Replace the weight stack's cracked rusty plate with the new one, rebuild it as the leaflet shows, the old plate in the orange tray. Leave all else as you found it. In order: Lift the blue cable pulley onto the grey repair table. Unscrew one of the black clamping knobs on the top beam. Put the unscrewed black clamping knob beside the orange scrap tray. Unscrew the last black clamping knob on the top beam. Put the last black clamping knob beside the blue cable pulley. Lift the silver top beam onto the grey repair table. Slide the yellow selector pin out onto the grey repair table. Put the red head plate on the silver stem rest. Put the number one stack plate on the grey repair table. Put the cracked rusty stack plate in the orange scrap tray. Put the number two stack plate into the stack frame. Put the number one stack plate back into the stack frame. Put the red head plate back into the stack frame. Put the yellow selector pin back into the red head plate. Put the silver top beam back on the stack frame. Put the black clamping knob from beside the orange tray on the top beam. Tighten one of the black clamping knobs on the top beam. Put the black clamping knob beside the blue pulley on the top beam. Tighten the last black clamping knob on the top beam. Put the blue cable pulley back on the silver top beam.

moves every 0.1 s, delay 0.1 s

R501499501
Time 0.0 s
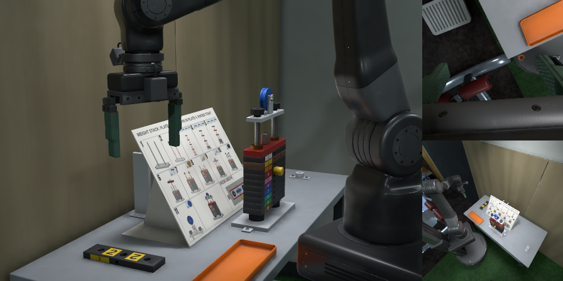C512 R471549463500600500575500566110e551446475

R506496507502504502500
R515491517506509505500
R526485529510515508500
R534479539515520510500
R539477545518523510500
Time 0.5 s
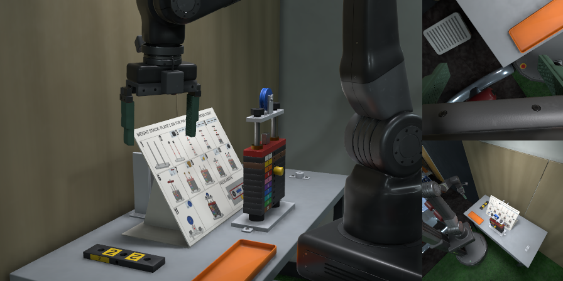C512 R478544471493599512585500552110e561444478

R541476546519524508500
R541476546519524506500
R540476544520523505500
R534480537517520503500
R526485527513515501500
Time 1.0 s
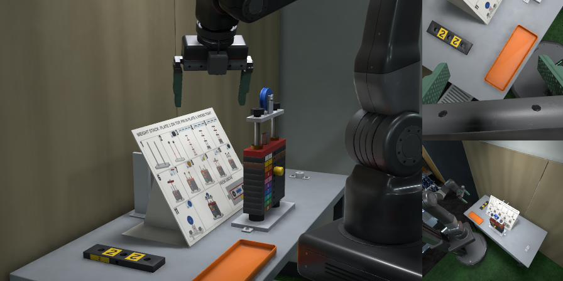C512 R500532494493588548599501512110e583442487

R515491516508509500500
R506496507
hold
hold
hold
B500496505
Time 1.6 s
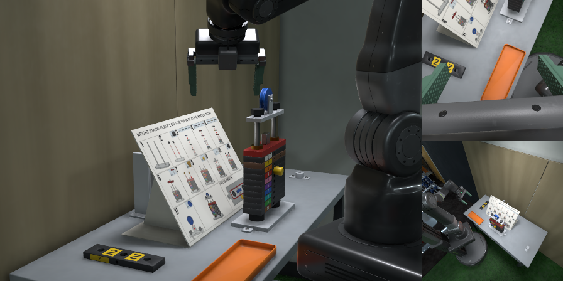C512 R505529500499583556600501502110e586442489

B499485517
B498471533
B497458549
B498448560
B498442567
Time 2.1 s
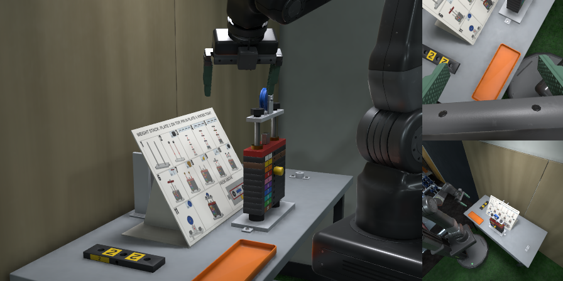C512 R514529499492583555599500513110e594442495

B498440569
B498443567
B499450559
B499460547
B498472532
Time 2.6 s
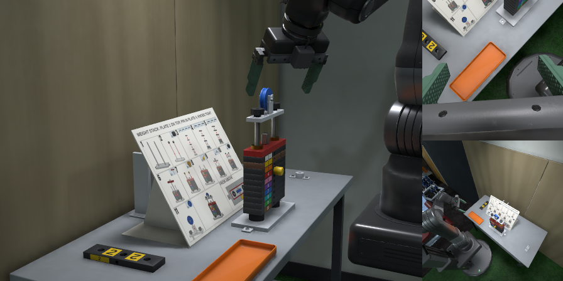C512 R532528500479583552593501536110e611442515

B499487516
hold
hold
hold
hold
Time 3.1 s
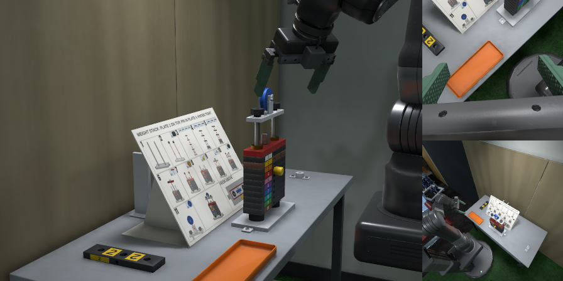C512 R535529500477583551592500540110e614442521

hold
hold
R500491511499502499500
R500484523497504498500
R501485533494510497500
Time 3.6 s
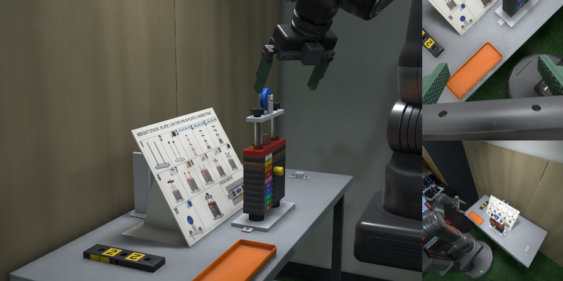C512 R535526503479584551593500538110e615442522

R502492539490516497500
R501497547486522497500
R501499554484525497500
R501500556483526499500
R500501556483526500500
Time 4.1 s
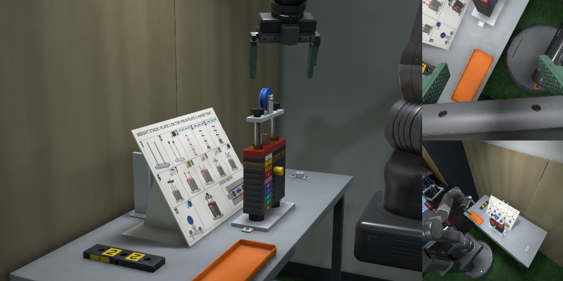C512 R536523527499594533600500504110e623443522

R499501557484524502500
R497501559486522503500
R498500560489519503500
R497500561491516503500
R497500560494511502500
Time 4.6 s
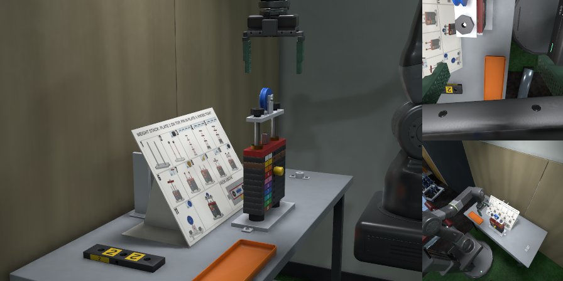C512 R535523558502600505593500464110e616442515

R498501557497507502500
R499501545499504501500
R499500532500502500500
R499500517
hold
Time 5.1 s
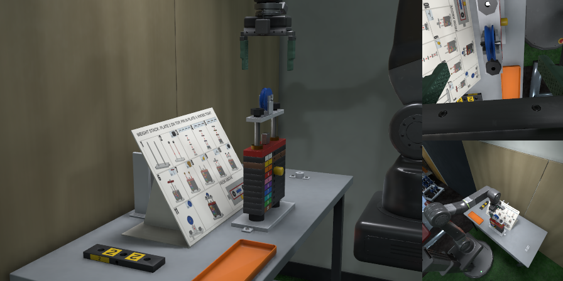C512 R535523582500600500589500455110e602442521

R500500500
hold
R500501500500500500475
R500508500
R500517499500500500460
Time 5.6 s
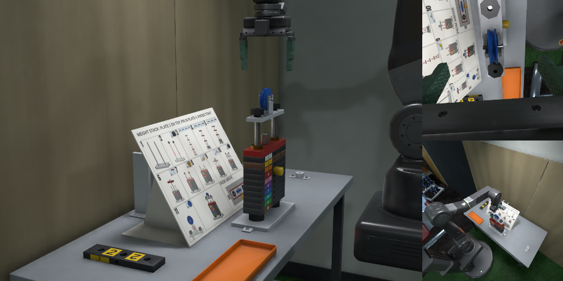C512 R535524583500600500589500455110e601442522

R501524499500500500460
R501526499500500500460
R500524499500500500470
R500519499500500501460
R500511499500500501464
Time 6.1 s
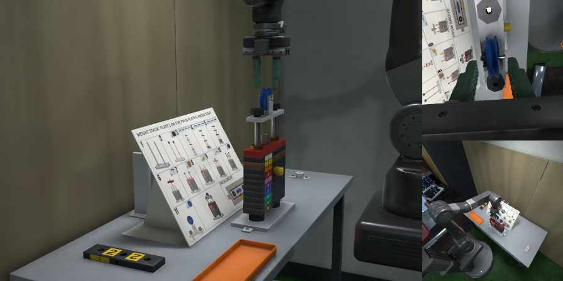C512 R534537582500600500589500455026e597443524

R501504499
R501504499
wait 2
R501487499
R501469500
R501455505
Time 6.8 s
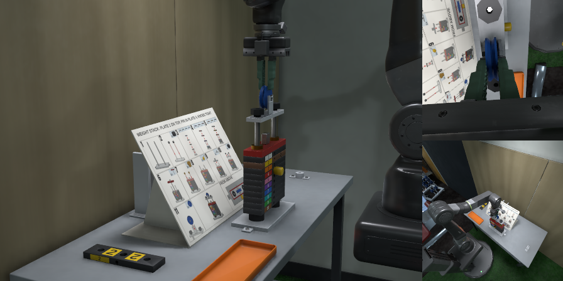C512 R535534582500600500589500455013e598443524

R502454511
R502468521
R503487529
R503508538
R504522544
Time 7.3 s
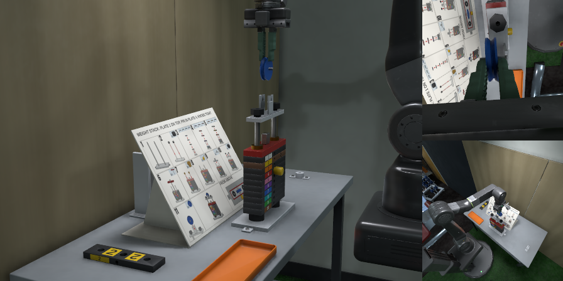C512 R536519592500600499589500455013e598443525

R505532548
R505535549
R505537548
R505539547
R504540546
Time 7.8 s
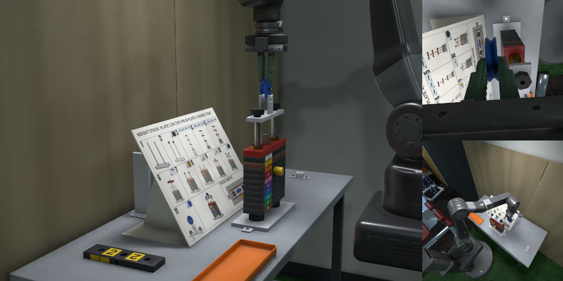C512 R538536618500600499589500455013e586447542

R504540546
R505539546
R505539546
R504540544
R504540543
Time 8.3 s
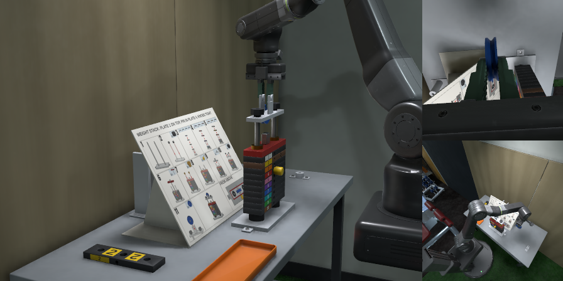C512 R541558643500600499589500455013e576459564

R504540541
R504540540
R504540538
R503540537
R503541534
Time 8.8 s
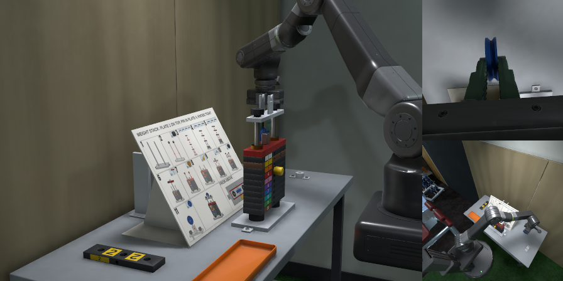C512 R543580665500600499589500455013e570477585

R503541530
R502541523
R501539516
R501531508
R500522502
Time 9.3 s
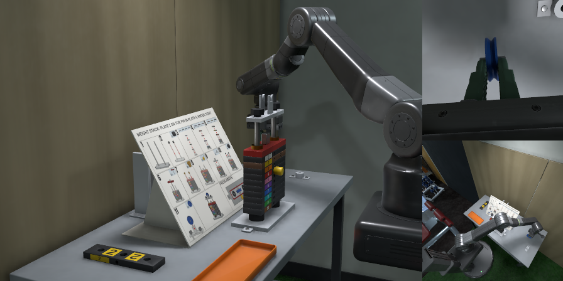C512 R544602678500600499589500455013e567496600

R500516498
R500513498501500500523
R500508499
hold
R500500499
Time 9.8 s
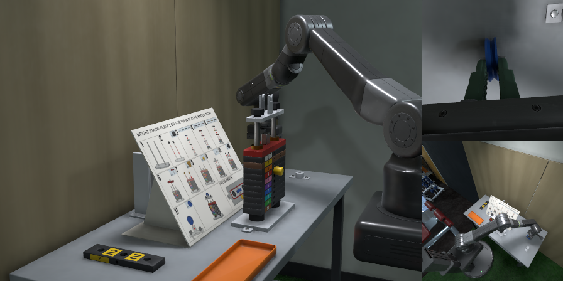C512 R544609679500600500589500455013e565501602

hold
hold
hold
hold
hold
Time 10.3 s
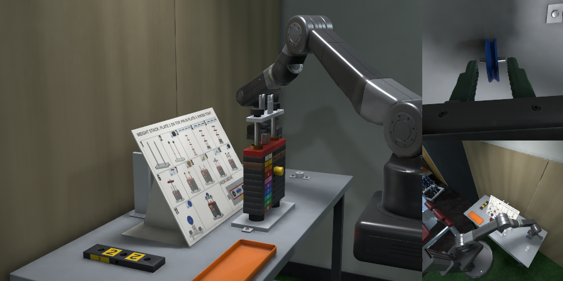C512 R544609679500600500589500455036e565501602

hold
hold
R501498498
hold
R500498498
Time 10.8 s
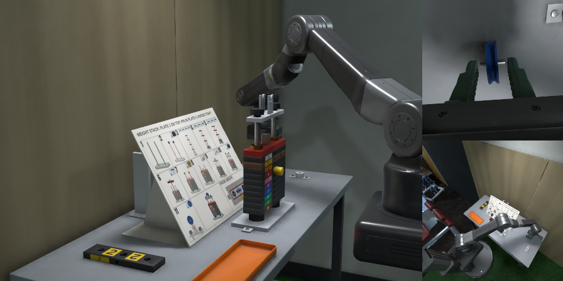C512 R544609678500600500589500455036e565501602

hold
hold
R501490499
R501481499
R501473499500501500500
R500468497
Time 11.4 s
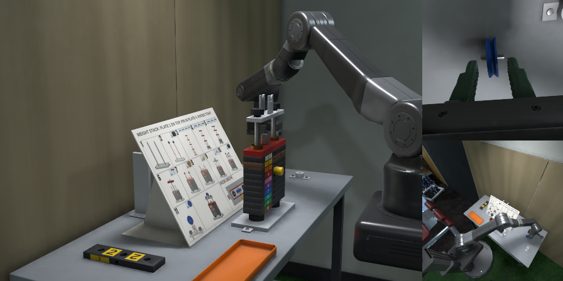C512 R545604678500600500589500455036e566499601

R499460489500503500500
R497454477500506500500
R496451465500510500500
R495453456500513500500
R494456451499514500500
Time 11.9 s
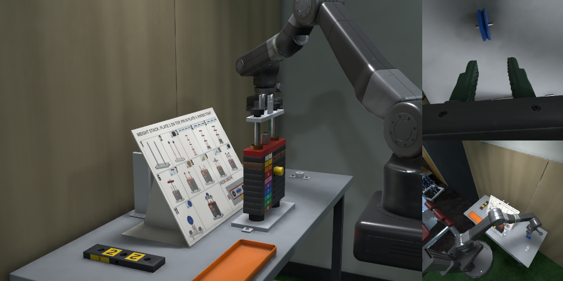C512 R543582668500600501583501445036e568483591

R493458448499515500500
R493460447499516500500
R493461446500516499503
R493462445500516499500
R493463445499516500500
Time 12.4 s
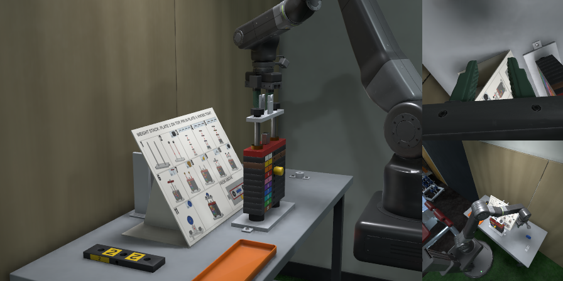C512 R539560640500600501565500424036e573462567

R493464445499517500500
R493464444499517500500
R492464443500516500500
R493465443500516500500
R493466444499517500500
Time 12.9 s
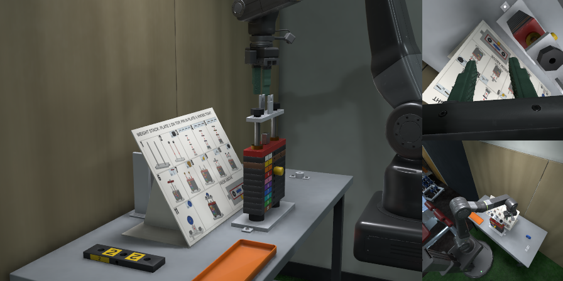C512 R534541611500600501539501408039e583449543

R493467443499517500503
R492469443499516500500
R492472443499516500500
R493482450499514500500
R494496458500511500500
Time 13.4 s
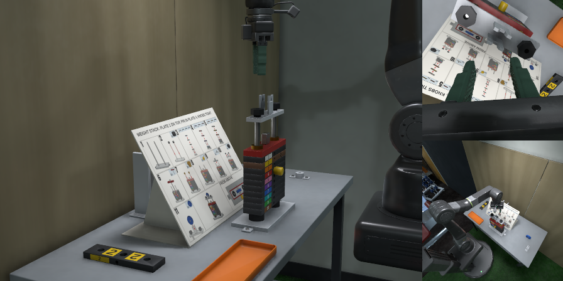C512 R530525581500600500510500400042e596443524

R495516468500508500500
R497531477499506500500
R498534487499504500500
R499526495
R500514498
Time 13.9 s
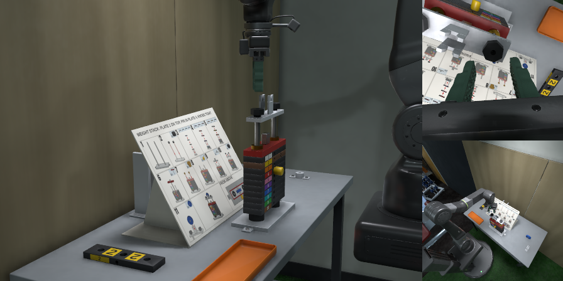C512 R528537569501600500498500400042e599442521

hold
hold
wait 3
R501500501
hold
hold
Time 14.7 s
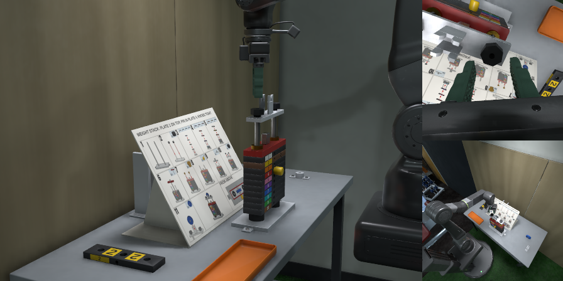C512 R528539569500600500498500400042e598443521

R500500500
hold
R500502500
R500512499
R500523499
R500525500
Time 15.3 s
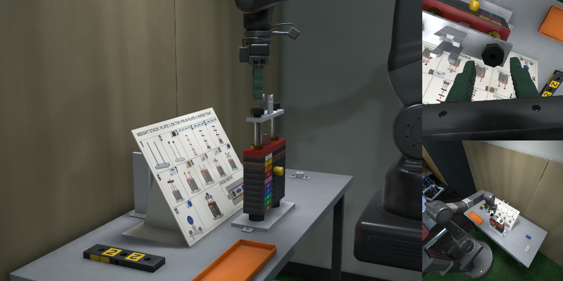C512 R528541569500600500498500400042e597443522

R501521500500500501484
R501513500
R501505500
hold
hold
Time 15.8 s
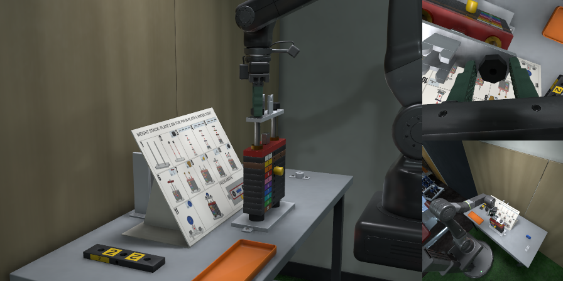C512 R528550569500600500498500400032e593443524

hold
R501500500500500500494
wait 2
R501500501500476500500
R501500501500452500500
R500500501500442500500
R500500501501441500500
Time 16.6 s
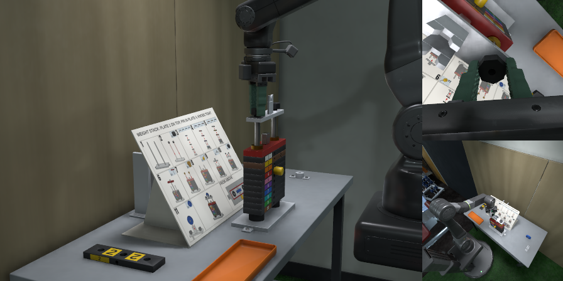C512 R528550569500600500541500409031e593443524

R500500501501440500500
R500500501500440500500
R500500501500440500500
R500500501500440500500
R500500500500441500500
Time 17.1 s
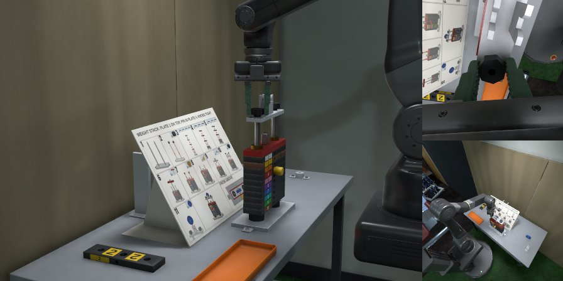C512 R528550569500600500600500494031e593443524

R499500500500441500500
R499500500500441500500
R499500500500441500500
R499500500500441501500
R500500500500440501500
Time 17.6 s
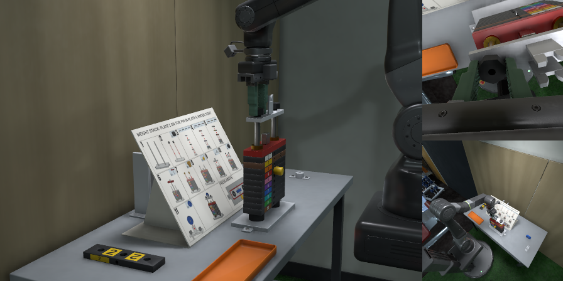C512 R528550569500600500552500586031e592443524

R500500499500440500500
R500500499500441500500
R500500499500442500500
R500500499500441500500
R500500499500441500500
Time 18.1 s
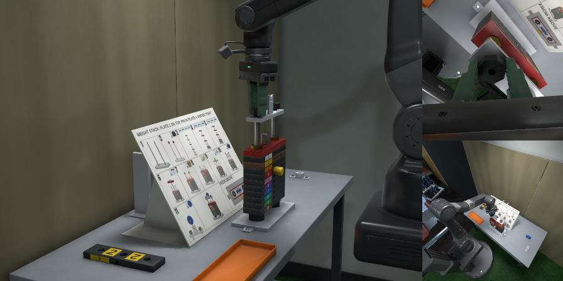C512 R528550569500600500448500585031e593443524

R500500499500441500500
R501500499500441500500
R501500499500441500500
R501500499500441500500
R501500499500441500500
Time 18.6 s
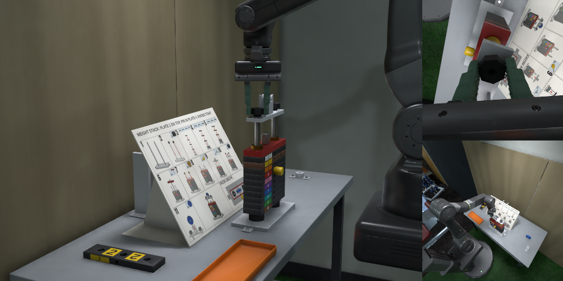C512 R528550569500600500400500493031e593443524

R501500500500441500500
R501500500500445500511
R501500500500464500500
R501500500500485500500
hold
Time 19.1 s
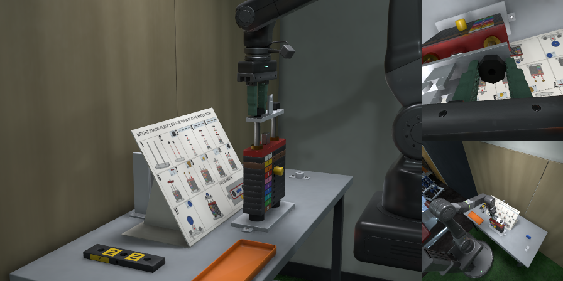C512 R528550569500600500440500420031e593443523

hold
R500499500500500500500
hold
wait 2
R501500500500525500500
R501500500500550500500
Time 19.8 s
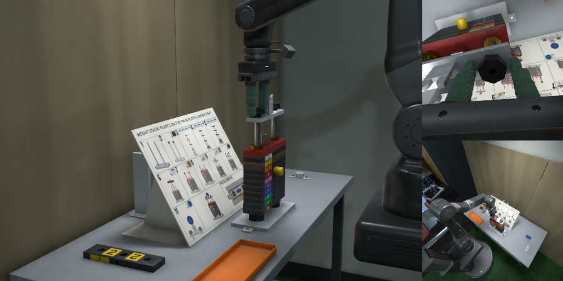C512 R528550569500600500438500421042e593443524

R501500499500560500500
R500500499500560500500
R500499500500560500500
R500499500500560500500
R501500500500560500500
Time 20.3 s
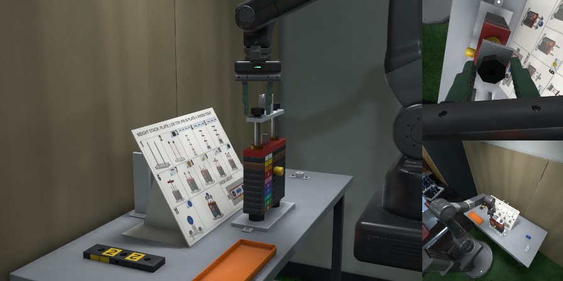C512 R528550569500600500402500519042e593443524

R501500499500561500500
R501500500500561500500
R500499500500560500500
R500500500500560500500
R500500499500560500500
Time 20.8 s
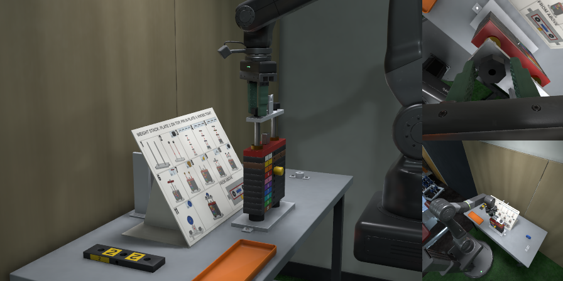C512 R528550569500600500474500596042e593443524

R501500499500561500500
R501499500500561500500
R501499500500560500500
R500500500500560500500
R500500500500560500500
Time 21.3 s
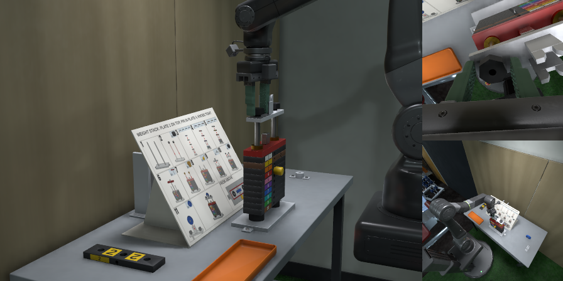C512 R528550569500600500575500566042e593443524

R500500500500561501500
R501499499500561501500
R501499499500560500500
R501500500500560500500
R500500500500560500500
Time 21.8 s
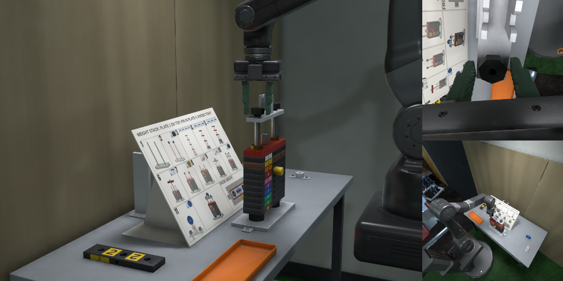C512 R528550569500600500592500461042e593443523

R501500500500561500500
R500500499500561500500
R500500499500560500500
R500499500500556500484
R501499500500537500500
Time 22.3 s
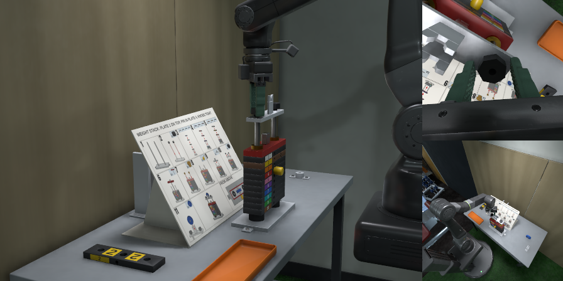C512 R528550569500600500506500400042e592443524

R501500500500515500500
hold
hold
R501500499500500500500
R501500499500500500493
R501500499500500500504
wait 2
R501500499500475500500
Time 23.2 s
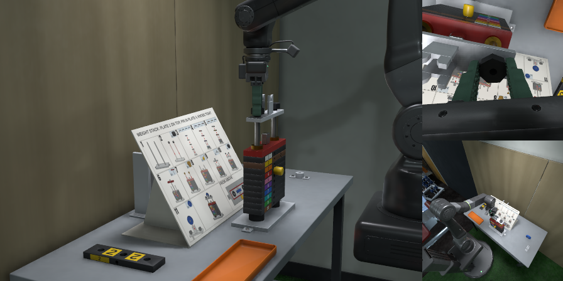C512 R528550569500600500483500401031e593443524

R500500499500451500500
R501500499500440500500
R501500499500439501500
R501500499500440500500
R501500500500440500500
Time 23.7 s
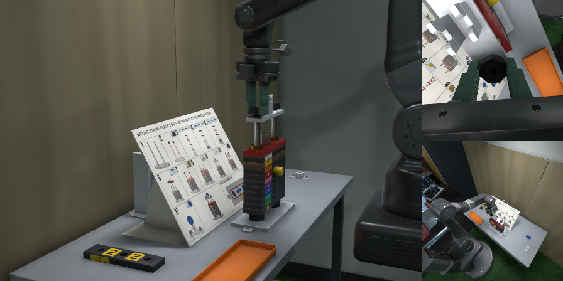C512 R528550569500600500567500426031e593443524

R501500500500439500500
R501500500500439500500
R501500500500440500500
R501500500500440500500
R501500500500439500500
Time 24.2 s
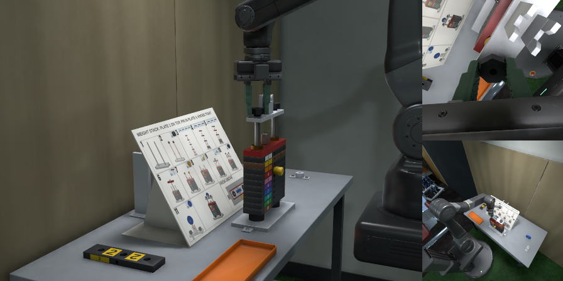C512 R528550569500600500596500528031e593443523

R501500500500439500500
R500500500500440500500
R500500501500440500500
R500500501500439500500
R500500501500439500500
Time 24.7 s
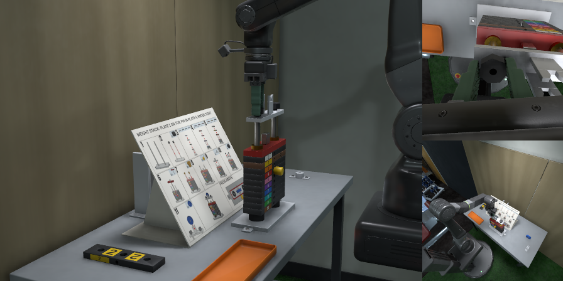C512 R528550569500600500517500599031e593443523

R500500500500440500500
R500500500500440500500
R500500500500439500500
R500500500500439500500
R499500500500440500500
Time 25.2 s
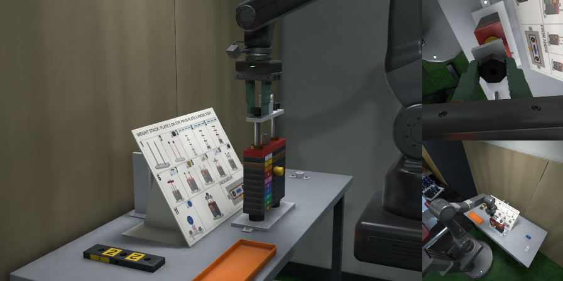C512 R528550569500600500419500558031e593443523

R499500500500440500500
R499500500500439500500
R500499500500439500500
R500499499500440500500
R500499499500444500511
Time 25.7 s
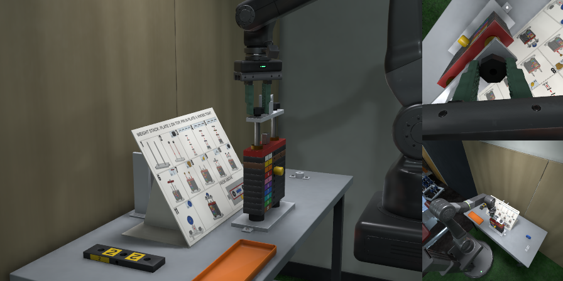C512 R528550569500600500412500453031e593443524

R500500499500463500500
R500500499500484500500
hold
hold
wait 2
R501499500500525500500
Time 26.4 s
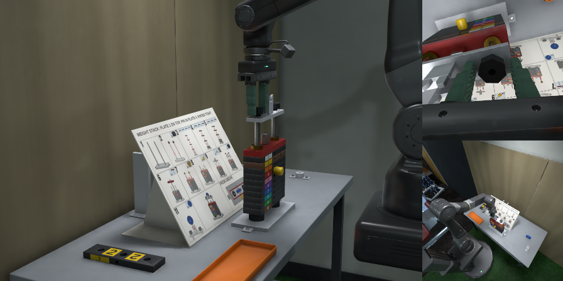C512 R528550569500600500441500419042e593443524

R501499500500550500500
R500499500500560500500
R500500500500560500500
R500500499500560500500
R501500499500560500500
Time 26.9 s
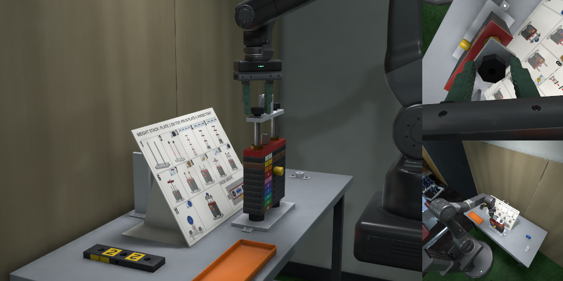C512 R528550569500600500401500486042e593443524

R501500500500560500500
R501500500500561500500
R500499500500561500500
R500499499500560500500
R501500500500560500500
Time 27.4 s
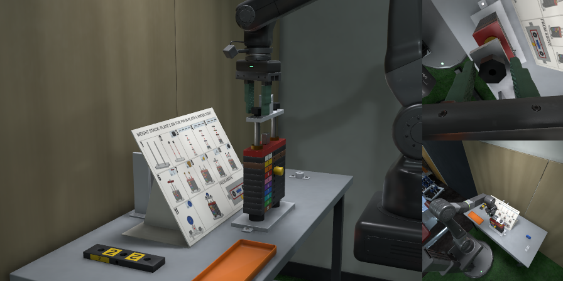C512 R528550569500600500444500583042e593443523

R501500500500560500500
R500500500500561500500
R500499499500561500500
R501499499500560500500
R501500500499560500500
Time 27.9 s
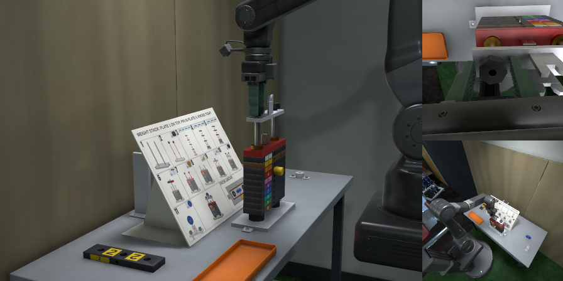C512 R528550569500600500550500587042e593443523

R501500500499560500500
R500500500500561500500
R500499499500561500500
R500500499500560500500
R501500500500560500500
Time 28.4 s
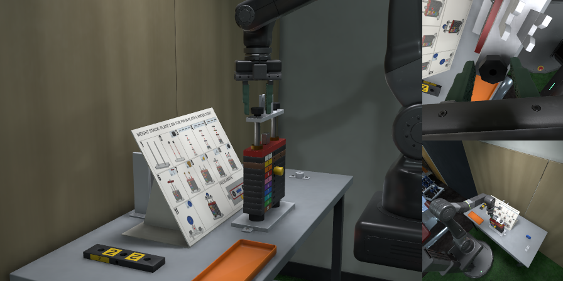C512 R528550569500600500600500493042e593443524

R501500500500560500500
R501499500500560500500
R500499500500561500500
R500500500500561500500
R500500500501556500483
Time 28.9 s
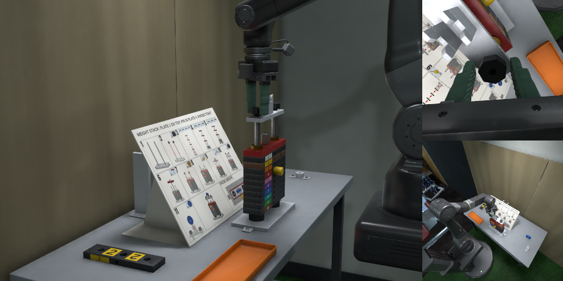C512 R528550569500600500538500407042e593443524

R501500500501536500500
R501499499500515500500
R501499499500504500500
hold
hold
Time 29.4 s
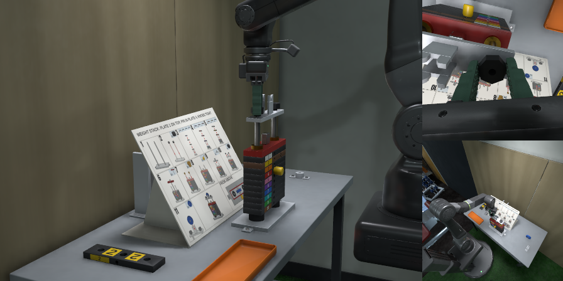C512 R528550569500600500483500401032e593443523

hold
R500500500500500500493
R500500500500500500504
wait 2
R500500500500475500500
R500500500500450500500
R500500500500440500500
R500500500500440500500
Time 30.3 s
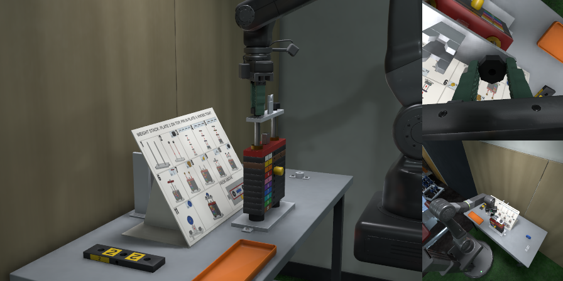C512 R528550569500600500529500404032e593443523

R500500500500440500500
R500500500500440500500
R500500500500439500500
R500500500500439500500
R500500500500440500500
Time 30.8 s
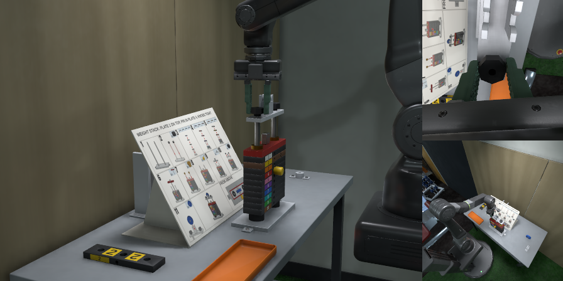C512 R528550569500600500599500484032e593443523

R500500500500440500500
R500500500500439500500
R500500500500439500500
R500500500500440500500
R500500500500440500500
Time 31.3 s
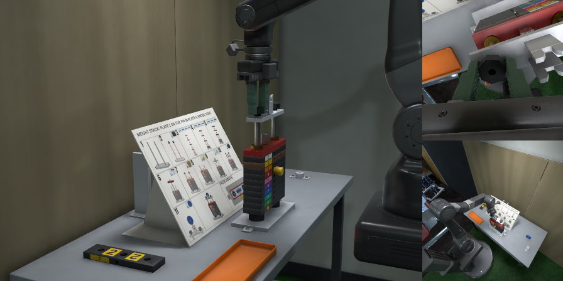C512 R528549569500600500558500582032e593443523

R500500499500439500500
R500500499500439500500
R500500499500440500500
R500500499500440500500
R500500499500439500500
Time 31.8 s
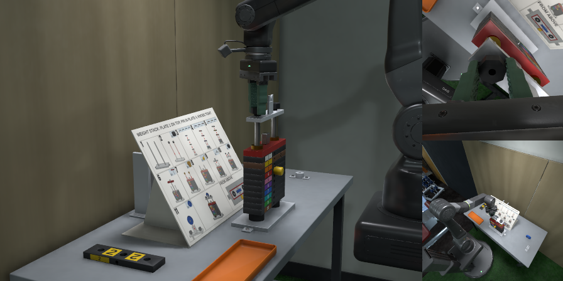C512 R528549569500600500452500588032e593443523

R500500500500439500500
R500500500500440500500
R501500500500440500500
R501500500500439500500
R501500500500439500500
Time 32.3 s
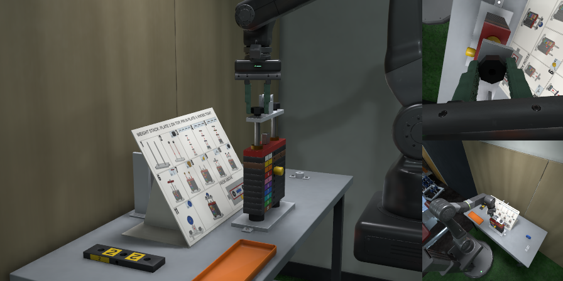C512 R528549569500600500400500496032e593443523

R501500500500440500500
R501500500500444500510
R500500500500463500500
R500500500500484500500
hold
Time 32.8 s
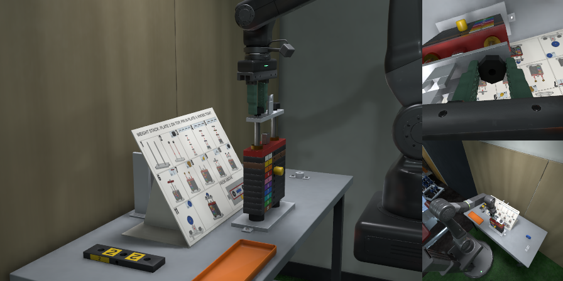C512 R528549569500600500440500420032e593443523

hold
hold
R501499500
hold
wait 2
R500500499500525500500
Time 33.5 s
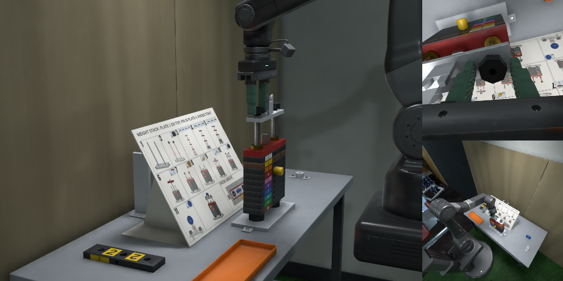C512 R528549569500600500441500419042e593443524

R500500499500549500500
R501500500500559500500
R501499500500560500500
R501499500500561500500
R500500500501561500500
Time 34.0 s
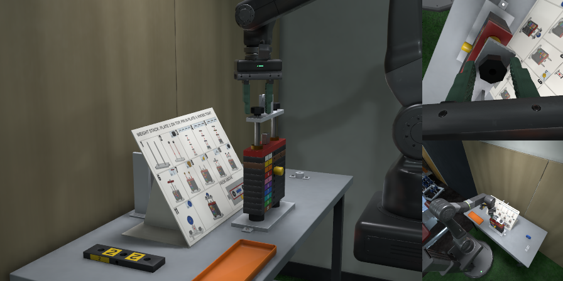C512 R528549569500600500400500496042e593443523

R500500500500560500500
R500500499500560500500
R501500499500561500500
R501500499500561500500
R501499500500560500500
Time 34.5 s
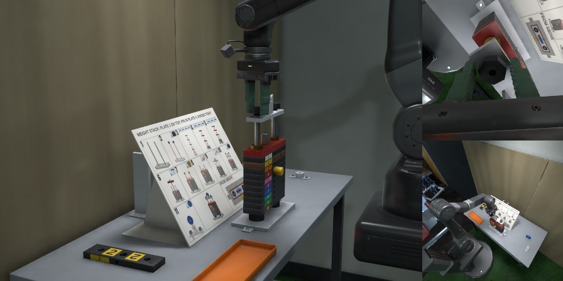C512 R528549569500600500453500588042e593443523

R501499500500560500500
R500500500500560500500
R500500500500560500500
R500500500500561500500
R501499500500561500500
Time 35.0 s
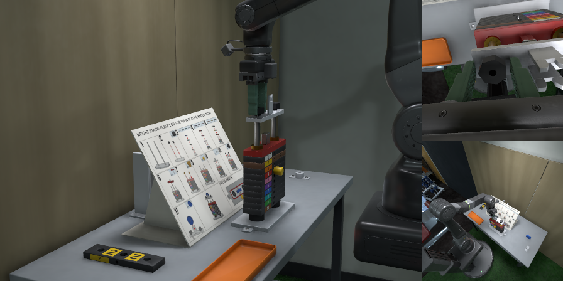C512 R528549569500600500559500581042e593443523

R501499499500560500500
R501500499500560501500
R500500500500561501500
R500500500500561500500
R500500500500560500500
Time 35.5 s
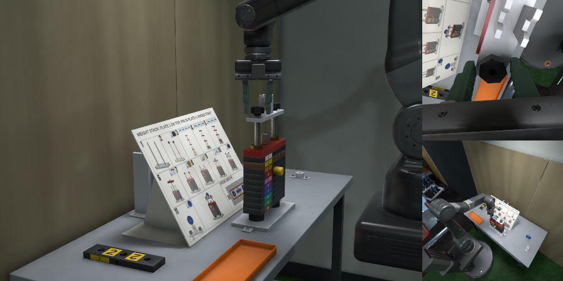C512 R528549569500600500598500482042e593443523

R501499500500560500500
R501499500500560500500
R501500499500560501500
R500500499500561501500
R500499500500557500484
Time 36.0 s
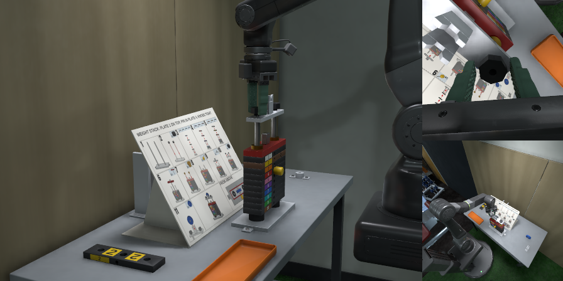C512 R528549569500600500528500404042e593443523

R500499500500537500500
R501500500500515500500
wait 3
R501500499500500500493
R501500499500500500504
hold
hold
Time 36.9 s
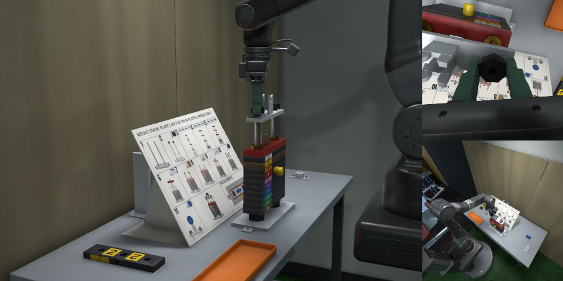C512 R528549569500600500483500401032e593443523

R501500499500475500500
R501500499500450500500
R501500500500440500500
R501500500500440500500
R501500500500440500500
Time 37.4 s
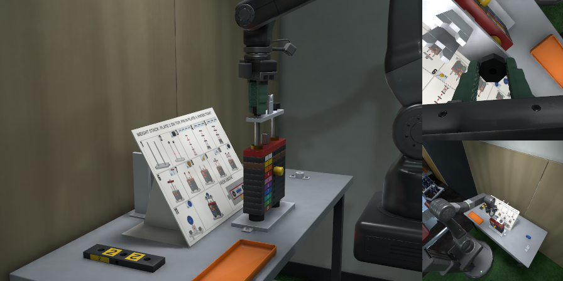C512 R528549569500600500549500413032e593443523

R501500500500439500500
R501500500500439500500
R501500500500440500500
R501500501500440500500
R501500501500439500500
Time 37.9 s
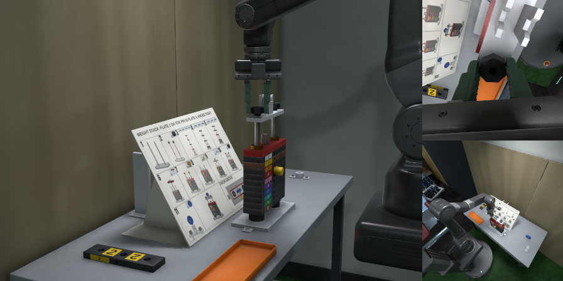C512 R528549568500600500600500506032e593443523

R500500501500439500500
R500500501500440500500
R500500501500440500500
R500500501500439500500
R500500500500439500500
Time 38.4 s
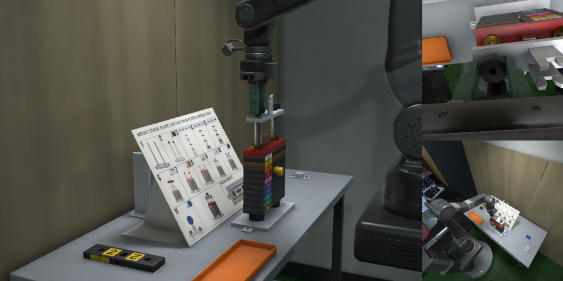C512 R528549569500600500538500592032e593443523

R499500500500440500500
R499500500500440500500
R499500500500439500500
R499500500500439500500
R499500500500440500500
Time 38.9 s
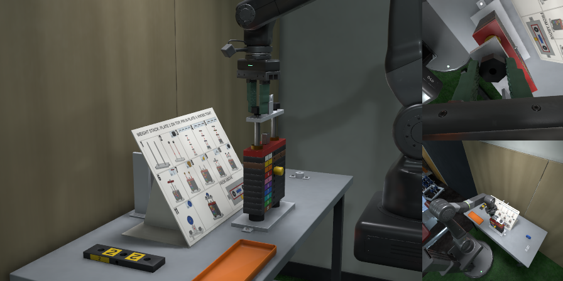C512 R528549569500600500434500575032e593443523

R499500500500440500500
R500500499500439500500
R500500499500439500500
R500500499500440500500
R500500499500440500500
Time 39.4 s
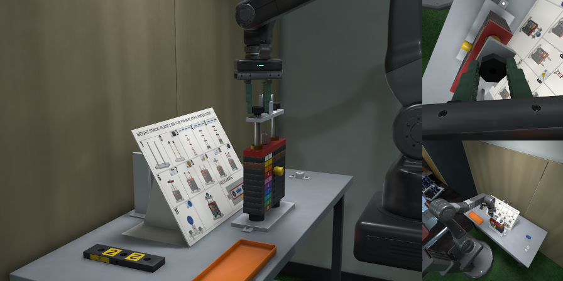C512 R528549569500600500404500473032e593443523

R500500499500443500510
R500500499500463500500
R501500499500485500500
R501500499500496500500
hold
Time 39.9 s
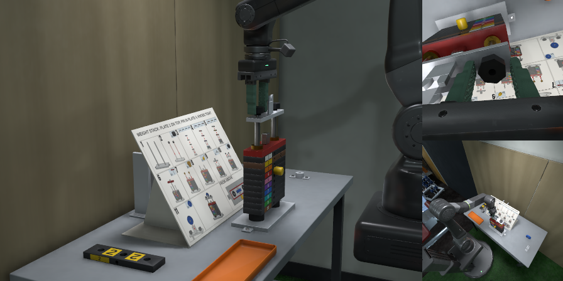C512 R528549569500600500441500419042e593443523

R500499500
hold
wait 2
R501500500500522500500
R501500500500543500500
R500500500500551500500
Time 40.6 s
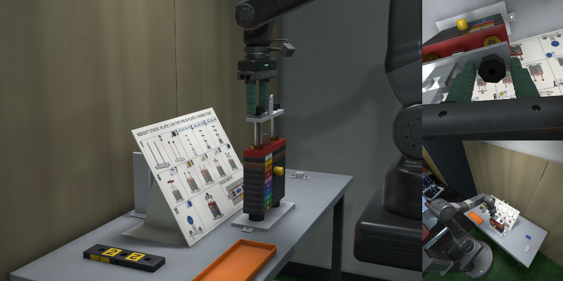C512 R528549569500600500432500426042e593443523

R500499500500551500500
R500499499500552500500
R501500499500552500500
R501500500500552500500
R501500500500552500500
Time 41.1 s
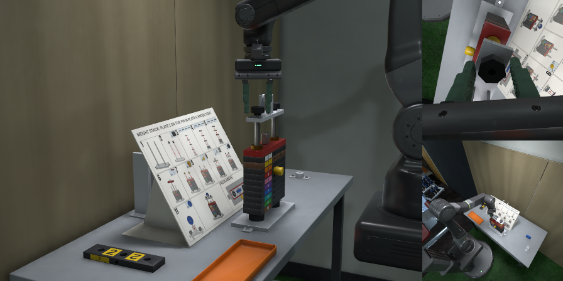C512 R528549569500600500401500512042e593443523

R500499500500552500500
R500499499500552500500
R500500500500552500500
R501500500500551500500
R501500500500551500500
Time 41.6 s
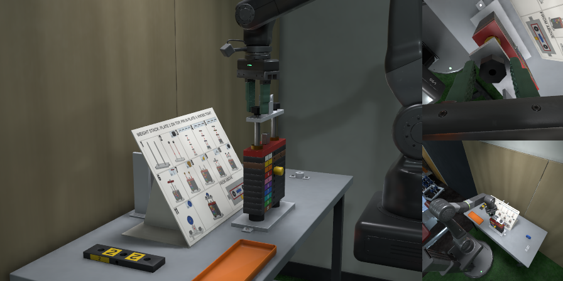C512 R528549569500600500454500589042e593443523

R501499499500549500484
R500500499500532500500
R500500500500513500500
hold
hold
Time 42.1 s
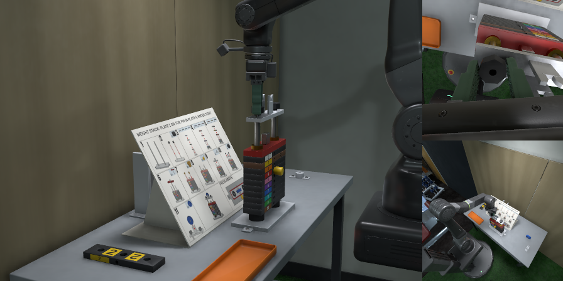C512 R528549569500600500519500598032e593443523

hold
R501499500500500500493
R501499500500500500504
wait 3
R501499500500479500500
R501499500500457500500
R501499500500448500500
R501499500500448500500
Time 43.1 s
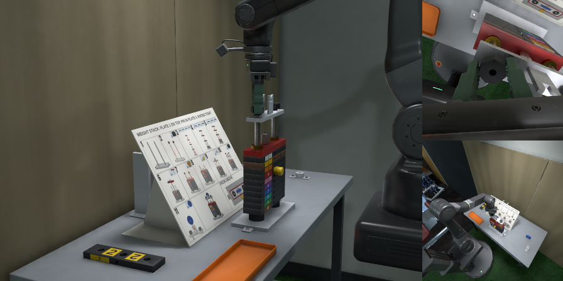C512 R528549569500600500488500599032e593443523

R501499500500448500500
R501499500500448500500
R500499500500448500500
R500499500500448500500
R500499500500447500500
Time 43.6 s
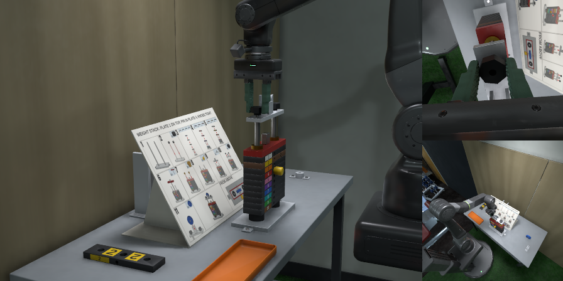C512 R528549569500600500412500547032e593443523

R500499500500447500500
R500499500500448500500
R500499500500448500500
R500499500500448500500
R500499500500451500500
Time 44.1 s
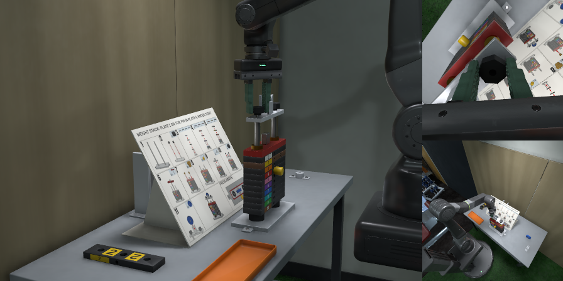C512 R528549569500600500411500454032e593443523

R500500500500469500500
hold
hold
hold
R500490500
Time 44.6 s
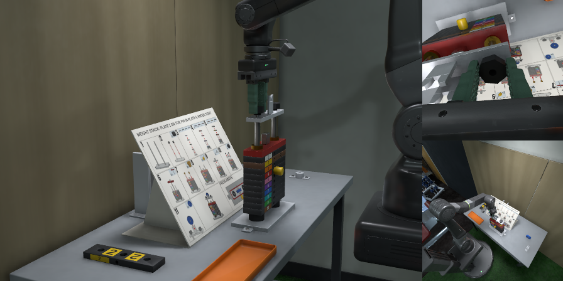C512 R528549569500600500441500419032e593443523

R500478499
R499465496500503500500
R496459492500507500500
R492469485500514500500
R487487478500521500500
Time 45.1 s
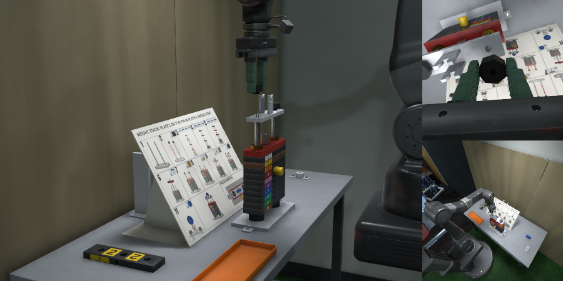C512 R526534567500600500435500424032e599442521

R482508471500531500500
R479524466499540500500
R477535462499546500500
R476539461500549500500
R477542461500550501500
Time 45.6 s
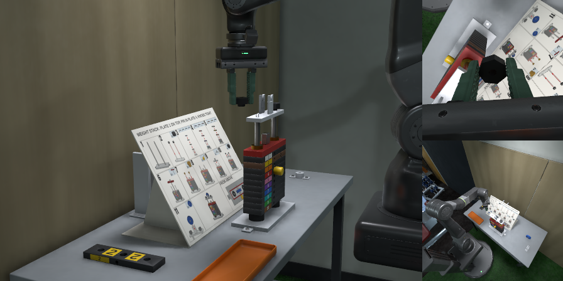C512 R515543550501600500402501482032e594443520

R477542461500550501500
R477543462499550501500
R477543463499549501500
R478544464499548501500
R479544464500548500500
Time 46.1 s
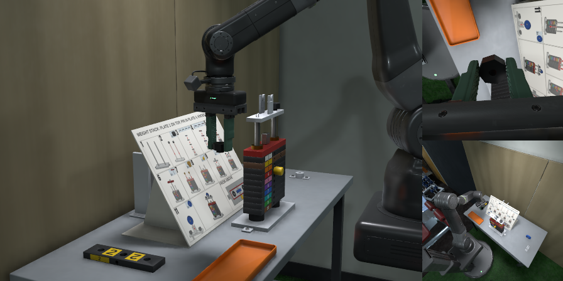C512 R502566529500600500425500566032e574448516

R479544465500547500500
R480543466500545501500
R481543468499542501500
R482543470499540501500
R483544473500537501500
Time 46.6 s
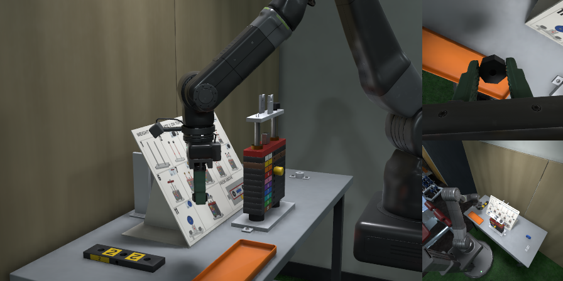C512 R491590511501600500498500600032e552459507

R485544476500533501500
R489543482499526501500
R493540488499518501500
R496532494500510501500
R500523498
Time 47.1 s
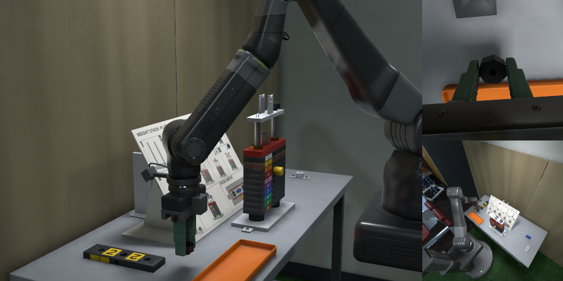C512 R485613501500600500545500589032e535474497

R501517500
R501513501499499500510
R501508501
R501503501500500500500
hold
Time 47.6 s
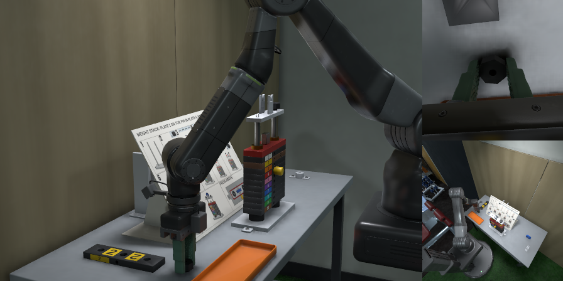C512 R484620501500600500545500589032e529480496

hold
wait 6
R502498501
hold
hold
R501500500
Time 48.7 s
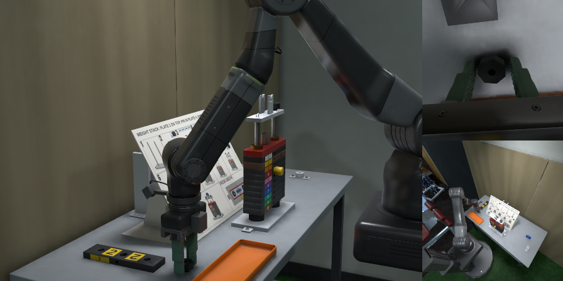C512 R485620501500600500546500589042e529480496

hold
R501498500
R501490500
R501482500
R501474500
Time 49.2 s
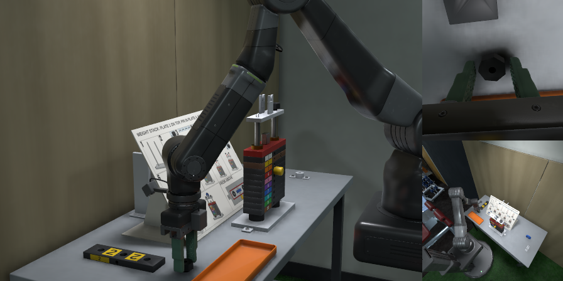C512 R485618501500600500546500589042e530480496

R502468502500501500500
R506460509500508500500
R511454517500516500500
R516452526500525500500
R520453533500532500500
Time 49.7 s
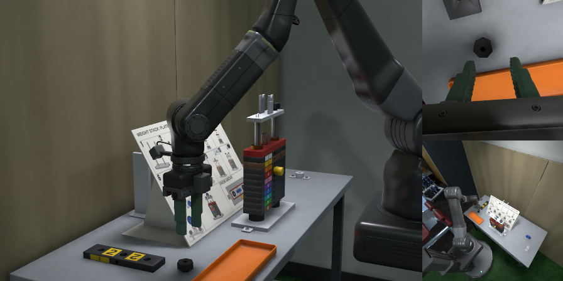C512 R487598506500600500559500580042e542467501

R522454538500536500500
R524456540500538500500
R525458541500539500500
R525459541500540499500
R525460542500541499500
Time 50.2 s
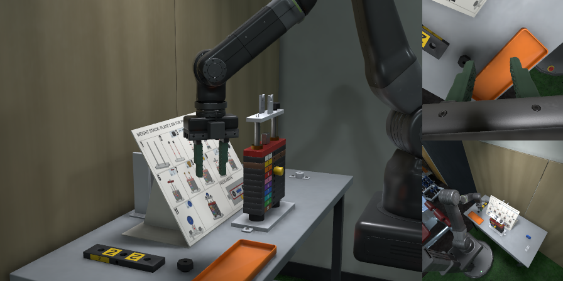C512 R500574526499600500597501525042e563452513

R525460543501542500500
R526460543501542500500
R526461543500542499500
R525462544500542499500
R525462544501542499500
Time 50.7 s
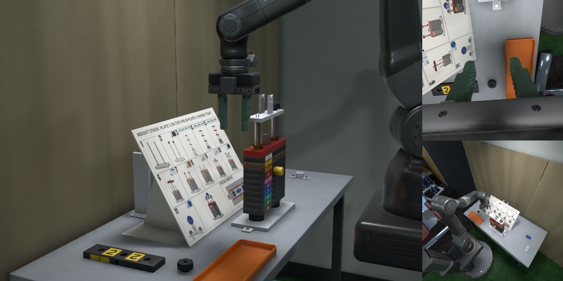C512 R514553548500600499586500449042e584445520

R526463544501542500500
R526463545501542500500
R526464545500543499500
R525465545500543499500
R525468546501542499500
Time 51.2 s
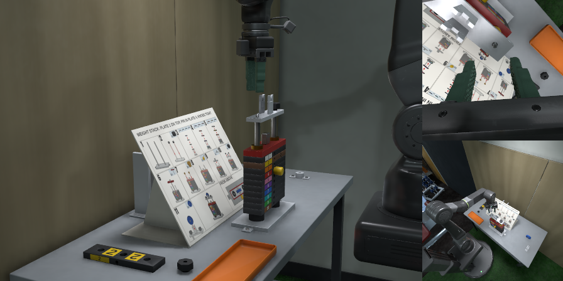C512 R528534572500600499525499403042e598443522

R525473544501540499500
R522485539501533500500
R518499533501526500500
R514518525500519499500
R510532518500514499500
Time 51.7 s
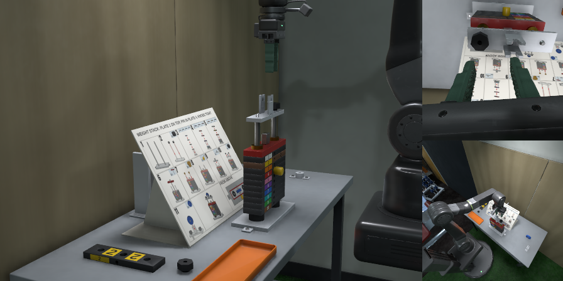C512 R540526592499600500464499407042e599443524

R506532510501508500500
R503525503501503500500
R501513500
hold
hold
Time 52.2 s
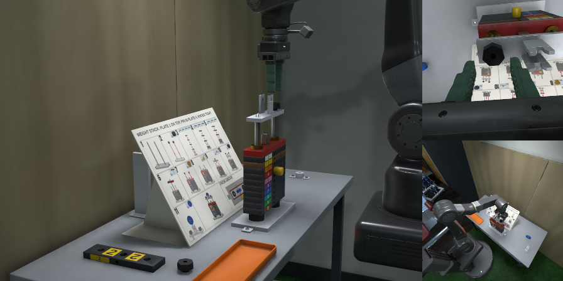C512 R542539596500600500455500411042e595444529

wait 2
R500500499
hold
R500500498
hold
R500500499
hold
R500502500
R500511500
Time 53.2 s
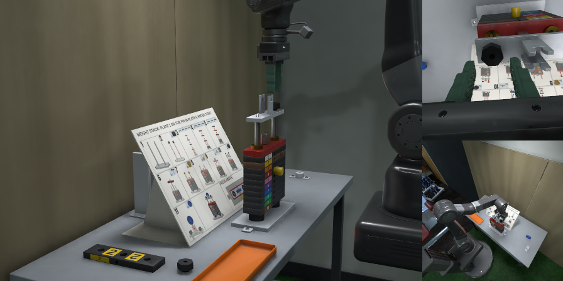C512 R541539595500600500455500411042e595444529

R500522500
R500525500500501500500
R501522499500501500484
R501513499
R501505499
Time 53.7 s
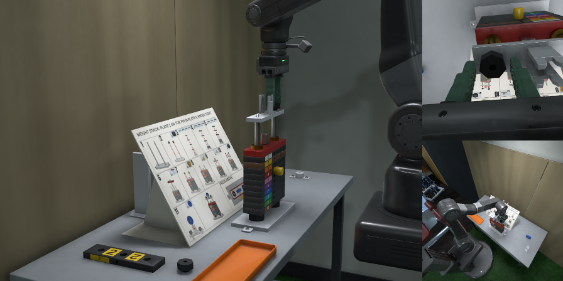C512 R541549596500600500455500411042e591445532

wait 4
R500499499500500500494
hold
hold
R500499499500475500500
R500499499500451500500
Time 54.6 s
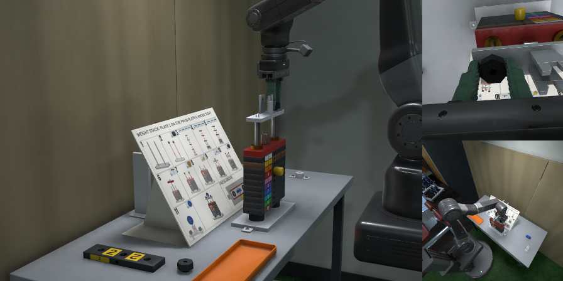C512 R542550596500600500455500411031e590445533

R500499499500440500500
R500499499500440500500
R500499499500440500500
R500499499500440500500
R500499499500439500500
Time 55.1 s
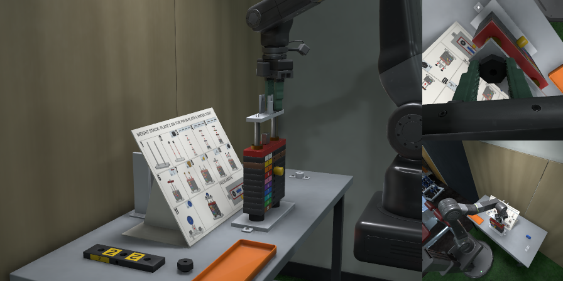C512 R541550596500600500552500414031e590445533

R501499499500439500500
R501499499500440500500
R501499499500440500500
R501499499500439500500
R501499500500439500500
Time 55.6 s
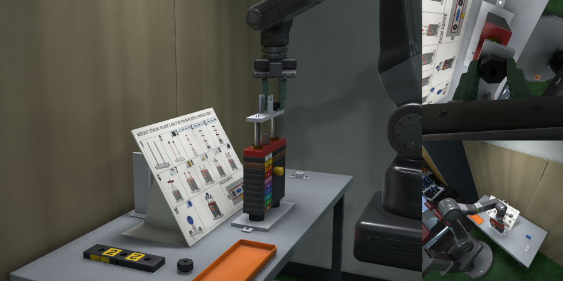C512 R541550595500600500600500509031e591445532

R501499500500440500500
R501499500500440500500
R500499500500439500500
R500499500500439500500
R500499500500440500500
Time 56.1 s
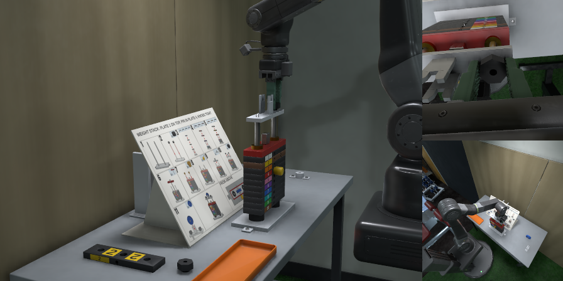C512 R541550595500600500535500594031e591445532

R500499500500440500500
R500499500500439500500
R500499500500439500500
R500499500500440500500
R500499500500440500500
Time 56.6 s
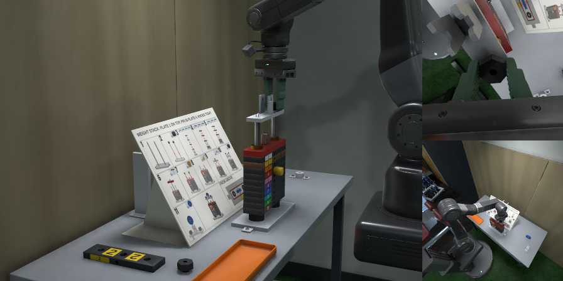C512 R542550595500600500431500573031e591445532

R499499500500440500500
R499499500500439500500
R499499500500439500500
R499499499500443500511
R499499499500463500500
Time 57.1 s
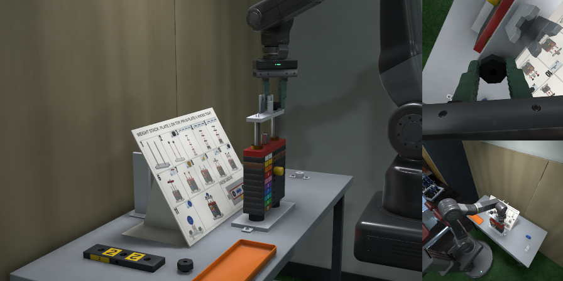C512 R542550596500600500404500470031e591445533

R500499499500485500500
hold
hold
R500499499500500500500
hold
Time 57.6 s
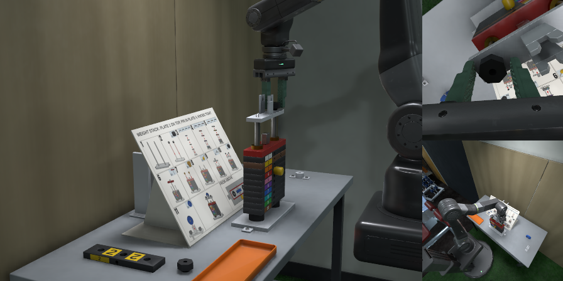C512 R541550595500600500420500440042e591445532

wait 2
R500500499500525500500
R500500500500550500500
R501500500500560500500
R501499499500560500500
R500499499500560500500
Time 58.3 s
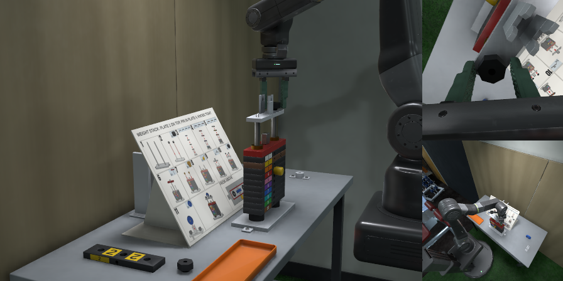C512 R541550596500600500400500494042e591445533

R500500499500560500500
R501500500500561500500
R501499499500561500500
R500499499500560500500
R500500499500560500500
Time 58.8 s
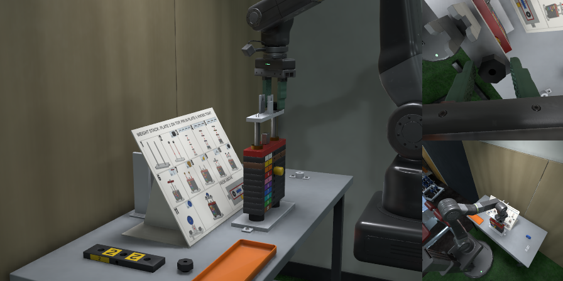C512 R541550595500600500451500587042e591445532

R500500500500560500500
R501500500500560500500
R501499499500561500500
R501499499500561500500
R500499499500560500500
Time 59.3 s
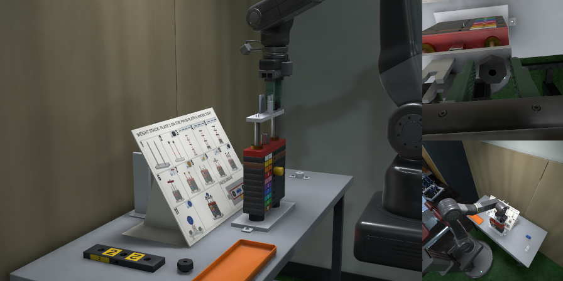C512 R541550595500600500556500583042e591445532

R500500500499560500500
R500500500499561500500
R500500499500561500500
R501499499501560500500
R501499499500560500500
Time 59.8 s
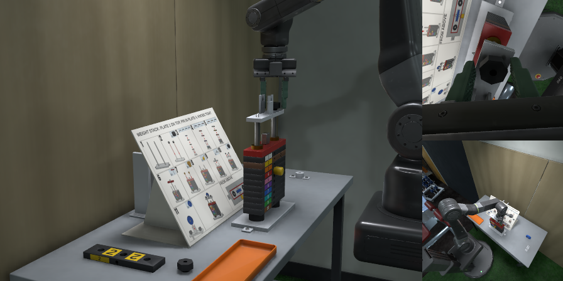C512 R541550596500600500599500485042e590445533

R500500499500560500500
R500500500500560500500
R500499500500561500500
R501499499500561500500
R501500499500560500500
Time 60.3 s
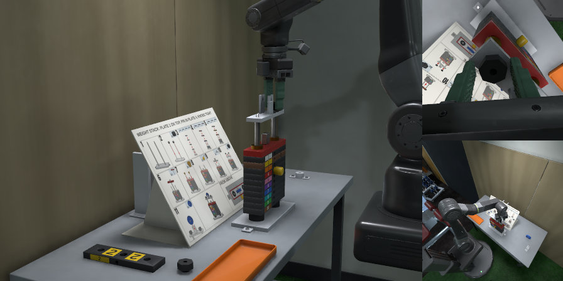C512 R541550596500600500530500405042e590445533

R501500499501556500484
R500500500501537500500
R500499499500515500500
R500499499500504500500
hold
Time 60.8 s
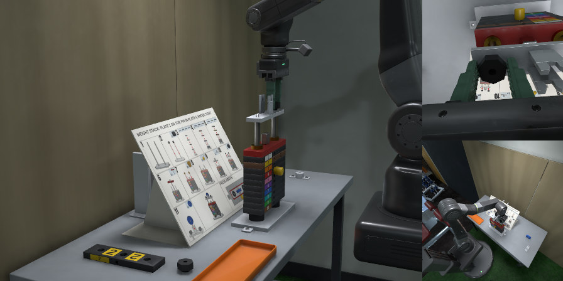C512 R541550595500600500455500411032e591445532

hold
R501499500500499500493
R501499500500499500504
R501499500500500500500
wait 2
R501499500500475500500
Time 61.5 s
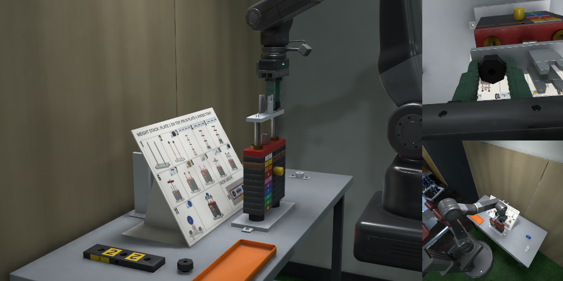C512 R541550595500600500454500411031e591445532

R501499500500450500500
R501499500500440500500
R500499500500439500500
R500499500500439500500
R500499500500439500500
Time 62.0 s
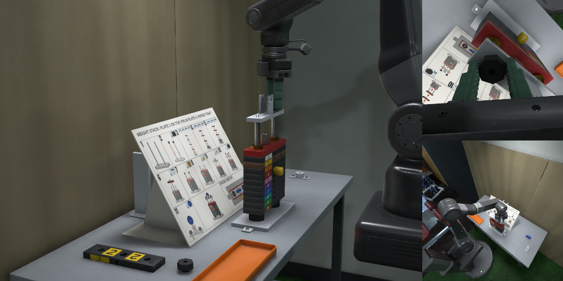C512 R541550595500600500541500409031e591445532

R500499500500439500500
R500499500500439500500
R500499500500439500500
R500499500500438500500
R499499500500438500500
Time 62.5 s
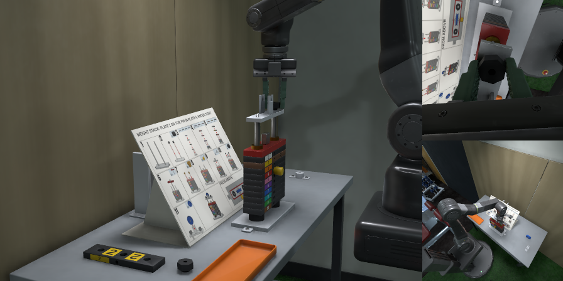C512 R542550595500600500600500497031e591445532

R499499500500439500500
R499499500500440500500
R499499500500440500500
R499499499500439500500
R499499499500439500500
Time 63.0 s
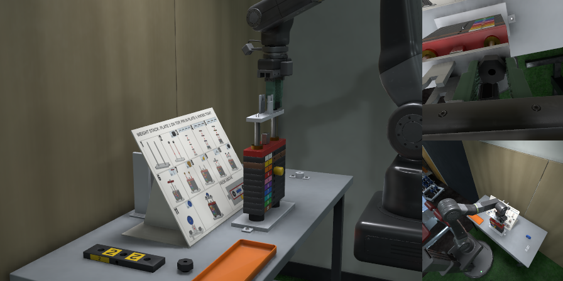C512 R542550596500600500546500589031e591445532

R499499499500439500500
R500499499500439500500
R500499499500439500500
R500499499500440500500
R500499499500440500500
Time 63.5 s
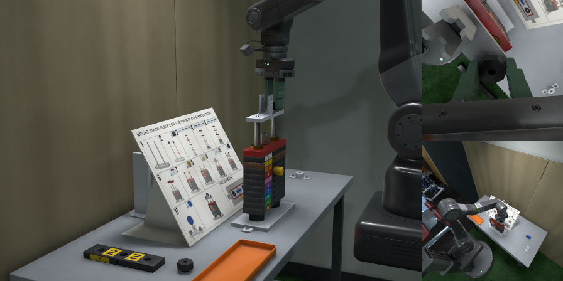C512 R541550596500600500440500580031e591445532

R500499499500439500500
R500499499500439500500
R500499499500440500500
R501499499500440500500
R501499499500443500511
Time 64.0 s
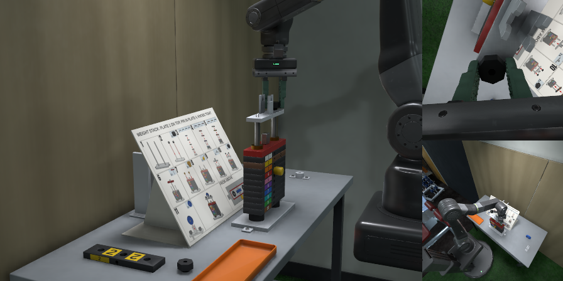C512 R541550596500600500402500482031e591445532

R501499499500463500500
R501499499500485500500
R501499499500496500500
hold
hold
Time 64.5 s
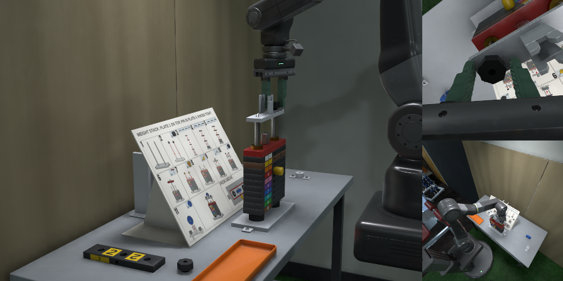C512 R541550595500600500420500440042e591445532

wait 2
R500500500500525500500
R500500500500550500500
R500499500500560500500
R501499499500560500500
R501499499500561500500
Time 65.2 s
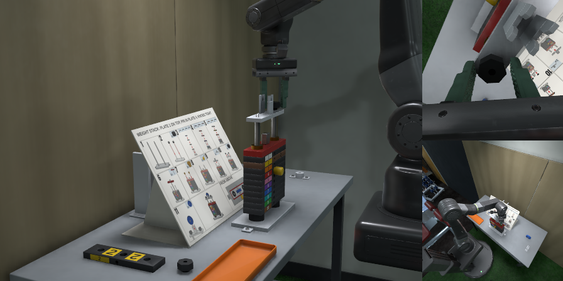C512 R541550596500600500400500494042e591445532

R501500499500561500500
R500500500500560500500
R500500499500560500500
R500499499500560500500
R501499499500560500500
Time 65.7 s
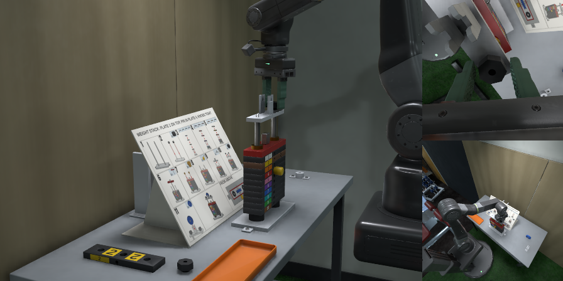C512 R541550595500600500450500587042e591445532

R501499500500561500500
R500500500500561500500
R500500499500560500500
R500500499500560500500
R501499499500561500500
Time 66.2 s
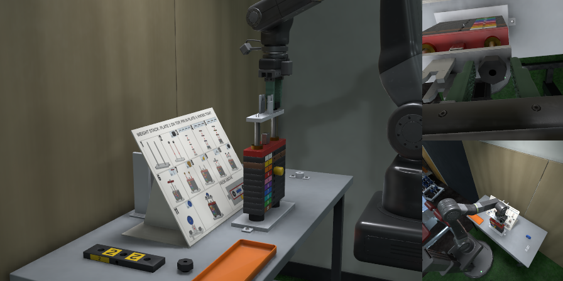C512 R541550595500600500556500583042e591445532

R500499500500561500500
R500499500500560500500
R500500499500560500500
R501500499500560501500
R501500499500560501500
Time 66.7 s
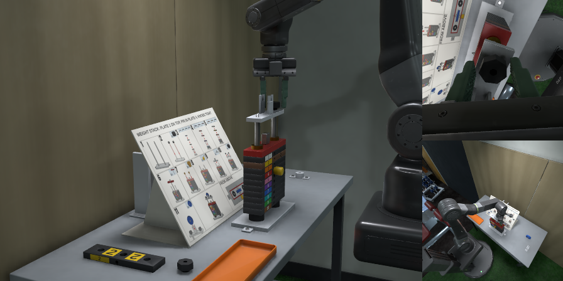C512 R541550596500600500599500486042e591445532

R501499499500561500500
R500499499500561500500
R500500500500560500500
R500500500500560500500
R500499500500561500500
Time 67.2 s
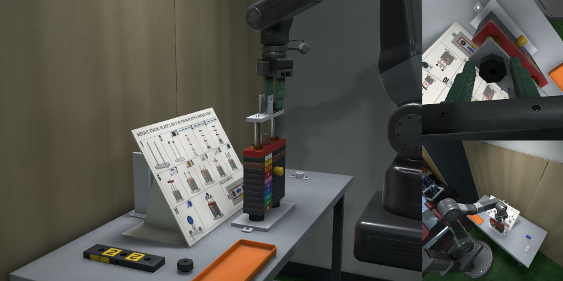C512 R541550595500600500530500405042e591445532

R501499499500557500483
R501500499500537500500
R501500499500515500500
hold
hold
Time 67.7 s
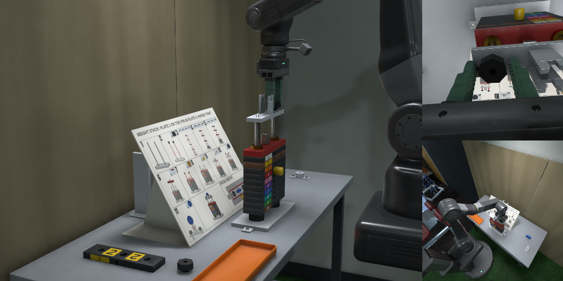C512 R541550596500600500454500411032e591445533

hold
R500499499500500500493
R500499499500500500504
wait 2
R500499499500475500500
R500499499500450500500
R500499499500440501500
R500499499500440501500
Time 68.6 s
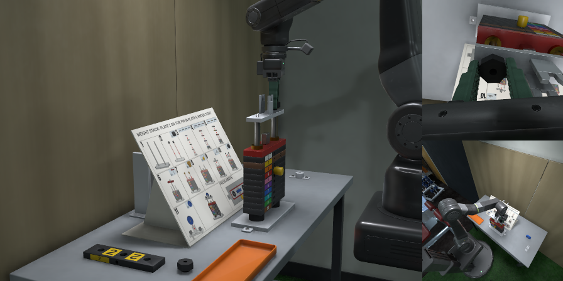C512 R541550596500600500488500401032e591445533

R500499499500440500500
R501499499500440500500
R501499499500440500500
R501499499500439500500
R501499499500439500500
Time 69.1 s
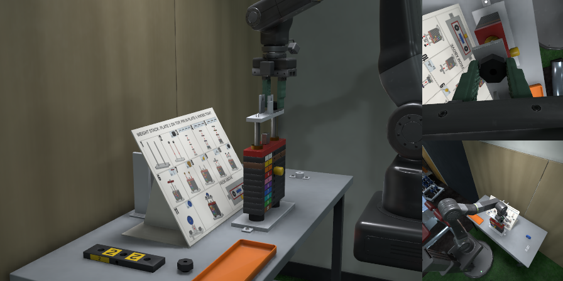C512 R541550595500600500583500445032e591445532

R501499500500440500500
R501499500500440500500
R501499500500439500500
R500499500500439500500
R500499500500440500500
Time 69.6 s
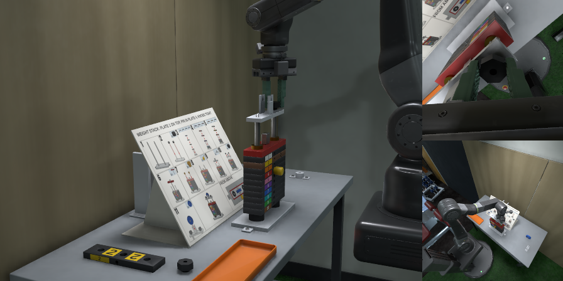C512 R541550595500600500586500551031e591445532

R500499500500440500500
R500499500500439500500
R500499500500439500500
R500499500500440500500
R500499500500440500500
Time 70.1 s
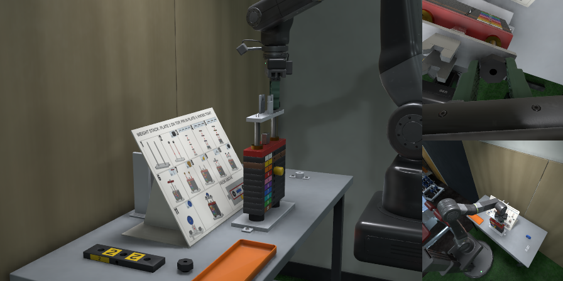C512 R542550595500600500492500600031e591445532

R500499500500439500500
R499499500500439500500
R499499500500439500500
R499499500500440500500
R499499499500440500500
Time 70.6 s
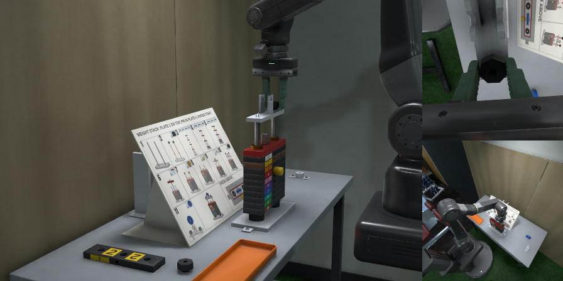C512 R542549595500600500407500536031e591445532

R499499499500439500500
R499499499500443500510
R500499499500463500500
R500499499500485500500
hold
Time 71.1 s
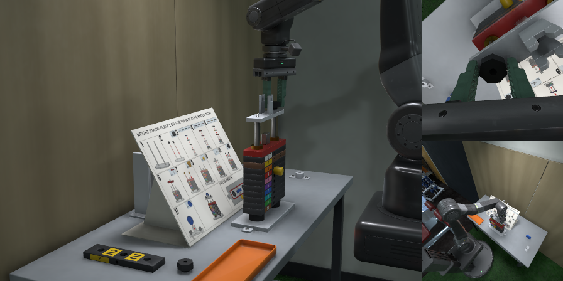C512 R541549596500600500418500443042e591445532

hold
R500500499500500500500
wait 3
R501499500500525500500
R501499500500550500500
R501500499500559500500
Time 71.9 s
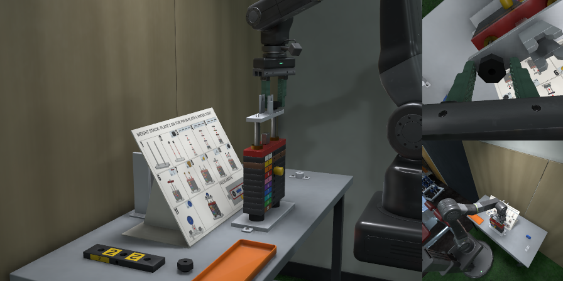C512 R541549595500600500412500452041e591445532

R500500499500560500500
R500499499500561500500
R500499499500560500500
R501500499500560500500
R501500500500560500500
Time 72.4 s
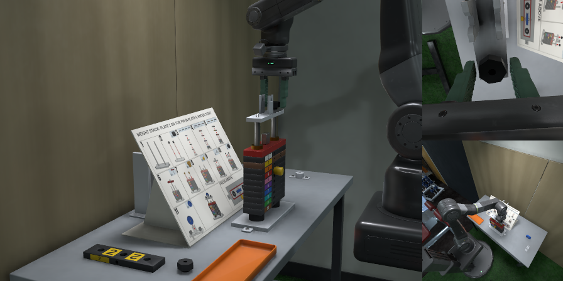C512 R541549595500600500418500557041e591445532

R500499500500561500500
R500499499500561500500
R500500499500560500500
R501500499500560500500
R501500500500560500500
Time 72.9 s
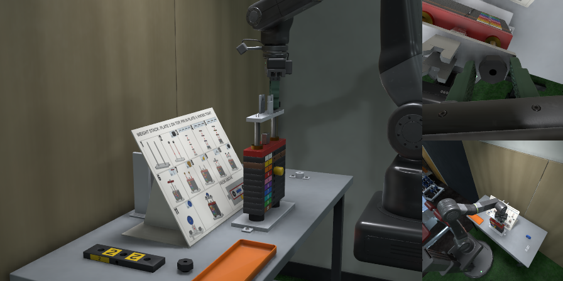C512 R541549595500600500515500599041e591445532

R500499500500561500500
R500499500500561500500
R500500499500560500500
R501500499500560501500
R501499499500560501500
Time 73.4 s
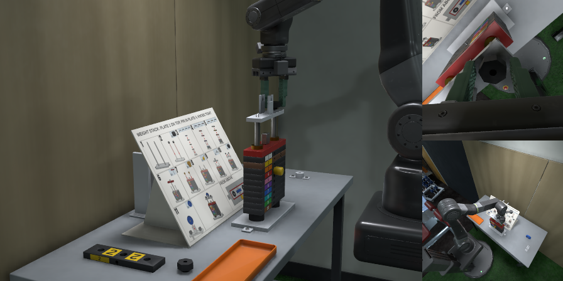C512 R541549596501600500595499530041e591445532

R501499499500561500500
R500500499500561500500
R500500500500560500500
R500499500500560500500
R500499499500560500500
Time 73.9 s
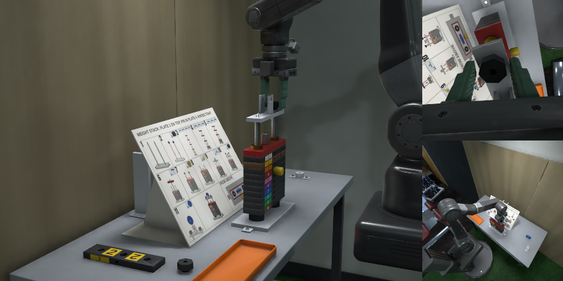C512 R541549595500600500569500427041e591445532

R501500499500560500500
R501500499500561500500
R501500499500557500484
R500499499501537500500
R500499500501515500500
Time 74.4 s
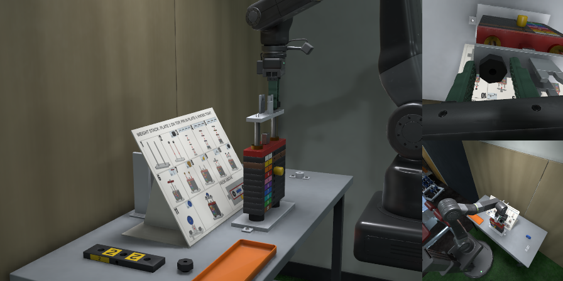C512 R541549595500600499466500406041e591445532

hold
hold
R501500499500500500500
hold
R501500499500500500493
R501500499500500500504
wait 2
R501500499500475500500
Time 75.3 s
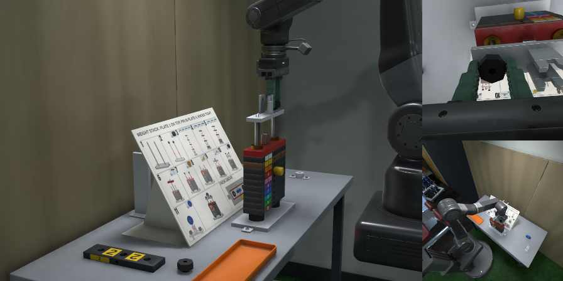C512 R541549595500600500454500411032e591445532

R501500499500450500500
R501500500500441500500
R501500500500440500500
R501500500500439500500
R501500500500439500500
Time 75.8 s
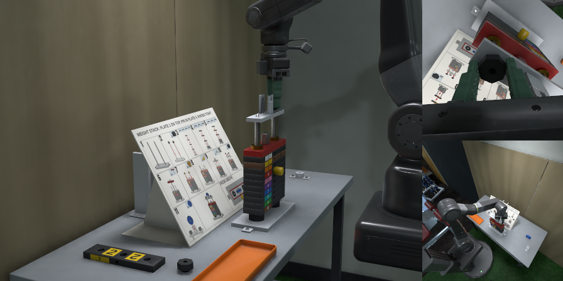C512 R541549595500600500531500405032e591445532

R500500500500440500500
R500500500500440500500
R500500500500440500500
R500500500500439500500
R500500500500439500500
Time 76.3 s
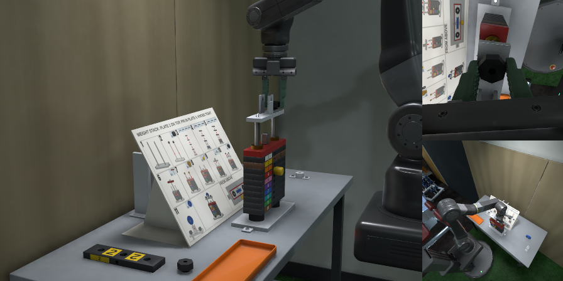C512 R542549595500600500599500486032e591445532

R500500500500440500500
R500500500500440500500
R499500500500439500500
R499500500500439500500
R499500500500440500500
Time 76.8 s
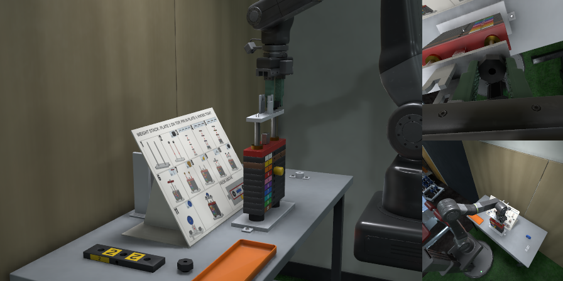C512 R542549595500600500555500583032e591445532

R499500499500440500500
R499500499500439500500
R499500499500439500500
R500500499500439500500
R500499499500440500500
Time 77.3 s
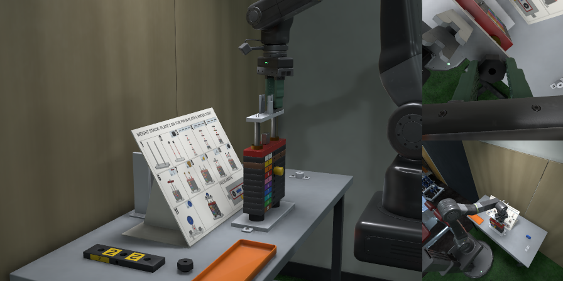C512 R542549596500600500450500586032e591445532

R500499499500440500500
R500499499500439500500
R500499499500439500500
R500499499500440500500
R500499499500444500510
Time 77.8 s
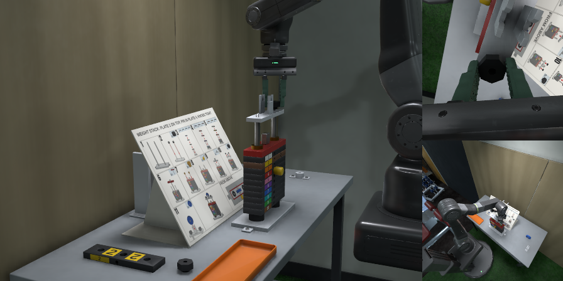C512 R541549596500600500400500492032e591445532

R501500499500463500500
R501500499500484500500
hold
hold
hold
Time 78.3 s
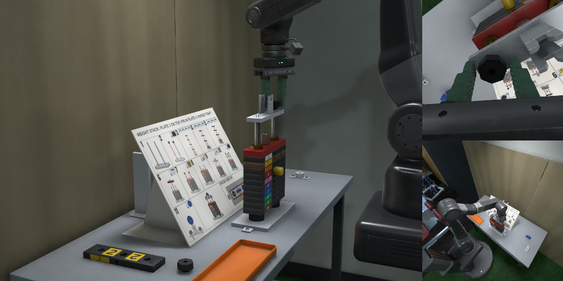C512 R541549595500600500420500440042e591445532

hold
hold
R500499499500523501500
R500499499500547501500
R500499500500557500500
R500500500500557500500
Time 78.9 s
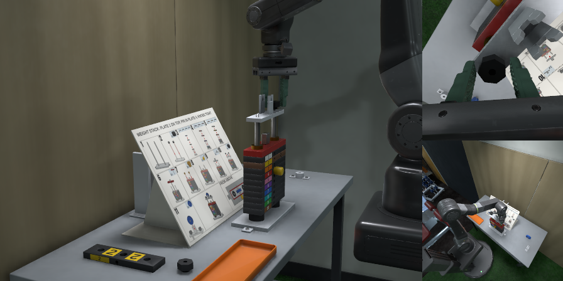C512 R541549595500600500402500480042e591444532

R500500499500557500500
R501499499500557500500
R501499499500557500500
R501500500500558500500
R500500500500558500500
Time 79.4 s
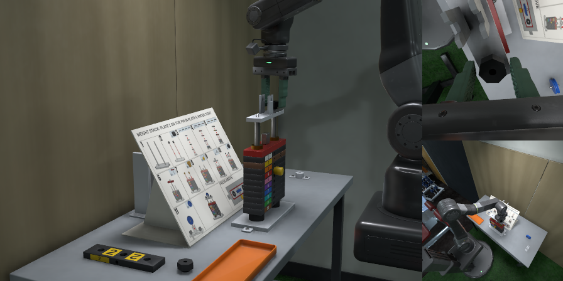C512 R541549595500600500435500576042e591444532

R500500499500557500500
R500499499500557500500
R501499499500553500484
R500499500500535500500
R500500499500515500500
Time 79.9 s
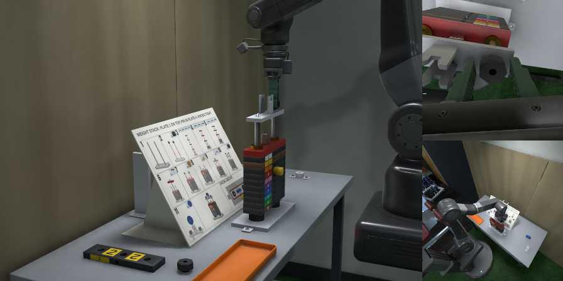C512 R541549595500600500528500596041e591444532

hold
hold
R500500500500500500493
R500500500500500500504
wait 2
R500500500500476500500
R500500500500452500500
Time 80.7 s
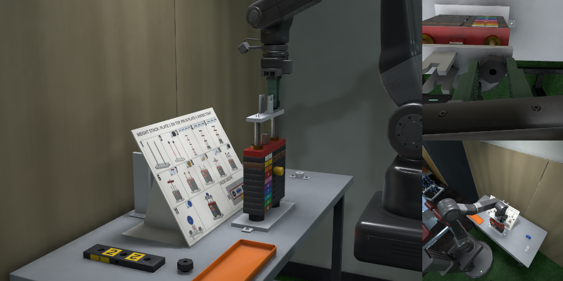C512 R541549595500600500531500595032e591445532

R500500500500443500500
R500500500500443500500
R500500500500442500500
R500500500500442500500
R500500500500442500500
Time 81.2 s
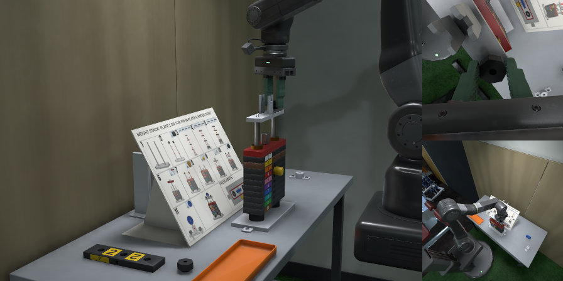C512 R541549595500600500433500574032e591444532

R500500500500442500500
R500500500500442500500
R500500500500442500500
R500500500500442500500
R500500500500446500500
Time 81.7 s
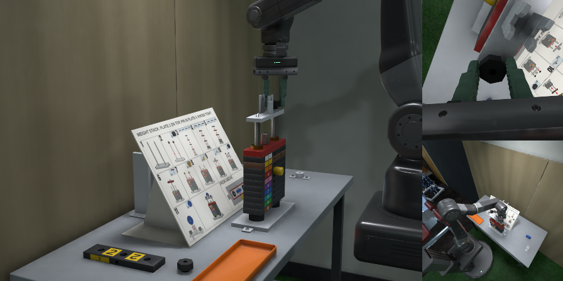C512 R541549595500600500403500477032e591444532

R500500499500466500500
hold
hold
hold
R500490500
R500480501
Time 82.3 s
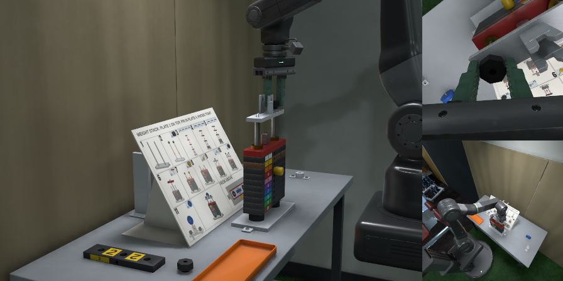C512 R541549595500600500420500441032e591445532

R500474506501505500500
R499475512500511500500
R498487519500518500500
R497503525500525500500
R497521532500535500500
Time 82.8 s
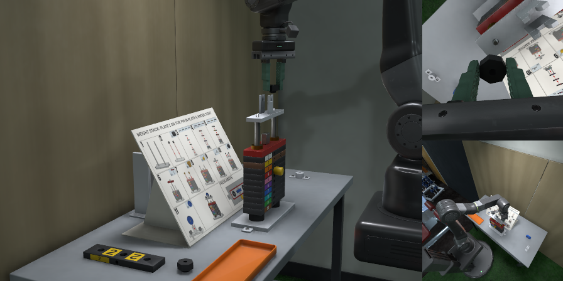C512 R541538600500600500411500454032e592444532

R496532538500543500500
R496539541500548500500
R496541540501549500500
R496542539501549500500
R496543539501549500500
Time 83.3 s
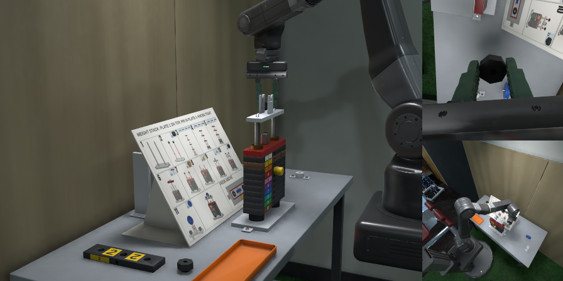C512 R539555620500600499405500530032e580452550

R496544538501549500500
R496543537501548500500
R497542536501546500500
R497543534501544500500
R497543532501542500500
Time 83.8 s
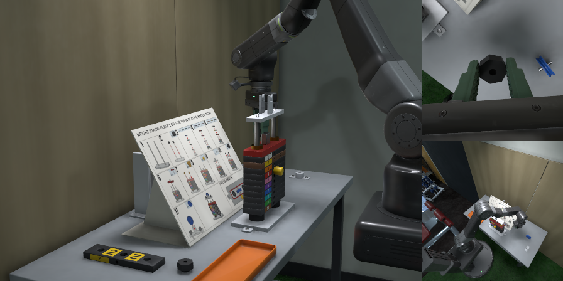C512 R537579641500600500463500593032e568467572

R496543530501540500500
R497543527500536501500
R498543523500531501500
R499541517501523500500
R499538512501516500500
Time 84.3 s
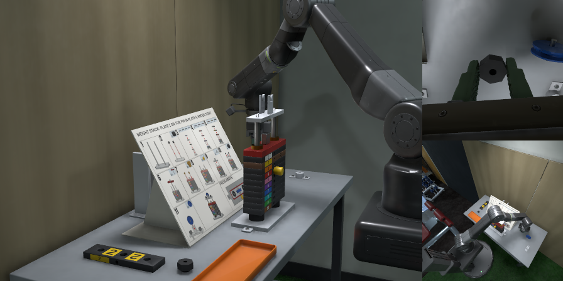C512 R536602657500600499532501595032e561486589

R499530505501508500500
R500522501
R500516499
R501513499500500500510
R501508499
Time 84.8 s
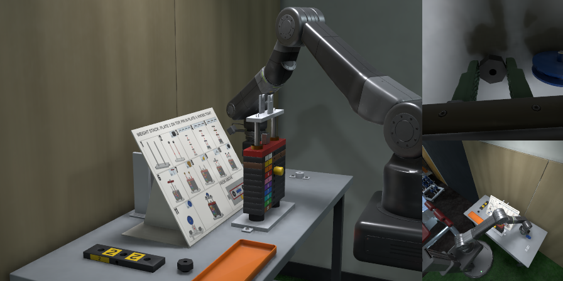C512 R535618661500600500545500589032e558497595

R500503499
hold
hold
hold
hold
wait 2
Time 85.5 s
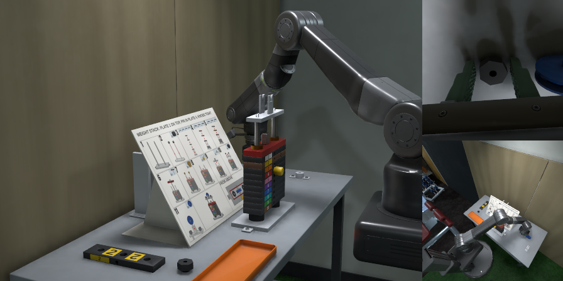C512 R535620661500600500545500589042e558499596

hold
R501498498
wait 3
R500490499
R500481499
R500473499
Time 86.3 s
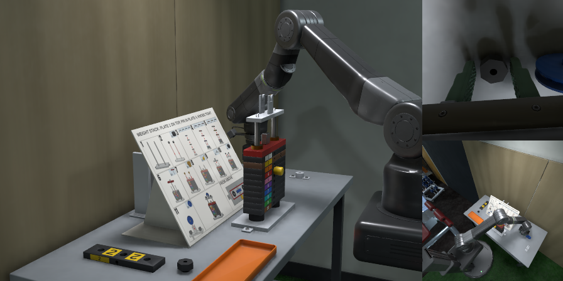C512 R535619660500600500545500589042e558498596

R501468497500501500500
R501456490500506500500
R501447481500511500503
R500442472500516500500
R500443465500520500505
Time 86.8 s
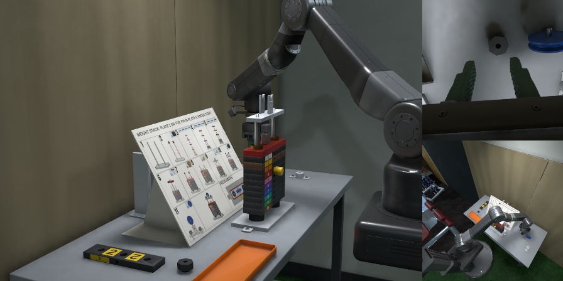C512 R535599657500600500553500585042e562484587

R500445460500523500500
R501447458500525500504
R501448457499526500500
R501449455499527500500
R500450454499527500500
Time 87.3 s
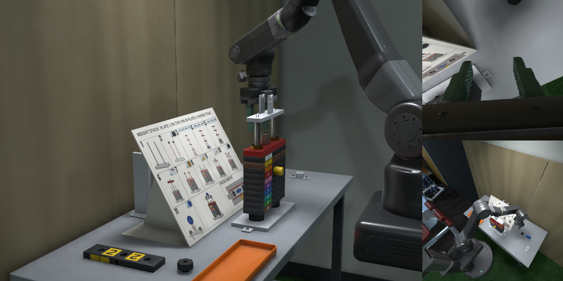C512 R535570636500600501583500556050e570462566

R500450453499527500504
R500451453499528500500
R501451453500528500503
R501452452500528500500
R501453451499527500500
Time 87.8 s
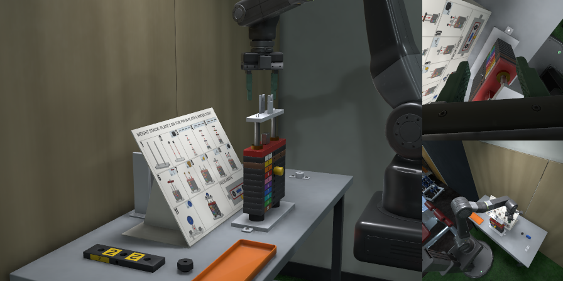C512 R535544612500600501600500508057e583448542

R500458453499526500500
R500465456499525500503
R500480462499520500500
R500497469499514500500
R499519478499509500500
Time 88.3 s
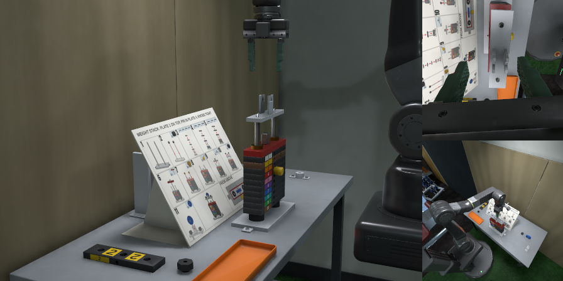C512 R535525589500600501593501464060e598443525

R499534486499506500500
R500538493
R500535497500501500500
R500533499
R500531500
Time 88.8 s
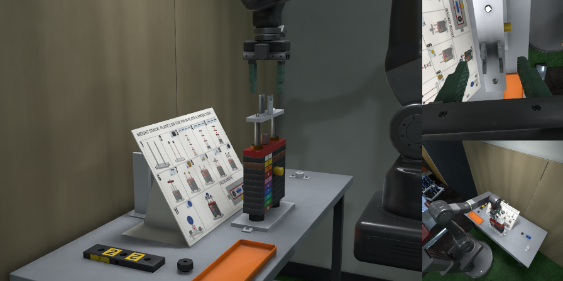C512 R535540582500600500589500454060e596443525

R501527500
R501521500500500500460
R501512500500500500460
R500504500500500501460
hold
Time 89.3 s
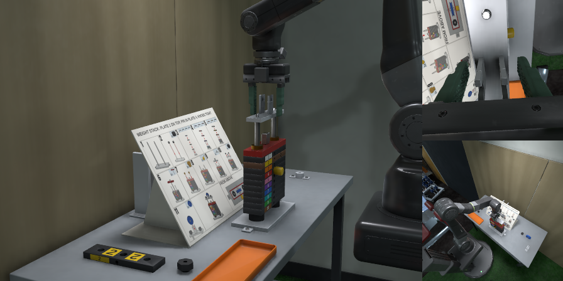C512 R535553582500600500589500454060e591444528

R501500499500500500460
R500499499500500500490
R500499499500500500490
R500499499501500500490
hold
hold
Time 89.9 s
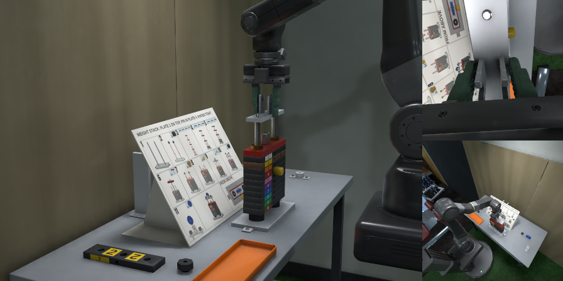C512 R535553582500600500589500454040e591444528

R501500500
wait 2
R501485500
R500471501
R498458506
R496455515
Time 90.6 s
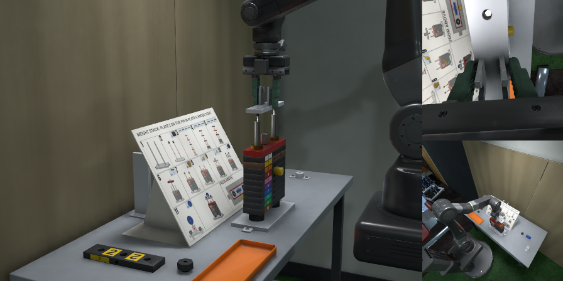C512 R534546582500600500589500454040e593443526

R492465530
R490481543
R493501550
R501515551
R509527548
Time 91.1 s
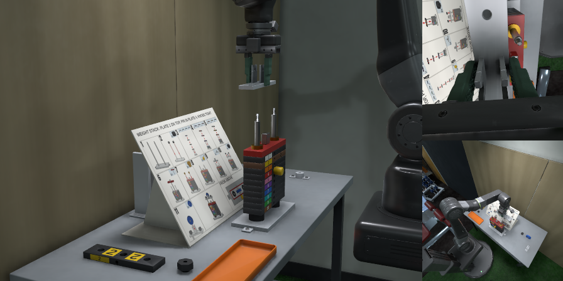C512 R531536602500600500589500454040e588445533

R516533545
R520537541
R522538538
R523540535
R523541533
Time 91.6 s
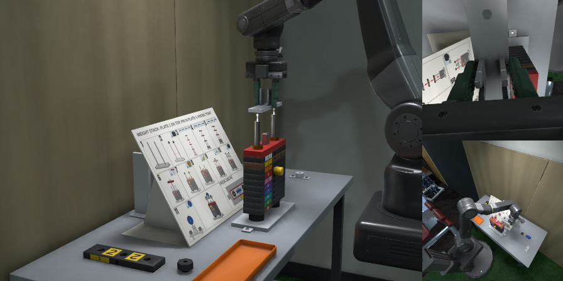C512 R540555625500600500589500454040e580452551

R523542531
R522542529
R521543526
R519543524
R516544521
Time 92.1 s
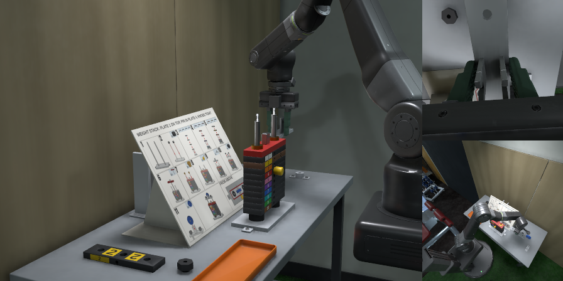C512 R552579642500600500589500454040e576462570

R514545518
R512545513
R509545510
R506543506
R503540503500500500500
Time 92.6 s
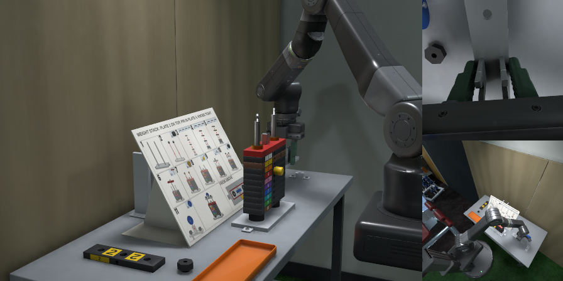C512 R558605650500600500589500454040e573477587

R501530500
R501521499
R501514498
R500513498500500500520
R500508498
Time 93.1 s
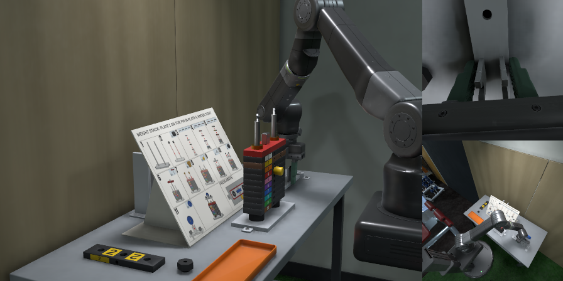C512 R559619651500600500589500454040e570487594

R500502499
hold
hold
hold
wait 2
R500483499
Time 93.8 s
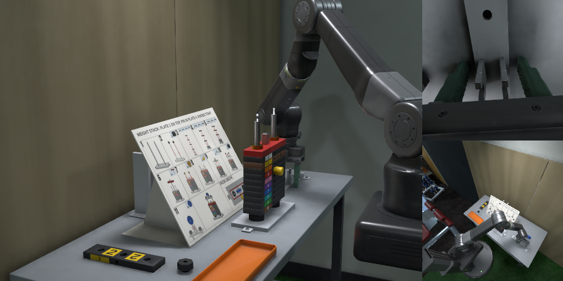C512 R559621651500600500589500454060e569488596

R500466499
R501455499
R501452497500499500500
R503447490501494500500
R506445480502488499497
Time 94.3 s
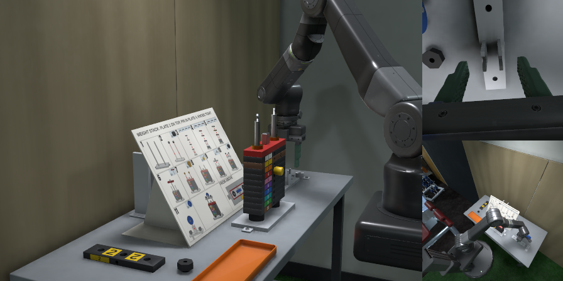C512 R559601650500600500590500456060e573478588

R510449466503480499500
R513456456504474499500
R514462449505470499496
R512467445506467499494
R508472442506465500500
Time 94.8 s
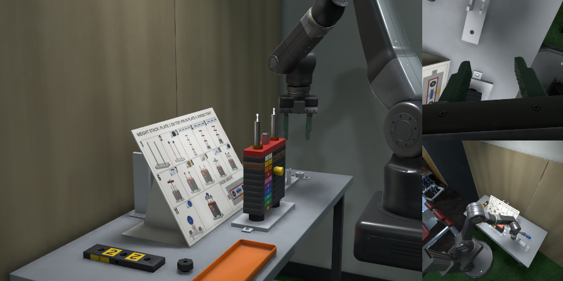C512 R564577629499600508600501498051e582457564

R502476439505464501497
R493481438505464502500
R485486437505464502497
R477494438504465503500
R471501441503466504500
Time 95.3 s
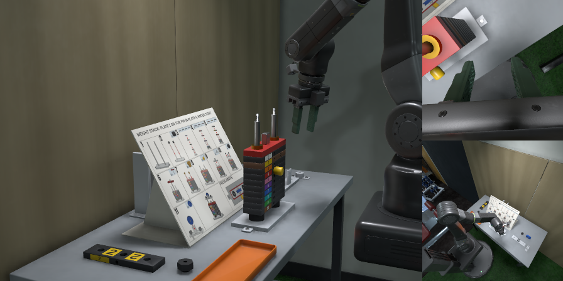C512 R561567597489598515579499561045e596444533

R468513449503470504500
R469522458502475504500
R477527475500484503500
R486524490499493501497
R493515498499498501500
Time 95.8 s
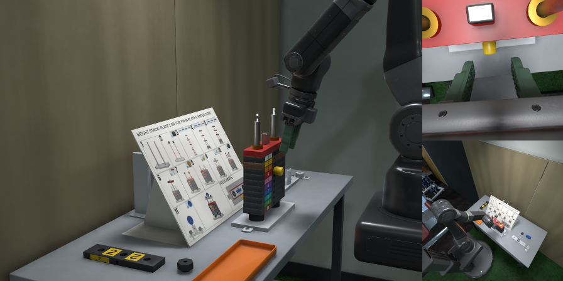C512 R547576576477597512546499589045e595443526

R498505499
hold
hold
hold
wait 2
R500500500
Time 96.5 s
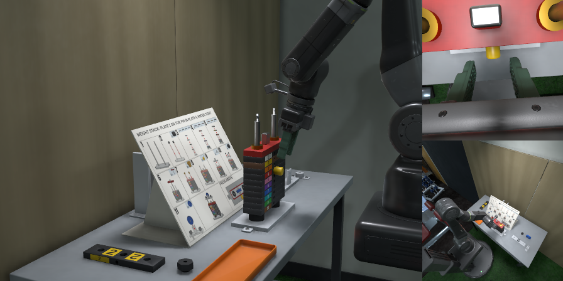C512 R546578576477597512545500589042e591444529

R499501500
hold
hold
hold
R497512502
R495525503
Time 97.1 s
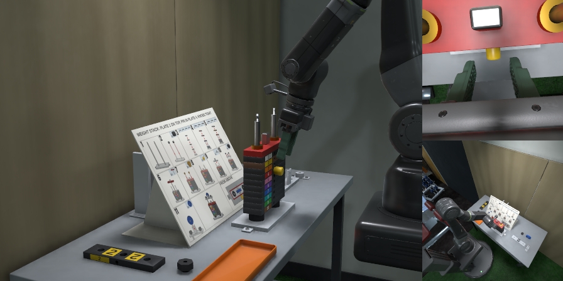C512 R545579576476596512545500589042e590444529

R493529504
R495524503500500500470
R497514501
R499505500
hold
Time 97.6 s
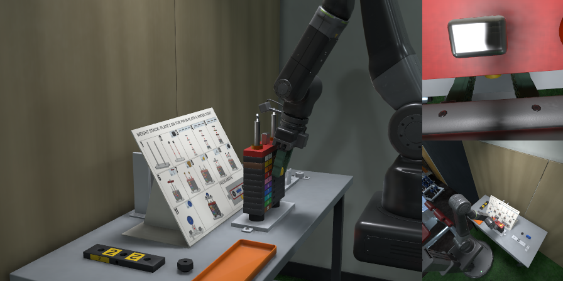C512 R543591578477597511545500589042e576449539

hold
hold
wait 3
R510499495500500499500
R519499491
R524500488500500499500
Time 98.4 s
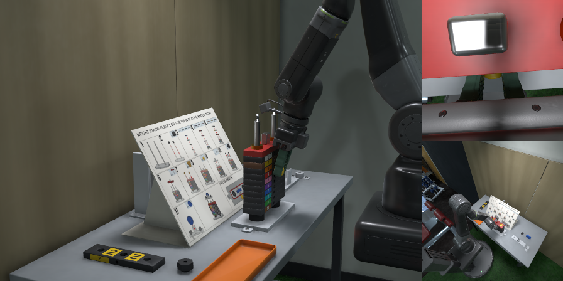C512 R544591577477597511545500589020e577449538

R523500488
R523499488499500499500
R525500489499500498500
R530500491
R533500496499500499500
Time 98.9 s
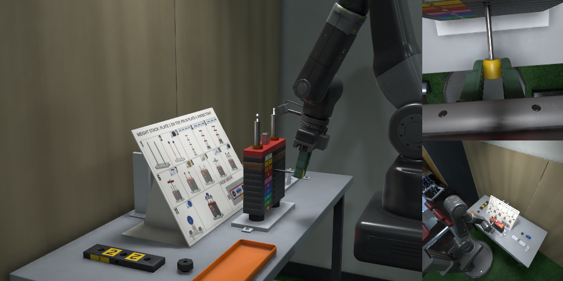C512 R557591571479597511545500589020e583447535

R532500512499500498500
R529500529499500496500
R522502544498500496500
R516504552498501495500
R513510554498501495500
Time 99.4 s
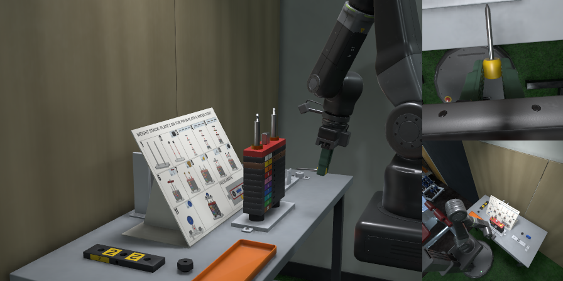C512 R572591580483598508545501589020e589447542

R512518552499500495500
R510529546499500495500
R508537538499500496500
R506540527499500497500
R504538516500500498500
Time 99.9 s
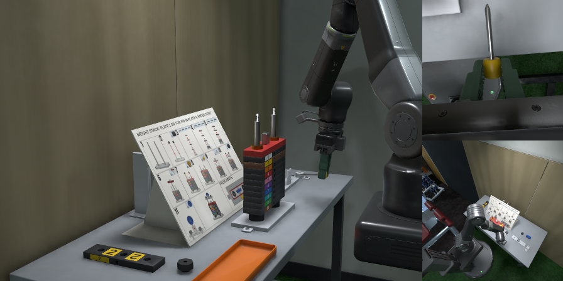C512 R578603605491599504546501589020e583458568

R502531507
R500523502
R500517500
R500513499500500500522
R500508499
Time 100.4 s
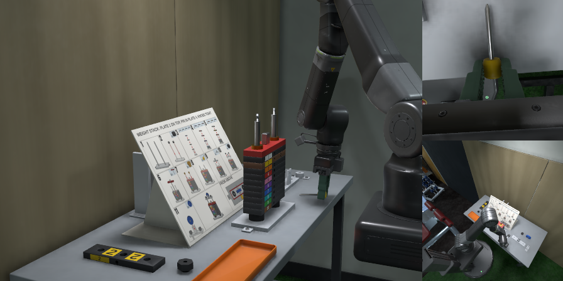C512 R579619610492600504546500589020e578471583

hold
hold
hold
R500500499
hold
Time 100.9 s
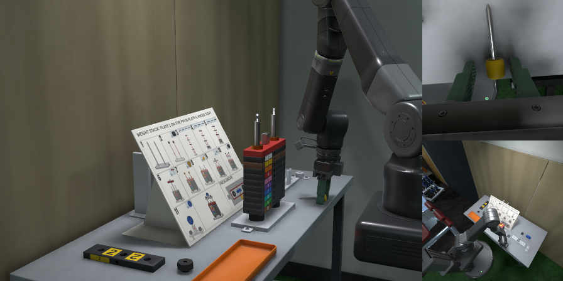C512 R579621610492600504546500589042e577472585

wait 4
R501499498
hold
hold
R500499499
hold
R500497499
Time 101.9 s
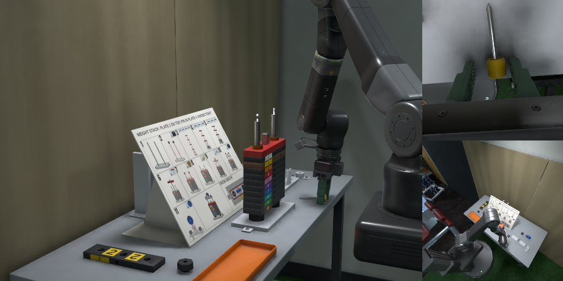C512 R579621610492600504546500589042e577473585

R501487498
R502476498
R503470498
R502470498
R499470497500504499500
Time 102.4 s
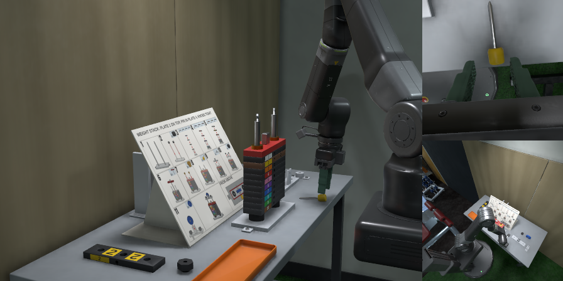C512 R580611609492600504546500589042e580466578

R495467495500508499500
R489457492499515499500
R484447490499522499500
R481441488499527499500
R479440486499530499497
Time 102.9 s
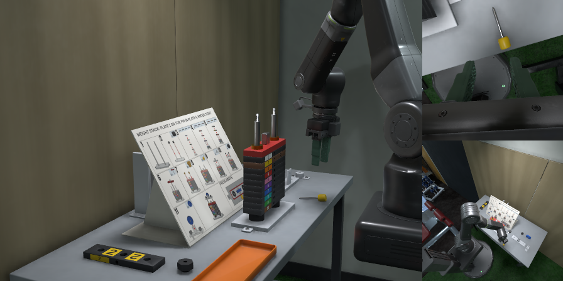C512 R575588606495600505567500574042e586453558

R478441485499531499500
R476442485498532500500
R474443484498533500500
R471445482498534500500
R465451478497535500500
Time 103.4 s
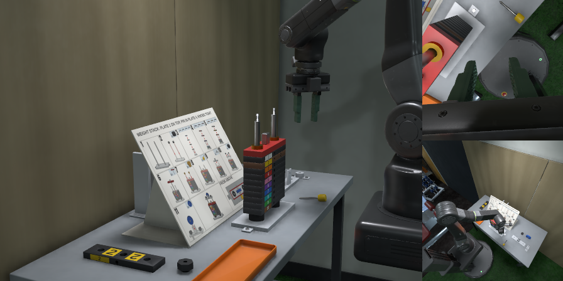C512 R562557598499600504597500524039e597444532

R460460475497536500500
R455477473498534500500
R454496472498529501500
R461517477498522501500
R471531483498516501500
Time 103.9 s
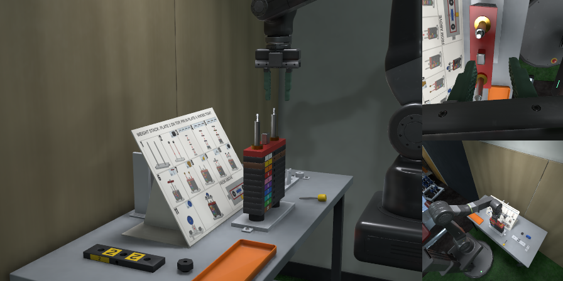C512 R540544585501600501594500465039e598443525

R484534490499509501500
R493528496499504501500
R499515499
hold
R500500499
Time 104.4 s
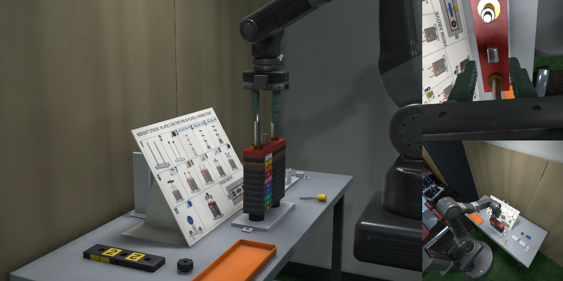C512 R534557582500600500589499454039e588445530

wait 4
R501500500
hold
hold
hold
R500513500
R500526500
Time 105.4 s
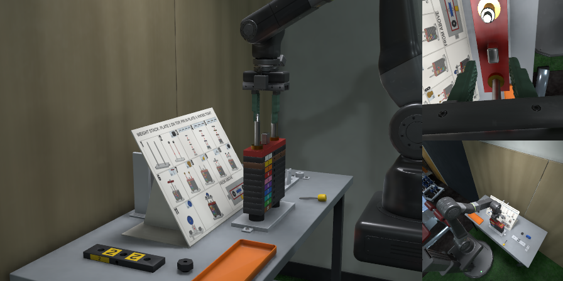C512 R534557582500600500589500454039e588445530

R501529500
R501524500501500500461
R501514499
R500506499
hold
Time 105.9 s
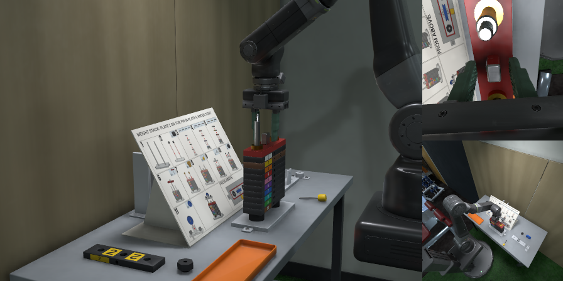C512 R534570582500600500589500455039e581447534

hold
R500499500
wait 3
R500494500
R500488500
R501478500
R501470500
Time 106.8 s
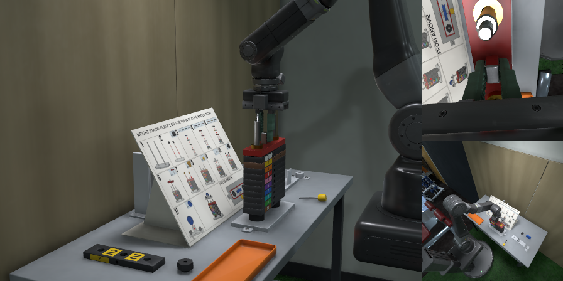C512 R534569582501600500589500455016e582447534

R501467499
R500463499
R500464499
R501466500
R501468500
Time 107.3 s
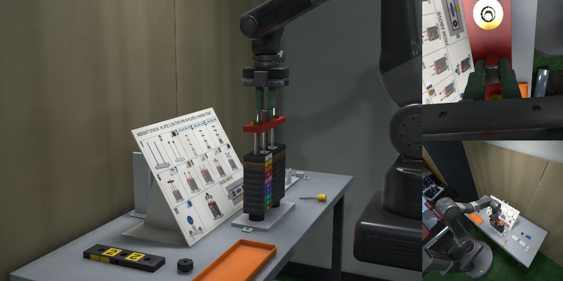C512 R534553582500600500589500454016e590444528

R501468500
R501468499
R501468499
R500468499
R500469499
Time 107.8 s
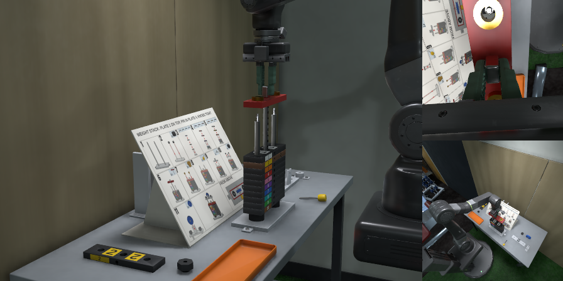C512 R535538582500600500589500454016e597443524

R501470499
R501474500
R501483500
hold
hold
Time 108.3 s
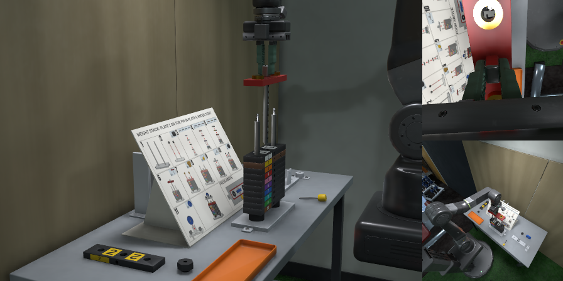C512 R535526582500600500589500454016e600442522

hold
R495482498
R488469497
R473463496
R459466494
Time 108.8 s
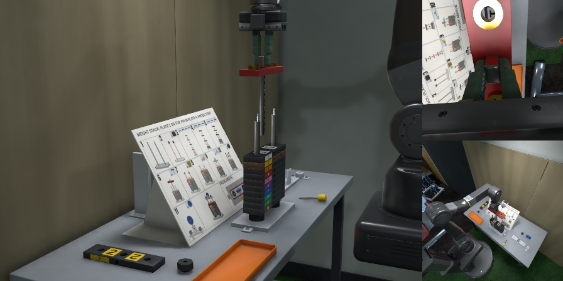C512 R531519582500600500589500454016e600442522

R448472492
R444479492
R443483493
R443485493
R443487496
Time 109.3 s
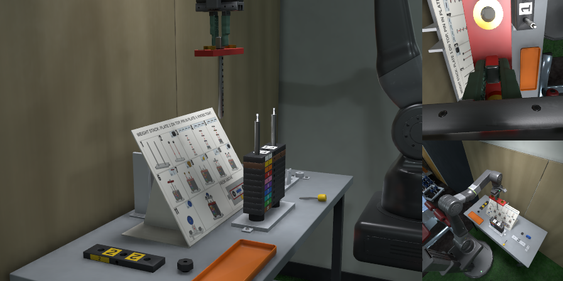C512 R502508579501600500589499454016e582446528

R443488500
R443489507
R446491513500500501500
R455496519
R465502522
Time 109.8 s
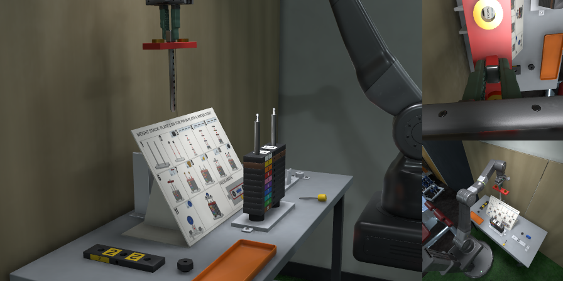C512 R472504582501600500589499454016e554459536

R475517521
R481533517
R487543512
R492545508
R496545505
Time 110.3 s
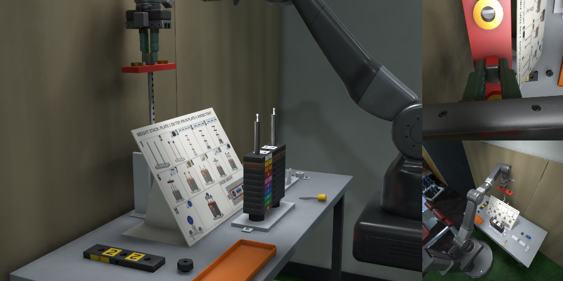C512 R459521592500600500589500454016e539473543

R498545503
R499545502
R499544502
R500543501
R501542500
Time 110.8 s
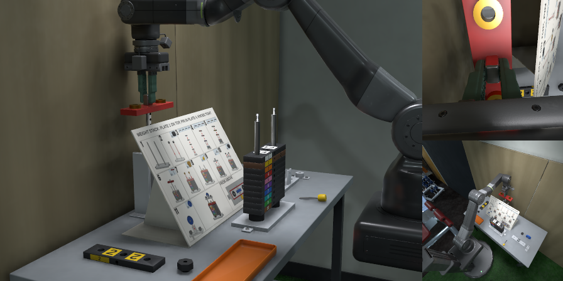C512 R457548594500600500589500454016e536476545

R502539499
R502536500
R501531500
R501527499500500500522
R502515499
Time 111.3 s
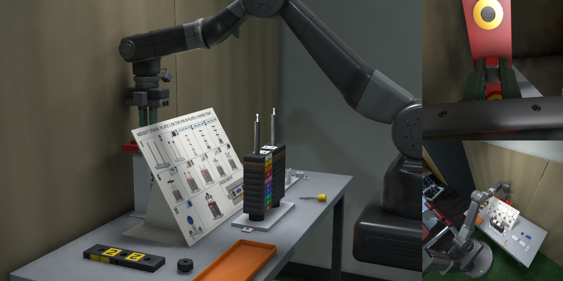C512 R457570594500600500589500454016e532481547

R502503499
hold
hold
hold
hold
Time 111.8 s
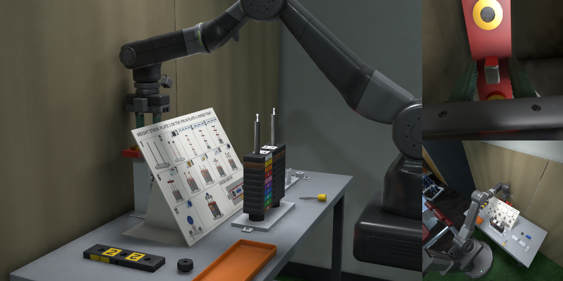C512 R457572594500600500589500454038e531482547

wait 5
R502499500
hold
hold
hold
R501489499
R501478499
R501469500
R502467500500500500503
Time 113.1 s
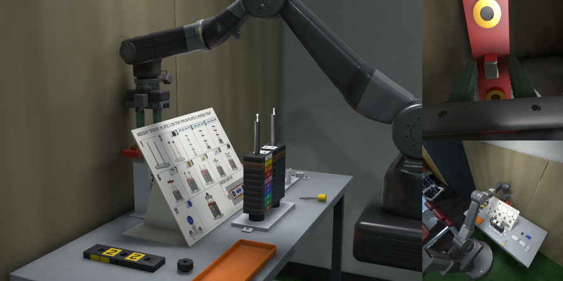C512 R457568594500600500589500454038e533480547

R509462499
R520460497500500500506
R536465494
R550474493500500500504
R558484492
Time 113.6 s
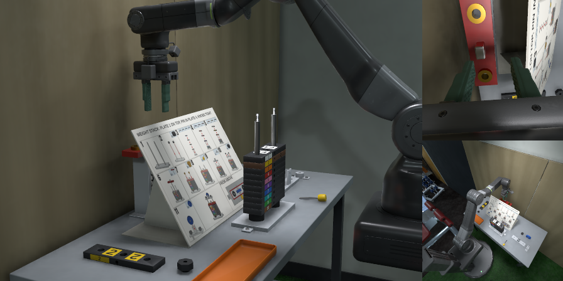C512 R465549592500600500589500455044e542470544

R560491492500500500505
R561496491
R561499491500500499505
R561501492
R561504492499500499505
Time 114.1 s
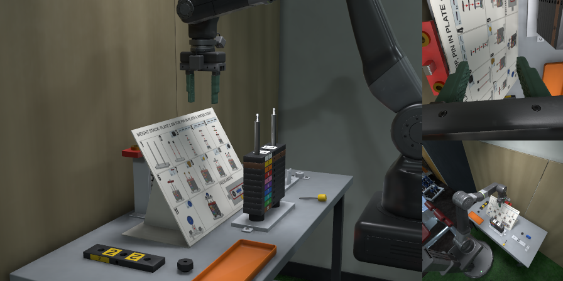C512 R497545588499600500589501455058e567452536

R560508492
R557514491500500500503
R548522493
R536529495
R524537496
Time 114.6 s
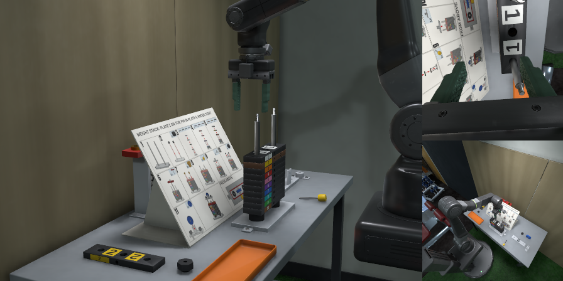C512 R527552583499600500589501455066e586445530

R517542497
R509540498
R503535499500500499503
R500528500
R500522500500500500460
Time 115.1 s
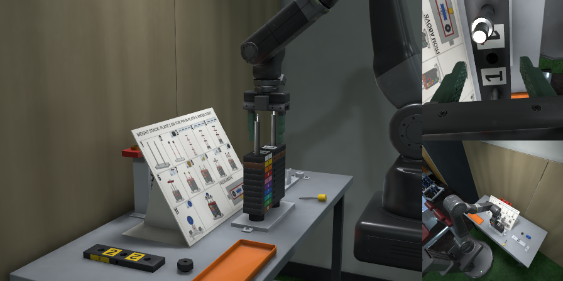C512 R535572582500600500589500455066e580448535

R501512499500500501460
R501504499500500501460
R501500500501500500460
R501500500500500500490
R501500500500500500490
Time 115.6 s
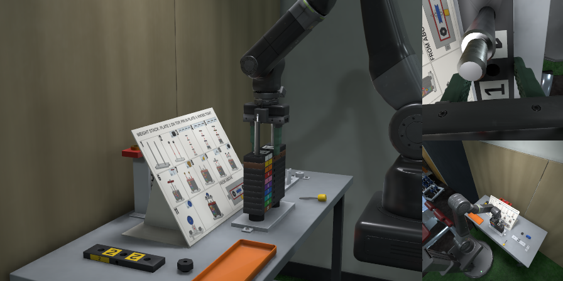C512 R535578582500600500589500455050e576449537

R501500500500500500490
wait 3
R501493500
R501484500
R500469499
R500456499
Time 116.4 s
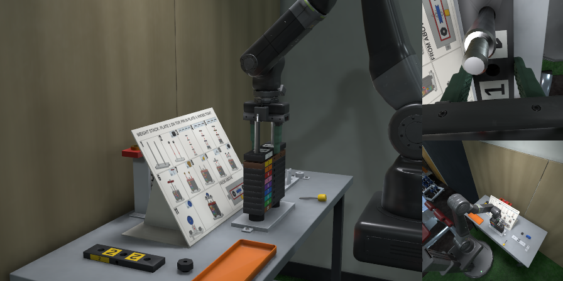C512 R535576582500600499589500454050e577449537

R501450499
R501450500
R500451500
R501451501
R507453506
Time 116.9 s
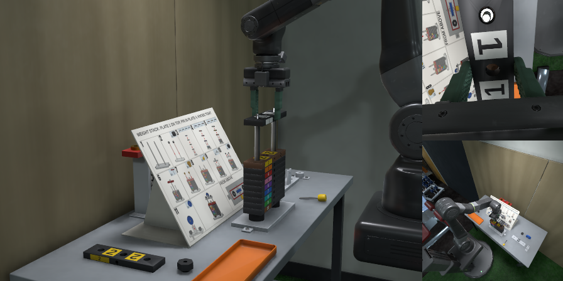C512 R535553582500600500589500455050e591444528

R513456515
R523466529
R532478540
R537492545
R538502546
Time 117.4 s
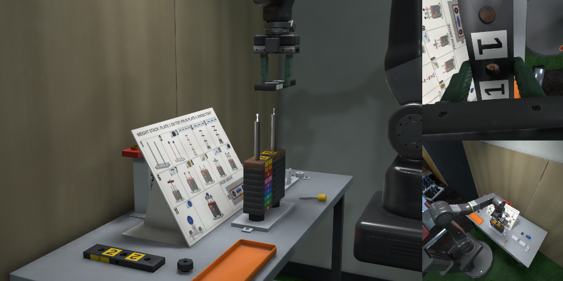C512 R544534593500600499589500455050e598443526

R536514544
R533524541
R530534537
R528539534
R526543530
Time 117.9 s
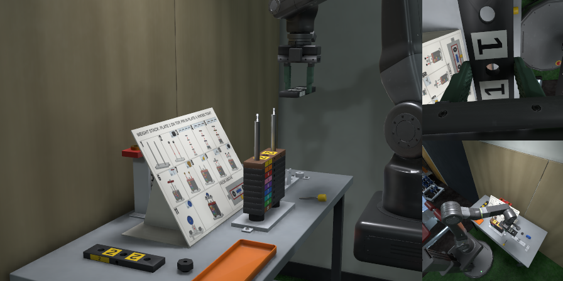C512 R562544616499600499589500455050e595445539

R524545528
R522547526
R520548524
R519548522
R519548521
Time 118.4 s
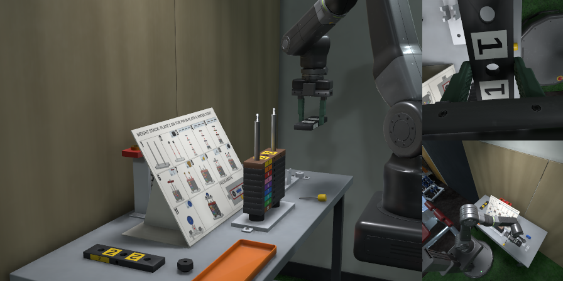C512 R575570631500600499589500455050e590453560

R518548520
R516547518
R514546516
R512546514
R510544510
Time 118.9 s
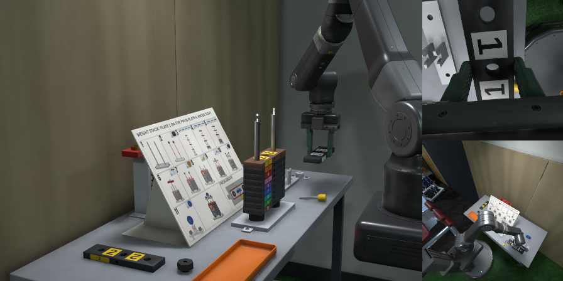C512 R584596642500600499589500455050e587467582

R506539506
R503530502
R501521500
R500515499
R500513499501500500518
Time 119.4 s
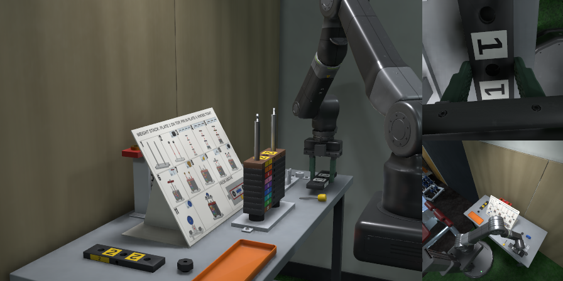C512 R587616646500600499589500455050e585480595

R500508498
hold
R501500499
hold
hold
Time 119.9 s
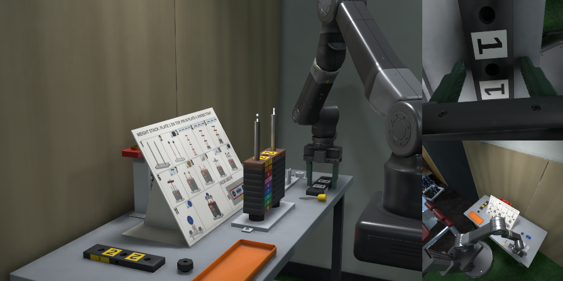C512 R587620646500600500589500455068e584482597

hold
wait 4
R499499498
hold
hold
hold
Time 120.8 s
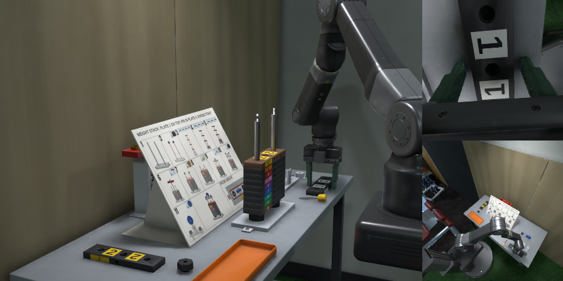C512 R586621645500600500589500455068e584482597

R501490499
R501481499
R500473499
R499469498
R494459495
R488451491
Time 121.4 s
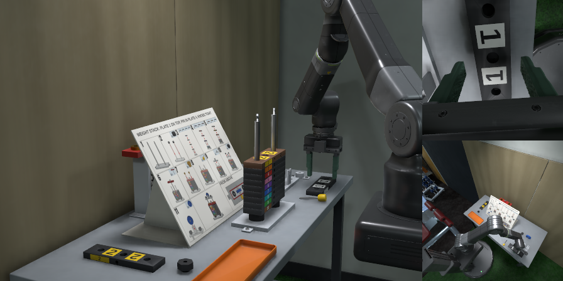C512 R586610645500600500589500455068e586476592

R478448486
R471451481
R466454478
R463457476
R462460474
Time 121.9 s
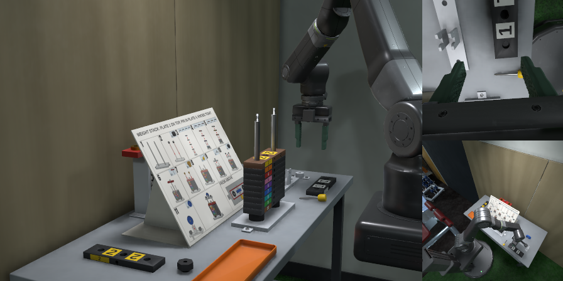C512 R574585638500600501589500454068e585461572

R461462472
R462465467
R463469462
R466475456
R469480452
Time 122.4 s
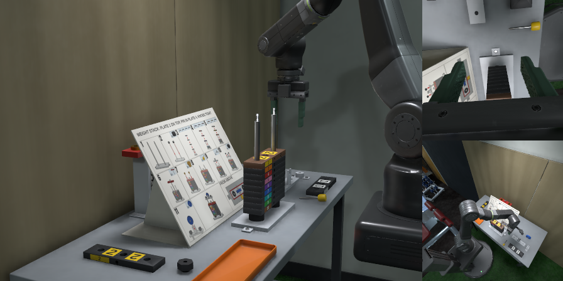C512 R553566622500600501589500455068e583452553

R474488447
R478495444
R481501444
R483506448
R487513460
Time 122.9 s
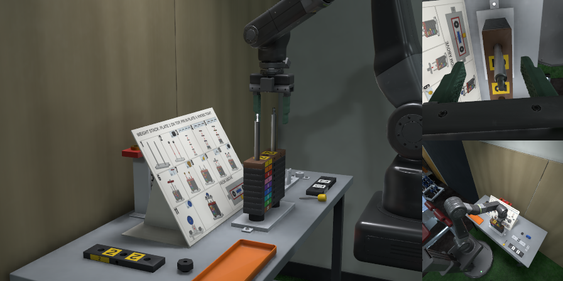C512 R539560594500600501589500455068e585446536

R492520473
R496525486
R499527495
R500528500
R501527500
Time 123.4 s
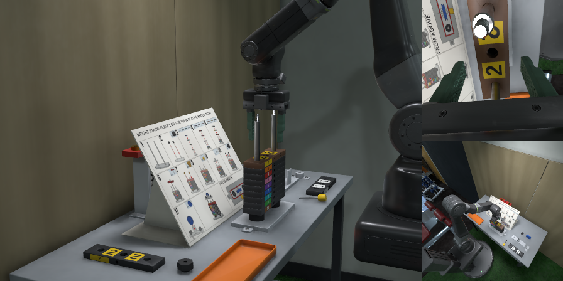C512 R535571582500600501589500455068e581447534

R501523500
R500517500500500500460
R500510499500500500460
R501504499500500500460
hold
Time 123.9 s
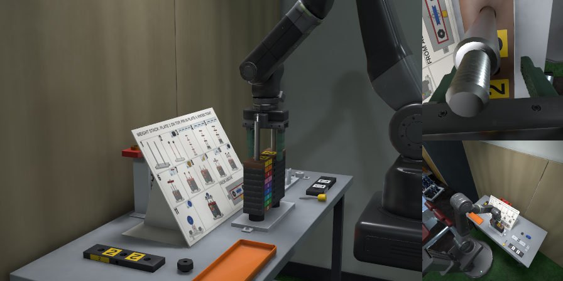C512 R534582582500600500589500455068e573451539

hold
R500499499500500500460
R501499499500500500490
R501499499500500500490
R501499499500500500490
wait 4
R501491499
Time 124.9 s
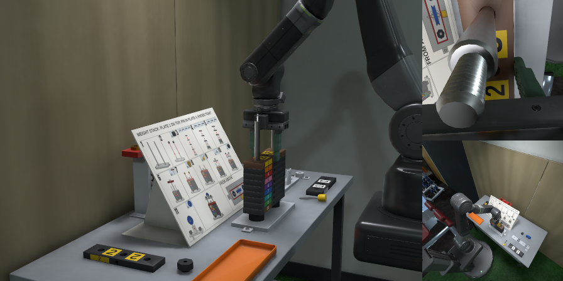C512 R535582582500600500589500455050e573451539

R501480499
R500464500
R500451500
R500446500
R500446500
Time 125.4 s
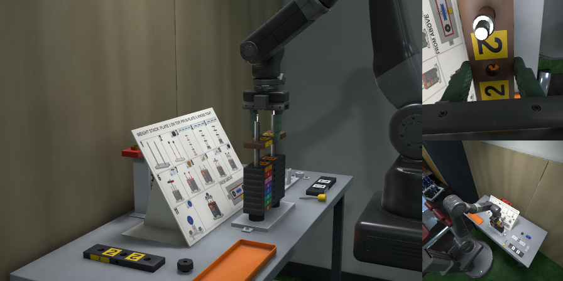C512 R535567582500600500589500455050e581447534

R500447500
R500447498
R498450490
R495455480
R490466463
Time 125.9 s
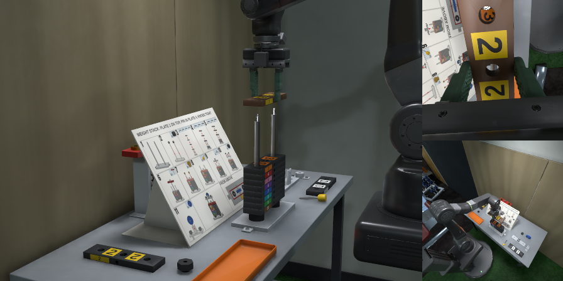C512 R534541579500600500589500454050e596443525

R486477450
R485490442
R484500441
R485511443
R485520446
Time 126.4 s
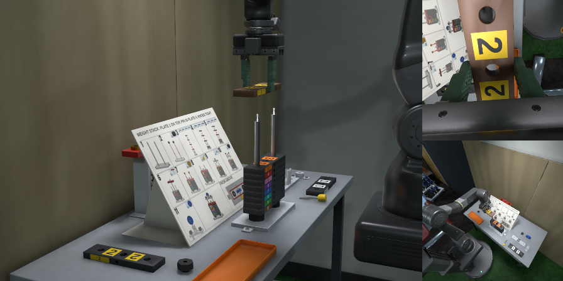C512 R526535552501600501589500454050e604442518

R486529450
R487535453
R489539456
R490542459
R490545463
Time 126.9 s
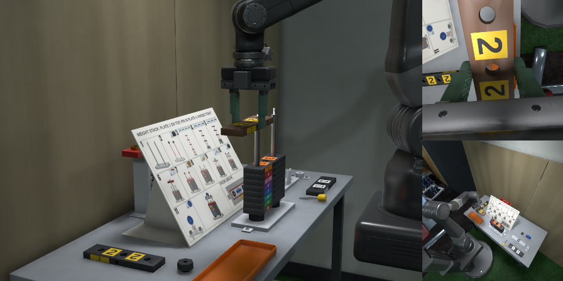C512 R519553527501600501589500454050e596443516

R491547465
R491548466
R492549467
R492550469
R493550471
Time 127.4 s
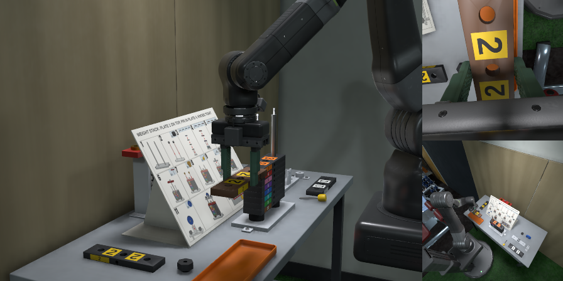C512 R513580509501600500589500454050e574448508

R495551475
R496549479
R498540487
R499528494
R501513498
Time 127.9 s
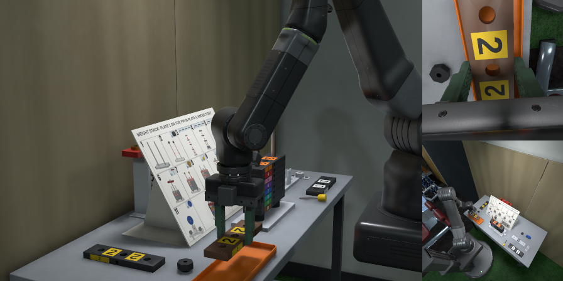C512 R510606498501600500589500454050e550462495

hold
hold
R501497501
hold
hold
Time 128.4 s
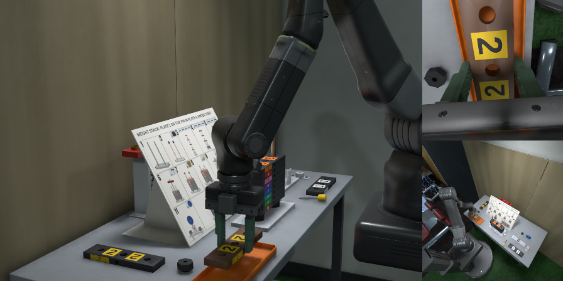C512 R510608497500600500589500455050e547465494

R501497501
hold
R502497502
R502497501
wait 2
R501509500
R501521500
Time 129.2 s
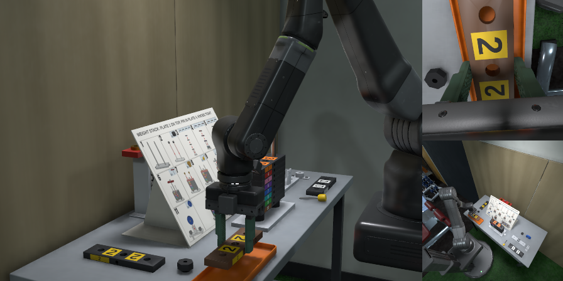C512 R510608498500600500589500455050e547465494

R501524500500501500500
R501521500500501501510
R502512501500500501507
hold
hold
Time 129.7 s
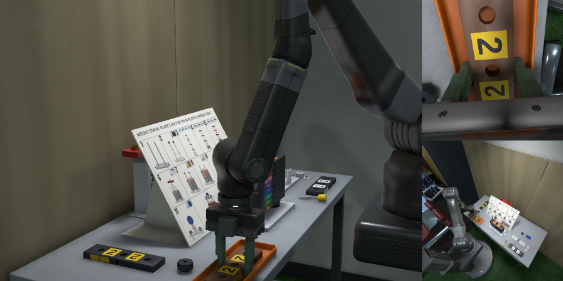C512 R510620498500600500589500454050e538473490

R501500500
R501500500
hold
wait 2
R501491501
R501481501
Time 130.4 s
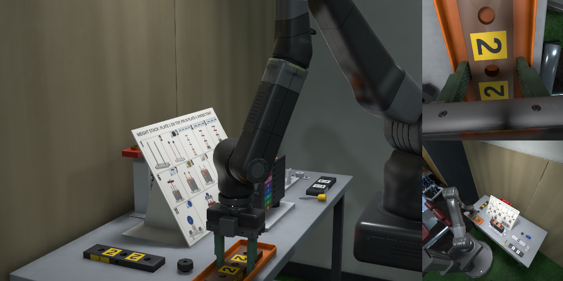C512 R510620498500600500589500454057e538473490

R501473501
R499469501500499500500
R492465502500493500500
R482464505500486500503
R465470509500474499500
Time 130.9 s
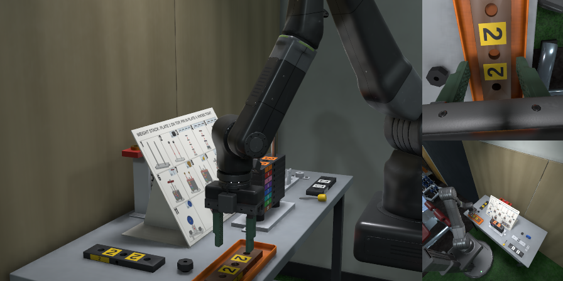C512 R509606498499600500591501458057e548463495

R451479513500463499505
R442489516500458500500
R440495516500456500500
R440499516500455500500
R441501516500454501505
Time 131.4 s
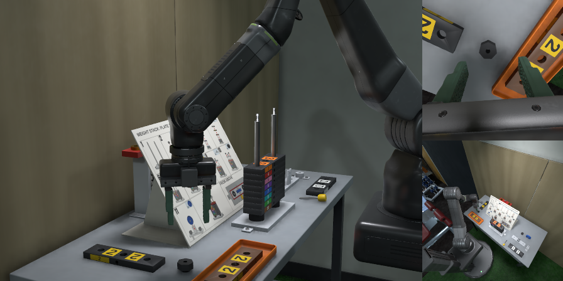C512 R483596505501600500598500521062e542466502

R444504515500456501500
R449508514500459501500
R460516511500466501500
R472523508500475501500
R485525504500485501500
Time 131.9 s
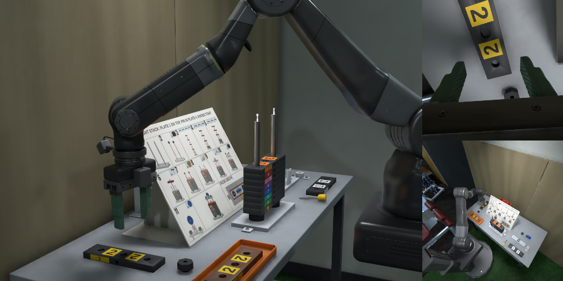C512 R455600513500600500556500583067e526482506

R494521502500493501500
R499512501
hold
R501499500500500500500
hold
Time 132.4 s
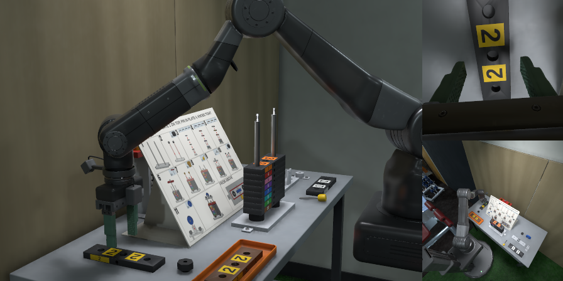C512 R450610514500600500543500590067e520490506

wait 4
R501498500
hold
hold
hold
R501511501
R501523501
R501526501
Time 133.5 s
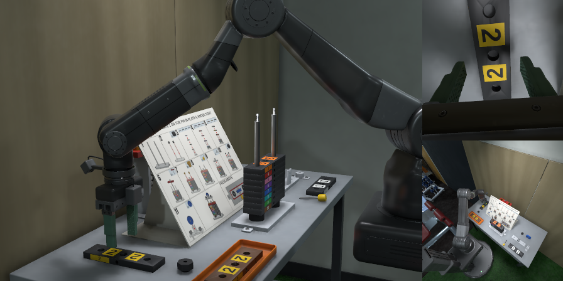C512 R450611514500600500543500590067e520491506

R501521500500500501460
R502513500500500501460
R502505500500500500460
hold
hold
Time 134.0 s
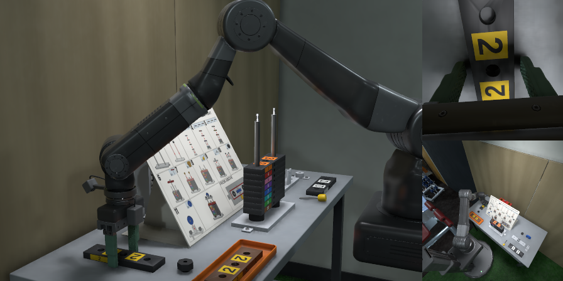C512 R450621514500600500543500590067e516497505

hold
R501499501500500500460
R500499501500500500460
R500499501500500500490
R501499501500500500490
R501499500500500500490
hold
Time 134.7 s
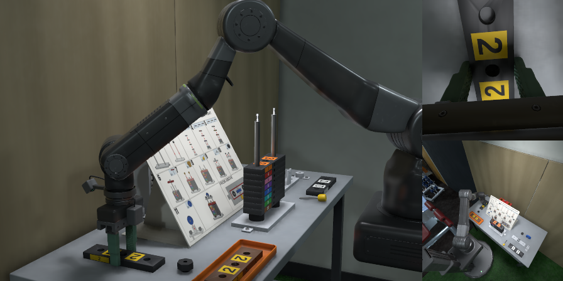C512 R450621514500600500543500590050e516497505

R501496500
R501484501
R501468501
R504451502500498501500
R509441504500496501500
R516439509500493500500
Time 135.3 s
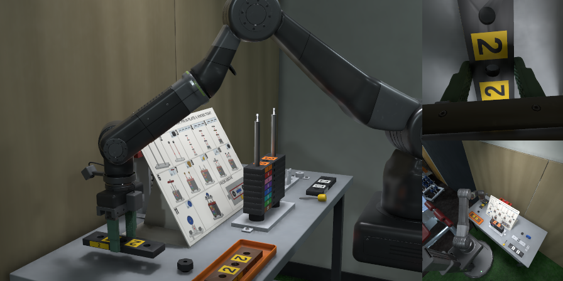C512 R451610514500600500542500591050e520490506

R521443512500490500500
R527448515500488500500
R531449516500486500500
R534452518500484500500
R536454520500483500500
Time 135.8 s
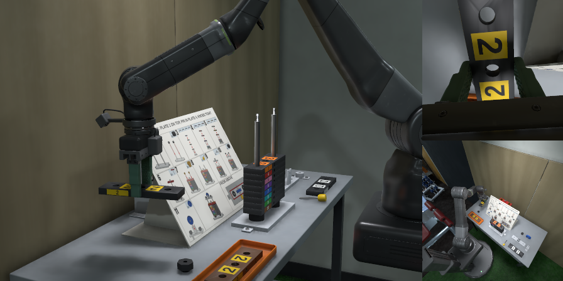C512 R463582520500600500524500597050e538469510

R539457522500483500500
R540458522500482500500
R541460522500481500500
R542462523500481500500
R543463524500481500500
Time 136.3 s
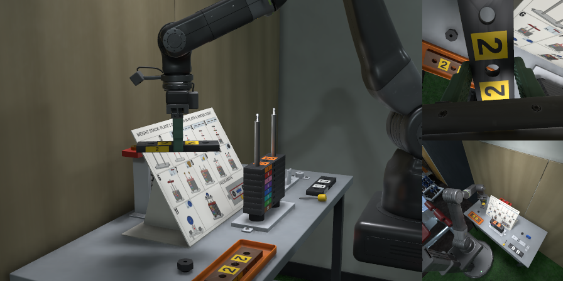C512 R483561531500600500491500600050e561453516

R542463525501480499500
R542464526501480500500
R542466528500480500500
R542467530500479500500
R540469532500479500500
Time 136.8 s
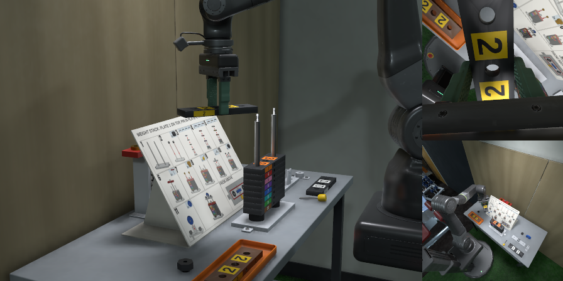C512 R505543544500600500456500590050e585445519

R539472536500479500500
R538476540501479500500
R534484545501479500500
R530493548501480499500
R524505547501482499500
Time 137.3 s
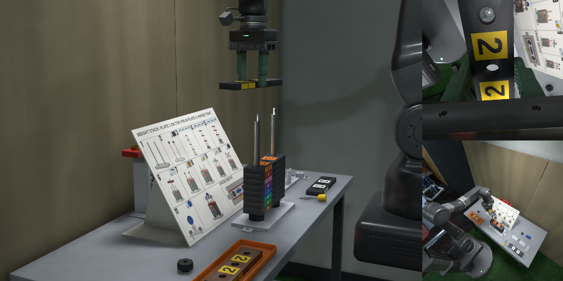C512 R525531564499600500425500566050e601442519

R520515542500485500500
R514524529500489500500
R509528517501494500500
R504524507
R501515502
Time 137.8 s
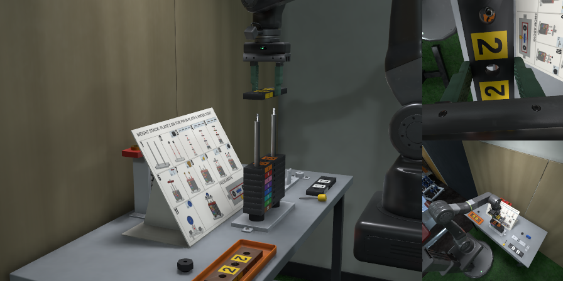C512 R535541582500600500411500546050e596443525

R500506499
hold
hold
hold
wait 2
R500497499
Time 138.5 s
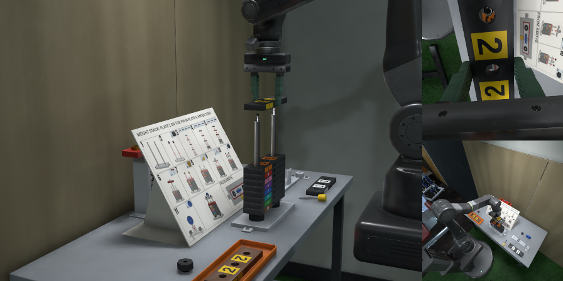C512 R535546582500600500411500546050e594443526

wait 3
R500503499
R500510499
R501513499
R501513500
R501515499
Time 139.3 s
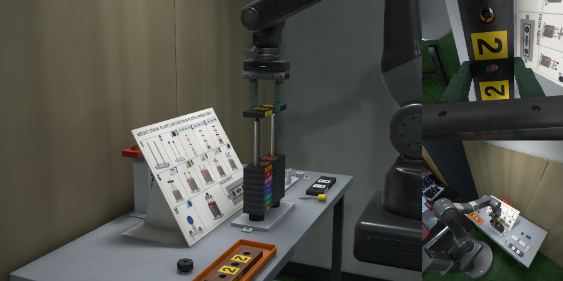C512 R535551582500600500411500546050e592444527

R501520499
R501531499
R500540500
R501544499
R501543499
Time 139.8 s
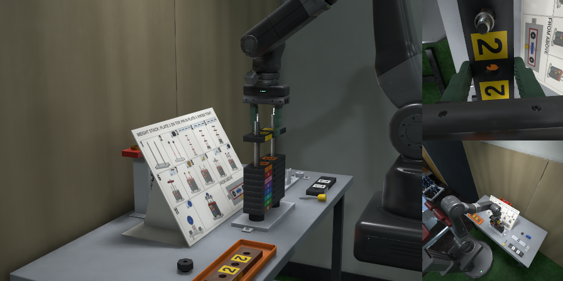C512 R535569582500600500411500546050e584446533

R501533499
R501520499
R501507499
hold
hold
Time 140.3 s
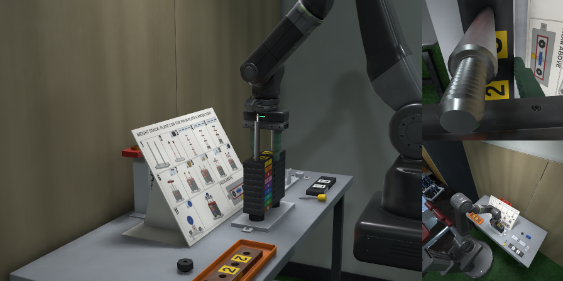C512 R535582582500600500411500546049e573451539

R501501500499500500518
hold
hold
hold
hold
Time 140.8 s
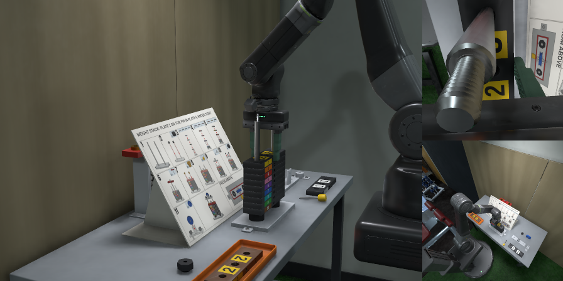C512 R535582582500600500411500546056e573451539

R501500499
R501497499
R501485499
R500472499
R501463499
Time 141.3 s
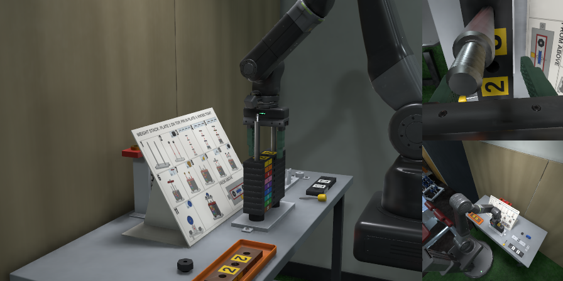C512 R535579582500600500411500546068e574450538

R501461501
R504466510
R508474522
R513484539
R518491553
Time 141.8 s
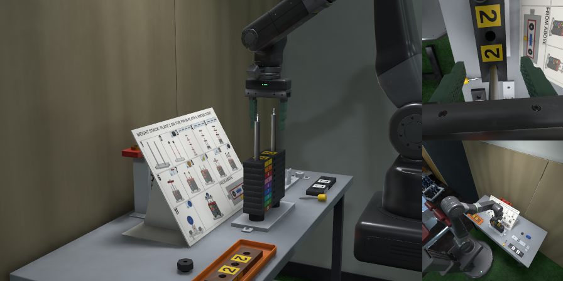C512 R537561589500600500411500546068e585446533

R522499559
R525505559
R529513555
R534520550
R538528544
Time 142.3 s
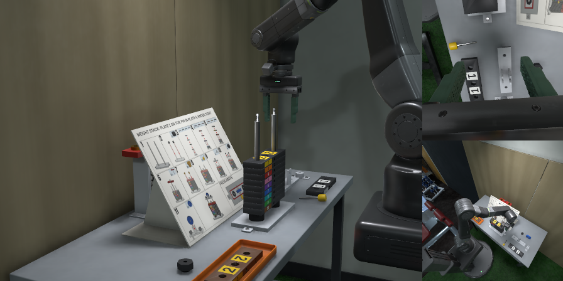C512 R550564619500600499411500546068e583450549

R540533539
R542538532
R542541527
R541544524
R538546522
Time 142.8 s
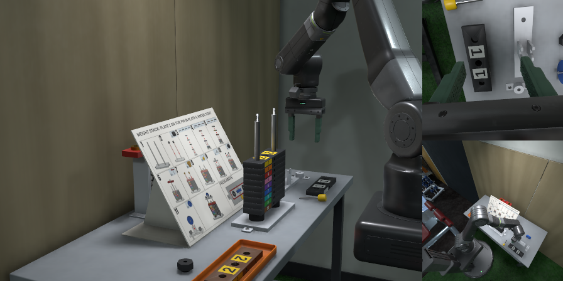C512 R572583637500600499411500546068e584459570

R533549519
R527549515
R517541508
R508529503
R502515500
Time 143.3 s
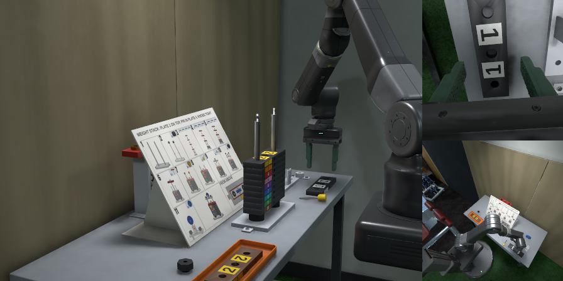C512 R586607645500600499411500546068e587473589

hold
R501500499501500500500
hold
hold
R500510499
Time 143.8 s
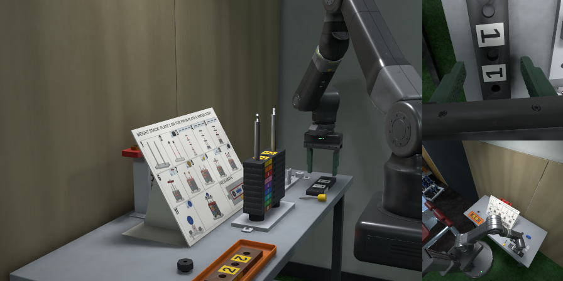C512 R587610646500600500411500546068e586476591

R501522499
R501526500
R501521500500500500460
R500512499500500500460
R500504499501500500460
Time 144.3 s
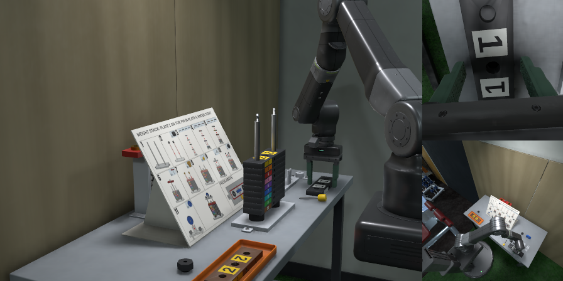C512 R587620646500600499411500546068e585482597

R500500499
hold
R501499499500500500460
R500499499500500500490
R500499499500500500490
R500499499500500500490
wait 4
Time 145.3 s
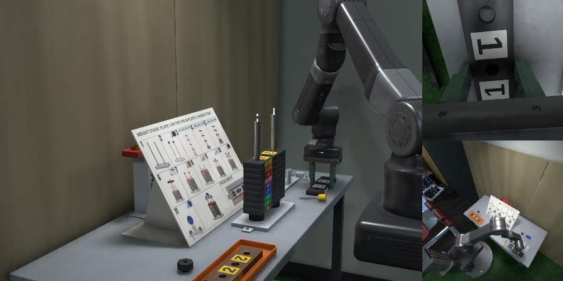C512 R587621646500600500411500546050e584483597

R500485499
R500469498
R497452493
R495442485
R491440477
R488443472
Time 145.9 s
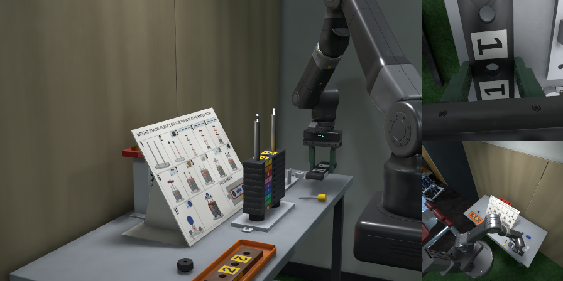C512 R586604643500600500411500546050e586471587

R486447469
R486448468
R486449466
R485449465
R484450464
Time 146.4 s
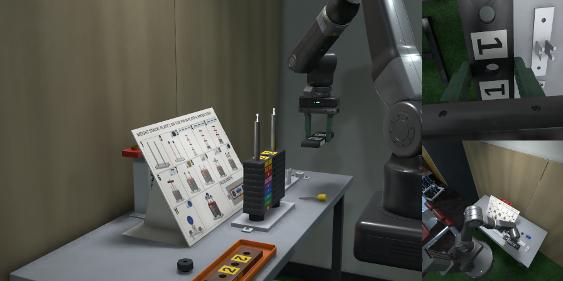C512 R578577627500600500411500546050e590454561

R484451464
R483452464
R481453463
R479453463
R477454463
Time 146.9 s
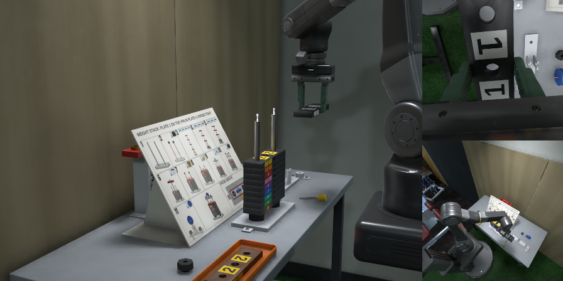C512 R569553608500600500411500546050e597444535

R473457464
R469461465
R462470468
R456480472
R454497478
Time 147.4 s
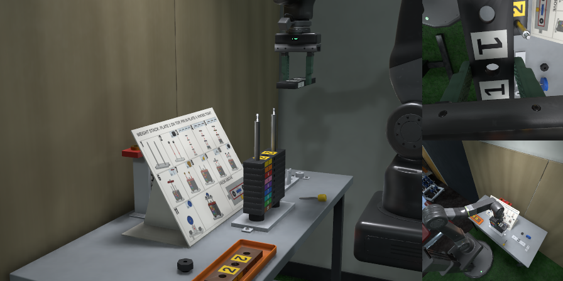C512 R554533590500600501411500546050e605442520

R456512483
R468525489
R482530493
R494525497
R499515499
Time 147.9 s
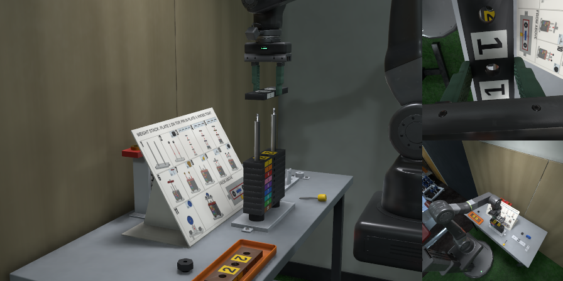C512 R535541582501600500411500546050e596443525

R500505500
hold
R501497499
R501497499
R501498499
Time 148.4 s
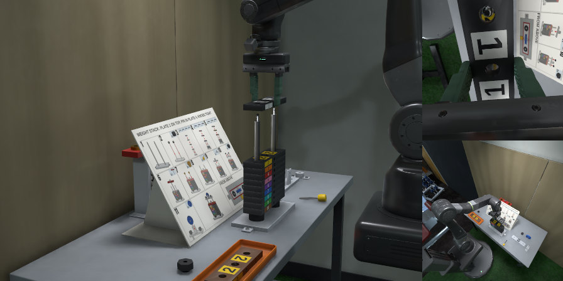C512 R535546582500600500411500546050e594443526

R501503500
R501508500
R501511499
R501512499
R501513499
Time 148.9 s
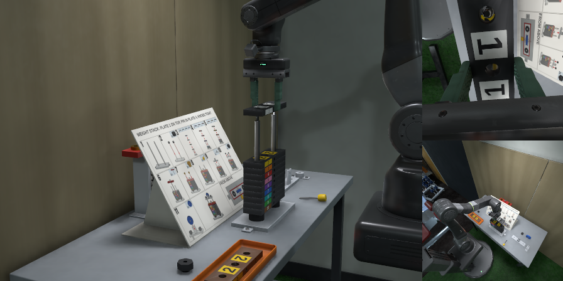C512 R535550582500600500411500546050e592444527

R500516500
R501525499
R501535499
R501540499
R501538499
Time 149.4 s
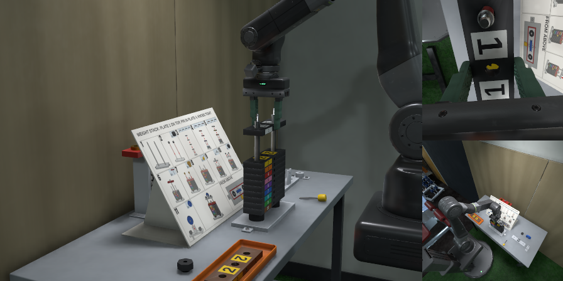C512 R535564582500600500411500546050e585446532

R501529499
R501518499
R501507499
hold
hold
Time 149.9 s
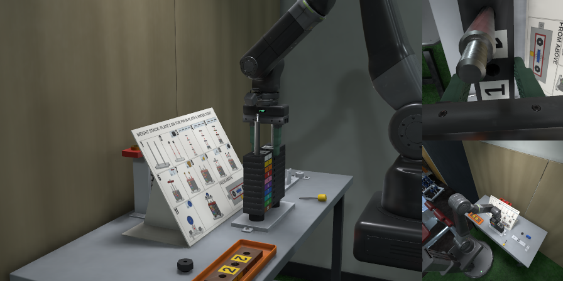C512 R535578582500600500411500546050e575449537

R501497499
hold
hold
hold
R500499500500500500518
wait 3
R501500499
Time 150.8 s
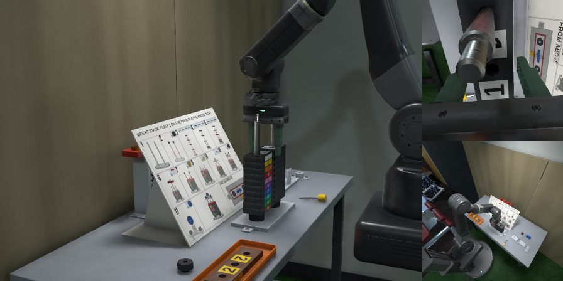C512 R535578582500600500411500546067e575450538

R501500499
R501499499
R501492499
R501484499
R500474499
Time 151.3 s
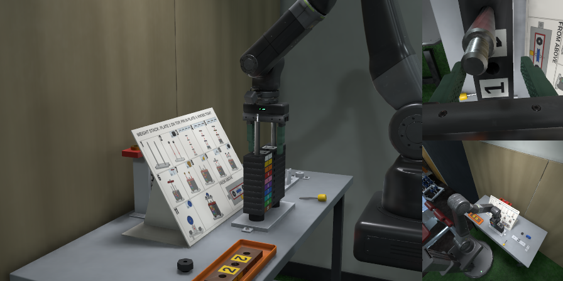C512 R535576582500600500411500546068e576449537

R500467500500500500497
R494458500
R486451502
R475454503
R466463504499500500491
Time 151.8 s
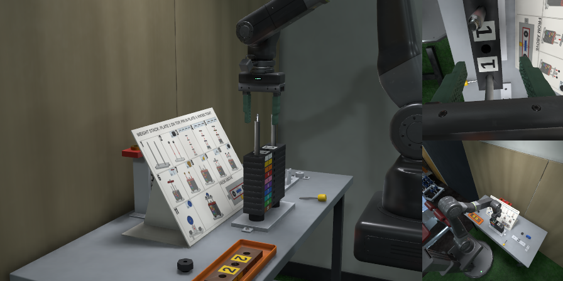C512 R530555583500600501411500546065e586445531

R453475506
R443484508500500500496
R438491508
R437494508500500501495
R437498508
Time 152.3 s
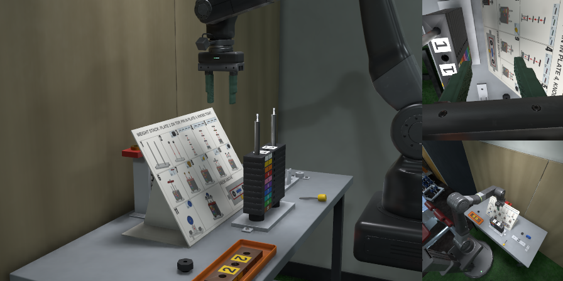C512 R503545587501600500411501546047e573450535

R438500508500500501495
R438504508
R439509508500500500497
R445518507
R452527506
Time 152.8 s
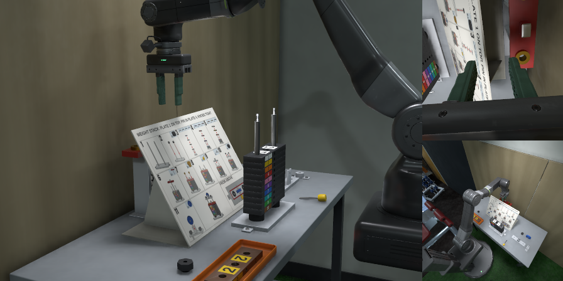C512 R469547592501600500411501546039e547465542

R469529505
R485526502
R497515500
hold
R501500500
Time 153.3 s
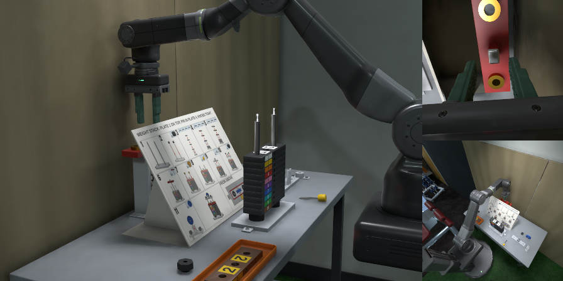C512 R457560593501600500411501546039e534479546

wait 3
R502499500
hold
R502498500
hold
R501499500
hold
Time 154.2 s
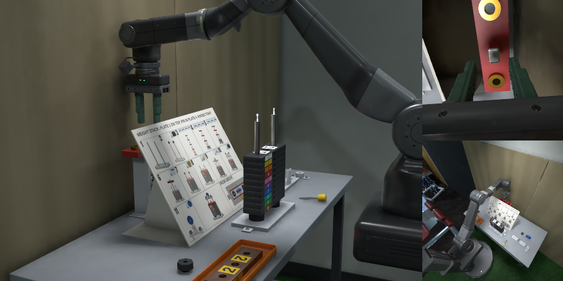C512 R458559594500600500411500546039e534478546

R500504500
R500516499
R499526499
R500528499
R501522499500500501461
R501512499
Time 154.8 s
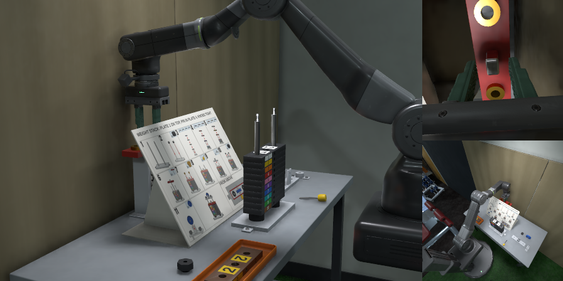C512 R457569594501600500411501546039e532481547

R501503500
hold
R501499500
hold
hold
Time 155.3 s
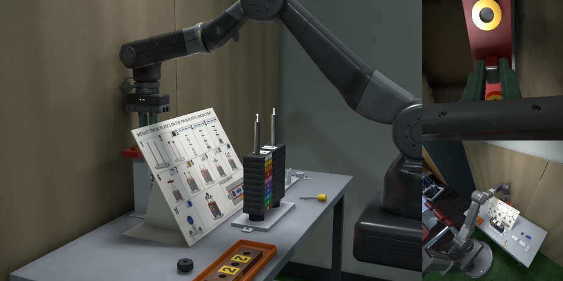C512 R457572594500600500411500546016e531482547

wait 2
R501485500
R501468500
R501448500
R502434499
R502430499
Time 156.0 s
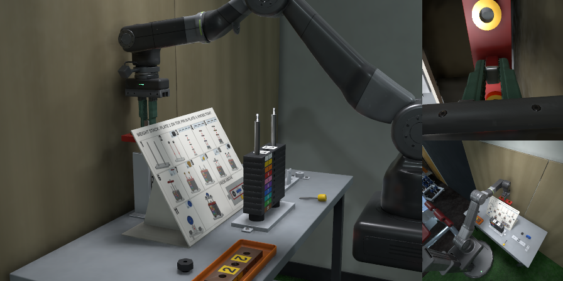C512 R457559594500600499411501546016e534479546

R503432500
R505435500
R506435499
R509435499
R514437498
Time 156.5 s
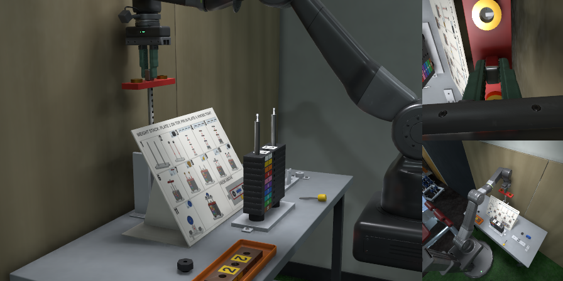C512 R459525593500600499411501546016e538474545

R524443497
R535451495
R547462494
R555473493
R559482492
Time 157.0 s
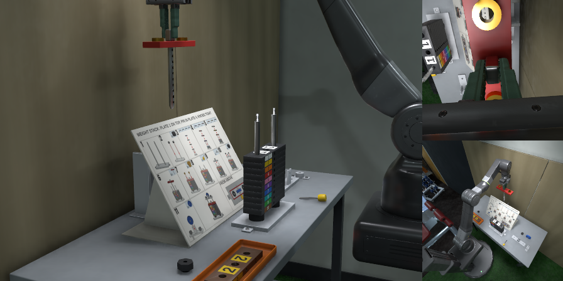C512 R476502591500600500411500546016e550463542

R560487491
R561492491
R560495491
R559499492
R556504492
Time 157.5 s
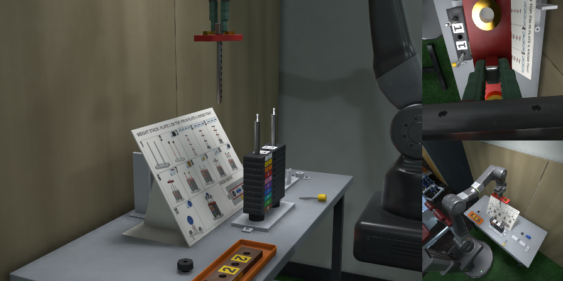C512 R508500586499600500411500546016e580447531

R551512492
R545519493
R536527495
R527532496
R517535497
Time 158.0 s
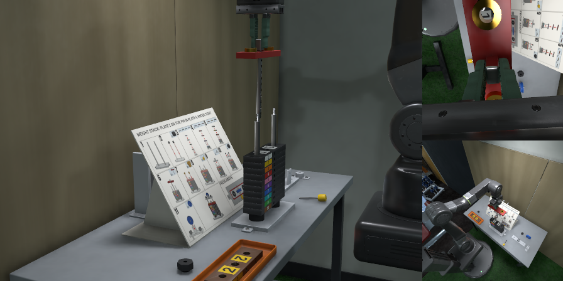C512 R531512583499600500411499546016e600442522

R509532498
R504523498
R502513499
R501503499
hold
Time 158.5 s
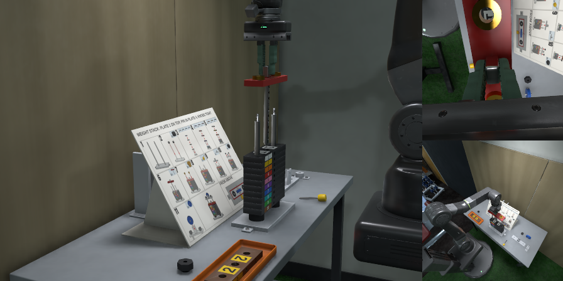C512 R535527582500600500411500546016e601442522

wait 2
R501496499
hold
R501499499
R501503499
R501509499
R501513499
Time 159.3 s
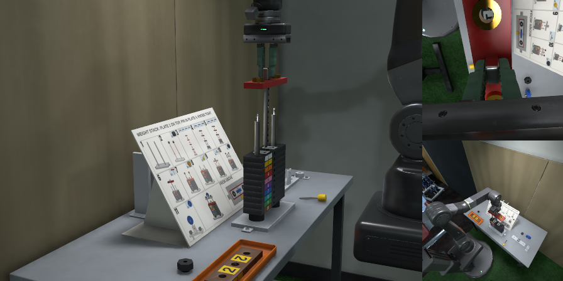C512 R535528582500600500411500546016e600442522

R500518499
R501524499
R501525499
R501519499
R501513499
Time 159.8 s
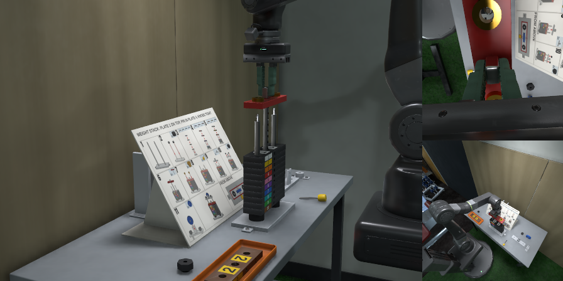C512 R535541582500600500411500546016e596443525

R501510499
R502509499
R501508499
R501512499
R501519499
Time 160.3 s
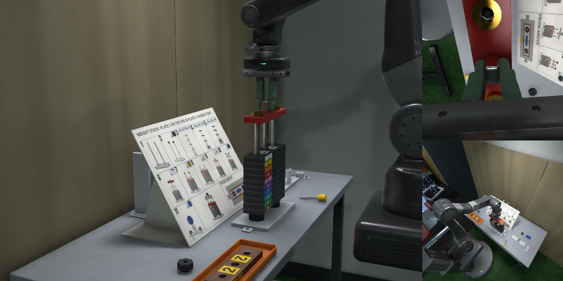C512 R535550582500600500411500546016e593444527

R501527500
R501533499
R501531499
R502522499
R502510499
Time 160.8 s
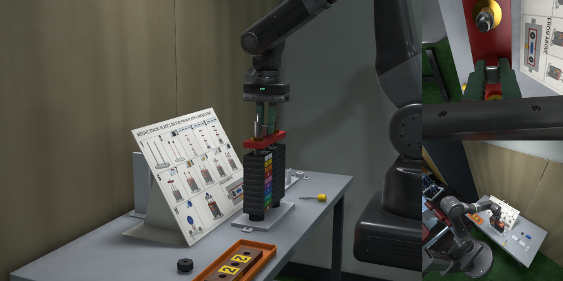C512 R534566582500600500411500546016e584446533

R501501499
hold
hold
R501496499
hold
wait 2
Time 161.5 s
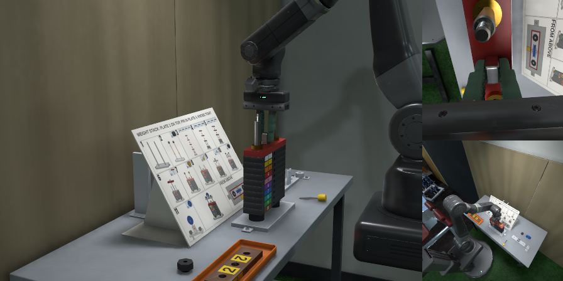C512 R535570582500600500411500546016e581447534

R501499499500500500522
hold
hold
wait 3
R500497500
R500489500
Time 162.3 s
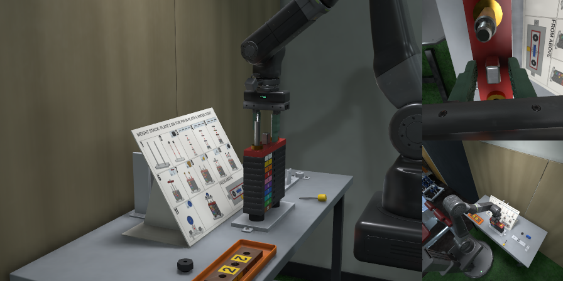C512 R535570582500600500411500546038e581447534

R501479500
R501470499
R503463500500501500500
R507456503500504500500
R516456508500509500500
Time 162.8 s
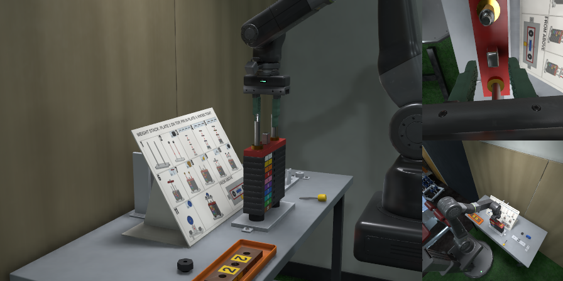C512 R535558582500600500411500546038e589445530

R528466515499516500500
R538482522499523500500
R543502525499529501500
R544519525499533501503
R540534523499536501500
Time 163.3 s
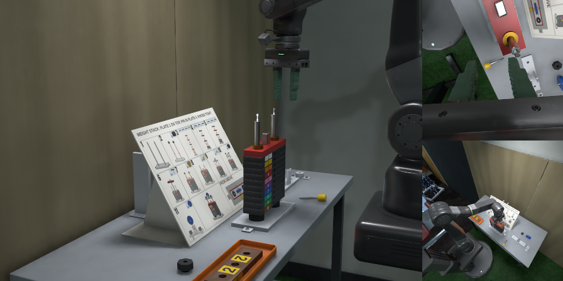C512 R550544591498600499432499573038e600443525

R535544521499536501500
R531550518500534501500
R528552516500533501500
R525554514500532501500
R523556514500531501500
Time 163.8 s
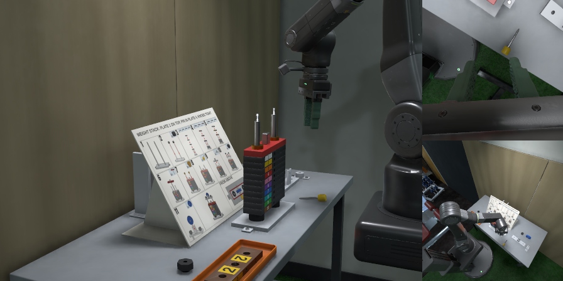C512 R569567601494600499488500599041e595445538

R521557513501529501500
R518556511501526501500
R514554509501521501500
R510549507501515500500
R506537504501509500500
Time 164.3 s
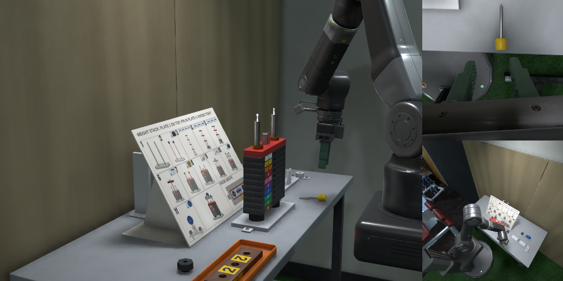C512 R579597608492600502538501593041e586456564

R502523501501504500500
R500510499
hold
hold
hold
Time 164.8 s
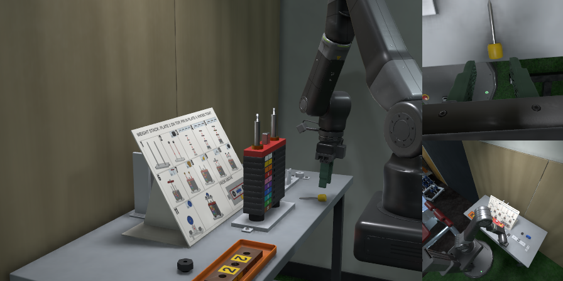C512 R581608609493600504545500589041e582463574

hold
hold
hold
R499499499
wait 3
R500512502500498500500
R499524504500496500500
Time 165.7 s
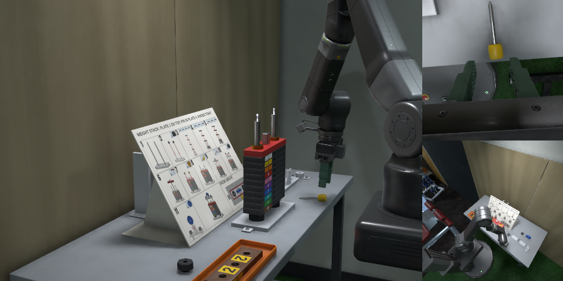C512 R580608610493600504545500589041e582463574

R498529504
R499525502500499500471
R500516499
R500506499
hold
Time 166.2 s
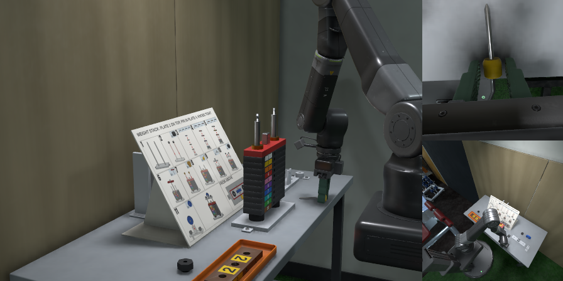C512 R580621611493600503542500591021e578472585

hold
R500499499
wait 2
R500485499
R500469498
R499457490501500501500
R497453481501500502500
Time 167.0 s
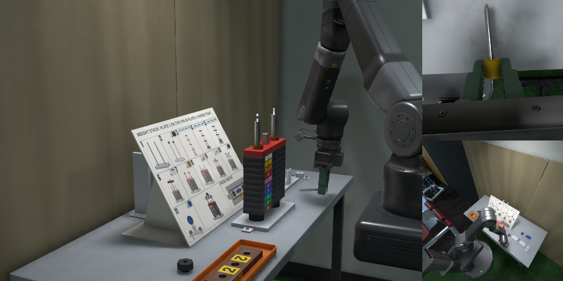C512 R579612611493600503542500591020e580468580

R495455470501501503500
R493461461501501503500
R492472452501501504500
R491482447502501504500
R490491445502501504500
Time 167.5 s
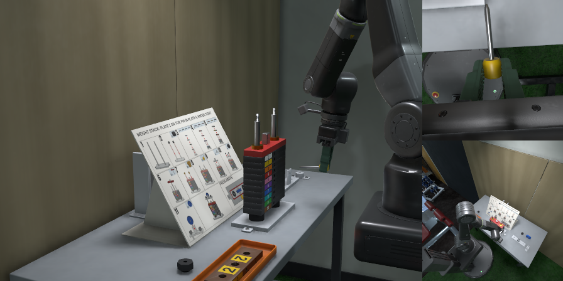C512 R576592591487599507544500590020e588450553

R487496446501501504500
R481499455501501504500
R475499466501501503500
R471500483500501502500
R470500497
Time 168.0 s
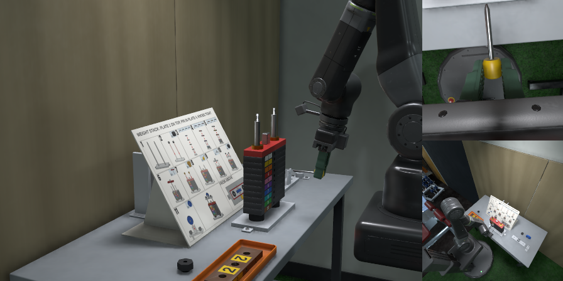C512 R566591569482598510545499589020e588446535

R477500504
R487500504500500501500
R495500503
R498500501
hold
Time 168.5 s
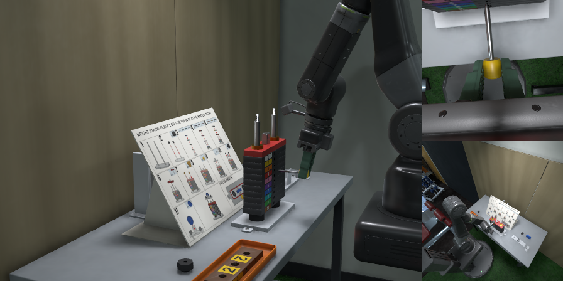C512 R558591570481598510546500589020e583447535

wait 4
R501500501
hold
R500500500
hold
hold
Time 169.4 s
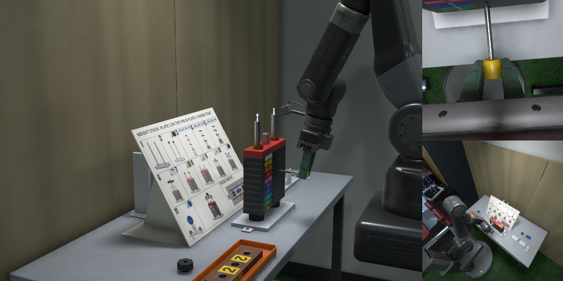C512 R558591570481598510546500589020e583447535

R499499500
R497499501
R496499502
R495500502
R495500502
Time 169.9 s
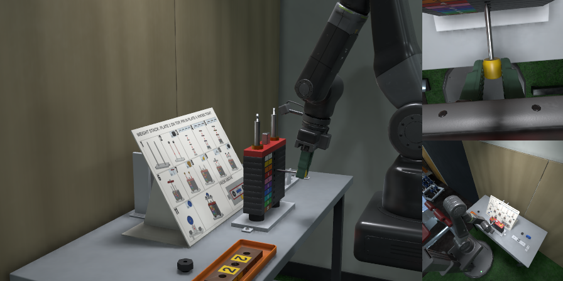C512 R556591571481598510546500589020e583447535

R495500502
R495499502
R495499502
R495499502
R496500502
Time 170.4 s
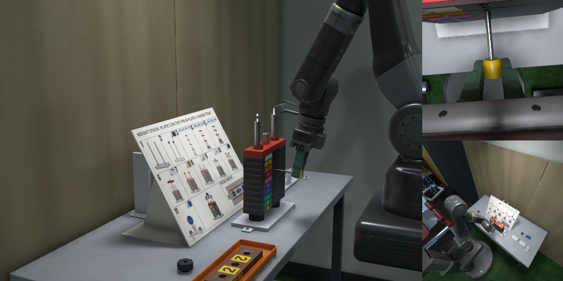C512 R553591572481598510546500589020e581447536

R496500502
R495500502
R495499502
R495499502
R495499503
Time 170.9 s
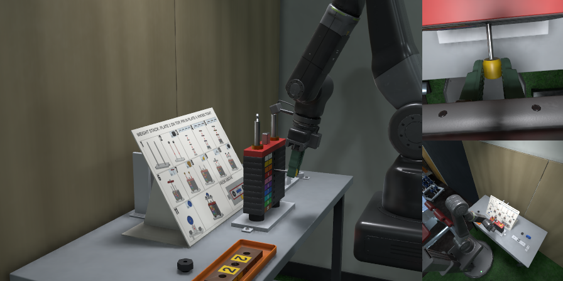C512 R551591574481598510546500589020e580448536

R495500503
R495500502
R495500502
R495499502
R496499502
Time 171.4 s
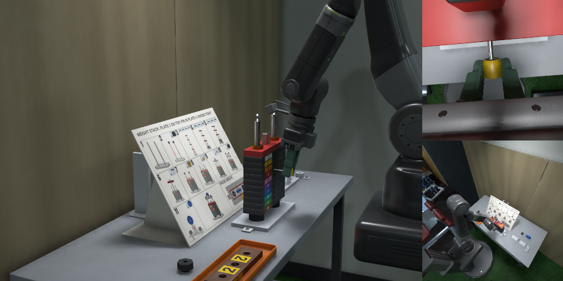C512 R548591575481598510546500589020e578448537

R496499502
R495500502
R495500502
R495499502
R495499502
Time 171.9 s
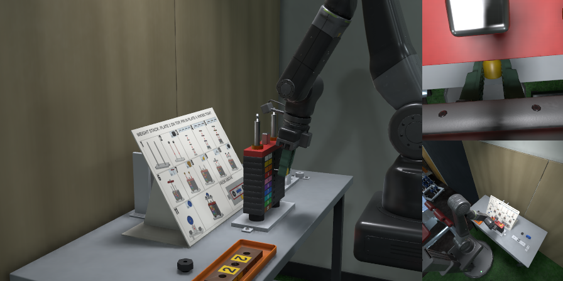C512 R546591577481598510546500589020e577449538

R496500502
R496500502
R495499502
R496499501
hold
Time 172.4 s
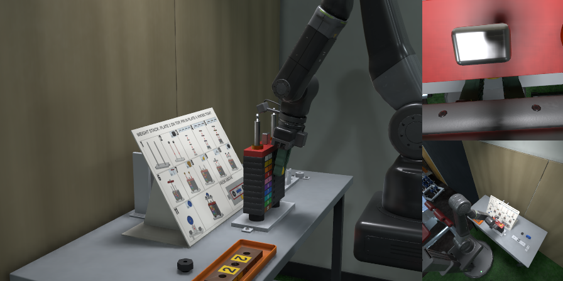C512 R543591578481598510546500589020e576450538

hold
hold
R500500500500500500522
hold
hold
R501499499
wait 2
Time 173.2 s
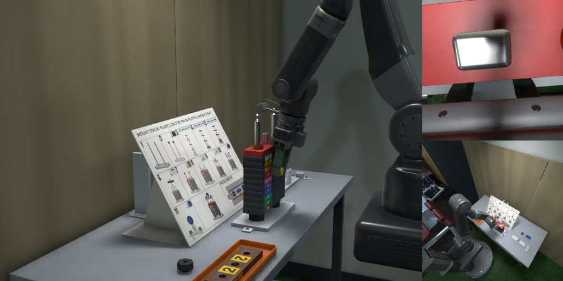C512 R543591578481598510546500589042e576450539

R501493499
R504482498
R506473497
R507471497
R508474501500502500500
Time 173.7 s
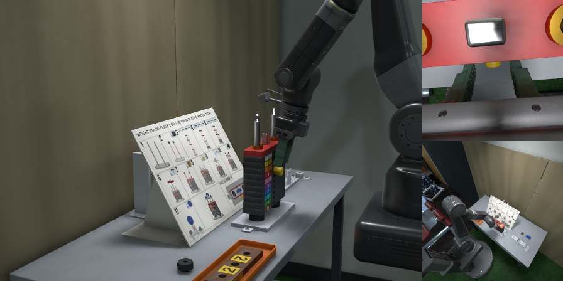C512 R544582577481598510546500589042e583447534

R512478507499505499500
R521482518499512498503
R532487531498520498500
R541492539498525497505
R545497543498528497500
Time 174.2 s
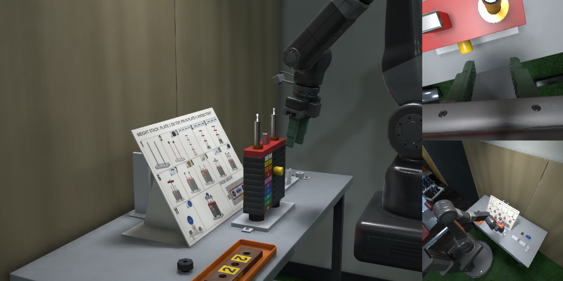C512 R556573586485598512564501577047e595444529

R542502547497530497503
R536506551496533497500
R525510555496535497503
R511514558496535497500
R496517558496534498503
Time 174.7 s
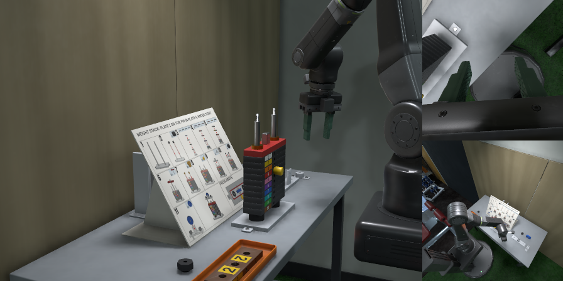C512 R574575613496599510596501528053e593447544

R484519555496532499500
R477522552496530499500
R473526549497528500500
R473531544498525501504
R477536537498521501500
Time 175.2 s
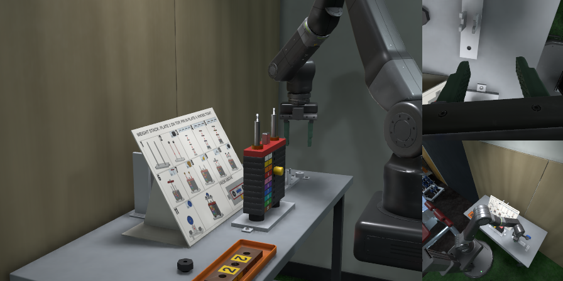C512 R565587641501600502596500473060e581462572

R484535526499515501500
R491529513500509501500
R497519504
R499508500
R500501499
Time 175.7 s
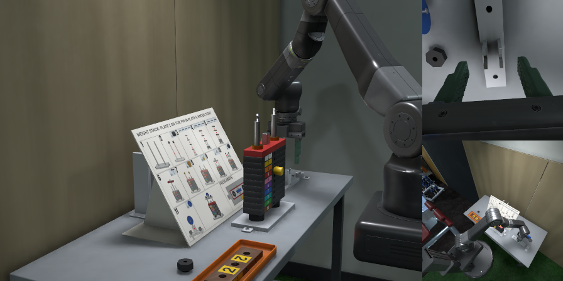C512 R559602651500600500589500454060e573477587

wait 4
R500498498
hold
hold
hold
R501512499
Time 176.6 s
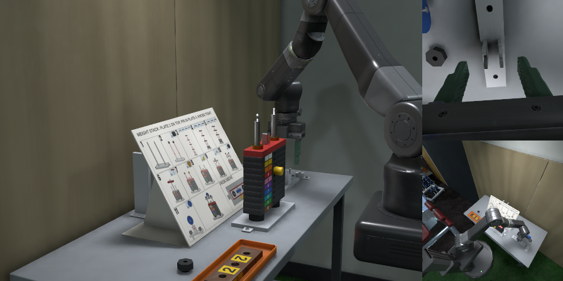C512 R559602651500600500589500455060e573477587

R501524499
R500532498
R500532498
R501529498
R501522499500500500460
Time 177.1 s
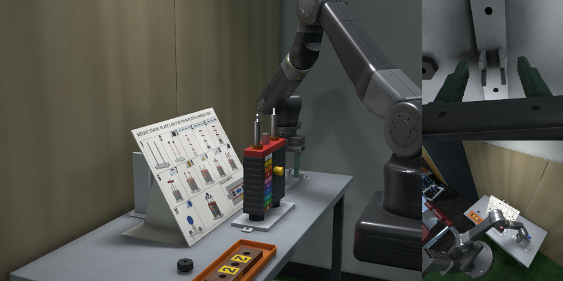C512 R559614651500600500589500455060e570484593

R500512499500500500460
R500504499500500500460
R500500499
hold
R501499499500500500460
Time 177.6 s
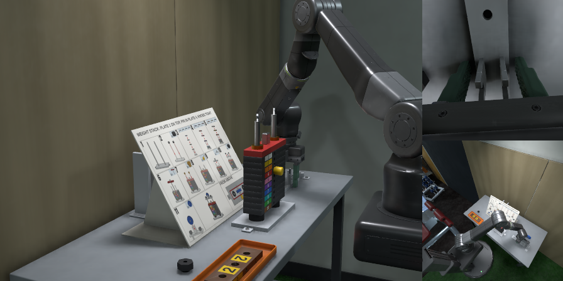C512 R559621651500600500589500455043e569488595

R501499499500500500490
R501499499500500500490
R500499499500500500490
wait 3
R501485499
R500469498
R499452495
R497444490
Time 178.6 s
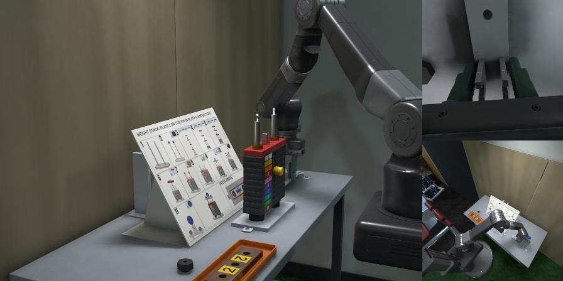C512 R559613651500600500589500455040e570485593

R495441486
R494443482
R494444479
R493444477
R493445475
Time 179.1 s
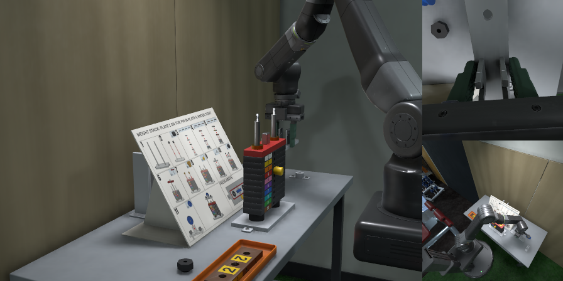C512 R556584642500600500589500455040e575467576

R492446475
R492447474
R492447473
R491448471
R490449469
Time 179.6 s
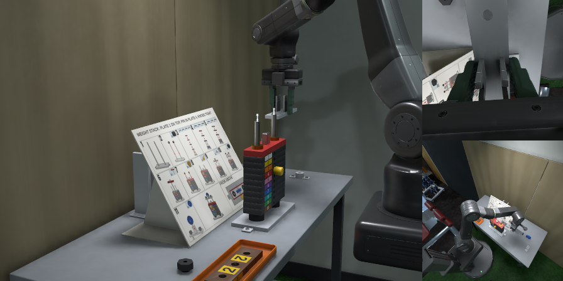C512 R551556629500600500589500455040e582453556

R489452466
R488455462
R486461457
R485468453
R484479449
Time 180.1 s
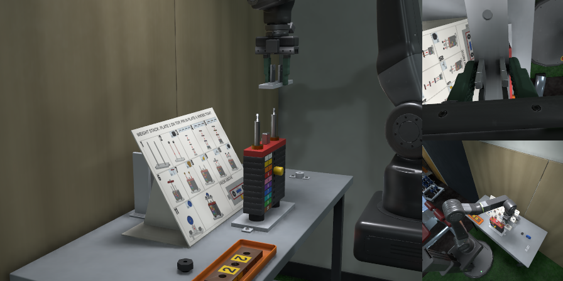C512 R544534609501600500589500455040e590446537

R483491448
R483505451
R486516457
R490525469
R494529482
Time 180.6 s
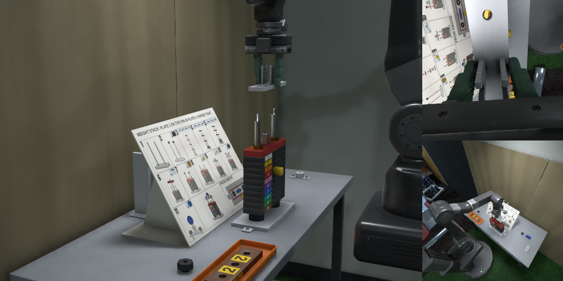C512 R536536585501600500589499455040e597443525

R498524493
R500516498
R501506499
hold
hold
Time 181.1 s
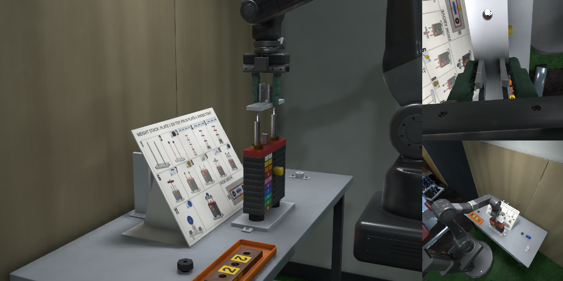C512 R535546582500600500589499455040e594443526

hold
R500502500
R500507500
R500510500
R501509500
R501509499
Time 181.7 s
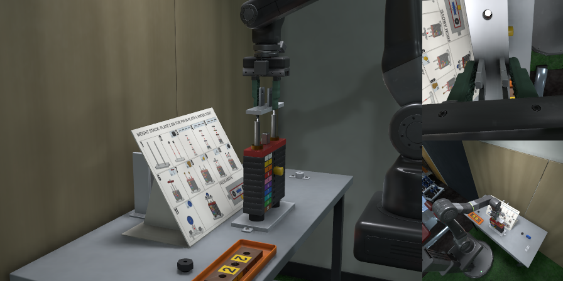C512 R534549582500600500589500455040e592444527

R501509499
R501505499
hold
hold
R501500499500500500520
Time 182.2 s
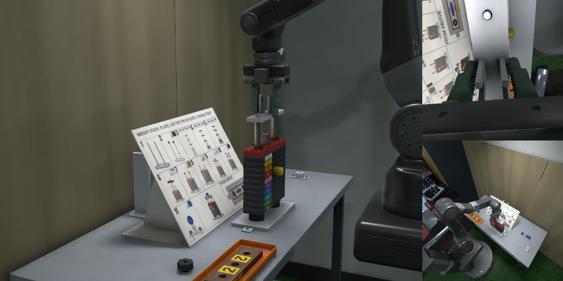C512 R535553582500600500589500455040e591444528

hold
hold
hold
R500500500
hold
R500492500
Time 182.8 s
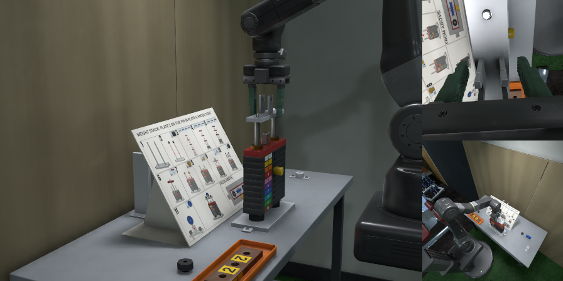C512 R535553582500600500589500455060e590444528

R501477499
R501463499
R501454499
R499451497500499500500
R496453493500497500500
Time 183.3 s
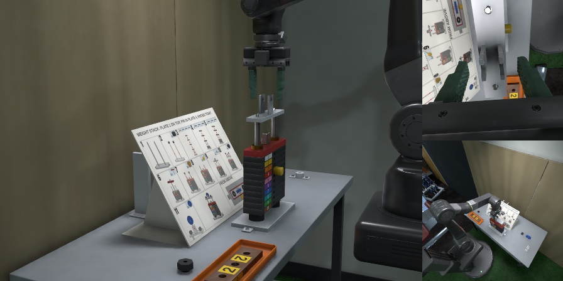C512 R535540582500600500589500455060e596443524

R492464486500495500500
R488481479500492500500
R483500472500488500497
R479516466500484500500
R477528461499482500500
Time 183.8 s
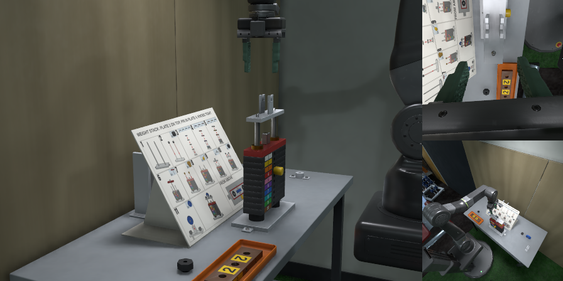C512 R529525573500600500594500466060e601442520

R476534459499480500500
R475537458500479501496
R475539458500479501500
R476540459499479501500
R476541460499479500500
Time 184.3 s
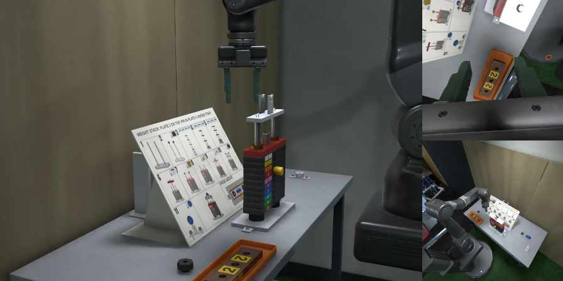C512 R516543552500600501600500502053e592443520

R477542460499479500496
R477542459500479501500
R477542460500479501500
R477542461499479501500
R477543462499479501497
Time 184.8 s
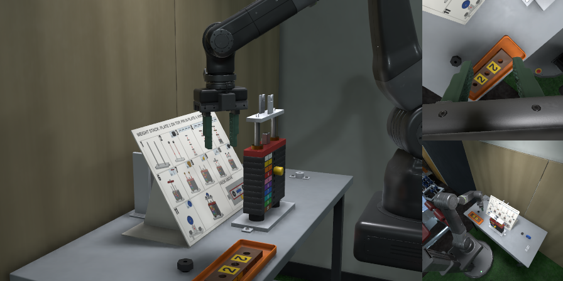C512 R503565531501600501592499540049e573448516

R477544462499480501500
R478545463500481500500
R479546465500481500500
R481547468499482501497
R483548472499485501500
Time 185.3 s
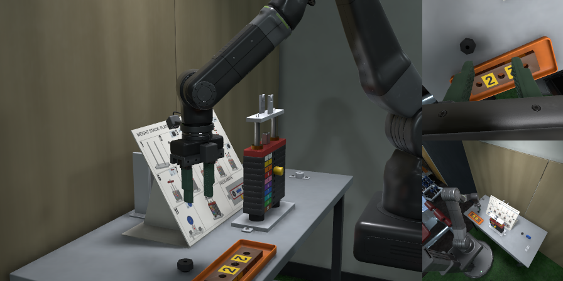C512 R490589511501600501571499571046e550460505

R487542479499489501500
R493533487499493501500
R498520495
R500508499
R501501500500500500500
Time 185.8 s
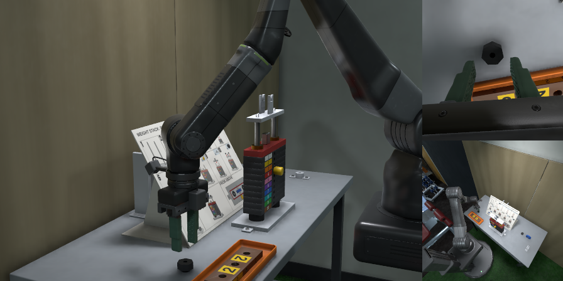C512 R484609501500600500557500582043e536473497

hold
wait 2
R501499501
R501499502
hold
hold
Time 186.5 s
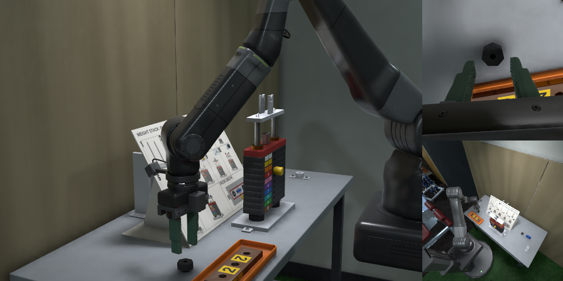C512 R484609501500600500557500582043e536473497

hold
R502511500500503500500
R502522500500506500500
R501526500500505500500
R500521500500502501483
R501513501
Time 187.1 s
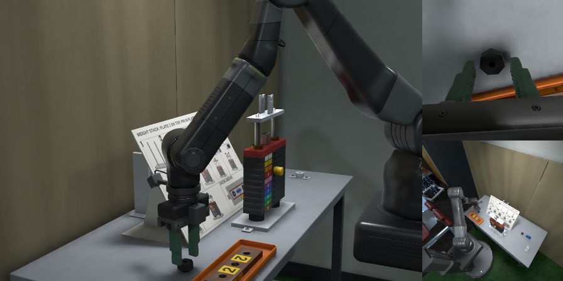C512 R484617501501600500562500579043e531478496

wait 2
R501500500
R501500500
hold
R501500500500500500494
hold
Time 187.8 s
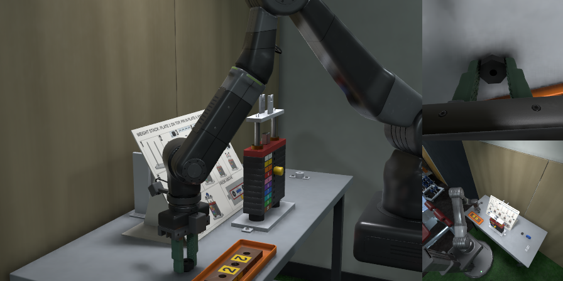C512 R485620501500600500562500578031e529480496

hold
R501485500
R502469501500499500500
R506455508500490500500
R511449516500479500500
R515446525500467500500
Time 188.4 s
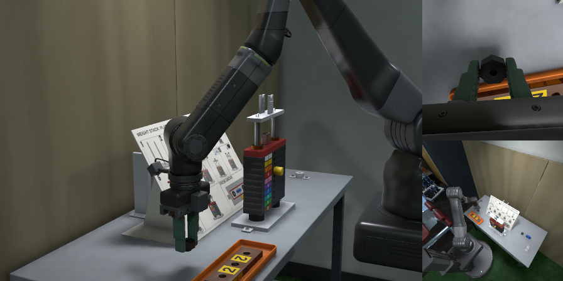C512 R486606503500600500554500584031e536473498

R519449530500459500500
R522452534500454499500
R523453535501451499500
R524454537501449500500
R524456538500448500500
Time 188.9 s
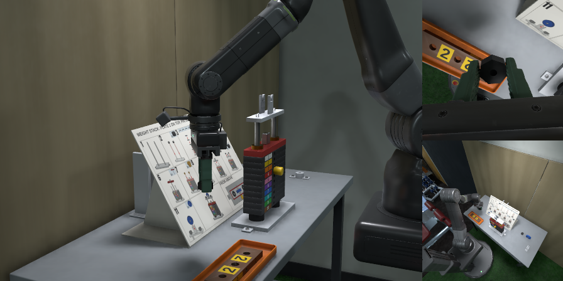C512 R496580520500600500476500597031e557455510

R525457539500447499500
R524458539501447500500
R524459539501447500500
R525459539501447500500
R524460539501447500500
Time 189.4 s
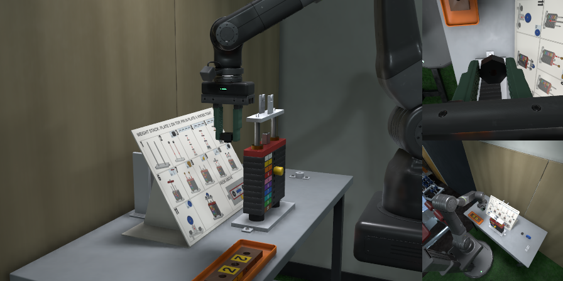C512 R509558540500600499406500535031e580446518

R524461539501447500500
R524463540501447499500
R524466539501449499500
R522477535501456500500
R519490530500465500500
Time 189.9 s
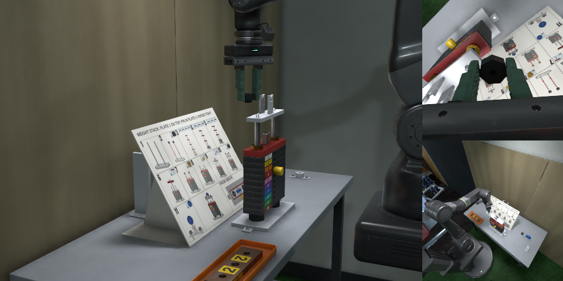C512 R523538560500600500417500444031e596443520

R514507523500474499500
R509519516501483500500
R505521509501491500500
R502516503
R500508500
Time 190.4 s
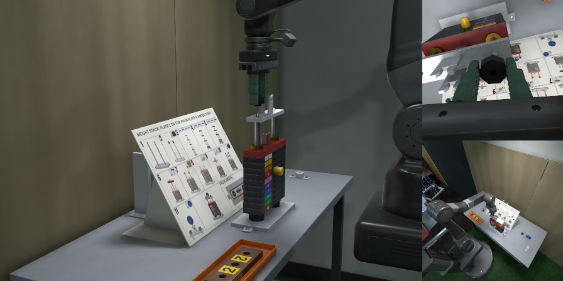C512 R528544569500600500442500419031e596443522

hold
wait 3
R500500499
hold
hold
hold
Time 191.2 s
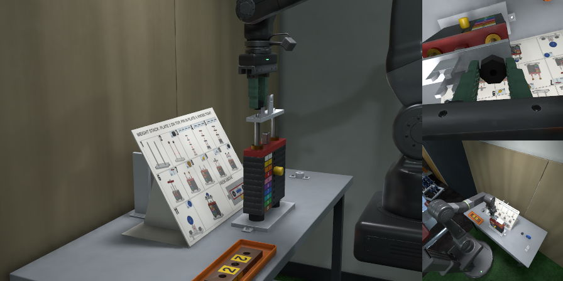C512 R528546569500600500442500419031e595443523

R500507499
R500512499500504500500
R500509500500525500500
R500503500500547500500
R500501500500558500500
R500501500500561500500
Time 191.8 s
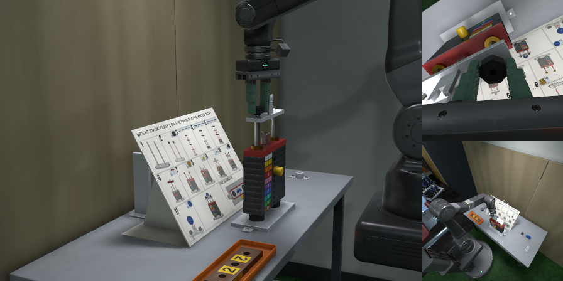C512 R528549569500600500417500444031e593443523

R500501501500561500500
R500501501500561500500
R500501501500561500500
R500501501500561500500
R500501501500561500500
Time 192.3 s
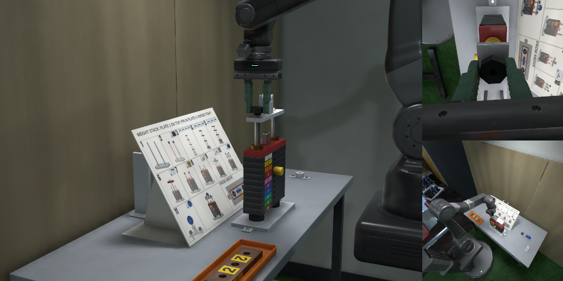C512 R528549568500600500413500549031e593443523

R501501501500561500500
R501501501500561500500
R501501501500561500500
R501501501500561500500
R501501500500561500500
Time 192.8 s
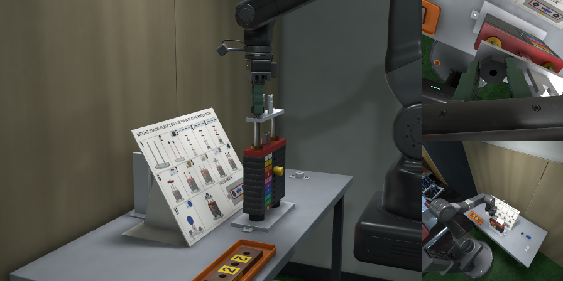C512 R528549569500600500506500600031e593443523

R501501500500561500500
R502501500500561500500
R502501500500562500500
R502501500500562500500
R501501499500561500500
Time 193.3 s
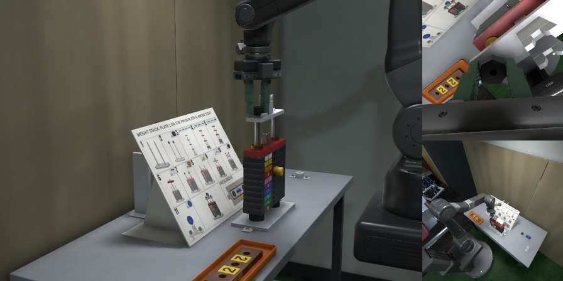C512 R528549569500600500593500538031e593443523

R501501499499561500500
R501501499499561500500
R501501499500561500500
R501501499500561500500
R500501499500561500500
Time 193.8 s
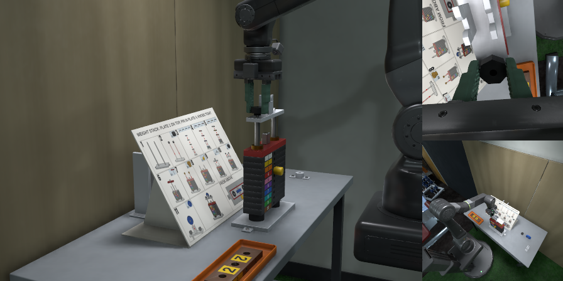C512 R528549569500600500575500433031e593443523

R500501499500561500500
R500501499500557500511
R500501499500537500500
R499501499500516500500
hold
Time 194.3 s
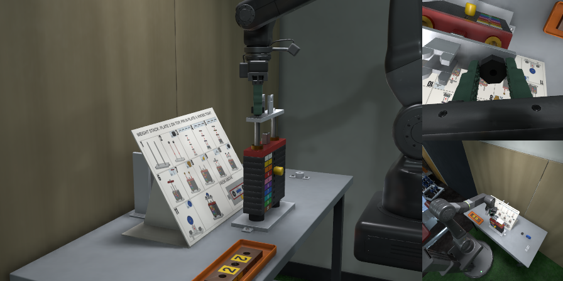C512 R528549569500600500487500401031e593443523

hold
R500500499
hold
hold
hold
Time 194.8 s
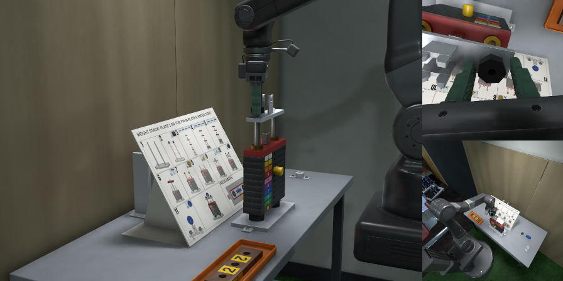C512 R528550569500600500483500401042e593443523

R501499500500476501500
R501499500500451501500
R501500500500440500500
R500500500500439500500
R500500500500440500500
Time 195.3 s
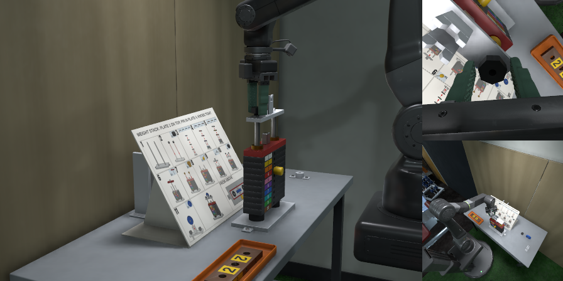C512 R528550569500600500549500413042e593443523

R501500499500440500500
R501500499500439500500
R500499500500439500500
R500499500500440500500
R501500500500440500500
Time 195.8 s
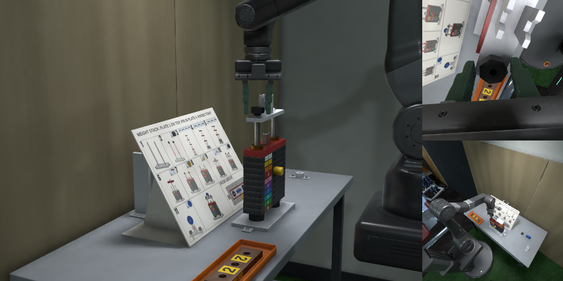C512 R528549569500600500600500506042e593443523

R501500500500440500500
R500500500500440500500
R500500499500439500500
R501499499500439500500
R501499500501440500500
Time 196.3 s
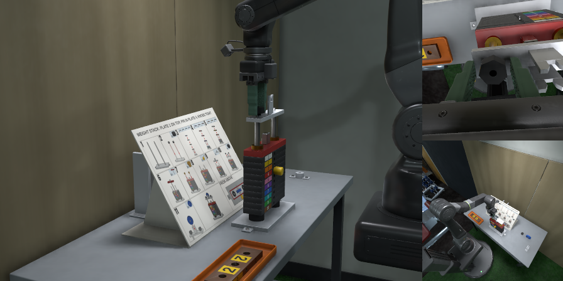C512 R528550569500600500538500592042e593443524

R500500500501440500500
R500500500500440500500
R501500500500439500500
R501499500500439500500
R501499499500440500500
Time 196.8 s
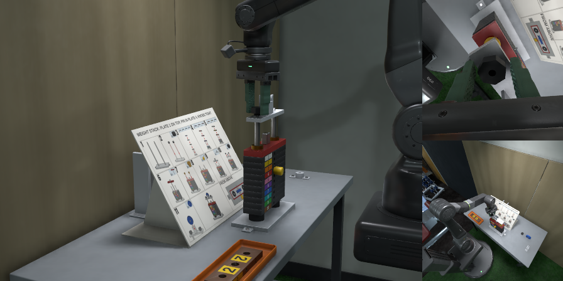C512 R528550569500600500433500575042e593443523

R500500499500440500500
R500500500500440500500
R500500500500439500500
R501500500500439500500
R501500500500440500500
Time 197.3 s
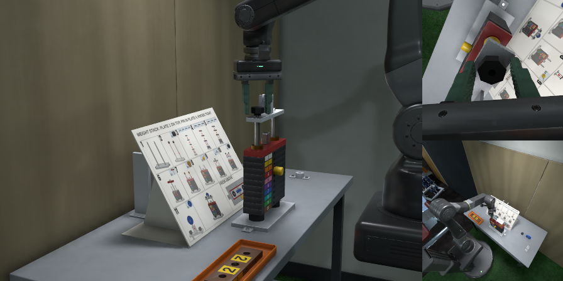C512 R528550569500600500404500473042e593443523

R501499500500444500484
R500499500500463500500
R500499499500485501500
hold
R501500500500500500500
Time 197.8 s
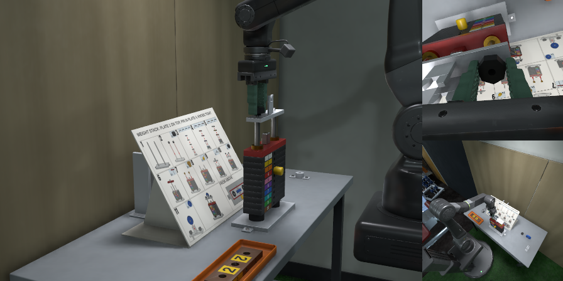C512 R528549569500600500441500419032e593443523

hold
R501500500500500500493
R501500500500500500504
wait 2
R501500500500525500500
R501500500500549500500
R501500500500559500500
R501500499500560500500
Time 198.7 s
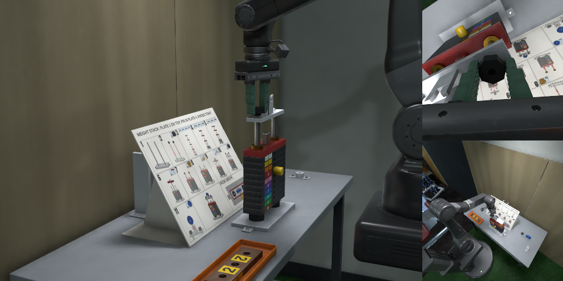C512 R528549569500600500417500444031e593443523

R501500499500561500500
R501500499500561500500
R501500499500560500500
R501500499500560500500
R500500499500561500500
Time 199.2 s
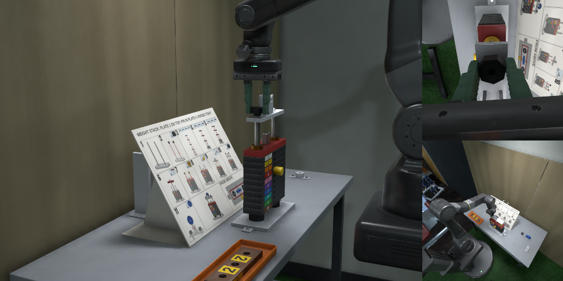C512 R528550569500600500413500550031e593443523

R500500499500561500500
R500500499500560500500
R500500499500560500500
R500500499500561500500
R500500499500561500500
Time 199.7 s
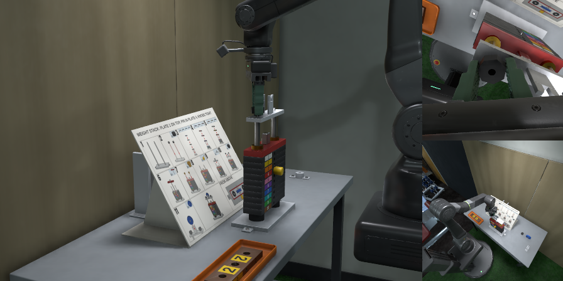C512 R528550569500600500507500600031e593443524

R499500499500560500500
R499500499500560500500
R499500499500561500500
R499500499500561500500
R499500500500560500500
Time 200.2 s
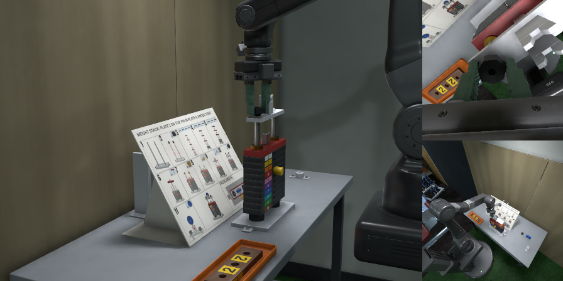C512 R528550569500600500593500537031e593443523

R499500500500560500500
R499500500500561500500
R500500500500561500500
R500500500500560500500
R500500500500560500500
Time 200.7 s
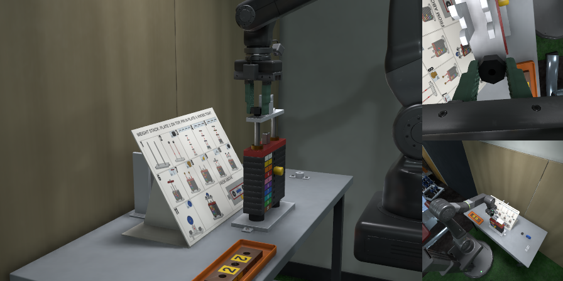C512 R528550568500600500574500433031e593443523

R500500500500561500500
R500500500500557500511
R500500500500537500500
R501500500500515500500
hold
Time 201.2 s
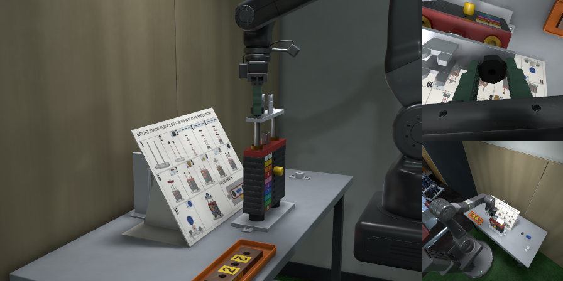C512 R528550569500600500486500401035e593443523

hold
R500500500500500500500
hold
hold
hold
R501499499500475500500
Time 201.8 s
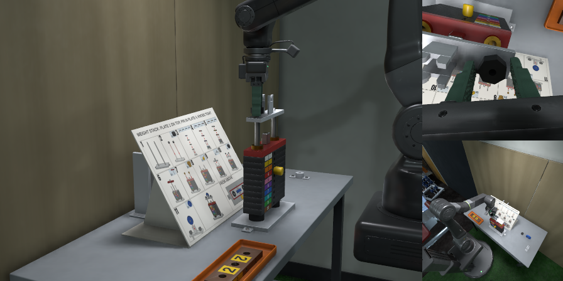C512 R528550569500600500483500401042e593443524

R501499499500450500500
R501499500500440500500
R500500500500440500500
R500500500500440500500
R500500500500440500500
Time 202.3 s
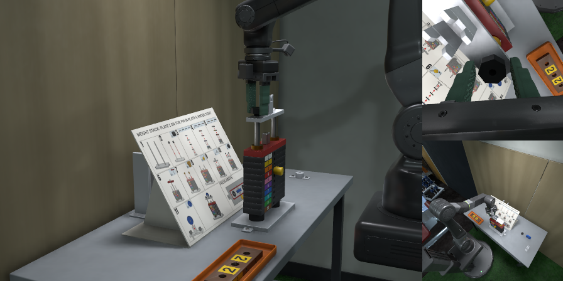C512 R528550569500600500559500419042e593443523

R501499500500440500500
R501499500500439500500
R501499499500439500500
R500500499500440500500
R500500500500440500500
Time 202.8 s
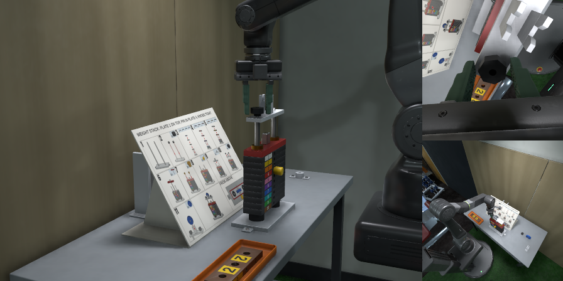C512 R528550569500600500598500517042e593443523

R501500500500440500500
R501499500500440500500
R500499500500439500500
R500500500500439500500
R501500500500440500500
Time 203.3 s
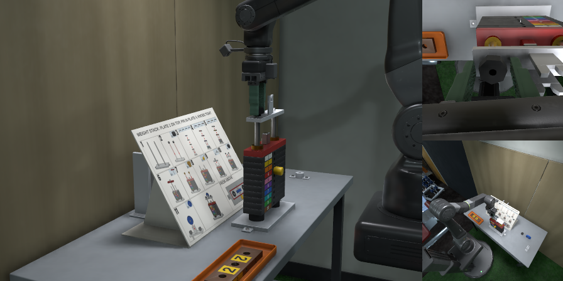C512 R528550569500600500528500596042e593443523

R501499499500440500500
R500499499501439500500
R500500500501439500500
R501500500500440500500
R501499500500440500500
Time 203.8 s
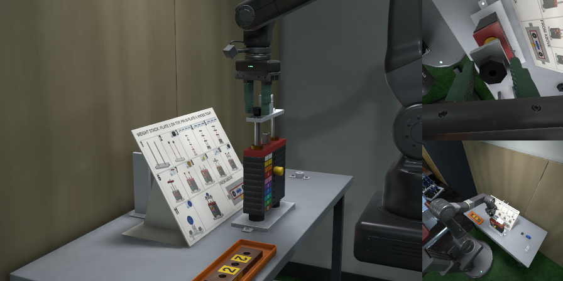C512 R528550569500600500426500567042e593443523

R500499500500440500500
R500500499500440500500
R501500500500439500500
R501499500500439500500
R501499500500444500483
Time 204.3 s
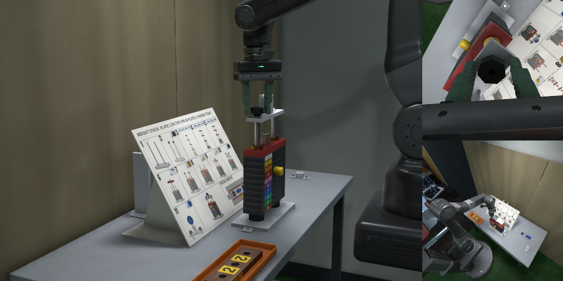C512 R528550569500600500407500463042e593443523

R500500499500463500500
R500500499500485500500
hold
R501499500500499501500
hold
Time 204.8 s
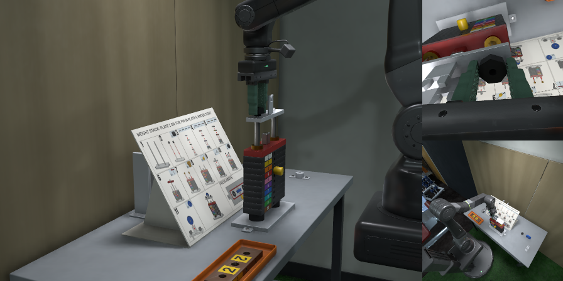C512 R528550569501600500441500419032e593443523

hold
R500499499500501500493
R500499499500501500504
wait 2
R500499499499525500500
R500500499500550500500
R500500499500560500500
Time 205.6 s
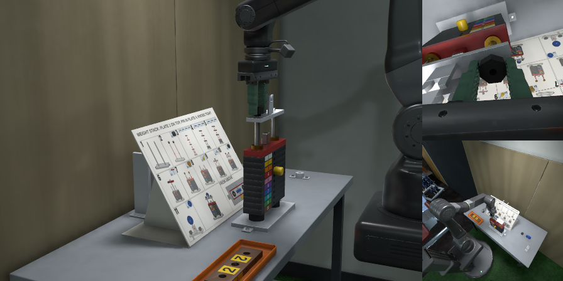C512 R528550569500600500431500427032e593443523

R500500499500560501500
R500500499500561500500
R499500499500561500500
R499500499500560501500
R499500500500560500500
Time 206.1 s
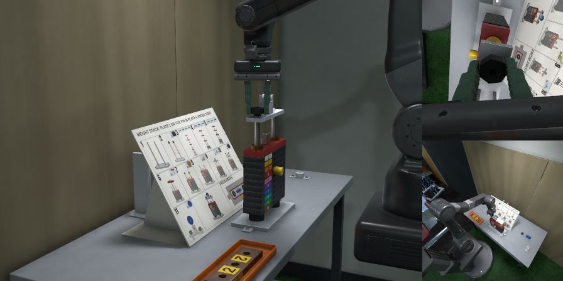C512 R528550569500600500405500530032e593443523

R500500500500561500500
R500500500500561501500
R500500500500561500500
R500500500500560500500
R500500500500560500500
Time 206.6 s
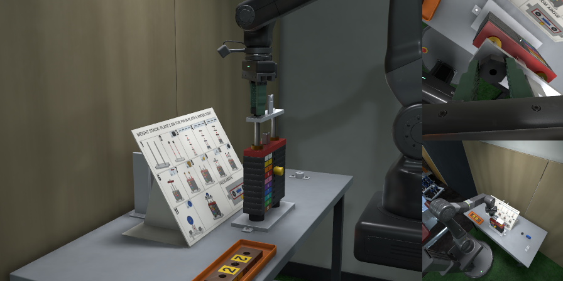C512 R528550569500600500485500599032e593443523

R500500500500561500500
R500500500500561500500
R500500500500560500500
R500500500500560500500
R501500500500561500500
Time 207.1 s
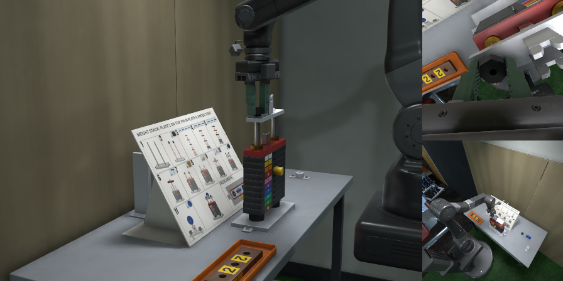C512 R528550569500600500582500557032e593443524

R501500500500561500500
R501500500500560500500
R501500499500560500500
R501500499500561500500
R501500499500561500500
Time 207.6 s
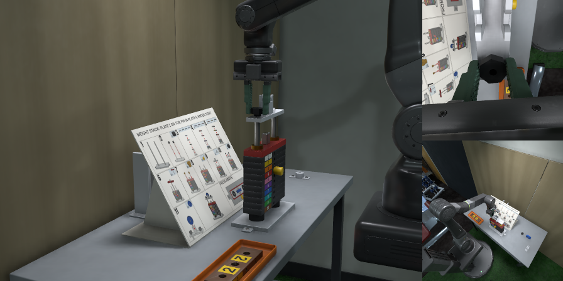C512 R528550569500600500587500451032e593443523

R501500499500560500500
R500500499500560500500
R500500499500557500510
R500500499500537500500
R500500499499515500500
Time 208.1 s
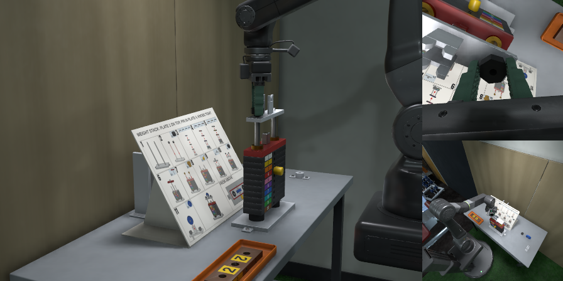C512 R528550569500600500496500400032e593443523

hold
R501499500500501500500
hold
hold
hold
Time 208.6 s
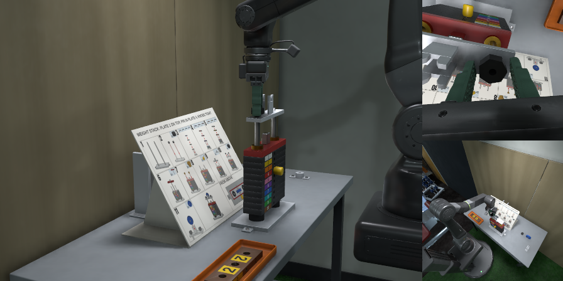C512 R528550569500600500482500402042e593443523

hold
R500500500500475500500
R500500500500450500500
R500500499500440500500
R501499499500440500500
R501499500500440500500
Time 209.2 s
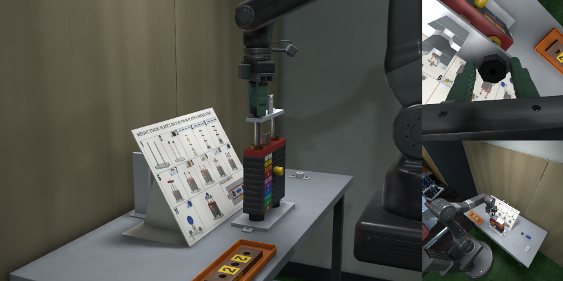C512 R528550569500600500539500408042e593443524

R501500500500439500500
R500500500500439500500
R500500500500440500500
R500499500500440500500
R501500499500440500500
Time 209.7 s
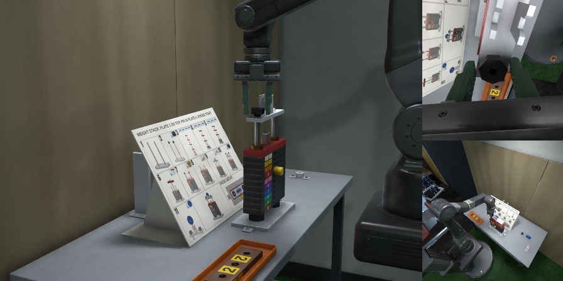C512 R528550569500600500600500495042e593443524

R501500499500439500500
R501500500500439500500
R500499500500440500500
R500499500500440500500
R500500500500439500500
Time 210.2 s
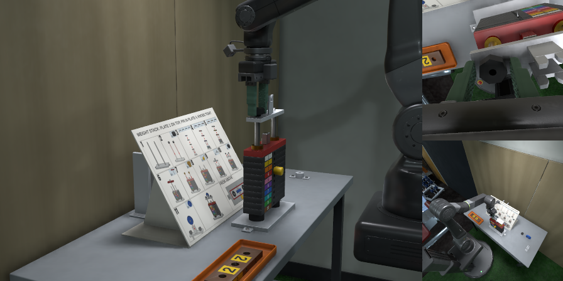C512 R528550569500600500548500587042e593443523

R501500500500439500500
R501500500500440500500
R501499499500440500500
R500499499501440500500
R500499500501440500500
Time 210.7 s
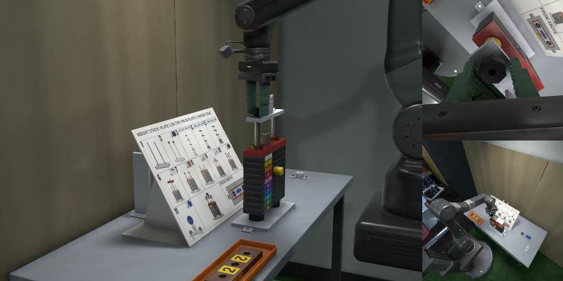C512 R528550569500600499443501582042e593443524

R501500500500439500500
R501500500500439500500
R501500500500440500500
R500500500500440500500
R500500500500440500500
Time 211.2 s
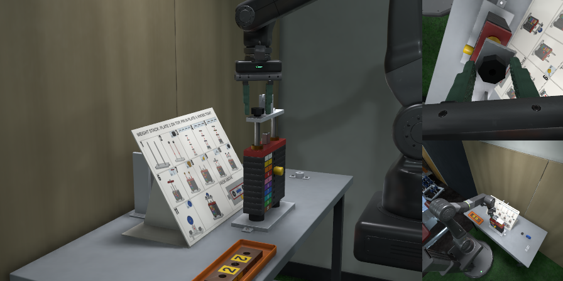C512 R528550569500600500401500484042e593443523

R500499499500443500484
R501499499500463500500
R501500500500485500500
R501500500
hold
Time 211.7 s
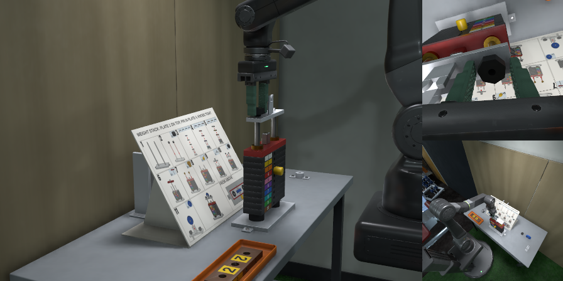C512 R528550569500600500441500419042e593443523

hold
hold
R500499500500500500493
R500499500500500500504
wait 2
R500499500500524500500
R500499500500549500500
R500499500500560500500
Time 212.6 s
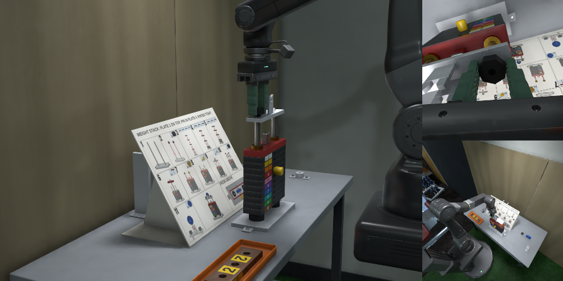C512 R528550569500600500431500427032e593443524

R501499500500560500500
R501499499500560500500
R501499499500561500500
R500499499500561500500
R500499499500560500500
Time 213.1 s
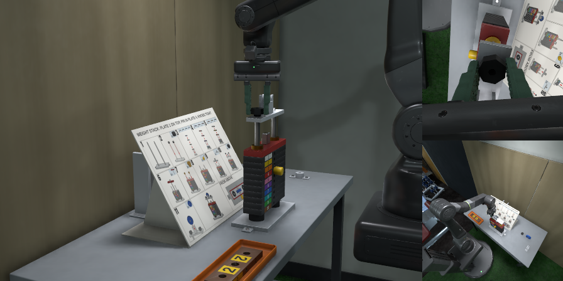C512 R528550569500600500404500529032e593443524

R500499499500560500500
R500499499500561500500
R500499499500561500500
R500499499500561500500
R500499499500560500500
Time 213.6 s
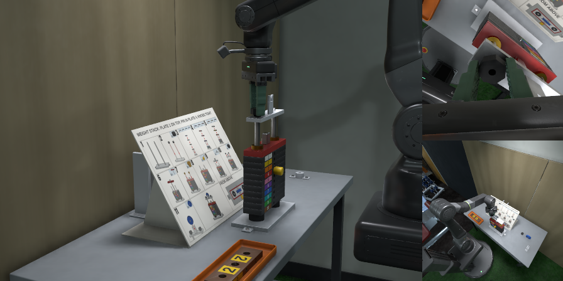C512 R528550569500600500485500599032e593443524

R500500499500560500500
R500500499500560500500
R500500499500561500500
R500500499500561500500
R500500499500560500500
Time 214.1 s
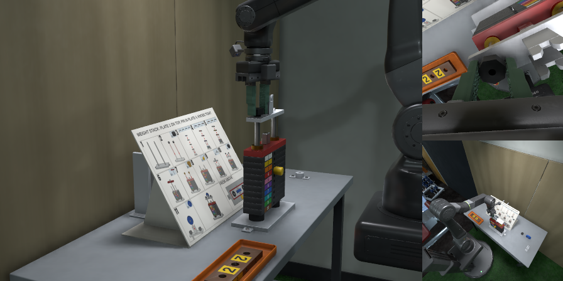C512 R528550569500600500582500557032e593443524

R500500499500560500500
R500500500500561500500
R500500500500561500500
R500500500500560500500
R500500500500560500500
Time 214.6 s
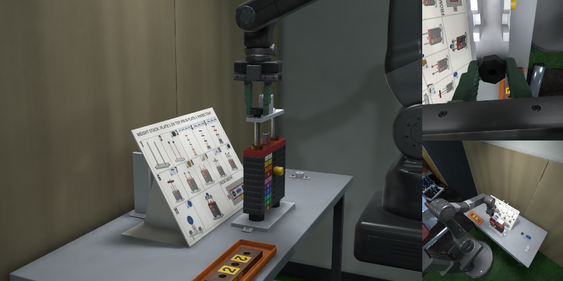C512 R528550569500600500587500451032e593443523

R500500500500561500500
R500500500500561500500
R500500500500557500510
R500500500500537500500
R500499500500515500500
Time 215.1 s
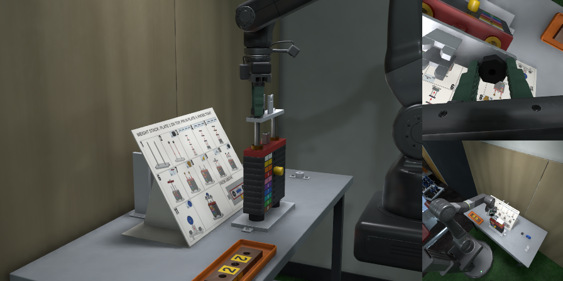C512 R528550569500600500496500400032e593443523

hold
hold
hold
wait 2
R501500499500478500500
R501500499500455500500
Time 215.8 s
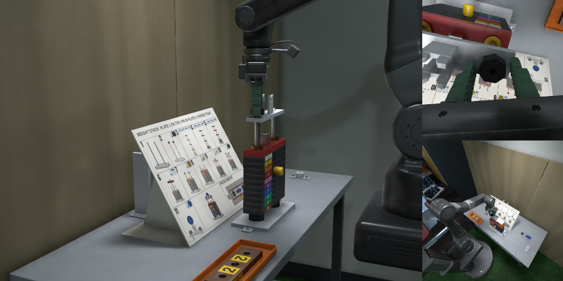C512 R528550569500600500487500401042e593443524

R501500500500445500500
R500500500500445500500
R500500500499445500500
R501500500500445500500
R501500500500445500500
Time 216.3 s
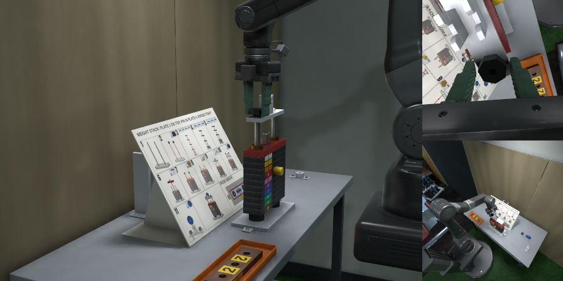C512 R528550569500600500576500435042e593443524

R501499499500445500500
R500499500500445500500
R501500500500445500500
R501500500500445500500
R500500499500444500500
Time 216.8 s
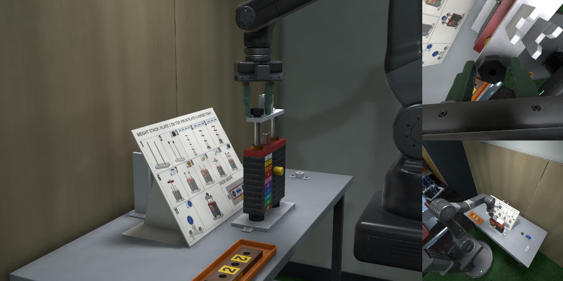C512 R528550569500600500595500531042e593443524

R500500499500444500500
R500500500500445500500
R501500500500445500500
R501499500500448500460
R501499500500466500460
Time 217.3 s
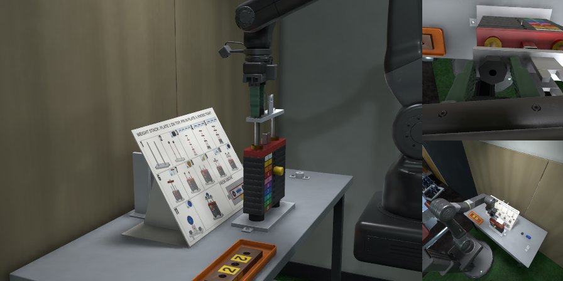C512 R528550569500600500523500597042e593443524

R500500500500486500460
hold
hold
R501499500501500500468
hold
hold
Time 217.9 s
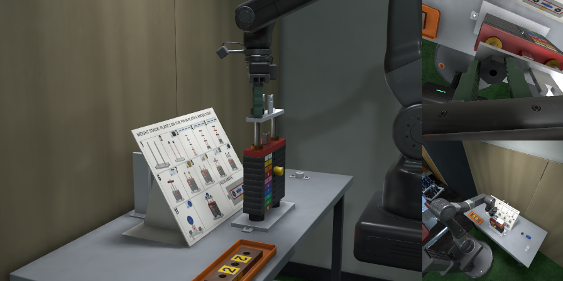C512 R528550569500600499502501600031e592443524

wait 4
R502499500
hold
hold
R502499500501525500500
R502499500500549500500
R502499500500559500500
R502498500500560500500
R502498500500560500500
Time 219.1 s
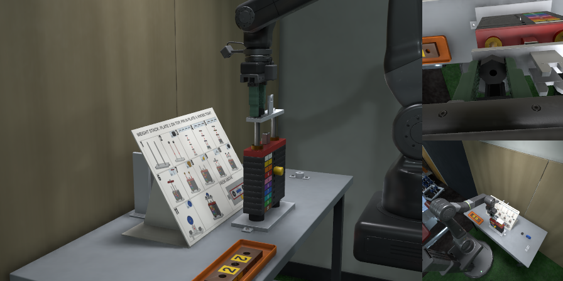C512 R528551569500600500555500584031e593443524

R502498500500560500500
R502498500500560500500
R502498500500560500500
R502498499500560500500
R502498499500560500500
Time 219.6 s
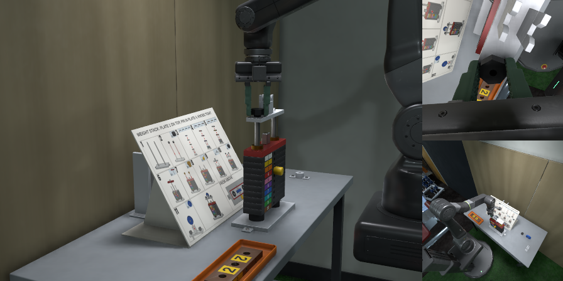C512 R528551569500600500599500489031e593443524

R502498499500560500500
R502498499500557500500
R502498499500537500500
R502498499499515500500
hold
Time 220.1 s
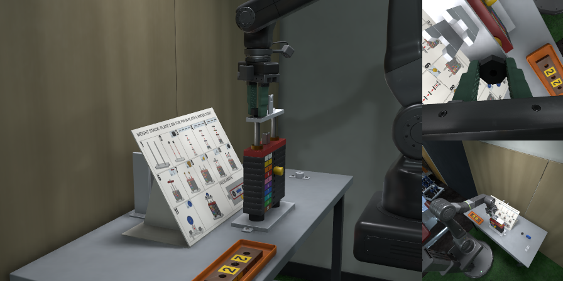C512 R528551569500600500550500413031e593443524

hold
R501498499500502500511
hold
hold
hold
R501498499
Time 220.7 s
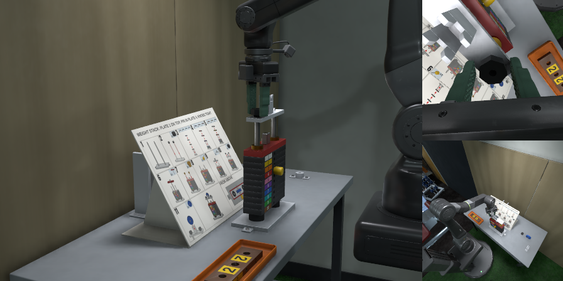C512 R528550569500600500547500412042e593443523

R501492499
R501483500
R501475500
R500468500
R500458503500498500500
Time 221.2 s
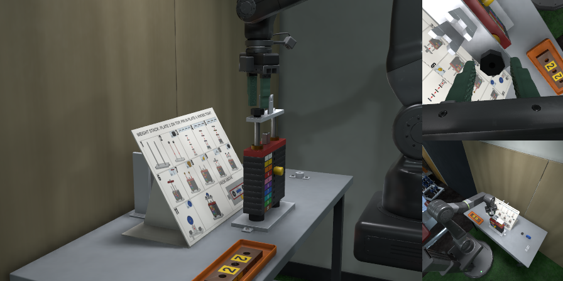C512 R528544569500600500547500411042e596443522

R501452508500495500500
R502462517500490500500
R502480525500485499500
R502501535500478499500
R503515542500471500500
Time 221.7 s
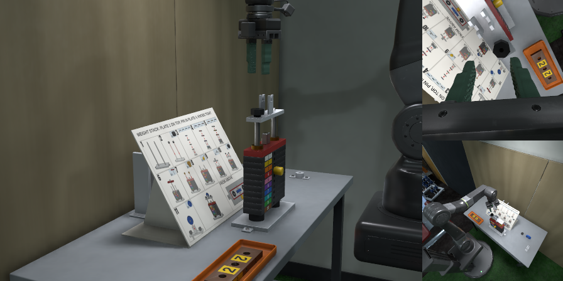C512 R529525575500600500559500419042e600442521

R504526548500466500500
R504533551500462500500
R504536552500461500500
R504537551501461500500
R504538551501461500500
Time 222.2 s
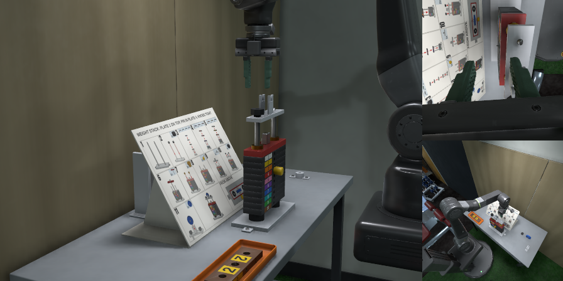C512 R531538601500600499595500469042e586446535

R504538551501461500500
R504539550501461500500
R503540549501462501500
R503541548501463501500
R504542546501464500500
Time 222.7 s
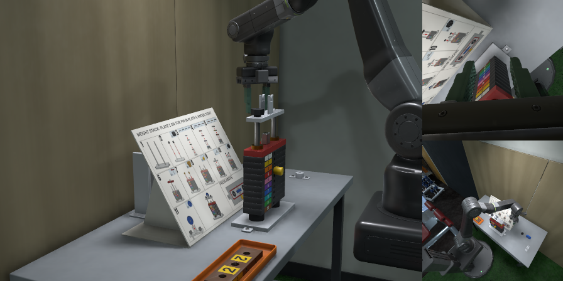C512 R533559628500600499592500539042e573457557

R504545544501465500500
R503547541501467500500
R502550538501470500500
R502552533501474500500
R502554526501479501500
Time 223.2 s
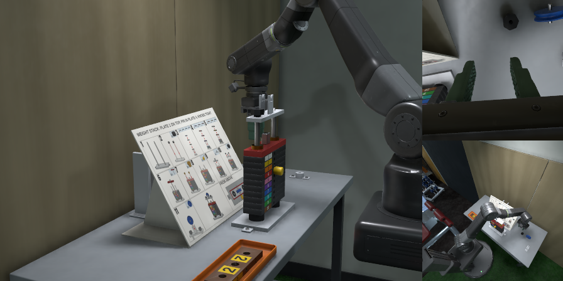C512 R535584651500600499552501585042e565475580

R501552518501484501500
R501542510501491500500
R500529504501496500500
R500514500
hold
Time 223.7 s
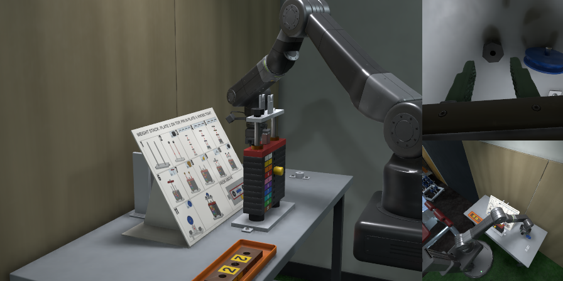C512 R536608661500600499529501596042e560491593

hold
hold
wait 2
R499499498
hold
hold
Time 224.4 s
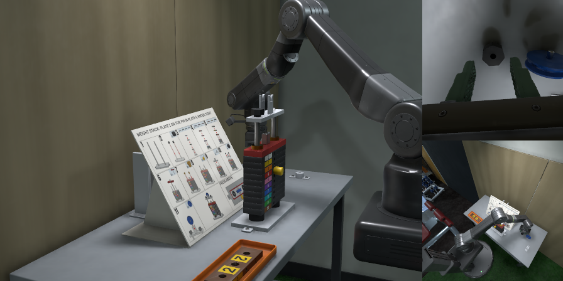C512 R535609660500600500529500596042e560492593

hold
R500511499
R500522499
R500526499500501500500
R501520500501501500484
R501512499
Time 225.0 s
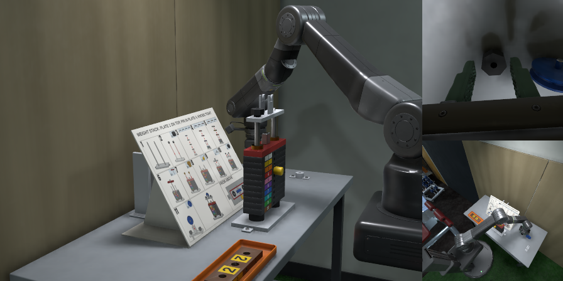C512 R535617660500600499530500595042e558496595

hold
R500500499
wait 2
R500499499500500500493
R500499499500500500504
hold
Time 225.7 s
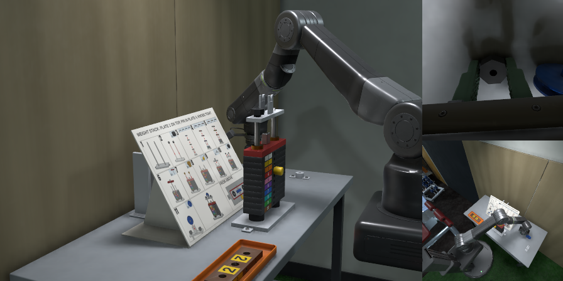C512 R535620660500600500530500595031e558498596

hold
R501484499
R501468498500499500500
R501455492500492500500
R502451485500484500500
R503448478500475500500
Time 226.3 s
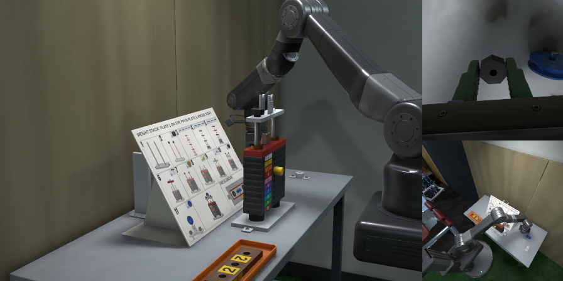C512 R535607659500600500522500597031e560491592

R504450472500468500500
R503452468500464500500
R504453466499462500500
R504454464499460500500
R505455463500458500500
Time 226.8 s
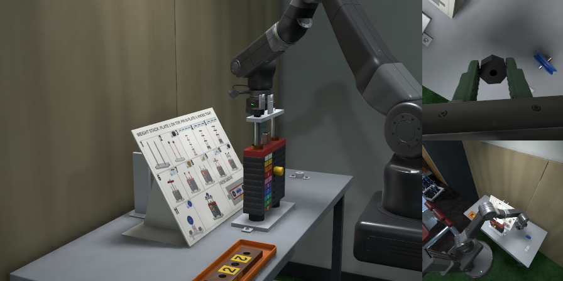C512 R537581643500600500461500592031e567470576

R504456462500457499500
R505456462500457499500
R504457462500456500500
R505457462499456500500
R505458461499456500500
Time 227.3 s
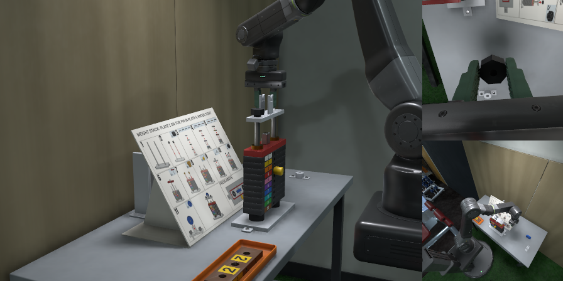C512 R539558623500600501407500536031e577454555

R505459460500456500500
R504462460500457500500
R504466462500459500500
R504479467499467500500
R503492473499476500500
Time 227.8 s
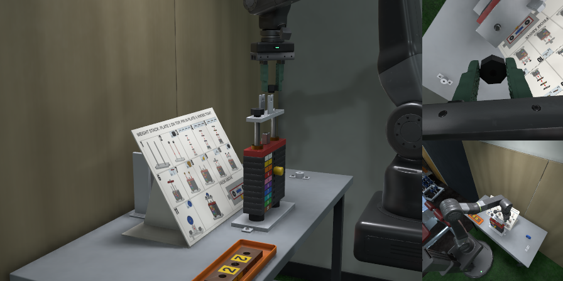C512 R541538603499600501408500460031e591445535

R502509481499484499500
R502519487500489500500
R501520493
R500515497
R500508499500500500500
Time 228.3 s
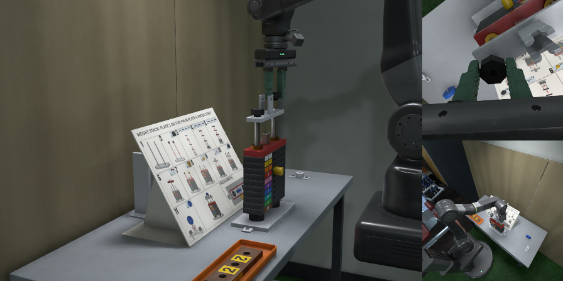C512 R542544595500600500420500440031e593444530

hold
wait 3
R501500500
hold
R500500500
R500500500
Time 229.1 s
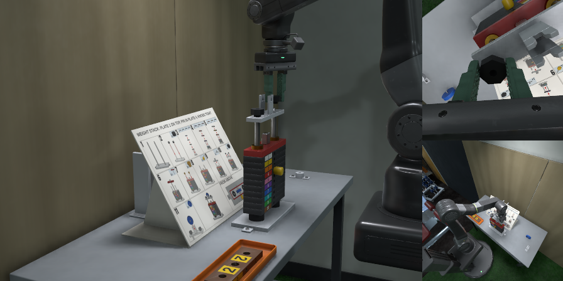C512 R542546595500600500420500440031e593444531

hold
hold
R500506499
R500512499500504500500
R500510500500523500500
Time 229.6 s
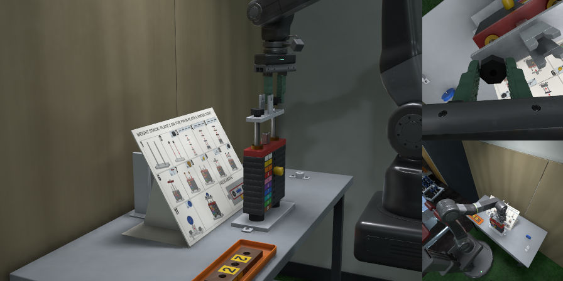C512 R542548595500600500419500441031e592444531

R501503500500543500500
R500500500500554500500
R500500500500557500500
R500500500500557500500
R501500500500556500500
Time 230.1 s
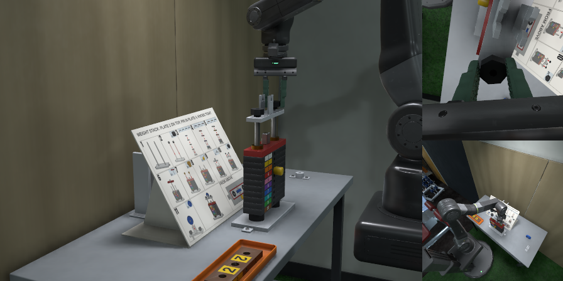C512 R542549595500600500402500520031e591445532

R501500501500556500500
R501500501500556500500
R501501501500556500500
R501501501500557500500
R501501501500557500500
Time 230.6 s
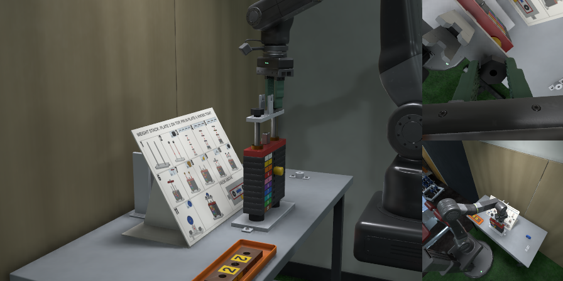C512 R541549595500600500467500594031e591445532

R501501500500556500500
R502501500500556500500
R502501500500557500500
R502501500500557500500
R502501500500556500500
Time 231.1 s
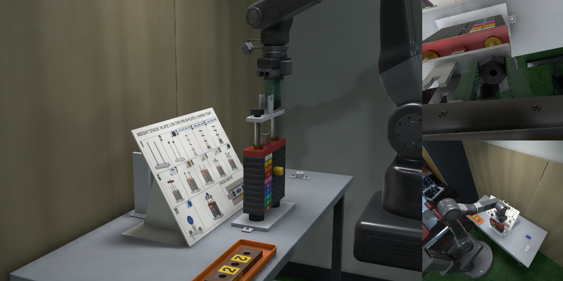C512 R541549595500600500565500576031e591445532

R502501500500556500500
R502501499500556500500
R502501499500556500500
R502501499500557500500
R501501499500557500500
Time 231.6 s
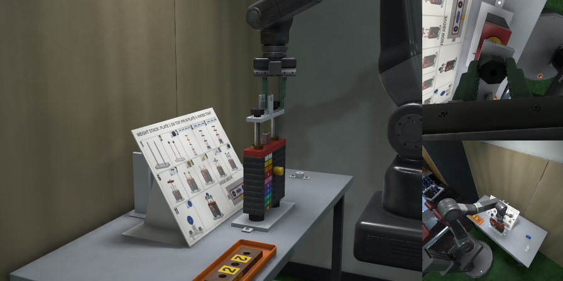C512 R541549596500600500599500483031e591445532

R501501499500556500500
R501501499500556500500
R501501499500557501500
R501501499500557501500
R500501499500556500500
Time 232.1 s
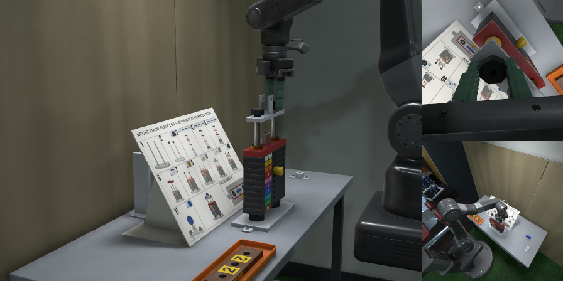C512 R542549596500600500535500406031e591445532

R500501499500556500500
R500501499500553500511
R500501499500535500500
R500501499500514500500
R500501499500503500500
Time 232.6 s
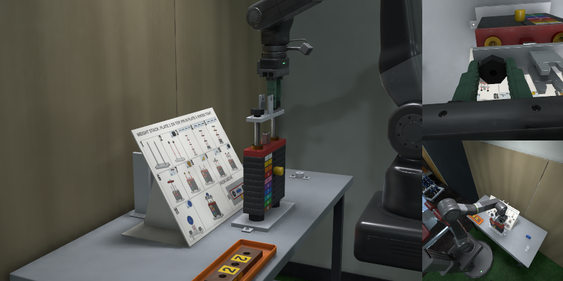C512 R542549596500600500455500411031e591445532

hold
hold
hold
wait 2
R500499500500476500500
R500499500500451500500
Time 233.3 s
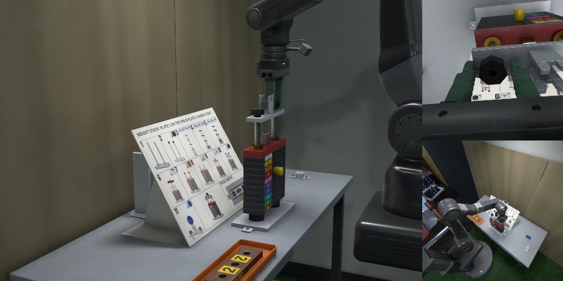C512 R542550595500600500458500409042e591445532

R500499499500440500500
R500499499500440500500
R501500499500440500500
R501500499500439500500
R501499499500439500500
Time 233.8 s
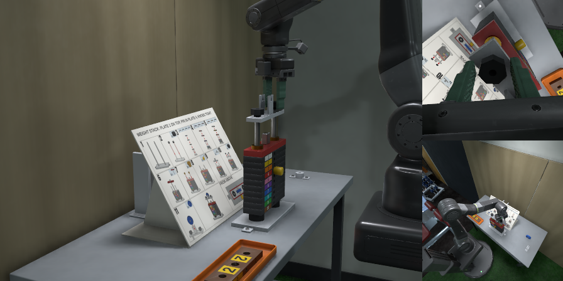C512 R542550595500600500561500421042e591445532

R500499500500440500500
R500500500500440500500
R500500500500440500500
R501499499500439500500
R501499499500439500500
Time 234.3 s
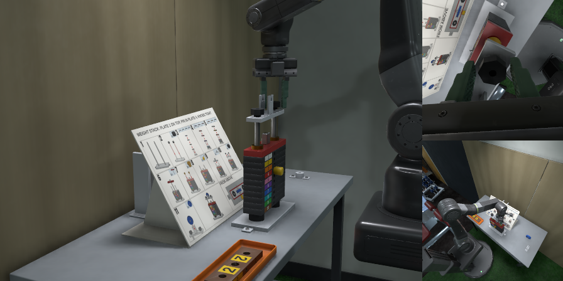C512 R541550596500600500598500520042e591445532

R500499499500440500500
R500500500500440500500
R500500500500440500500
R501499499500440500500
R501499499500439500500
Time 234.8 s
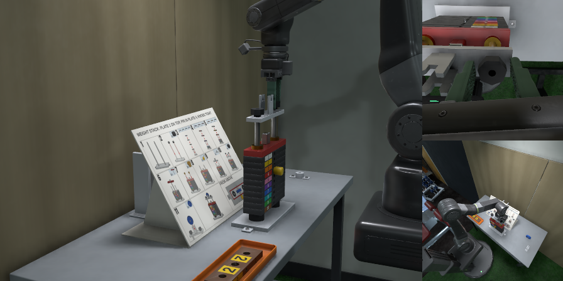C512 R541550596500600500525500597042e591445532

R500499499501439500500
R500500500501440500500
R501500499500440500500
R501500499500439500500
R500499499500439500500
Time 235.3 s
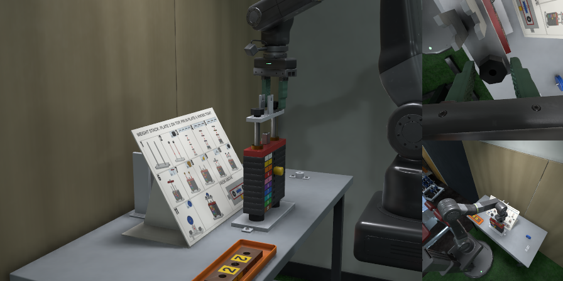C512 R542550595500600500424500565042e591445532

R500499500501440500500
R500499500501440500500
R501499499500440500500
R501499499500443500484
R500500500500463500500
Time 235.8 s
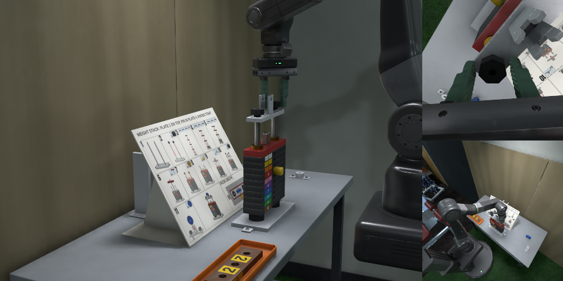C512 R542549595500600500408500461042e591445532

R500500499500485500500
hold
hold
R501499500500500500500
R501499500500500500493
R501499500500500500504
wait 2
R501499499500525500500
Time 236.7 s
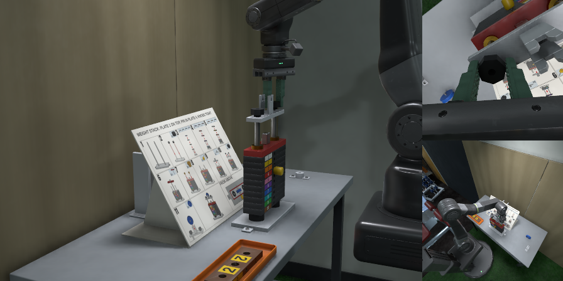C512 R541549595500600500420500440031e591445532

R501500499500550500500
R501500499500559500500
R501500499500560500500
R501500499500561500500
R501500499500561500500
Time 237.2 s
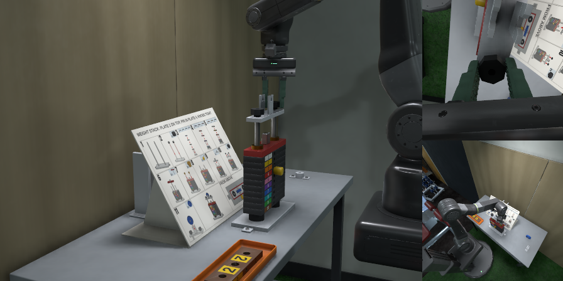C512 R541549596500600500404500527031e591445532

R501500499500560500500
R501500499500560500500
R501500499500560500500
R500500499500561500500
R500500499500561500500
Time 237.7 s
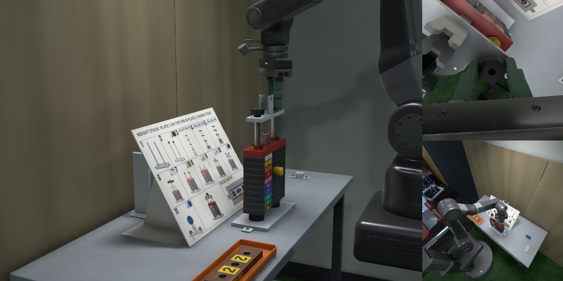C512 R542550596500600500481500598031e591445532

R500500499500560500500
R500500499500560500500
R500500499500561500500
R500500499500561500500
R500500499500560500500
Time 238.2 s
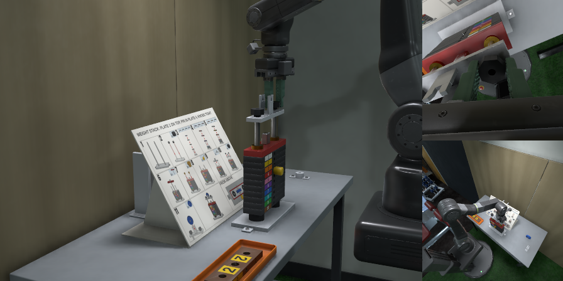C512 R542550595500600500580500559031e591445532

R500500500500560500500
R500500500500561500500
R500500500500561500500
R500500500500560500500
R500500500500560500500
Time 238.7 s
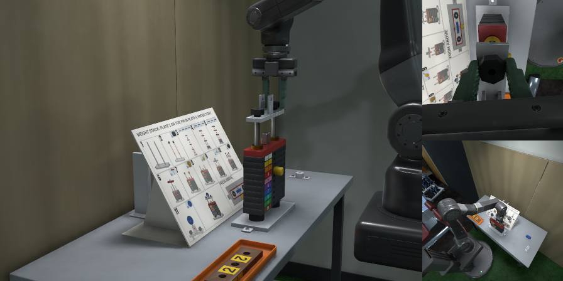C512 R542550595500600500589500454031e591445532

R500500500500561500500
R500500500500561500500
R500500500500560500500
R501500500500560500500
R501500500500557500511
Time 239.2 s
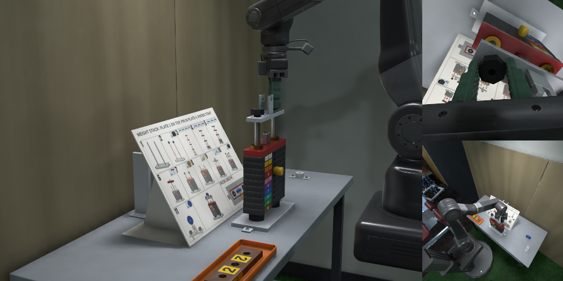C512 R541550595500600500498500400031e591445532

R501500500500537500500
R501500500500515500500
R501500500500504500500
hold
hold
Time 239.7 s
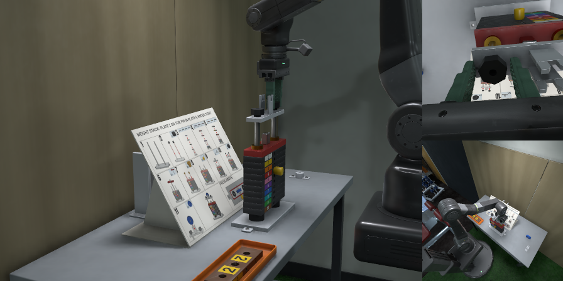C512 R541550596500600500454500411042e591445532

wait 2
R500499499500475500500
R500499499500450500500
R501499499500440500500
R501500500500440500500
R501500500500440500500
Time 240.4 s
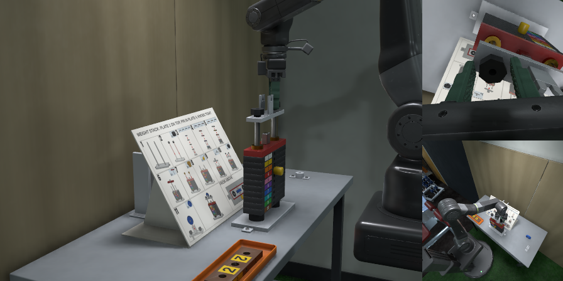C512 R541550595500600500510500400042e591445532

R500500499500440500500
R500499499500439500500
R500499499500439500500
R501499500500440500500
R501500500500440500500
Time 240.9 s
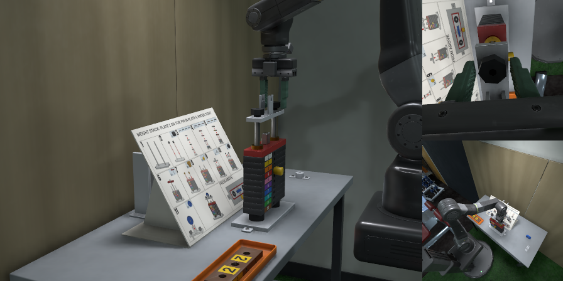C512 R541550595500600500594500465042e591445532

R500500499500440500500
R500500499500439500500
R500499499500439500500
R501499500500440500500
R501499500500440500500
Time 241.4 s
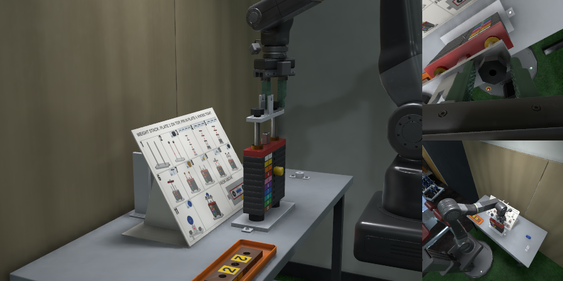C512 R541550595500600500572500569042e591445532

R501500499500440500500
R500500499500439500500
R500500499500439500500
R500499500501440500500
R501499500501440500500
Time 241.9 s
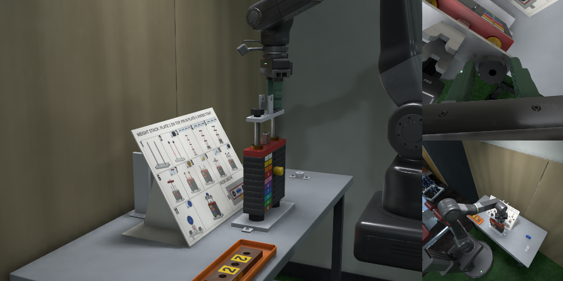C512 R541550595500600500469500595042e591445532

R501499499500440500500
R500500499500439500500
R500500499500439500500
R500500499500440500500
R501499500500440500500
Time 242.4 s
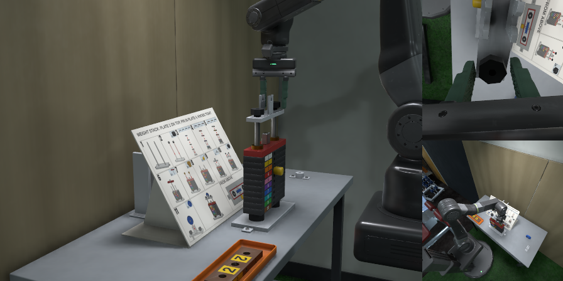C512 R541550595500600500401500514042e591445532

R501499500500443500483
R500500499500463500500
R500500499500485500500
hold
hold
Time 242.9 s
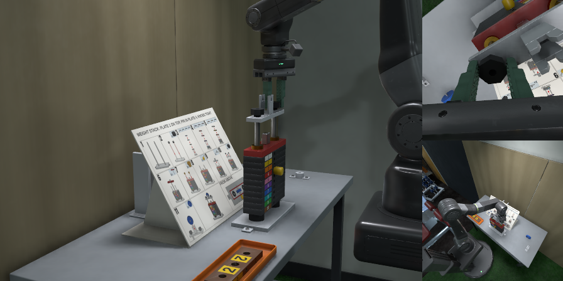C512 R542550596500600500420500441032e591445532

hold
R500499499500500501493
R500499499500500501504
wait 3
R500499499500525500500
R500499499500550500500
R500499499500559501500
R500499499500560501500
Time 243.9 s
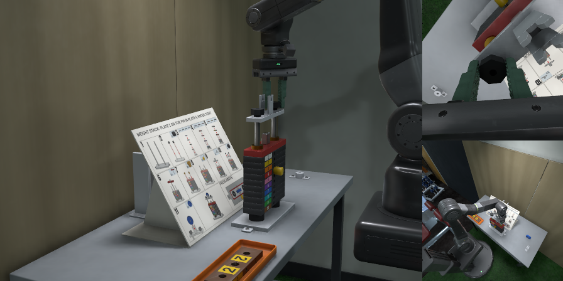C512 R542550595500600500404500472032e591445532

R500499499500561500500
R500499500500561500500
R500499500500560500500
R500499500501560500500
R500499500501560500500
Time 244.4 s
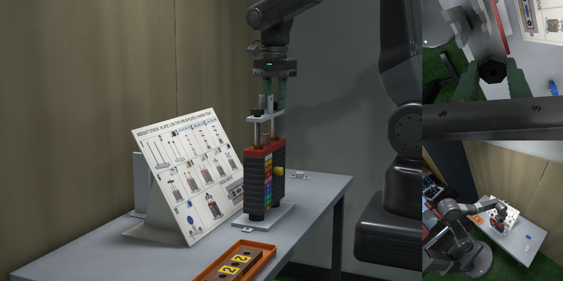C512 R542550595500600500432500574032e591445532

R500499500500561500500
R500499500500561500500
R500499500500561500500
R500499500500560500500
R501499500500560500500
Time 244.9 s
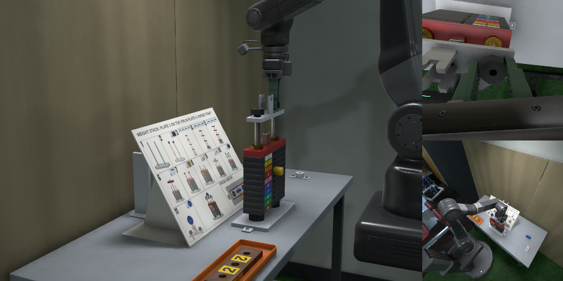C512 R541550595500600500537500593032e591445532

R501499500500560500500
R501499500500561500500
R501499500500561500500
R501499500500560500500
R501499500500560500500
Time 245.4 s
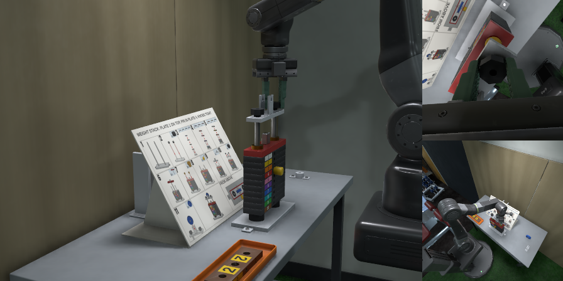C512 R541550595500600500600500508032e591445532

R501499499500561500500
R501499499500561500500
R501499499500560500500
R501499499500560500500
R501499499500561500500
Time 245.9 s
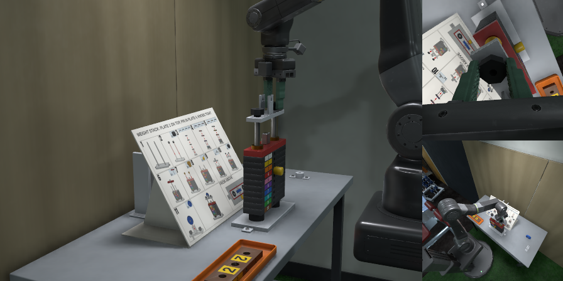C512 R541550596500600500551500414032e591445532

R501499499500561500500
R501499499500557500510
R500499499500537500500
R500499499500515500500
hold
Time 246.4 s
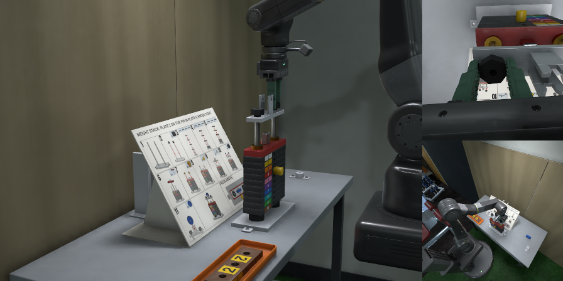C512 R542550596500600500457501410032e591445532

hold
hold
hold
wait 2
R501500499500476500500
R501500499500451500500
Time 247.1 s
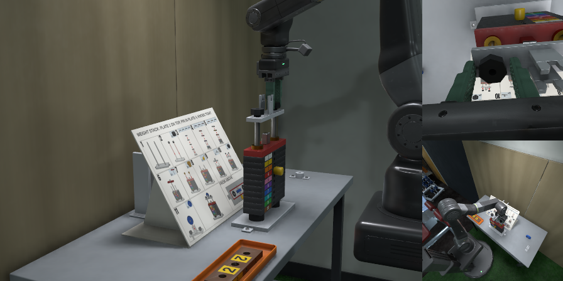C512 R541550595500600500454500411042e591445532

R500500499500440500500
R500499500500440500500
R501499500499440500500
R501499499499439500500
R500500499500439500500
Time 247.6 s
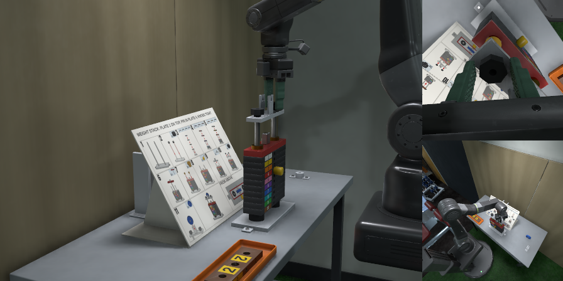C512 R542550595500600500552500414042e591445532

R500500499500440500500
R500500500500440500500
R501499500500440500500
R501499499500439500500
R501500499500439500500
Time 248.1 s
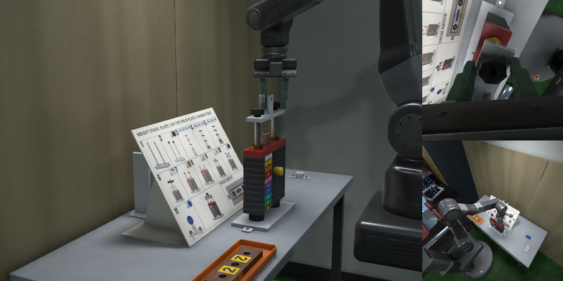C512 R541550596500600500600500509042e591445532

R500500499500440500500
R500500500500440500500
R500499500500440500500
R500499499500440500500
R501499499500439500500
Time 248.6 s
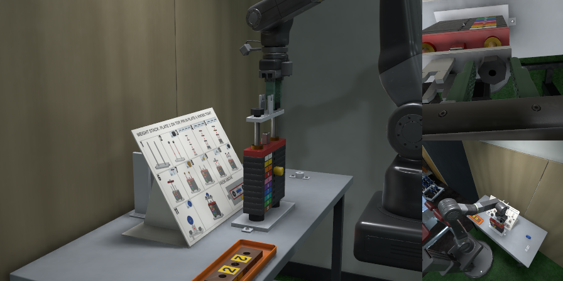C512 R541550596500600500536500593042e591445533

R501500499500439500500
R501500500500440500500
R500500500500440500500
R500499499500439500500
R500499499500439501500
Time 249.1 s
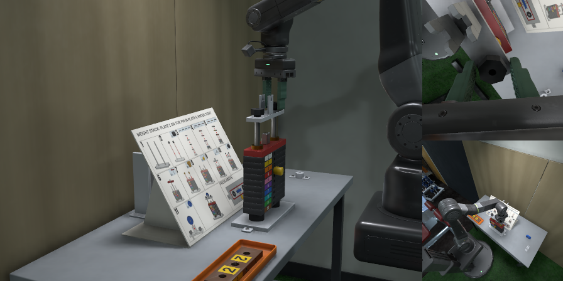C512 R542550596500600500432500573042e590445533

R501499499500440501500
R501500500501440500500
R500500500501440500500
R500500499500443500484
R500499499500463500500
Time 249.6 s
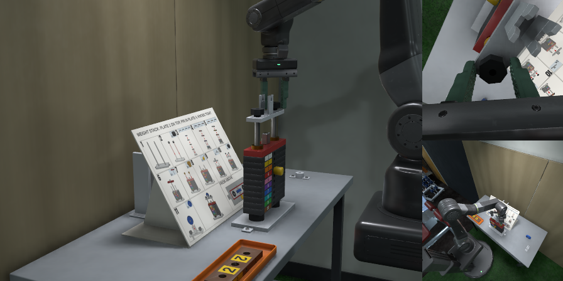C512 R541550596500600500404500471042e591445532

R501499499500485500500
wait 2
R501500500500500500500
hold
R501500500500500500493
R501500500500500500504
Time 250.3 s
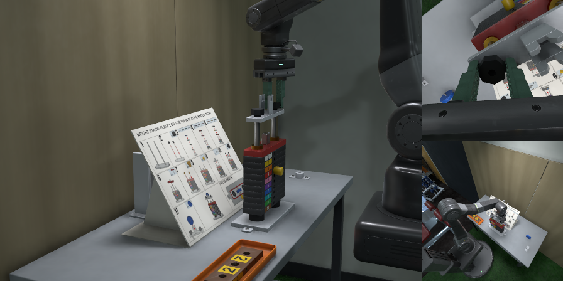C512 R541550595500600500420500440032e591445532

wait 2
R501500500500525500500
R501500500500550500500
R501500500500560500500
R501500500500561500500
R501500500500561500500
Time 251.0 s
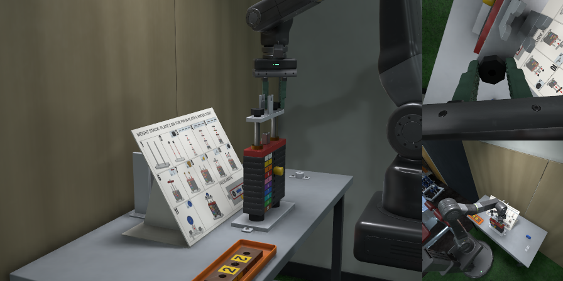C512 R541550595500600500400500504032e591445532

R501500500500561500500
R501500499500560500500
R501500499500560500500
R501500499500561500500
R501500499500561500500
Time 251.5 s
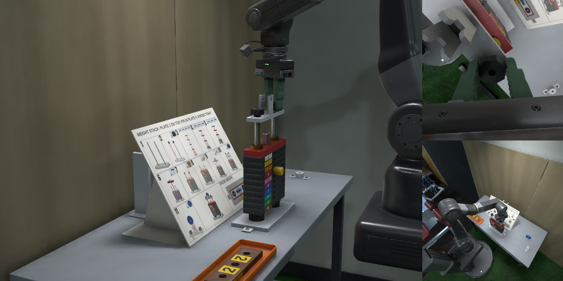C512 R541550596500600500460500592032e591445533

R501500499500560500500
R501500499500560500500
R501500499500561500500
R500500499500561500500
R500500499500560500500
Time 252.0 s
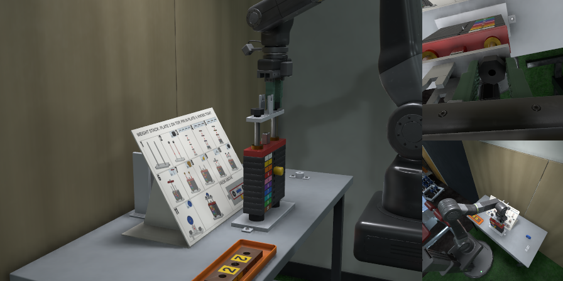C512 R542550596500600500565500576032e591445532

R500500499500560500500
R500500499500561500500
R500500499500561500500
R500500499500560500500
R500500499500560500500
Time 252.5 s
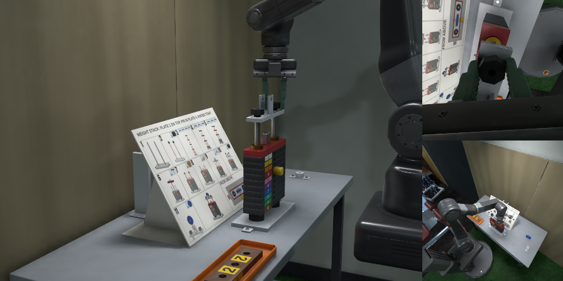C512 R542550595500600500597500475032e591445532

R500500500500561500500
R500500500500561500500
R500500500500560500500
R500500500500560500500
R500500500500561500500
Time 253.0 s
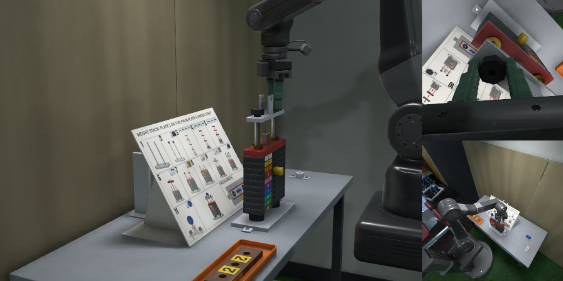C512 R542550595500600500520500402032e591445532

R500500500500557500510
R500500500500537500500
R500500500500515501500
hold
R500500500500501500500
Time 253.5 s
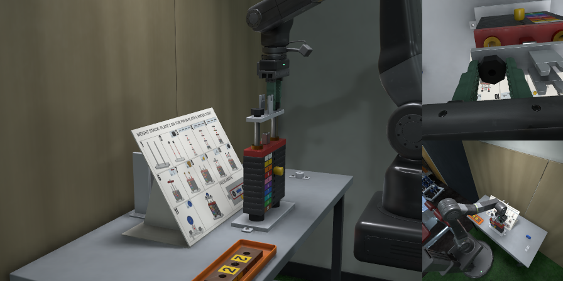C512 R541550595500600500454500411032e591445532

hold
hold
hold
hold
hold
R501499499500477500500
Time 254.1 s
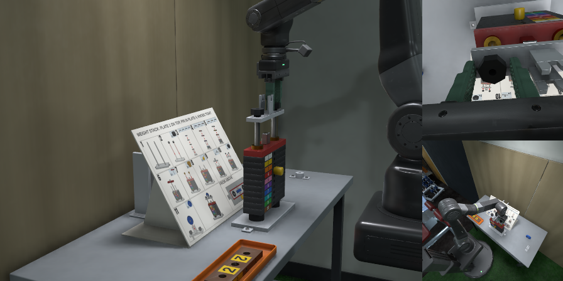C512 R541550596500600500454500411042e590445533

R501499499500454500500
R501500499500445500500
R500500500500445500500
R500500500500445500500
R501499499500445500500
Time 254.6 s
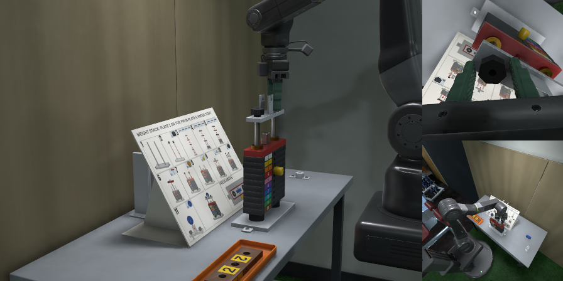C512 R541550595500600500525500403042e590445533

R501499499500445500500
R500499499500445500500
R500500500500445500500
R500500500500444500500
R501500499500445500500
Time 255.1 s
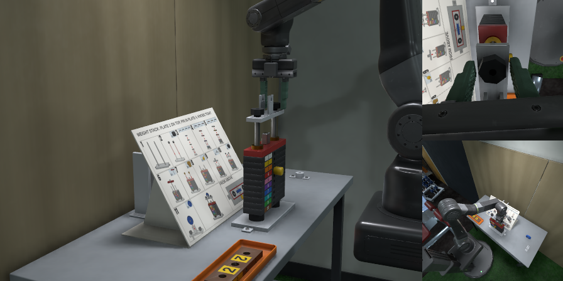C512 R541550595500600500596500471042e591445532

R501499499500445500500
R501499499500445500500
R500500500500445500500
R500500499500445500500
R500499499500448500460
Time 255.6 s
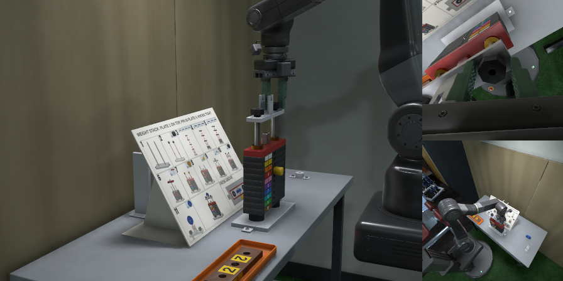C512 R542550595500600500575500566042e591445533

R501499499500466500460
R501500500500486500460
R500500500
R500500500501499500468
hold
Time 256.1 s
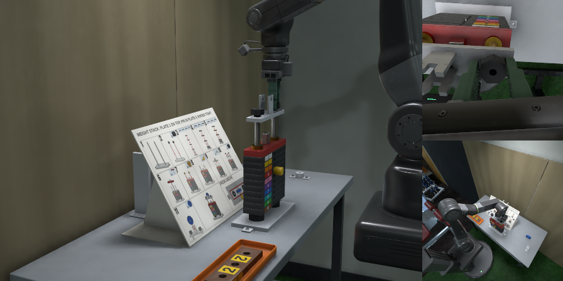C512 R542550595500600499532501595032e590445533

hold
hold
hold
R500500500501525500500
R500500500500549500500
R500499500500559500500
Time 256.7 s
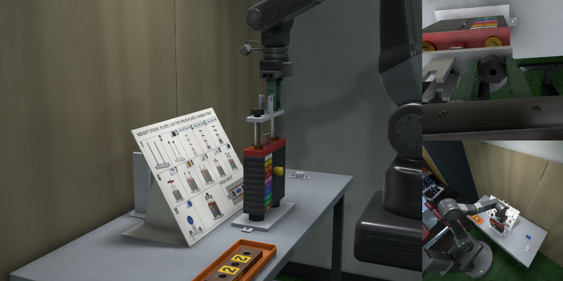C512 R541550595500600500554501584032e591445533

R500499500500559500500
R501499500500559500500
R501499500500560499500
R501499500500560499500
R501499500500559500500
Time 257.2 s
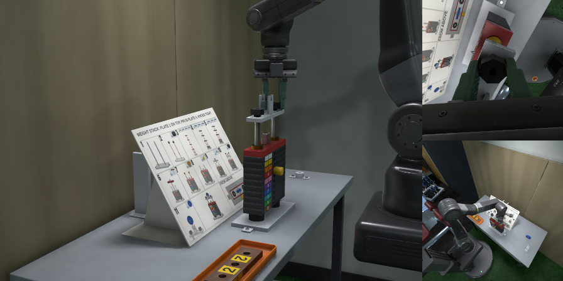C512 R541550595500600500600500491032e591445532

R501499500500559500500
R501499500500560500500
R501499500500560500500
R501499499500556500500
R501499499500536500500
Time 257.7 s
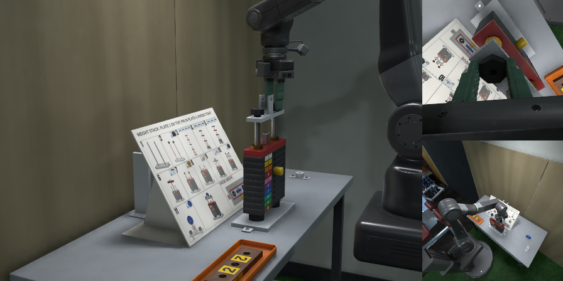C512 R541550596500600500538500408031e591445533

hold
R500499499500504500500
hold
hold
R500499499500502500511
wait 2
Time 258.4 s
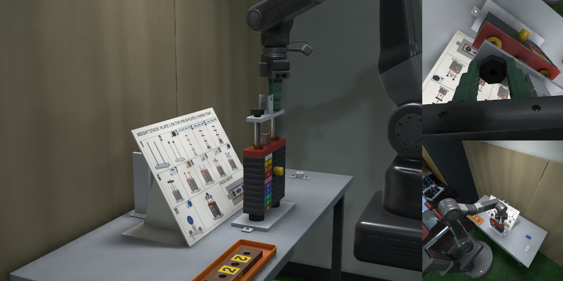C512 R541550596500600500519500402031e591445533

hold
R501498499
R501492499
R501483499
R500475500
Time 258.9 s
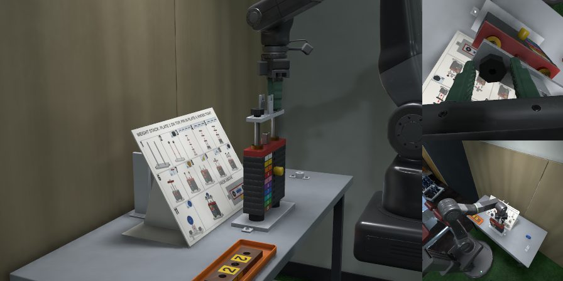C512 R541549595500600500517500402042e591444532

R501469500
R501461504500499500500
R501457508500498500500
R500468516500496500500
R500485523500493500500
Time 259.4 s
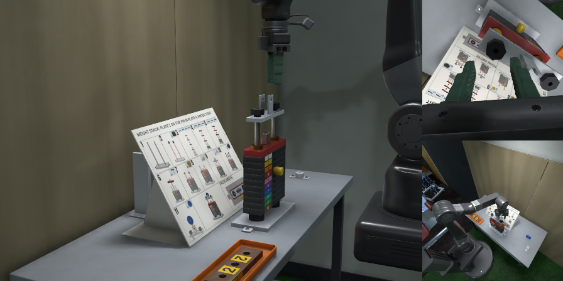C512 R542531597500600500519500402042e596443528

R501505532500491499500
R501518539500488499497
R501528544500486500500
R501534547500485500500
R501537548501485500500
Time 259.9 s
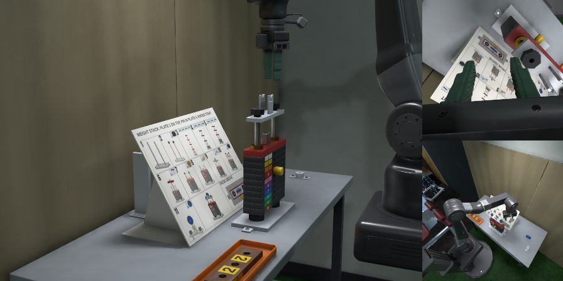C512 R542534615500600499537499407042e588447540

R501538548501484500500
R502538547501484501500
R501539546501484501500
R501539545501485500500
R501540545501485500497
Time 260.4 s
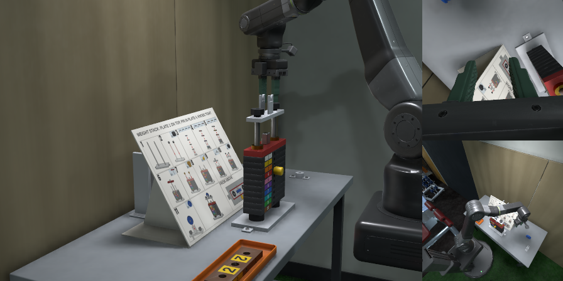C512 R543555641500600499562500422039e577458564

R501541544501485500500
R501541543501485500500
R501542542501486500500
R501544539501486500500
R501546535501488500500
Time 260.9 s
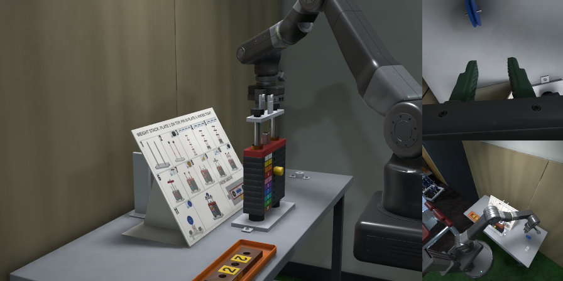C512 R544577665500600499581499441036e570477586

R500544528501490501500
R500536518501494501500
R500525509501497500500
R500512502
R500504499
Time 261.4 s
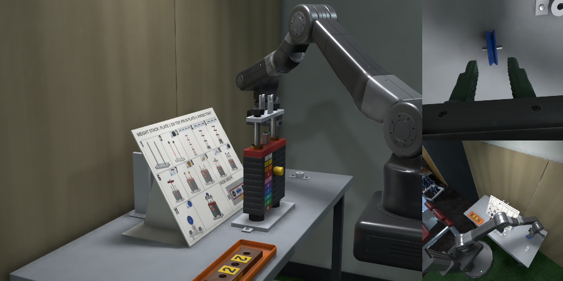C512 R544598678500600500589500454036e567495599

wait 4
R500498499
hold
hold
hold
R500510497
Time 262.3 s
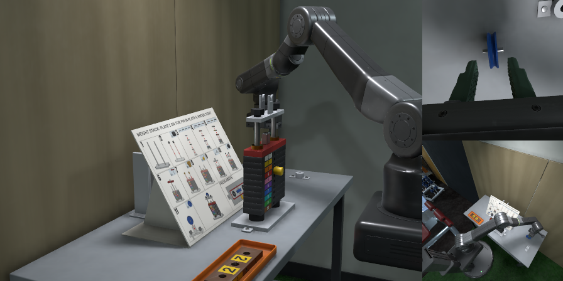C512 R544599678500600500589500454036e566496600

R499521496
R499526496
R500522498500499500464
R501513498
R501505499
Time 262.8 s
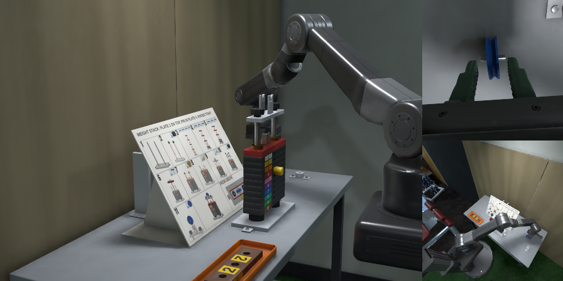C512 R544609678500600500589500455036e565500602

hold
hold
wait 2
R501484499
R501469497
R500455490
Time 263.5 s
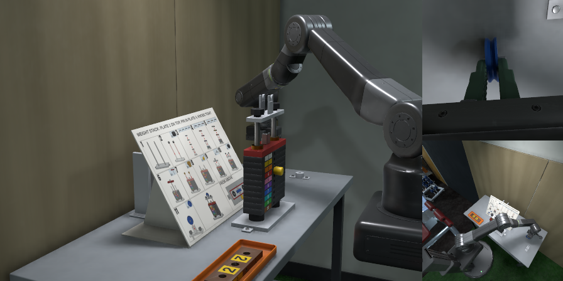C512 R544608678500600500589500455013e565500601

R498451481
R497448472
R498450465
R498452460
R497454458
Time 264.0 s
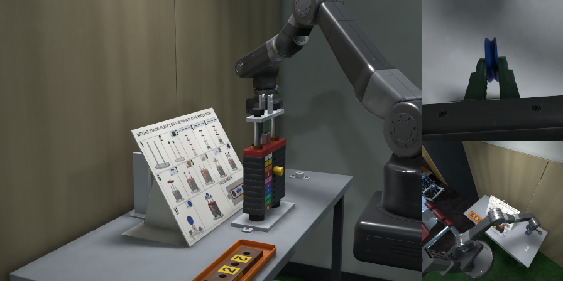C512 R543583667500600500589500455013e568481588

R497455457
R497456457
R497457456
R496458455
R496458454
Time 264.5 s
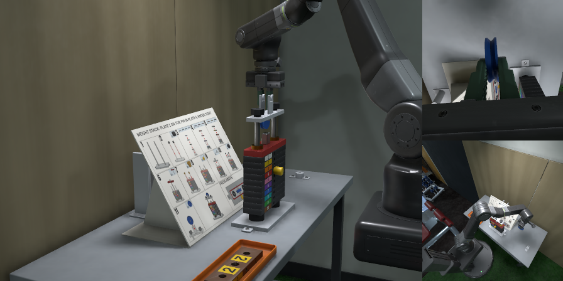C512 R541560645500600501589500455013e574461567

R497458454
R497459453
R496459453
R496460453
R497460453
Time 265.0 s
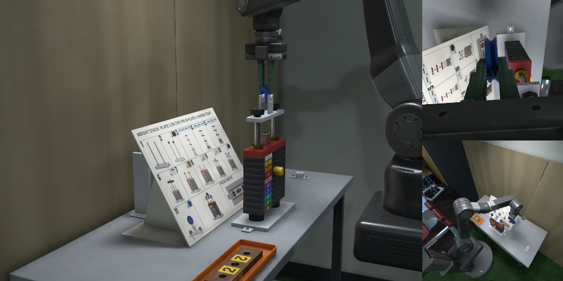C512 R538538620500600501589500455013e584449545

R497461452
R496463452
R496470454
R496478457
R497494463
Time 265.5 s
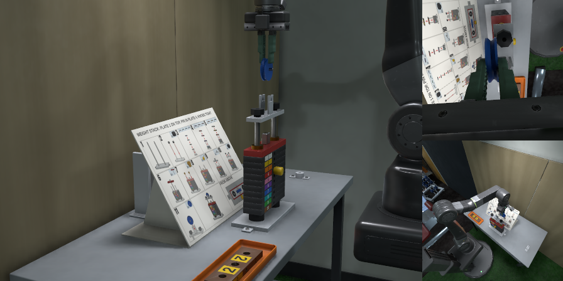C512 R536519596500600501589500455013e596443527

R498511470
R498527481
R499533490
R499528496
R500518498
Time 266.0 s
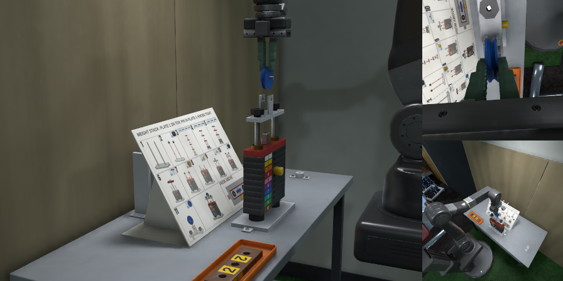C512 R535526582500600500589500455013e600442522

R501508499
hold
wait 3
R500500500
hold
hold
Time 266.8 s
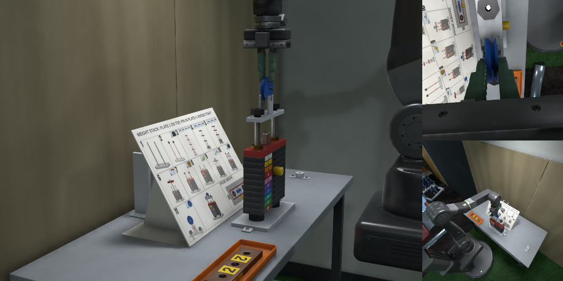C512 R535531582500600500589500455013e599442523

R501500500
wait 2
R500507499500501500500
R499514499
R499517500
R500515500
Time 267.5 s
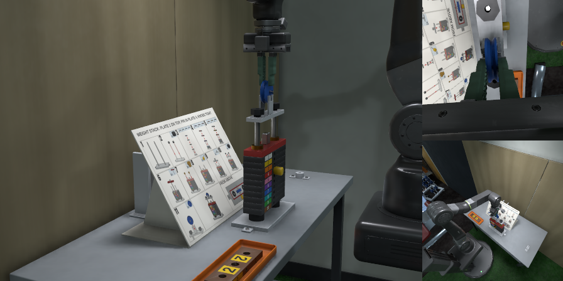C512 R535534582500600500589500454013e598443523

R501509500
hold
hold
R500499500
hold
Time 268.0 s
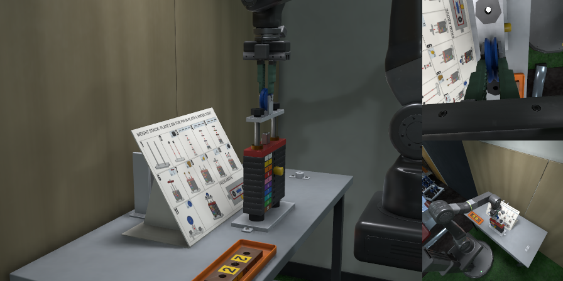C512 R535538582500600500589500454013e597443524

hold
hold
R501500499500500500523
hold
hold
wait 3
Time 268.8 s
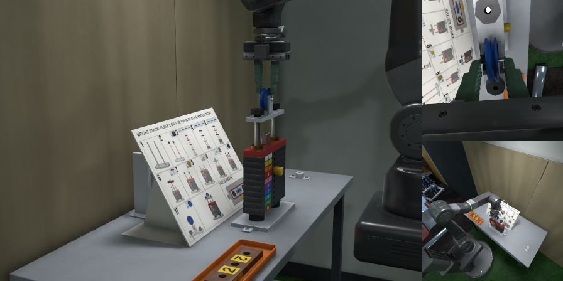C512 R535538582500600500589500454036e597443524

R500496500
R500489500
R500481500
R501474499
R500470495500499500540
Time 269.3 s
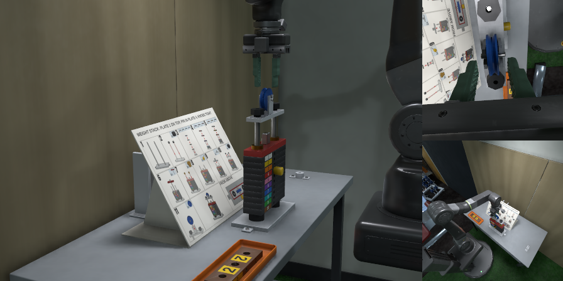C512 R535533582500600500589500454036e598443524

R499472486500497500540
R497477472501495500540
R495486454502492499540
R494492441502489499540
R493495435502488499535
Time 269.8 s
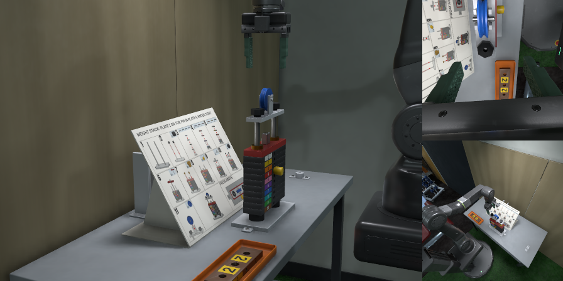C512 R533521567501600502593500463085e606442518

R493496435502488500500
R493496436502488500500
R494496443501489499500
R494497456500492500500
R496499472500495500500
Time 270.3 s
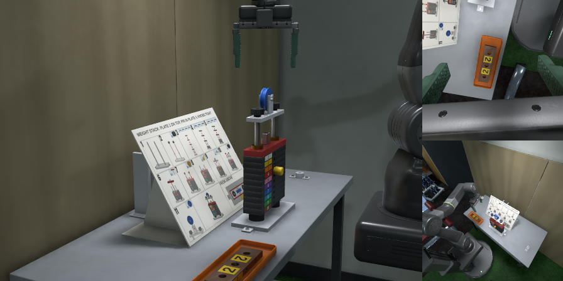C512 R529519535501600507599500483109e617442516

R498500487
hold
hold
hold
hold
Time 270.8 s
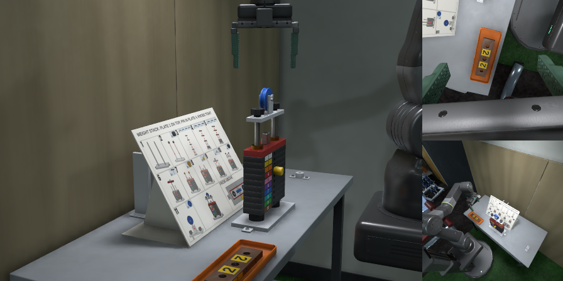C512 R528519530501600507599500486109e617442517

hold
hold
R500500501
hold
hold
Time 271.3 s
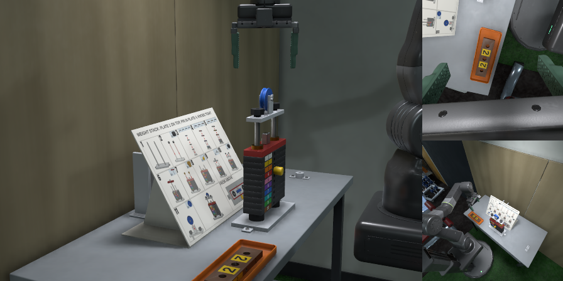C512 R528519530501600507599500486109e617442517

hold
hold
hold
hold
hold
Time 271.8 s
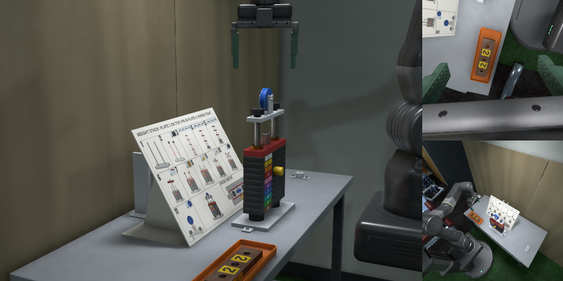C512 R528519530501600507599500486109e617442517

done
